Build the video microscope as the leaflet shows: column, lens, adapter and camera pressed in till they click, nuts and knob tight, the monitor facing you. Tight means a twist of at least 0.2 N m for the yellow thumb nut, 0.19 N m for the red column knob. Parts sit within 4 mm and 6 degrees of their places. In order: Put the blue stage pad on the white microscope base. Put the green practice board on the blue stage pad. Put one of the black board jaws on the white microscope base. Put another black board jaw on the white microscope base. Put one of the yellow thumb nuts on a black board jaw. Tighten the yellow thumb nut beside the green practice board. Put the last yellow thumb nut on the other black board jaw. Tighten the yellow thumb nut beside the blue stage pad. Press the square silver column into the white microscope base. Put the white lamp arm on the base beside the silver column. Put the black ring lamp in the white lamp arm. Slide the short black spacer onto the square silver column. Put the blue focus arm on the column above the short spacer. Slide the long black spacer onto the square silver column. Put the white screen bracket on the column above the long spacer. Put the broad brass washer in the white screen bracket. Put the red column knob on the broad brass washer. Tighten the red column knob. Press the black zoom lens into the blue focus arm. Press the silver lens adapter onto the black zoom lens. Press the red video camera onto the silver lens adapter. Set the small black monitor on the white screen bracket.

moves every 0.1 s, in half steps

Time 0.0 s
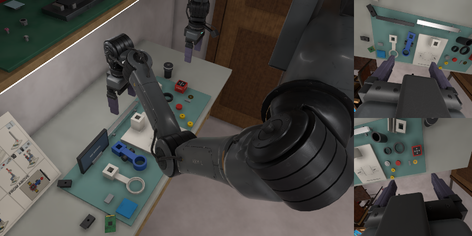C546 R533673512500600500543500590094e600575500 L471668424500600500543500590094e516634350

hold
hold
R499504499500496500500
R496508496503492500500
R494512492504488501500e501510499
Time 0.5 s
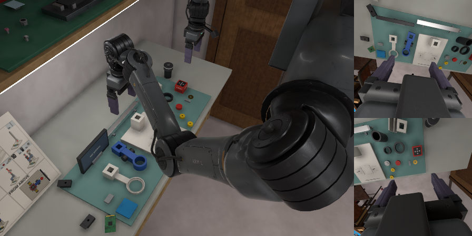C546 R533674511500600501540499592094e599576500 L471668424500600500543500590094e516634350

R491518489506484503500e501520499
R489522485507480501500e500524497
R486526482509474502500e497524497
R485528478510472504500e500526497
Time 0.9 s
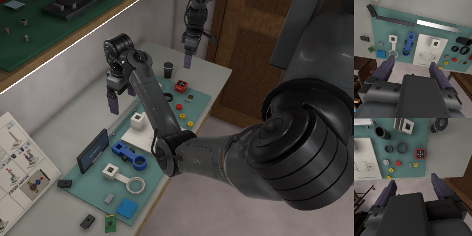C546 R531679508498600506525495597094e599580500 L471668424500600500543500590094e516634350

R485530475510470504500e501534496
R483532474513468504500e504532496
R485532472514466505500e505536494
R487530472516464503500e510540492
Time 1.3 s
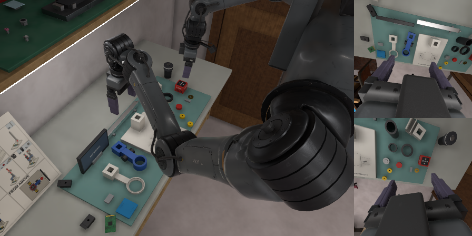C546 R527686502492599514501486599094e599588499 L471668424500600500543500590094e516634350

R490528472516466503500e509542490
R489526471516468503500e514544488
R493524472517468502500e516544488
R497520476518470501500e519542488
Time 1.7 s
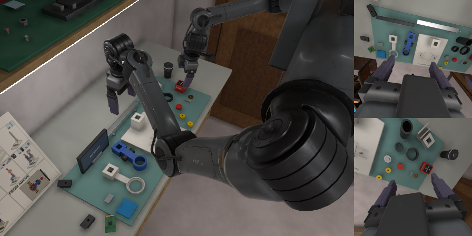C546 R525692496486596524476473593094e602598496 L471668424500600500543500590094e516634350

R502516480520472502500e525542485
R506512484520476499500e528540485
R512510487520478499500e527536482
R514506491520480496500e530532484
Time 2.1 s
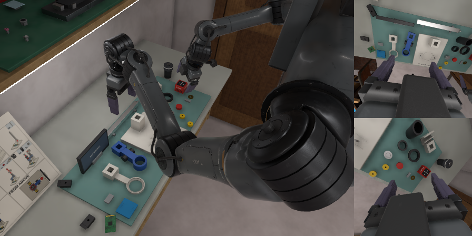C546 R526694492480592535458460582094e608607493 L471668424500600500543500590094e516634350

R520502496520484496500e530530482
R523500499518488495500e532528483
R524498500517490494500e529524483
R523496502517490494500e528518485
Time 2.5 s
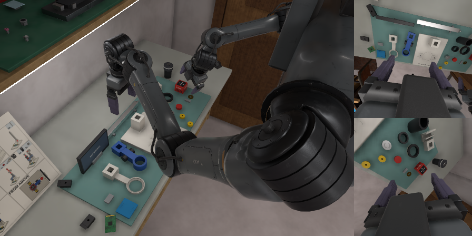C546 R531694492480587545448451570094e614613489 L471668424500600500543500590094e516634350

R524496506515492492500e525516487
R522496506512494492500e522514488
R519496506511496494500e518510489
R516496503508498497500e514506494
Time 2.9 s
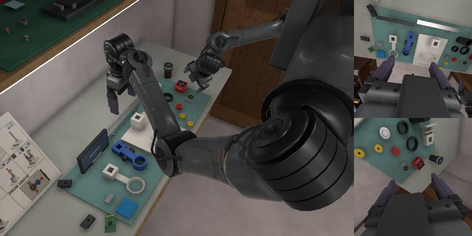C546 R536694493482583553442448562094e619616486 L471668424500600500543500590094e516634350

R511498502506498497500e510506495
hold
R501500501
hold
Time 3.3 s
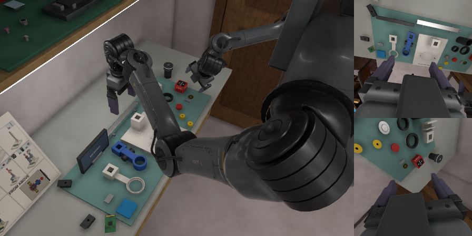C546 R537693494483582555441447560094e621616486 L471668424500600500543500590094e516634350

hold
hold
R497500497
R490498493500500503500
R478498483497502506500e498518490
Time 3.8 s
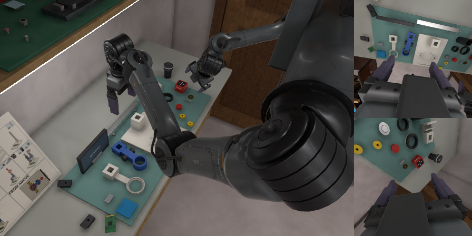C546 R537693493482582555441446560094e620616485 L471668424500600500543500590094e516634350

R463498472493502510500e496528480
R451498461492502515500e495534476
R444492455491504516500e492542471
R438486449488506519500e490550461
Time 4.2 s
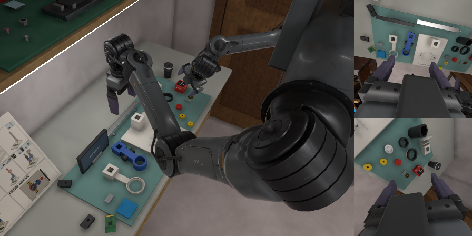C546 R526692485476583551448445565094e619625480 L471668424500600500543500590094e516634350

R435482449487510520500e489554455
R437480453485514522500e492556444
R443476456483518522500e496556437
R453474463481520521500e492556431
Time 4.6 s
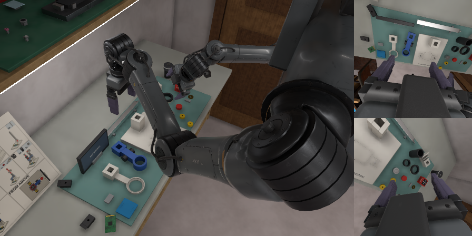C546 R513688474467584544464446576094e616638466 L471668424500600500543500590094e516634350

R463476475481524521500e496552424
R478482485480528517500e497548417
R495490490478532512500e497542411
R508496497476534511500
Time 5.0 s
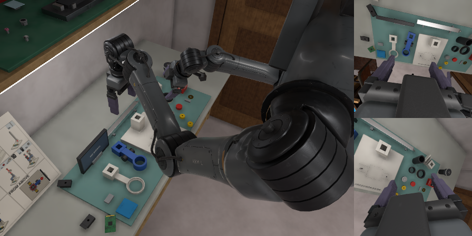C546 R507684470465586537489457590094e615650446 L471668424500600500543500590094e516634350

R527508500475534507500
R541518502473534503500
R550526499473534500500
R555530496474532498500e506506419
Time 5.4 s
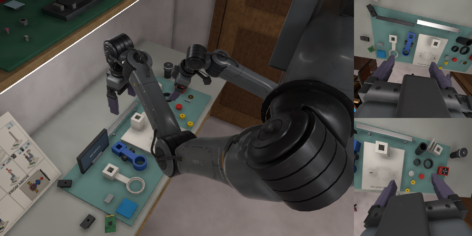C546 R516687470471592527515477596094e613655423 L471668424500600500543500590094e516634350

R561534493477530495500e509500427
R572540487476530494500e506498425
R561534483480526495500e504498439
R546526485484520497500e502496453
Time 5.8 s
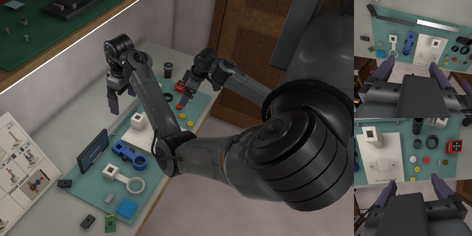C546 R529695467478596515535493594094e614655407 L471668424500600500543500590094e516634350

R539522487487514496500e501496463
R529516489490510496500e500496476
R518510492494506497500e502498489
R508504497497504500500e503498497
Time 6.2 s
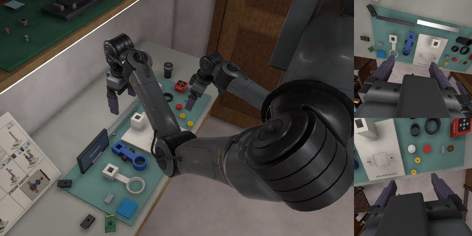C546 R536699465481598509542500591094e614654400 L471668424500600500543500590094e516634350

Re501500501
hold
R499500501
hold
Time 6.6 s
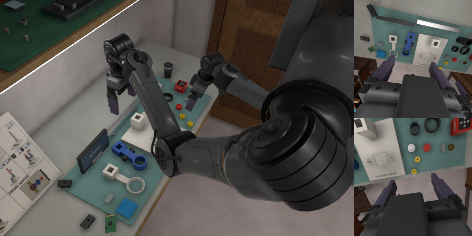C546 R536699465481598509543500590094e614654400 L471668424500600500543500590094e516634350

hold
L499528486
L500554465
L502556429501500501500
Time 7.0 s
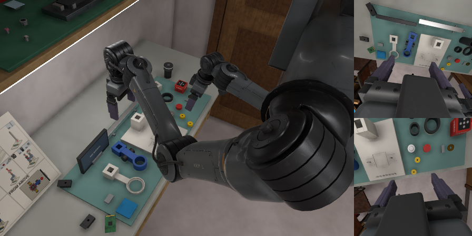C546 R536699465481598509543500590094e614654401 L471674420500600500543500590094e518638347

L500544402502500504500
L499536385502500504500e534556404
L500530384502500504500e547548407
L500530384502500504500e549540410
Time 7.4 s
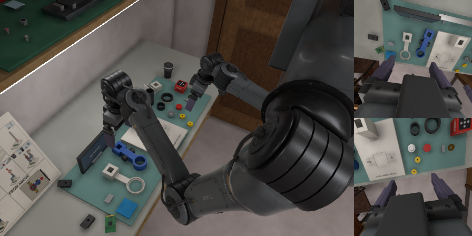C546 R536699465481598509543500590094e614654400 L471682397497600502543500590094e525650326

L500532384502500504500e556532418
L499530383502500504500e560524425
L499530385502500504500
L499530385500500506500
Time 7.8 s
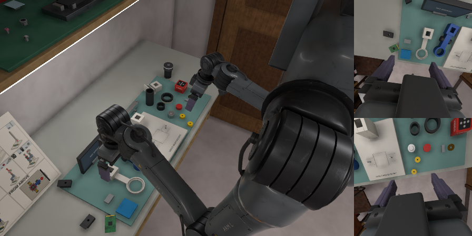C546 R536699465481598509543500590094e614654400 L471689370493600504543499590094e539655309

L499530385500500506500
L499530383502500504500
L499530385502500504500
L500528392502500504500
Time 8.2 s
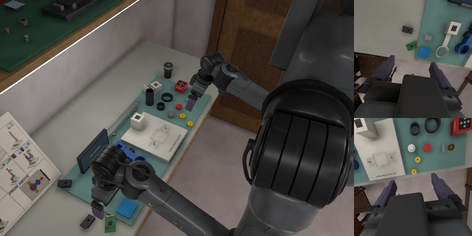C546 R536699465481598509543500590094e614654400 L470696344490599505543500590094e555656299

L501524401
L499520418500498503500
L498516439
L500510467
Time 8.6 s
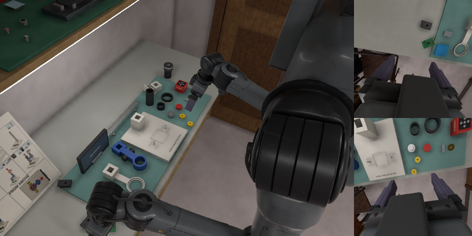C546 R536699465481598509543500590094e614654400 L470700326488599506543499590094e565655303

hold
hold
hold
hold
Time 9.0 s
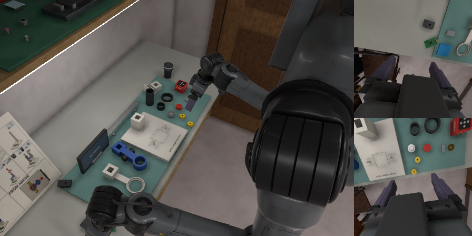C546 R536699465481598509543500590094e614654400 L470701324488599506543500590094e565655303

B504494500
B511483500
B519471500
B525461499
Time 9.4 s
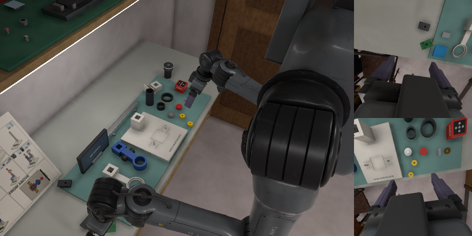C546 R535699472481598509543500590094e613654409 L469701332488599506543500590094e564655311

B529455499
B531451499
B532451500
B530454500
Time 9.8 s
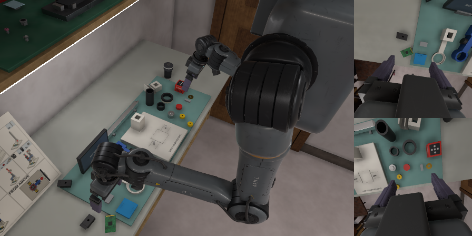C546 R532699498481598509543500590094e610654434 L466701358488599506543500590094e561655336

B526460499
B520468499
B513479500
B506491500
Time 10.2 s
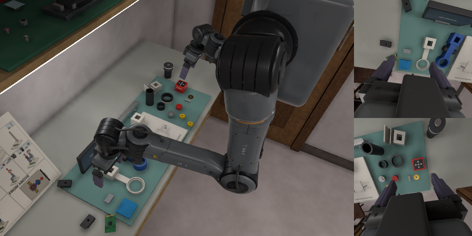C546 R530698516481598509543500590094e608654451 L464701376488599506543500590094e558655353

hold
hold
hold
hold
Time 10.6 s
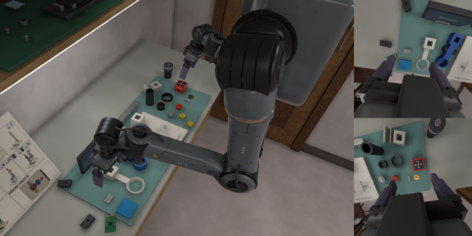C546 R530699516481598509543500590094e608654451 L464701376488599506543500590094e558655354

hold
hold
E506499
E526497
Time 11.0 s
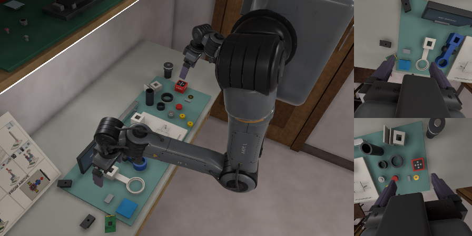C546 R530699516481598509543500590094e608654451 L463701376488599506543500590094e558655354

E555493
E577490
E579490
E558493
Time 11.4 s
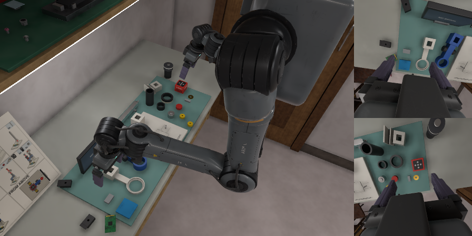C546 R530699516481598509543500590094e608654451 L463701376488599506543500590094e558655354

hold
hold
hold
hold
hold
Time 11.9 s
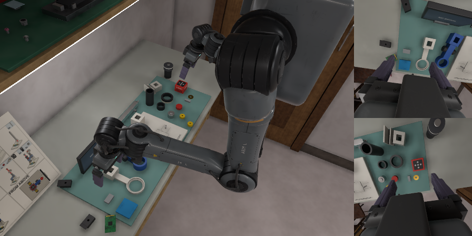C546 R530699516481598509543500590094e608654451 L463701376488599506543500590094e558655354

hold
L509500491498510501500
L516504483497522499492
L522514481495536498500
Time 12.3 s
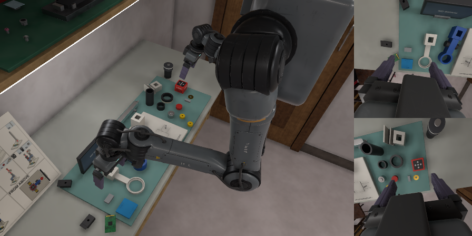C546 R530699516481598509543500590094e608654451 L466702373489599506553501584094e560654355

L522524481493550499500
L523532478490564498500
L523534478490576498500
L525534477489586496500
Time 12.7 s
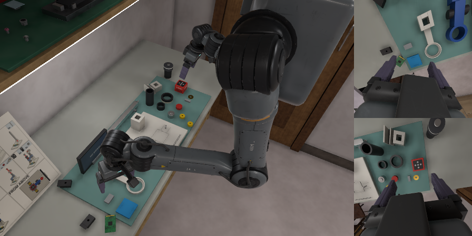C546 R530699516481598509543500590094e608654451 L471709369493600504589505545086e564654356

L526536476491590495500
L525536477494584496500
L522536481494576496500
L519534480496566495500
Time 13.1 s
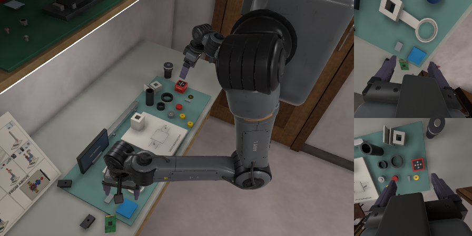C546 R530699516481598509543500590094e608654451 L476717364498600501599502483086e566653355

L516532482496556495500
L515534489498540496500
L511534490499524498500
L506522495500510500500
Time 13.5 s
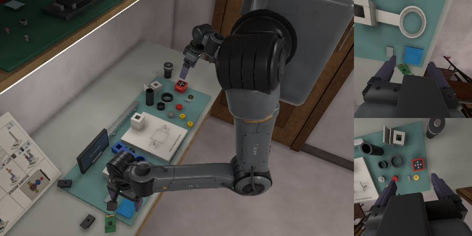C546 R530699516481598509543500590094e608654451 L479724361500600500590500457086e565653351

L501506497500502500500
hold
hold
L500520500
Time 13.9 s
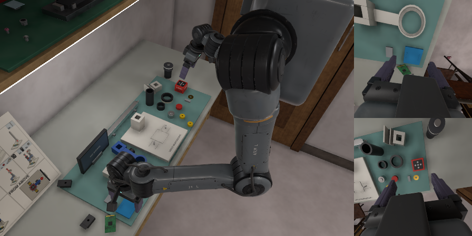C546 R530699516481598509543500590094e608654451 L479725361500600500590500457086e565653350

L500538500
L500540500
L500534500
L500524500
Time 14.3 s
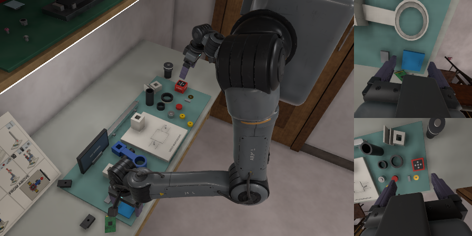C546 R530699516481598509543500590094e608654451 L479733361500600500590500457086e562653345

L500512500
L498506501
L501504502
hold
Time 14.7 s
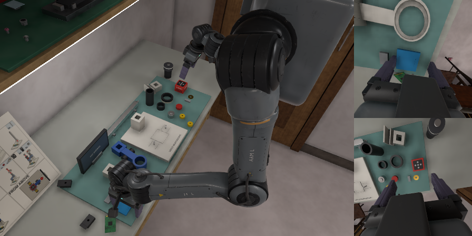C546 R530699516481598509543500590094e608654451 L479734361500600500590500457086e562653343

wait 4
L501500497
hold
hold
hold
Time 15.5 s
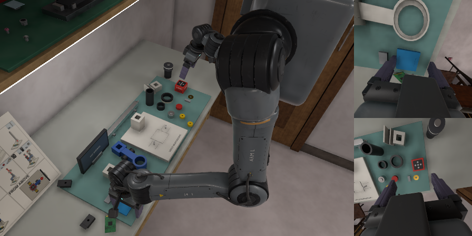C546 R530699516481598509543500590094e608654451 L479734361500600500590500457086e562653343

L500476500
L499452503
L489452510
L481464516
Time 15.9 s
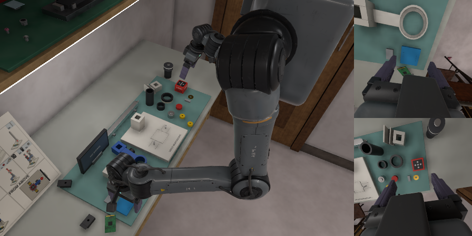C546 R530699516481598509543500590094e608654451 L478726362500600500590500457086e563653348

L485480511
hold
hold
hold
hold
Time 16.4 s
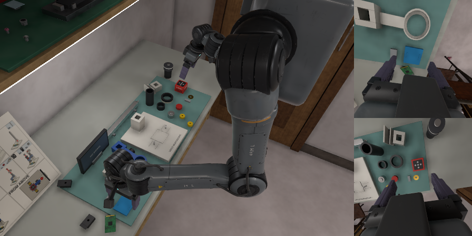C546 R530699516481598509543500590094e608654451 L476724363500600500590500457086e562654350

hold
L500500500500500500491
hold
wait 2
L500510500
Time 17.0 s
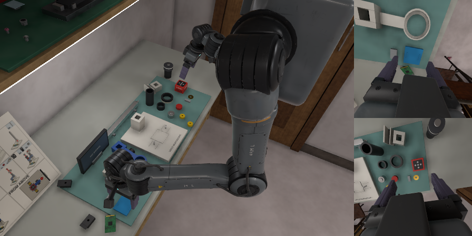C546 R530699516481598509543500590094e608654451 L476724363500600500590500457077e562654350

L500528500
L501538497
L502538499
L500530500
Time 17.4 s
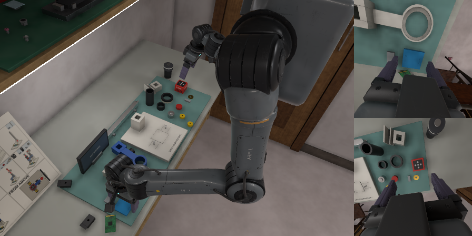C546 R530699516481598509543500590094e608654451 L477731363500600500590500457077e560654345

L498518501
L498510501
L500506500
hold
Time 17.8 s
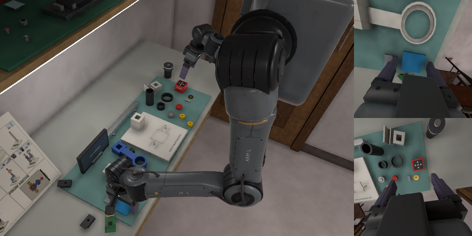C546 R530699516481598509543500590094e608654451 L476734363500600500590500457077e559654344

hold
hold
L500500500500500500497
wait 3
L500500500500500500497
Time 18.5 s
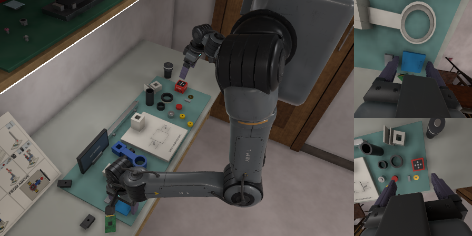C546 R530699516481598509543500590094e608654451 L476735363500600500590500457074e559654343

L500500500500500500497
hold
L500500500500500500497
hold
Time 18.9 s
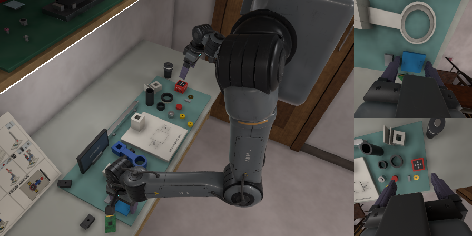C546 R530699516481598509543500590094e608654451 L476735363500600500590500457068e559654343

L500500500500500500497
hold
L500500500500500500497
hold
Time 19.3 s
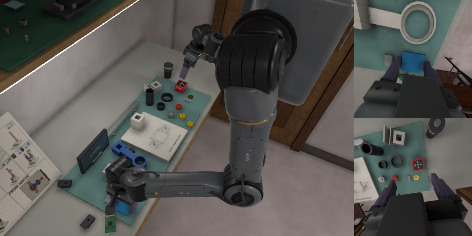C546 R530699516481598509543500590094e608654451 L476735363500600500590500457062e559654343

L500500500500500500497
hold
L500500500500500500497
hold
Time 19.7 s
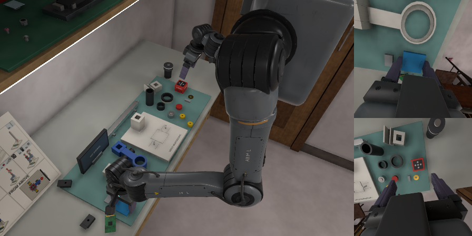C546 R530699516481598509543500590094e608654451 L476735363500600500590500457056e559654343

L500500500500500500497
hold
L500500500500500500497
L500492500500500500497
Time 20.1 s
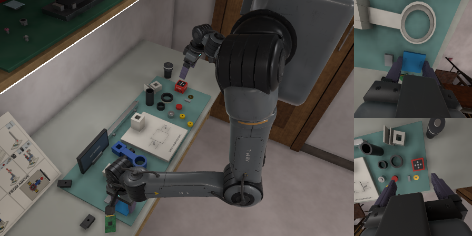C546 R530699516481598509543500590094e608654451 L476734363500600500590500457055e559654344

L500476500500500500497
L500458500500500500497
L501446502500500500497
L500454500
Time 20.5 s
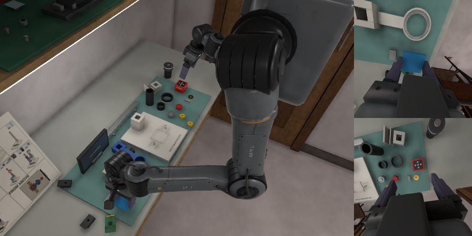C546 R530699516481598509543500590094e608654451 L476725363500600500590500457054e562654349

L500480500500500500497
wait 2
L500500500
hold
L498498501
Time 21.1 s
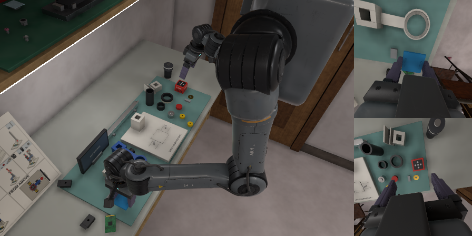C546 R530699516481598509543500590094e608654451 L476723363500600500590500457054e562654351

hold
hold
hold
L506472517
L514448538
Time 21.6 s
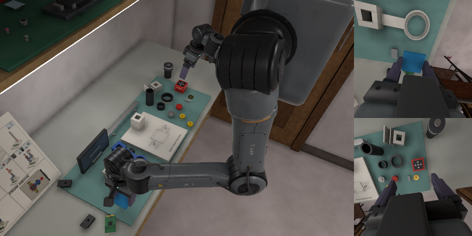C546 R530699516481598509543500590094e608654451 L477721365500600500590500457054e563654353

L523454571
L533470597
L536486609
L539496614
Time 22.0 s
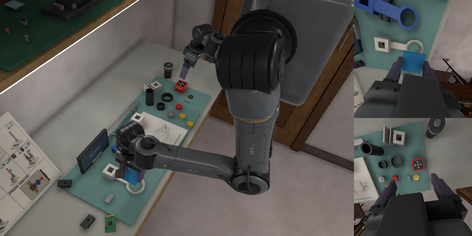C546 R530699516481598509543500590094e608654451 L483713384500600500590500457054e565653350

L539500614
L539500614
L539500614
L540500616
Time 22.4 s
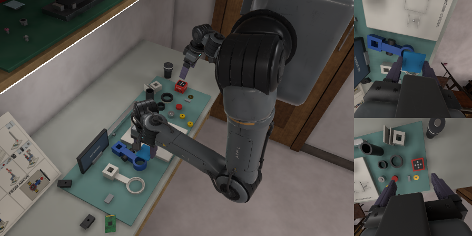C546 R530699516481598509543500590094e608654451 L492713410500600500590500457054e556655347

L540504616
L537510611
L532526600
L526542583
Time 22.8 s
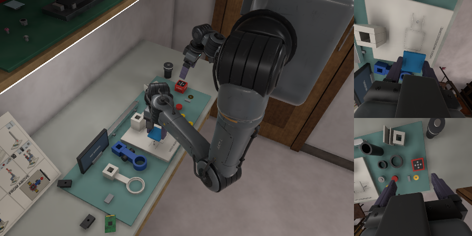C546 R530699516481598509543500590094e608654451 L501716434500600499590500457054e544656356

L518552556
L509552529
L502532510
L499510503
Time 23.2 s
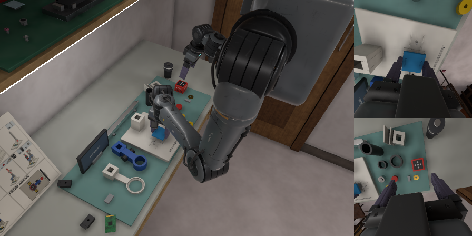C546 R530699516481598509543500590094e608654451 L503726442500600500590500457054e538656360

hold
hold
L498502501498500505500
L497506499498500510500
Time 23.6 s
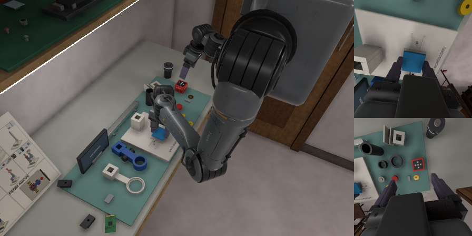C546 R530699516481598509543500590094e608654451 L503726442497600499590502457054e536656360

L495508498496500511500
L496508497495500509500
L498510501498500505500
L500512500
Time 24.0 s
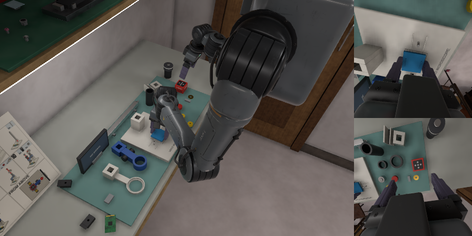C546 R530699516481598509543500590094e608654451 L503729442492600497590506457054e531655359

L502506499
L505502502
L508502503
L509500505
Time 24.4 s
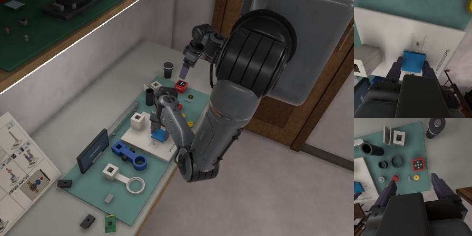C546 R530699516481598509543500590094e608654451 L503729442492600497590506457054e531655359

hold
hold
L506502504
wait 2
L504504503502500495500
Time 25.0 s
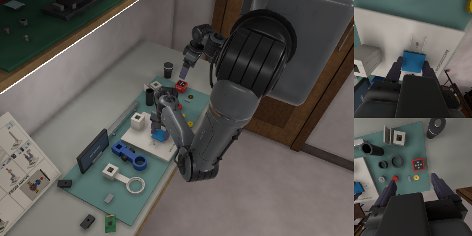C546 R530699516481598509543500590094e608654451 L503729442491600497590507457054e531655359

L501506502505500491500
L501506502506500488500
L501506502505500491500
L498504501502500495500
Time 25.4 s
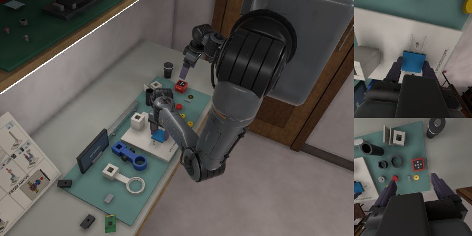C546 R530699516481598509543500590094e608654451 L503730442499600500590501457054e536656361

hold
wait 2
L498502501500500500520
hold
hold
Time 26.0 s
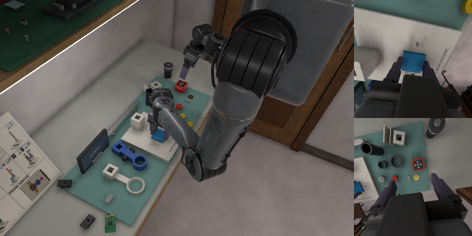C546 R530699516481598509543500590094e608654451 L503730442500600500590500457054e536656361

hold
hold
hold
hold
hold
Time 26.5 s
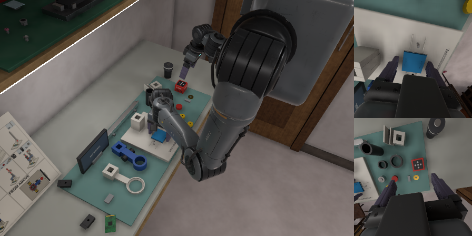C546 R530699516481598509543500590094e608654451 L503730442500600500590500457074e536656361

L500490500
L500472500
L500458500
L500450500
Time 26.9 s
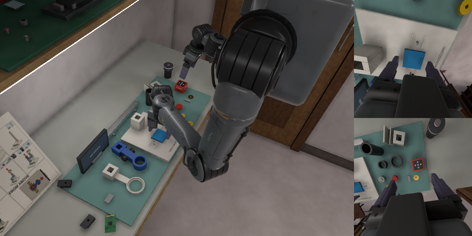C546 R530699516481598509543500590094e608654451 L503725442500600500590500457074e538656361

L500460500
L502482499
hold
hold
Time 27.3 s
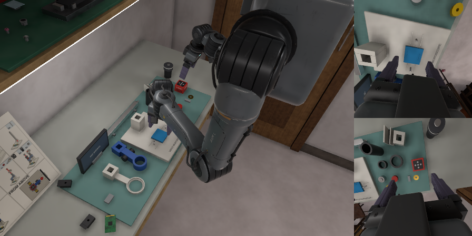C546 R530699516481598509543500590094e608654451 L503719442500600500590500457074e540656361

hold
L491488477500498500500
L481480451500494500500
L474490422500492500500
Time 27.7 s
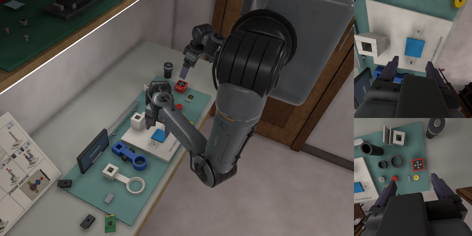C546 R530699516481598509543500590094e608654451 L500717435500600500592500460074e543656358

L468500405500488500497
L466506396502484499500
L465508395502482499500
L463508394499482498500
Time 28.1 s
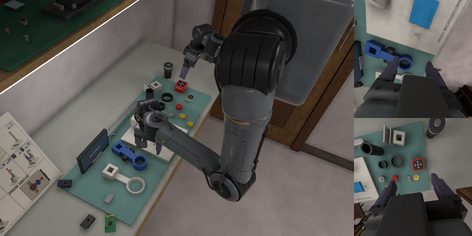C546 R530699516481598509543500590094e608654451 L493718411501600502596499472071e553655348

L463508394499480498497
L463508396500478500500
L463508396500480500497
L463508396499480498500
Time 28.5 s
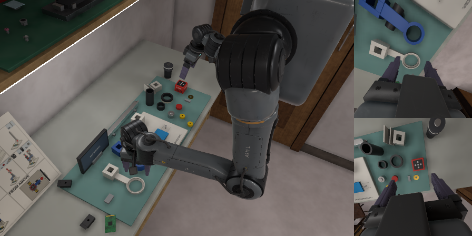C546 R530699516481598509543500590094e608654451 L484720387502600502599498487066e563654349

L463508396499478498497
L463508396500478500500
L462506396500480500497
L461506395499482498500
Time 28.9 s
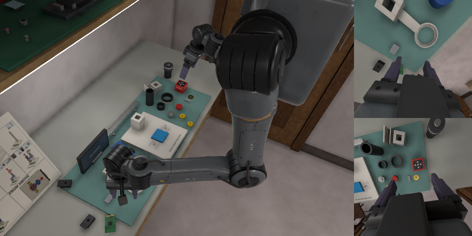C546 R530699516481598509543500590094e608654451 L476722364503600503600497503060e563654357

L462508396499484498496
L463508404500486500500
L468510415500488500500
L474518437
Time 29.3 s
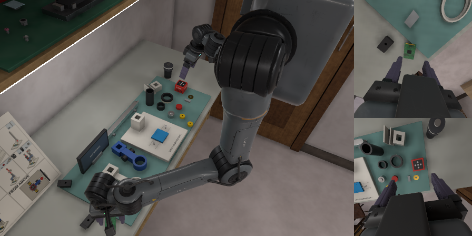C546 R530699516481598509543500590094e608654451 L469724343503600504599496513056e553655360

L482524458497496499500
L491518480
hold
hold
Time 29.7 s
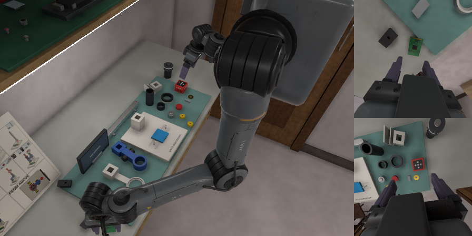C546 R530699516481598509543500590094e608654451 L468727340504600503599496514056e550656356

L500498500
L499500498501500502497
L500500500
hold
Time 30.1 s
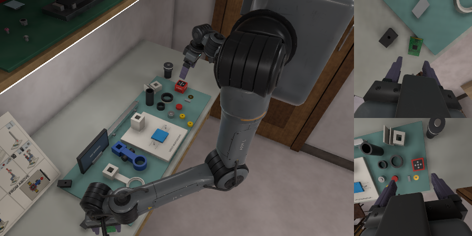C546 R530699516481598509543500590094e608654451 L468727339503600503599496514056e550656357

hold
hold
L500500500499500498497
hold
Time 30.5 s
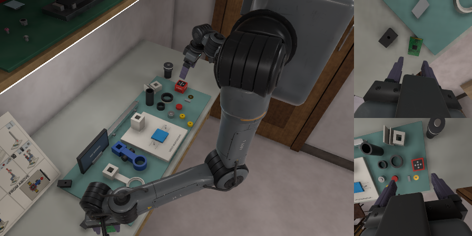C546 R530699516481598509543500590094e608654451 L468727339504600503599496514050e550656356

hold
L500504500
L501520502
L503536505502500499500e502500490
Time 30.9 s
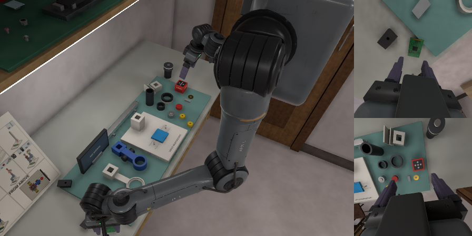C546 R530699516481598509543500590094e608654451 L468730340504600503599495514050e550656355

L504538505e500500491
L503534507e498500487
L501522502e499500489
L501512502e499500494
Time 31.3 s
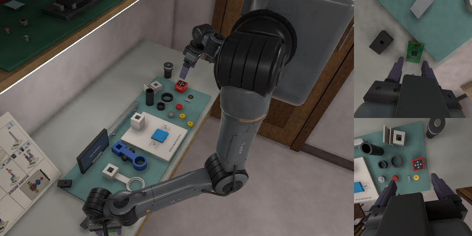C546 R530699516481598509543500590094e608654451 L468736341504600504599495514050e550656353

L501510502e498500496
L500508500e499500498
L500504500
hold
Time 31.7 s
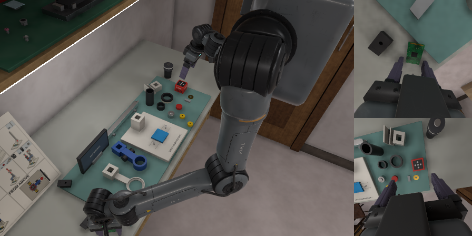C546 R530699516481598509543500590094e608654451 L468737341504600504599496514050e550656352

hold
L500502500
L500502500499500498460
L500502500499500498460
L500502500502500499460
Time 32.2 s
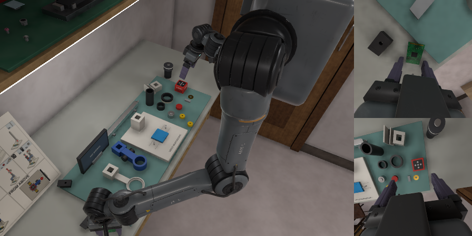C546 R530699516481598509543500590094e608654451 L468737341504600503599495514050e550656352

hold
L500502500499500498460
L503502501499500498490
L503498501500500500490
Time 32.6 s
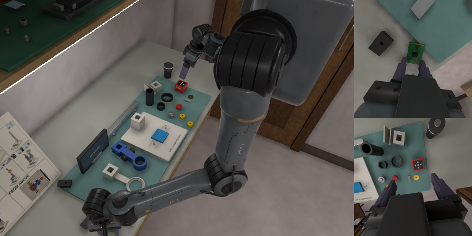C546 R530699516481598509543500590094e608654451 L468737341505600504599495514035e549656352

L503484501500500500490
L502466499
L499452498
L500448500
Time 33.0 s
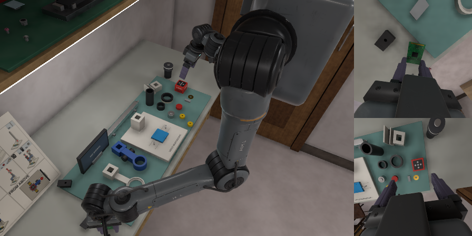C546 R530699516481598509543500590094e608654451 L468729341505600504599495514035e551656356

L500466500
hold
hold
hold
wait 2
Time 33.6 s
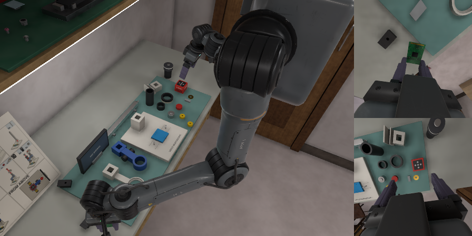C546 R530699516481598509543500590094e608654451 L468726341505600504599495514035e551656358

L508484525500502500500
L518466556498506501500
L528464582497510504500
L535468596497514504500
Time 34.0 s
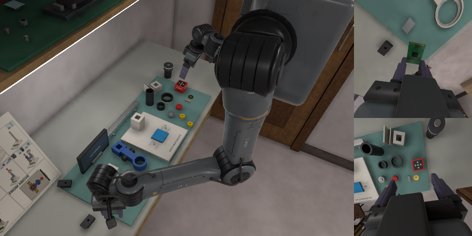C546 R530699516481598509543500590094e608654451 L472720352503600502599496510035e557655360

L537472604497518504500
L535478610497520504500
L535486612496522502500
L535492612496524502500
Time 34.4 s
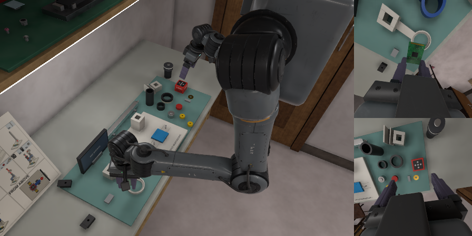C546 R530699516481598509543500590094e608654451 L480715376501600498600499495035e564654351

L536496613497524504500
L538500613496524502500
L537506611496524502500
L535510612496522502500
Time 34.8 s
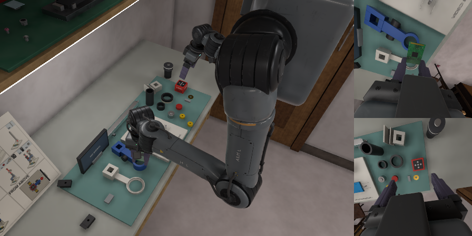C546 R530699516481598509543500590094e608654451 L489715401498600495597501476035e555655343

L535516610495522503500
L535520610495520503500
L531524603496516502500
L529528593498514501500
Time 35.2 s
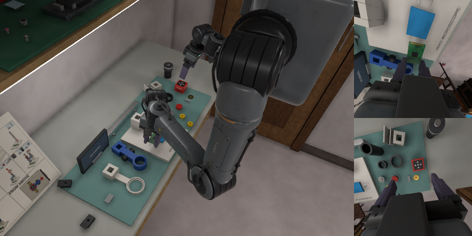C546 R530699516481598509543500590094e608654451 L497719425495599491592502462035e539656350

L522530569498510501500
L513530545
L506518522500502500500
hold
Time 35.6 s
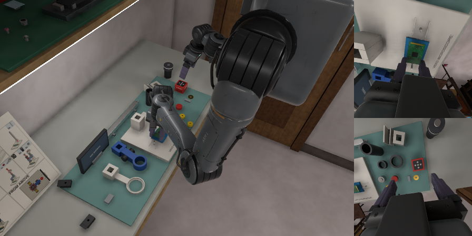C546 R530699516481598509543500590094e608654451 L500725436494599490590501457035e533656358

L500500500
hold
hold
L499504498
L499510498497498499500
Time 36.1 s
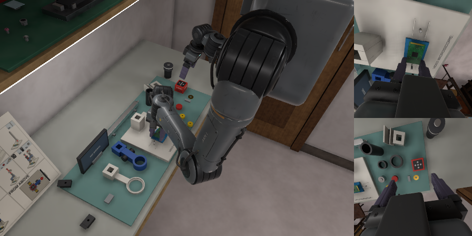C546 R530699516481598509543500590094e608654451 L500726436494599490590501457035e533656358

L499512498496498500500
L500510500496500502500
L500506500
hold
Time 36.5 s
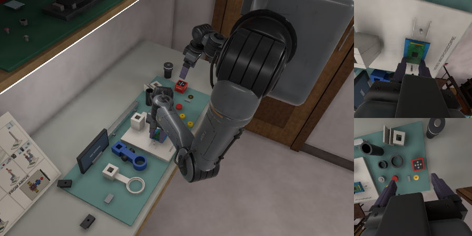C546 R530699516481598509543500590094e608654451 L500728436493599488591501458035e531655359

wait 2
L502500499
L502502499
hold
L500504500
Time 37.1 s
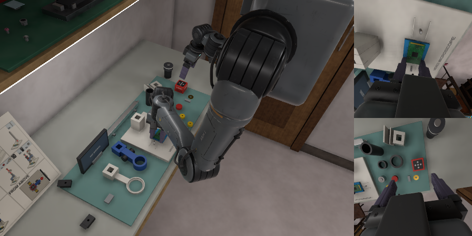C546 R530699516481598509543500590094e608654451 L500728436493599488591501458035e531655359

L500504500
hold
L500502500
hold
hold
L500502500500500500513
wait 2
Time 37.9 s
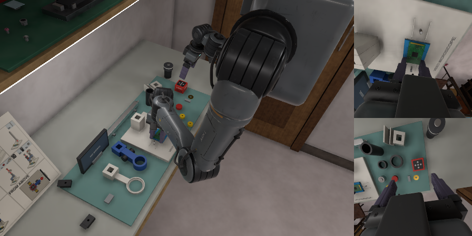C546 R530699516481598509543500590094e608654451 L500728436493599489591501458037e531655359

hold
hold
hold
L500492500
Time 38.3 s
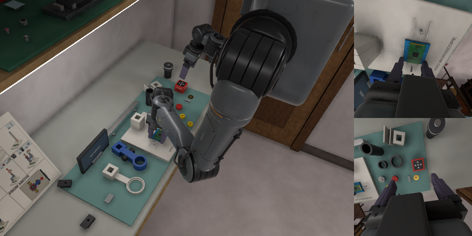C546 R530699516481598509543500590094e608654451 L500728436493599488591501458048e531655359

L500474500
L500458500
L499450498
L499460498
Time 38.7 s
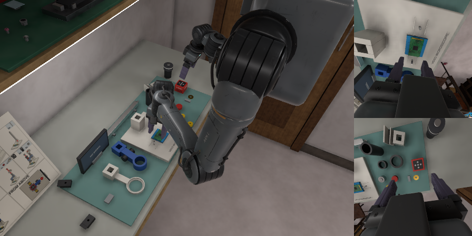C546 R530699516481598509543500590094e608654451 L500719436493599489591501458048e534656358

L498482501
hold
hold
hold
L487488477
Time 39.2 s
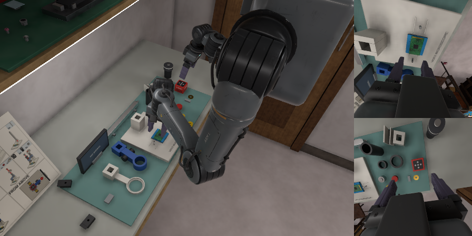C546 R530699516481598509543500590094e608654451 L500718436493599488591501458048e535656359

L472480451
L458490425502500499500
L447502408504502498508
L441508400503504496500
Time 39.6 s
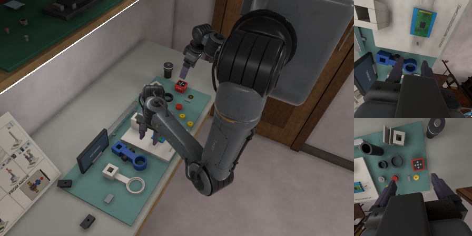C546 R530699516481598509543500590094e608654451 L491716420494599490590501457048e541656350

L441510400
L441510400504502498500
L439508400505504497500
L441508400504504498500
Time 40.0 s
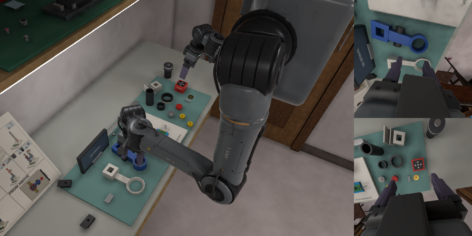C546 R530699516481598509543500590094e608654451 L478718398497600493589500455056e548656346

L441510400504502498500
L441510400504502498500
L439508400504504498500
L439508400504504498500
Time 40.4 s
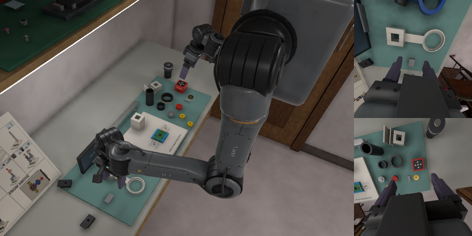C546 R530699516481598509543500590094e608654451 L465720375498600497588500453056e547656350

L439508400504502498500
L444510407504502498500
L451512415
L463520436
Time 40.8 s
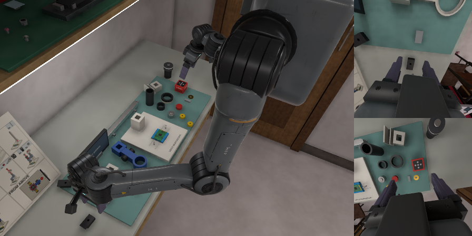C546 R530699516481598509543500590094e608654451 L452722354500600500587500451056e537656351

L475526457500500500500
L490518478
L497504493
hold
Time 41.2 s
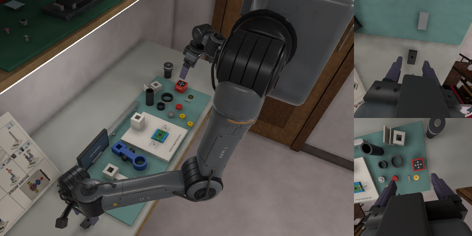C546 R530699516481598509543500590094e608654451 L449726348500600500587500451056e533655347

hold
L499520503
L499538503500498500500
L500542500
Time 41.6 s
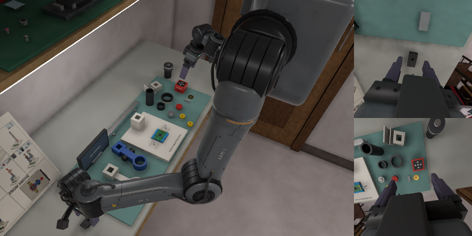C546 R530699516481598509543500590094e608654451 L449730349500600500587500452056e532655344

L500534500
L500524500
L500514500
L500506500
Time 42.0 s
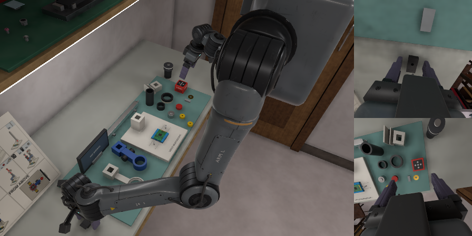C546 R530699516481598509543500590094e608654451 L448736349500600500588500452056e530654341

L500504500
hold
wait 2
L500500500500500500460
L500500500500500500460
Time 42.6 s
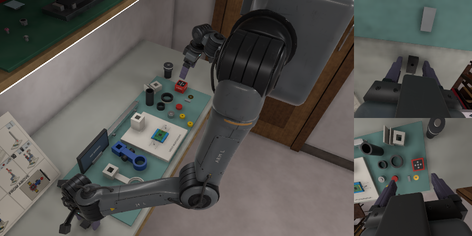C546 R530699516481598509543500590094e608654451 L448737349500600500588500452056e530654340

L500500500500500500460
hold
L500500500500500500460
L500500500500500500468
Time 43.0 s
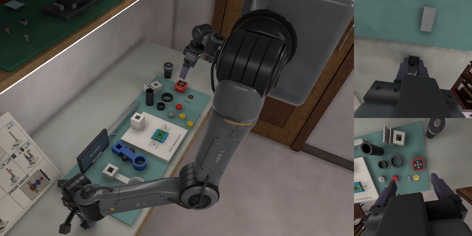C546 R530699516481598509543500590094e608654451 L448737349500600500588500452026e530654340

hold
hold
L500490500e509502509
L500474500
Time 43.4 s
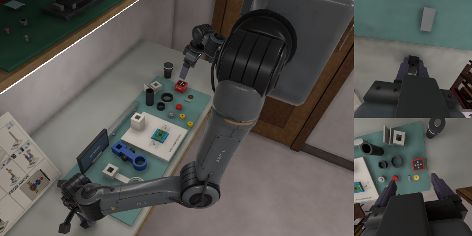C546 R530699516481598509543500590094e608654451 L449735349500600500588500452025e531654341

L501460502
L500446500
L500454500
L500480500
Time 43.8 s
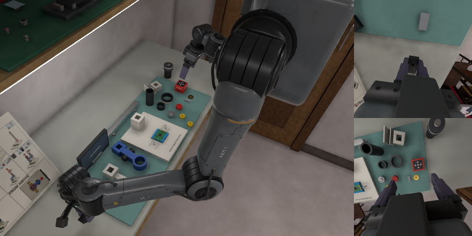C546 R530699516481598509543500590094e608654451 L449725349500600500588500452025e533655347

hold
hold
hold
L511490519500488500500
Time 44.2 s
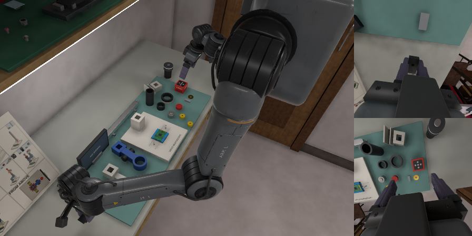C546 R530699516481598509543500590094e608654451 L449725349500600500588500453025e533655347

L524480542500474500500
L534486557500460500500
L538494562500446500500
L538496562500438500500
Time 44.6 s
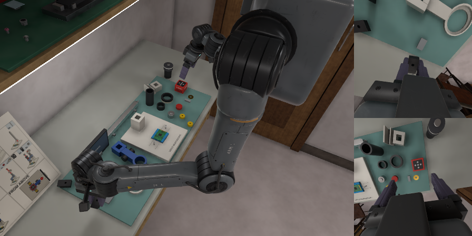C546 R530699516481598509543500590094e608654451 L456722362500600500599500487025e542656353

L538496562500436500500
L534496557500436500500
L532498553500436500500
L531498552500436500500
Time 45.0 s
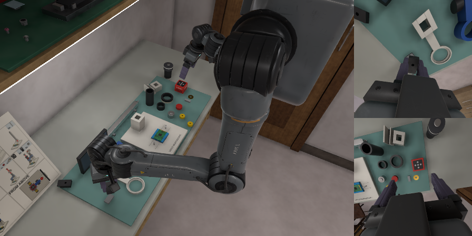C546 R530699516481598509543500590094e608654451 L464721374500600499593500536025e550656353

L529496551502436499500
L530496548502434499500
L528498549500434500500
L529498546500436500500
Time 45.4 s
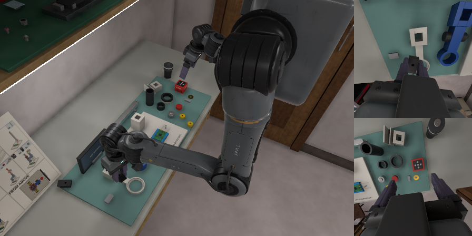C546 R530699516481598509543500590094e608654451 L471721385500600500564500577025e553655351

L526496545501436502500
L526498545500434500500
L529498546500434500500
L529496546500436500500
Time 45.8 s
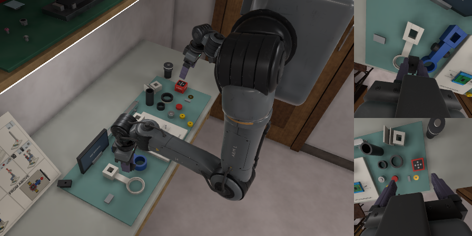C546 R530699516481598509543500590094e608654451 L477720396499600500518500598025e553655349

L529498546502436499500
L528498549502434499500
L529496551500436500500
L531496552500436500500
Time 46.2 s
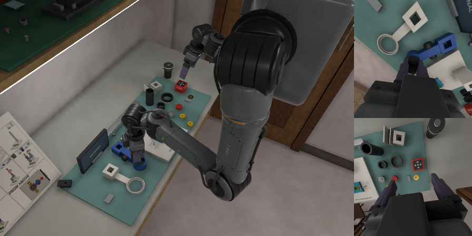C546 R530699516481598509543500590094e608654451 L483719406499600500468500595025e550656348

L532496553500434500500
L534498557500434500500
L536498561500436500500
L539496563502440499500
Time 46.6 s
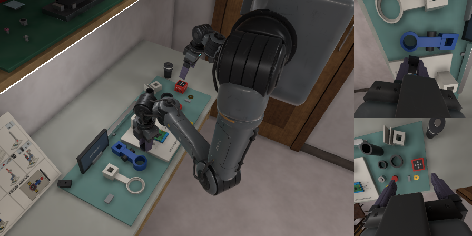C546 R530699516481598509543500590094e608654451 L491719420499600500426500567025e544656352

L538500562502446499500
L532508553500458500500
L525514543500472500500
L513510523500486500500
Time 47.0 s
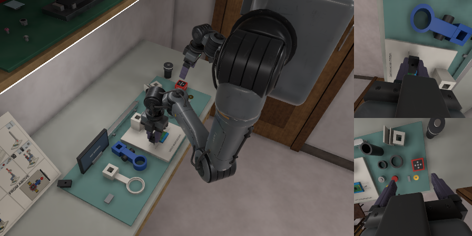C546 R530699516481598509543500590094e608654451 L498721430500600500410500544025e543656360

L503504507
hold
hold
L500504500
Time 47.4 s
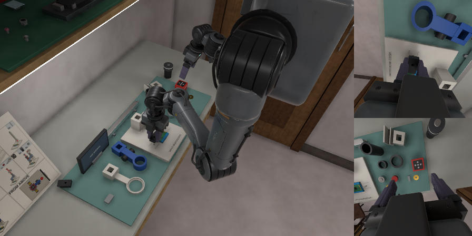C546 R530699516481598509543500590094e608654451 L498721431499600500410499543025e543656361

L500510500
L500514500
L500512500
L500508500
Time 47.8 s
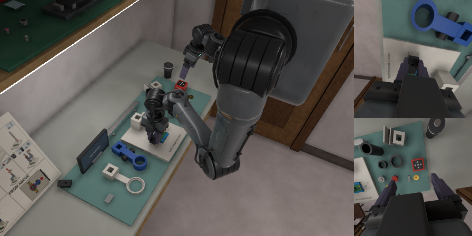C546 R530699516481598509543500590094e608654451 L498724431499600500410500543025e546656363

L500508500
L500508500
L500506500
L500508500
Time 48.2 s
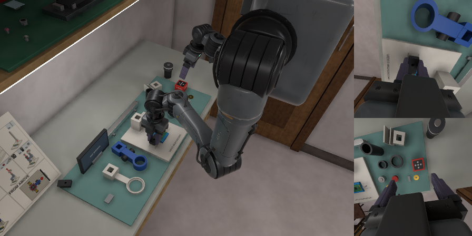C546 R530699516481598509543500590094e608654451 L498725431499600500410499543025e547656364

L500508500
hold
hold
hold
L500506500498500496500
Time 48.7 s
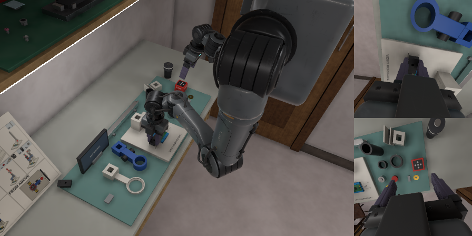C546 R530699516481598509543500590094e608654451 L498726431499600500410499543025e548655365

L502510499497500493500
L500510500496500491500
L500510500496500491500
L503510501497500493500
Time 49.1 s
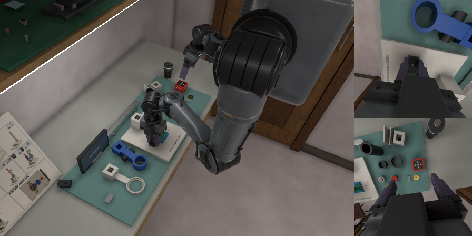C546 R530699516481598509543500590094e608654451 L498728430506600497410507543025e546655368

L501508502
L496504502501500502500
L495502503503500505500
L495502503504500509500
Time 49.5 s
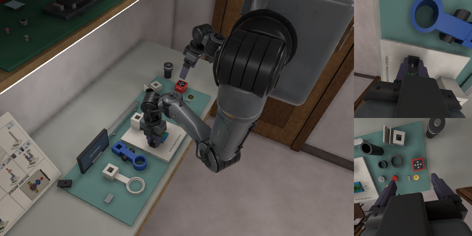C546 R530699516481598509543500590094e608654451 L498729431506600497410506543025e547655369

L495502503506500513500
L496504502
hold
L496504502501500502500
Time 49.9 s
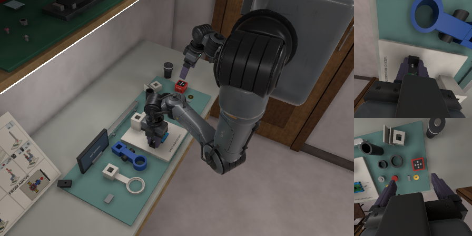C546 R530699516481598509543500590094e608654451 L498730431501600499410501543025e550655368

hold
hold
L496504502500500500519
hold
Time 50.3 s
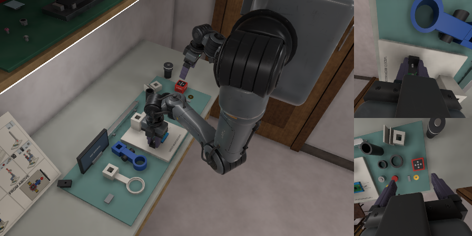C546 R530699516481598509543500590094e608654451 L498730431500600500410501543025e550655368

hold
L498502501
hold
L502500499
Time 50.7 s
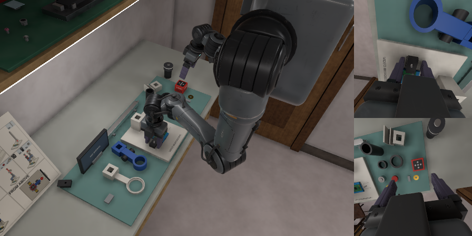C546 R530699516481598509543500590094e608654451 L497730431500600500410500543044e550655368

L500496500
L500482500
L502464499
L501454497
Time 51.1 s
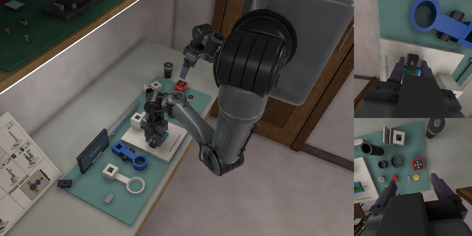C546 R530699516481598509543500590094e608654451 L498726431500600500410500543044e548655365

L500452500
L500470500500500500500
hold
hold
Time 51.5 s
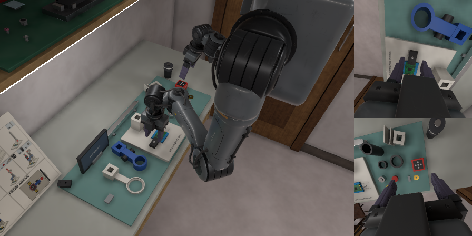C546 R530699516481598509543500590094e608654451 L498719431500600500410500543044e542656361

hold
L492470497500504500500
L482438491500508500500
L459424475500514500500
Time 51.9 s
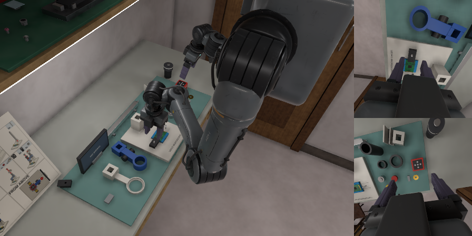C546 R530699516481598509543500590094e608654451 L496713430499600500411500546044e534656357

L442426461500522500512
L425446449499528498500
L410472441499530498500
L405490439500534500500e496500497
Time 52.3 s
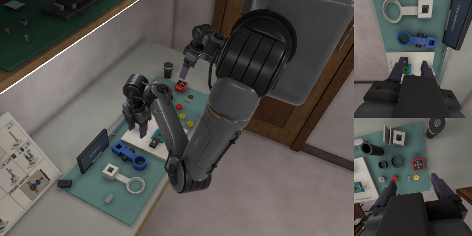C546 R530699516481598509543500590094e608654451 L480701419500600500422500562054e525654350

L403498440500536500500
L400500439500536500500
L402500438498538501500
L404500437499538503500
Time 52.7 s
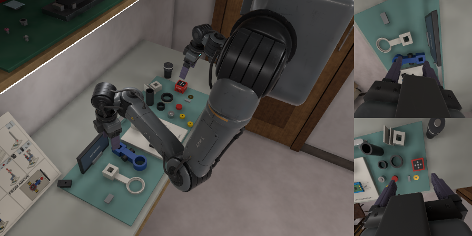C546 R530699516481598509543500590094e608654451 L458701405501600500443500582056e524654353

L402500438501536502500
L402502438500536500500
L402506438498536501500
L408526442499532503500
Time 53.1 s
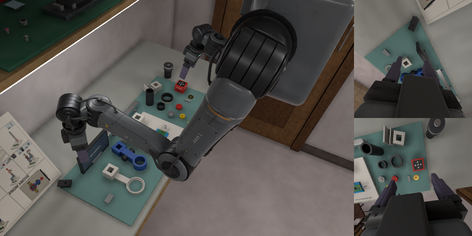C546 R530699516481598509543500590094e608654451 L436701391501600500468500595056e517652360

L418548448499530503500
L440570462498526501500
L460580477499520503500
L479574488501512502500
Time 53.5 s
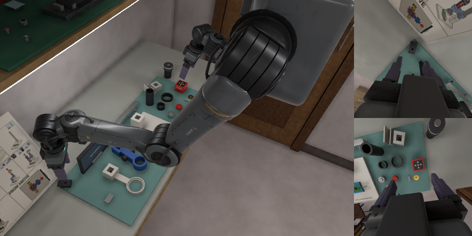C546 R530699516481598509543500590094e608654451 L422716383501600500487500599056e509648367

L488560494501506502500
L493532499
hold
L500500500
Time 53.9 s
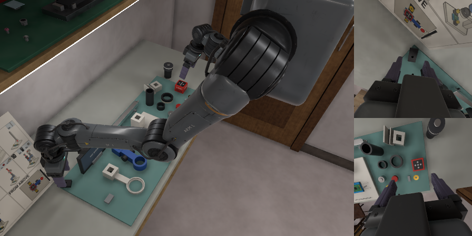C546 R530699516481598509543500590094e608654451 L421724382500600500490500599056e506646369

hold
L500504500
L499520498500502500500
L499536498
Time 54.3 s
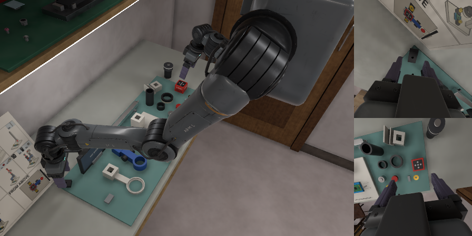C546 R530699516481598509543500590094e608654451 L421726382500600500490500600056e506646369

L497538499498502501500
L498534501
L500524500
L499514498
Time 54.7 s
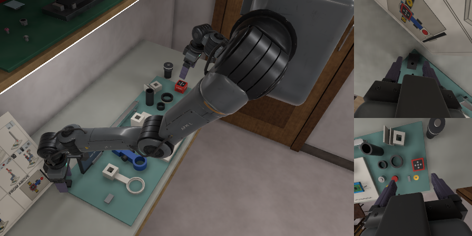C546 R530699516481598509543500590094e608654451 L421733382500600500491500600056e503644370

L499508498
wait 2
L500500500500500500460
L500500500500500500460
L500500500500500500460
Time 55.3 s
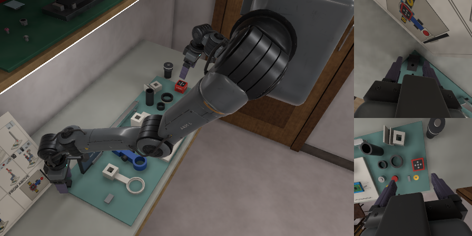C546 R530699516481598509543500590094e608654451 L420734382500600500491500600056e502644370

hold
hold
L500500500500500500460
L500500500500500500469
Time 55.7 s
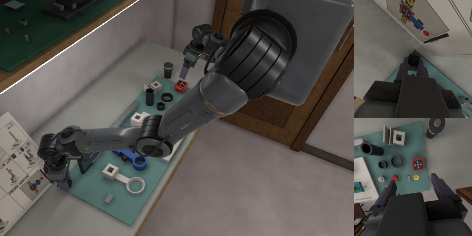C546 R530699516481598509543500590094e608654451 L421734382500600500491500600026e502644370

hold
L500498500
L500484500
L500466500
L500452500
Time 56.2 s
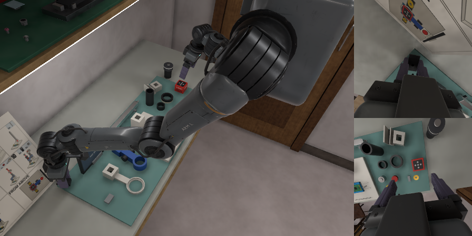C546 R530699516481598509543500590094e608654451 L421731382500600500491500600025e504645370

L500446500
L500466500
L500490500
hold
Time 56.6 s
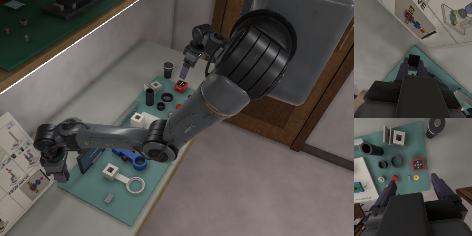C546 R530699516481598509543500590094e608654451 L421723382500600500491500600025e506647368

hold
hold
hold
hold
L499500498
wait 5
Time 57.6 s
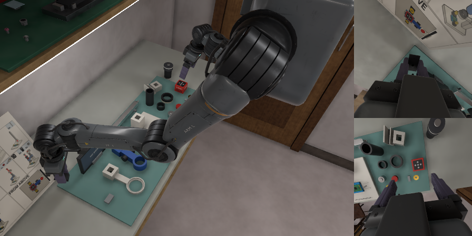C546 R530699516481598509543500590094e608654451 L420723381500600500491500600025e506647368

Le504504485
Le506506475
Le505504478
Le500502482
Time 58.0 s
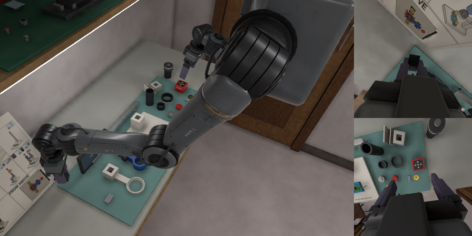C546 R530699516481598509543500590094e608654451 L420723381500600499491501600025e507647364

Le498502481
Le496500482
L504494500502498499500e499502485
L521470501502488499500e525512492
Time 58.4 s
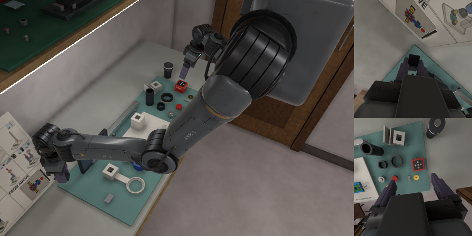C546 R530699516481598509543500590094e608654451 L421722381500600500489500599025e507648361

L540446501500476500500
L560438505500460500500
L571438508500448500500
L578446520502440499500
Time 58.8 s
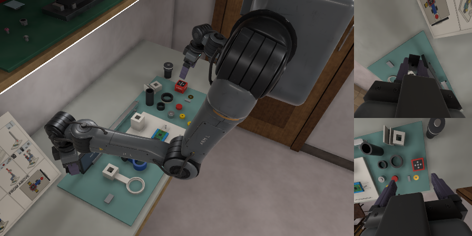C546 R530699516481598509543500590094e608654451 L435708383499600500457500590025e521653360

L582458532501434497500
L582474547499434498500
L583486558499436498500
L580496561502442499500
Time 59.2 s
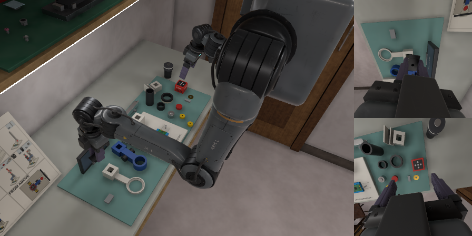C546 R530699516481598509543500590094e608654451 L453703394500600499419500559025e534656356

L579500564502454499500
L582500570502472499500
L588500573500488500500
L592502576500496500500
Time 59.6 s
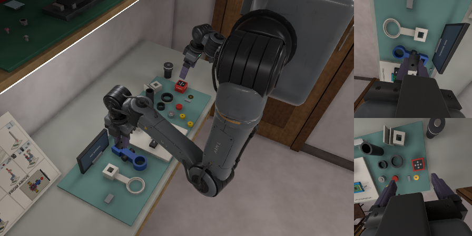C546 R530699516481598509543500590094e608654451 L472703409499600499410499543025e540656351

L592500576
L592500578
L592500578
L593500580
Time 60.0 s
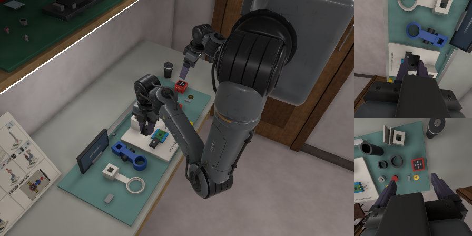C546 R530699516481598509543500590094e608654451 L493703427499600500410499543025e539656349

L592502580501500497500
L584512584
L567528585
L533550579
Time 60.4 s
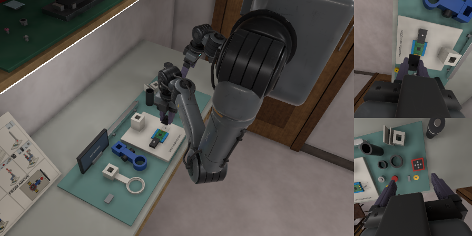C546 R530699516481598509543500590094e608654451 L510708445500600499410500543025e537656358

L503566567
L491566546
L491552527
L494530510
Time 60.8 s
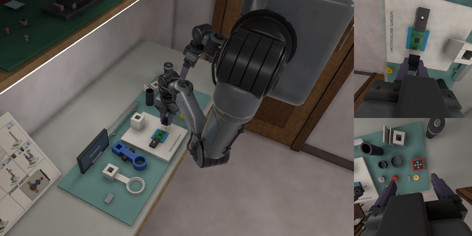C546 R530699516481598509543500590094e608654451 L509720454500600500410501543025e540655371

L496508502
hold
hold
L498506501
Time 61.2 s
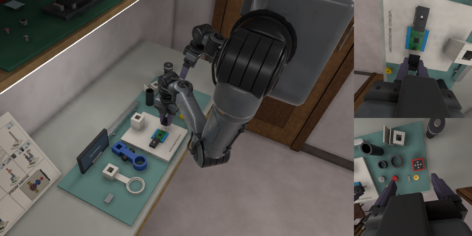C546 R530699516481598509543500590094e608654451 L509721454500600500410500543025e540655371

L497512499
L498512501
L500510500
L500508500
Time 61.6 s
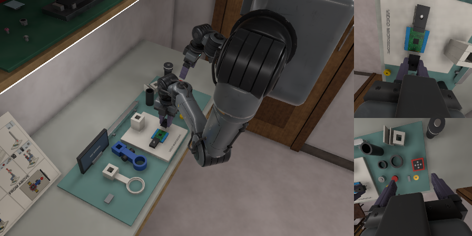C546 R530699516481598509543500590094e608654451 L509724454500600500410500543025e541655372

L500508500
L500508500
L500506500
L500508500
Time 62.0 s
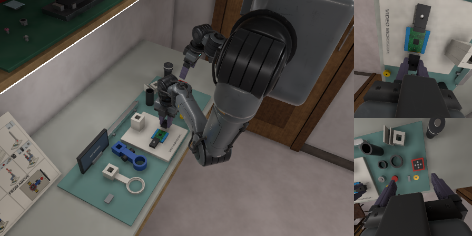C546 R530699516481598509543500590094e608654451 L509725454500600500410500543025e541655372

L500510500
L498506501
hold
hold
L497504499499500498500
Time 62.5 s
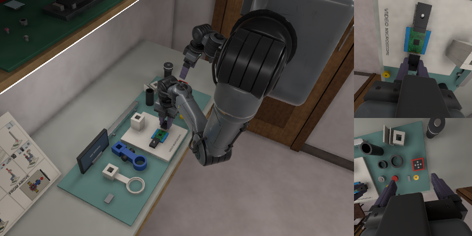C546 R530699516481598509543500590094e608654451 L509726454500600500410500543025e541654372

L500510500497500495500
L500512500496500491500
L500510500496500491500
L500508500
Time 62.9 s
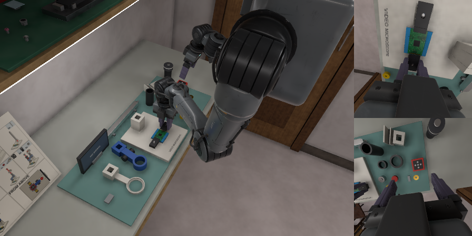C546 R530699516481598509543500590094e608654451 L509728454506600497410507543025e542654376

L498508501
L496506502501500502500
L493502503502500504500
L493502503504500509500
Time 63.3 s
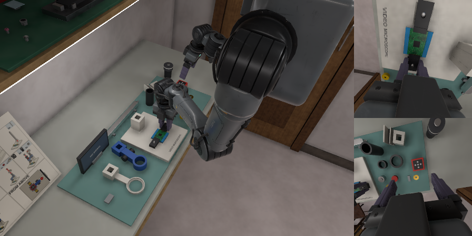C546 R530699516481598509543500590094e608654451 L509730454506600497410507543025e542654376

L493502503506500513500
L495502503504500509500
L496502502
hold
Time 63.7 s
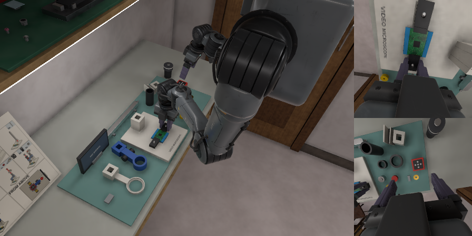C546 R530699516481598509543500590094e608654451 L509730454501600500410501543025e542654374

L496502502501500502500
hold
hold
L495502503501500502519
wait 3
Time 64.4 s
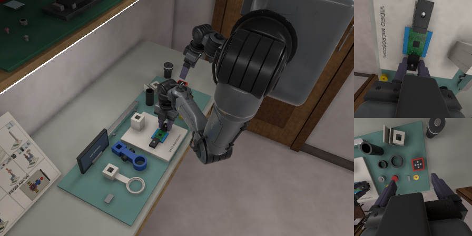C546 R530699516481598509543500590094e608654451 L508730454500600500410500543038e542654374

hold
L502502499
L504492498
L502472499
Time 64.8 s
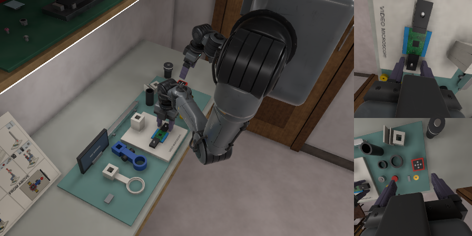C546 R530699516481598509543500590094e608654451 L509729454499600500410500543044e542654374

L502458499
L502452499
L501460497
L500480500
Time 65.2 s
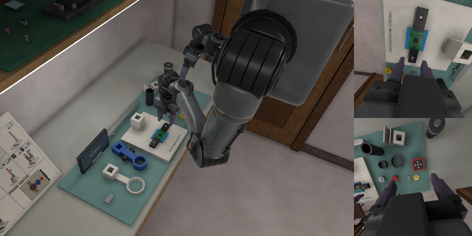C546 R530699516481598509543500590094e608654451 L509719454499600500410499543044e540655371

hold
hold
hold
R502496481501490497500 L488478479500504500500
R505494464503484496500 L480460463500508500500
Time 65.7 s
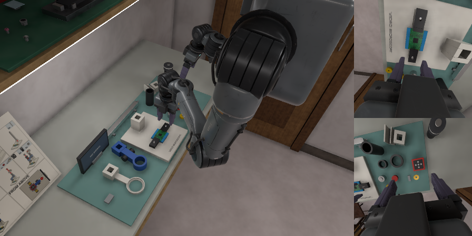C546 R530698515481598509541500591094e609654452 L508717453499600500410499544044e539655369

R504496471502488499500 L487472468500506500500
hold
L501500502500502500500
Le495498509
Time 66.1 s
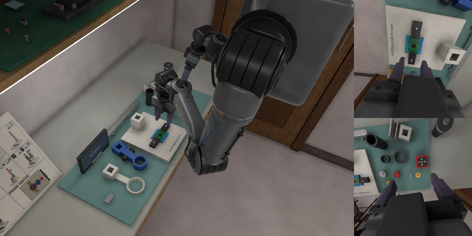C546 R531698511481598509536498593094e612653451 L506714449499600500412499547044e538656365

R502508486501488497462 L487494473501508502526
R506518462504468494500 L466482430502522504500
R506526439506448490500 L453476396500536504500
R508530434507434488500 L447476388501544506500
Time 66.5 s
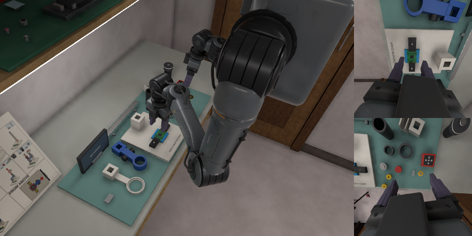C546 R531701503484598507513495599079e617652452 L500710435497600501421497561054e538656354

R510532438507424488500 L447476394502546508500
R509534431505416487500 L448476392500550509500
R509534427505412487500 L447478390498552510500
R510534429503410488500 L444476392498552510500
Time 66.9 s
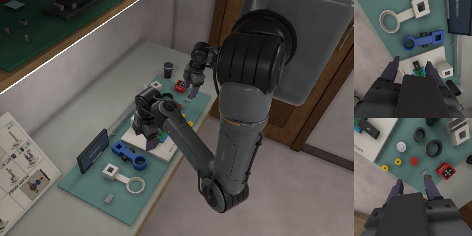C546 R533709488491599505451491587056e625651458 L488705411492600504449492586070e549654339

R512534432501414488500 L447476393498550510500
R510534433499422489500 L447476393496548511500
R510532438498432492500 L447478394495544509500
R508530443499442494500 L450478400497536508500
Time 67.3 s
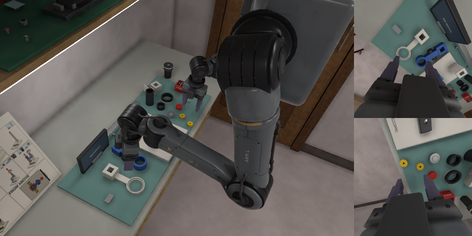C546 R536716473497600501409497542056e626651463 L476699386487599507485491598070e565653344

R505534451498456496500 L460482415496528506500
R502538463498472496500 L466486434497520504500
R501530475499484498500 L477490456499510503500
R500514491 L490496483
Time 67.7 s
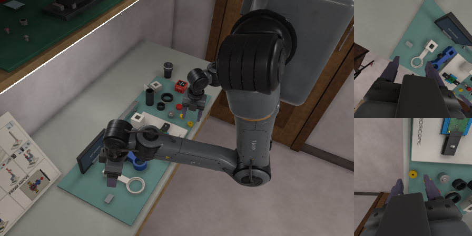C546 R537724465500600501402500518056e624651471 L469696371485598508501492600070e567653358

L499500498498500501500
hold
L498500501
hold
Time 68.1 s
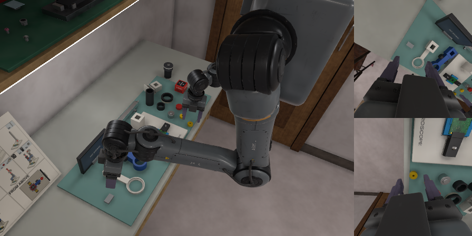C546 R537724464500600501402500518056e624651471 L468696370484598507501493600070e566653357

hold
L499500503
hold
L501500502
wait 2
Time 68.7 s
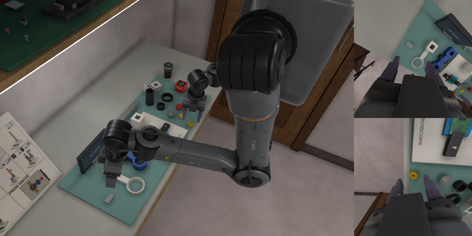C546 R537724464500600500402500518056e624651470 L468696371484598507501493600070e566653357

R500518500
R497538499499498498500
R498542501
R498534501
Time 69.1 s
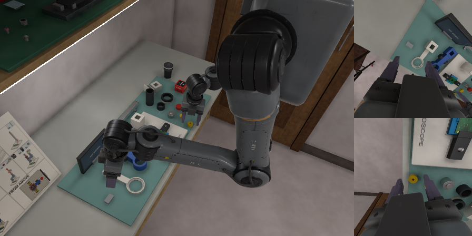C546 R537731464500600500402500517056e622652473 L468696371484598507501493600070e566653357

R500524500
R500514500
hold
R500504500
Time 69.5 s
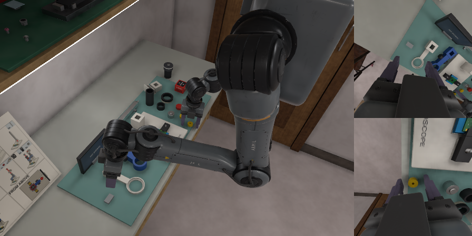C546 R536734464500600500402500518056e621652475 L468696371484598507501493600070e566653357

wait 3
R500500500500500500460
R500500500500500500460
R500500500500500500460
hold
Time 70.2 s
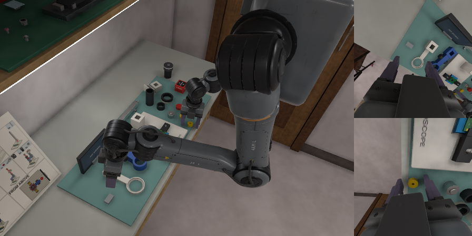C546 R536735464500600500402500518052e621652475 L468696371484598507501493600070e566653357

R500500500500500500460
R500500500500500500462
hold
hold
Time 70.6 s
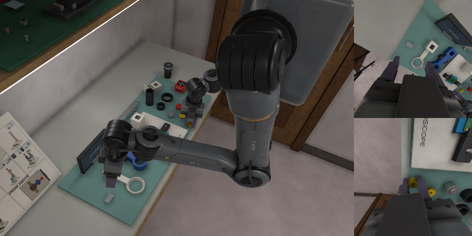C546 R536735464500600500402500518025e621652475 L468696371484598507501493600070e566653357

R500490500
R500474500
R502458499
R502446499
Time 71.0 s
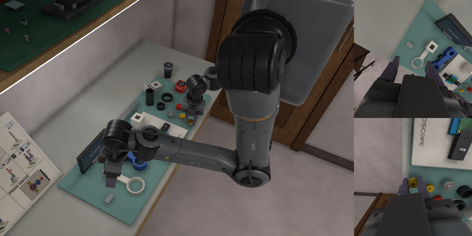C546 R537729464500600500402500518025e623652473 L468696371484598507501493600070e566653357

R500456500
R498480501
R498496501500500500500
hold
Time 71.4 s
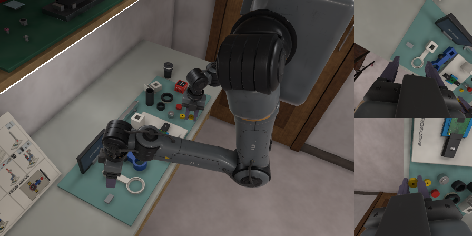C546 R536723464500600500402500518025e624652469 L468696371484598507501493600070e566653357

hold
hold
hold
R502500499
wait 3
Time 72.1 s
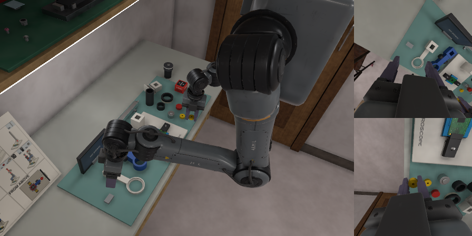C546 R537723464500600500402500518025e624652469 L468696371484598507501493600070e566653357

R477490480500492500500
R452480459500480500500
R429482439500464500500
R417488429500450500500
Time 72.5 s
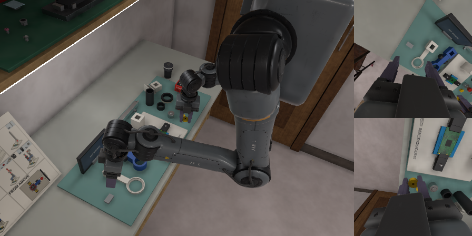C546 R527720456500600500400500502025e614654469 L468696371484598507501493600070e566653357

R410492423500442500500
R409492421498438501500
R415494423498442501500
R423496432498454501500
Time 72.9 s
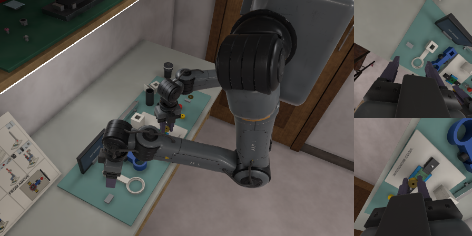C546 R508719439500600500409500458025e590656465 L468696371484598507501493600070e566653356

R440506449500468500500
R459514464500482500500
R480512481
hold
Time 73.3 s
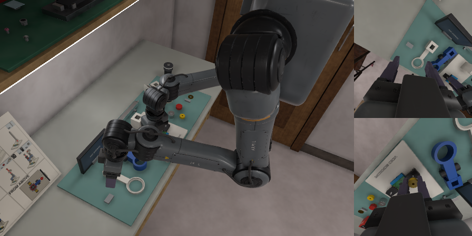C546 R498721430500600500418501443025e577654464 L468696371484598507501493600070e566653356

hold
hold
R500504500501498502500
R501510502
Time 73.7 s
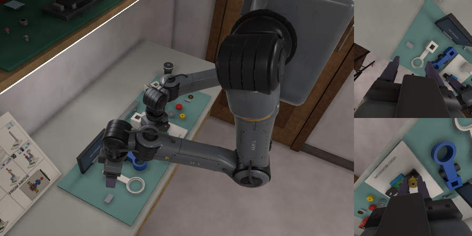C546 R498721430500600500418500443025e577654464 L468696371484598507501493600070e566653357

R501514502
R500512500
R500510500
R500508500
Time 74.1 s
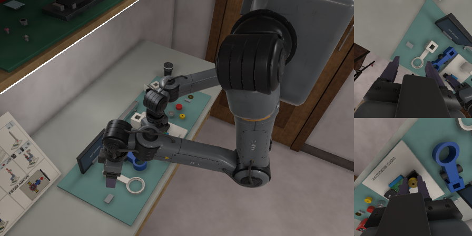C546 R498724430500600500418500443025e577654466 L468696371484598507501493600070e566653357

R500506500
R500506500
R500506500
R500506500
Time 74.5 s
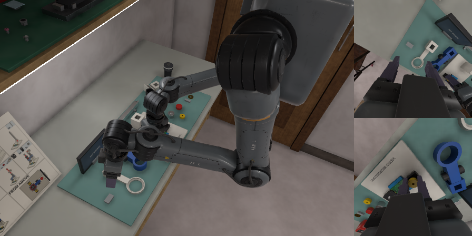C546 R498725430500600500418500443025e576654466 L468696371484598507501493600070e566653357

hold
hold
R500502500498546501504
R500502500498590501500
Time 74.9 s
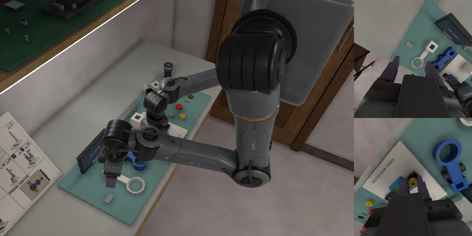C546 R498726430500600500411500455025e577654466 L468696371484598507501493600070e566653357

R500500500498602501500
R500500500498604501500
R500500500500606500500
R500500500500606500500
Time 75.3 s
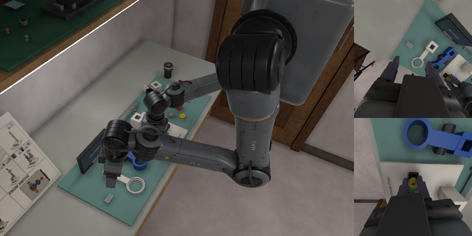C546 R498726430500600500405500532025e581655463 L468696371484598507501493600070e566653357

R500500500498606501500
R500500500498606501500
R500500500500604500500
R502500499499604498500
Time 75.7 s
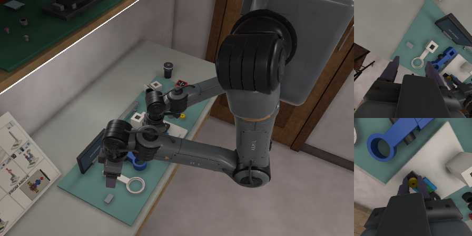C546 R498726430499600501458499591025e582655459 L468696371484598507501493600070e566653357

R502500499498604501500e499496470
R502500499498604501500
R502500499497604499500
R502500499497604499500e498498486
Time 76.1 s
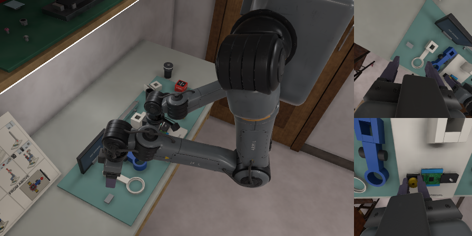C546 R498726431499600501536500593025e581654453 L468696371484598507501493600070e566653357

R502500499497606499500e503500501
R502500499498606501500e502500499
R502500499498604501500e501500497
R501500497498602501500e502500499
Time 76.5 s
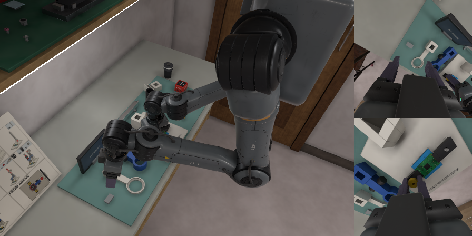C546 R498726431500600500593500537025e581654453 L468696371484598507501493600070e566653357

R501500497498604501500e503500501
R501500497498604501500e503502501
R501500497498604501500e502502499
R499500498500604500500e501500497
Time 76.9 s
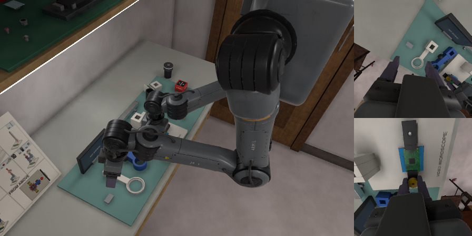C546 R498726431500600500591500459025e581654453 L468696371484598507501493600070e566653357

R499500498500604500500e499498498
R499500498498604501500e502500499
R499500498498604501500e502500499
R499500498500596500510e499500498
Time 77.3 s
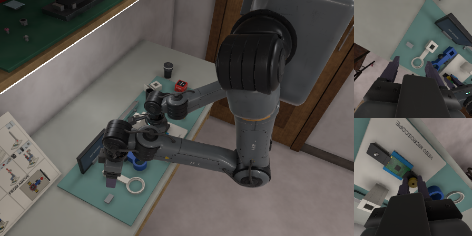C546 R498726431500600500534500406025e581654453 L468696371484598507501493600070e566653357

R499500498500560500500
hold
hold
hold
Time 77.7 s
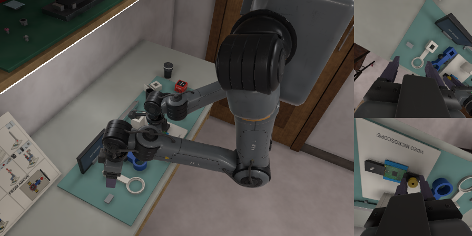C546 R498726430500600500508500400035e581654453 L468696371484598507501493600070e566653357

R501500502500500500500
hold
R500500500
hold
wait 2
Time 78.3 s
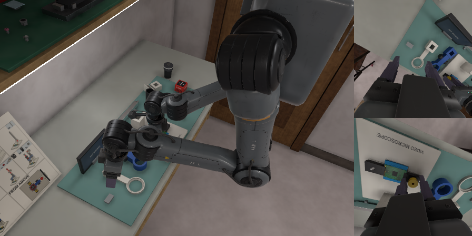C546 R498726430500600500508500400035e581654453 L468696371484598507501493600070e566653357

R499498498500492500500
R499498498500456500500
R500498500500418500500
R501500502500402500500
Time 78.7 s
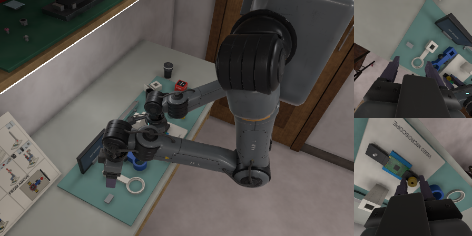C546 R498726430500600500549500413035e581654455 L468696371484598507501493600070e566653357

R501500502500400500500
R500500500500400500500
R500500500500400500500
R500500500500400500500
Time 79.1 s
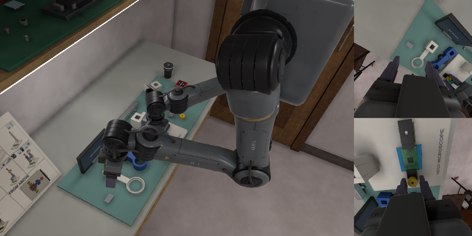C546 R498725430500600501596501473035e582655460 L468696371484598507501493600070e566653357

R500500500500400500500
R500500500500400500500
R500500500499400498500
R498500501499400498500
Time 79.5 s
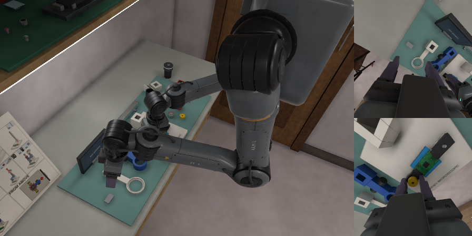C546 R498726430500600501587500550035e581655463 L468696371484598507501493600070e566653357

R498500501500400500500
R500500500500400500500
R502502499499402498500e476494514
R500500500499402498500
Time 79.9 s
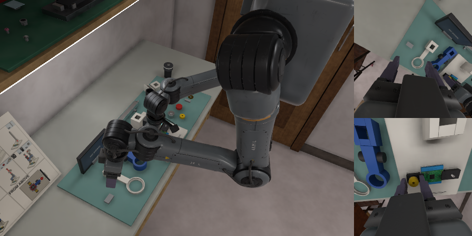C546 R498726430500600500527500596035e577654466 L468696371484598507501493600070e566653357

R498500501500400500500
R500500500500400500500
R500500500500400500500
R499500498500398500500
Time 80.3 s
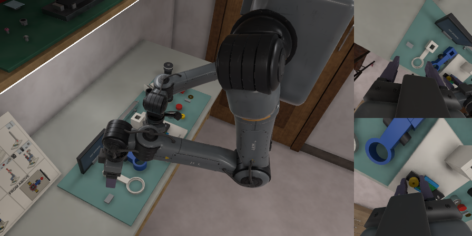C546 R498726430499600500451499587035e570652470 L468696371484598507501493600070e566653357

R500500500501400497500
R500500500501400497500
R500500500500400500500
R501500502500400500500
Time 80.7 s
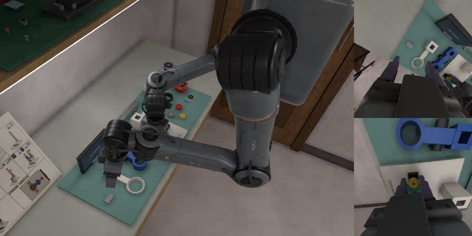C546 R498726430499600500404499526035e561648476 L468696371484598507501493600070e566653357

R500500500500400500500
R499500498500400500500
R500500500499400498500e454468524
R501500502499400498500
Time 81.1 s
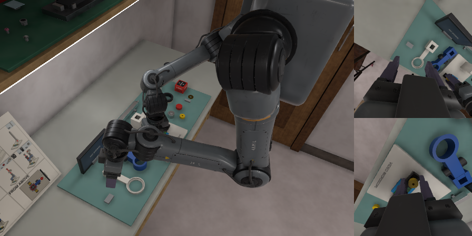C546 R498726430500600500413499451035e551641482 L468696371484598507501493600070e566653357

R498498501500408500500
R502500499500444500500
R501500497500482500500
hold
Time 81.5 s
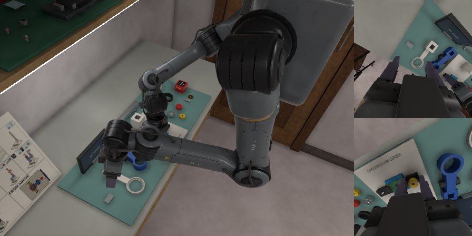C546 R498726430500600500436500423035e547638484 L468696371484598507501493600070e566653357

R500500500500500500493
hold
R500500500
hold
hold
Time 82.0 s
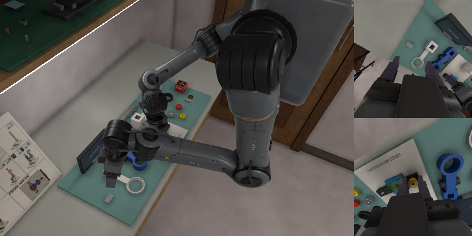C546 R498726430500600500436500423028e547638484 L468696371484598507501493600070e566653357

R500500500500500500493
hold
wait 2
R500500500500502500493
R500500500500502500504
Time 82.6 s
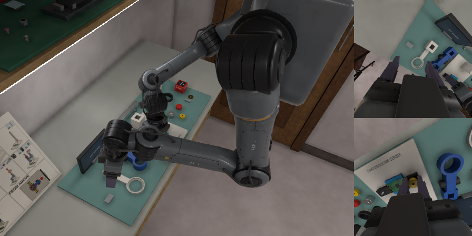C546 R498726430500600500435500424025e547638484 L468696371484598507501493600070e566653357

R500500500500500500500
hold
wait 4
R499500498500544500500
R499500498500586500500
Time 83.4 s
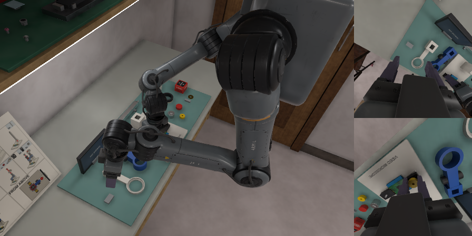C546 R498726430500600500419500441025e548639484 L468696371484598507501493600070e566653357

R500500500500600500500
R500498500500602500500
R500498500500600500500
R500498500498600501500
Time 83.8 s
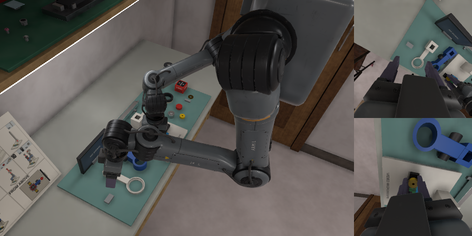C546 R498726430500600500401499515025e555644479 L468696371484598507501493600070e566653357

R500498500498602501500
R502498499500602500500
R502498499499600498500
R502498499497600499500
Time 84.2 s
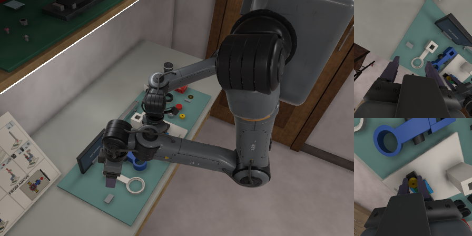C546 R497726430499600500441500580025e564650473 L468696371484598507501493600070e566653357

R502498499500602500500
R504498498500600500500
R504498498497600499500
R504498498497602499500
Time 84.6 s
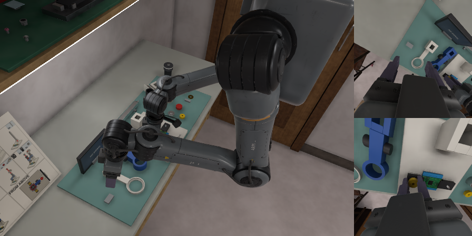C546 R497726431499600500515500599025e574653468 L468696371484598507501493600070e566653357

R503498496499602498500
R503498496499600498500
R503498496498600501500
R503498496498600501500
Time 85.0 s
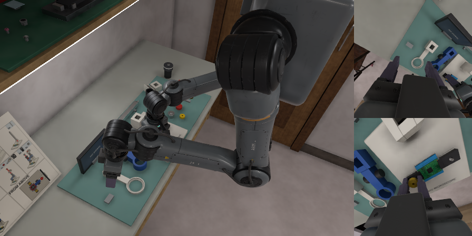C546 R498726431499600501581500559025e579654464 L468696371484598507501493600070e566653357

R502498495497602499500
R502498495497602499500
R502498495498600501500
R500498496498600501500
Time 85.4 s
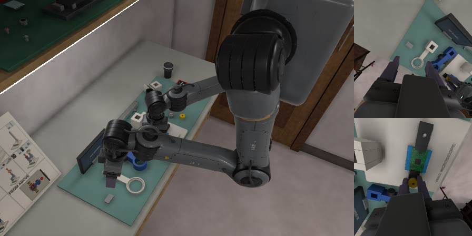C546 R498726431500600500599500485025e582655461 L468696371484598507501493600070e566653357

R500498496498600501500e503500488
R500498496498600501500
R500498496498600501500
R498498496500602500500
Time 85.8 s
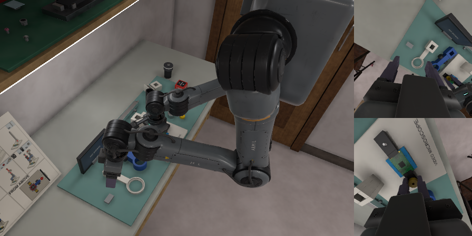C546 R498726431500600500559500419025e582655457 L468696371484598507501493600070e566653357

R498498496500602500500
R498498496498594501510
R498498496498556501500
R498498496500518500500
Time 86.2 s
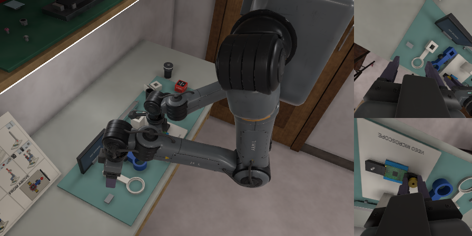C546 R498726430500600500508500400027e580654452 L468696371484598507501493600070e566653357

hold
hold
hold
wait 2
R500500500500456500500
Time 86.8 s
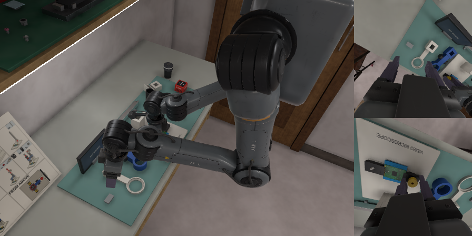C546 R498726430500600500508500400035e580653452 L468696371484598507501493600070e566653357

R500500500500412500500
R499500503501400502500
R498500501500400500500
R500498500500400500500
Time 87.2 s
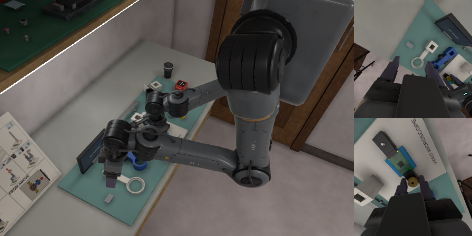C546 R498726430500600501572501431035e581654457 L468696371484598507501493600070e566653357

R500498500498400501500
R500500500499400498500
R500502500500398500500
R498500501500400500500
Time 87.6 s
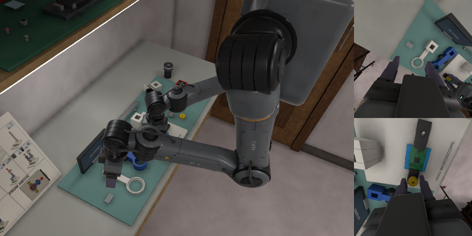C546 R498726430499600500600501503035e582655461 L468696371484598507501493600070e566653357

R500500500500400500500
R500500500500400500500
R500500500499400498500
R500500500499400498500e478496515
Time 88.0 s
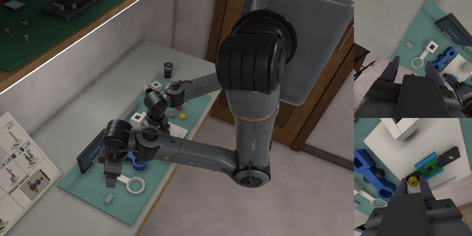C546 R498726430500600500569500572035e580655464 L468696371484598507501493600070e566653357

R500500500500400500500
R501500502500400500500
R502500499499400498500
R499500498500400500500
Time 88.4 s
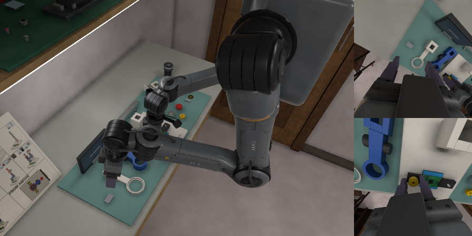C546 R498726430500600500497500600035e574653467 L468696371484598507501493600070e566653357

R497500499500400500500
R500500500502400499500e456484523
R500500500500400500500
R500500500499400498500
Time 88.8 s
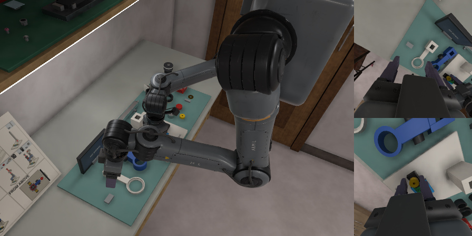C546 R498726430499600500427499569035e565650473 L468696371484598507501493600070e566653357

R501500502501400497500
R500500500500400500500
R500500500500400500500
R500500500500400500500
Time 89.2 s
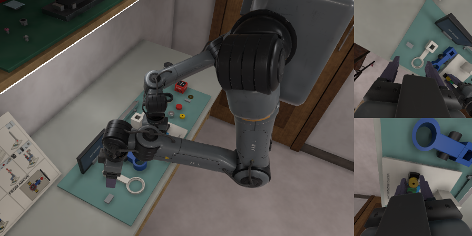C546 R498726430499600500400499497035e556645479 L468696371484598507501493600070e566653357

R500500500500400500500
R500500500502400499500e457466521
R500500500500408500500
R498498501499444498500
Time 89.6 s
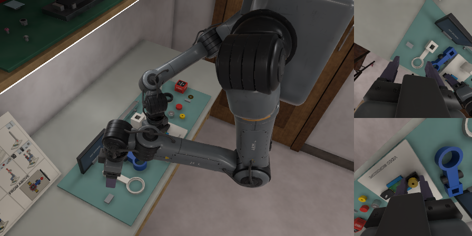C546 R498726430499600500430499429035e547638484 L468696371484598507501493600070e566653357

R501500502499482498500
R501500497500498500500
R502500499500502500493
hold
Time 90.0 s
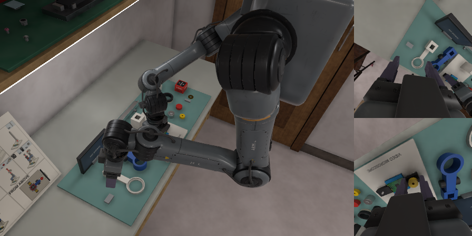C546 R498726430500600500435500424035e546637484 L468696371484598507501493600070e566653357

R500500500500500500500
hold
R500500500500500500493
R498500501
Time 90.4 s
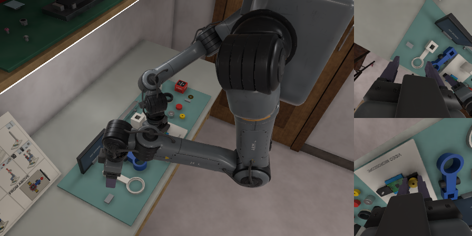C546 R498726430500600500435500424025e546637484 L468696371484598507501493600070e566653357

hold
hold
R498500501500544500493
R497500499500588500504
R498500501500600500500
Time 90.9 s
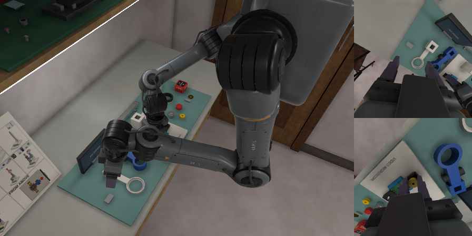C546 R498726430500600500414500449025e549640483 L468696371484598507501493600070e566653357

R500500500500600500500
R500500500500600500500
R500500500500602500500
R500500500500602500500
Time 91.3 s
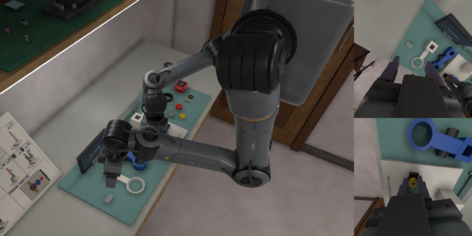C546 R498726430500600500403500525025e557645478 L468696371484598507501493600070e566653357

R502500499500602500500
R502498499498600501500
R502498499498600501500
R504498498499600498500
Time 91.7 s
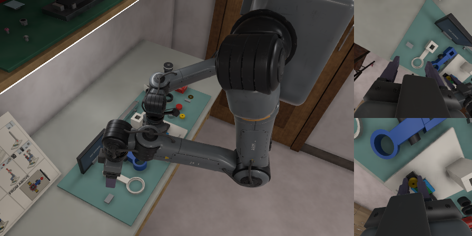C546 R497726430499600500449499586025e566650472 L468696371484598507501493600070e566653357

R504498498499602498500
R504498498499602498500
R504498498497600499500
R503498496498600501500
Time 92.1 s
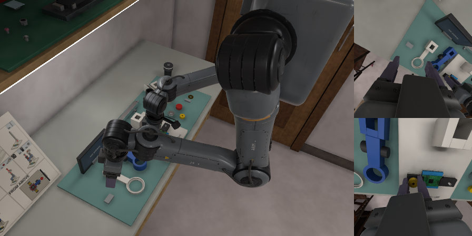C546 R497726431499600500525500597025e575653467 L468696371484598507501493600070e566653357

R503498496500600500500
R503498496497600499500
R502498495497600499500
R502498495498600501500
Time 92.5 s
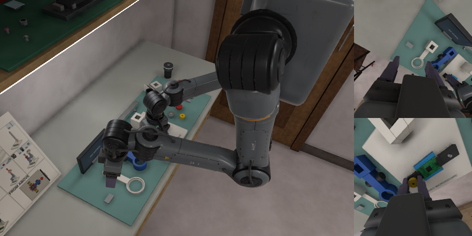C546 R498726431500600500586500551025e580654463 L468696371484598507501493600070e566653357

R502498495498600501500
R502498495498602501500
R501498493498600501500
R499498494498600501500
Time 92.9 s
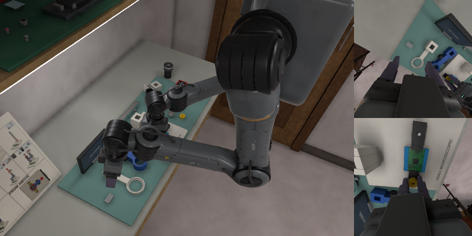C546 R498726431500600501597500475025e582655460 L468696371484598507501493600070e566653357

R499498494498600501500e501500484
R499498494498600501500
R497498495498600501500
R497498495498602501500
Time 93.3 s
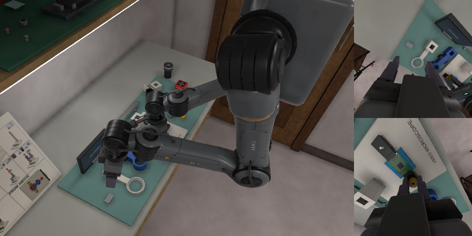C546 R498726431500600501551500414025e582654456 L468696371484598507501493600070e566653357

R498498496498594501510e496496478
R498498496498556501500
R496498497499518503500
hold
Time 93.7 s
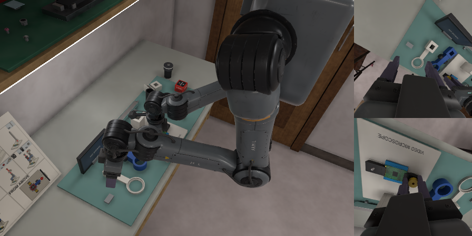C546 R498726430500600500508500400033e581654453 L468696371484598507501493600070e566653357

R499498498500500500500
R500500500
hold
hold
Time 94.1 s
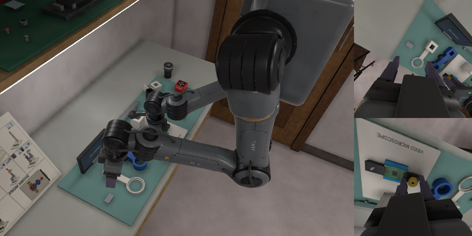C546 R498726430500600500508500400035e581654453 L468696371484598507501493600070e566653357

hold
R500500500500456500500
R500500500500412500500
R501500502500400500500
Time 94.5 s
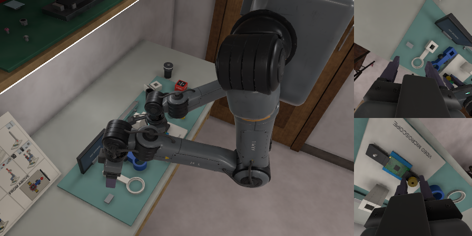C546 R498726430500600500549501413035e581654455 L468696371484598507501493600070e566653357

R500500500500400500500
R500500500500400500500
R500500500500400500500
R500500500500400500500
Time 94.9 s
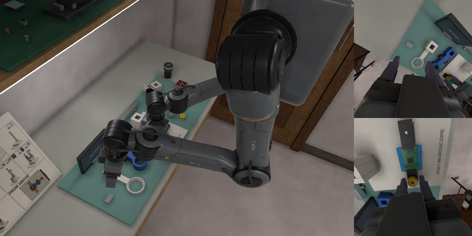C546 R498726430499600501596501473035e582655460 L468696371484598507501493600070e566653357

R500500500499400498500
R500498500499400498500
R499500498498400501500
R500500500500400500500
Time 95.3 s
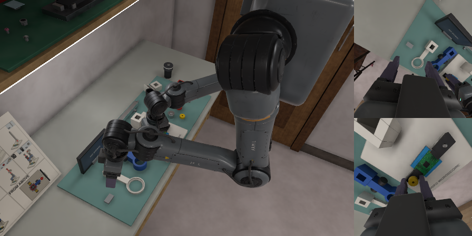C546 R498726430499600500587501549035e581655463 L468696371484598507501493600070e566653357

R500500500500400500500
R498500501500400500500
R501500502500400500500e474494515
R500500500499400498500
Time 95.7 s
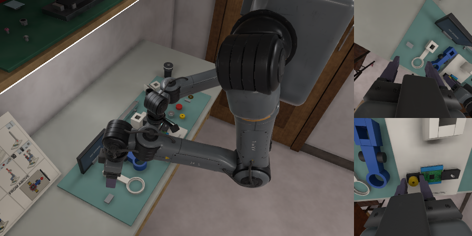C546 R498726430499600500527500596035e577654466 L468696371484598507501493600070e566653357

R500500500499400498500
R499500498500400500500
R500500500500400500500
R500500500502400499500
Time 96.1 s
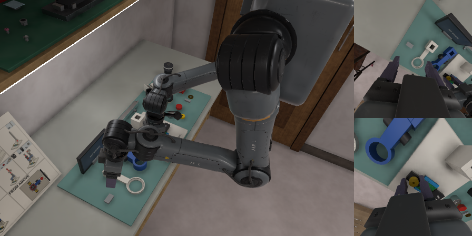C546 R498726430499600500451500587035e570652470 L468696371484598507501493600070e566653357

R500500500502400499500e451480528
R500500500500400500500
R499500503499400498500
R500500500499400498500
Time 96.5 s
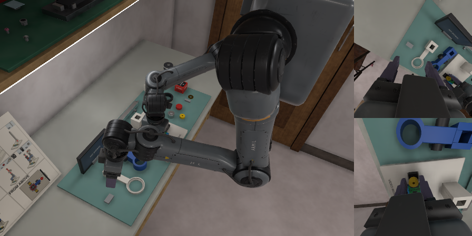C546 R498726430500600500404500526035e560647477 L468696371484598507501493600070e566653357

R499500498500400500500
R500500500500400500500
R500500500500400500500
R500500500500400500500e458466520
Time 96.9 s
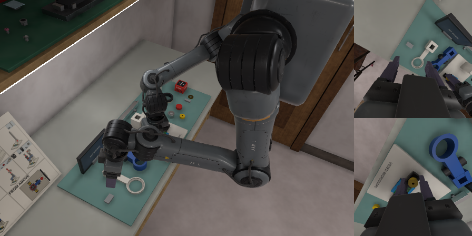C546 R498726430499600500413499451035e551641482 L468696371484598507501493600070e566653357

R500500500500408500500
R499500503500444500500
R500500500500482500500
hold
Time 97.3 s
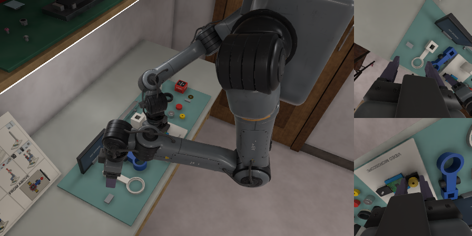C546 R498726430499600500435500424035e546637485 L468696371484598507501493600070e566653357

R501498497500500500493
hold
R500500500
hold
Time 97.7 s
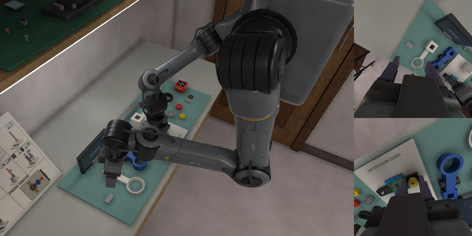C546 R498726430499600500435500424028e546637485 L468696371484598507501493600070e566653357

hold
R500500500500500500493
hold
hold
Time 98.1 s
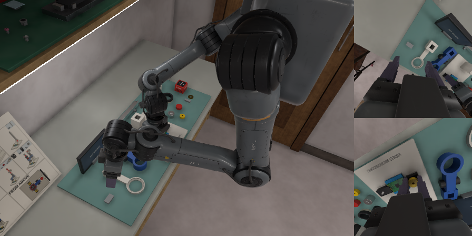C546 R498726430499600500435500424025e546637485 L468696371484598507501493600070e566653357

R500500500500500500493
hold
hold
R499500498500544500500
R499500498500588500500
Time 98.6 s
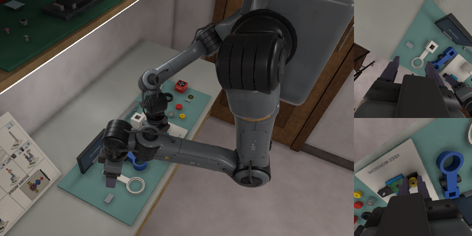C546 R498726430499600500425500433025e547638484 L468696371484598507501493600070e566653357

R499500498500600500500
R500500500498602501500
R500500500498602501500
R500500500500602500500
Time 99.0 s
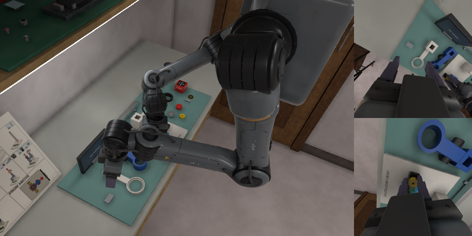C546 R498726430499600500400499505025e554644480 L468696371484598507501493600070e566653357

R500500500499602498500
R502500499498602501500
R502500499498602501500
R502500499499600498500
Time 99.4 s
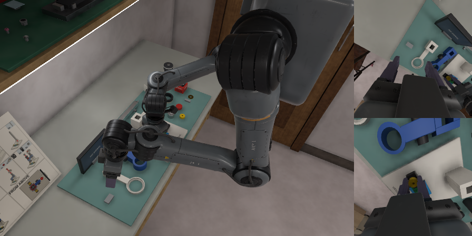C546 R498726430499600500433499574025e564649474 L468696371484598507501493600070e566653357

R502500499499600498500
R504500498497602499500
R504500498497602499500
R503500496498602501500
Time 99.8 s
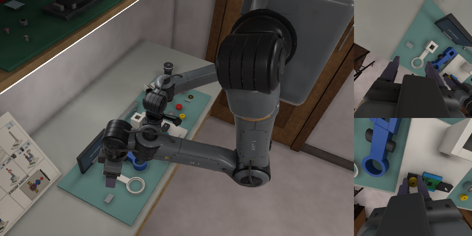C546 R498726431499600500505500600025e573653468 L468696371484598507501493600070e566653357

R503500496500602500500
R503500496497600499500
R503500496497600499500
R503500496497602499500
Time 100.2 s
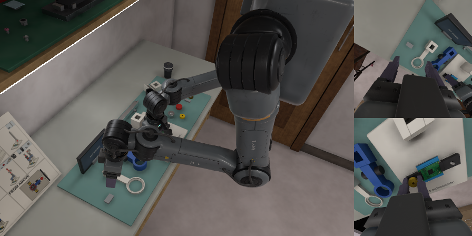C546 R498726431500600501574500567025e579654465 L468696371484598507501493600070e566653357

R502498495498602501500
R502498495498602501500
R500498496498600501500
R500498496498600501500
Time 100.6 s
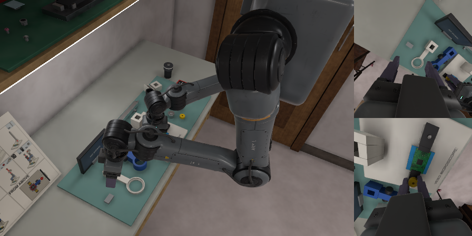C546 R498726431500600501600500495025e582655461 L468696371484598507501493600070e566653357

R500498496498602501500e505500487
R500498496498602501500
R500498496498602501500
R498498496498602501500
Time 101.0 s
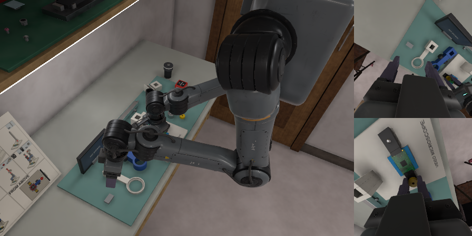C546 R498726431500600500567500426025e582654458 L468696371484598507501493600070e566653357

R498498496498602501500
R498498496498594501510
R498498496498558501500
Re501500497
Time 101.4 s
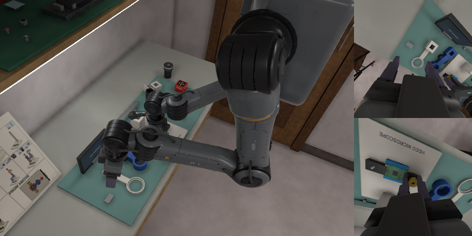C546 R498726431500600500509500400025e581653453 L468696371484598507501493600070e566653357

hold
R498498496498500501500
hold
hold
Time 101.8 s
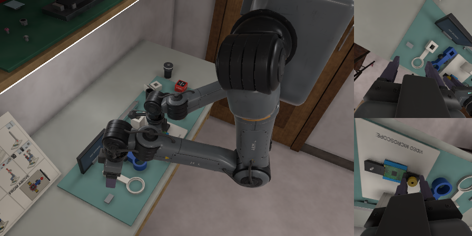C546 R498726430500600500508500400035e581654453 L468696371484598507501493600070e566653357

hold
R500502500
R500504500500492500500
R500502500500456500500
R501500502502416499500
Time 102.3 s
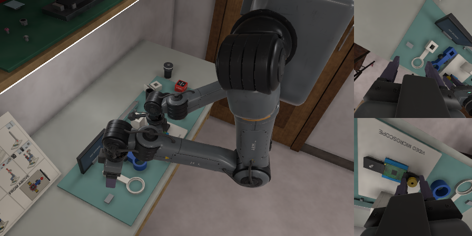C546 R498726430500600500523500403035e581654454 L468696371484598507501493600070e566653357

R499500503503400501500
R498500501500396500500
R500500500500396500500
R500500500500398500500
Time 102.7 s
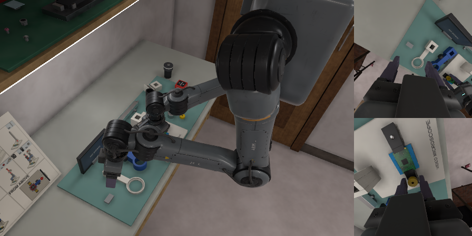C546 R498726430499600501586501449035e582655459 L468696371484598507501493600070e566653357

R500500500499398498500
R500500500499396498500
R500500500498398501500
R500500500498398501500
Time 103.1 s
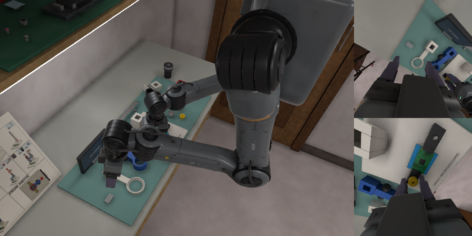C546 R498726430499600500597501526035e581655462 L468696371484598507501493600070e566653357

R500500500500396500500
R500500500500398500500
R500500500500398500500
R500500500502396499500
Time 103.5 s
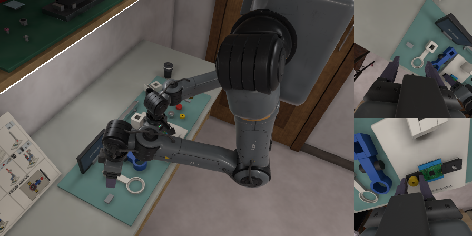C546 R498726430499600500548501588035e578654465 L468696371484598507501493600070e566653357

R498500501502396499500e466492516
R500500500499398498500
R500500500499398498500
R501500497500398500500
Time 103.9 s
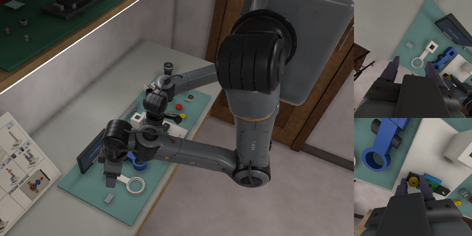C546 R498726430499600500470500595035e571652470 L468696371484598507501493600070e566653357

R500500500500398500500e451480528
R501500502500396500500
R499500503502398499500
R500500500501398497500
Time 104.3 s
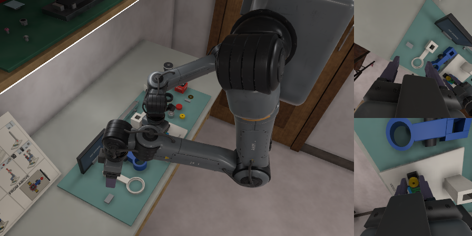C546 R498726430499600500410499544035e561647477 L468696371484598507501493600070e566653357

R499500498499398498500
R498500501500398500500
R501500502500396500500
R500500500500404500500
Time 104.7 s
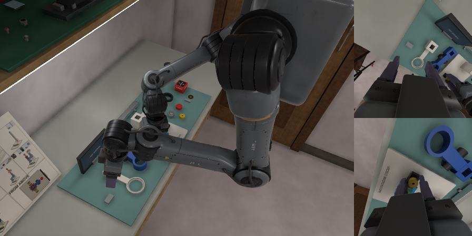C546 R498726430499600500406499466035e551641482 L468696371484598507501493600070e566653357

R500500500500442500500
hold
hold
R499498498500500500493
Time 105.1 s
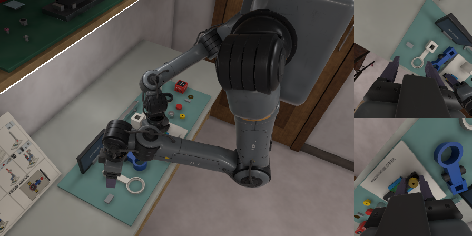C546 R498726430499600500418499443035e549639484 L468696371484598507501493600070e566653357

hold
hold
hold
R500500500500500500493
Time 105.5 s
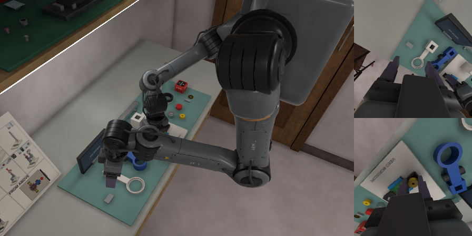C546 R498726430499600500418500443028e548639483 L468696371484598507501493600070e566653357

hold
hold
hold
R500500500500546500493
R500500500500592500504
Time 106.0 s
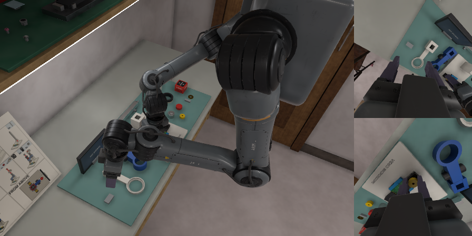C546 R498726430499600500411500455025e550640483 L468696371484598507501493600070e566653357

R500500500500604500500
R500500500498604501500
R500500500498606501500
R500500500500606500500
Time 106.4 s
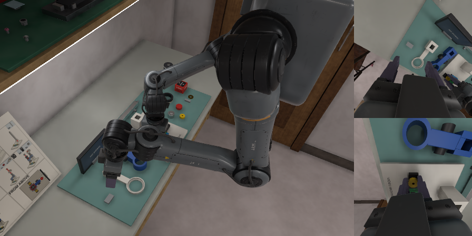C546 R498726430499600500406499534025e558646478 L468696371484598507501493600070e566653357

R502500499499604498500
R502500499498606501500
R502500499498606501500
R504500498497606499500
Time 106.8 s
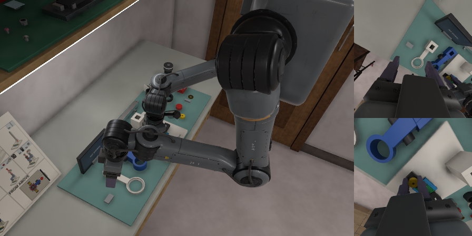C546 R497726430499600500461499592025e568651471 L468696371484598507501493600070e566653357

R504500498497604499500
R504500498497604499500
R503500496497606499500
R503500496497606499500
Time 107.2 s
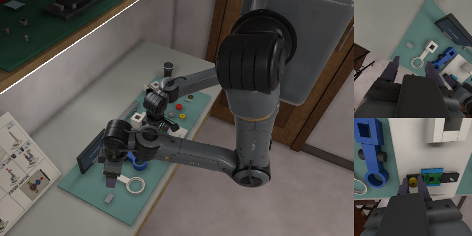C546 R497726431499600501540500592025e576654466 L468696371484598507501493600070e566653357

R503500496497604499500
R503500496497604499500
R502500495498606501500
R502500495498598501500
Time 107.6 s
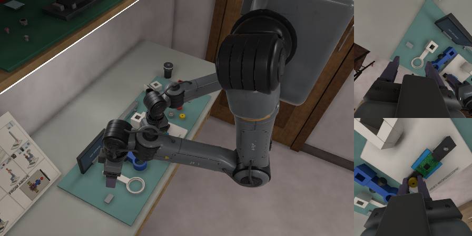C546 R498726431500600501594500535025e581655463 L468696371484598507501493600070e566653357

R502500495498560501500
R500500496498522501500
hold
hold
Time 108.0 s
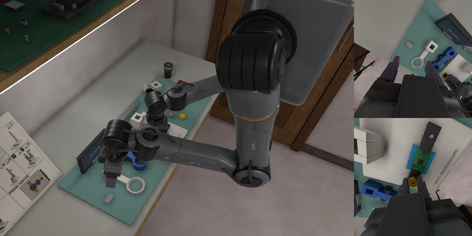C546 R498726430500600500600500508025e582655461 L468696371484598507501493600070e566653357

hold
hold
R499500498500542500500
R499500498500578500500
R499500498500556500500
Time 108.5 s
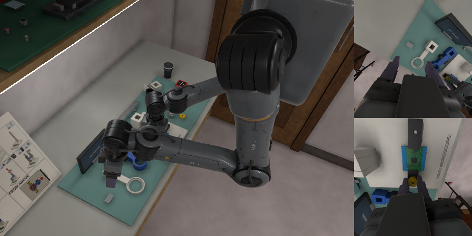C546 R498726430500600500597500474024e582655459 L468696371484598507501493600070e566653357

R500500500500518500504
R500500500500504500500
hold
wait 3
R500500500500546500500
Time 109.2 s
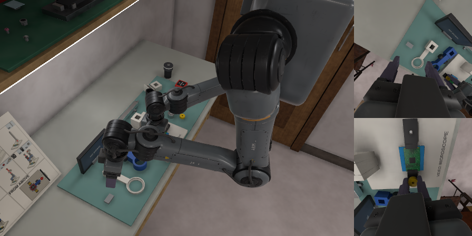C546 R498726430500600500596500471024e582655459 L468696371484598507501493600070e566653357

R500500500498592501500e501500488
R502500499498608501500
R502500499500602500513
R502500499502562499500
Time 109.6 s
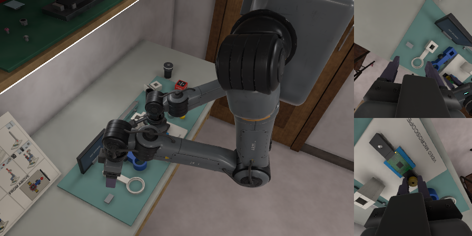C546 R498726430499600500552500414026e582654455 L468696371484598507501493600070e566653357

R502500499500522500500
hold
hold
hold
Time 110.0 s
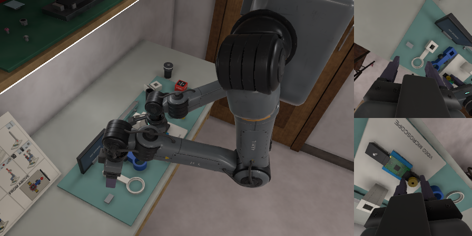C546 R498726430499600500543500410038e582654455 L468696371484598507501493600070e566653357

hold
hold
R500490500502486499500
R500480500502472499500
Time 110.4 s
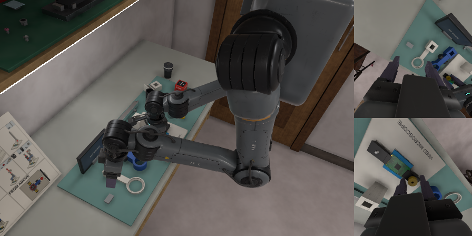C546 R498725430500600500550501413038e582654456 L468696371484598507501493600070e566653357

R500476500500462500500
R500478500500456500500
R500476500500454500500
R500476500500454500500
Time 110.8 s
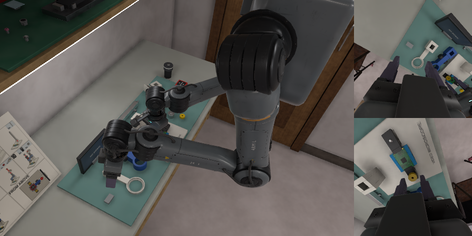C546 R498719430499600500576501435038e582655459 L468696371484598507501493600070e566653357

R500478500499460498500
R500480500499468498500
R500486500500482500500
R500496500
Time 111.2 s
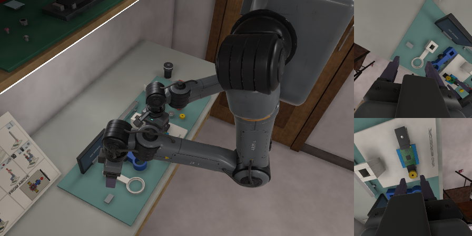C546 R498716430500600500587500451038e583655461 L468696371484598507501493600070e566653357

hold
hold
hold
R501500502500498500500
R503500501500494500500
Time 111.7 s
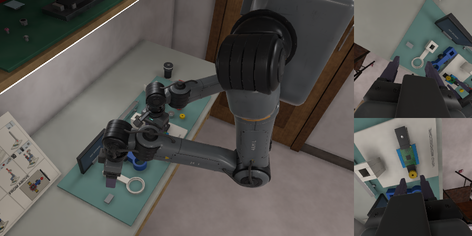C546 R498716430500600500587500452038e582655461 L468696371484598507501493600070e566653357

R504500503500490500500
R503500505498486501500
R503500507498484501500
R505500506499480498500
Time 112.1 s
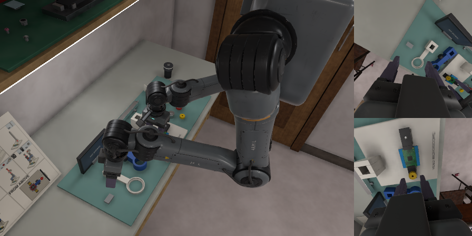C546 R499716431499600499592500461038e584655461 L468696371484598507501493600070e566653357

R504500509499476498500
R505500511498472501500
R508500512498468501500
R508500512500464500500
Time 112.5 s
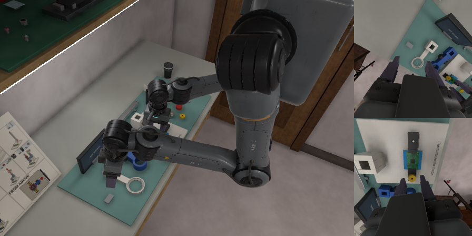C546 R500716433500600498598500481038e586655462 L468696371484598507501493600070e566653357

R509500514500462500500
R510500515498460501500
R510498515498456501500
R510500517498454501500
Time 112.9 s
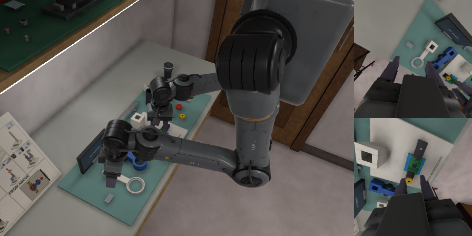C546 R502715437500600498599500513038e589656462 L468696371484598507501493600070e566653357

R511500519498450501500
R514498520498448501500
R513498523498446501500e513500505
R514498524498446501500e512500507
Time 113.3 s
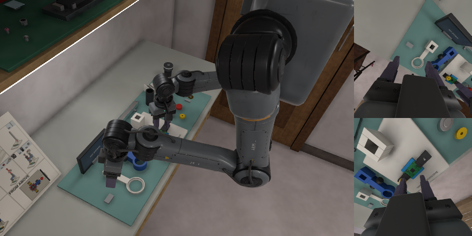C546 R505715441500600496587502550038e593656462 L468696371484598507501493600070e566653357

R518500524499440503500
R516500524499440503500
R515498526501440502500
R515498526501440502500
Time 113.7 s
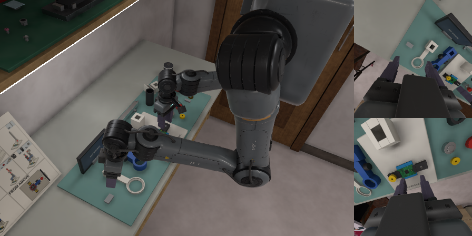C546 R508715447501600496555503584038e597656463 L468696371484598507501493600070e566653357

R517498527499438503500e517500507
R517498527499438503500e517500507
R518496524499438503500e520500506
R520496528501440502500e520500506
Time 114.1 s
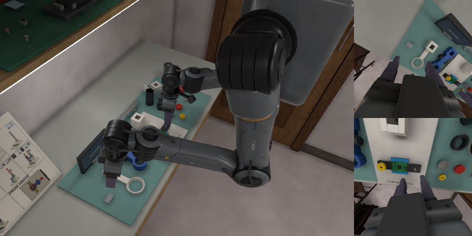C546 R512714453501600495509505599038e601656464 L468696371484598507501493600070e566653357

R517496527502440504500e520498506
R517496527502438504500e520498506
R517496527501440502500e518498505
R517496527501442502500e518498505
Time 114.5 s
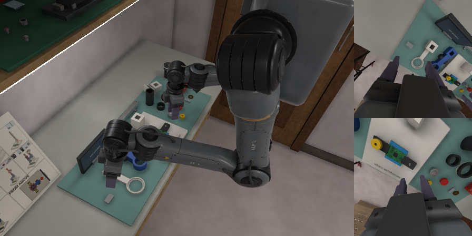C546 R516713459501600496463504593038e606656465 L468696371484598507501493600070e566653357

R517496527501442502500e518498505
R519496526501444502500e518498505
R516494524501446502500e518498505
R516496524501450502500e516496506
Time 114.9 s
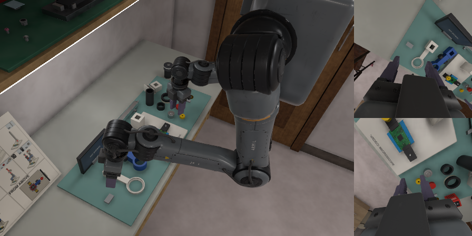C546 R520712465500600497427503568038e610655465 L468696371484598507501493600070e566653357

R516496524501452502500e516496506
R515494522503452501500
R514494520503456501500
R513494518503460501500e515498504
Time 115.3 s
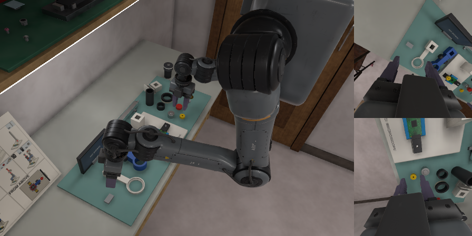C546 R524711470500600498408501538038e613654466 L468696371484598507501493600070e566653357

R512496516501462502500e512498506
R512496516501466502500
R511496515502470499500
R510498513502472499500
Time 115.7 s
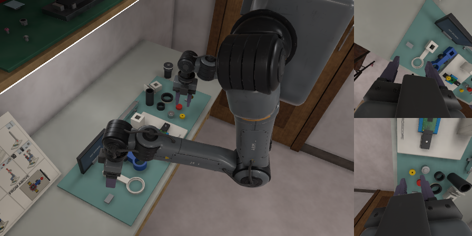C546 R526710473500600499401500512038e616654466 L468696371484598507501493600070e566653357

R508498512503476501500
R506496508500480500500e505498506
R505496506500484500500e503500505
R503498505500488500500
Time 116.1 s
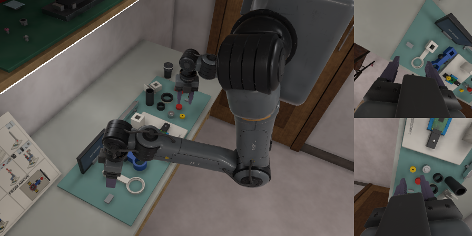C546 R528709475500600500400500495038e617654467 L468696371484598507501493600070e566653357

R504500503500494500500
R501500502500498500500
R501500502
R500500500
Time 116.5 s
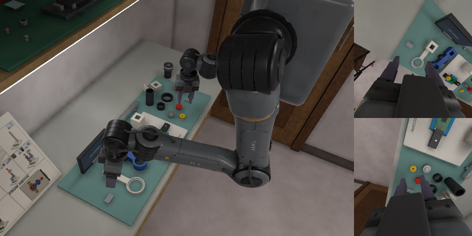C546 R528709476500600500400500492038e618654467 L468696371484598507501493600070e566653357

hold
hold
R500532500
R498564501
R497580499
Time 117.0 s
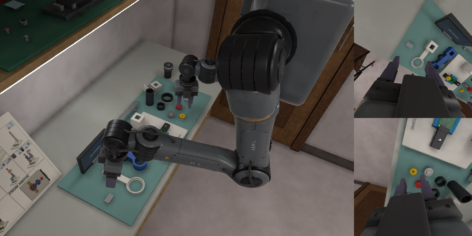C546 R528719476500600499400500493038e617654464 L468696371484598507501493600070e566653357

R497582499501498502500
R500572500
R500554500
R500532500
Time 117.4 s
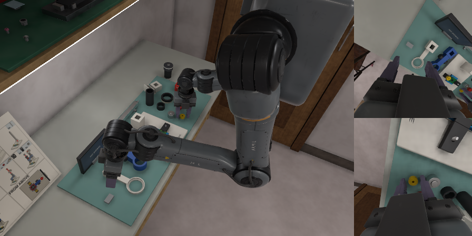C546 R528733476500600500400500492038e614654461 L468696371484598507501493600070e566653357

R500516500
R500508500
hold
hold
hold
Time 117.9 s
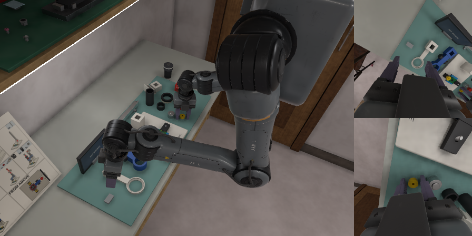C546 R528735476500600500400500492038e613654461 L468696371484598507501493600070e566653357

R500500500502500499462
hold
hold
hold
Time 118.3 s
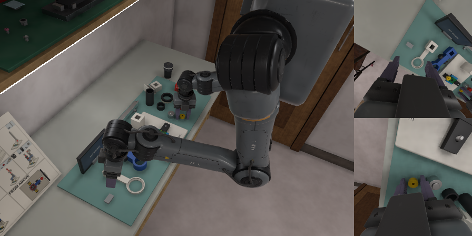C546 R528735476500600501400500492033e613654462 L468696371484598507501493600070e566653357

hold
hold
hold
hold
R500492500
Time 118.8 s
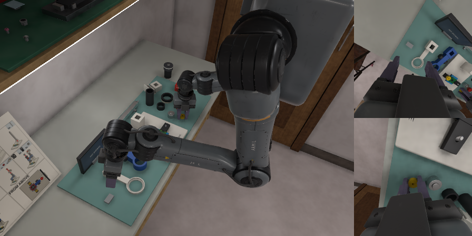C546 R528734476500600501400500492024e613654462 L468696371484598507501493600070e566653357

R500474500
R500458500
R501448502
R501456502
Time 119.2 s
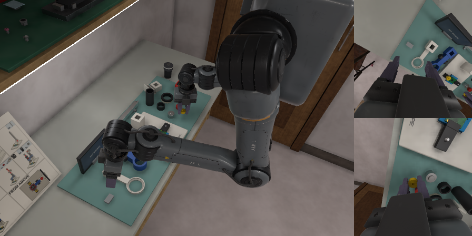C546 R528725476500600501400500492024e616654463 L468696371484598507501493600070e566653357

R500480500
hold
hold
R489490485500490500500
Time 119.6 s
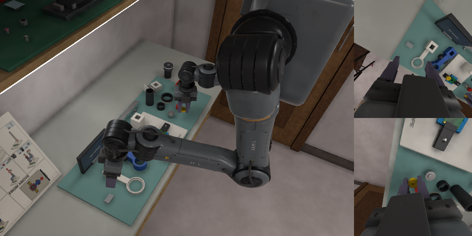C546 R527723475500600501400500491024e616654464 L468696371484598507501493600070e566653357

R475480470500478500500
R467482463500464500500
R463488460498454501500
R463492455497446499500
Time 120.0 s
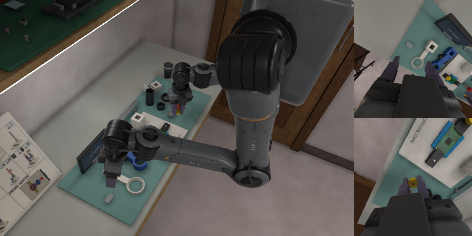C546 R520720467500600500408500461024e611655467 L468696371484598507501493600070e566653357

R462494454499442498500
R461494456500446500500
R464498457498454501500
R469506462498466501500
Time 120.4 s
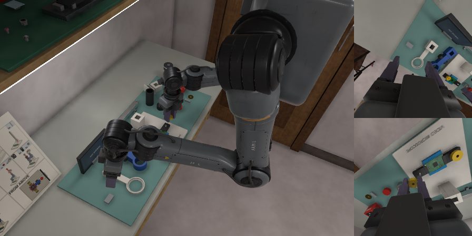C546 R512719457500600500430500429024e602656467 L468696371484598507501493600070e566653357

R475514470500478500500
R486510485500488500500
hold
hold
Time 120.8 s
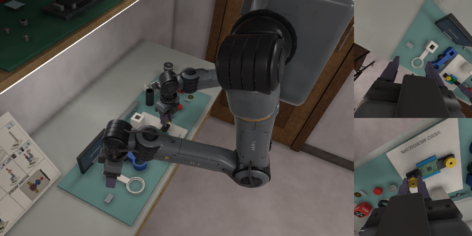C546 R509721454500600500435500424024e598656467 L468696371484598507501493600070e566653357

hold
hold
R500506500
R500512500
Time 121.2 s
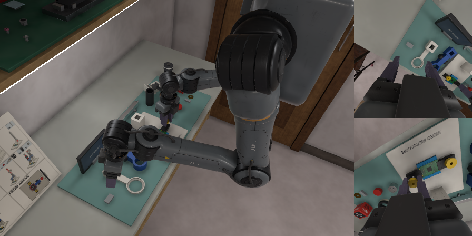C546 R509722454500600500435500424024e598656467 L468696371484598507501493600070e566653357

R500514500
R500512500
R500508500
R500506500
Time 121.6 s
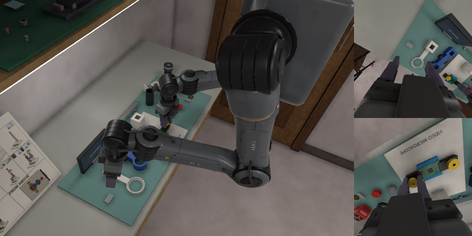C546 R509724454500600500435500424024e598656467 L468696371484598507501493600070e566653357

R500506500
R500508500
R500508500
hold
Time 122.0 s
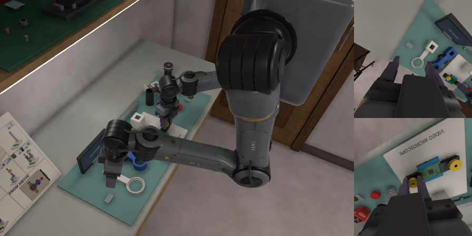C546 R509726454500600500435500424024e597656467 L468696371484598507501493600070e566653357

R500502500
hold
hold
R500502500500544500504
R500502500500588500500
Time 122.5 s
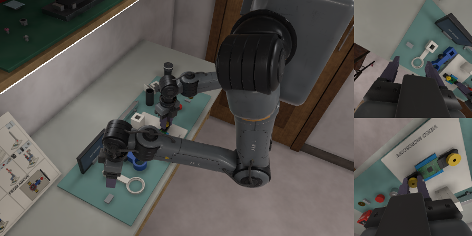C546 R509726454500600500419500441024e598656467 L468696371484598507501493600070e566653357

R500502500500600500500
R500502500500602500500e496500482
R501502502500604500500
R501502502500602500500
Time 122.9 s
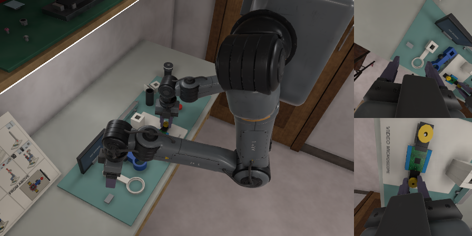C546 R509726454500600500401500515024e597656464 L468696371484598507501493600070e566653357

R501502502500602500500
R501502502500602500500
R501502502500602500500e482496471
R500502500500600500500
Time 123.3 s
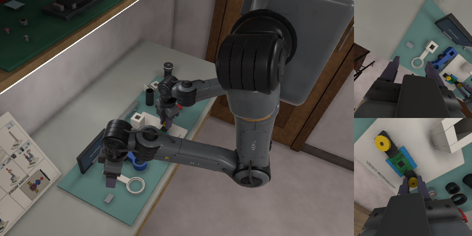C546 R509726454500600500441500581024e594656459 L468696371484598507501493600070e566653357

R500502500500602500500
R502502499498602501500
R502502499498600501500
R502502499500600500500e488496475
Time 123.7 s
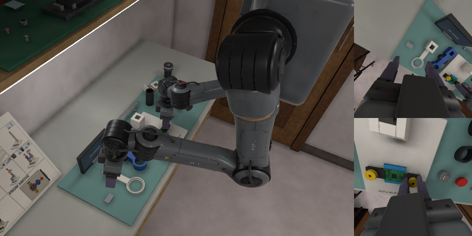C546 R509726454500600501516500599024e589654452 L468696371484598507501493600070e566653357

R502502499498600501500e497498488
R502502499498600501500e499498489
R502500499498600501500e500498496
R502500499498602501500e502500499
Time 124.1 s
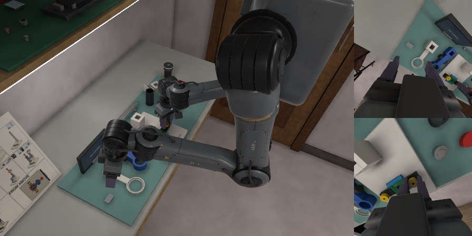C546 R509726454500600500581500559024e588654450 L468696371484598507501493600070e566653357

R502500499498602501500e503500501
R502500499498600501500e504500500
R502500499500600500500e504500500
R502500499500600500500e503500501
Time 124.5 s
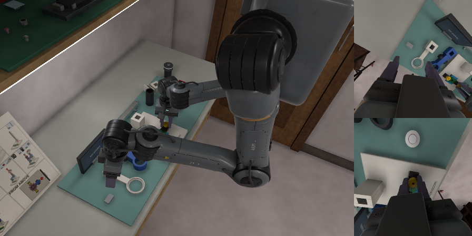C546 R509726454500600500599500485024e588654451 L468696371484598507501493600070e566653357

R502500499500600500500e504500500
R502500499500602500500e502500495
R502500499500602500500e499500494
R502500499500600500500e502502499
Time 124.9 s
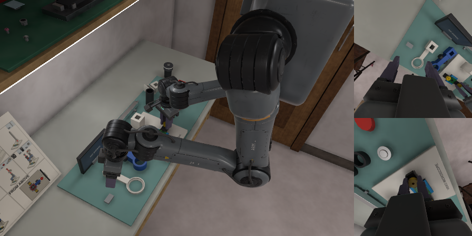C546 R509726454500600500559500419024e588654450 L468696371484598507501493600070e566653357

R502500499500600500500e503502501
R502500499500602500500e504500503
R500500500500602500500e504500503
R500500500500600500500e502502504
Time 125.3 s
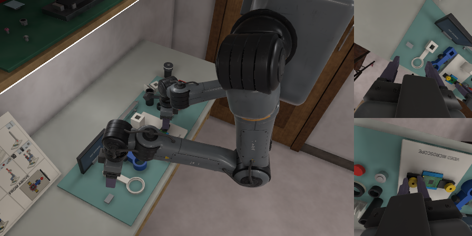C546 R509726454500600500484500401024e588654450 L468696371484598507501493600070e566653357

R500500500500600500500e502502504
R500500500500594500511e500500496
R500500500500558500500
hold
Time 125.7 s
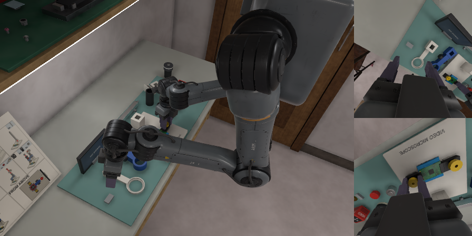C546 R509726454500600500435500424033e588654450 L468696371484598507501493600070e566653357

hold
hold
R500500500
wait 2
R500500500500456500500
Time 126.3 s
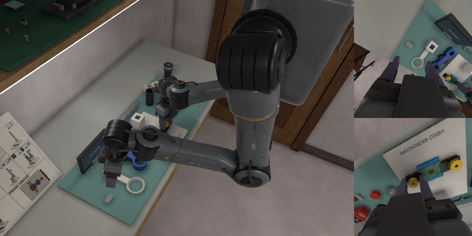C546 R509726454500600500439500421035e588654449 L468696371484598507501493600070e566653357

R500500500500412500500
R501500502500398500500
R500498500500396500500
R499500498498398501500
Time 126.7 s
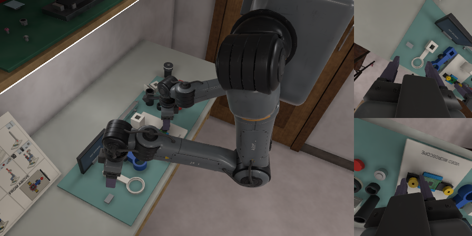C546 R509726454500600501514501401035e592656458 L468696371484598507501493600070e566653357

R500500500498398501500
R500500500500398500500
R500500500500398500500
R500500500498398501500
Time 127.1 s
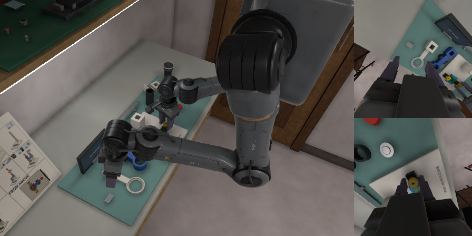C546 R509726454500600500581500441035e596656463 L468696371484598507501493600070e566653357

R500500500498398501500
R500500500500398500500
R500500500500398500500
R500500500500398500500
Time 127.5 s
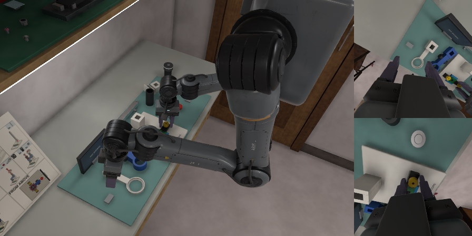C546 R509726454500600500599500517035e597656466 L468696371484598507501493600070e566653357

R500500500500398500500
R500500500498398501500
R500500500498398501500
R500500500500398500500
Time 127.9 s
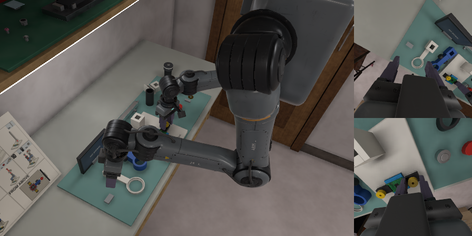C546 R509726454499600500556500583035e598656468 L468696371484598507501493600070e566653357

R500500500502398499500
R500500500500398500500
R500500500499398498500e477500513
R499500498500398500500
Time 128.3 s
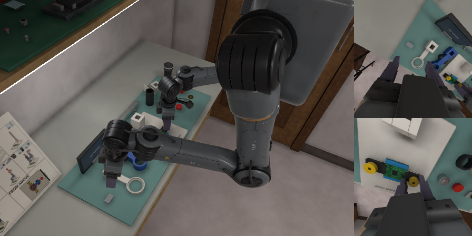C546 R509726454499600500480500598035e594656471 L468696371484598507501493600070e566653357

R498500501500398500500
R500500500499400498500
R500500500500398500500
R498500501500398500500
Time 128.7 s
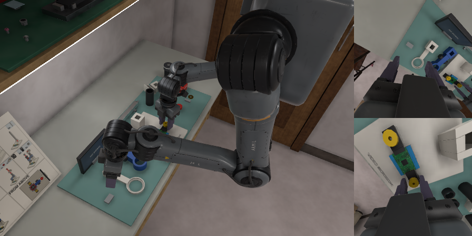C546 R509726454499600500416499554035e588655476 L468696371484598507501493600070e566653357

R500500500502398499500
R499500498500398500500
R500500500499398498500
R501500502499398498500
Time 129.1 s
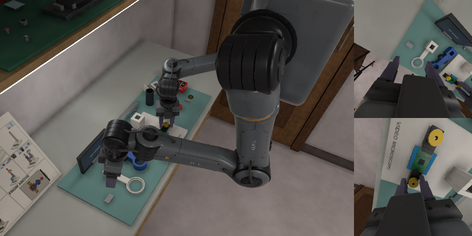C546 R509726454500600500403500477035e579652485 L468696371484598507501493600070e566653357

R500500500500398500500
R500500500500398500500e457470554
R500500500500398500500
R499500503500398500500
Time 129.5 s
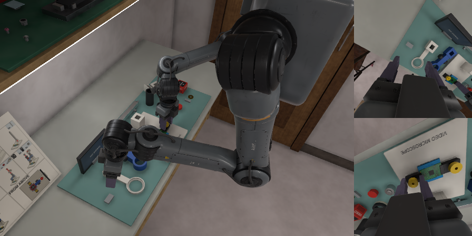C546 R509726454499600500448500414035e570646497 L468696371484598507501493600070e566653357

R502500499500406500500
R500500500500442500500
hold
hold
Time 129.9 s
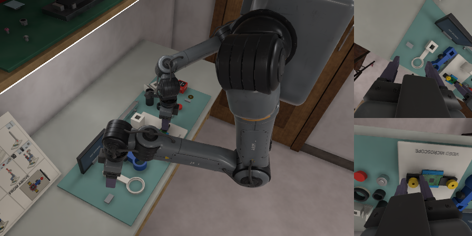C546 R509726454499600500482500402035e566643501 L468696371484598507501493600070e566653357

R500500500499500498493
hold
hold
hold
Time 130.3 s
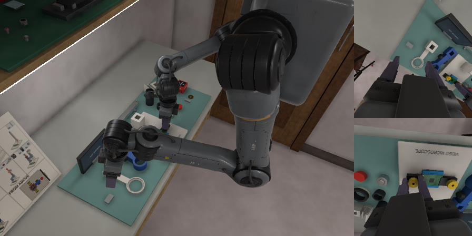C546 R509726454500600500482500402028e566642501 L468696371484598507501493600070e566653357

R502500499500500500493
hold
R500500500
hold
R500500500500500500493
R500500500501500502504
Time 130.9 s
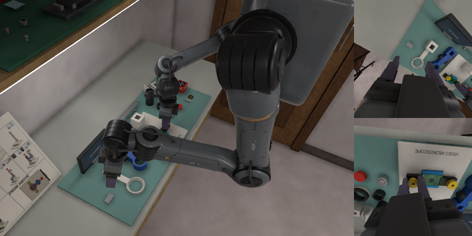C546 R509726454500600500482500402025e566643501 L468696371484598507501493600070e566653357

hold
hold
hold
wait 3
R500500500500546500500
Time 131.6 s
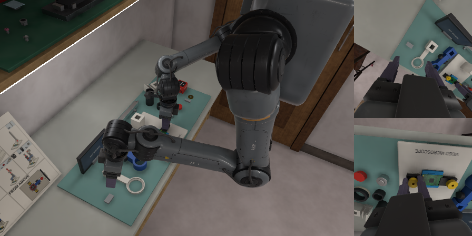C546 R509726454500600500477500403025e566643501 L468696371484598507501493600070e566653357

R500500500500590500500
R500500500500602500500e533528467
R500500500500602500500
R500500500498602501500
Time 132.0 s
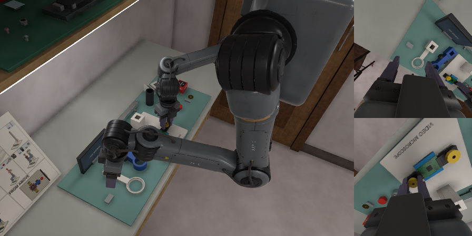C546 R509726454500600500415500448025e572648494 L468696371484598507501493600070e566653357

R500500500498602501500
R500500500500602500500e538522451
R500500500500604500500
R500498500500604500500
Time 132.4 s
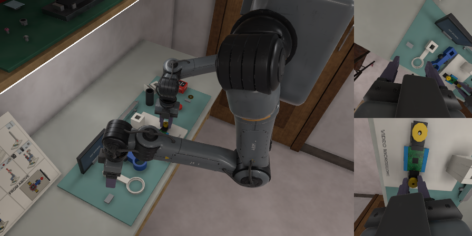C546 R509726454500600500403500525025e581653484 L468696371484598507501493600070e566653357

R502498499500602500500
R502498499498602501500
R502498499498604501500
R502498499500604500500
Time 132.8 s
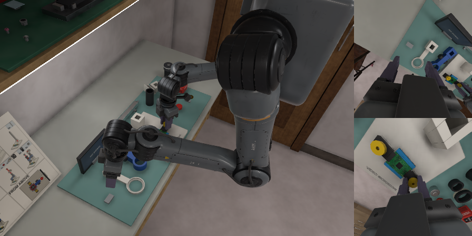C546 R509726454499600500451499587025e589655476 L468696371484598507501493600070e566653357

R502498499499602498500
R502498499497602499500
R502498499498602501500
R502498499500602500500
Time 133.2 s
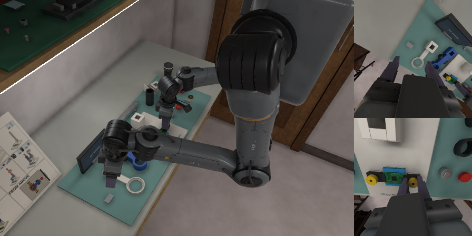C546 R509726454499600500528500596025e595656471 L468696371484598507501493600070e566653357

R502498499499604498500
R502498499497602499500
R502498499498602501500
R501498497500604500500
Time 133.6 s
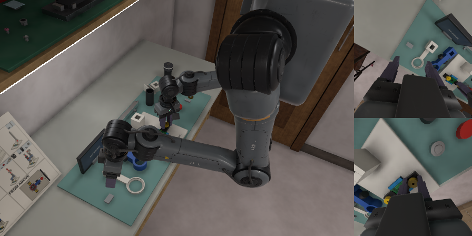C546 R509726454500600500589500547025e597656467 L468696371484598507501493600070e566653357

R501498497500602500500
R501498497500602500500
R501498497500602500500
R501498497498602501500
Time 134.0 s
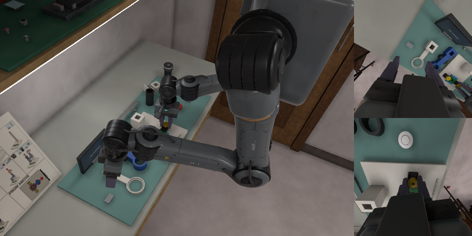C546 R509726454500600500595500469025e597656465 L468696371484598507501493600070e566653357

R501498497498602501500
R499498498500602500500e493500490
R499498498500604500500
R499498498500604500500
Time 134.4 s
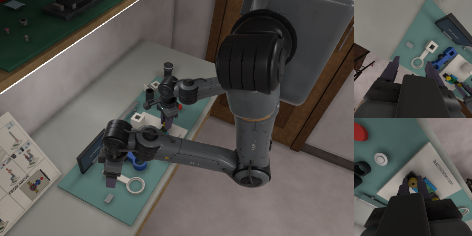C546 R509726454500600500544500410025e596656461 L468696371484598507501493600070e566653357

R499498498500602500500
R499498498500602500500
R500498500500604500500
R500498500500602500500
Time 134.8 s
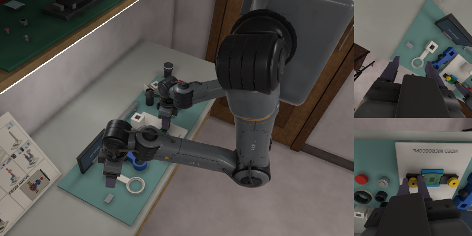C546 R509726454500600500466500406025e591655455 L468696371484598507501493600070e566653357

R500498500500594500510e482494467
R500498500500558500509
R500498500500520500500
hold
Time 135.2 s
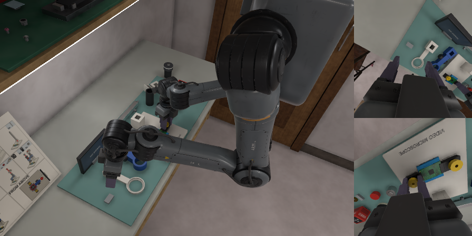C546 R509726454500600500435500424031e588654450 L468696371484598507501493600070e566653357

hold
hold
hold
hold
hold
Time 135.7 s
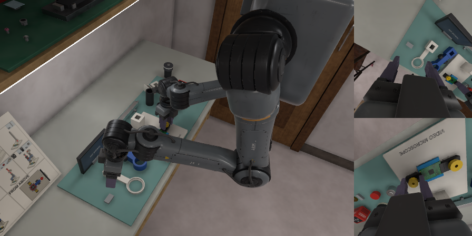C546 R509726454500600500435500424034e588654450 L468696371484598507501493600070e566653357

R498500501500456500500
R498500501500412500500
R501500502500398500500
R500498500498396501500
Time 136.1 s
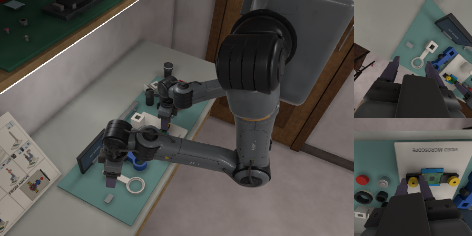C546 R509726454500600500483500401034e591655456 L468696371484598507501493600070e566653357

R502500499498396501500
R500500500500398500500
R500500500500398500500
R498498501498398501500
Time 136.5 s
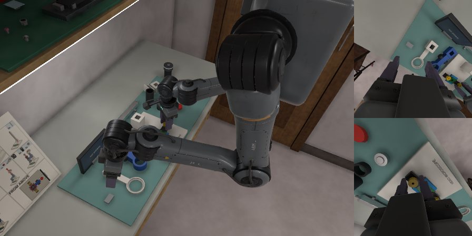C546 R509726454500600500559500420034e595656462 L468696371484598507501493600070e566653357

R500500500498398501500
R502500499500398500500
R502500499500398500500
R500500500498398501500
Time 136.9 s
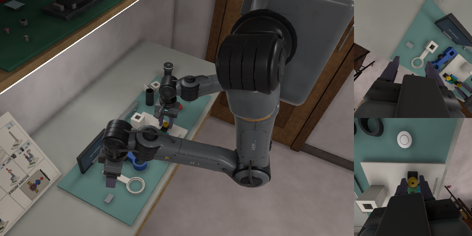C546 R509726454500600501599500487034e597656465 L468696371484598507501493600070e566653357

R500500500498398501500
R500500500500398500500
R498500501500398500500
R500500500500398500500
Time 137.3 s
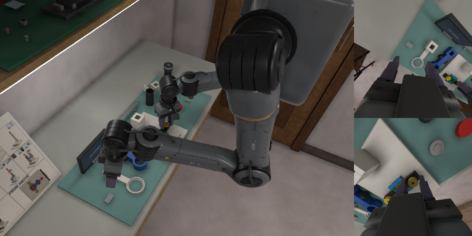C546 R509726454500600500578500562034e598656467 L468696371484598507501493600070e566653357

R499500498500398500500
R500500500500398500500
R498500501500398500500e481500516
R500500500500398500500
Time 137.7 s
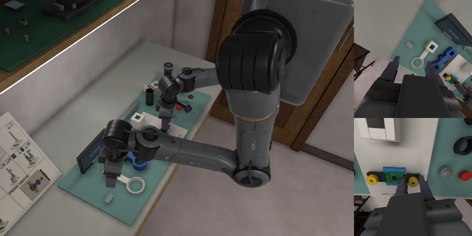C546 R509726454499600500510500599034e595656471 L468696371484598507501493600070e566653357

R500500500500398500500
R502500499499398498500
R500500500499398498500
R497500499500398500500
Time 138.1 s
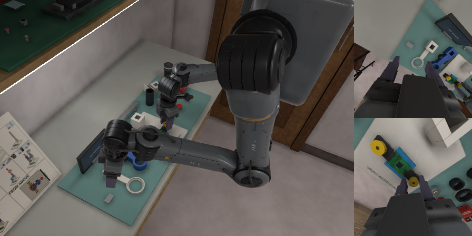C546 R509726454500600500436500576034e590656474 L468696371484598507501493600070e566653357

R500500500500398500500e461490539
R500500500500398500500
R498500501500398500500
R501502502502398499500
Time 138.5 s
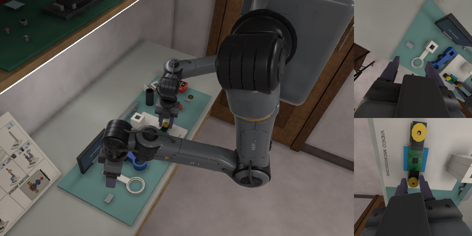C546 R509726454499600500400499507034e581653485 L468696371484598507501493600070e566653357

R500500500502400499500
R500500500499400498500
R500500500499398498500
R500500500500396500500
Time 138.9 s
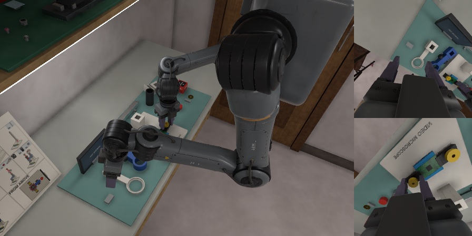C546 R509726454500600500425500433034e572647495 L468696371484598507501493600070e566653357

R500500500500398500500
R500500500499406498500
R500498500499442498500
R500500500500480500500
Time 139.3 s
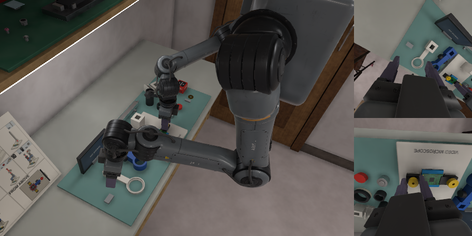C546 R509726454500600500481500402034e565642501 L468696371484598507501493600070e566653357

hold
R500500500498502501493
hold
hold
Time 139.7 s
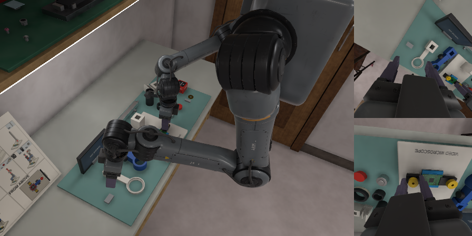C546 R509726454500600500482500402029e566642501 L468696371484598507501493600070e566653357

R502500499500500500493
hold
R500500500500500500493
hold
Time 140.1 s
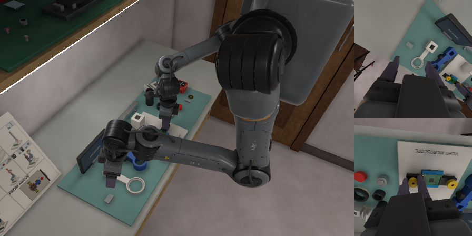C546 R509726454499600500482500402025e566642501 L468696371484598507501493600070e566653357

hold
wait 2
R500500500500544500500
R500500500500590500500
R500500500500602500500
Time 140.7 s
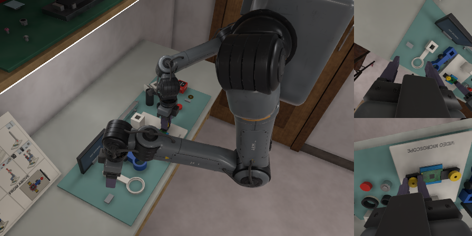C546 R509726454499600500450500414025e569644499 L468696371484598507501493600070e566653357

R500500500500602500500e533526462
R500500500499602498500
R500500500499604498500
R500500500500604500500
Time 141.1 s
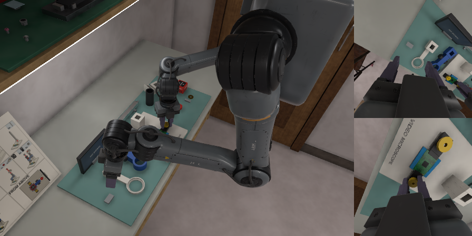C546 R509726454500600500403500476025e576650490 L468696371484598507501493600070e566653357

R500500500500602500500
R500500500500602500500
R500500500500602500500
R502500499500602500500
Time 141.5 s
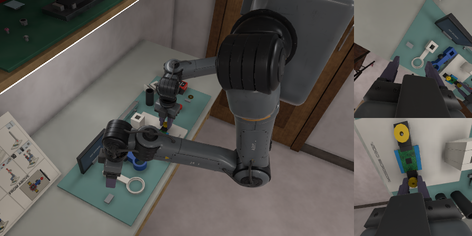C546 R509726454500600500415500552025e584654480 L468696371484598507501493600070e566653357

R502500499498604501500
R502500499498604501500
R502500499500602500500
R502498499499602498500
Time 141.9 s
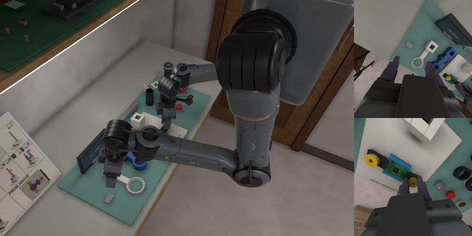C546 R509726454499600500478499598025e591656473 L468696371484598507501493600070e566653357

R502498499497604499500
R502498499498602501500
R502498499500602500500
R502498499499602498500
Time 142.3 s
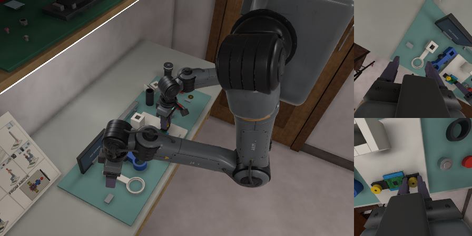C546 R509726454499600501555500583025e596656470 L468696371484598507501493600070e566653357

R501498497497602499500
R501498497498604501500
R501498497500604500500
R501498497500602500500
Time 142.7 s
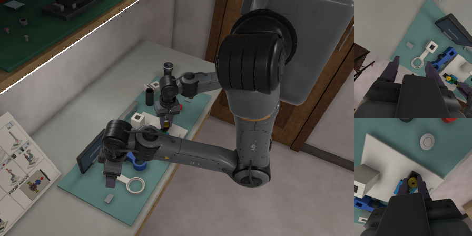C546 R509726454500600500598500518025e598656466 L468696371484598507501493600070e566653357

R501498497498602501500
R501498497498602501500
R501498497500602500500
R499498498500602500500
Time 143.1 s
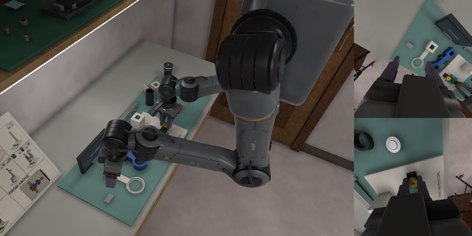C546 R509726454500600500581500442025e597656463 L468696371484598507501493600070e566653357

R499498498500602500500e492500488
R499498498500602500500
R499498498500602500500
R499498498500602500500
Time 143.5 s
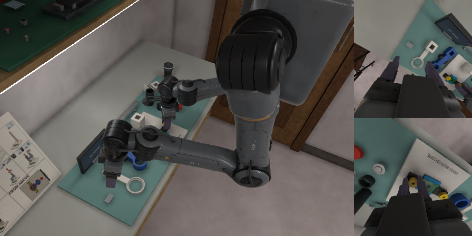C546 R509726454500600500516500401025e594656460 L468696371484598507501493600070e566653357

R497498499498604501500
R498498501498604501500e470492450
R500498500500596500510e477492460
R498498501500558500500
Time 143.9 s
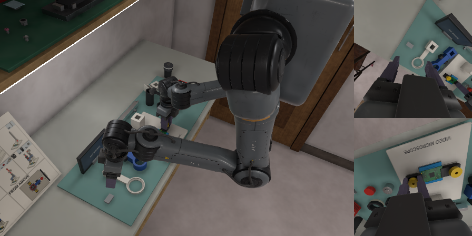C546 R509726454500600500441500419024e589654451 L468696371484598507501493600070e566653357

R498498501500518500500
hold
hold
hold
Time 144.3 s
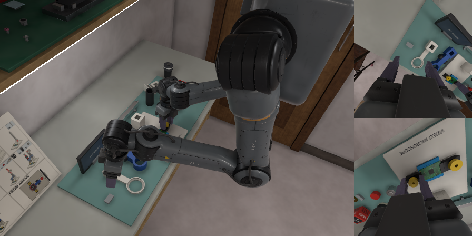C546 R509726454500600500435500424035e588654450 L468696371484598507501493600070e566653357

R498500501500456500500
R498500501500410500500
R501500502501396502500
R500498500501396502500
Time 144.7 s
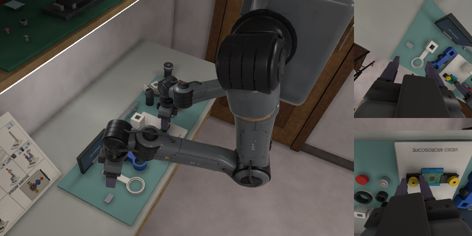C546 R509726454500600500483500401035e592655456 L468696371484598507501493600070e566653357

R501500497500398500500
R500500500500398500500
R500500500500398500500
R500500500498398501500
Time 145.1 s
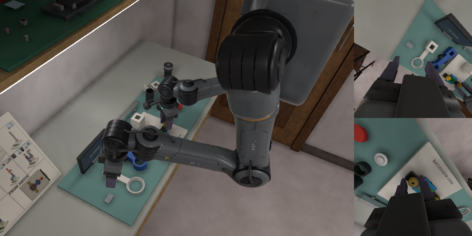C546 R509726454500600501560501420035e595656462 L468696371484598507501493600070e566653357

R500500500498398501500
R500500500500398500500
R500500500500398500500
R500500500500398500500
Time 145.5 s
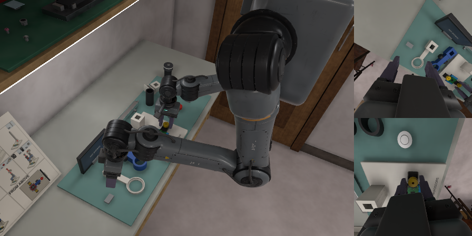C546 R509726454499600500599501487035e598656465 L468696371484598507501493600070e566653357

R502500499500398500500
R500500500500400500500
R497500499500398500500
R498500501500398500500
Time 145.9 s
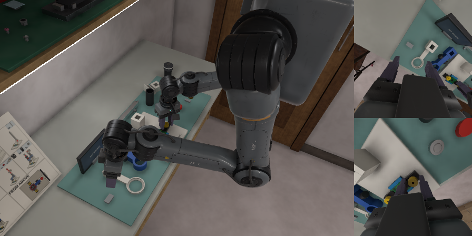C546 R509726454499600500578500562035e598656468 L468696371484598507501493600070e566653357

R500500500499398498500
R500500500499398498500
R500500500500398500500
R500500500500398500500e478500519
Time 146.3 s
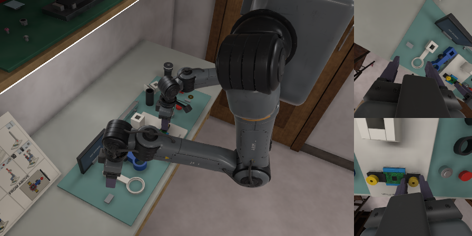C546 R509726454500600500510500599035e595656470 L468696371484598507501493600070e566653357

R500500500500398500500
R498500501500398500500
R500500500500398500500
R500500500499398498500
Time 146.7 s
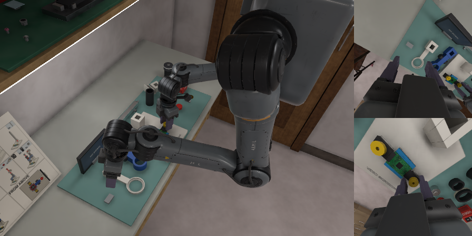C546 R509726454499600500436499576035e589655475 L468696371484598507501493600070e566653357

R500500500501398497500
R499500498500400500500
R500500500500398500500
R501500502500398500500
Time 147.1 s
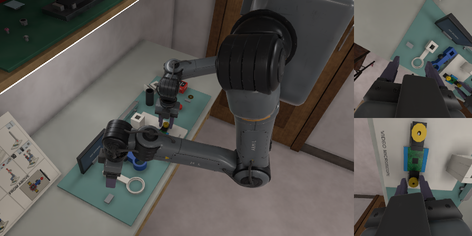C546 R509726454499600500400499507035e581653484 L468696371484598507501493600070e566653357

R500500500500398500500
R500500500500398500500
R500500500499398498500e454470548
R500500500499398498500
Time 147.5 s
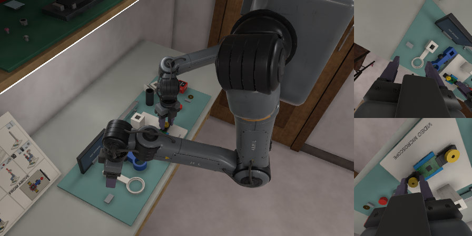C546 R509726454499600500426500433035e572647495 L468696371484598507501493600070e566653357

R500500500500398500500
R502500499500406500500
R500500500500442500500
R498500501500482500500
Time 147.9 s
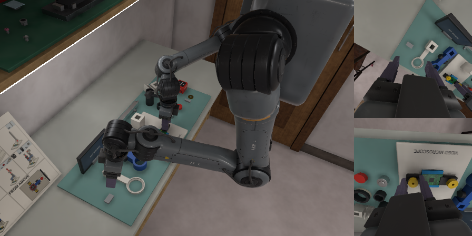C546 R509726454500600500481500402035e565642501 L468696371484598507501493600070e566653357

hold
R502500499500500500493
hold
hold
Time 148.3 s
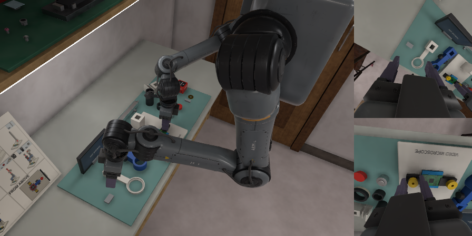C546 R509726454500600500482500402032e565642501 L468696371484598507501493600070e566653357

hold
R498500501500502500493
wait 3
R500500500500500500493
R500500500500500500504
hold
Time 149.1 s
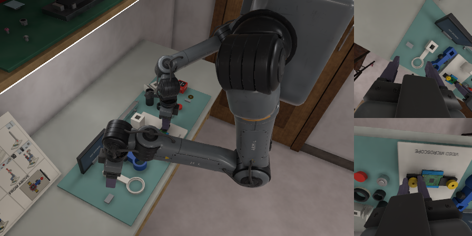C546 R509726454500600500482500402025e566642501 L468696371484598507501493600070e566653357

hold
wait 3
R499500498500542500500
R499500498500586500500
R498500501498600501500e534526468
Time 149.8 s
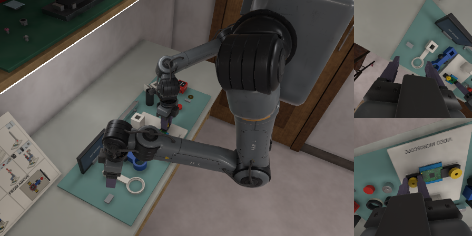C546 R509726454500600500443500418025e568644499 L468696371484598507501493600070e566653357

R498500501498602501500
R498500501500602500500
R500498500500600500500
R500498500500600500500
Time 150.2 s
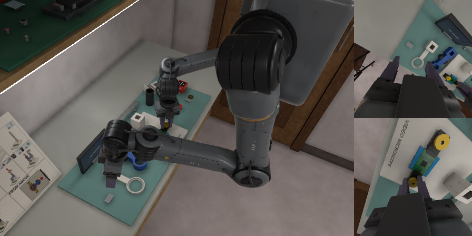C546 R509726454500600500401500483025e575650490 L468696371484598507501493600070e566653357

R501498502500600500500e539522452
R501498502500600500500
R501498502500602500500
R501498502500602500500
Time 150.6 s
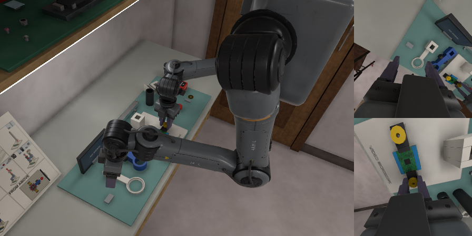C546 R509726454500600500418500558025e584654480 L468696371484598507501493600070e566653357

R503498501500600500500
R503498501500600500500
R503498501500600500500
R503498501499600498500
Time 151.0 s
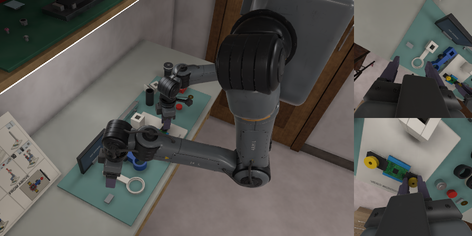C546 R509726454499600501483499598025e591656474 L468696371484598507501493600070e566653357

R504498498497602499500
R504498498498602501500
R504498498500600500500
R504498498499600498500
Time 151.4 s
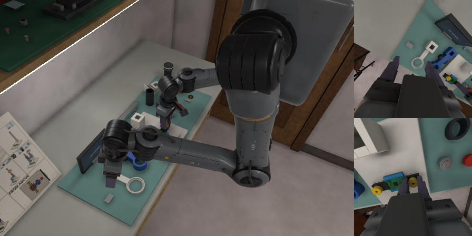C546 R509726454499600500558500582025e596656470 L468696371484598507501493600070e566653357

R504498498497600499500
R503498496498600501500
R503498496500600500500
R501498497500600500500
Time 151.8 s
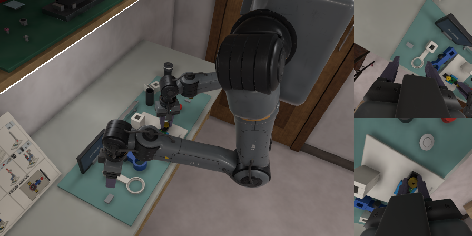C546 R509726454500600500599500517025e598656467 L468696371484598507501493600070e566653357

R501498497498602501500
R501498497498600501500
R500498496500600500500
R500498496500600500500
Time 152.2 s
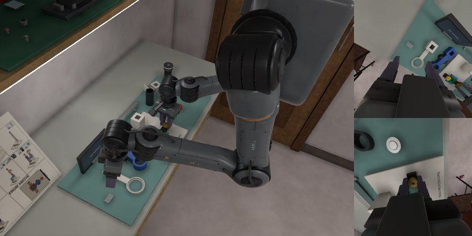C546 R509726454500600500582500442025e597656464 L468696371484598507501493600070e566653357

R498498496498594501500e494500487
R499498498498558501500
hold
hold
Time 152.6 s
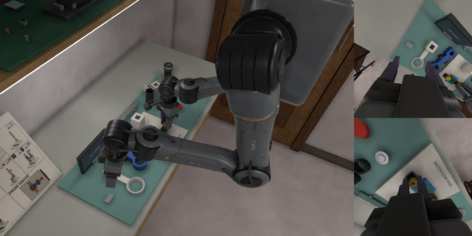C546 R509726454500600500557500418025e596656462 L468696371484598507501493600070e566653357

R499498498500544500500
R499498498500580500500
R499498498500556500500
R499498498500520500504
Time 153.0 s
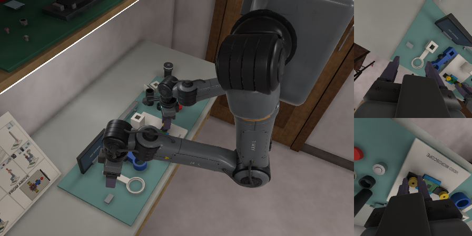C546 R509726454500600500522500403026e595656460 L468696371484598507501493600070e566653357

hold
hold
hold
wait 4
R500498500500546500500
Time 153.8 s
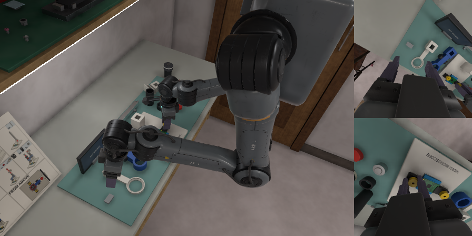C546 R509726454500600500517500401026e594656460 L468696371484598507501493600070e566653357

R500498500500592500500
R497498499500606500500
R498498501497598499514e470490450
R500500500500562500500
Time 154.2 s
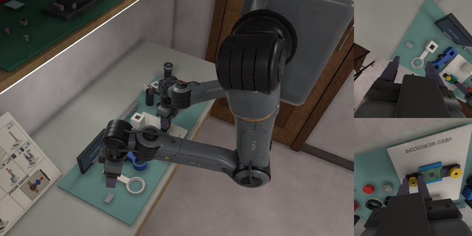C546 R509726454499600500447499415026e590655452 L468696371484598507501493600070e566653357

R500500500500522500500
hold
hold
hold
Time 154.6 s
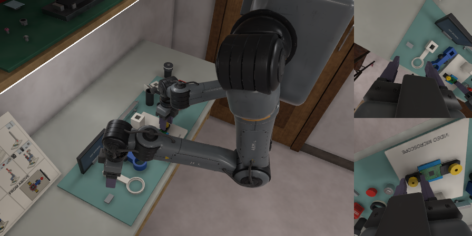C546 R509726454499600500443499418038e589654450 L468696371484598507501493600070e566653357

hold
hold
R500490500500486500500
R500480500500472500500
R498476501502464499500
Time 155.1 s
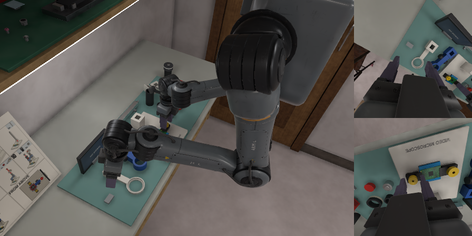C546 R509723454499600500456500410038e589655454 L468696371484598507501493600070e566653357

R500478500502456499500
R500478500500452500500
R502476499497454499500
R500476500499460498500
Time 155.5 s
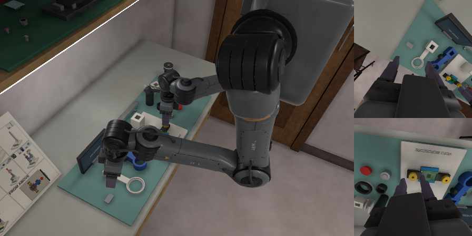C546 R509718454500600500489500401038e590656464 L468696371484598507501493600070e566653357

R500478500500468500500
R500488500500482500500
hold
hold
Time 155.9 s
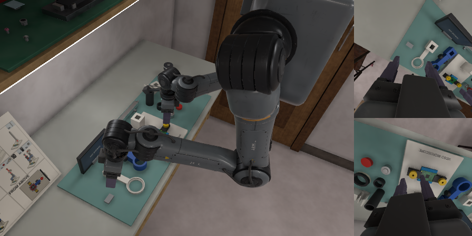C546 R509716454500600500501500400038e590656469 L468696371484598507501493600070e566653357

hold
R500472500498500501512
R500446500
R499444503
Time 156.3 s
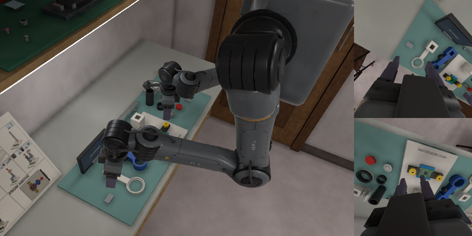C546 R509708454499600500501500400038e588655475 L468696371484598507501493600070e566653357

R500452500
R502472499
hold
hold
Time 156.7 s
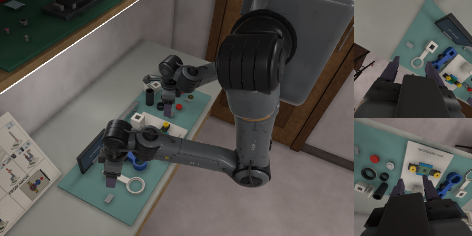C546 R509703454499600500501500400050e586654483 L468696371484598507501493600070e566653357

hold
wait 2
R498500501
R492500506503498501500e499500498
R483500515505496502500e497500499
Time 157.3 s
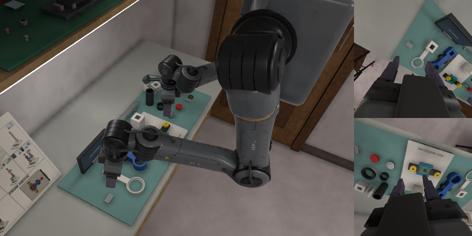C546 R508703455499600501502501400050e586654482 L468696371484598507501493600070e566653357

R473502526507494501500e490500498
R461504539510492502500e486498498
R452504547513488505500e481496498
R444504555515484504500e479496497
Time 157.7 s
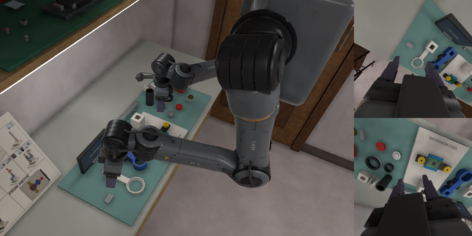C546 R500704462497600508508508401050e582654482 L468696371484598507501493600070e566653357

R436506561515482504500e476496496
R433506563515480504500e471496496
R432508566514478502500e470494497
R429510565512476501500e469492495
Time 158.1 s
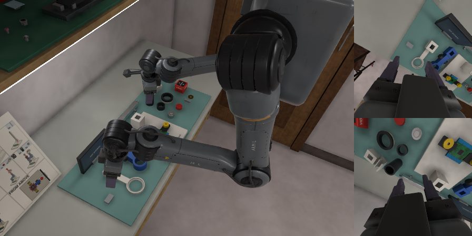C546 R486706477494598519523520405050e576652481 L468696371484598507501493600070e566653357

R431514560508472503500
R436518552504470503500
R442522541499468503500e466490494
R444524527493466503500e467490496
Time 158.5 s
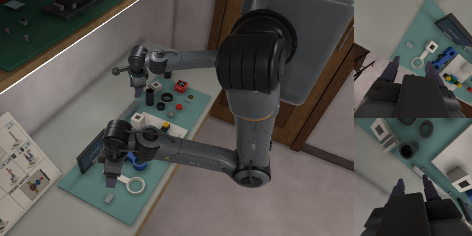C546 R471710488489597520544523413050e568650479 L468696371484598507501493600070e566653357

R451528514487466504500e466488494
R460528495482464504500e468488493
R466526479478464506500e468486493
R471522463475466508500e470486492
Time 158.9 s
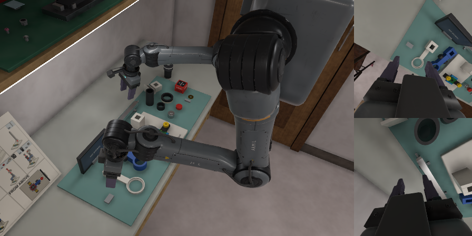C546 R462716488482598503565514426050e560647478 L468696371484598507501493600070e566653357

R479514450471468509500e472486493
R486508442469470510500e475488494
R490502436469472510500e475488494
R493494435469476510500e477488493
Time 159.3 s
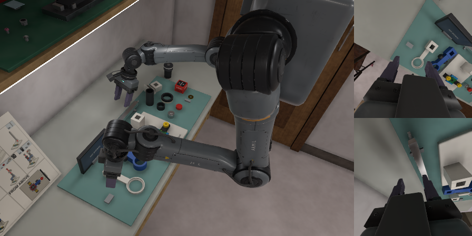C546 R458718475478595477581505441050e554644477 L468696371484598507501493600070e566653357

R496488436470478512500e480488494
R498486441474480510500e482488495
R501484451477484509500e483490497
R501486460481488507500e488492499
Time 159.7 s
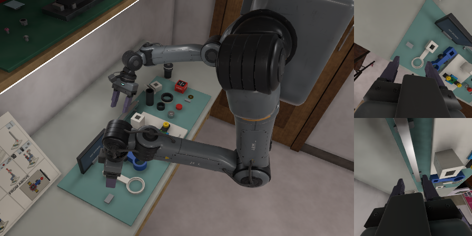C546 R457715462475586455588501453050e550642476 L468696371484598507501493600070e566653357

R502490472487492504500
R501492484492496502500
R501496493496498502500
hold
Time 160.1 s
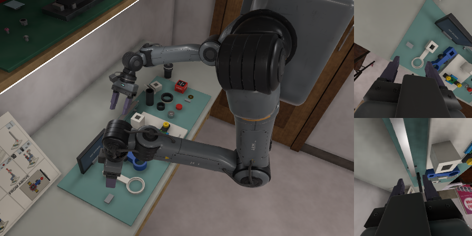C546 R458713458475582448590500457050e549641475 L468696371484598507501493600070e566653357

hold
hold
R496536500
R494570501
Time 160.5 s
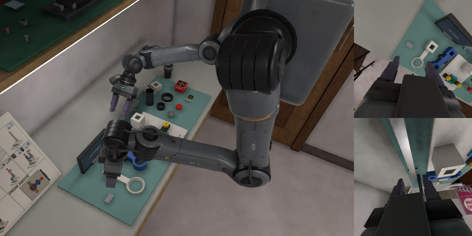C546 R457719458475582448590500457050e548640476 L468696371484598507501493600070e566653357

R499576503
R500564504
R499542503
R500520500502500499500
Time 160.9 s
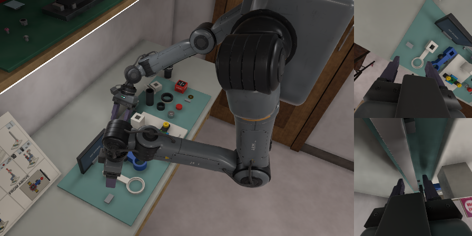C546 R457730458475582448590500457050e539632480 L468696371484598507501493600070e566653357

R500510500e496498497
Re504504494
R500502500
hold
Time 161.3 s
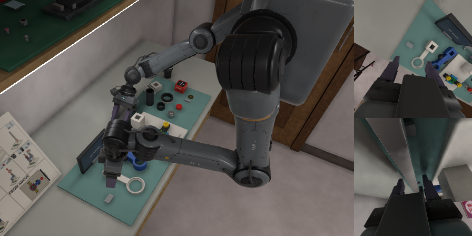C546 R457731458476582448590500457050e539632480 L468696371484598507501493600070e566653357

hold
hold
R500500500500500500460
R500500500500500500460
R500500500500500500460
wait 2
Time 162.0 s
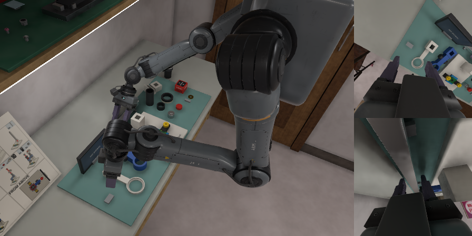C546 R457731458476582448590500457035e539632480 L468696371484598507501493600070e566653357

R500500500500500500465
hold
hold
R500496500
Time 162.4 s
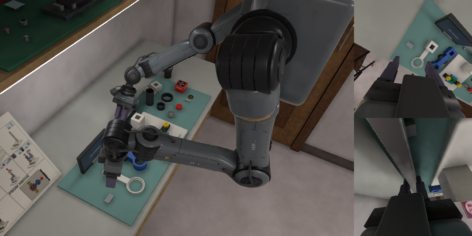C546 R457731458476582448590500457020e539632480 L468696371484598507501493600070e566653357

R500482500
R498466501
R500452500
R500446500
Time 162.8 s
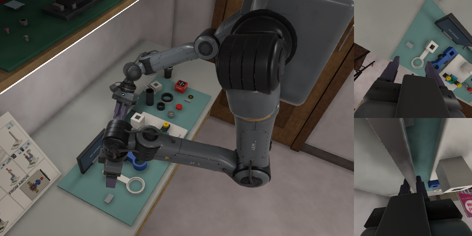C546 R457725458476582449590500457020e545638477 L468696371484598507501493600070e566653357

R501464502
hold
R500498500
hold
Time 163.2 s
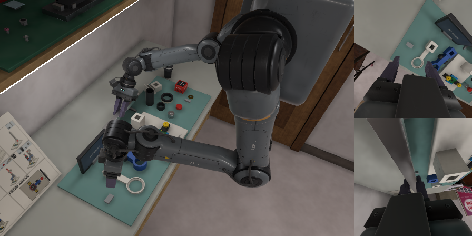C546 R457720458476582448590500457020e547639476 L468696371484598507501493600070e566653357

hold
R498478501508494507500
R498454501517488516500
R499446503525480524500
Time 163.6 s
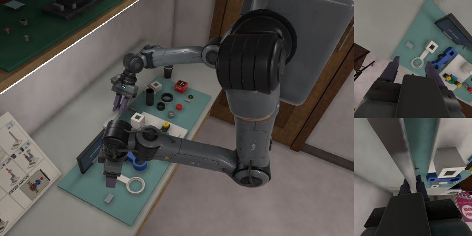C546 R457713458472584454593511464020e551643474 L468696371484598507501493600070e566653357

R500446504533474531500
R499446507540470532500
R498448505544468532500
R498450505546468531500e548516546
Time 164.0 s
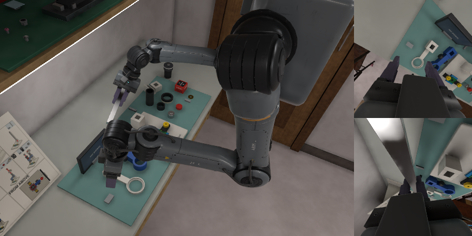C546 R457702460459587474591541495020e563649475 L468696371484598507501493600070e566653357

R502452504548468530500
R505454502548468526500
R509456500549468523500
R513458498552468522500
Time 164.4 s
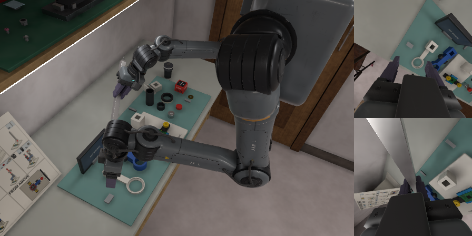C546 R458692460446584495578552535020e571649490 L468696371484598507501493600070e566653357

R521464497552470522500
R528474493551472518500
R533482491550474512500
R534488488547478511500
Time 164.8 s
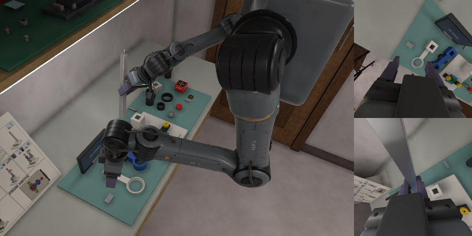C546 R465686458435575515561540568020e568638510 L468696371484598507501493600070e566653357

R534494488546480509500
R537498489545480507500
R543498484546480504500
R546500485546484503500
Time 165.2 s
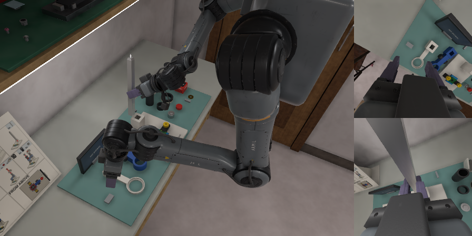C546 R474685456428563529547515587020e548619518 L468696371484598507501493600070e566653357

R538510486537488502500
R528518489527492501500
R516514492513496500500
hold
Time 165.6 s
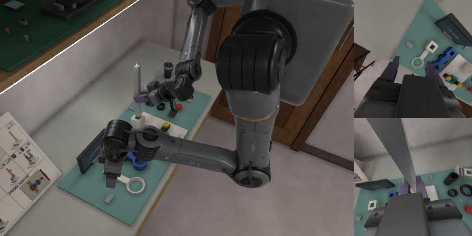C546 R479688454425557535543501590020e536611511 L468696371484598507501493600070e566653357

hold
R497508499
R496512500
R497514499502500499500
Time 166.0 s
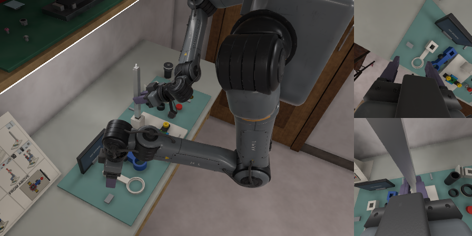C546 R478689454426557535543500590020e536612510 L468696371484598507501493600070e566653357

R499512498
R499510498
R500508500
R500508500
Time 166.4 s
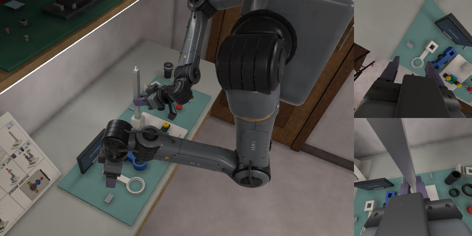C546 R478692454426557535543500590020e536613509 L468696371484598507501493600070e566653357

R500508500
R500506500
R500506500
hold
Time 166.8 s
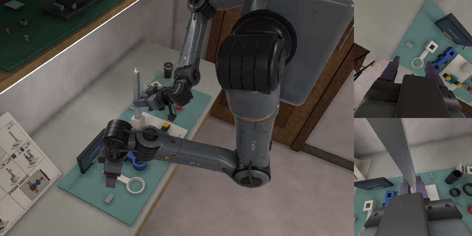C546 R478694454426557535543500590020e536614508 L468696371484598507501493600070e566653357

hold
hold
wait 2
R500514500
R500530500
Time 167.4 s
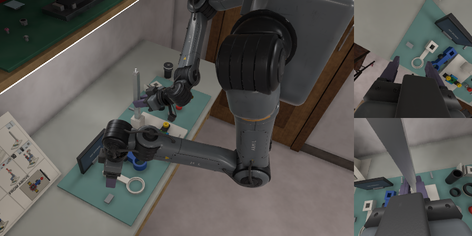C546 R478695454426557535543500590020e536614508 L468696371484598507501493600070e566653357

R499540498
R500544500
R500538500
R500528500
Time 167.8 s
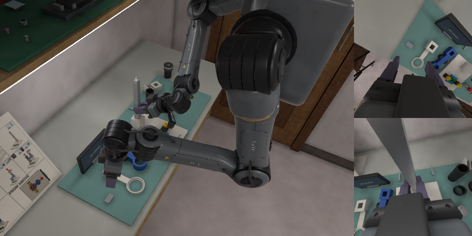C546 R478704454426557535543500590020e536618504 L468696371484598507501493600070e566653357

R500516500
R500508500
R500508500
R500510500
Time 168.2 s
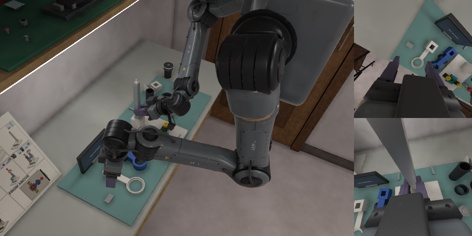C546 R478706454426557536543500590020e537619503 L468696371484598507501493600070e566653357

hold
R500510500
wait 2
R500514500
R500516500
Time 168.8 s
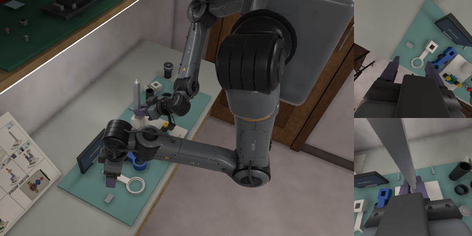C546 R478706454426557536543500590020e537619502 L468696371484598507501493600070e566653357

R499518498
R500520500
R500524500
R500526500
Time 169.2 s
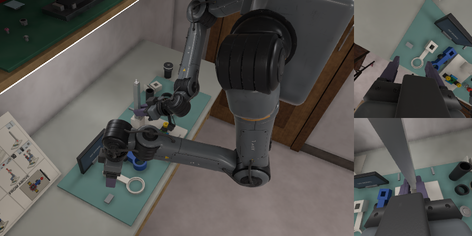C546 R478706454425556536543500590020e536619501 L468696371484598507501493600070e566653357

hold
hold
hold
R502512499
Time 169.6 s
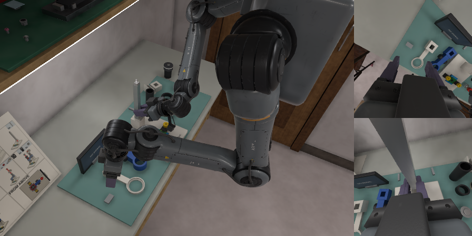C546 R478707454425555536543500590020e535619501 L468696371484598507501493600070e566653357

R501502497
R499498498
R499496498
hold
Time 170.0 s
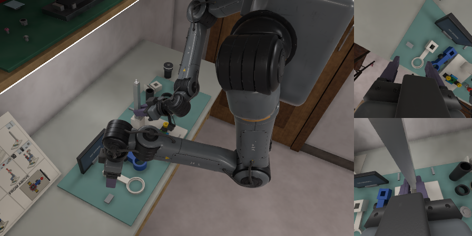C546 R478707454425556536543500590020e536619502 L468696371484598507501493600070e566653357

hold
hold
R499500498
R499502498
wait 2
R500504500497500499519
hold
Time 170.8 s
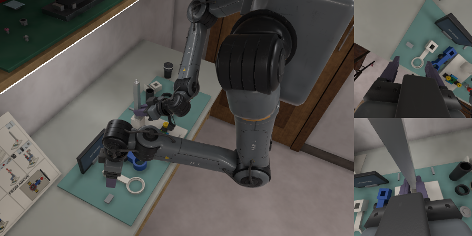C546 R478707454425556535543500590020e536619502 L468696371484598507501493600070e566653357

hold
R500504500499500498500
hold
hold
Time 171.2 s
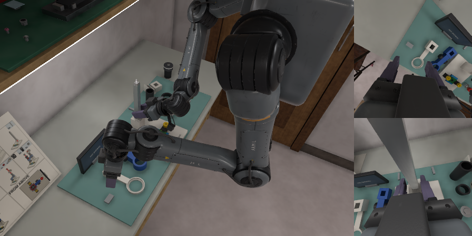C546 R478707454426557535543500590039e537620502 L468696371484598507501493600070e566653357

R509492496
R523476489
R536462483
R543456479
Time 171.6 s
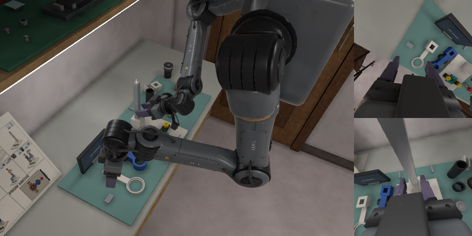C546 R483702452426557535543500590039e535617503 L468696371484598507501493600070e566653357

R534466484
R515486495
R503498501
R500500500
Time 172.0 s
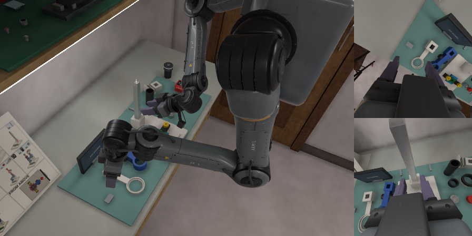C546 R487698450426557535543500590039e533614503 L468696371484598507501493600070e566653357

hold
R499496498 L500496500
R500486500e501486502 L500484500e500484500
R500470500e503468501 L500470500e501466502
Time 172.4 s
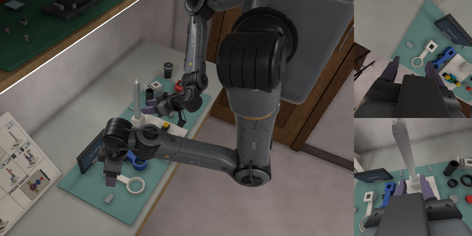C546 R487695450426557535543500590039e533613503 L468693371484598507501493600070e566652357

R500456500e501458502 L498458501e500458500
R500450500e501456506 L500450500e497460499
R500456500e502460504 L500454500e500462500
R498460501e501462502 L500460500e500462500
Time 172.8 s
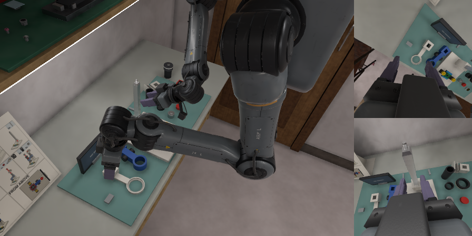C546 R487685450426557535543500590039e533603504 L468683371484598507501493600070e566643357

R500462500e500462500 L500464500e500462500
R500462500e499462498 L500464500e500460500
R500460500e500462500 L500460500e500460500
R500462500e502462499 L500462500e500462500
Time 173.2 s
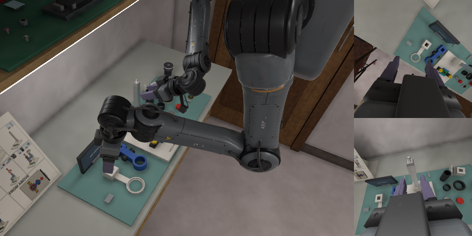C546 R487676450426557535543500590039e533595504 L468674371484598507501493600070e566634357

R500472500e500466496 L500472500e501460502
R500488500e501480493 L500486500e503472501
Le502490499
hold
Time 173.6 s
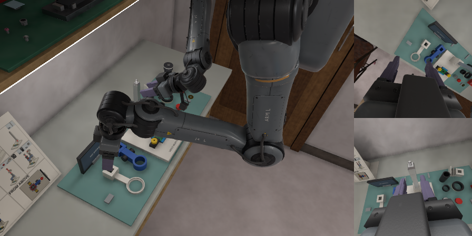C546 R487673450426557535543500590039e533590503 L468672371484598507501493600070e566628357

hold
R500498500
R501498502 L500502500
R509490514505504496500 L501516511501504502500
R520482528509508491500 L501538526499508503484
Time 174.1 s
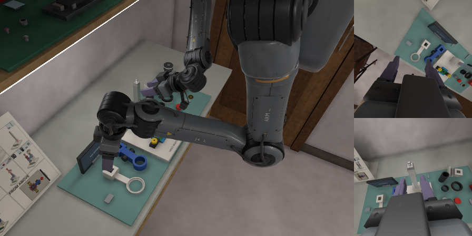C546 R488672451427558537544498590039e534590504 L468673371484598508502493600070e567628357

R538494553517512481500 L503572539499518507500
R554514576524518471532 L502600541499528512500
R565528591524520462500 L504614547499532512500
R569532593519520460500 L503614547498534514500
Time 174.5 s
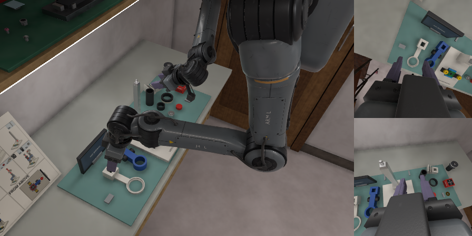C546 R499674466446564554551475582039e548598514 L469693381479597510521495598054e567628353

R570536595508516461500 L502610546498534514500
R570538591496510464500 L502604541497528512500e472506489
R558532574487506473500 L501578530500518509500
R543526553481502483500 L501550515500510504500
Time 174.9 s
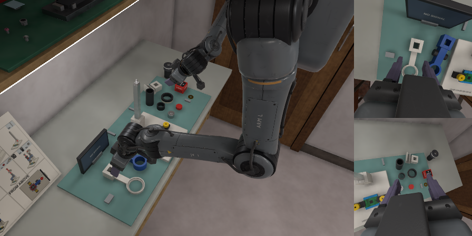C546 R514682486470577557549462578071e575605524 L469715390473595513541499591054e562629350

R534522539479500488500 L498534505499504503500
R530518539480500490500 L501528506499502503500
R527516538480500492500 L503518505501502502500
R524516531482500495500
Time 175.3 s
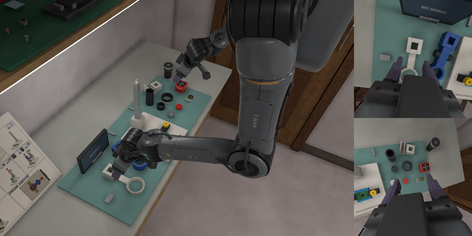C546 R521686495477587543546471584071e603611521 L470722391472595514543500590054e559630350

R519514526483498497500
R517510527483498497500
R521510530483500497500
R523512534483500497500e562536380
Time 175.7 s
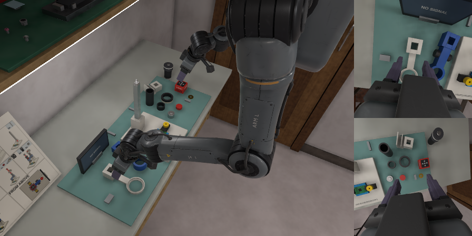C546 R526689500480593530544481588071e623619503 L469721391472595514543500590054e559630350

R526514541482500495500e539538359
R532518544480500496500e507534357
R531516547480500496500e473530369
R535518545482500495500e447524394
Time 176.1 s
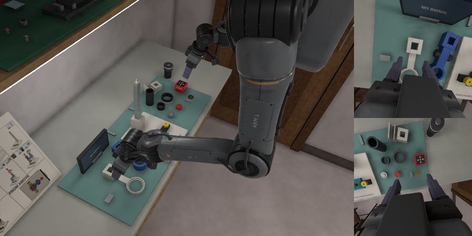C546 R533693509483597515543493590071e625627471 L470721391472595514543500590054e559630350

R531516541485500496500e439518427
R521510525490500498500e459510464
hold
hold
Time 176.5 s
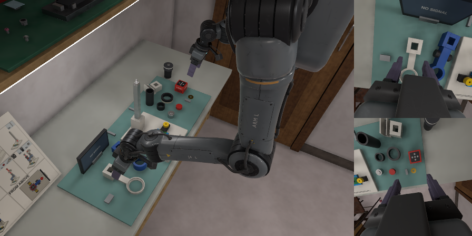C546 R537696515484598507543500590071e616629461 L469721391472595514543500590054e559630350

hold
hold
hold
L500524500
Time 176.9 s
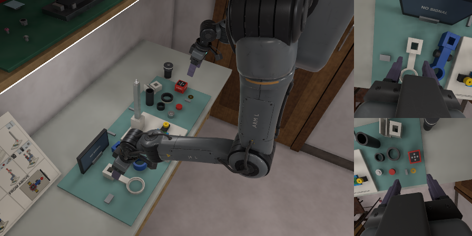C546 R537696515484598508543500590071e617629461 L469722391472595514543500590054e559630350

L500548500
L500550500
L499542498
L499528498
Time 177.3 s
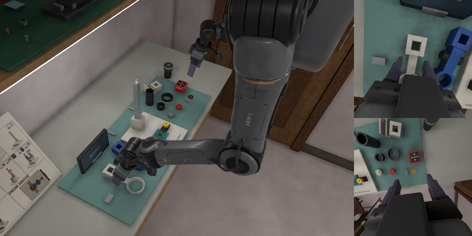C546 R537696515484598508543500590071e617629461 L469733391472595514543500590054e554631352

L500514500
L500506500
L502504499
hold
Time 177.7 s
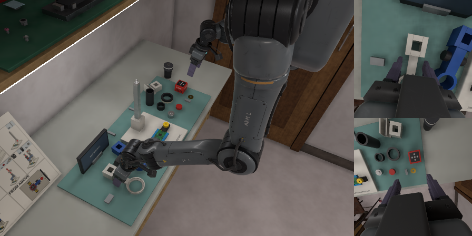C546 R537696515484598508543500590071e617629461 L469734391472595514543500590054e553631352

hold
L500500500
hold
L500500500500500500460
L500500500500500500460
L500500500500500500460
L500500500500500500460
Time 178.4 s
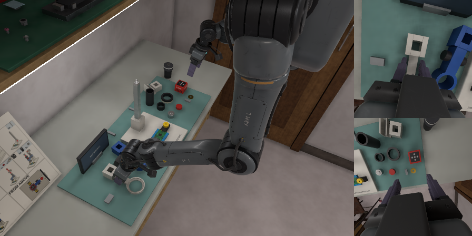C546 R537696515484598508543500590071e617629461 L469734391472595514543500590027e553631352

L500500500500500500466
hold
L500498500
L500482500
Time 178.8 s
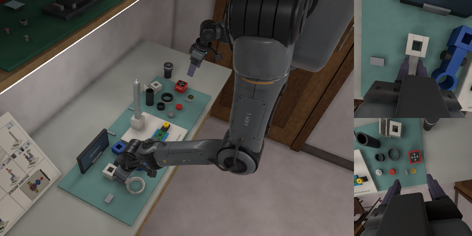C546 R537696515484598508543500590071e617629461 L469733391472595514543500590023e553631352

L500466500
L500452500
L498446501
L500466500
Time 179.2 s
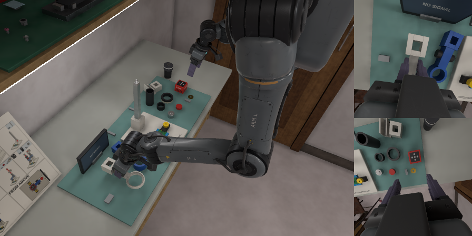C546 R537696515484598508543500590071e617629461 L469723391472595514543500590023e558630350

L501490502
hold
hold
L501466506
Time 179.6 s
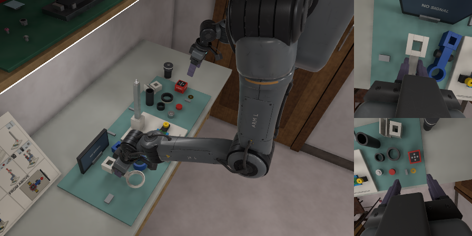C546 R537696515484598508543500590071e617629461 L470722391472595514543500590023e559630350

L504430513
L507406523
L509392529
L511384532
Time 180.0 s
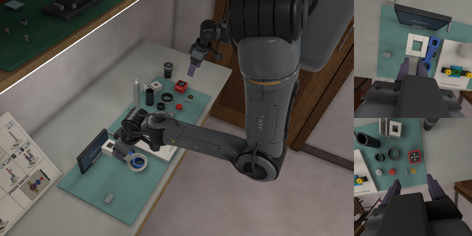C546 R537696515484598508543500590071e617629461 L471700396472595514543500590023e564629347

L509384533
L509384533
L509384533
L512386539
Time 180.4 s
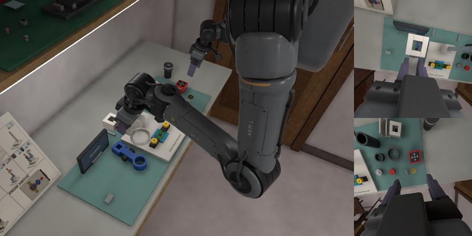C546 R537696515484598508543500590071e617629461 L474674404472595514543500590023e557628337

L514394549
L521418572
L530444594499498498500
L534472608
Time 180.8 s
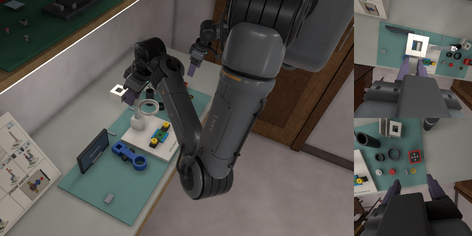C546 R537696515484598508543500590071e617629461 L479657421472595513542500591023e530627332

L535492612
L536500609
L532502600
L524512579
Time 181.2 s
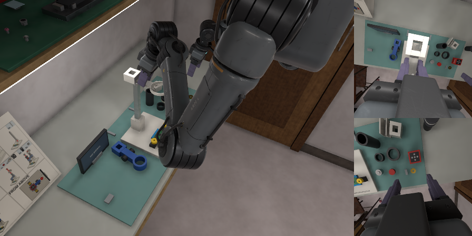C546 R537696515484598508543500590071e617629461 L487658444472595513542500591023e518627349

L517520554
L508514527
hold
hold
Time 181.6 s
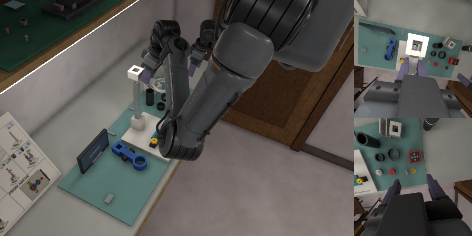C546 R537696515484598508543500590071e617629461 L489660449472595513542500591023e517627356

hold
hold
hold
L499500498
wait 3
L502506499
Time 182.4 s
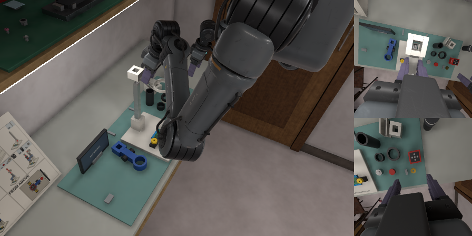C546 R537696515484598508543500590071e617629461 L489660449472595513542500591023e517627355

L502510499
L502512499
L500512500
L500510500
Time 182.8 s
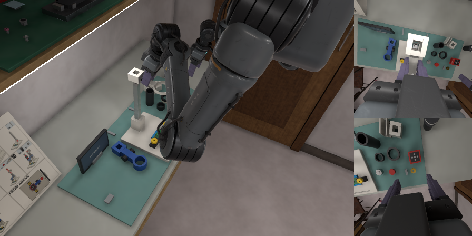C546 R537696515484598508543500590071e617629461 L489663449472595513542500591023e518628355

L500508500
L500506500
L500506500
L500508500
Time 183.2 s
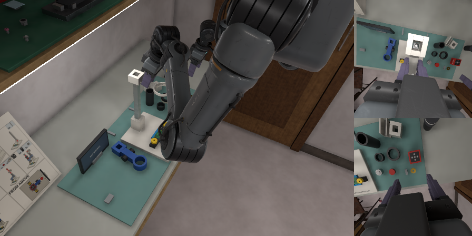C546 R537696515484598508543500590071e617629461 L489665449472595513542500591023e519628354

L500508500
L500506500
L500506500
L500506500
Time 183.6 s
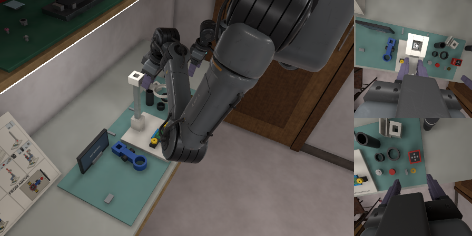C546 R537696515484598508543500590071e617629461 L489666449472595513542500591023e519628354

L500506500
L500508500
L500508500
L500506500
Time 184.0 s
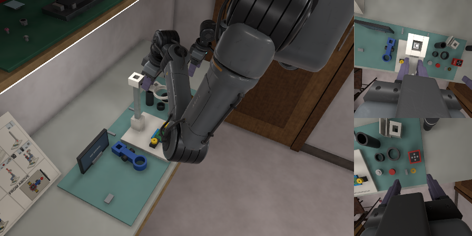C546 R537696515484598508543500590071e617629461 L489668449472595513542500591023e520628354

L500506500
L500508500
L500508500
L502508499
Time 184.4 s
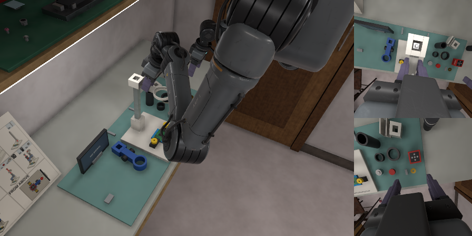C546 R537696515484598508543500590071e617629461 L489670449472595513542500591023e520628354

L502508499
hold
hold
hold
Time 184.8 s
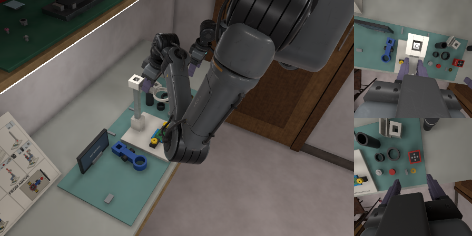C546 R537696515484598508543500590071e617629461 L489671449472595513542500591023e520628354

L500522500500500500500
L500546500
L500562500
L499570498
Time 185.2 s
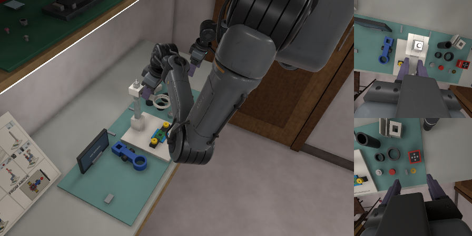C546 R537696515484598508543500590071e617629461 L489682449472595513543500591023e523629354

L500572500
R500500500 L500572500
L500574500
L500574500
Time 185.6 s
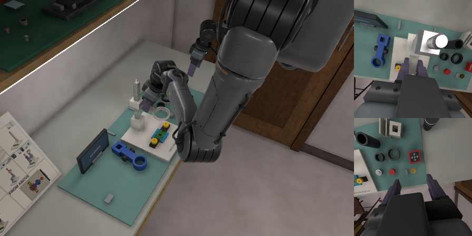C546 R537696515484598508543500590071e617629461 L489698449472595513542500591023e528630356

L499572498
L499568498
L500558500
L500542500
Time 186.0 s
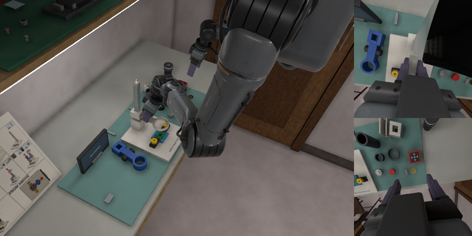C546 R537696515484598508543500590071e617629461 L489712449472595513542500591023e531630360

L499524498
L499510498
L500506500
hold
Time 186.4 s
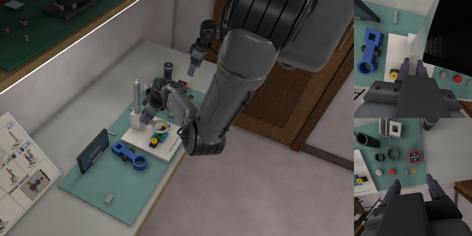C546 R537696515484598508543500590071e617629461 L489715449471595514542500591023e531630362

L499504498
hold
hold
L499504498499500498519
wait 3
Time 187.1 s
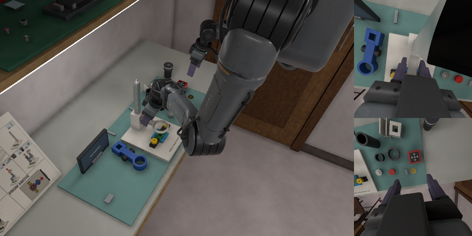C546 R537696515484598508543500590071e617629461 L489715448472595513542500591042e531630362

L500498504500500500500
hold
L500490500
L499472498
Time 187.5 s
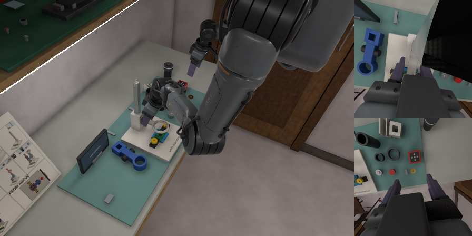C546 R537696515484598508543500590071e617629461 L489714449472595513542500591042e531630362

L500458500
L500450500
L500460500
L500482500
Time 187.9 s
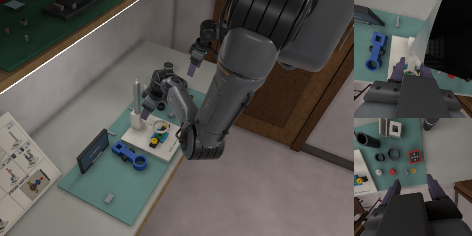C546 R537696515484598508543500590071e617629461 L489705449472595513543500590042e530630358

hold
hold
hold
R487500495501490497500 L493480477
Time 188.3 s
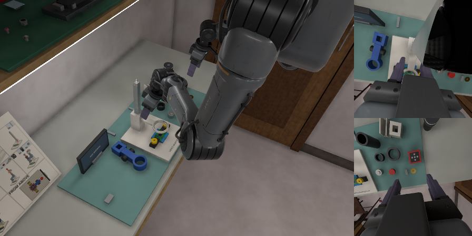C546 R537696515485599508542500591071e617629461 L489704449472595513543500590042e530630358

R472504491503478496520 L486464447499500498528
R461516488504464494500 L477474414498500496500
R464528489505450491500 L473488393498500496500
R461534488505436491500 L470494381497500495500
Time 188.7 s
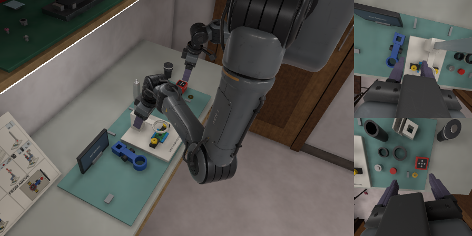C546 R529700512488599506510495599090e614630471 L483698428474596512543500590053e535630344

R457538485504424489500 L469494380497500493500
R456540486503416488500 L467494380497500493500
R456542488503412488500 L468496382497500495500
R458540487502414490500 L469496380496500495500
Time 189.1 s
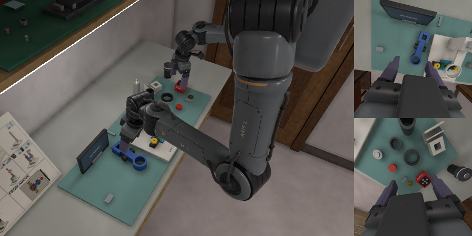C546 R519709509494600503447494584091e603628488 L476697401479597510543499590070e551629335

R461538488500422491500 L469496380495498494500
R464538489498434492500 L469496384497498493500
R466538490497446495500 L472496396
R473540491498462496500 L477496414496500497500
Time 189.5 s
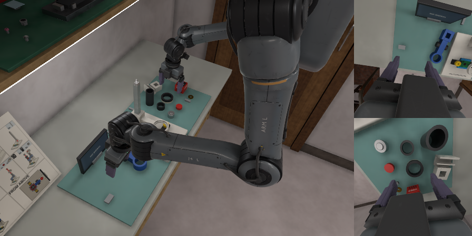C546 R511718507499600500413499550091e589625498 L470696377483598509543499590070e563628344

R480538494499476498500 L482498433
R488522497500488500500 L490498465
hold
hold
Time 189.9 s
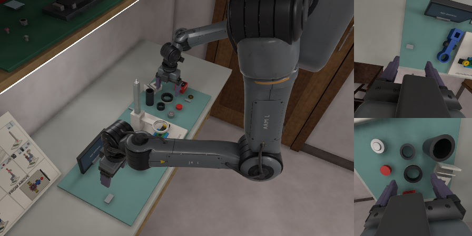C546 R509722506500600500410500543091e583624499 L469696370484598508543500590070e563629347

hold
R500520500
R500538500
R499540498
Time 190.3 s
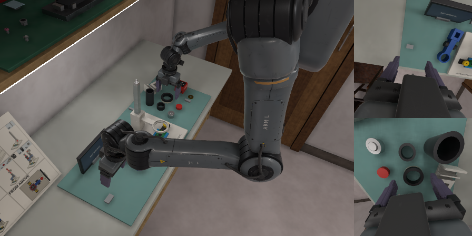C546 R509728506500600500410500543091e581623499 L468696370484598507543500590070e563629347

R498534501
R500524500
R500512500
R500506500
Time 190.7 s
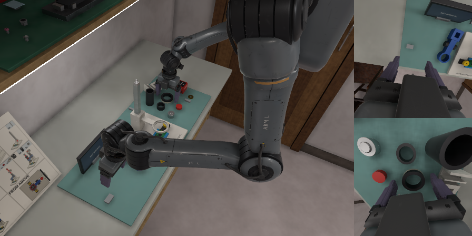C546 R509732506500600500410500543091e577623498 L468696370484598507543500590070e563629347

R500504500
hold
hold
hold
R500500500499500498460
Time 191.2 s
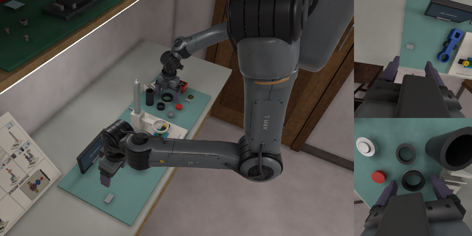C546 R509733506500600500410500543091e577623498 L468696370484598507543500590070e563629347

R500500500499500498460
R500500500500500500460
hold
R500500500500500500460
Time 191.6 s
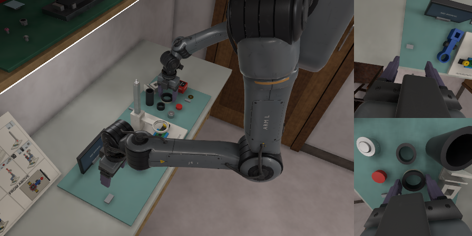C546 R509733506500600500410500543060e576623498 L469696370484598507543500590070e563629347

R498500501500500500460
R500500500500500500490
R502500499500500500490
R500492500500500500490
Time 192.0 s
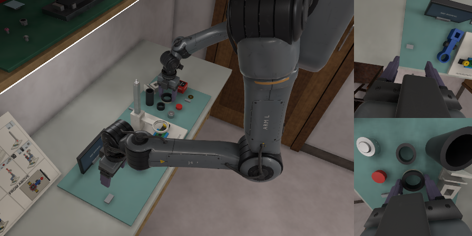C546 R509733506500600500410500543059e576623498 L468696370484598507543500590070e563629347

R500474500
R500458500
R501446502 L500500500
R500454500
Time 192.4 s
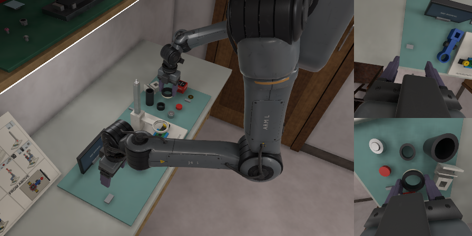C546 R509723506500600500410500543059e582623500 L468696370484598507543500590070e563629347

R498480501
R500498500
hold
hold
R499478483
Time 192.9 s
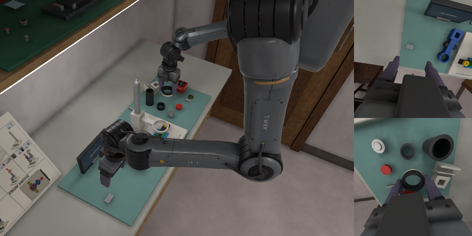C546 R509722506500600500410500543059e582623500 L468696370484598507543500590070e563629347

R497454461
R497444437
R494444418500500500500e518522449
R493452406
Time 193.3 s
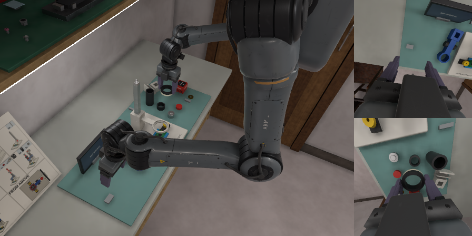C546 R508710493500600500410499543059e587627493 L468696371484598507543500590070e563629347

R491464398500500500500
R489480394
R492492391
R492496391501500502500
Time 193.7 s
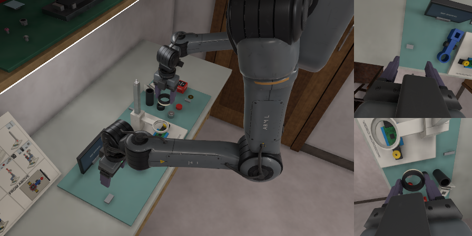C546 R506705470500600501410499543059e587630482 L468696370484598507543500590070e563629347

R491498393
R493502401
R494504412
R493510435
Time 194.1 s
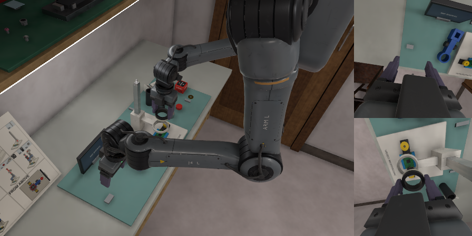C546 R504705448499600501410498543059e583630476 L468696370484598507543500590070e563629347

R495518458
R499514480
hold
R500500500
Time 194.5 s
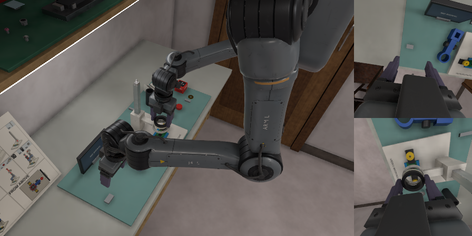C546 R504708442499600501410498543059e581630476 L468696370484598507543500590070e563629347

hold
R500500500501500502500
R498502501503500507500
R496504502506500513500
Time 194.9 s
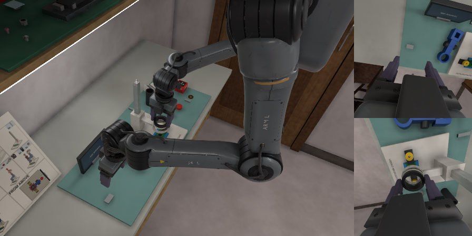C546 R503708442495600503410494543059e581629478 L468696370484598507543500590070e563629347

R496504502507500514500
R498506501504500513500
R500510500502500508500
R500510500
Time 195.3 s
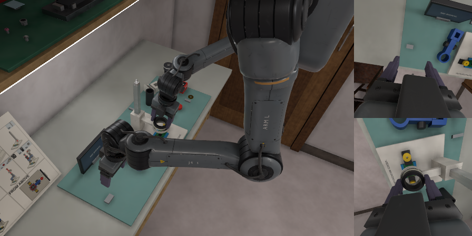C546 R503710443487599506411486543059e581628485 L468696370484598507543500590070e563629347

R502504499
R505502497
R505502497
R504500498
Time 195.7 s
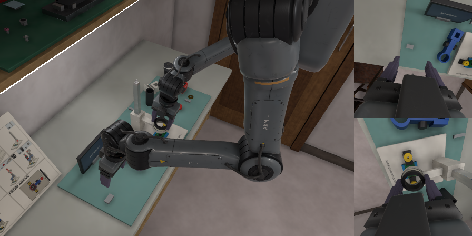C546 R504710442487599506411486543059e581628485 L468696370484598507543500590070e563629347

hold
hold
R498502501497500495500
R498504501494500487500
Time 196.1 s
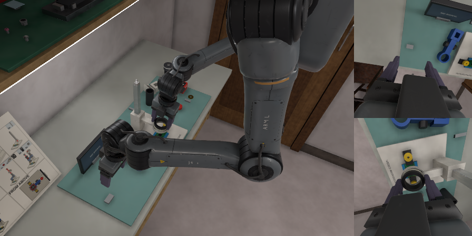C546 R504711442490599504410489543059e581628484 L468696370484598507543500590070e563629347

R497506499494500483500
R500506500494500483500
R500506500495500489500
R500506500
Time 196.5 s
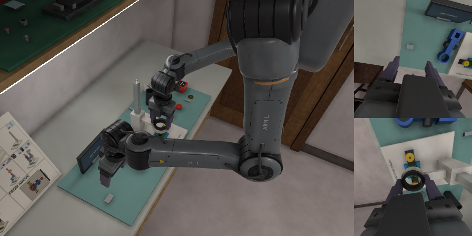C546 R504712442500600500410500543059e579629477 L468696370484598507543500590070e563629347

R500504500
R500504500
hold
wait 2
R500502500500500500519
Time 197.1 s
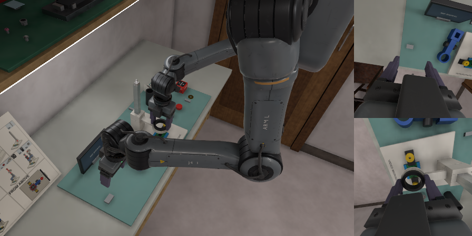C546 R504713442500600500410499543059e578629477 L468696370484598507543500590070e563629347

hold
hold
hold
hold
hold
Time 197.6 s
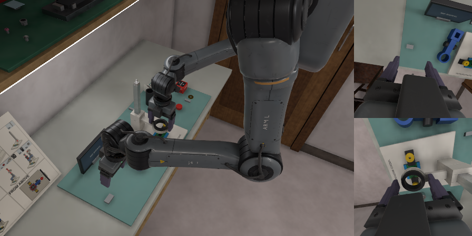C546 R504713442500600500410500543078e578629477 L468696370484598507543500590070e563629347

R500490500
R499472498
R499458498
R500450500
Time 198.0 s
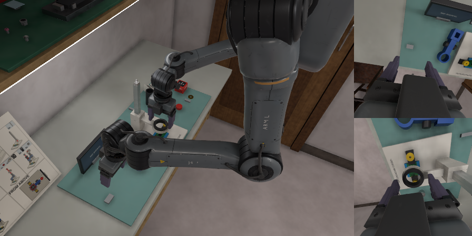C546 R503707442499600500410499543078e580630475 L468696370484598507543500590070e563629347

R501460502
R500482500
hold
hold
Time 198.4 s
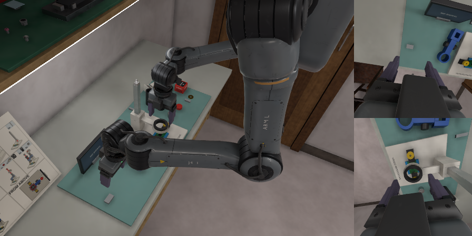C546 R504702442500600500410500543078e582630472 L468696370484598507543500590070e563629347

R515496513500506504500
R531494527499514512492
R542510542496524520500
R540526552494534525500
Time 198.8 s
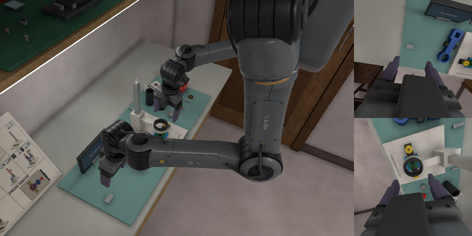C546 R509702447491600500415492552073e592630481 L468696370484598507543500590070e563629347

R529536566489544532500
R513538574482552537500
R497536586476556542500
R483534590471558547500
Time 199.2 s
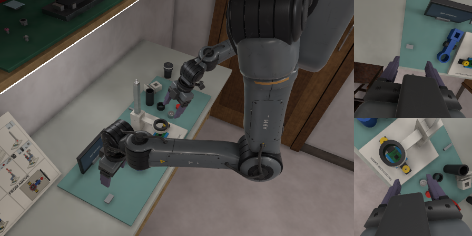C546 R513710463464593496445482582070e608624501 L468696370484598507543500590070e563629347

R471530592471554545500
R463526584470546539500
R457522576472536533500
R459522568475530527500
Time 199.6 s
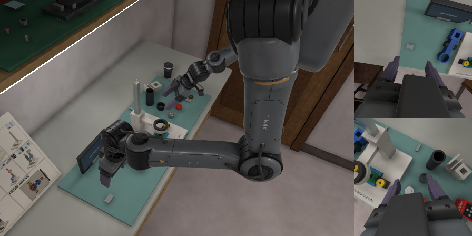C546 R505716482437577495481492598070e613623500 L468696370484598507543500590070e563629347

R469528550482520518500
R480532532489510510500
R490520516495504504500
hold
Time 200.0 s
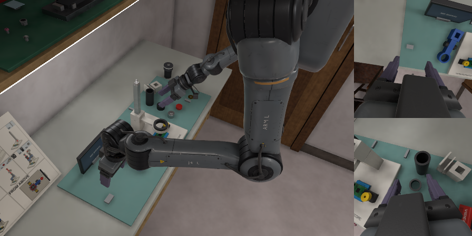C546 R500722490429571494492500600070e608625498 L468696370484598507543500590070e563629347

hold
hold
R498520501
R498540501
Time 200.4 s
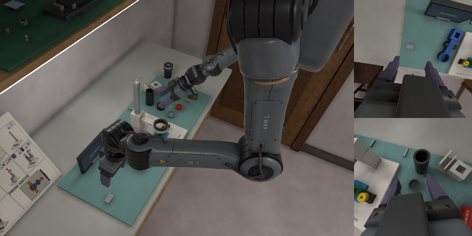C546 R500725490429571494492500600070e607625497 L468696371484598507543500590070e563629347

R497542499
R500534500
R501524502
R500514500
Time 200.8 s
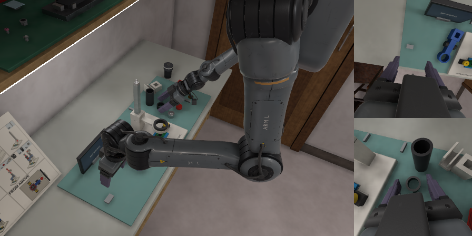C546 R500732490429571494492500600070e601627494 L468696370484598507543500590070e563629347

R500508500
hold
hold
hold
R500502500500500500460
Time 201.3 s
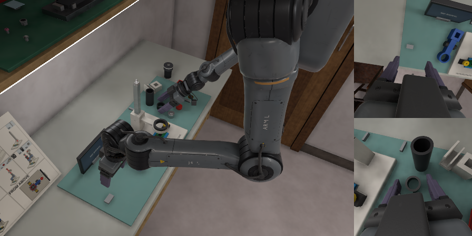C546 R500733490429571494492500600070e600627493 L468696370484598507543500590070e563629347

R500502500500500500460
R500500500500500500460
R500498500500500500460
R500500500500500500460
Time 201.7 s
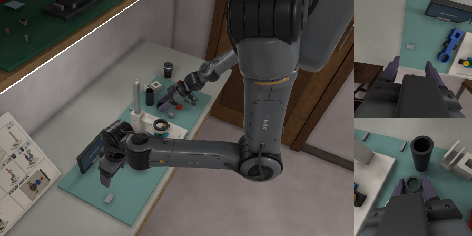C546 R500733490429571494492500600040e600627493 L468696370484598507543500590070e563629347

R500500500500500500461
hold
hold
R500492500
R500476500
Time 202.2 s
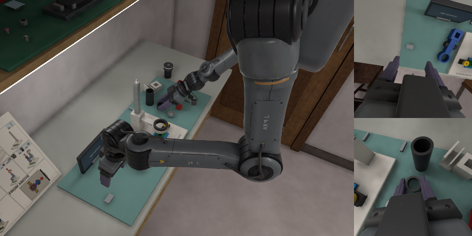C546 R500732490429571494492500600039e601627494 L468696370484598507543500590070e563629347

R500458500
R501446502
R500456500
R500478500
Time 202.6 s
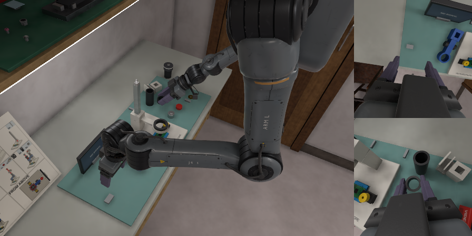C546 R500722490430571494492500600039e608625497 L468696371484598507543500590070e563629347

hold
hold
hold
R522486485
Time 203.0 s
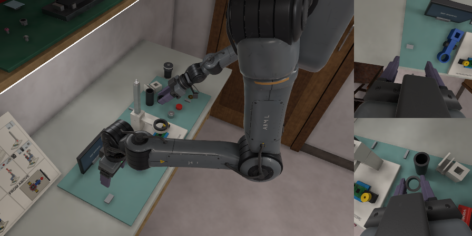C546 R500721490429570494492500600039e609625498 L468696370484598507543500590070e563629347

R550470465
R574464447
R577458434
R551438429e564478496
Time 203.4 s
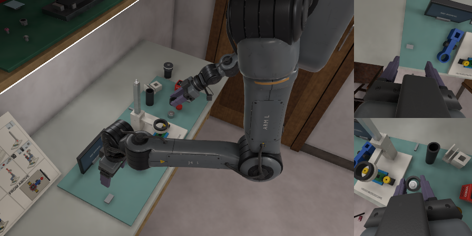C546 R516712477430571494492500600039e625621497 L469696370484598507543500590070e563629347

R517416428e542484495
R483402433e523494491
R470400437e505502487 Le496500495
R463400440e496508482
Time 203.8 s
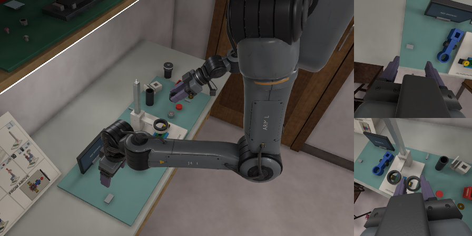C546 R512690463430571494492500600039e631619495 L468696370484598507543500590070e563629347

R461400441e488514475
R459400442e478520468
R456400446e467526463
R439410460500502500500e447530463
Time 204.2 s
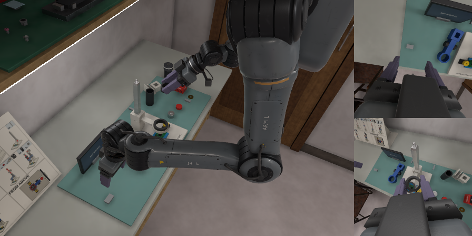C546 R503668450430571494492500600039e626623489 L468696370484598507543500590070e562629346

R418424481
R404446504
R406470521
R424492523
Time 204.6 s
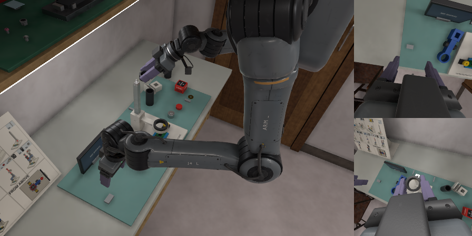C546 R482658452429571495493500600039e609629483 L468696370484598507543500590070e562629346

R448506516
R473508508
hold
hold
hold
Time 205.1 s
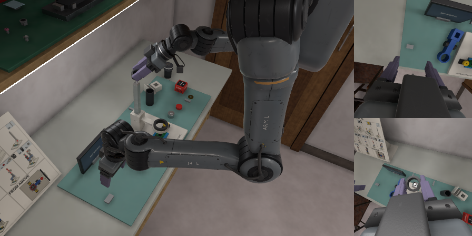C546 R477659454429571495493500600039e603630480 L468696370484598507543500590070e562629346

R500500500
hold
R500506500
R499510503
R499512503500498500500
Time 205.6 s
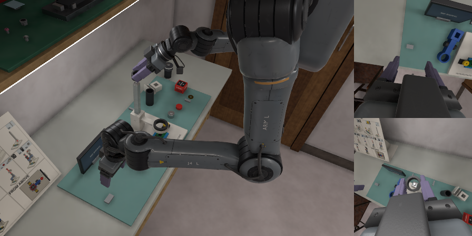C546 R477660454429571495492500600039e603630480 L468696370484598507543500590070e562629346

R500512500
R500510500
R500508500
R500506500
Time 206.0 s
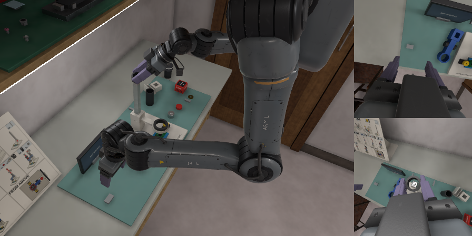C546 R477662454429571494492500600039e603630480 L468696370484598507543500590070e562629346

R500506500
R500508500
R500508500
R500506500
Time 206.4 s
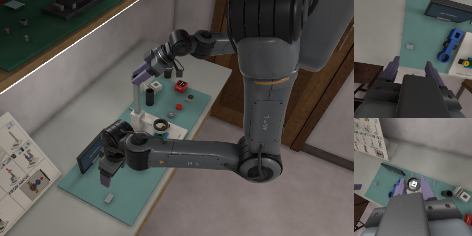C546 R477664454429571494492500600039e604630480 L468696370484598507543500590070e562629346

R500506500
R500508500
R500508500
R500506500
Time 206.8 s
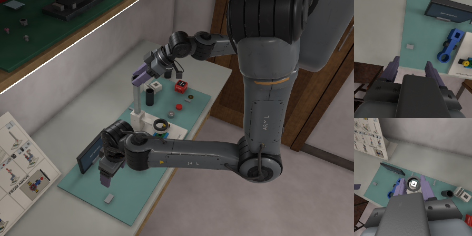C546 R477666454429571494492500600039e604630480 L468696370484598507543500590070e562629346

R500506500
R500508500
R500508500
R500506500
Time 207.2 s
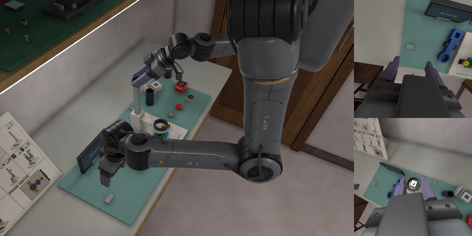C546 R477667454429570494492500600039e604630480 L468696370484598507543500590070e562629346

R502508499
R503508501
R503508501
hold
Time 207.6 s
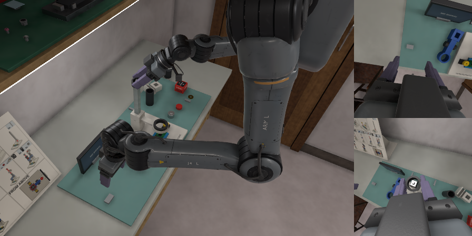C546 R477669454429570494492500600039e604630480 L468696370484598507543500590070e562629346

hold
hold
R501524502
R500550500
R502564499
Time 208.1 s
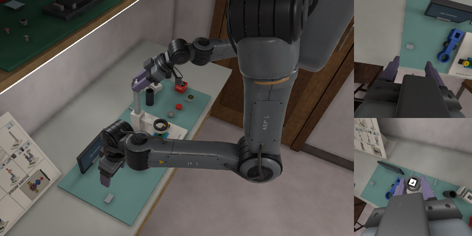C546 R477674454429570494492500600039e604630480 L468696370484598507543500590070e562629346

R500570500
R500576500
R500576500
R500574500
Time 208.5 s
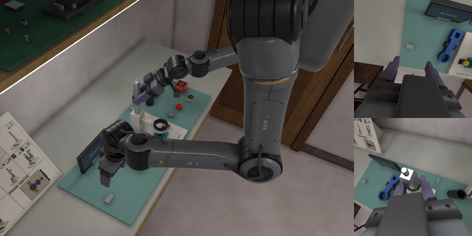C546 R477691454429571494492500600039e601631478 L468696370484598507543500590070e562629346

R500570500
R503560501
R502544499
R500524500
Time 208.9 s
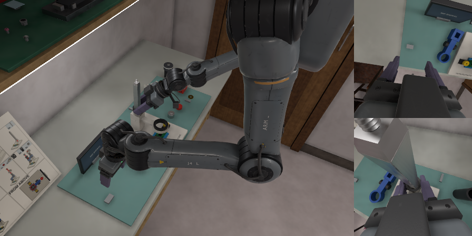C546 R477704454429570494492500600039e598631476 L468696370484598507543500590070e562629346

R500510500
R500506500
R500506500
hold
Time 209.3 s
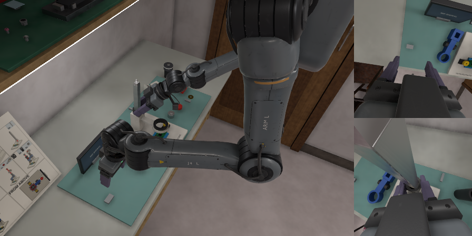C546 R477706454429570494492500600039e597631475 L468696370484598507543500590070e562629346

hold
R500502500
R498500501500500500520
hold
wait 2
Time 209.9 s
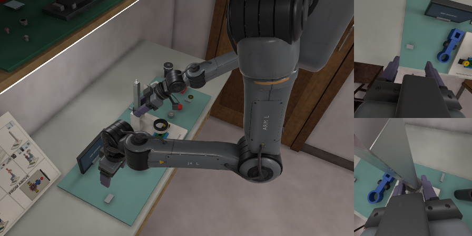C546 R477706454429570494492500600052e597631475 L468696370484598507543500590070e562629346

hold
hold
R502496499
R516482501
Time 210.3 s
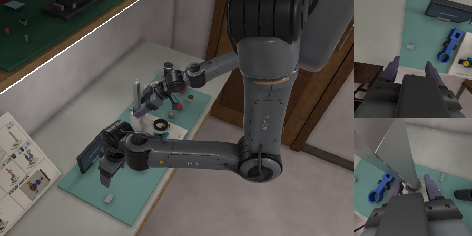C546 R477705454429570494492500600059e597631475 L468696370484598507543500590070e562629346

R530466503
R540454505
R539452503
R525470501
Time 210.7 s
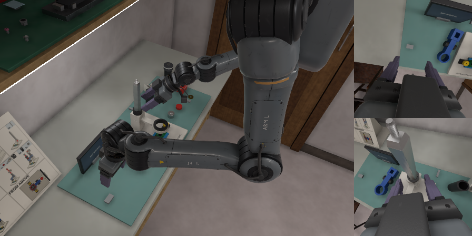C546 R485695455429570494492500600059e607630479 L469696370484598507543500590070e562629346

hold
hold
hold
R515484517501502497500 L502502528
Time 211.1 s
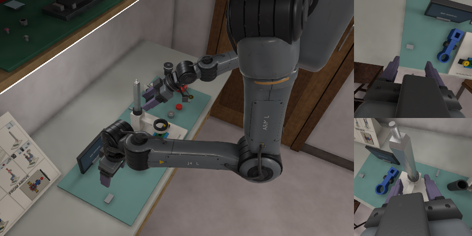C546 R486694455429571494492500600059e609630479 L468696371484598507543500591070e562629346

R532470540501502493512 L504508560503504501500
R554482567502502486500 L506528588504508505500
R569500584502502477500 L510550604504510509500
R576510590504504471500 L511558606505512511500
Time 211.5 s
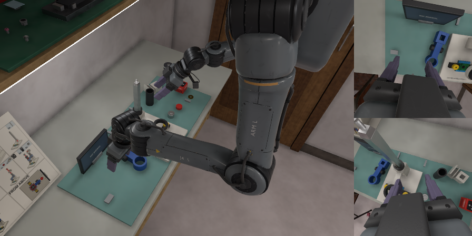C546 R499691471440580497494499600070e618626487 L470704391480597511548500588070e556629339

R578510594505506469500 L510560608507514510500
R580512593504506467500 L507558603507514510500
R581512595505506464500 L507556594504510509500
R581512595505506464500e507494514 L506552568503506505500
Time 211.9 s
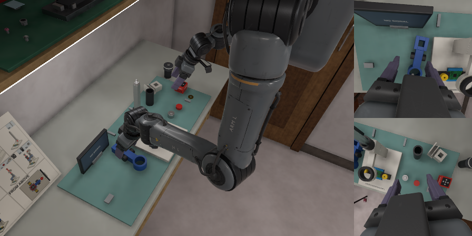C546 R517694491461592503498496600071e624622493 L472717413475595516556500583070e544630341

R580510593504506467500e500498509 L504544545504504503500
R576510586504506471500 L501526521
R568510578504504476500
R555508565502504481500
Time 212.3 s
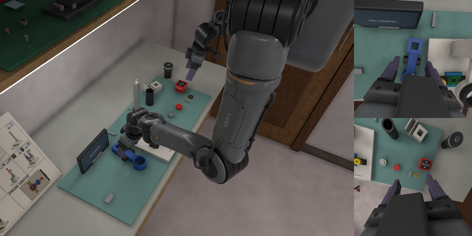C546 R533695510480598507501493600071e625622495 L472722417475595518557500582070e542631346

R543506548501502488500
R523504525 L500500500
hold
hold
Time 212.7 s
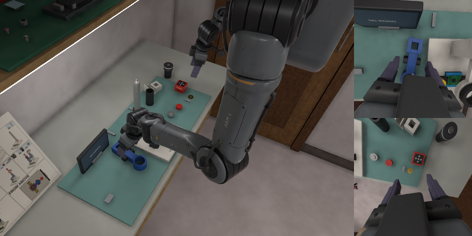C546 R537696515483598507501493600071e625621496 L472722417475595518557500582070e542631346

hold
L500524500
L497546499
L498548501500502500500
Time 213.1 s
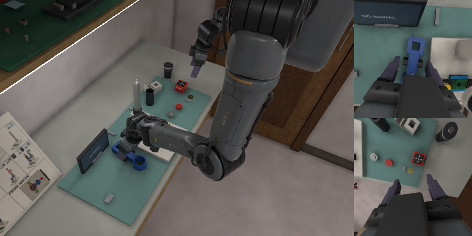C546 R537696515484598508501493600071e625621496 L472728416475595518557500582070e540631348

L500540500
L502528499
L500516500
L500508500
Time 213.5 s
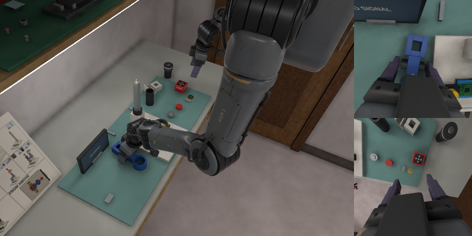C546 R537696515484598508501493600071e625621496 L472734417475595518557500582070e538631351

hold
L500502500
hold
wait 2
L499500498500500500460
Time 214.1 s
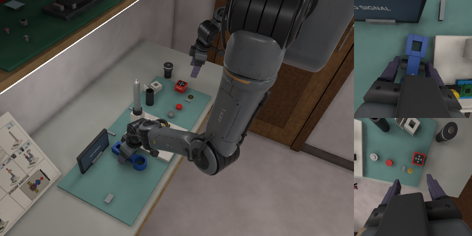C546 R537696515484598507501493600071e625621496 L472734417475595518557500582070e537631352

L499500498500500500460
L500500500498500501460
hold
L500500500500500500460
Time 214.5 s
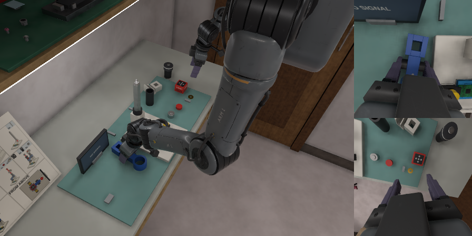C546 R537696515484598507501493600071e625621496 L472734417474595517557501582056e537631352

L500500500500500500490
L500490500500500500490
L500474500500500500490
L497458499
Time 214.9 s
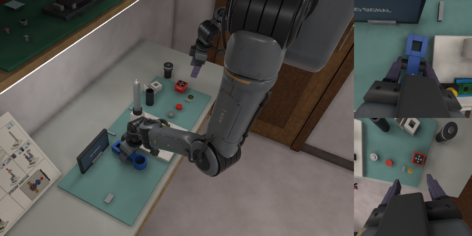C546 R537696515484598507501493600071e625621496 L472731417475595517557500582056e538631350

L500444500
L500452500
L500478500
hold
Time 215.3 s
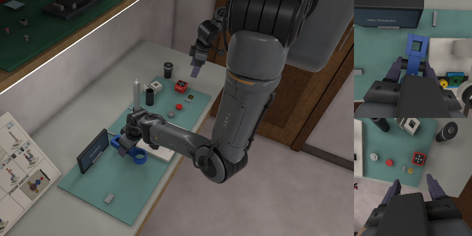C546 R537696515484598507501493600071e625621496 L472723416475595517557500582056e541631347

hold
L502466504501498502500
L504430509
L508408512500496500500
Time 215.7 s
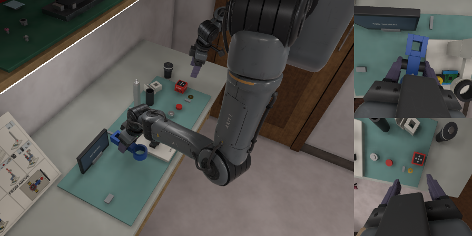C546 R537696515484598507501493600071e625621496 L473715417474595517557501582056e543631344

L508394516
L509386518500494500500
L509386518500492500500
L509386518500492500500
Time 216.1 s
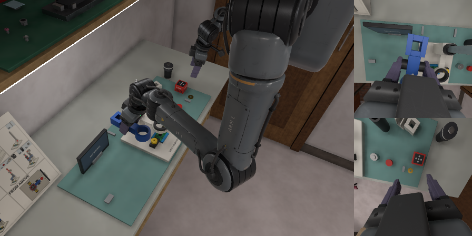C546 R537696515484598507501493600071e625621496 L475691421473595516553500585056e544630340

L508384521500494500500
L509386523500494500500
L514390529500492500500
L524412551500492500500
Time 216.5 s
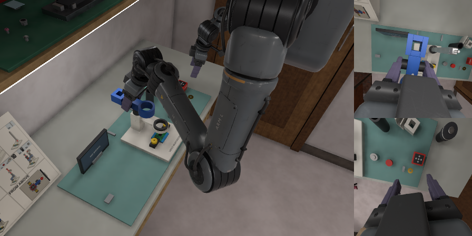C546 R537696515484598507501493600071e625621496 L477665426472595515548500588056e533629339

L534438572499494498500
L543468586499496498500
L543492586500496500500
L532510567
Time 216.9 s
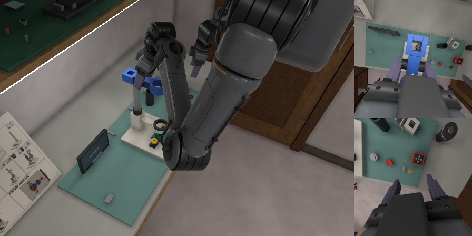C546 R537696515484598508501493600071e625621496 L486657443471595513544501590056e519628350

L522518545502498499500
L513514523
hold
hold
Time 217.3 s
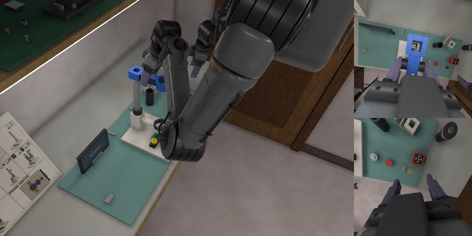C546 R537696515484598508501493600071e625621496 L489660449472595513543500590056e518628355

hold
L498504501
L498508501
L500510500
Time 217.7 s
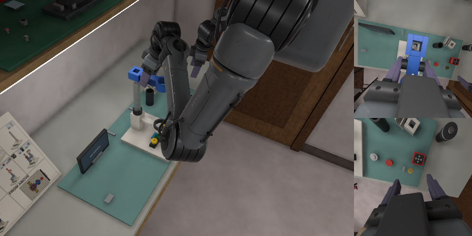C546 R537696515484598507501493600071e625621496 L489661449472595514543500590056e519628355

L500512500
L500510500
L500506500
L500504500
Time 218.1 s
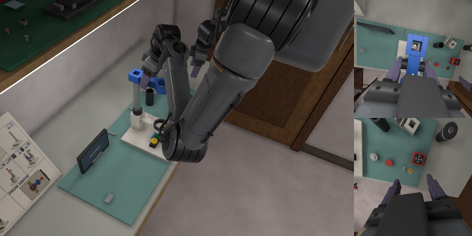C546 R537696515484598507501493600071e625621496 L489664449472595514543500590056e519628354

L500506500
L500506500
L500506500
L500506500
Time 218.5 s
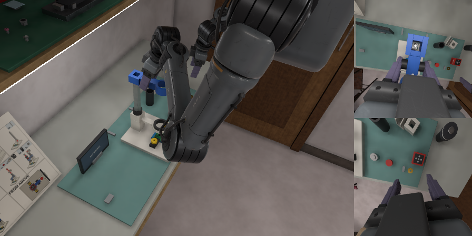C546 R537696515484598507501493600071e625621496 L489665449472595514543500590056e519628354

L500506500
L500506500
L500506500
L500504500
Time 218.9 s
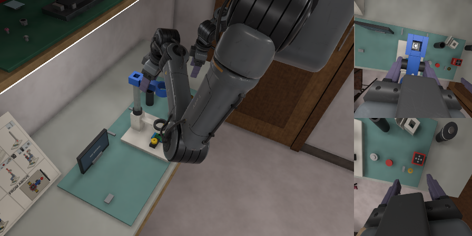C546 R537696515484598507501493600071e625621496 L489667449472595514543500590056e520628354

L500504500
L500506500
L500506500
L500506500
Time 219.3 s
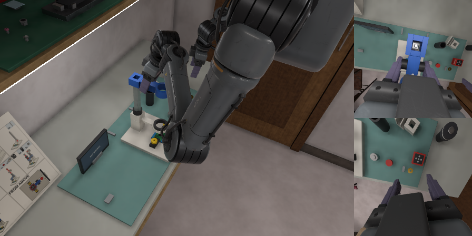C546 R537696515484598507501493600071e625621496 L489668449472595514543500590056e520628354

L500506500
L500506500
L500506500
hold
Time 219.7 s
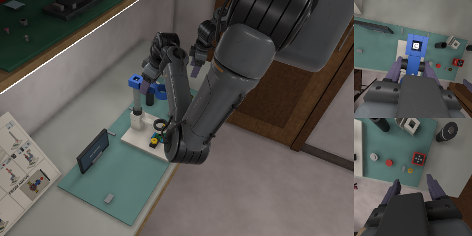C546 R537696515484598507501493600071e625621496 L489670449472595514543500590056e521629354

hold
hold
L500518500
L500538500
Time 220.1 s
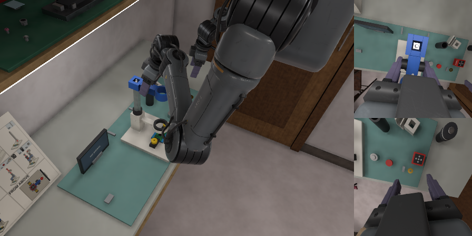C546 R537696515484598507501493600071e625621496 L489673449472595513543500590056e521629354

L500554500
L500562500
L501564502
L501564502
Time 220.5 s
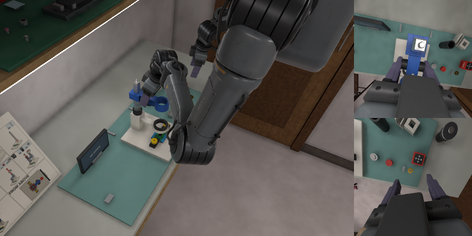C546 R537696515484598507501493600071e625621496 L489687449472595513543500590056e524629354

L500562500
L500558500
L500548500e501500506
L500534500
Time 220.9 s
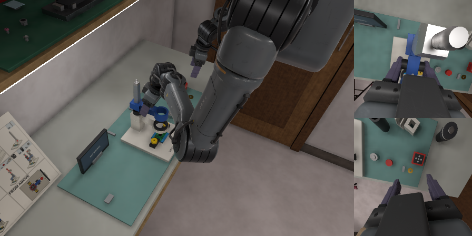C546 R537696515484598508501493600071e625621496 L489700449472595513543500590056e526630356

L500518500
L501508502
L500504500
L500504500
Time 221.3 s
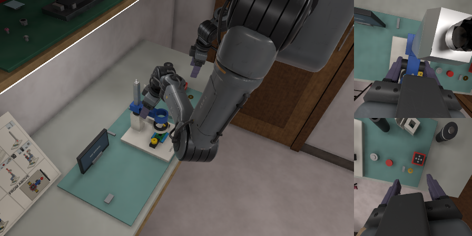C546 R537696515484598507501493600071e625621496 L489702449471595514543500590056e526630356

hold
hold
L500504500500500500518
hold
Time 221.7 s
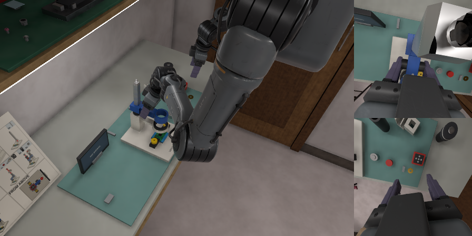C546 R537696515484598507501493600071e625621496 L489702449471595514543500590056e526630356

hold
hold
hold
hold
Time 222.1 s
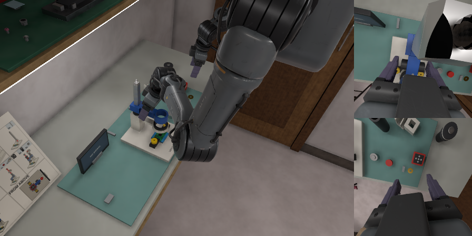C546 R537696515484598507501493600071e625621496 L489703449471595514543500590074e526630356

L500496500
L500480500
L500464500
L500454500
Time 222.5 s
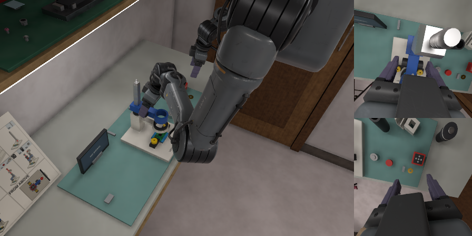C546 R537696515484598507501493600071e625621496 L489697449471595514543500590074e525630355

L500452500
L499470498
hold
L500500500
hold
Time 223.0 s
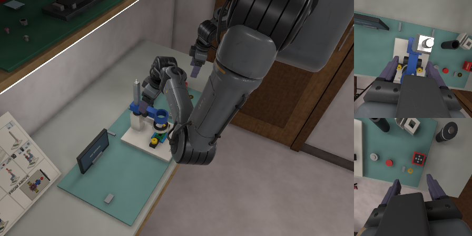C546 R537696515484598507501493600071e625621496 L489692449471595514543500590074e524629354

hold
hold
R473494491499500503500 L493484477499500498500
R440490477499498507500 L486472447499500498497
R408504464496496515500 L476486412498500496500
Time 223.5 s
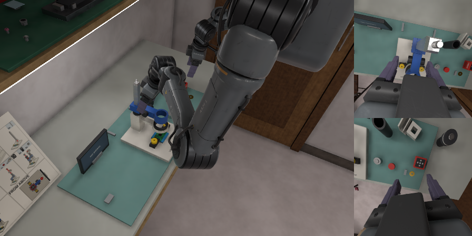C546 R531695513481598507501493600071e621622496 L487688444472595513543500590074e526630349

R390520459493494523500 L472504389497500495500
R383528458491492528500 L470514381497500495500
R382528457493490532500 L468514382497500495500
R387528459496492529500 L468514382496500495500
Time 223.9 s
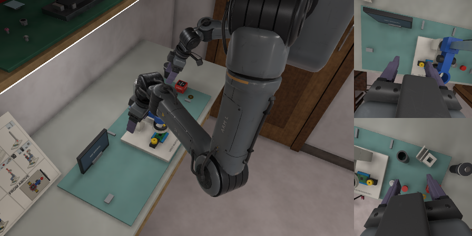C546 R505700503462592500495498600071e610625496 L480690418476596512543499590071e542629336

R399528464496494524500 L469516380495500494500
R423532473497496517500 L466514379497498493500
R452534483498498510500 L470514381497498493500
R478522491 L472514385496500495500
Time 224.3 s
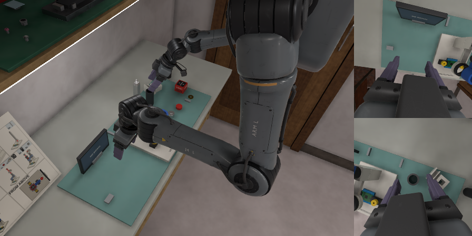C546 R488707497451587496492500600071e598627493 L474693391482598510543499590071e560628339

R492506497501500502500 L472512394496500497500
L477510414496498497500
L483508437
L490502465499500498500
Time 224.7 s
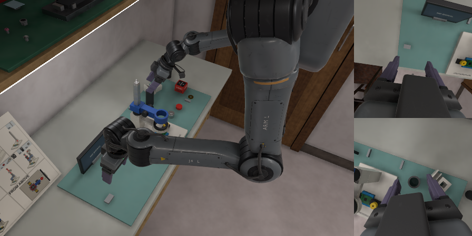C546 R487708497450587496492500600071e597627493 L469696372484598508543500590071e563629347

L497500488
R501500502
hold
R500504500
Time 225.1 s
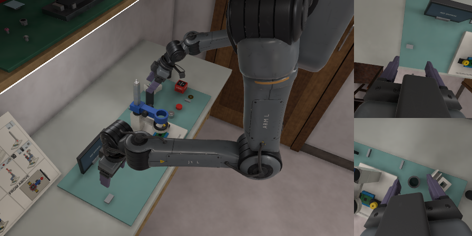C546 R487708497450587496492500600071e597627493 L468696370484598508543500590071e563629348

R498524501
R496544500
R497548499
R499542498
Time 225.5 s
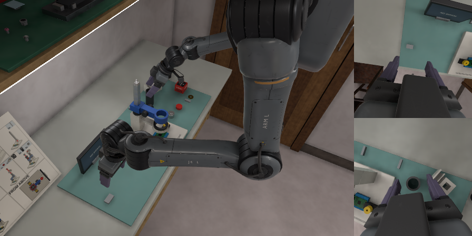C546 R486716497450587496492500600071e593628492 L468696370484598508543500590071e563629348

R500528500
R500516500
R502508499
R500504500
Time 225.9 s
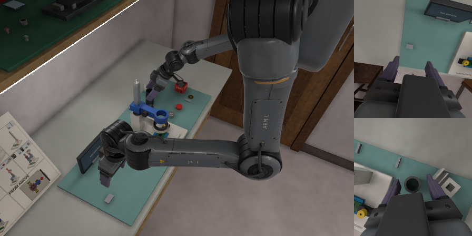C546 R486720497450587496492500600071e591628491 L468696370484598508543500590071e563629348

R500502500
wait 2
R500500500500500500460
R500500500500500500460
R500500500500500500460
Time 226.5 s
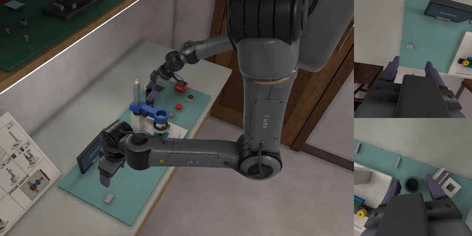C546 R486721497450587496492500600071e591628491 L468696370484598508543500590071e563629348

hold
R500500500500500500460
R500500500500500500460
R500500500500500500490
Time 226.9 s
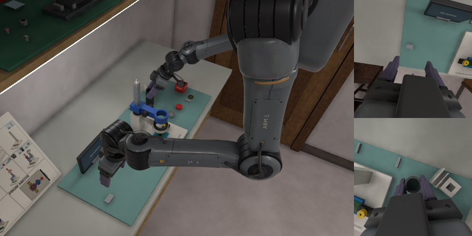C546 R486721497450587496492500600039e591628491 L468696370484598508543500590071e563629348

R500500500500500500490
R500490500500500500490
R500474500
R501458502
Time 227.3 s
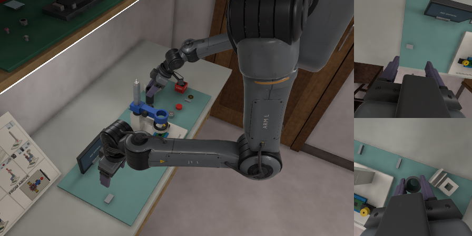C546 R486717497450587496492500600039e592628492 L468696370484598508543500590071e563629348

R500446500
R501454502
R500480500
hold
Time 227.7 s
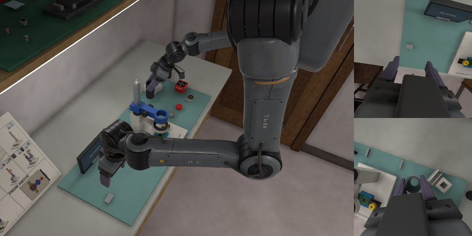C546 R487710497450587496492500600039e596627493 L468696371485598508543500590071e563629348

hold
hold
R500498500
hold
hold
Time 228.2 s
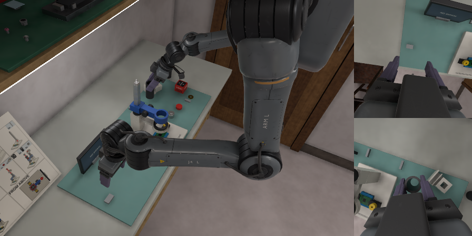C546 R486709497450587496492500600039e596627493 L468696370484598508543500590071e563629348

hold
R524486484493498503500
R549470463486496507500
R573464445482496509500
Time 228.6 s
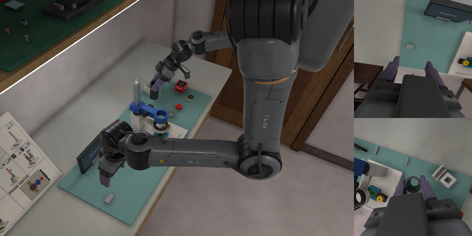C546 R494705492447584489490506599039e603627492 L468696371485598508543500590071e563629348

R580460431481494511500
R564442421481494511500 L500500500
R538422418482496509500
R509408422487496506500
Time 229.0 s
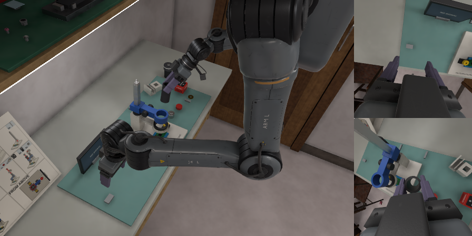C546 R506690474442578477486519597039e622625488 L468696371485598508543500590071e563629348

R493402426493498503500
R486398429500500500500
R485400432505500497500
R482400435511502495500
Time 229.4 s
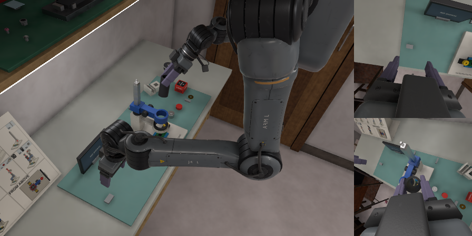C546 R503668459443579478486517598039e622626484 L468696371485598508543500590071e563629348

R479402437514504493500
R461406450516504492500
R438416468516504492500
R418440495516504492500
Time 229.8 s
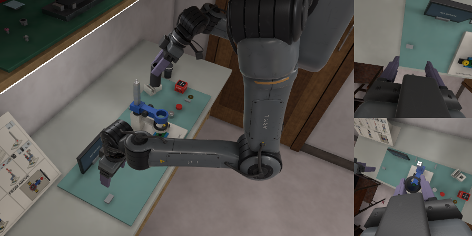C546 R493648450446584490490506599039e605631469 L468696371484598508543500590071e563629348

R408466517514504491500
R423490524508502494500
R444506518505502497500
R472508511
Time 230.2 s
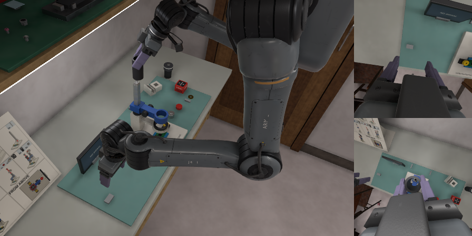C546 R478647454450587497492500600039e584631465 L468696371484598508543500590071e563629348

hold
hold
hold
R499506498
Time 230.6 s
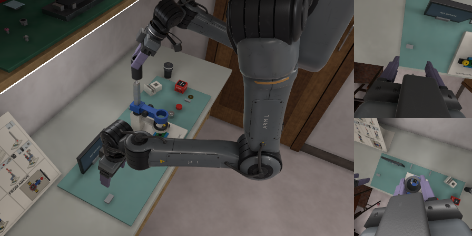C546 R478647454450586496492500600039e584631466 L468696371484598508543500590071e563629348

R498512496
R500512500
R500512500
R500510500
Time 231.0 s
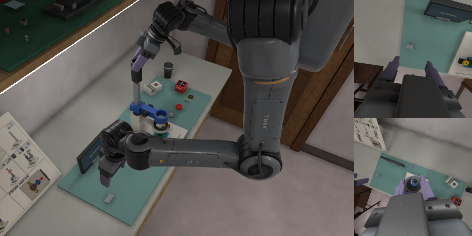C546 R477650454450586496492500600039e584631471 L468696371484598508543500590071e563629348

R500508500
R501506497
R500506500
R499506503
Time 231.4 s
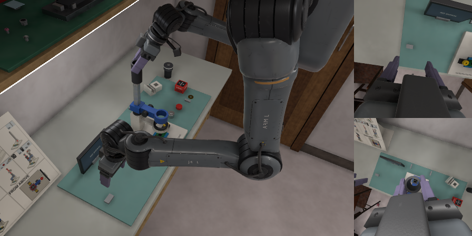C546 R477651454450586496492500600039e585630473 L468696371484598508543500590071e563629348

R500506500
R499508498
R500508500
R501506502
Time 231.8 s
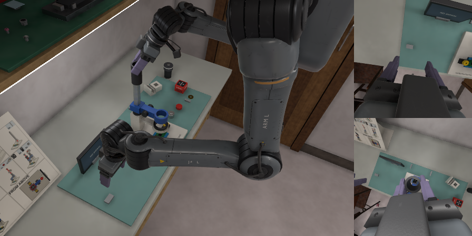C546 R477653454450586496492500600039e585630476 L468696371484598508543500590071e563629348

R500506500
R500508500
R500508500
R502506499
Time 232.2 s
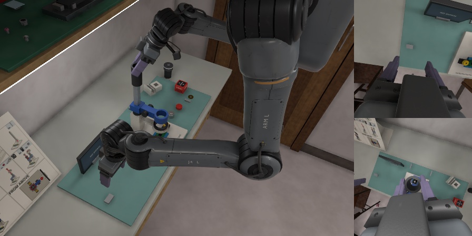C546 R477655454450586496492500600039e585630478 L468696371484598508543500590071e563629348

R500506500
R500508500
R500508500
R501508497
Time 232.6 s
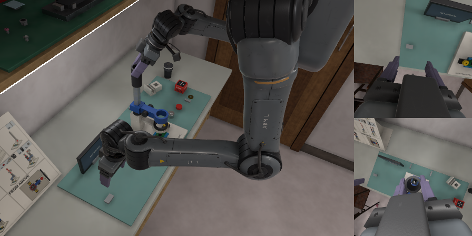C546 R477656454449586497492499600039e585630481 L468696371484598508543500590071e563629348

R501506497
R502504499
hold
hold
R501520497
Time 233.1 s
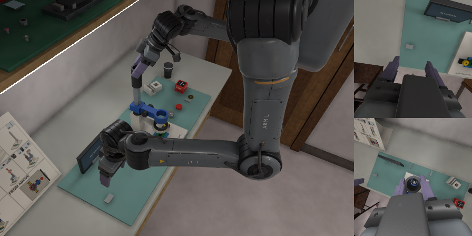C546 R477657454449586497492499600039e585629482 L468696371484598508543500590071e563629348

R501542497
R502556499
R501564497
R502566499
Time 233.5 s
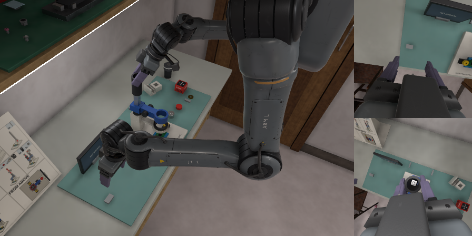C546 R477668454450586497492499600039e585627493 L468696371484598508543500590071e563629348

R502564499
R502552499
R502538499
R502522499
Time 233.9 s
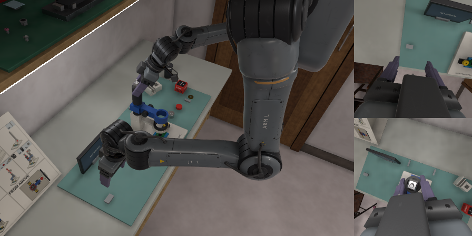C546 R477680454450586497492499600039e584625497 L468696371484598508543500590071e563629348

R502512499
R502508499
R502506499
hold
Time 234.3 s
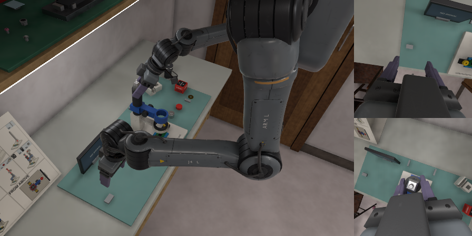C546 R477681454449586497492499600039e584625497 L468696371484598508543500590071e563629348

hold
R502504499499500498520
hold
hold
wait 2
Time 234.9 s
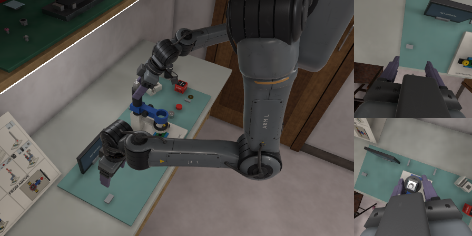C546 R477682454450586497492499600054e584625497 L468696371484598508543500590071e563629348

hold
hold
hold
R504488500
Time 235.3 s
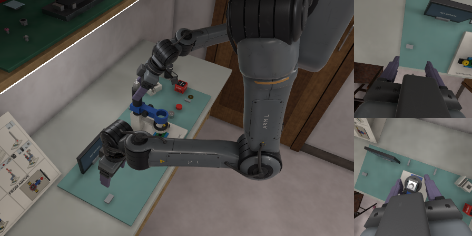C546 R477681454450586496492500600059e584625497 L468696371484598508543500590071e563629348

R514466502
R524446504
R530440503
R522452500
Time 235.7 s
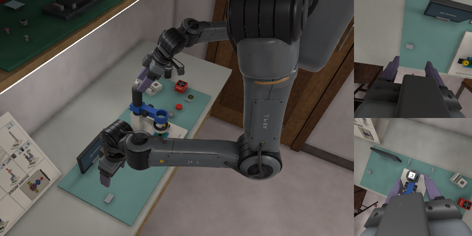C546 R483670454450586496492500600059e590626495 L468696371485598508543500590071e563629348

R509478500
hold
hold
hold
R514502515496506500500
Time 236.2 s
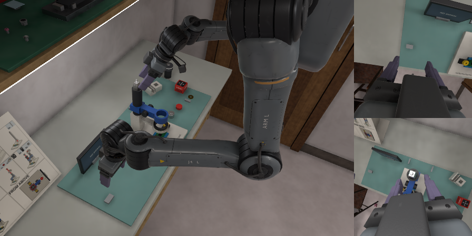C546 R483668454450586496492500600059e591627494 L468696371484598508543500590071e563629348

R529506533489516496500
R540524543483530493500e550508480
R540540547476540492516e554506474
R541550558472552487500e552508455
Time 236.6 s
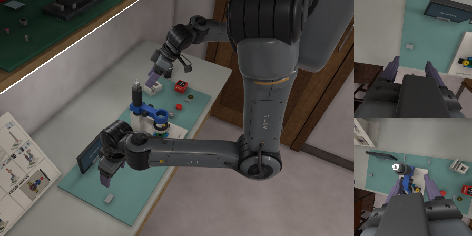C546 R491673463453588495514513598059e602628490 L468696371484598508543500590071e563629348

R538554562466562485500e540512435
R530556568465570483500
R525558572465576481500
R517556574464580480500
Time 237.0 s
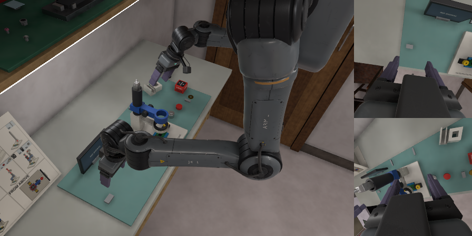C546 R498686479462592493563532571075e606631473 L468696371484598508543500590071e563629348

R513554574467582478500
R507552574470584479500
R503550576472584478500
R495548578476582478500
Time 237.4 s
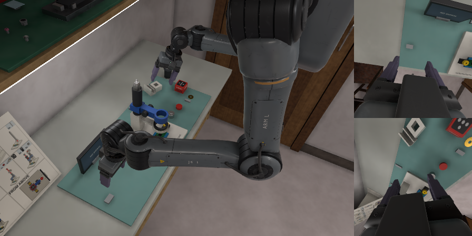C546 R501698495472596490595528509075e594632462 L468696371484598508543500590071e563629348

R488548581478582477500
R483544581481576478500
R478542579486570480500
R477540577491560482500
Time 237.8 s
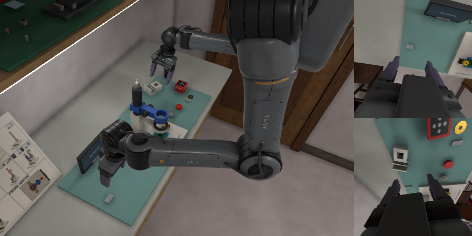C546 R498709512482598488586509450075e578630469 L468696371484598508543500590071e563629348

R478540570493548486500
R483540552496532491500
R488536535500520496500
R495522518501510497500
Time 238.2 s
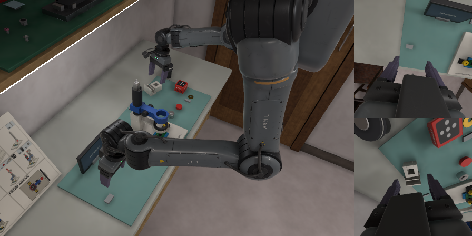C546 R494718523487598488569500428075e566625481 L468696371484598508543500590071e563629348

R499506507
hold
R500500500
R500504500
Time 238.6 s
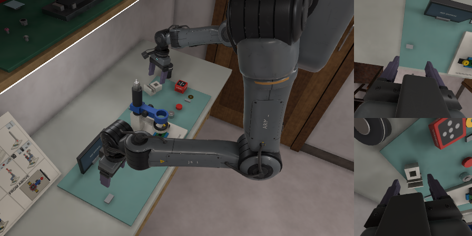C546 R494719524487598488569500427075e565624482 L468696371484598508543500590071e563629348

R500526500
R498550501
R498554501
R498546501
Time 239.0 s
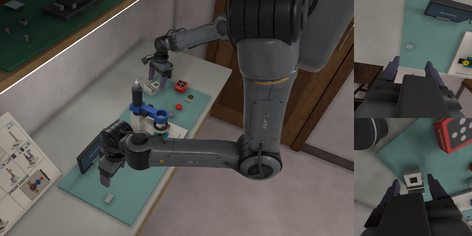C546 R494728524487598488569500427075e560620488 L468696371484598508543500590071e563629348

R500530500
R501514502
R502508499e484480523
R500504500e488484517
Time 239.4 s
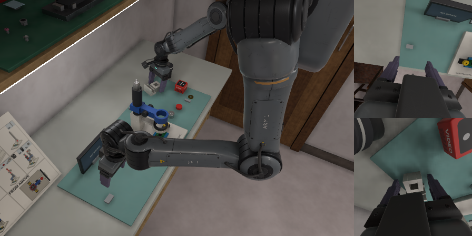C546 R494733524487598488569500427075e554614495 L468696370484598508543500590071e563629348

Re495494507
hold
hold
hold
R500500500500500500460
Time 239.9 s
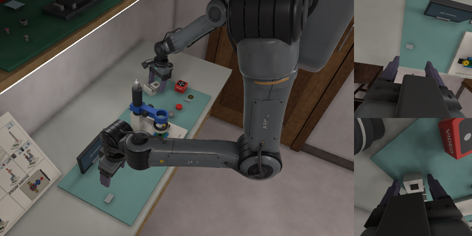C546 R494733524487598488569500427075e553613496 L468696371484598508543500590071e563629348

R502500499500500500460
R500500500500500500460
R499502498500500500460
R498500501500500500460
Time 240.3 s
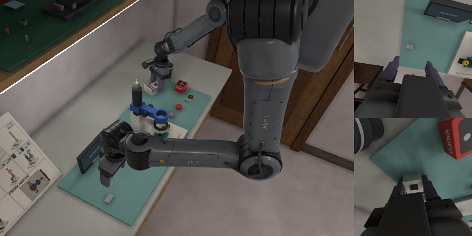C546 R494733524487598488569500427044e553613496 L468696371484598508543500590071e563629348

R500500500500500500460
R501498502500500500490
R501484502500500500490e538532477
R499466498500500500490e558546464
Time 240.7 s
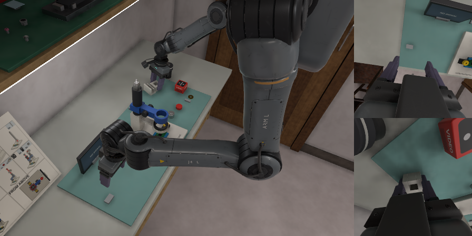C546 R494731525487598488569500427043e556616494 L468696371484598508543500590071e563629348

R502452495e555542458
R499446498e545532463
R500466500
R501488502
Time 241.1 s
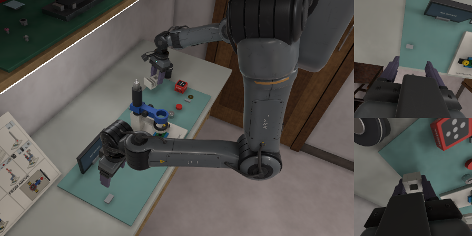C546 R494722524487599489569501427043e566623487 L468696371485598508543500590071e563629348

hold
hold
hold
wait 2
R500500500500496500500
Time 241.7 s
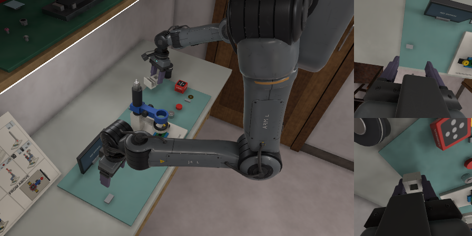C546 R494722524487598488569500428043e566623487 L468696371484598508543500590071e563629348

R500498500500494500500
R499496503500490500500
R499494503500484500500
R499492503500482500500e494498501
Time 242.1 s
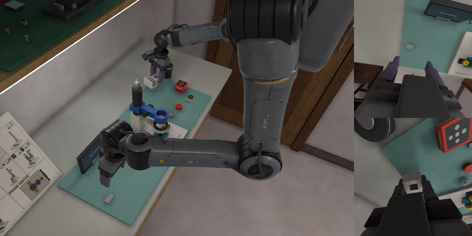C546 R494721525489599487576500435043e566623488 L468696371484598508543500590071e563629348

R499490503498478501500e492496497
R498490501500472500500e490496502
R497488504500468500500e492494506
R498486501500464500500e492494506
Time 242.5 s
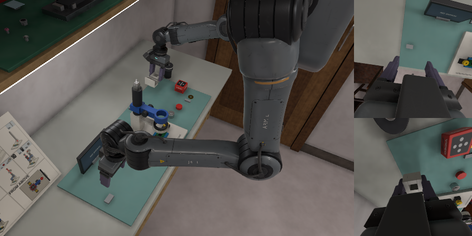C546 R493718525491598485589501453043e564622488 L468696371484598508543500590071e563629348

R498484501500460500500e492494506
R496482500500456500500e489494505
R496480500500454500500e488494503
R496478497499450498500e488494503
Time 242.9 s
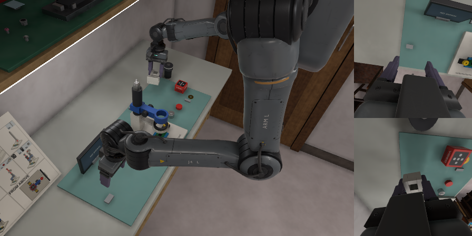C546 R493714525497598483599501487043e562621489 L468696371484598508543500590071e563629348

R496478497499444498500e488494503
R496476495500442500500e489494501
R494474492500438500500e492494497
R495472489500434500500e494498496
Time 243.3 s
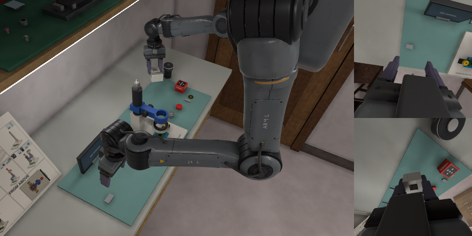C546 R492709524506598484594500534043e559620489 L468696371484598508543500590071e563629348

R494470487500432500500e495500494
R495470485499430498500e496502491
R494470483499426498500e499504489
R493468481500424500500e503506488
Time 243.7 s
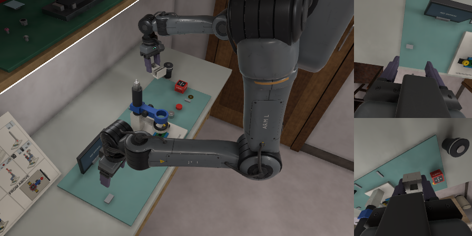C546 R490702520514598489562500579043e559620487 L468696371484598508543500590071e563629348

R493466477500422500500e507506488
R494466474500420500500e512508488
R495466471499420498500e515510486
R496466469499420498500e518512487
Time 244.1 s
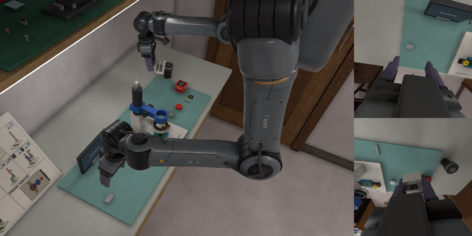C546 R489694514518598499505500600043e562622484 L468696371485598508543500590071e563629348

R494466465500418500500e522512490
R495466462500416500500e525512492
R496464460500416500500e527512492
R497464457500418500500e528512493
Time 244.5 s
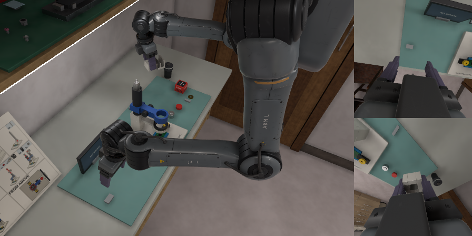C546 R488686505514598510443500582043e568625482 L468696371485598508543500590071e563629348

R499466456499420498500e529512495
R500466453499420498500e530510497
R502466453500420500500e532510498
R505466451500422500500e532508498
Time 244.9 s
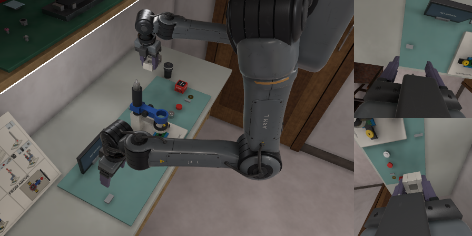C546 R488678495506598517406500534043e574627481 L468696371485598508543500590071e563629348

R506468453500426500500e530508497
R506470453500430500500e527506496
R509472454500432500500e526506494
R510472455500436500500e525506492
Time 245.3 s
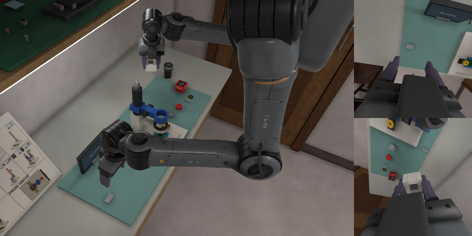C546 R490671484496598518402500480043e581629480 L468696371485598508543500590071e563629348

R511474457500440500500e523506491
R510474460500444500500e521504492
R512476461500448500500e518504491
R511478464500452500500e517504490
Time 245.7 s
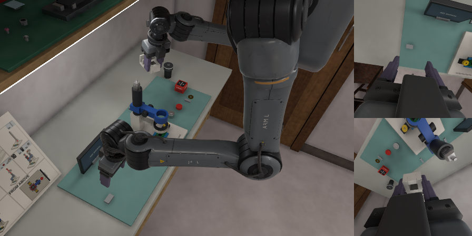C546 R493666475489598515419500441043e586630479 L468696371485598508543500590071e563629348

R511482468500456500500e515504490
R510482471500460500500e514502491
R510484475500466500500e511502490
R509486478500470500500e511502490
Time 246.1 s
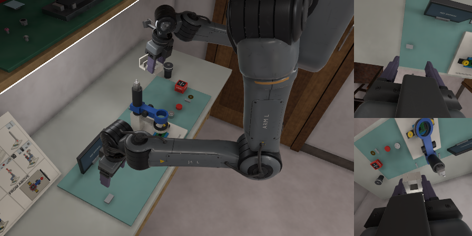C546 R495662469485598511440500420043e589631477 L468696371484598508543500590071e563629348

R508488480500474500500e507502492
R507490483500478500500e505500493
R507492486500482500500e505500493
R504494489500486500500e505500496
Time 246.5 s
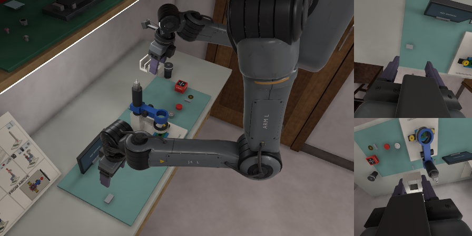C546 R497660465484598508454500411043e591631475 L468696371484598508543500590071e563629348

R504494494500490500500
R503496496500494500500
hold
hold
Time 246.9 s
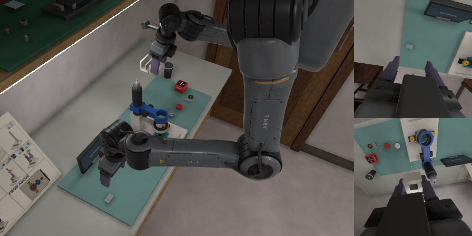C546 R497659465484598508457500410043e592631474 L468696371484598508543500590071e563629348

R476500487
R453498471
R438496463
R438498463
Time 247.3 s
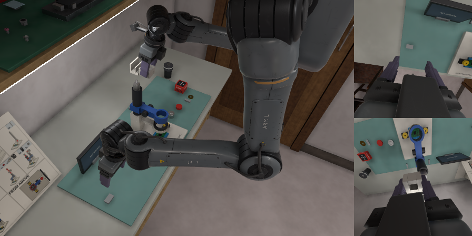C546 R486659458484598508457500410043e582630473 L468696371484598508543500590071e563629348

R446498466
R458498473
R478498486
hold
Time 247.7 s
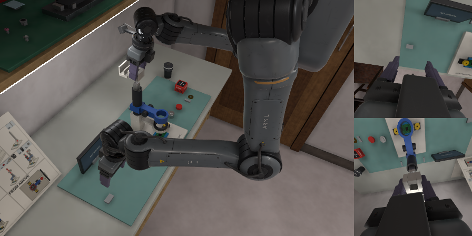C546 R479659454484598508457500410043e573628470 L468696371484598508543500590071e563629348

hold
hold
R500506500
R500512500
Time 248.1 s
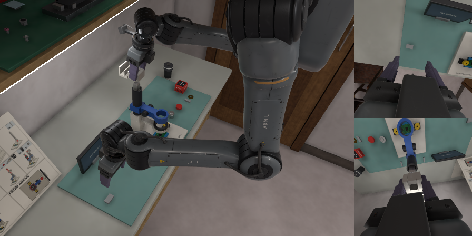C546 R479660454484598508457500410043e573628470 L468696371484598508543500590071e563629348

R500514500499500498500
R500514500
R500510500
R500508500
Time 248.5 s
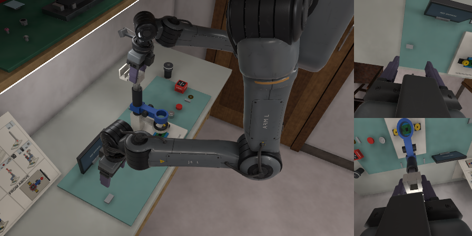C546 R479663454485599507457500410043e574628470 L468696371484598508543500590071e563629348

R500508500
R500506500
R500506500
R500506500
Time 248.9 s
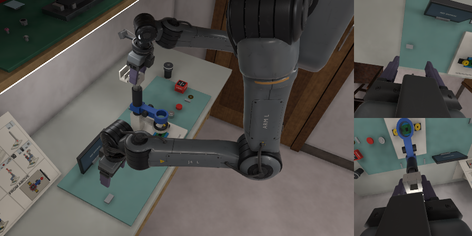C546 R479664454485599507457500410043e574628470 L468696371484598508543500590071e563629348

R500506500
R500506500
R500508500
R500508500
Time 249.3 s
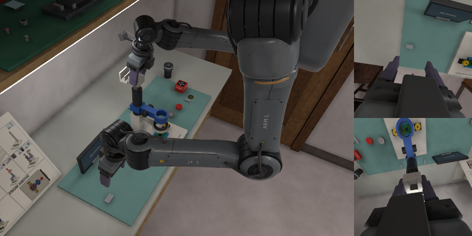C546 R479666454485599507457500410043e574628470 L468696371484598508543500590071e563629348

R500506500
R500506500
R500506500
R500506500
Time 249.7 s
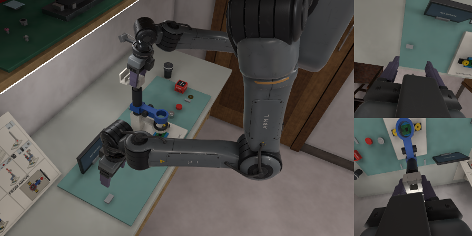C546 R479667454485599507457500410043e574629470 L468696371484598508543500590071e563629348

R500506500
R500506500
R500508500
R500508500
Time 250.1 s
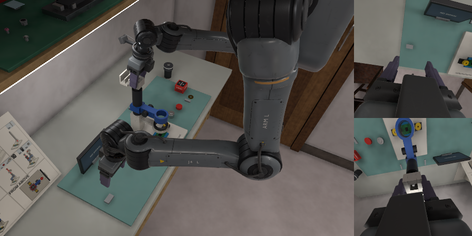C546 R479669454484599507457500410043e575629470 L468696371484598508543500590071e563629348

hold
hold
hold
R500514500
R500524500
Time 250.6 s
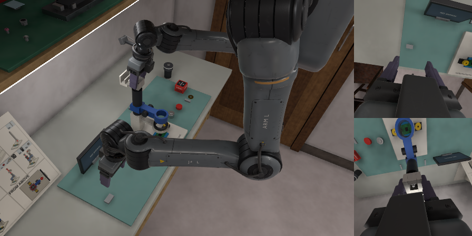C546 R479670454485599507457500410043e575629470 L468696371484598508543500590071e563629348

R500520500
R500510500
R500506500
R500504500
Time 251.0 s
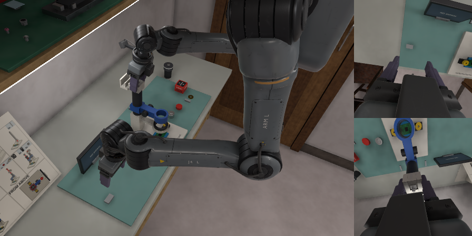C546 R479673454484598507457500410043e575629470 L468696371484598508543500590071e563629348

hold
R502504499
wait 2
R502504499500500500519
hold
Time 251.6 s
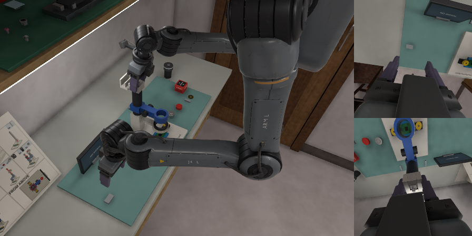C546 R479673454484598508457500410043e575629471 L468696371484598508543500590071e563629348

hold
R500504500
hold
hold
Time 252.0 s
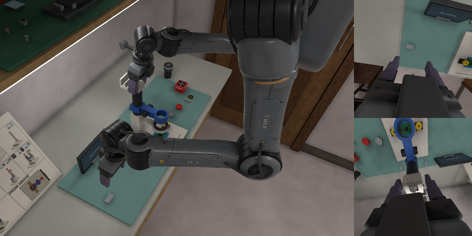C546 R479674454484598508457500410062e575629471 L468696371484598508543500590071e563629348

R500488500
R498470501
R498456501
R500450500
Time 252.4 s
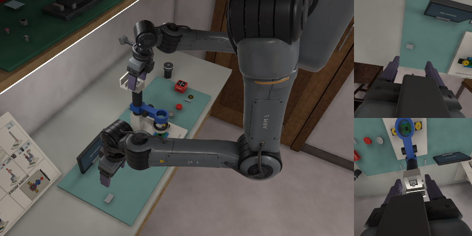C546 R479668454484598508457500410062e575629470 L468696371484598508543500590071e563629348

R500460500
R500482500
R500496500
hold
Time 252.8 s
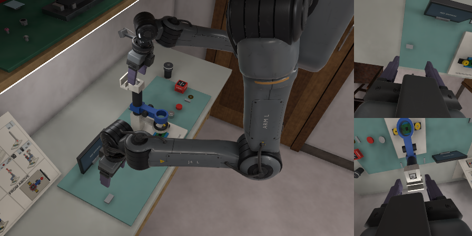C546 R479663454484598508457500410062e574628470 L468696371484598508543500590071e563629348

hold
R526494499500502500500
R554492501499506498500e542510518
R579516511499512498500
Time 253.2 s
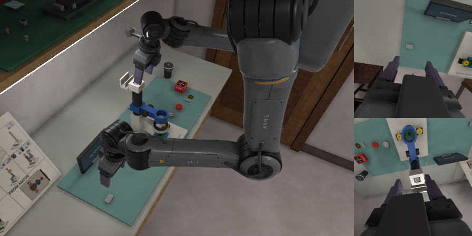C546 R487662454485599508454500411062e578629472 L468696371485598508543500590071e563629348

R589540524499516498496
R590558539499520498500
R578566556497524499500
R571568566497526499500
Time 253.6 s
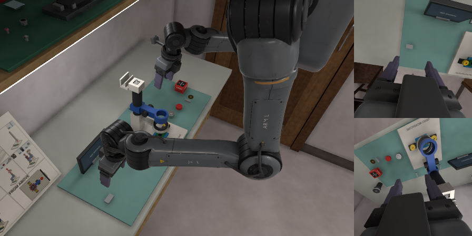C546 R506675464487599509440499420061e598631477 L468696371485598508543500590071e563629348

R568568567499526498500
R566570568499528498500
R566570568499528498500
R568568567502528499500
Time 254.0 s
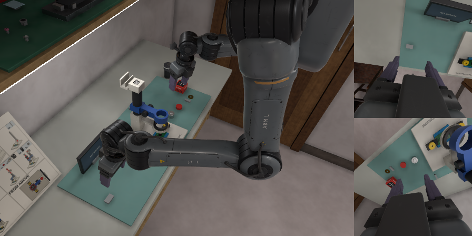C546 R521691480490599510424499435058e614629475 L468696371485598508543500590071e563629348

R568568569502528499500
R567568570500528500500e537492458
R566570568500526500500e525494450
R562570570502524499500e512496459
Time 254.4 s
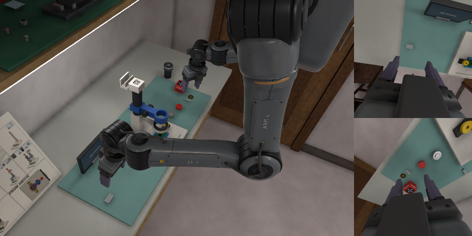C546 R536707495493599512412500452058e623627467 L468696370484598508543500590071e563629348

R553568574502524499500e495502471
R525560577500520500500
R498552574500514500500
R485546556502510499500
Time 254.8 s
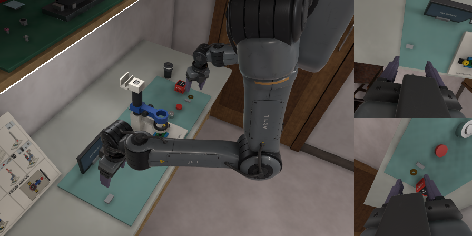C546 R540720511495599513406500465058e617629464 L468696371484598508543500590071e563629348

R485542534502506499500
R492524515
R497506504
R500500500
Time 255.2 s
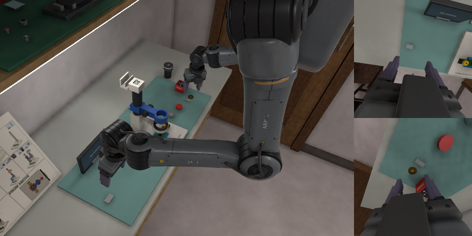C546 R538724514496599513406500466058e612630467 L468696371484598508543500590071e563629348

hold
R500500500500500500497
hold
R500502500
R499518498
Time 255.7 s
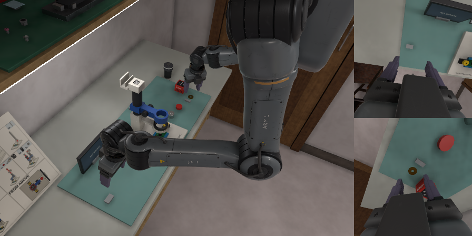C546 R538725514496599513406500466055e612630467 L468696371484598508543500590071e563629348

R499536498501500502500
R501540497
R499534498e480502501
R499524498
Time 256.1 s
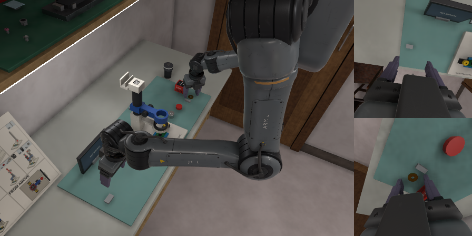C546 R538733514495599513406500466055e608631468 L468696371484598508543500590071e563629348

R499514498
R500510500
R500508500
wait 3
R500502500
R500502500500500500460
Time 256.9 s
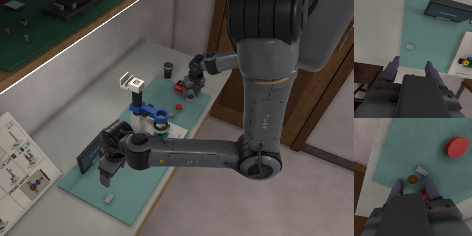C546 R538735514495599513406500466055e607631469 L468696371484598508543500590071e563629348

R500502500500500500460
R500502500500500500460
hold
R500502500500500500460
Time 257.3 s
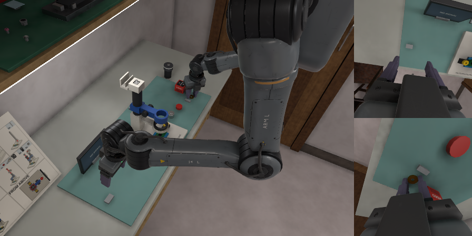C546 R539735514495599513406500466027e607631469 L469696371485598508543500590071e563629348

hold
R499498498
R502484499
R501466502
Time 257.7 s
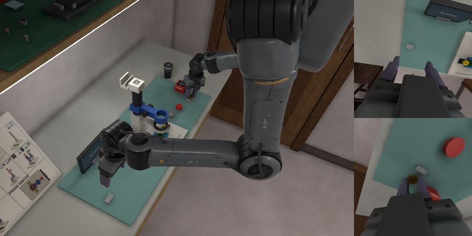C546 R538732514495599513406500466027e607631468 L468696371484598508543500590071e563629348

R501452502
R500448500
R500466500
hold
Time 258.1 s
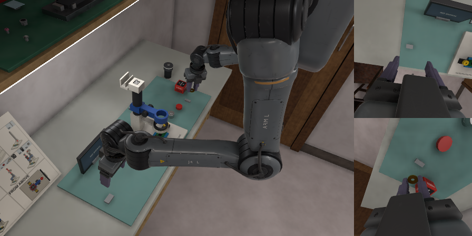C546 R538724514495599513406500466027e612630467 L468696371485598508543500590071e563629348

hold
hold
R513480481500498500500
R521460457500494500500e547488473
R513448434500488500500e551486478
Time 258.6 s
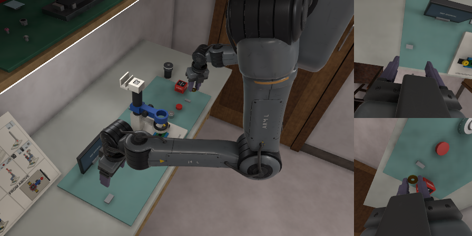C546 R541719510495599513407500464027e617629464 L468696371485598508543500590071e563629348

R486438420500482500500e543488497
R460432421499480498500e521494521
R443430427499478498500e497502535
R432428433499474498500
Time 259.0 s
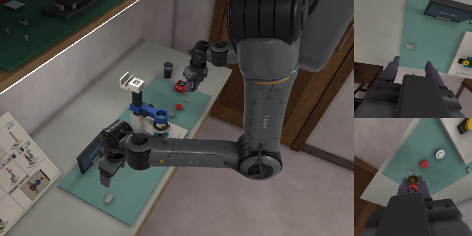C546 R533704493493599512413500451027e623627468 L468696371484598508543500590071e563629348

R431430433497472499500
R431430433498472501500
R432430433500472500500
R432430433500472500500
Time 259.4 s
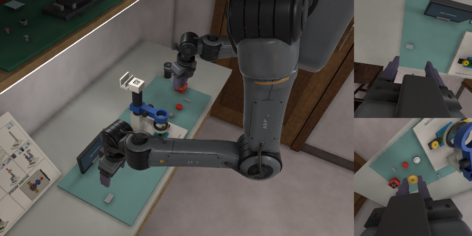C546 R518688477491599510426500433027e613629476 L468696371484598508543500590071e563629348

R431430435498472501500
R431430433498472501500
R431430433500474500500
R426432438500476500500
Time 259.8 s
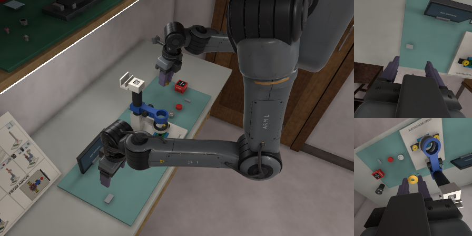C546 R503673463489599508442500419027e597631476 L468696371484598508543500590071e563629348

R421436447500478500500
R416446463500480500500
R415460481501484502500
R430484493501490502500
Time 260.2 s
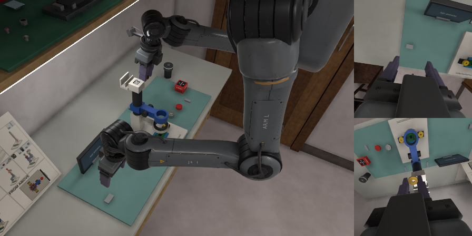C546 R484661454488599507455500411025e577629470 L468696371484598508543500590071e563629348

R452502501500494500500
R474506501
hold
hold
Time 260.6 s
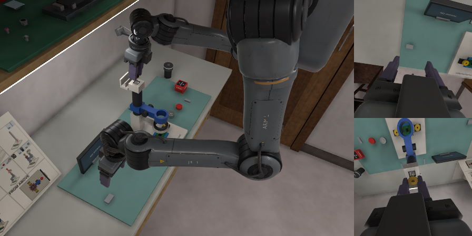C546 R478661454488599506457500410025e571628468 L468696371484598508543500590071e563629348

hold
R503500501
R506500499
hold
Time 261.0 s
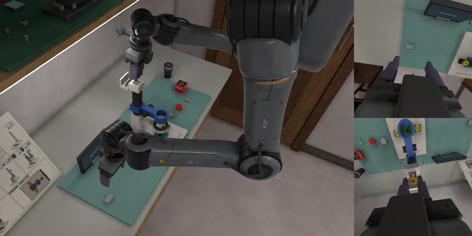C546 R479661454487599506457500410025e572628468 L468696371484598508543500590071e563629348

hold
hold
R500504500
R500510500
R500512500
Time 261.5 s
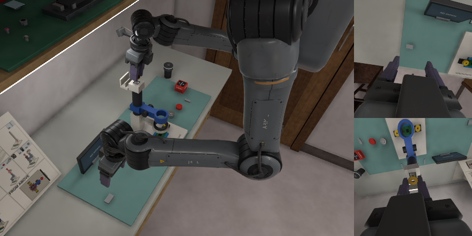C546 R478662454487599506457500410025e572628468 L468696371484598508543500590071e563629348

R500512500
R500510500
R502506499
R502504499
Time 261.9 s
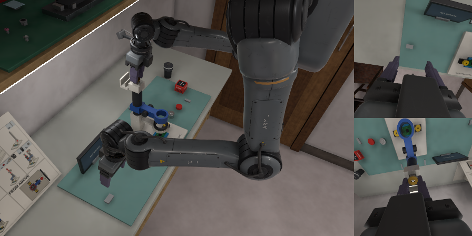C546 R479664454487599506457500410025e572628468 L468696371484598508543500590071e563629348

R500506500
R500506500
R500506500
hold
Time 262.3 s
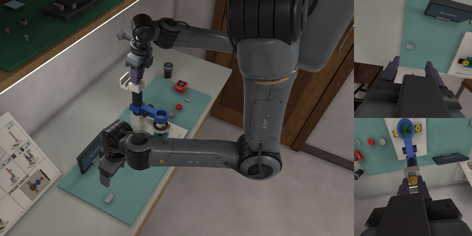C546 R479666454487599506457500410025e573628468 L468696371484598508543500590071e563629348

hold
hold
R500504500
R500510500
R500510500
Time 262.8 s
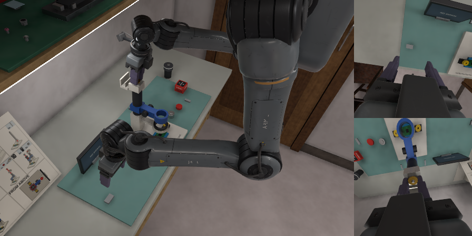C546 R479667454487599506457500410025e573628469 L468696371484598508543500590071e563629348

R500506500
R500504500
hold
hold
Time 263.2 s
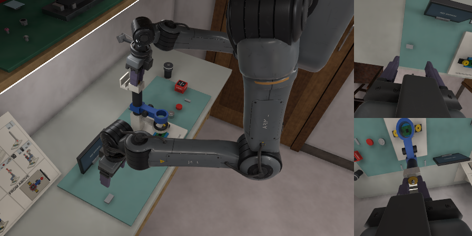C546 R478668454487599506457500410025e573628469 L468696371484598508543500590071e563629348

R500502500500500500521
hold
hold
hold
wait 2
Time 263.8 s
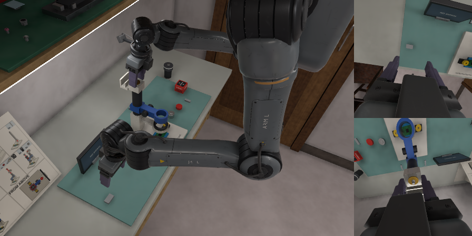C546 R479668454487599506457500410046e573628469 L468696371484598508543500590071e563629348

R499498498
R499482498
R500464500
R500454500e493496503
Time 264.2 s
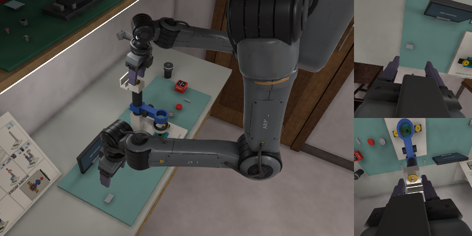C546 R479664454487599506457500410046e572628468 L468696371484598508543500590071e563629348

R500452500e489496505
R500470500
R500490500
hold
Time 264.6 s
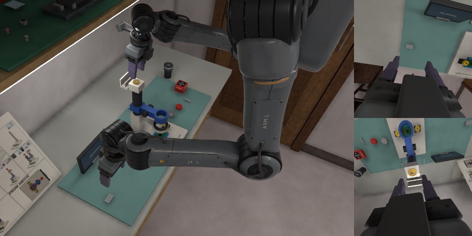C546 R479657454487599506457500410046e571628469 L468696371484598508543500590071e563629348

hold
R524490522500500500516
R548480541
R555480545
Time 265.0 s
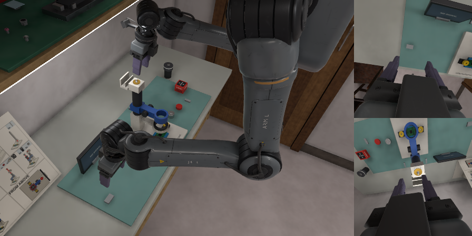C546 R484655458487599506457500410046e576629470 L468696371485598508543500590071e563629348

R544482537
R526488521500500500500
hold
hold
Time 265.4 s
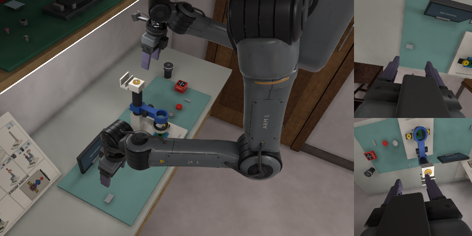C546 R490652464487599506457500410062e581630471 L468696371485598508543500590071e563629348

hold
hold
hold
hold
R501502502500504500500
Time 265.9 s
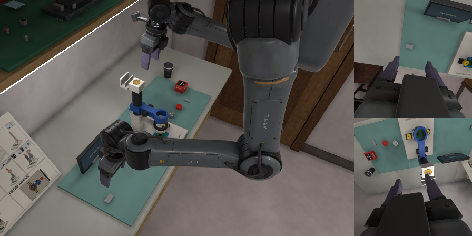C546 R490652463487599506457500410062e581630471 L468696371484598508543500590071e563629348

R501504502498508501500
R504508503498514501500
R504512505496520502500
R505514506496524502500
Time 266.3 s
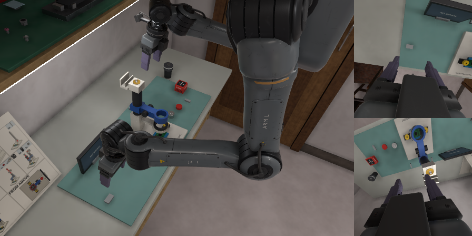C546 R491654464487599506446498416062e583630472 L468696371484598508543500590071e563629348

R506516508496530502500e511502499
R507518510495536503500e514502498
R508522512495540503500e518502500
R510524513495546503500e519502502
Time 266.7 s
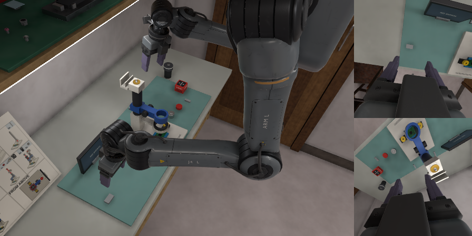C546 R493659467487599506424494436062e586631472 L468696371484598508543500590071e563629348

R511526515493550503500e521502501
R511528515493554503500e522502500
R514530515493558503500e523502502
R517532516493560503500e526502503
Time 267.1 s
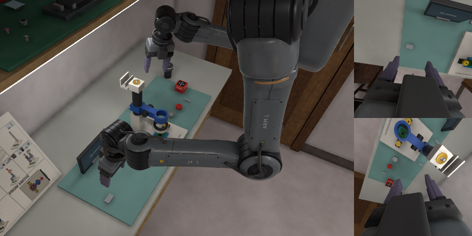C546 R496665470487599506404489474062e590631472 L468696371484598508543500590071e563629348

R518532518494564505500e527502501
R520534519492566506500e528502502
R520534519491568504500e528500502
R522534518491570504500e527500501
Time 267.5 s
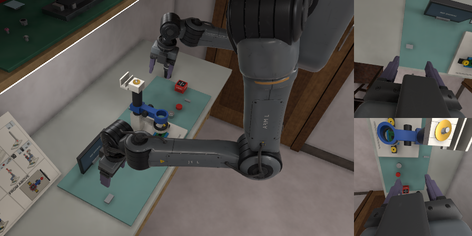C546 R500673474487599507405485526062e596631472 L468696371484598508543500590071e563629348

R523534520492570506500e529500501
R526536521492572506500e530498503
R526534521492572506500e528498502
R525532519492570506500
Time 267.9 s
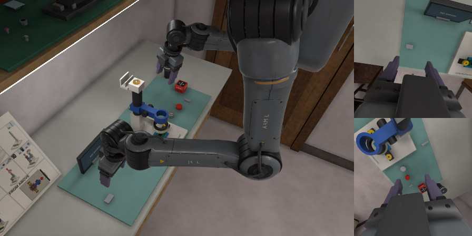C546 R506681479486599508434484573062e603631473 L468696371484598508543500590071e563629348

R526532518492568506500
R527532520492568506500
R526530518492566506500
R526528518492564506500e526494503
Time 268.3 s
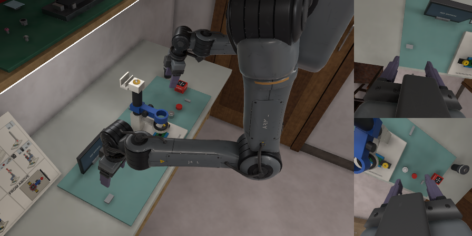C546 R511688483486599509480488597062e609631472 L468696371485598508543500590071e563629348

R526526518494560505500e528494507
R529524519494558505500e526496503
R526524512493554508500e524496500
R522520514495550507500e521496501
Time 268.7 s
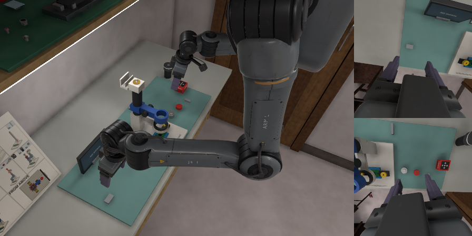C546 R517693487485598511524493597062e615629473 L468696371484598508543500590071e563629348

R520518515495546504500e516496501
R519516511495542504500e514496502
R518514509495536504500e514496502
R516512510497530504500e513496500
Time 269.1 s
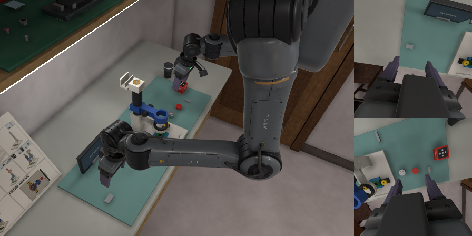C546 R521696489486598512552497585062e618629474 L468696371484598508543500590071e563629348

R513510509497526504500e511496499
R510508506497520504500e507498501
R507506505498514501500e505498502
R505504502498510501500e503500501
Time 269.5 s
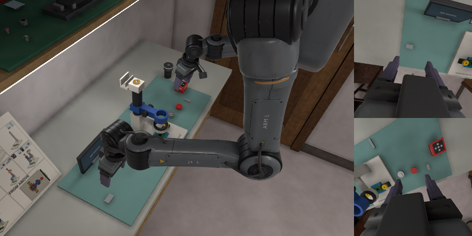C546 R523698491486598512564500577062e620628474 L468696371484598508543500590071e563629348

hold
hold
hold
R500530500
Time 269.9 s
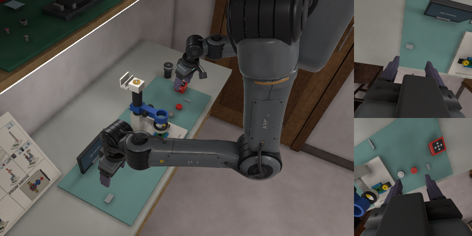C546 R523699491485598512565500576062e620628474 L468696371484598508543500590071e563629348

R500562500
R500582500
R499594503
R501592502
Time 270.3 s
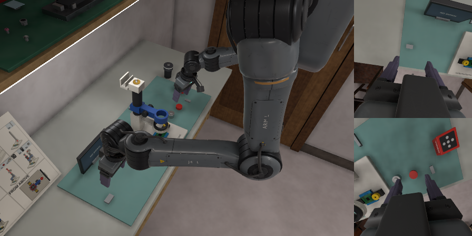C546 R524719491486598512565500576062e615629475 L468696371484598508543500590071e563629348

R500582500
R499566498
R500550500
R501532502
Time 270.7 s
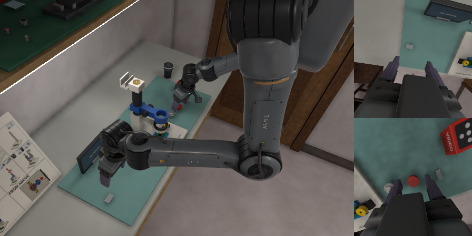C546 R524732491486598512565500576062e609630475 L468696371484598508543500590071e563629348

R500514500
R499506498
R500504500
hold
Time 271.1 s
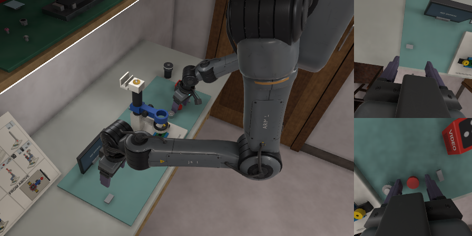C546 R523734491485598512565500576062e607631475 L468696371484598508543500590071e563629348

R500500500
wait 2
R500500500500500500460
R500500500500500500460
R500500500500500500460
hold
R500500500500500500460
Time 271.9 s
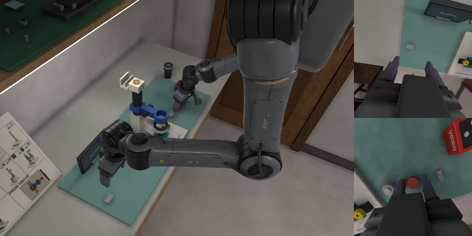C546 R524734491485598512565500576038e607631475 L468696371484598508543500590071e563629348

R500500500500500500460
R500500500500500500468
hold
R500490500
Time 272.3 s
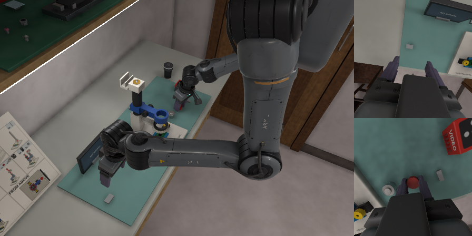C546 R523733491485598512565500576031e607631475 L468696371484598508543500590071e563629348

R500474500
R503460501
R501446502
R500454500
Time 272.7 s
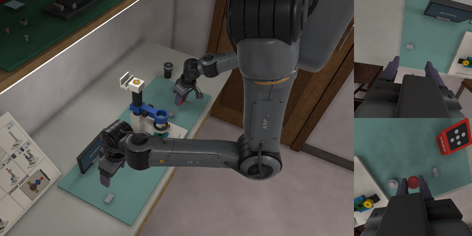C546 R524724491485598512565500576031e612630475 L468696371485598508543500590071e563629348

R498480501
hold
R500500500
hold
R509490491
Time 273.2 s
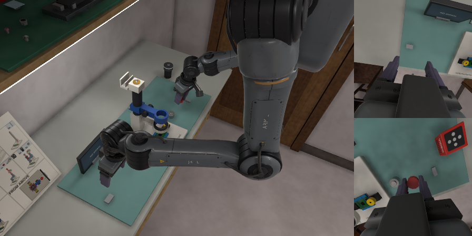C546 R524722491485598512565500576031e613630475 L468696371484598508543500590071e563629348

R522472476
R522452458
R508436443
R483424437
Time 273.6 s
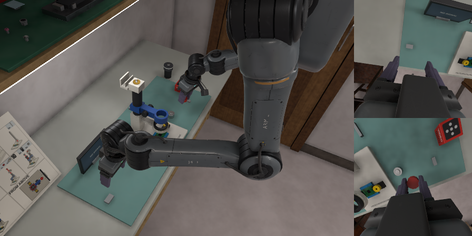C546 R527712482485598512565500576031e620628475 L469696371485598508543500590071e563629348

R459420442
R445418449
R441418451
R442418452
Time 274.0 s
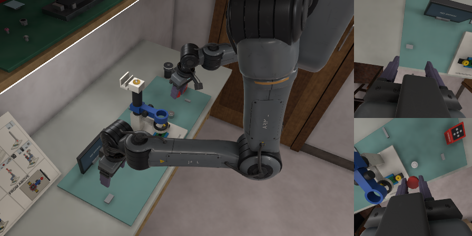C546 R516694470485598512565500576031e612629481 L468696371484598508543500590071e563629348

R442418452
R441418451
R441420451
R438420454
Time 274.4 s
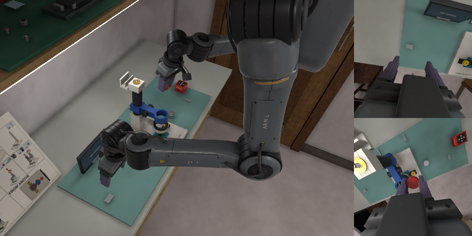C546 R503675459485598512565500576031e595630484 L468696371484598508543500590071e563629348

R434422459
R427432468
R422446486
R428468499
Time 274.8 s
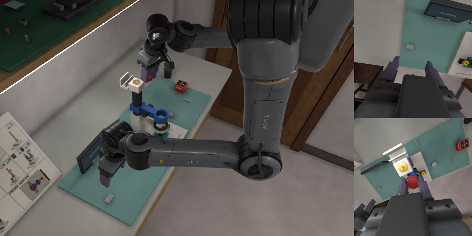C546 R487660453486598512565500576031e576628479 L468696370484598508543500590071e563629348

R444494504
R465506506
hold
hold
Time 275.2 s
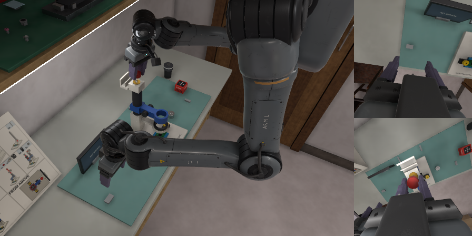C546 R479660454486598512565500576031e569627476 L468696371484598508543500590071e563629348

hold
hold
R498506501
R496512502503500501500
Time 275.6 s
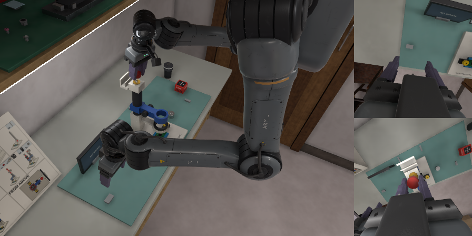C546 R479660454485598512565500576031e570627476 L468696371484598508543500590071e563629348

R498512501
R501510502500500500500
R501510502
R500506500
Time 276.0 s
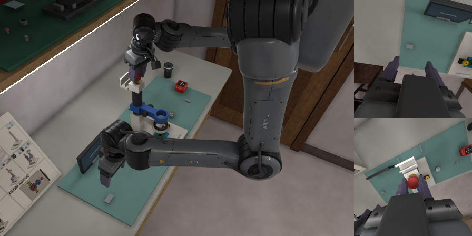C546 R479663454485598513565500576031e570627476 L468696371484598508543500590071e563629348

R499504498
R500506500
R500506500
R500506500
R500508500
R500510500
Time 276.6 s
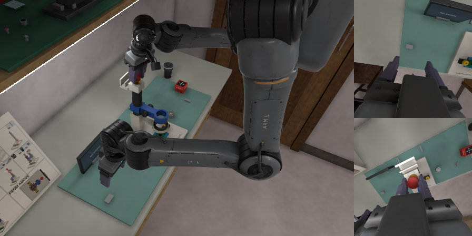C546 R479663454485598513565500576031e570627476 L468696371484598508543500590071e563629348

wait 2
R501504502
R501496502
hold
R498496501
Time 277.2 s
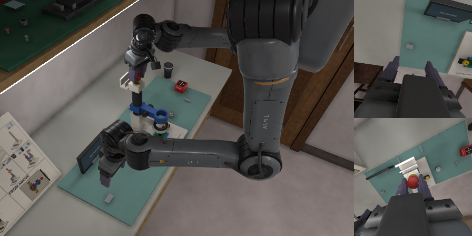C546 R479663454485598513565500576031e570627476 L468696371484598508543500590071e563629348

R498500501
R498504501
R500506500
R500506500
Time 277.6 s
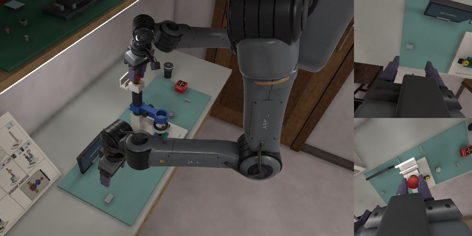C546 R478664454485598513565500576031e570627476 L468696371484598508543500590071e563629348

R500506500
R500506500
hold
hold
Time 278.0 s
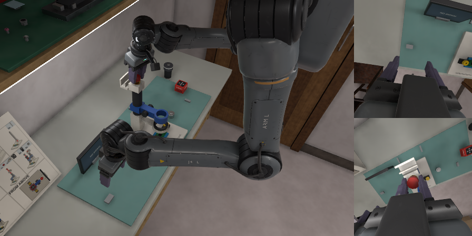C546 R478665454485598513565500576031e570627476 L468696371484598508543500590071e563629348

R500502500494540505504
R500502500487582510500
R500502500485594514500
R500502500484594517500
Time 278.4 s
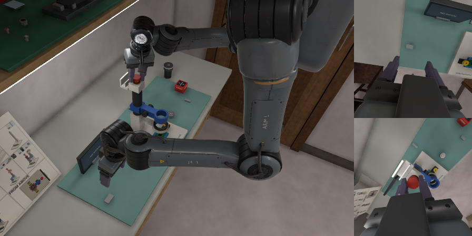C546 R478665454486598513596509527032e568626477 L468696371484598508543500590071e563629348

R500500500484594517500
R500500500485594516500
R500500500485594516504
R501498502485594516500
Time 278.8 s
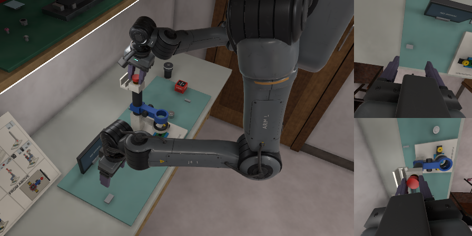C546 R478665454486598512588518455032e565625479 L468696370484598508543500590071e563629348

R501498502487594515500
R503498501486596513500
R503498501486594513500
R503498501488594512500
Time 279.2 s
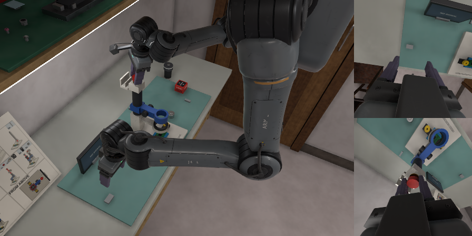C546 R478665454484598512533517407032e561623480 L468696371484598508543500590071e563629348

R503500501487594510500e484490508
R503500501487588510510
R503500501492554506509
R502500499496518502500
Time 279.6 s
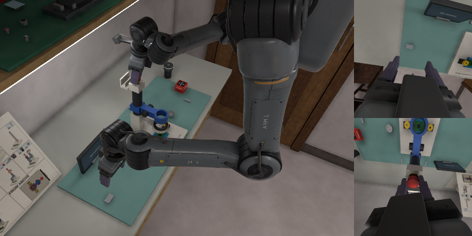C546 R478665454485598513481510402038e557621481 L468696371484598508543500590071e563629348

hold
R502500499
hold
hold
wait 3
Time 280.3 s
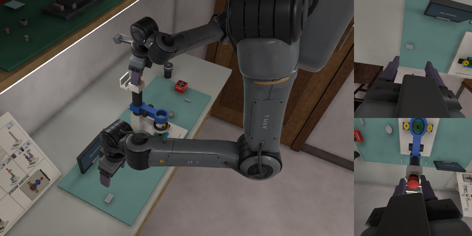C546 R479665454485598513481510402041e558621481 L468696371484598508543500590071e563629348

R498498496484498503500e537524467
R496498497473490508500
R503502501489454505500
R499500503510416502500
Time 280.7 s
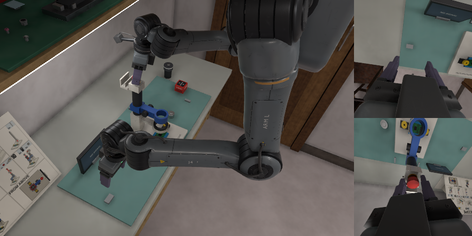C546 R478665454481598499506500400041e567626472 L468696370485598508543500590071e563629348

R496498502519402502500
R500500500521398501500
R502500499521398501500
R500500500519398502500
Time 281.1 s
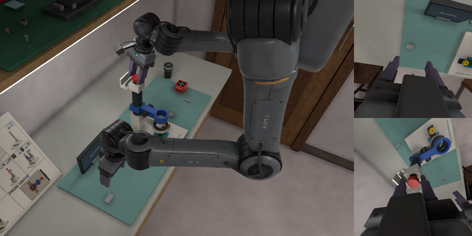C546 R478665454481598499575514435041e571628471 L468696371484598508543500590071e563629348

R500500500519398502500
R500500500519400502500
R500500500519400502500
R500500500521400501500
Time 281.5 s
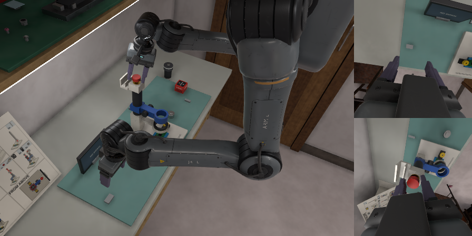C546 R478665454481598499598519510041e575629468 L468696371484598508543500590071e563629348

R500500500521398501500
R500500500521398501500
R500500500518400500500
R500500500518400500500
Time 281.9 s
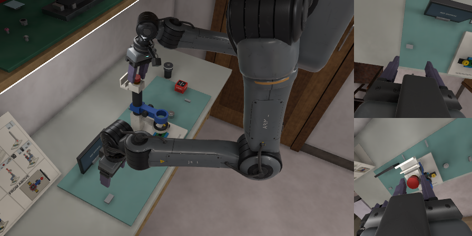C546 R478665454481598499560513579041e577629466 L468696371484598508543500590071e563629348

R500500500521398501500
R500500500521398501500
R500500500521400501500
R500500500521400501500
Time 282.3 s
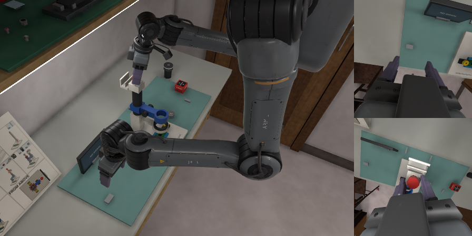C546 R478665454480598499486498599041e577629463 L468696371484598508543500590071e563629348

R500500500518400500500
R499500498518398500500
R500500500521398501500
R500498500521400501500
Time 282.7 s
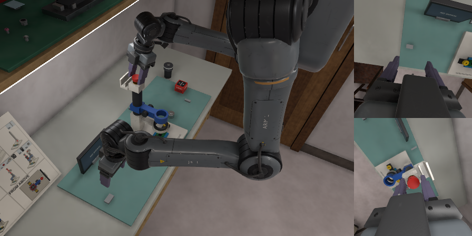C546 R478665454481598499420485558041e575629460 L468696371484598508543500590071e563629348

R500500500521400501500
R500500500521400501500
R500500500521400501500e496498497
R500500500518406500500e503500501
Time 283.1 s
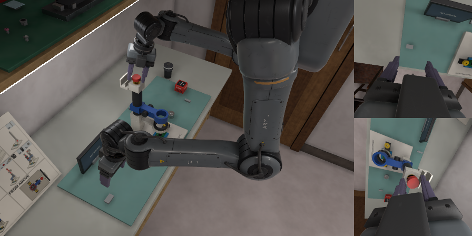C546 R478665454480598499403481483041e573628459 L468696371484598508543500590071e563629348

R501502502511442499500
R500500500
R500500500500498500500
R500500500500500500494
hold
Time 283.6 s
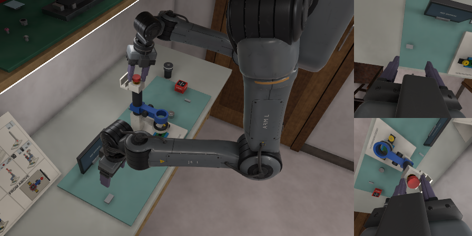C546 R478665454481598499408482466041e573628458 L468696371484598508543500590071e563629348

hold
hold
hold
R500500500500500500494
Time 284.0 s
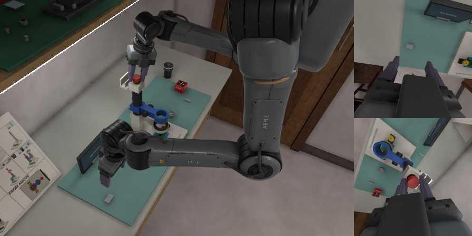C546 R478665454481598499408482467033e572628458 L468696371484598508543500590071e563629348

hold
R500500500500500500494
hold
R500500500500500500494
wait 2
R500500500491544500500
R500500500484588499500
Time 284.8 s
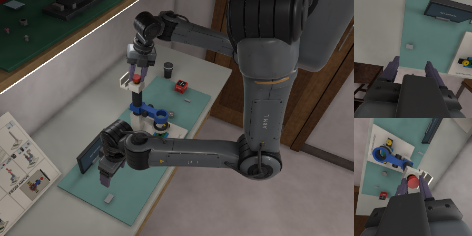C546 R478665454481598499402481490032e573628459 L468696371484598508543500590071e563629348

R500500500480600501500
R500500500480600501500
R500500500479602499500
R499500498479602499500
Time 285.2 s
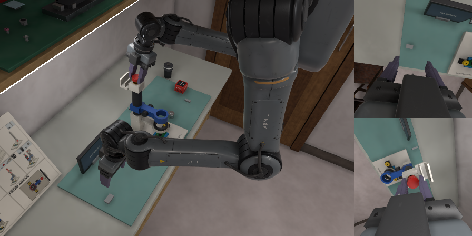C546 R478665454481598499425486565032e576629462 L468696371484598508543500590071e563629348

R499500498479602499500
R500500500479600499500
R500500500478600500500
R500502500478602500500
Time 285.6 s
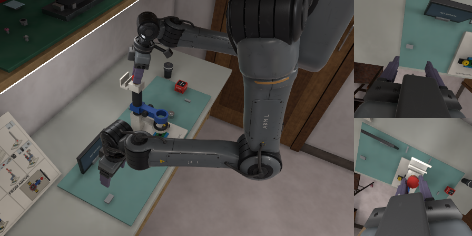C546 R478665454480598500493499600032e577629465 L468696371484598508543500590071e563629348

R499502498478602500500
R497500499478602500500
R498500501478602500500
R498498501478602500500
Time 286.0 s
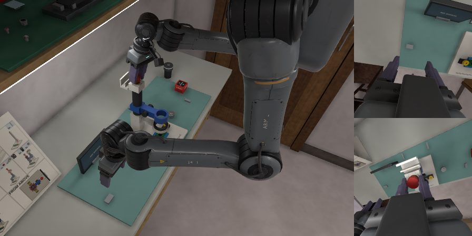C546 R478665454481598500567513573032e576629468 L468696370484598508543500590071e563629348

R498498501479600501500
R498498501479600501500
R498496501479602501500
R500496500480602501500
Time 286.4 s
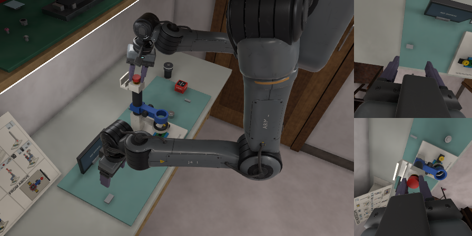C546 R478665454482598499598518502032e573628469 L468696370484598508543500590071e563629348

R501496502480602501500
R501496502480602501500
R501496502480602501500
R501498502481600498500
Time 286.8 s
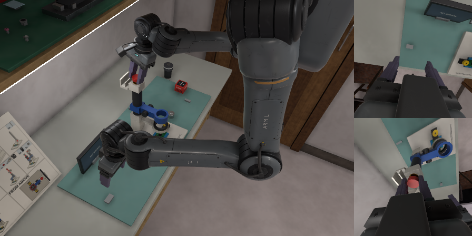C546 R478665454480598499570513429032e569627471 L468696370484598508543500590071e563629348

R500498500481602498500
R501498502479602499500e486494509
R501498502479600499504e498500501
R500500500479594499510
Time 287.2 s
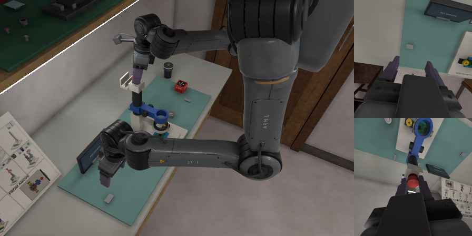C546 R478665454480598500500500400032e566626473 L468696371484598508543500590071e563629348

R500500500486558498509e499500498
R502500499493520499500
hold
hold
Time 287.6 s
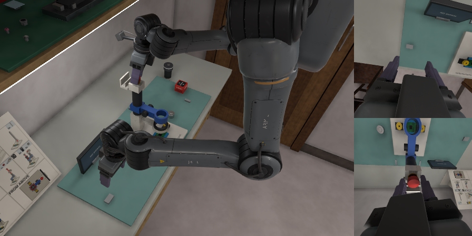C546 R478665454481598499482496402040e566626473 L468696371484598508543500590071e563629348

hold
hold
hold
R500498500509456500500
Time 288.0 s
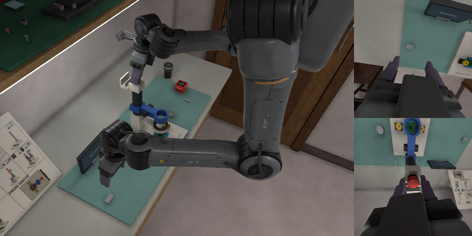C546 R478665454481598499487496401040e566626472 L468696371484598508543500590071e563629348

R500498500518412500500
R500500500521400501500
R500502500519400502500
R500500500519398502500
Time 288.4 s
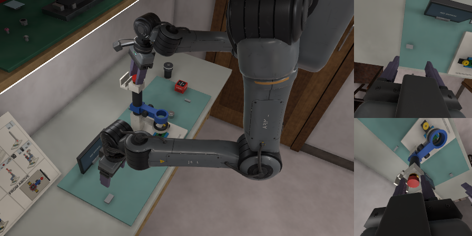C546 R478665454481598499560511421040e570627471 L468696371484598508543500590071e563629348

R500500500521398501500
R500500500521400501500
R500500500518400500500
R500500500518400500500
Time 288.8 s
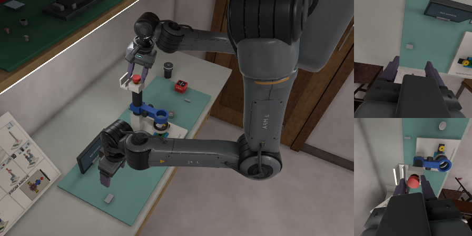C546 R478665454481598499598519489040e574629469 L468696371484598508543500590071e563629348

R500500500519400502500
R500500500519400502500
R500500500521400501500
R500500500521400501500
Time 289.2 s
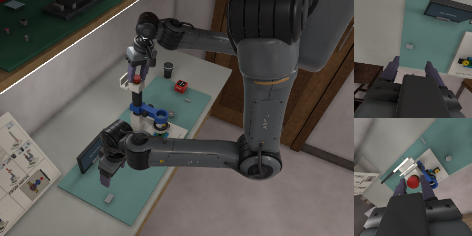C546 R478665454481598499576515564040e576629467 L468696371484598508543500590071e563629348

R500500500521398501500
R500500500519400502500
R500500500518400500500
R499500498520400499500
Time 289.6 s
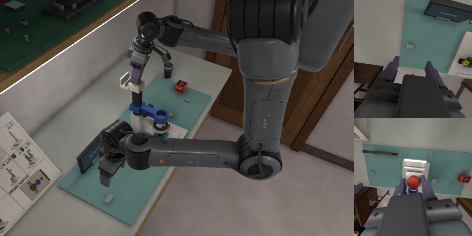C546 R478665454481598499507503600040e577629464 L468696371484598508543500590071e563629348

R500500500521400501500
R500500500521400501500
R500500500521400501500
R498498501521400501500
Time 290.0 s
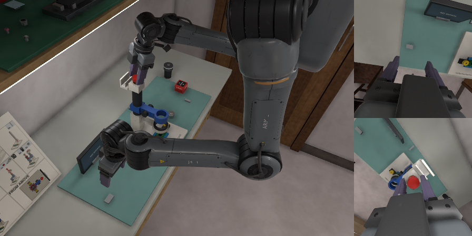C546 R478665454480598499435487575040e576629462 L468696371484598508543500590071e563629348

R500498500518400500500
R500500500518400500500
R500502500521400501500
R500500500521398501500e495498498
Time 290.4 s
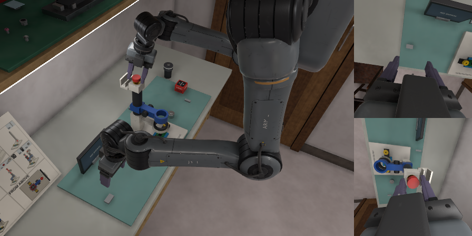C546 R478665454480598499402480505040e573628459 L468696371484598508543500590071e563629348

R500500500521400501500
R502500499521400501500e501500502
R500500500521398501500e504502503
R500500500521398501500e502502499
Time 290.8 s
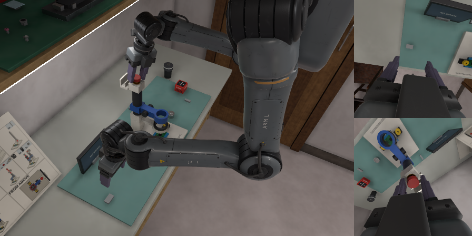C546 R478665454481598499429485432040e573628459 L468696371485598508543500590071e563629348

R500500500521400501500e500500500
R500500500521400501500e500500500
R500500500521398501500e501500502
R501500502521398501500e502500499
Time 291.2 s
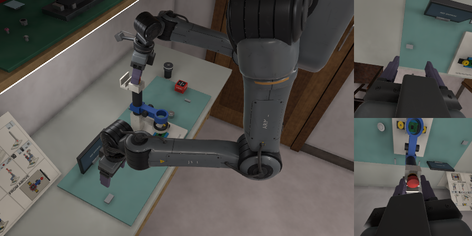C546 R478665454480598499498499400040e573628459 L468696371484598508543500590071e563629348

R500500500518406500500e500500500
R500500500511442499500
hold
hold
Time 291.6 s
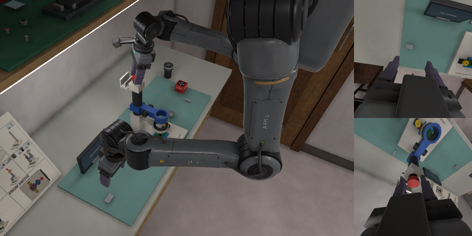C546 R478665454481598499533505406040e572628458 L468696371484598508543500590071e563629348

R500500500500500500494
hold
hold
R500500500500500500494
R500500500500500500494
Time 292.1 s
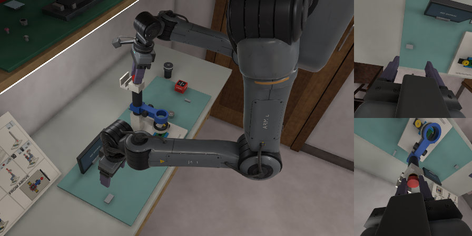C546 R478665454481598499533505406032e572628458 L468696371484598508543500590071e563629348

R500500500500500500494
hold
R500500500500500500494
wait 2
R500500500491544500500
R500500500482588500500
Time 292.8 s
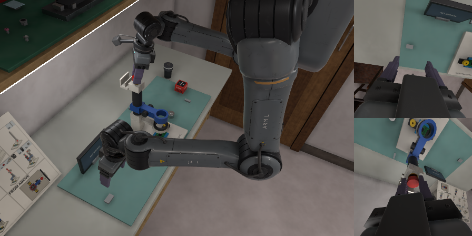C546 R478665454481598499510501401032e573628459 L468696371484598508543500590071e563629348

R500500500480600501500
R500500500479600499500
R500500500478600500500
R500500500479602501500
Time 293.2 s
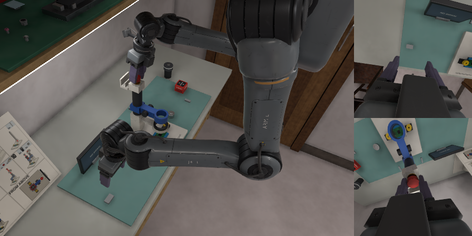C546 R478665454482598500437488423032e575629462 L468696371484598508543500590071e563629348

R499500498479602501500
R499500498479600501500
R498500501479600501500
R498498501479600503500
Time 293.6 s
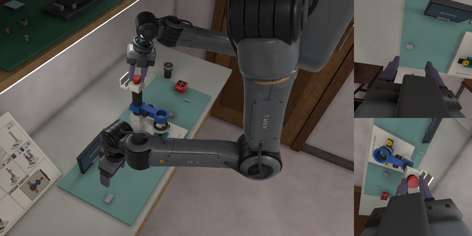C546 R478665454482598499402482493032e576629464 L468696371484598508543500590071e563629348

R500498500481600502500
R500498500480602501500
R500498500479602499500
R500498500479600499500
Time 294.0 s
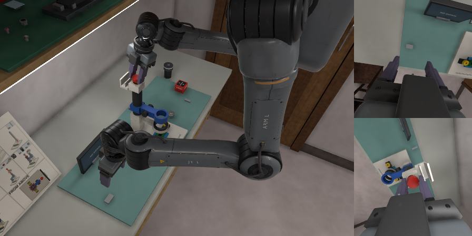C546 R478665454481598499427486567032e576629467 L468696371484598508543500590071e563629348

R500500500479600499500
R498500501479602499500
R500500500479600499500e480494514
R500502500479600499500
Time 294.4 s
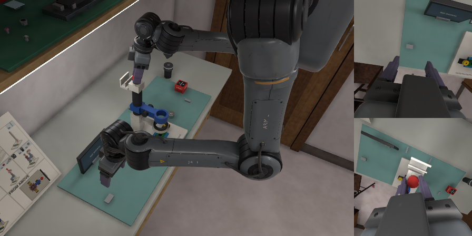C546 R478665454480598499495500600032e574628470 L468696371484598508543500590071e563629348

R497502499479602499500
R498500501479602499500
R498500501478600500500
R498498501476600500500
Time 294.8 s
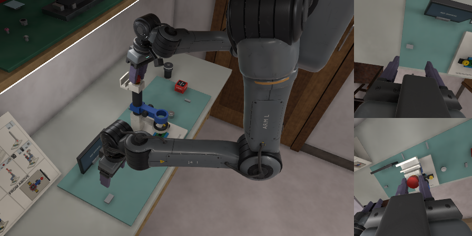C546 R478665454481598500567513573032e569627472 L468696370484598508543500590071e563629348

R498498501479602501500
R498496501479602501500e489496501
R498496501479600501500e501500497
R500496500479600503500e507502497
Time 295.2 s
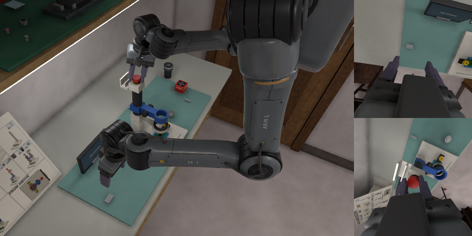C546 R478665454482598499598518501032e565626472 L468696370484598508543500590071e563629348

R500496500481602502500e505502497
R500496500480602501500e504500500
R500496500479600501500e503502501
R500496500479600499500e501502502
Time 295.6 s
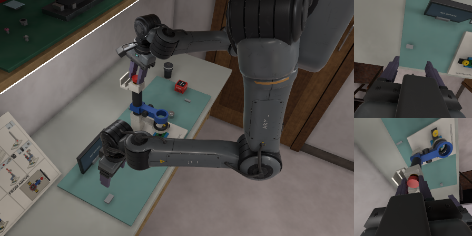C546 R478665454480598499569513429032e566626472 L468696371484598508543500590071e563629348

R500496500479602499500
R500498500479602499500e498498501
R500498500479600499500e502500499
R501498502479594499510e500500500
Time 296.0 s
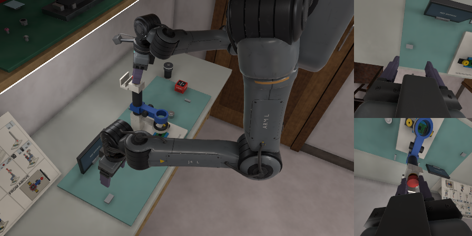C546 R478665454480598500500500400031e566625473 L468696371484598508543500590071e563629348

R500500500485558501509
R502500499493520499500
hold
R500500500
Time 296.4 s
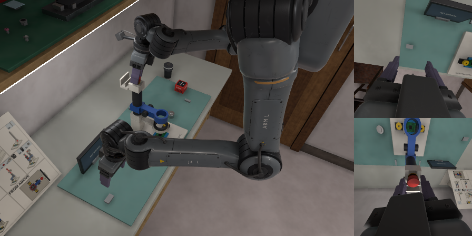C546 R478665454481598499482496402040e565625473 L468696371484598508543500590071e563629348

hold
hold
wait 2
R500502500
R500502500503492501500
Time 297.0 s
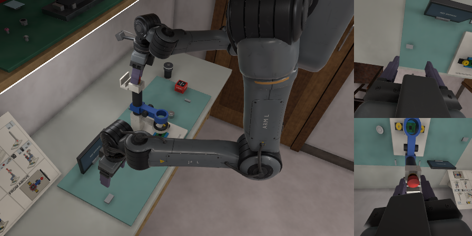C546 R478665454481598499483495402040e566626472 L468696371484598508543500590071e563629348

R500502500509456500500
R500500500516416501500
R500500500519400502500
R500500500521396501500
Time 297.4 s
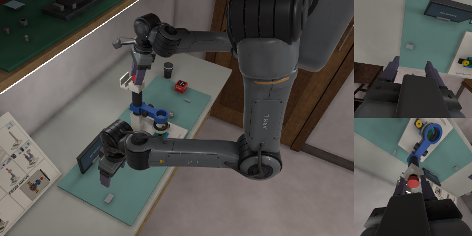C546 R478665454481598499545508411040e569627471 L468696371485598508543500590071e563629348

R500500500521396501500
R500500500521398501500
R500500500519398502500
R500500500519398502500
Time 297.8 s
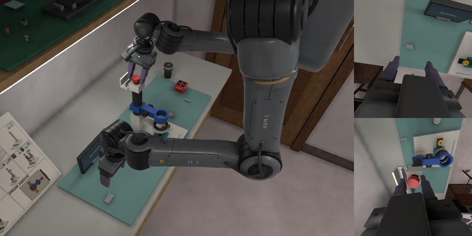C546 R478665454481598499594518472040e573628469 L468696371484598508543500590071e563629348

R500500500521396501500
R500500500521396501500
R500498500519398502500
R500500500519398502500
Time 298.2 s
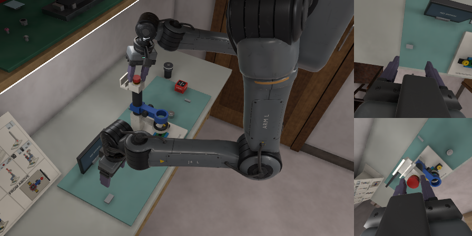C546 R478665454481598499584517551040e576629467 L468696371484598508543500590071e563629348

R500500500521398501500
R500500500521398501500
R500500500521396501500
R500500500521396501500
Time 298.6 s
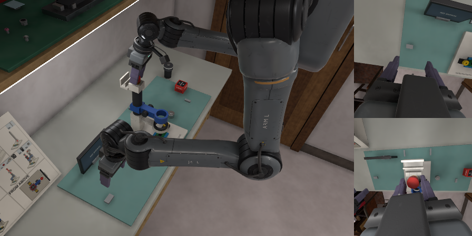C546 R478665454480598499520505598040e577629465 L468696371484598508543500590071e563629348

R500500500521398501500
R500500500520398499500
R500500500520398499500
R497500499521398501500
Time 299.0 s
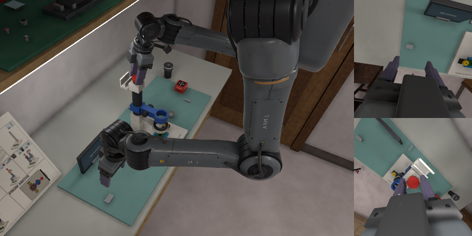C546 R478665454481598499444490582040e576629462 L468696371484598508543500590071e563629348

R500500500521398501500
R500500500521396501500
R500500500521396501500
R500500500521398501500
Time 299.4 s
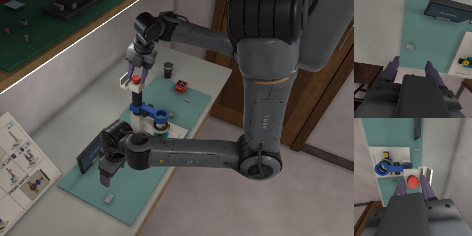C546 R478665454480598499403481515040e573628460 L468696371484598508543500590071e563629348

R500500500521398501500e495498494
R500500500520398499500e502500499
R502500499520396499500e502500499
R500500500521396501500e500500500
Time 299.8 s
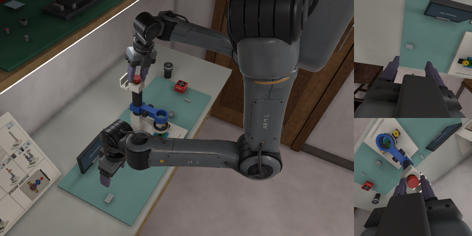C546 R478665454481598499423484438040e572628459 L468696371484598508543500590071e563629348

R501500502521396501500e501502502
R500500500521398501500
R499500498521398501500e500500500
R498500501519404502500e506502504
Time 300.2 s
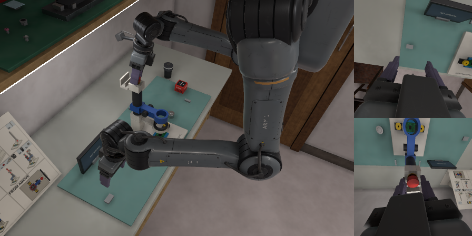C546 R478665454481598499491498400040e572628459 L468696371484598508543500590071e563629348

R501500502512440501500
hold
R499500498500498500500
R502500499500500500494
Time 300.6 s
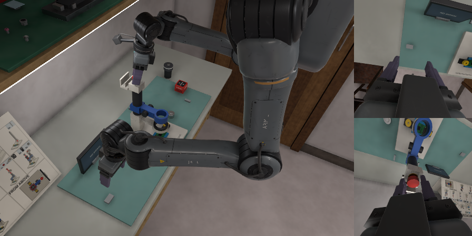C546 R478665454481598499508501400040e572628459 L468696371484598508543500590071e563629348

hold
R500500500
hold
R500500500500500500494
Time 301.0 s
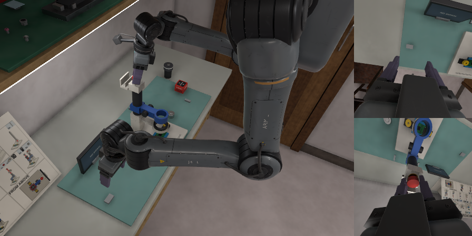C546 R478665454481598499508501400032e572628459 L468696371484598508543500590071e563629348

hold
R500500500500500500494
hold
R500500500500500500494
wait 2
R500500500491544500500
R500500500482590500500
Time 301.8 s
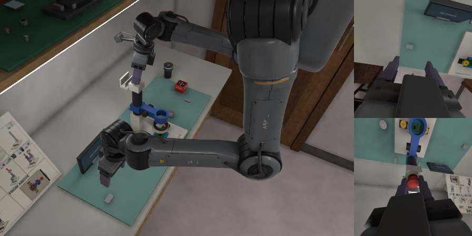C546 R478665454481598500484497401032e573628460 L468696371484598508543500590071e563629348

R500500500478602500500
R500500500476602500500
R500500500476604500500
R499500498478604500500
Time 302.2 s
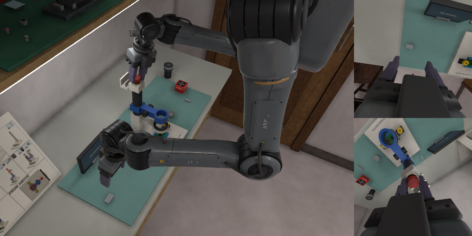C546 R478665454482598500418485444032e576629462 L468696371484598508543500590071e563629348

R499500498478604500500
R500500500479602501504
R500500500479602503500
R498500501479604503500
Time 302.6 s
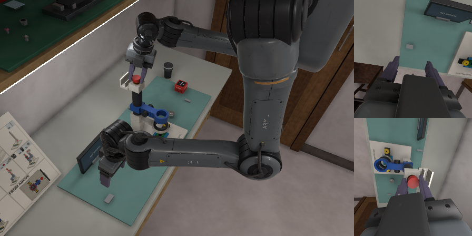C546 R478665454481598499404482523032e577629464 L468696371484598508543500590071e563629348

R498500501480602501500
R500500500480602501500
R500500500479602499500
R500500500479604499500
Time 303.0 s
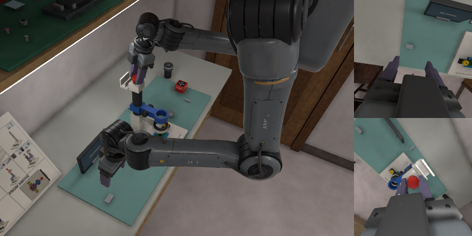C546 R478665454481598499451491587032e577629467 L468696371484598508543500590071e563629348

R500500500479604499500
R500500500479602499500e479494512
R499498498479602499500
R498498501478604500500
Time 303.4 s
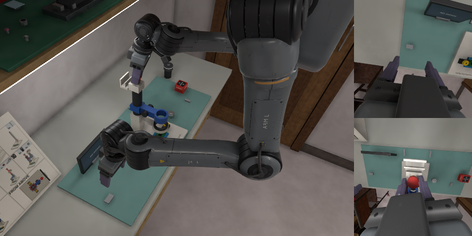C546 R478665454481598501528505596032e573628470 L468696371484598508543500590071e563629348

R498498501478604500500
R498498501476604500500
R498498501476602500500
R498498501478602500500
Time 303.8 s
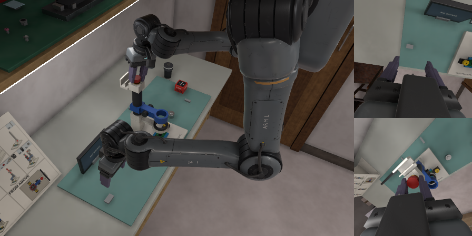C546 R478666454482598500588516545032e568627472 L468696370484598508543500590071e563629348

R498496501479604501500
R498496501479604503500e501500497
R498496501479604503500e510504493
R499496503479604503500e506504495
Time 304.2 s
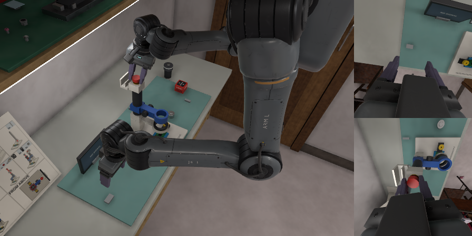C546 R478666454481598499592517465032e566626472 L468696370484598508543500590071e563629348

R501496502479604501500e504502498
R501498502479602499500e501502502
R501498502479604499500e499500503
R501498502479604499500e499500503
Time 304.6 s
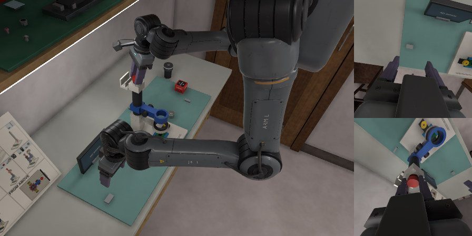C546 R478665454480598499538507408032e566626471 L468696370484598508543500590071e563629348

R500498500479604499500e499500503
R500498500481596498510e499500503
R500498500487558500509
R500498500494520501500
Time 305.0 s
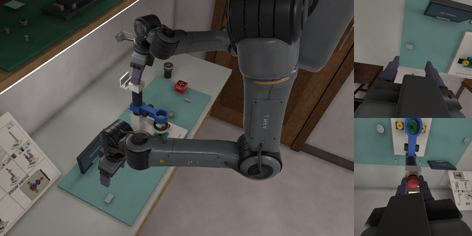C546 R478665454481598500483496402032e566626472 L468696371484598508543500590071e563629348

hold
hold
hold
hold
hold
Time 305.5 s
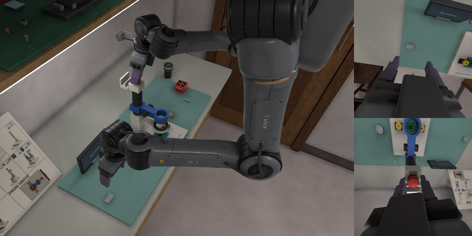C546 R478665454480598499482495402040e566626472 L468696371484598508543500590071e563629348

R500500500509454500500
R500500500518410500500
R502500499521398501500
R500500500521398501500
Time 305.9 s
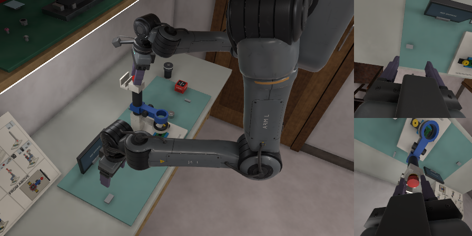C546 R478665454481598499535506407040e570627471 L468696371484598508543500590071e563629348

R500500500521396501500
R500500500519396502500
R500500500519398502500
R500500500521398501500
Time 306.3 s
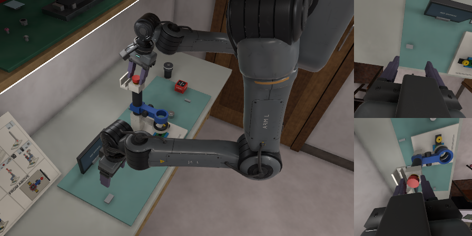C546 R478665454481598499591518462040e574629469 L468696371485598508543500590071e563629348

R500500500521396501500
R500500500521398501500
R500500500521398501500
R500500500521396501500
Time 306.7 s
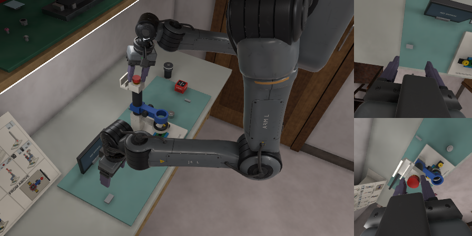C546 R478665454481598500589518542040e576629467 L468696371484598508543500590071e563629348

R500498500518398500500
R500500500520398499500
R500500500521398501500
R500500500521398501500
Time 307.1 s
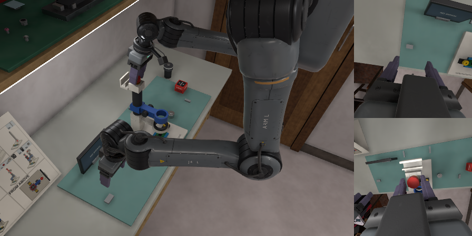C546 R478665454481598499530507595040e577629464 L468696371484598508543500590071e563629348

R500500500521398501500
R500500500521396501500
R500500500520398499500
R500500500520398499500
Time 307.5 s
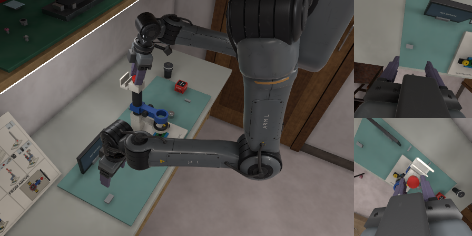C546 R478665454481598499453492588040e576629462 L468696371484598508543500590071e563629348

R498500501521396501500
R500500500521396501500
R500500500521398501500
R500500500521398501500e491496491
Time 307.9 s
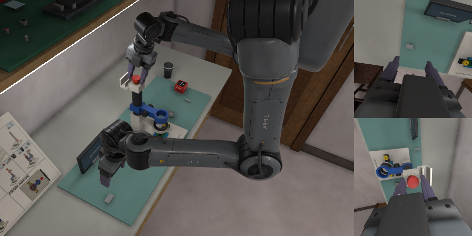C546 R478665454480598499405481524040e573628459 L468696371484598508543500590071e563629348

R500500500520398499500e496498495
R500500500520398499500e499500498
R500500500521398501500e500500500
R500500500521396501500e503500501
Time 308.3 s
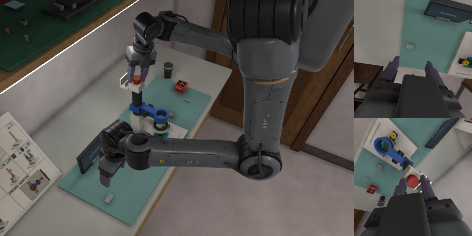C546 R478665454481598499417483447040e572628459 L468696371484598508543500590071e563629348

R500500500521396501500
R502500499521396501500e500500500
R500500500521396501500e505502502
R500500500519404502500e503502501
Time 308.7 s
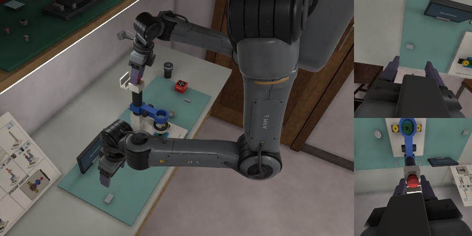C546 R478665454481598499482496402040e572628459 L468696371484598508543500590071e563629348

R500500500512442501500
R500500500504480500500
hold
R500500500500500500494
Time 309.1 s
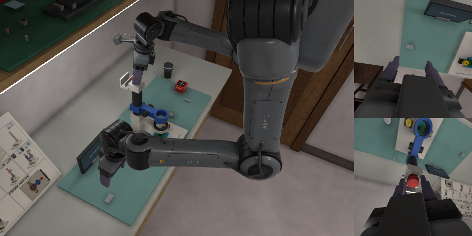C546 R478665454481598499509501400040e572628459 L468696371484598508543500590071e563629348

hold
hold
hold
R500500500500502500494
hold
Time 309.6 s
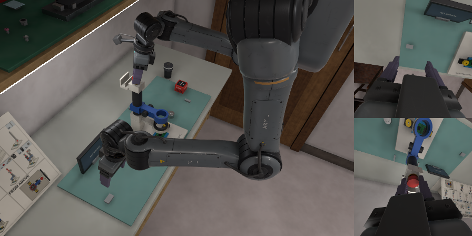C546 R478665454481598499508501400032e572628459 L468696371484598508543500590071e563629348

R500500500500500500494
hold
R500500500500500500494
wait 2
R500500500491540500500
R500500500482582500500
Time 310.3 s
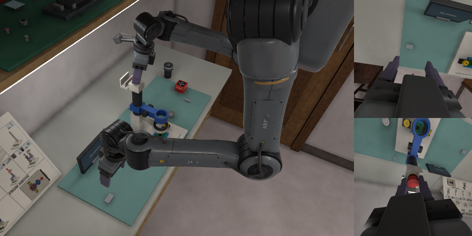C546 R478665454481598500495499400032e573628459 L468696371484598508543500590071e563629348

R500500500479596499500
R500500500479596499500
R499500498479596501500
R499500498479596501500
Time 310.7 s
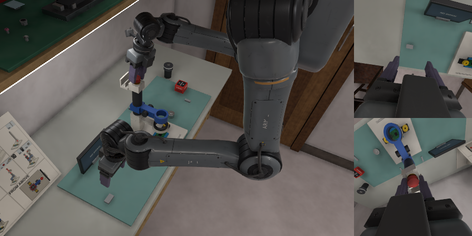C546 R478665454482598500429487431032e575629462 L468696371484598508543500590071e563629348

R499502498479596501500
R499502498479596503500
R499502498479596503504
R499502498479596503500
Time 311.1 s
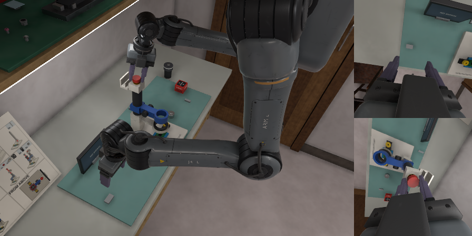C546 R479665454482598499402482500033e576629464 L468696371484598508543500590071e563629348

R497502499481596502500
R497502499482596500500
R497502499482596500500
R497502499480596501500
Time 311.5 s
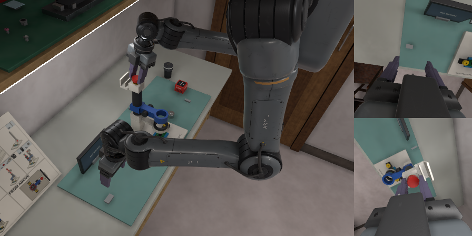C546 R479665454481598500429487570032e577629467 L468696371484598508543500590071e563629348

R497502499480594501500
R497500499479594499500
R497500499479596499500e481494511
R497500499482596500500
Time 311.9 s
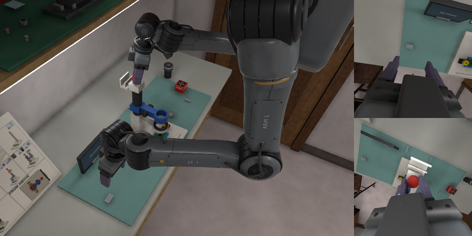C546 R479665454481598499496500600032e574629469 L469696371485598508543500590071e563629348

R497498499482596500500
R498500501479596499500
R498500501478598500500
R498500501480592501500
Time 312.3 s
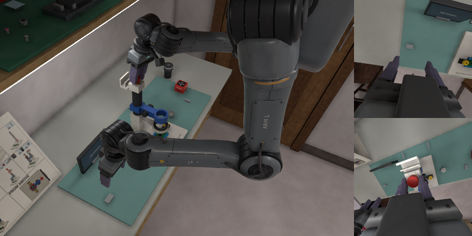C546 R479665454481598499564513576032e570627470 L469696370484598508543500590071e563629348

R497498504489556501500
R497500504496520500500
hold
hold
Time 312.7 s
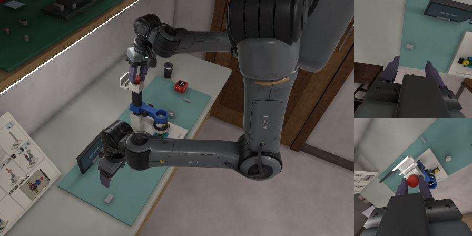C546 R479665454481598499580516558032e569627471 L469696370485598508543500590071e563629348

hold
R497498504492544502500
R497498504485580501500
R495500504489556501500
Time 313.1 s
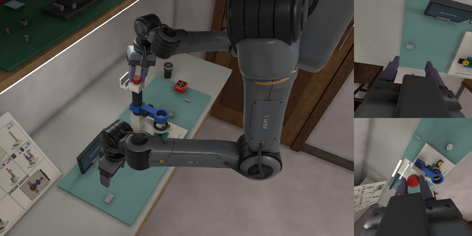C546 R478665454481598499595519526033e567626472 L468696371484598508543500590071e563629348

R497500504496520500504
hold
R498500501501500502504
R498500501501500502500
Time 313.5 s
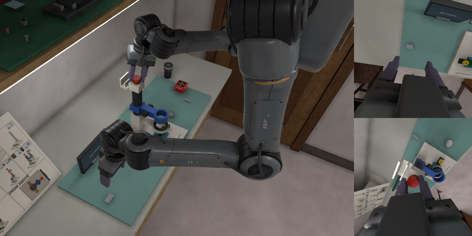C546 R478665454481598499596518522033e566626472 L468696371484598508543500590071e563629348

hold
hold
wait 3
R498500501492544502500e501500497
R498500501483588501500e501500497
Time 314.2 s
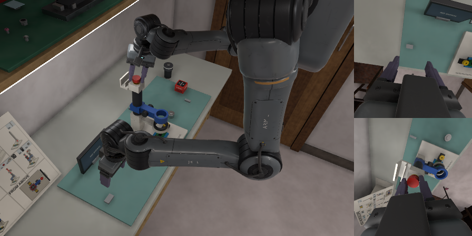C546 R478665454481598499598519498033e566626472 L468696371484598508543500590071e563629348

R498500501480600501500e503502496
R499500503479602499500e504500498
R500500504480606501504e502500499
R499500503480606501500e502500499
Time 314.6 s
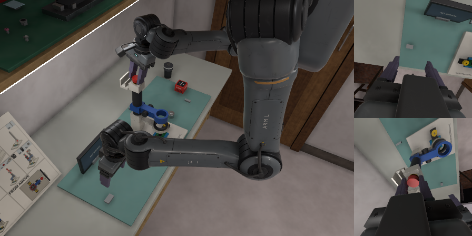C546 R478665454481598499568512428032e566626472 L468696371484598508543500590071e563629348

R501500502480604501500e502502499
R501500502480596501512e503500501
R501500502489562501500
hold
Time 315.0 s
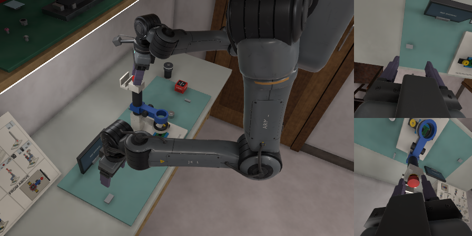C546 R478665454481598499519503402044e566626472 L468696371485598508543500590071e563629348

R499500498500504500500
hold
R500500500
hold
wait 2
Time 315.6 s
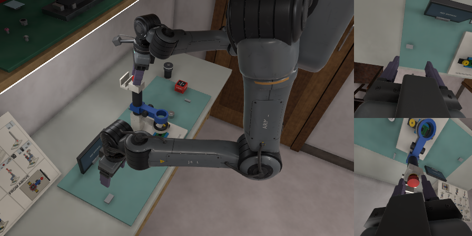C546 R478665454481598499518502402044e565626472 L468696371484598508543500590071e563629348

R500490500503486501500
R501480497504472500500
R500478500507464501500
R500478500509456500500
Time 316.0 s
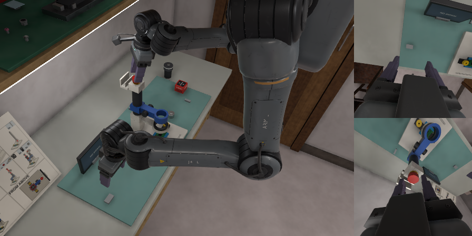C546 R478661454481598499540507408044e566625475 L468696371484598508543500590071e563629348

R500476500509454500500
R500476500509454500500
R500476500507460501500
R500478500504470500500
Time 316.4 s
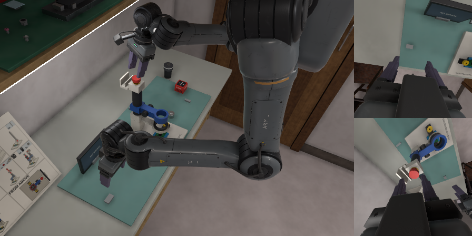C546 R478656454481598499567512427044e566625478 L468696371484598508543500590071e563629348

R500488500504484500500
R500496500502494499500
hold
hold
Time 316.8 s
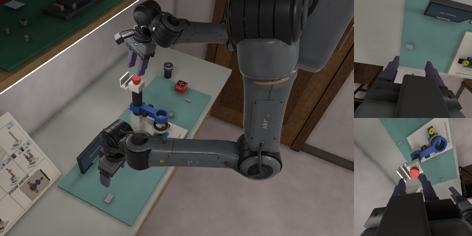C546 R478655454481598499571513430044e565625479 L468696371484598508543500590071e563629348

R518502520500498500500
R538508546502494499500
R555528569503488496500
R562546579503482496536
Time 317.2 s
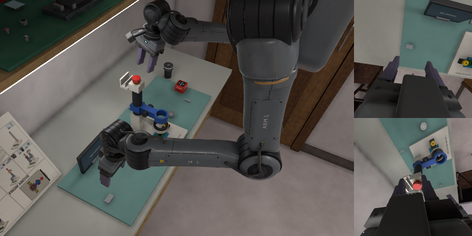C546 R487659465482598499575513436044e574627483 L468696371484598508543500590071e563629348

R565558584505478496500
R561560591505476496500
R552560595504474494500
R545560598505472493500
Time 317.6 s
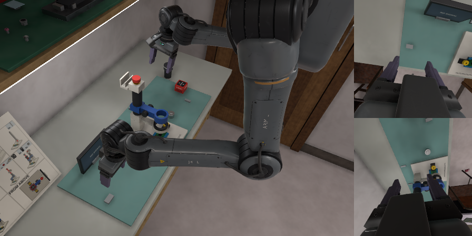C546 R500672486487599498587511452080e590631477 L468696371485598508543500590071e563629348

R536558603505470493500
R532558604506470493500
R528560606505470493500
R525558608505468493500
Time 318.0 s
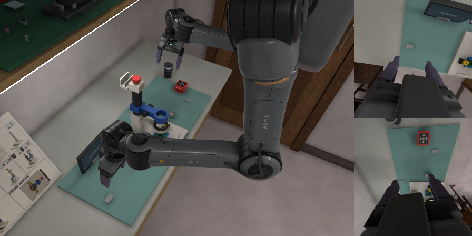C546 R508686509492600499596507474080e590631469 L468696371484598508543500590071e563629348

R517556609504470494500
R510556608504472494500
R499554609502472495500
R493550612502474495500
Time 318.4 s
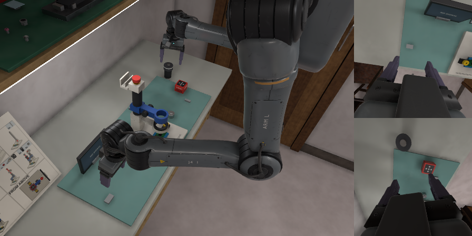C546 R510698534498600499600502496080e578629473 L468696371484598508543500590071e563629348

R488548605503480496500
R490548596503484496500
R492544571502488499500
R491538546
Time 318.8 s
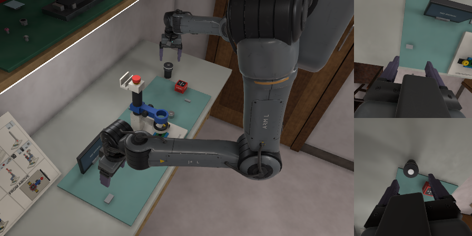C546 R509709552500600500600500507080e566623488 L468696371484598508543500590071e563629348

R494524520501498502500
R496506506
hold
hold
hold
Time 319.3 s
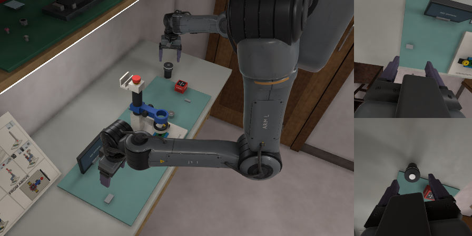C546 R509711554499600500600501508080e564621491 L468696371484598508543500590071e563629348

hold
R496524502501500497500
R495548503
R495548503500500500500
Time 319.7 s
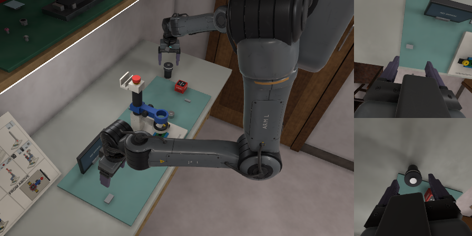C546 R508718554500600500600499508080e561618495 L468696371484598508543500590071e563629348

R498540501
R500528500
R500514500
R499506498
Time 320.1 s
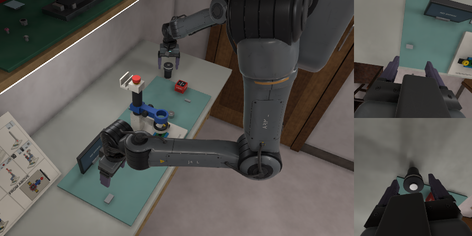C546 R508723554500600500600500508080e557613501 L468696371484598508543500590071e563629348

R500504500
hold
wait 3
R500500500500500500460
R500500500500500500460
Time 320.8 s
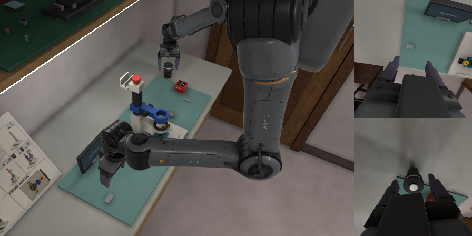C546 R508723554500600500600500508080e556613502 L468696371484598508543500590071e563629348

R500500500500500500460
hold
R500500500500500500460
R500500500500500500460
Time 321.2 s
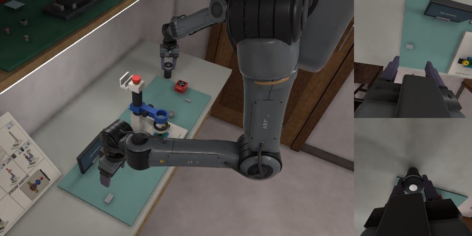C546 R508723554500600500600500508050e556613502 L468696371484598508543500590071e563629348

R500500500500500500490
R500500500500500500490
R500492500500500500490
R500476500
R500458500
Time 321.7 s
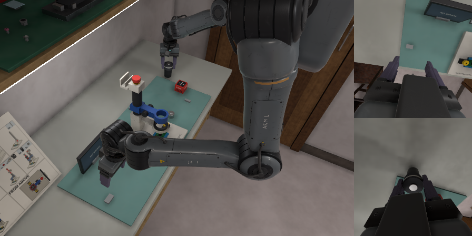C546 R508721554500600500600500508049e558615499 L468696371484598508543500590071e563629348

R498444501
R498452501
R499476498
hold
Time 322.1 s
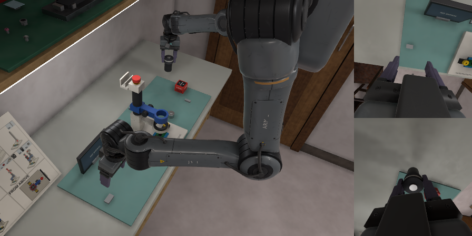C546 R508712554500600500600500508049e563620492 L468696371484598508543500590071e563629348

hold
hold
hold
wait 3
R500500504
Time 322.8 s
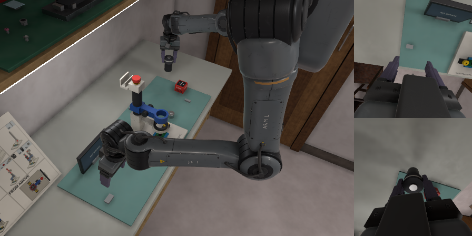C546 R508712554500600500600500508049e563620492 L468696371484598508543500590071e563629348

hold
hold
R500498500
hold
R499494498
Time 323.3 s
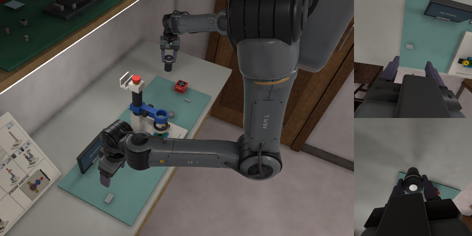C546 R508712554500600500600500508049e562620493 L468696371484598508543500590071e563629348

R499472483
R499448465
R499432443
R497424428
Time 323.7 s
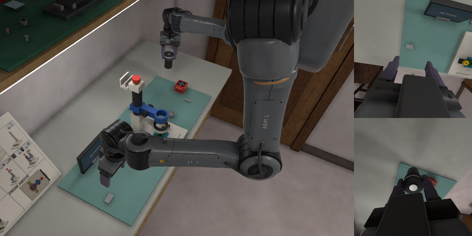C546 R508700545500600501600500508049e569625485 L468696371485598508543500590071e563629348

R495420420
R496420418500500500500
R497424415
R496432409
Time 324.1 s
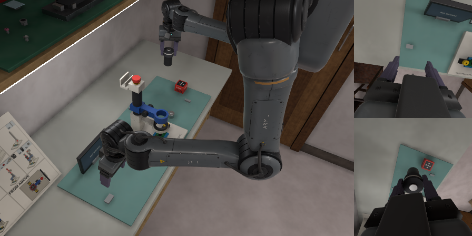C546 R507682526499600501600501508049e581629479 L468696371485598508543500590071e563629348

R497446402498500501500
R498464393e540506487
R498482388
R495494387500500500500
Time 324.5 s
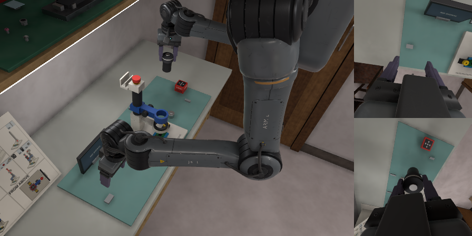C546 R506676502499600501600501508049e590631477 L468696370485598508543500590071e563629348

R495498387
R496500385
R496500385
R497500386
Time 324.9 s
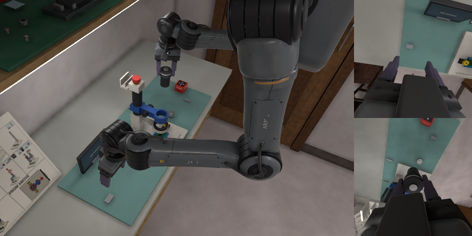C546 R505676476499600501600501508049e593631477 L468696371485598508543500590071e563629348

R497500386501500502500
R495500387
R496500393
R495502405
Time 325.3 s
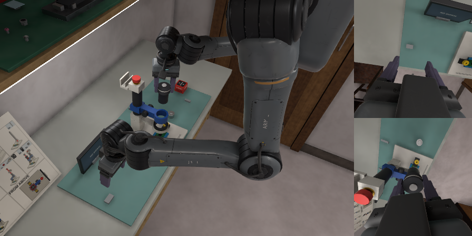C546 R504676451498600502600502508049e590631477 L468696371484598508543500590071e563629348

R496512427
R498518450
R500512476
R499502494
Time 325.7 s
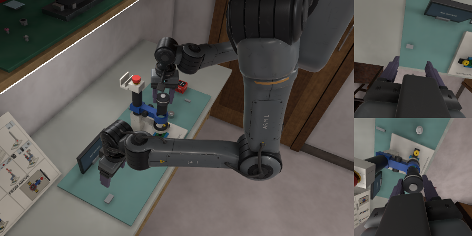C546 R504679442498600502600502508049e587631473 L468696370484598508543500590071e563629348

hold
hold
R498504501
R496510502498500501500
R498510501
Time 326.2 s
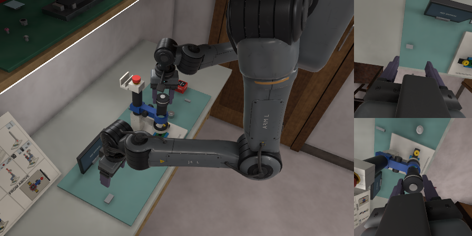C546 R504680442498600501600502508049e587631472 L468696371484598508543500590071e563629348

R500508500
R500508500
R500508500
R500506500
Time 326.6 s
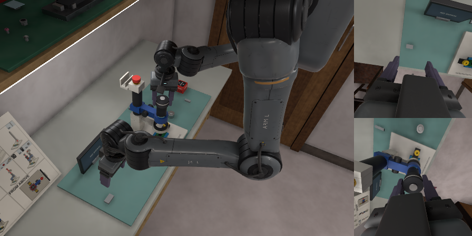C546 R504682442498600501600502508049e588631470 L468696371484598508543500590071e563629348

R499506503
R498506501
R500504500
R500502500
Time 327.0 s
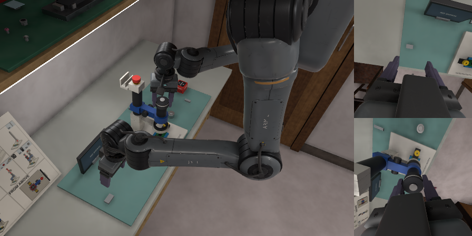C546 R504684442498600501600502508049e588631470 L468696371484598508543500590071e563629348

hold
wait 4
R499498498
hold
hold
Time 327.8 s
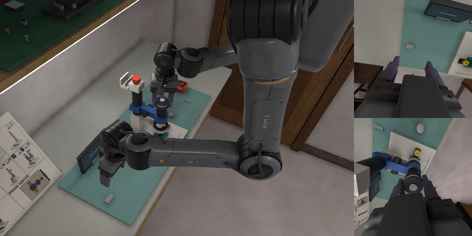C546 R504684442498600501600502508049e588631470 L468696371484598508543500590071e563629348

hold
R500522500
R498544501
R499548498
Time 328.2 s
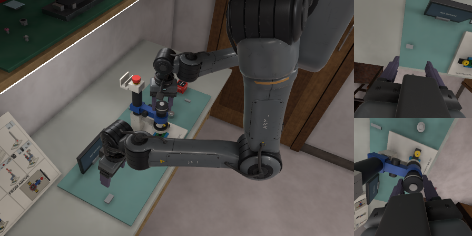C546 R503690442498600501600502508049e589631466 L468696371484598508543500590071e563629348

R500542500
R500526500
R500510500
R500504500
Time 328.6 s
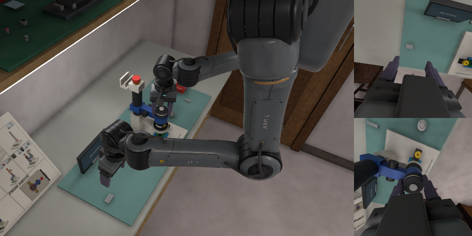C546 R503696442498600501600502508049e590631463 L468696371484598508543500590071e563629348

R500506500
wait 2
R500508500
R500510500
R500514500
R500516500
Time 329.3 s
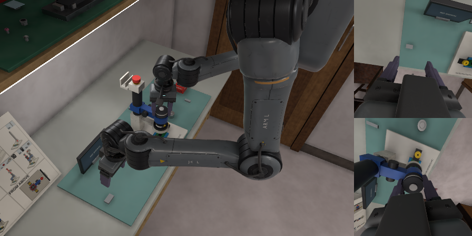C546 R503696442498600501600502508049e589631463 L468696371485598508543500590071e563629348

R500518500
R500518500
R500520500
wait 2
R500510500
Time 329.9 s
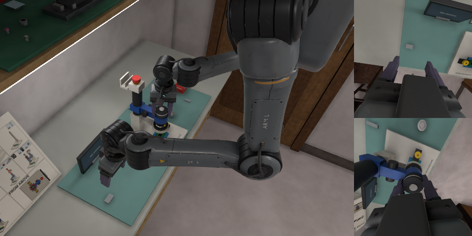C546 R504696442498600501600502508049e590631462 L469696371485598508543500590071e563629348

R500500500
R499496498
R497494499
hold
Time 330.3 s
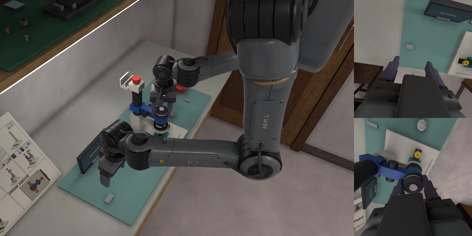C546 R503696442498600501600501508049e589631463 L468696371484598508543500590071e563629348

hold
hold
R500500500
R500502500
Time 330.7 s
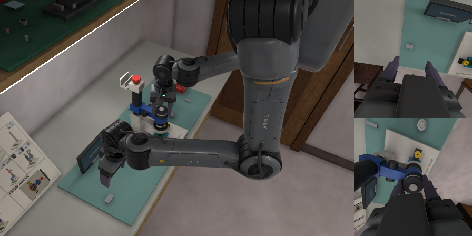C546 R503696442498600501600502508049e589631462 L468696371484598508543500590071e563629348

R500502500
hold
hold
R500502500500500500519
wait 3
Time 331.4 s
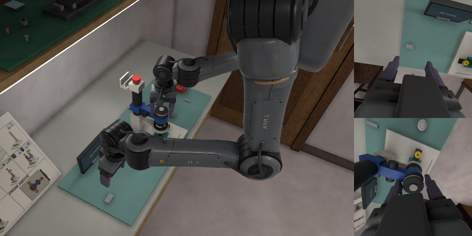C546 R503696442498600501600502508068e590631463 L468696371484598508543500590071e563629348

hold
hold
R500488500
R500468500
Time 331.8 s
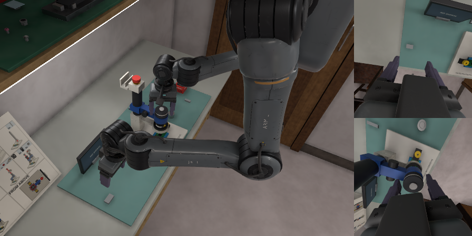C546 R504694442498600501600502508068e590631463 L468696370484598508543500590071e563629348

R500452500
R500442500
R500452500
R500478500
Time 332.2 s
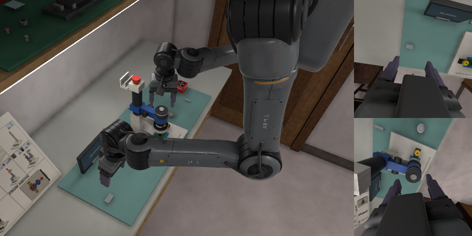C546 R503683442498600501600502508068e588631470 L468696371484598508543500590071e563629348

hold
hold
hold
R508486525500498500500
R517474554500496500494
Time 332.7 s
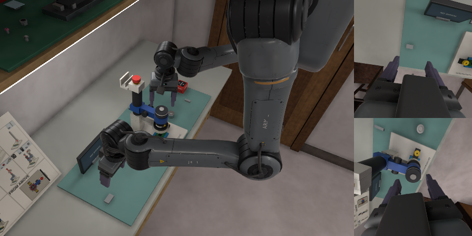C546 R504682444498600500600502509068e588631471 L468696370484598508543500590071e563629348

R526482587502492499500
R532504604501488497500
R530544594499484498500
R522582574500484500500
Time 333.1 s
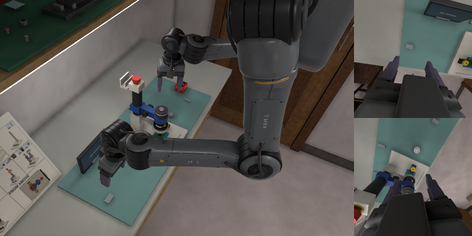C546 R510684465499600500598501518062e599631472 L468696371485598508543500590071e563629348

R516608552502484499500
R512616539502482499500
R510614531502484499500
R508608525500488500500
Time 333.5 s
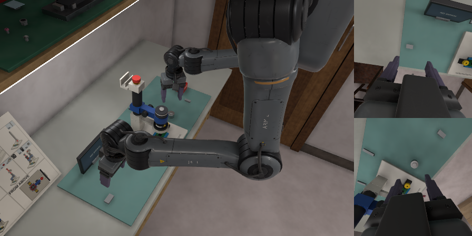C546 R514708475500600500595500530062e599631460 L468696371484598508543500590071e563629348

R505588515500492500500
R502564508
R499536503
hold
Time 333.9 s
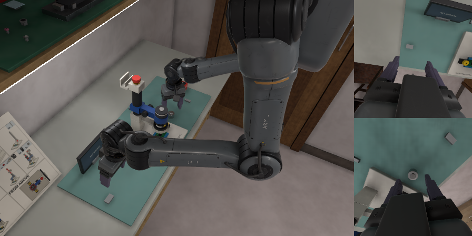C546 R514723477501600500594500533062e594631458 L468696371484598508543500590071e563629348

R500500500501500502500
hold
R500504500
R498522501
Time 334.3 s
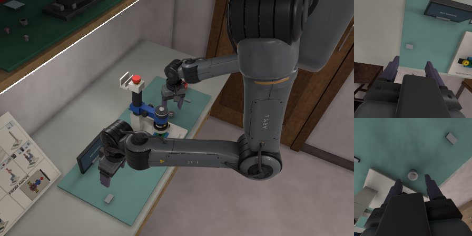C546 R515723477500600500594500533062e594631457 L468696371484598508543500590071e563629348

R498538501
R498542501
R500538500
R500526500
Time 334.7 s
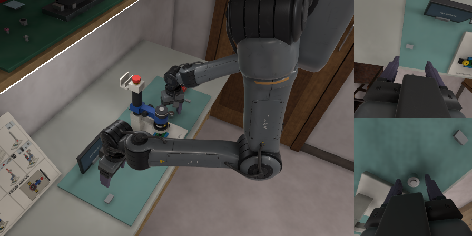C546 R514732477500600500594500533062e589631458 L468696371484598508543500590071e563629348

R500514500
R500506500
R500504500
hold
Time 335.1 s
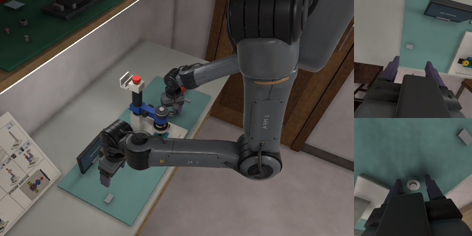C546 R514734477500600500594500533062e588631458 L468696371484598508543500590071e563629348

hold
hold
R500500500500498500460
R500500500500498500460
R500500500500500500460
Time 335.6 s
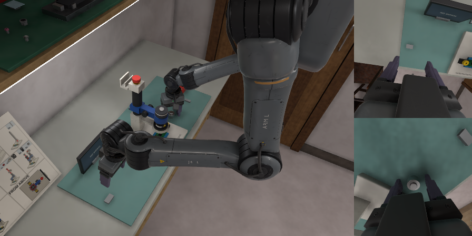C546 R514734477500600500594500534058e588631458 L468696371484598508543500590071e563629348

R500500500500500500460
R500500500500500500460
R500500500500500500469
hold
hold
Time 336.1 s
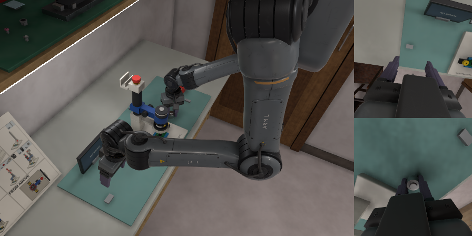C546 R514734477500600500594500534031e588631458 L468696371484598508543500590071e563629348

R500490500
R500474500
R500460500
R500448500
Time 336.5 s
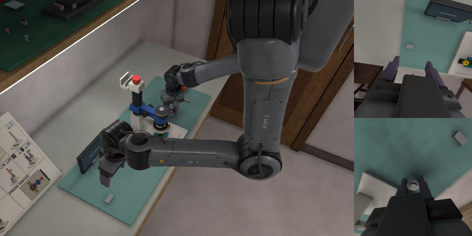C546 R514729477500600500594500534031e591631457 L468696371484598508543500590071e563629348

R501454502
R502478499
hold
hold
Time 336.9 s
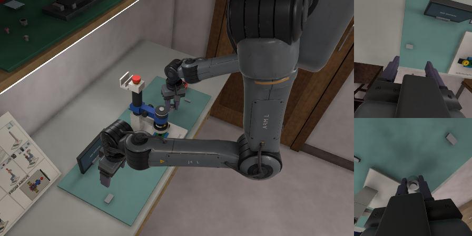C546 R514723477500600500594500534031e594631457 L468696371484598508543500590071e563629348

hold
hold
R497466495
R494430487
R494408478
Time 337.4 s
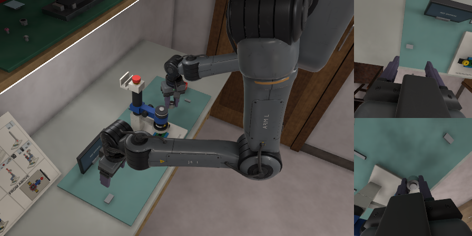C546 R514715476499600500594500534031e597631458 L468696371484598508543500590071e563629348

R493394470500500500500
R491386467
R488388461500500500500
R483406442
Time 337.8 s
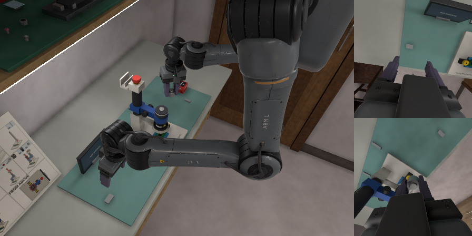C546 R511691469498600501594501534031e601632469 L468696371485598508543500590071e563629348

R476430418500502500500
R472464405
R472490405500500500500
R479510424
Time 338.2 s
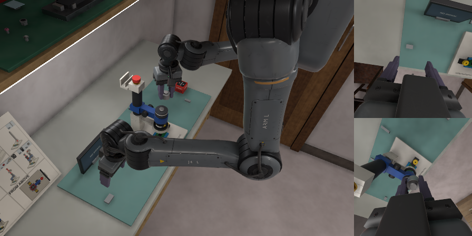C546 R506682449498600502594501533031e591631473 L468696371484598508543500590071e563629348

R485520450
R492514475
hold
hold
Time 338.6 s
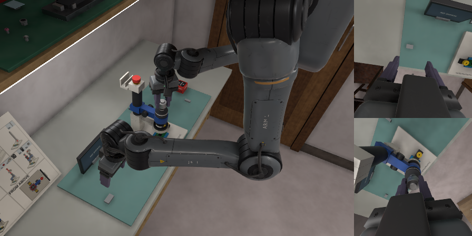C546 R504684442498600501594501533031e588631470 L468696371484598508543500590071e563629348

hold
R500506500
R498512501
R498514501
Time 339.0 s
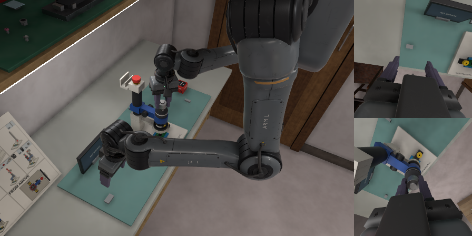C546 R504686442498600501594501533031e588631469 L468696371484598508543500590071e563629348

R500512500
R502510499
R500508500
R500506500
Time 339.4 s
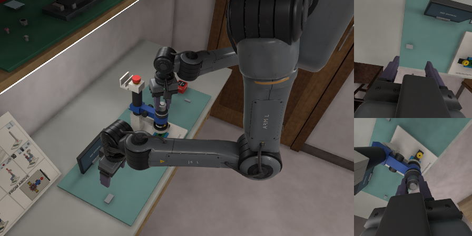C546 R504688442498600501594501533031e589631468 L468696371484598508543500590071e563629348

R500504500
R500506500
R500506500
R500506500
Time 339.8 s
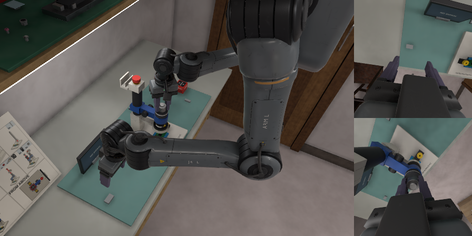C546 R504689442498600501594501533031e589631467 L468696371484598508543500590071e563629348

R500506500
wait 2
R500510500
R501512502
R501514502
R501516502
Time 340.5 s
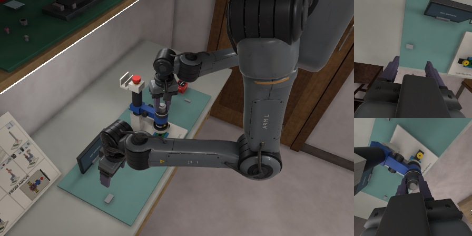C546 R504689442498600501594502533031e589631467 L468696371484598508543500590071e563629348

R501518502501500502500
hold
R501520502
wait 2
R500510500
R500502500
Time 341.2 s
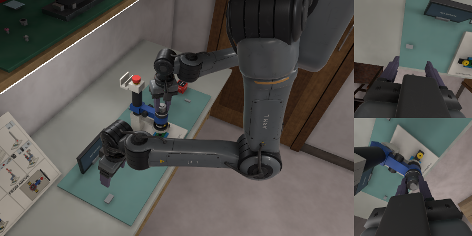C546 R504689442498600501594502533031e589631467 L468696371484598508543500590071e563629348

R500498500
R498496501
hold
hold
R500500500
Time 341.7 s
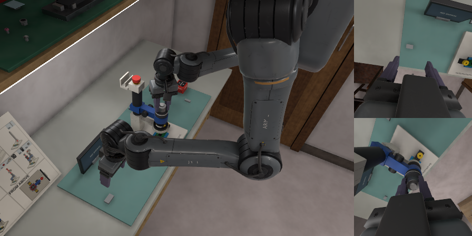C546 R504689442498600501594502533031e589631467 L468696371484598508543500590071e563629348

R500502500
R500502500
hold
hold
R500502500500500500519
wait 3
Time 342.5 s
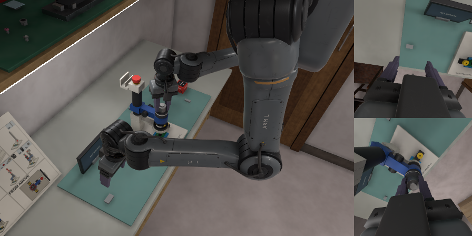C546 R504689442498600501594502533031e589631467 L468696371484598508543500590071e563629348

hold
hold
R500494500
R500476500
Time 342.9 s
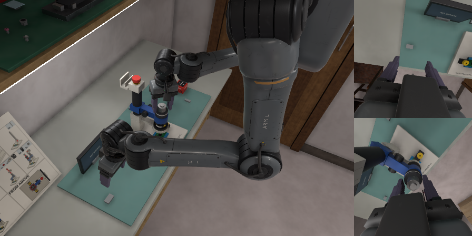C546 R504689442498600501594502533050e589631467 L468696371484598508543500590071e563629348

R500458500
R500448500
R500452500
R500472500
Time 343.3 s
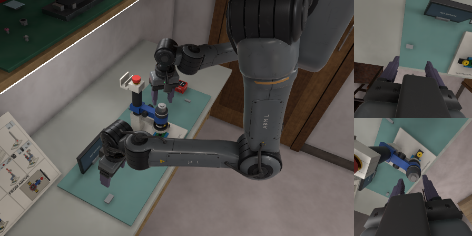C546 R504679442497600501594502533050e587631473 L468696371484598508543500590071e563629348

hold
hold
hold
R507500528500496500500
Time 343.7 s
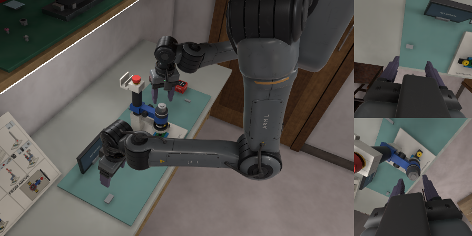C546 R504678443497600501594502534050e586631473 L468696371484598508543500590071e563629348

R517504558500492500530
R523524586499484498500
R527542598499476498500
R528552606502470499500
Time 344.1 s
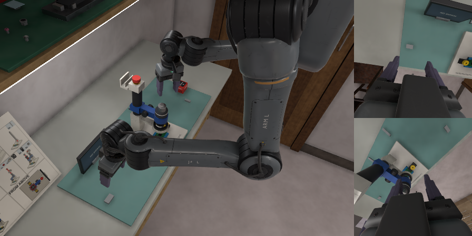C546 R509684462498600500588501547066e597631473 L468696371485598508543500590071e563629348

R530554610502468499500
R529554608502466499500
R529554608502464499500
R527554609500464500500
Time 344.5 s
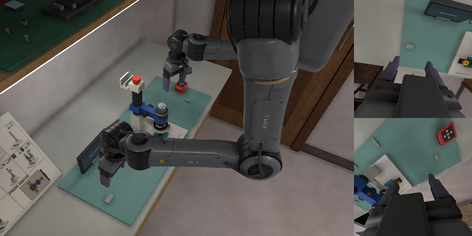C546 R516696487499600500572501569080e603631465 L468696371484598508543500590071e563629348

R527554609500464500500
R527552609502464499500
R527552609502468499500
R529552602502474499500
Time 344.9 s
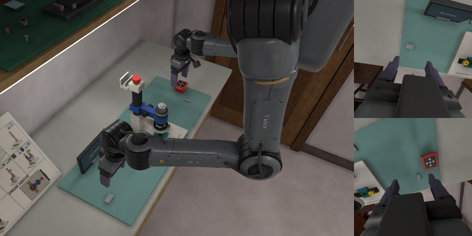C546 R522708511500600500552500585080e598632464 L468696371484598508543500590071e563629348

R525550590500478500500
R517546569500486500500
R510542544502492499500e487498537
R505526520
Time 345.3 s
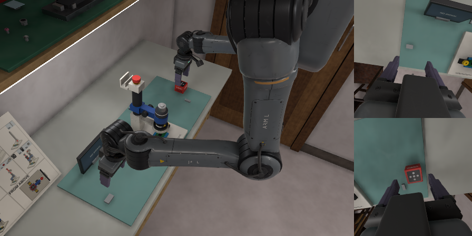C546 R526718524500600500543500590080e593631472 L468696371484598508543500590071e563629348

hold
hold
hold
R499522498
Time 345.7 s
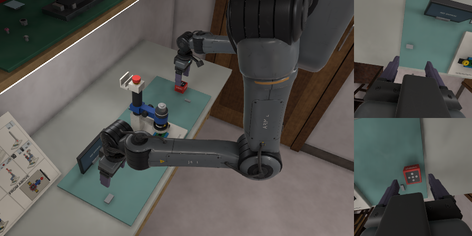C546 R526719524500600500543500590080e593631473 L468696371484598508543500590071e563629348

R497544499
R497548499
R500540500
R500526500
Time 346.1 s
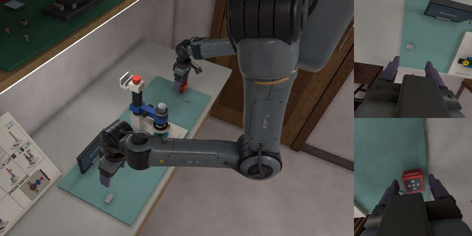C546 R526729524500600500543500590080e589631476 L468696371484598508543500590071e563629348

R500514500
R500506500
R501504502
hold
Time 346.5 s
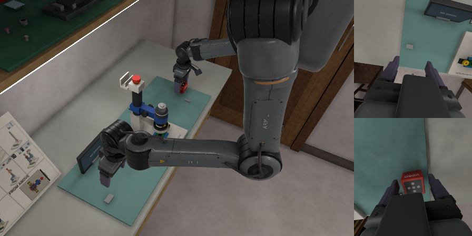C546 R526730524500600500543500590080e588631477 L468696371484598508543500590071e563629348

R500500500
hold
hold
R500500500500500500460
R500500500500500500460
R500500500500500500460
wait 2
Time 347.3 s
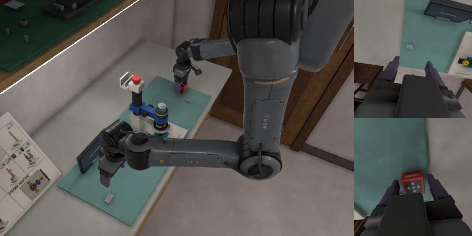C546 R526730524500600500543500590070e588631477 L468696371484598508543500590071e563629348

R500500500500500500460
R500500500500500500460
R502504499498500501490
R500492500498500501490
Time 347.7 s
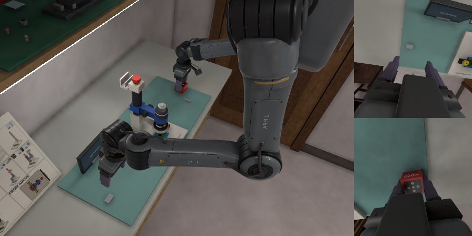C546 R526730524500600500543500590050e588631477 L468696371484598508543500590071e563629348

R500476500500500500490
R500460500
R500446500
R500454500
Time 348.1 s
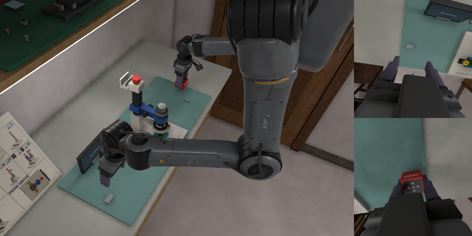C546 R526722524500600500543500590050e592631474 L468696371485598508543500590071e563629348

R500478500
hold
hold
hold
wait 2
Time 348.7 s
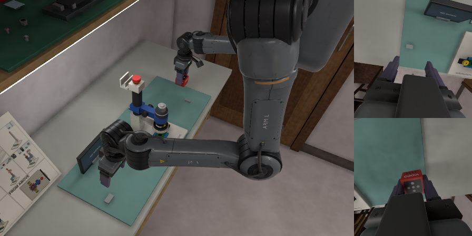C546 R526719524500600500543500590050e593631473 L468696371484598508543500590071e563629348

R507470483
R516440464
R527424445
R531412434500500500500
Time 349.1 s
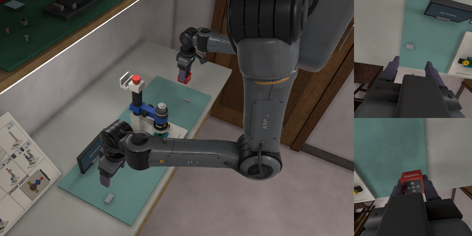C546 R529708517499600500543500590050e600632465 L468696371485598508543500590071e563629348

R534408426
R534408426
R534408426500500500500
R532412423
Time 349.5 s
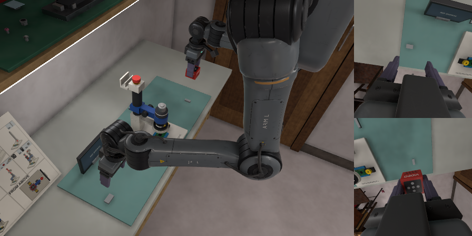C546 R536687501499600501543500590050e615629455 L468696371485598508543500590071e563629348

R524422411
R510436400498500501500
R494458390
R480480383
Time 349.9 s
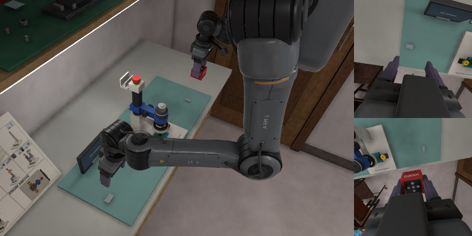C546 R538673479498600501544500590050e627626458 L469696371485599508543500590071e563629348

R464492382
R447498388
R427502402
R410502419499500503500
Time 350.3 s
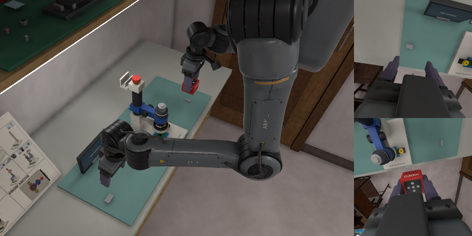C546 R527672455498600501544500590050e617629468 L468696371484598508543500590071e563629348

R402500434
R404502448
R423510464
R449518476
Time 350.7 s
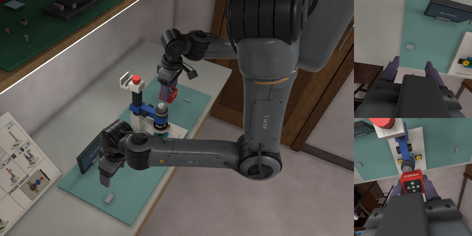C546 R507673444498600501544500590050e595632466 L468696370484598508543500590071e563629348

R474514488
hold
hold
hold
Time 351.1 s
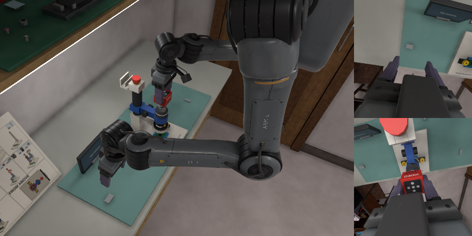C546 R504675442497600501544500590050e592632465 L468696371484598508543500590071e563629348

R500506500
R500510500502500499500
R500512500
R498512501
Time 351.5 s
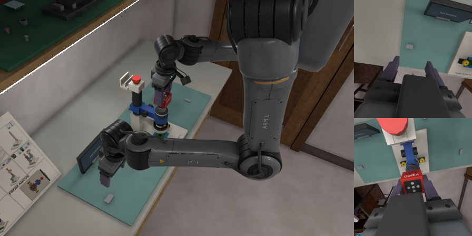C546 R504677442498600502544500590050e592632466 L468696371484598508543500590071e563629348

R500508500
R500506500
R500506500
R500506500
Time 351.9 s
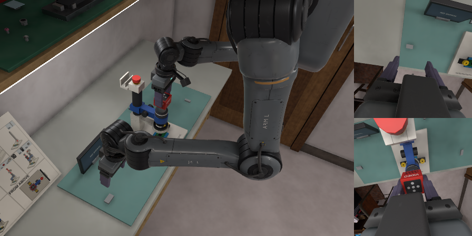C546 R504679442498600502544500590050e592632466 L468696371484598508543500590071e563629348

R500506500
R500506500
R500506500
R500508500
hold
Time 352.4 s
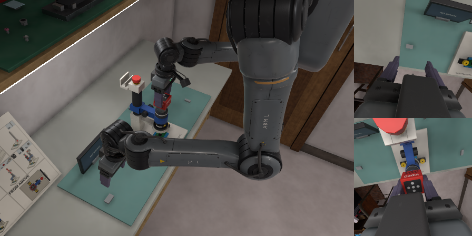C546 R504679442498600502544500590050e592631466 L468696371484598508543500590071e563629348

hold
R500512500
R500514500
R500518500
R500520500
R501520502
R501522502
R501524502
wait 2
R500512500
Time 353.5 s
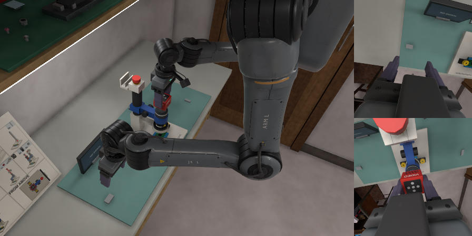C546 R504679442498600502544499590050e592631466 L468696371484598508543500590071e563629348

R502502499
R502498499
R500496500
hold
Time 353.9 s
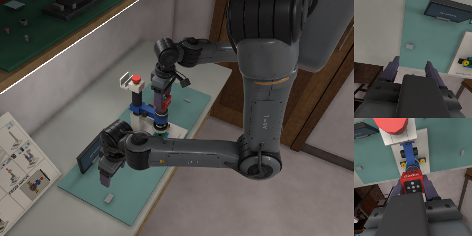C546 R504679442498600502544500590050e592632466 L468696371484598508543500590071e563629348

hold
R500500500
R502502499
R502502499
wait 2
R502504499500500500519
hold
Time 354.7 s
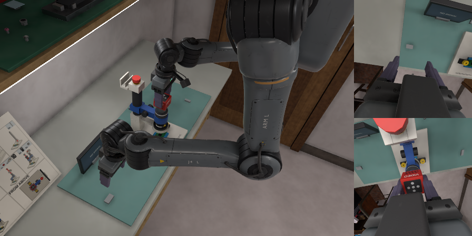C546 R504679442497600502544500590050e592631466 L468696371484598508543500590071e563629348

hold
hold
hold
hold
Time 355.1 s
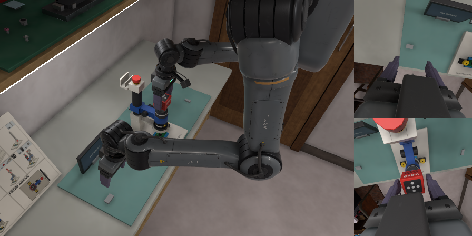C546 R504680442498600502544500590069e592632466 L468696371484598508543500590071e563629348

R498488501
R500468500
R500452500
R500442500
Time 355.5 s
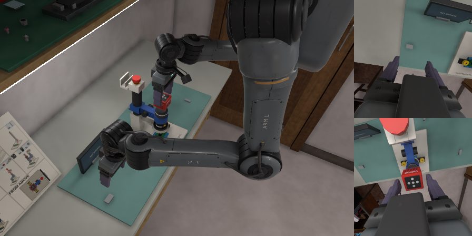C546 R504674442497600502544500590069e592631466 L468696371484598508543500590071e563629348

R500452500
R500478500
hold
hold
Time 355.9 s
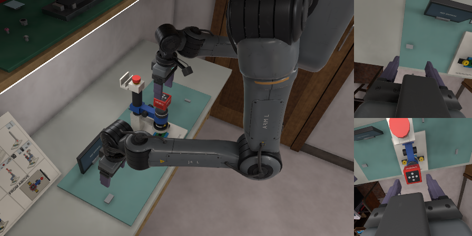C546 R504667442497600502544500590069e591631465 L468696371484598508543500590071e563629348

R509490518 L454490497490514525474e478492413
R518482542501500502503 L413480495480530547500e449478347
R528498564e546500504 L403472495477544553500e421466349
R540518588502500504500 L403468511478554551500
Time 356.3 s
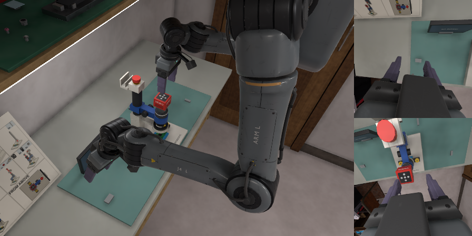C546 R508665450496600502544500590069e596632466 L453692370459591502557524578054e552625324

R544528597503500505500 L413468526482562542500
R543528595503500505500 L425472542493566532500e429474454
R541528591503500505500 L445476562512566516500e428474461
R536528585503500505500 L468480573529564501500e427478477
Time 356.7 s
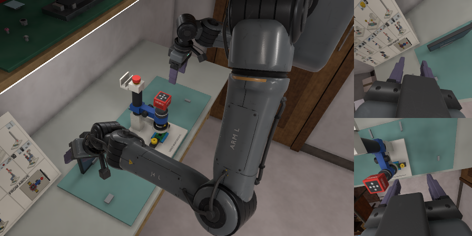C546 R518672472492600503543501590072e611630466 L437686380444579524579543544045e535619311

R531524574504500505500 L489478570540554492500
R527518560 L503472563547544487500
R521514550502500504500 L512468558550538483500
R520514546502500504500 L511466555551536482500
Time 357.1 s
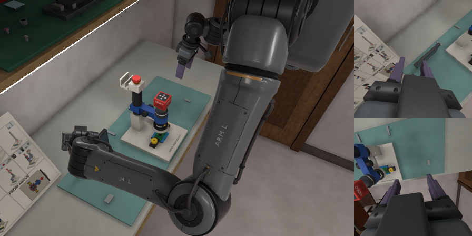C546 R524676486489599505543501590072e617629461 L437680394465568565594525524045e523616311

R527520562504500505500 L515454555558542481500
R536526585504500505500 L520436557565550482500
R539526590503500505500 L519440540551552487500
R536526585 L514458520531548494500
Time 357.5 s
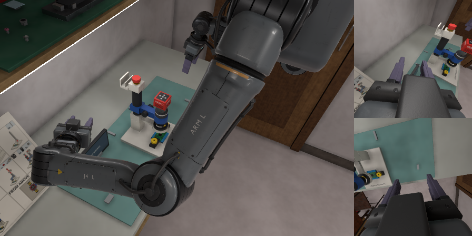C546 R531681503486599506543500590072e616628452 L441669405501536593600508496045e505613319

R531522569502500504500 L512474507517542499500e395446544
R526516554 L515484504510536498500e400442546
R516510534 L512488497505530496500e416444551
L511490495503524492500e428450554
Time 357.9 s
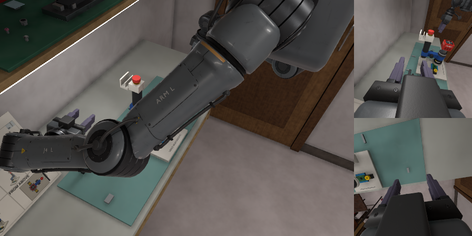C546 R537685515484598507543501590072e608628446 L444665406527527592595507470045e484601328

L512492497500520491500e444458551
L507494497499514494500e460468541
R500500500 L505496497499510494500e475476527
L505498497499506494500
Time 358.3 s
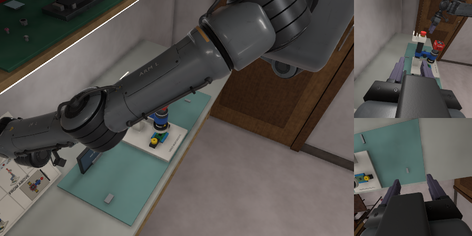C546 R537685515484598507543500590072e609628447 L445664405539525589591502460045e475594337

L505498497500504496500
hold
hold
hold
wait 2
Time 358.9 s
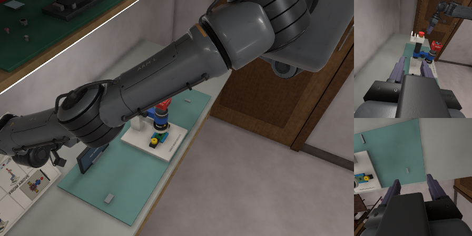C546 R537685515484598507543500590072e609628447 L446664404541524588591501458045e474593338

R500504500 L500506500
R500514500e504514503 L500516500e500514500
R500528500e504530503 L500526500e500530496
R502538499e503540501 L502538499e499538498
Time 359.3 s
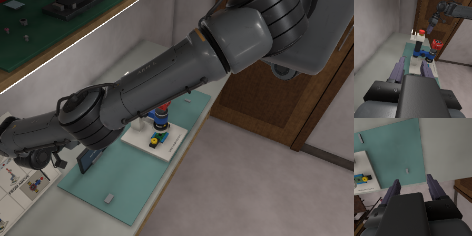C546 R537689515484598507543500590072e609632447 L446667404541524588591500458045e474596338

R500546500e504540503 L500546500e499540507
R501548502e504540503 L498548501e497540508
R500544500e503540501 L498544501e498540505
R499542498500500500500e502540499 L500542500e499540503
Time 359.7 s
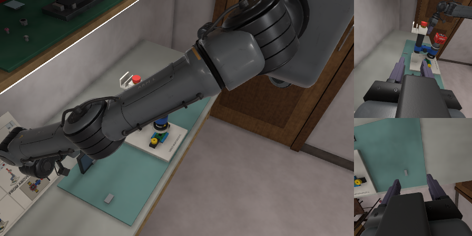C546 R537699515484598507543500590072e610641448 L446678404541524588591501458045e474605340

R500540500e502540499 L500540500e500540500
R500538500e500540500 L500540500e499540498
R500538500e499540498 L500540500e499540498
R500538500e499540498 L500538500e500540500
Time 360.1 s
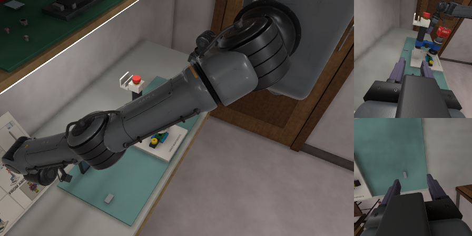C546 R537708515484598508543500590072e610650448 L446687404541524588591501458045e474614340

R500538500e500540500 L500538500e499540498
R500538500e500540500 L500538500e499540498
R500540500e500540500 L500540500e500540500
R500540500e500540500 L500540500e500540500
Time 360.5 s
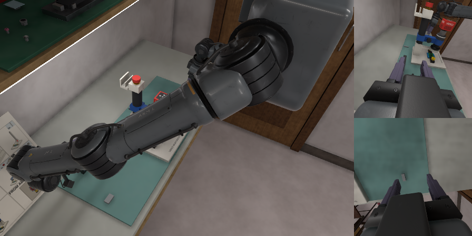C546 R537717515484598508543500590072e610659448 L446696404541524588591501458045e474623340

R500538500e499540498 L500536500e501538497
R500528500e498540496 L500528500e502538490
R500516500e496528497 L499518498e502526490
L499506498
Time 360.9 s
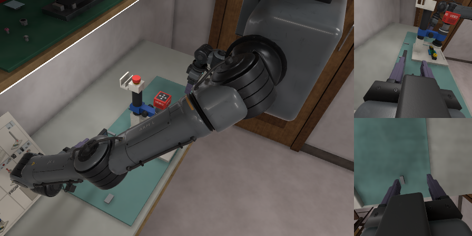C546 R537723515484598507543500590072e609667447 L446702404541524588591500458045e474631338

R498500501
hold
hold
hold
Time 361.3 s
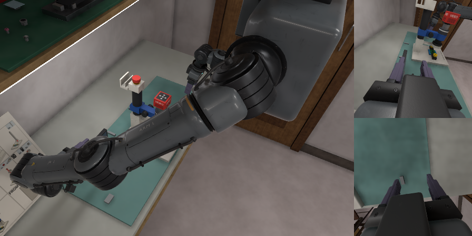C546 R537723515484598507543500590072e609667447 L446702404541524588591500458045e474631338

L478508510
L460518519499500498500
L464534517
L480552509500502500500
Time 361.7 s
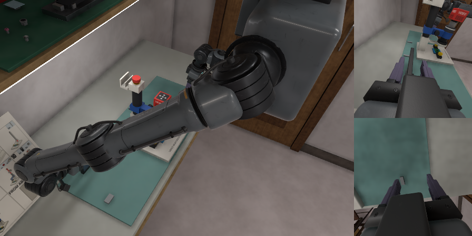C546 R537723515484598508543500590072e609667447 L439707407541524588591500458045e472631349

L495552503
L499544503
L499530498
L502518499e510512498
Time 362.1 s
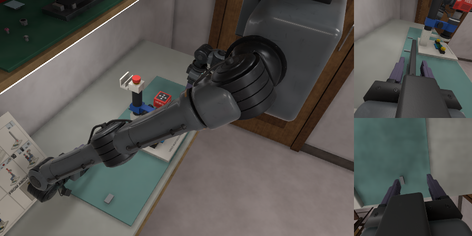C546 R537723515484598508543500590072e609667447 L439715407542524587590500457045e477638357

L498510501e505506491
L497506499e503504492
hold
hold
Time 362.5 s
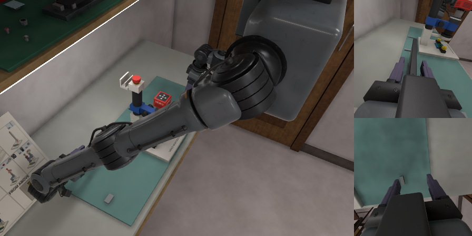C546 R537723515484598507543500590072e609666447 L439716407542524588590500457045e478639356

L500500500
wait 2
L500500500500500500460
L500500500500500500460
L500500500500500500460
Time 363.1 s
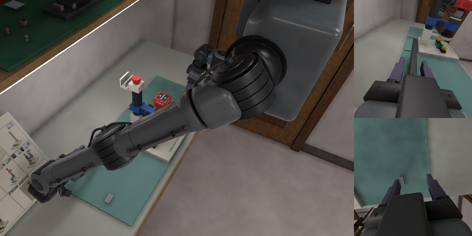C546 R537723515484598507543500590072e609666447 L439716407542524588590500457045e478639356

hold
L500500500500500500468
hold
L500498500
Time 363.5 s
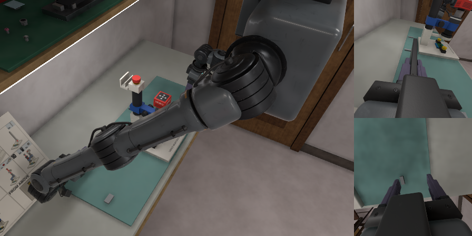C546 R537723515484598507543500590072e609666447 L439716407542524588590500457018e478639356

L500484500
L500466500
L499448498
L499444498
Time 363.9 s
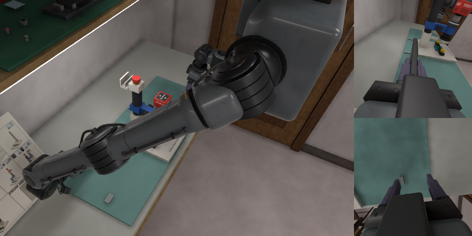C546 R537723515484598507543500590072e609666447 L439710407541525588591500458018e473632347

L500460500e489478472
Le496494497
hold
hold
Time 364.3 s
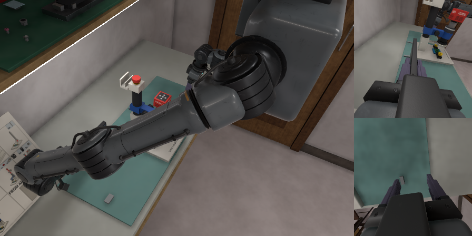C546 R537723515484598508543500590072e609667447 L439705407542524588590500457018e472629344

L504464503
L511428508502500499500
L515402508502500499500
L523388511
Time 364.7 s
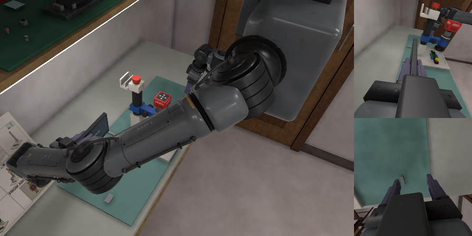C546 R537723515484598507543500590072e609667447 L441692409541524588591499457018e473626330

L525378510
L523374511
L525374515e528478433
L527378520
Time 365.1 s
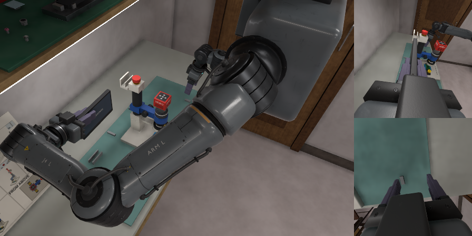C546 R537723515484598507543500590072e609667447 L447665412541525588590500457018e481623312

L534392539501500497500
L540412565
L546444591502500499500
L546474606
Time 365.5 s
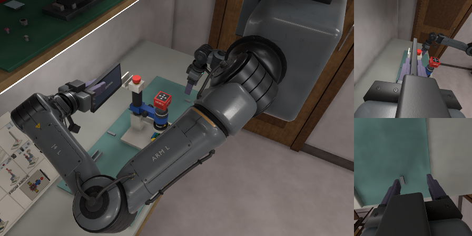C546 R537723515484598507543500590072e609667447 L455646426541525588591499458018e482624311

L547490608
L542498602
L533500584
L526500563
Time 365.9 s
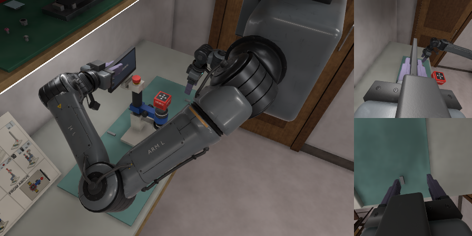C546 R537723515484598508543500590072e609667447 L465645448541524588591499458018e480632325

L515500535
hold
L500500500
hold
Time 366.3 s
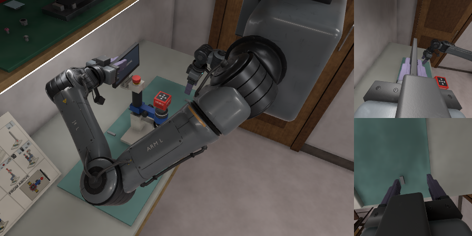C546 R537723515484598507543500590072e609667447 L467645453541524588591499458018e479633328

hold
hold
L501500502
L502500504503500501500
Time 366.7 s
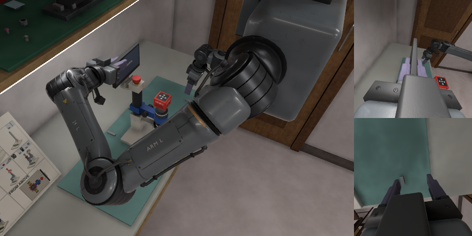C546 R537723515484598507543500590072e609667447 L467645453541524588591499458018e479633328

L501506502
L500510500
L498510501
L498506501
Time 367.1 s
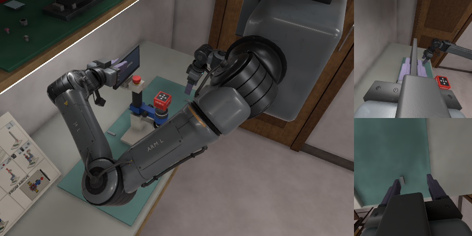C546 R537723515484598507543500590072e609667447 L467647453541524588591500458018e480634328

L498502501
L496500502
L495500503
L495500503
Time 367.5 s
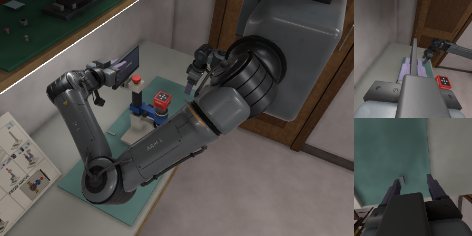C546 R537723515484598507543500590072e609667447 L466648453541524588590500457018e479634329

L496502502
L498504501
L498508501
L498510501
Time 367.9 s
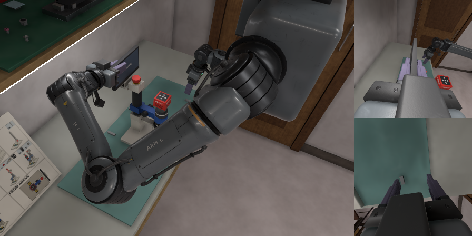C546 R537723515484598507543500590072e609667447 L466649454542524588590499457018e479634329

hold
hold
hold
L499512498
L499524498
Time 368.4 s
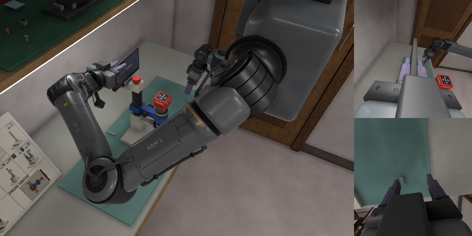C546 R537723515484598507543500590072e609667447 L466651453542524588590500457018e480635329

L500520500
L501508502
L500506500
L500506500
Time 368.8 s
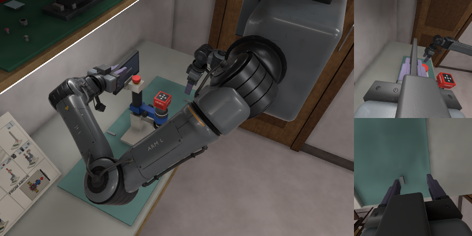C546 R537723515484598507543500590072e609667447 L466654453541524588590500457018e480635329

hold
L500504500
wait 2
L500502500
L497500499500500500514
hold
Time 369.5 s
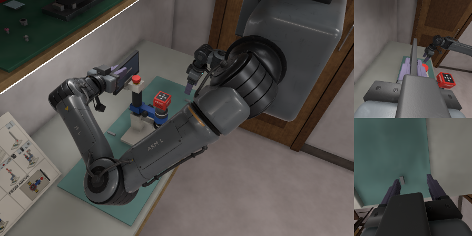C546 R537723515484598507543500590072e609667447 L466654453542523588590499457018e480635330

hold
hold
L500500496
L492500479
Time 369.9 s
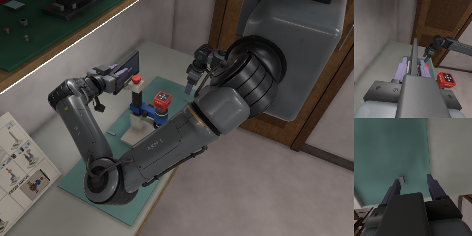C546 R537723515484598508543500590072e609667447 L466654453542523588590500457032e480635329

L479498457
L467498431
L459498413
L455496406
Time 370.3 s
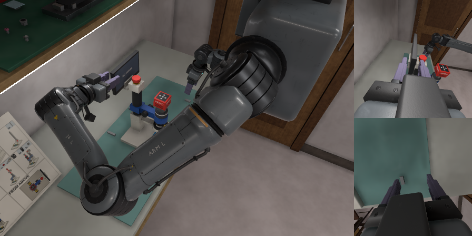C546 R537723515484598507543500590072e609667447 L459654439541523588591500458032e481631320

L455496406
L461498419
L470498437
L485498465
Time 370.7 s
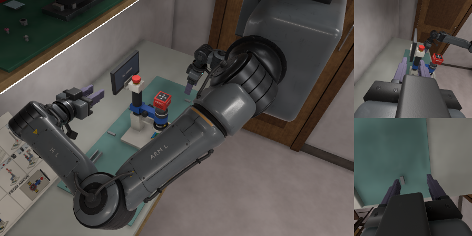C546 R537723515484598507543500590072e609667447 L450653421541523588591500458032e482624312

hold
L500500500
hold
hold
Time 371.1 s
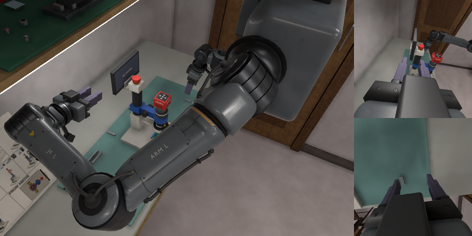C546 R537723515484598507543500590072e609667447 L450653419542523588590500457032e482623311

hold
hold
hold
hold
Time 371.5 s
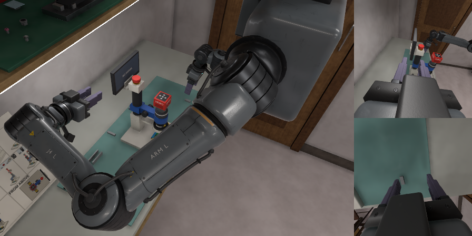C546 R537723515484598507543500590072e609667447 L450653419542523588590500457032e482623311

hold
hold
hold
hold
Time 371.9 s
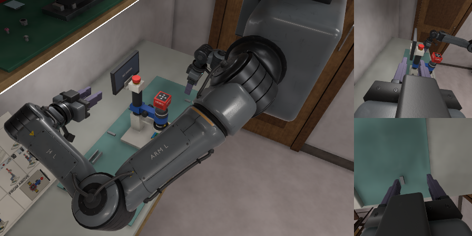C546 R537723515484598507543500590072e609667447 L450653419542523588590500457032e482623311

done
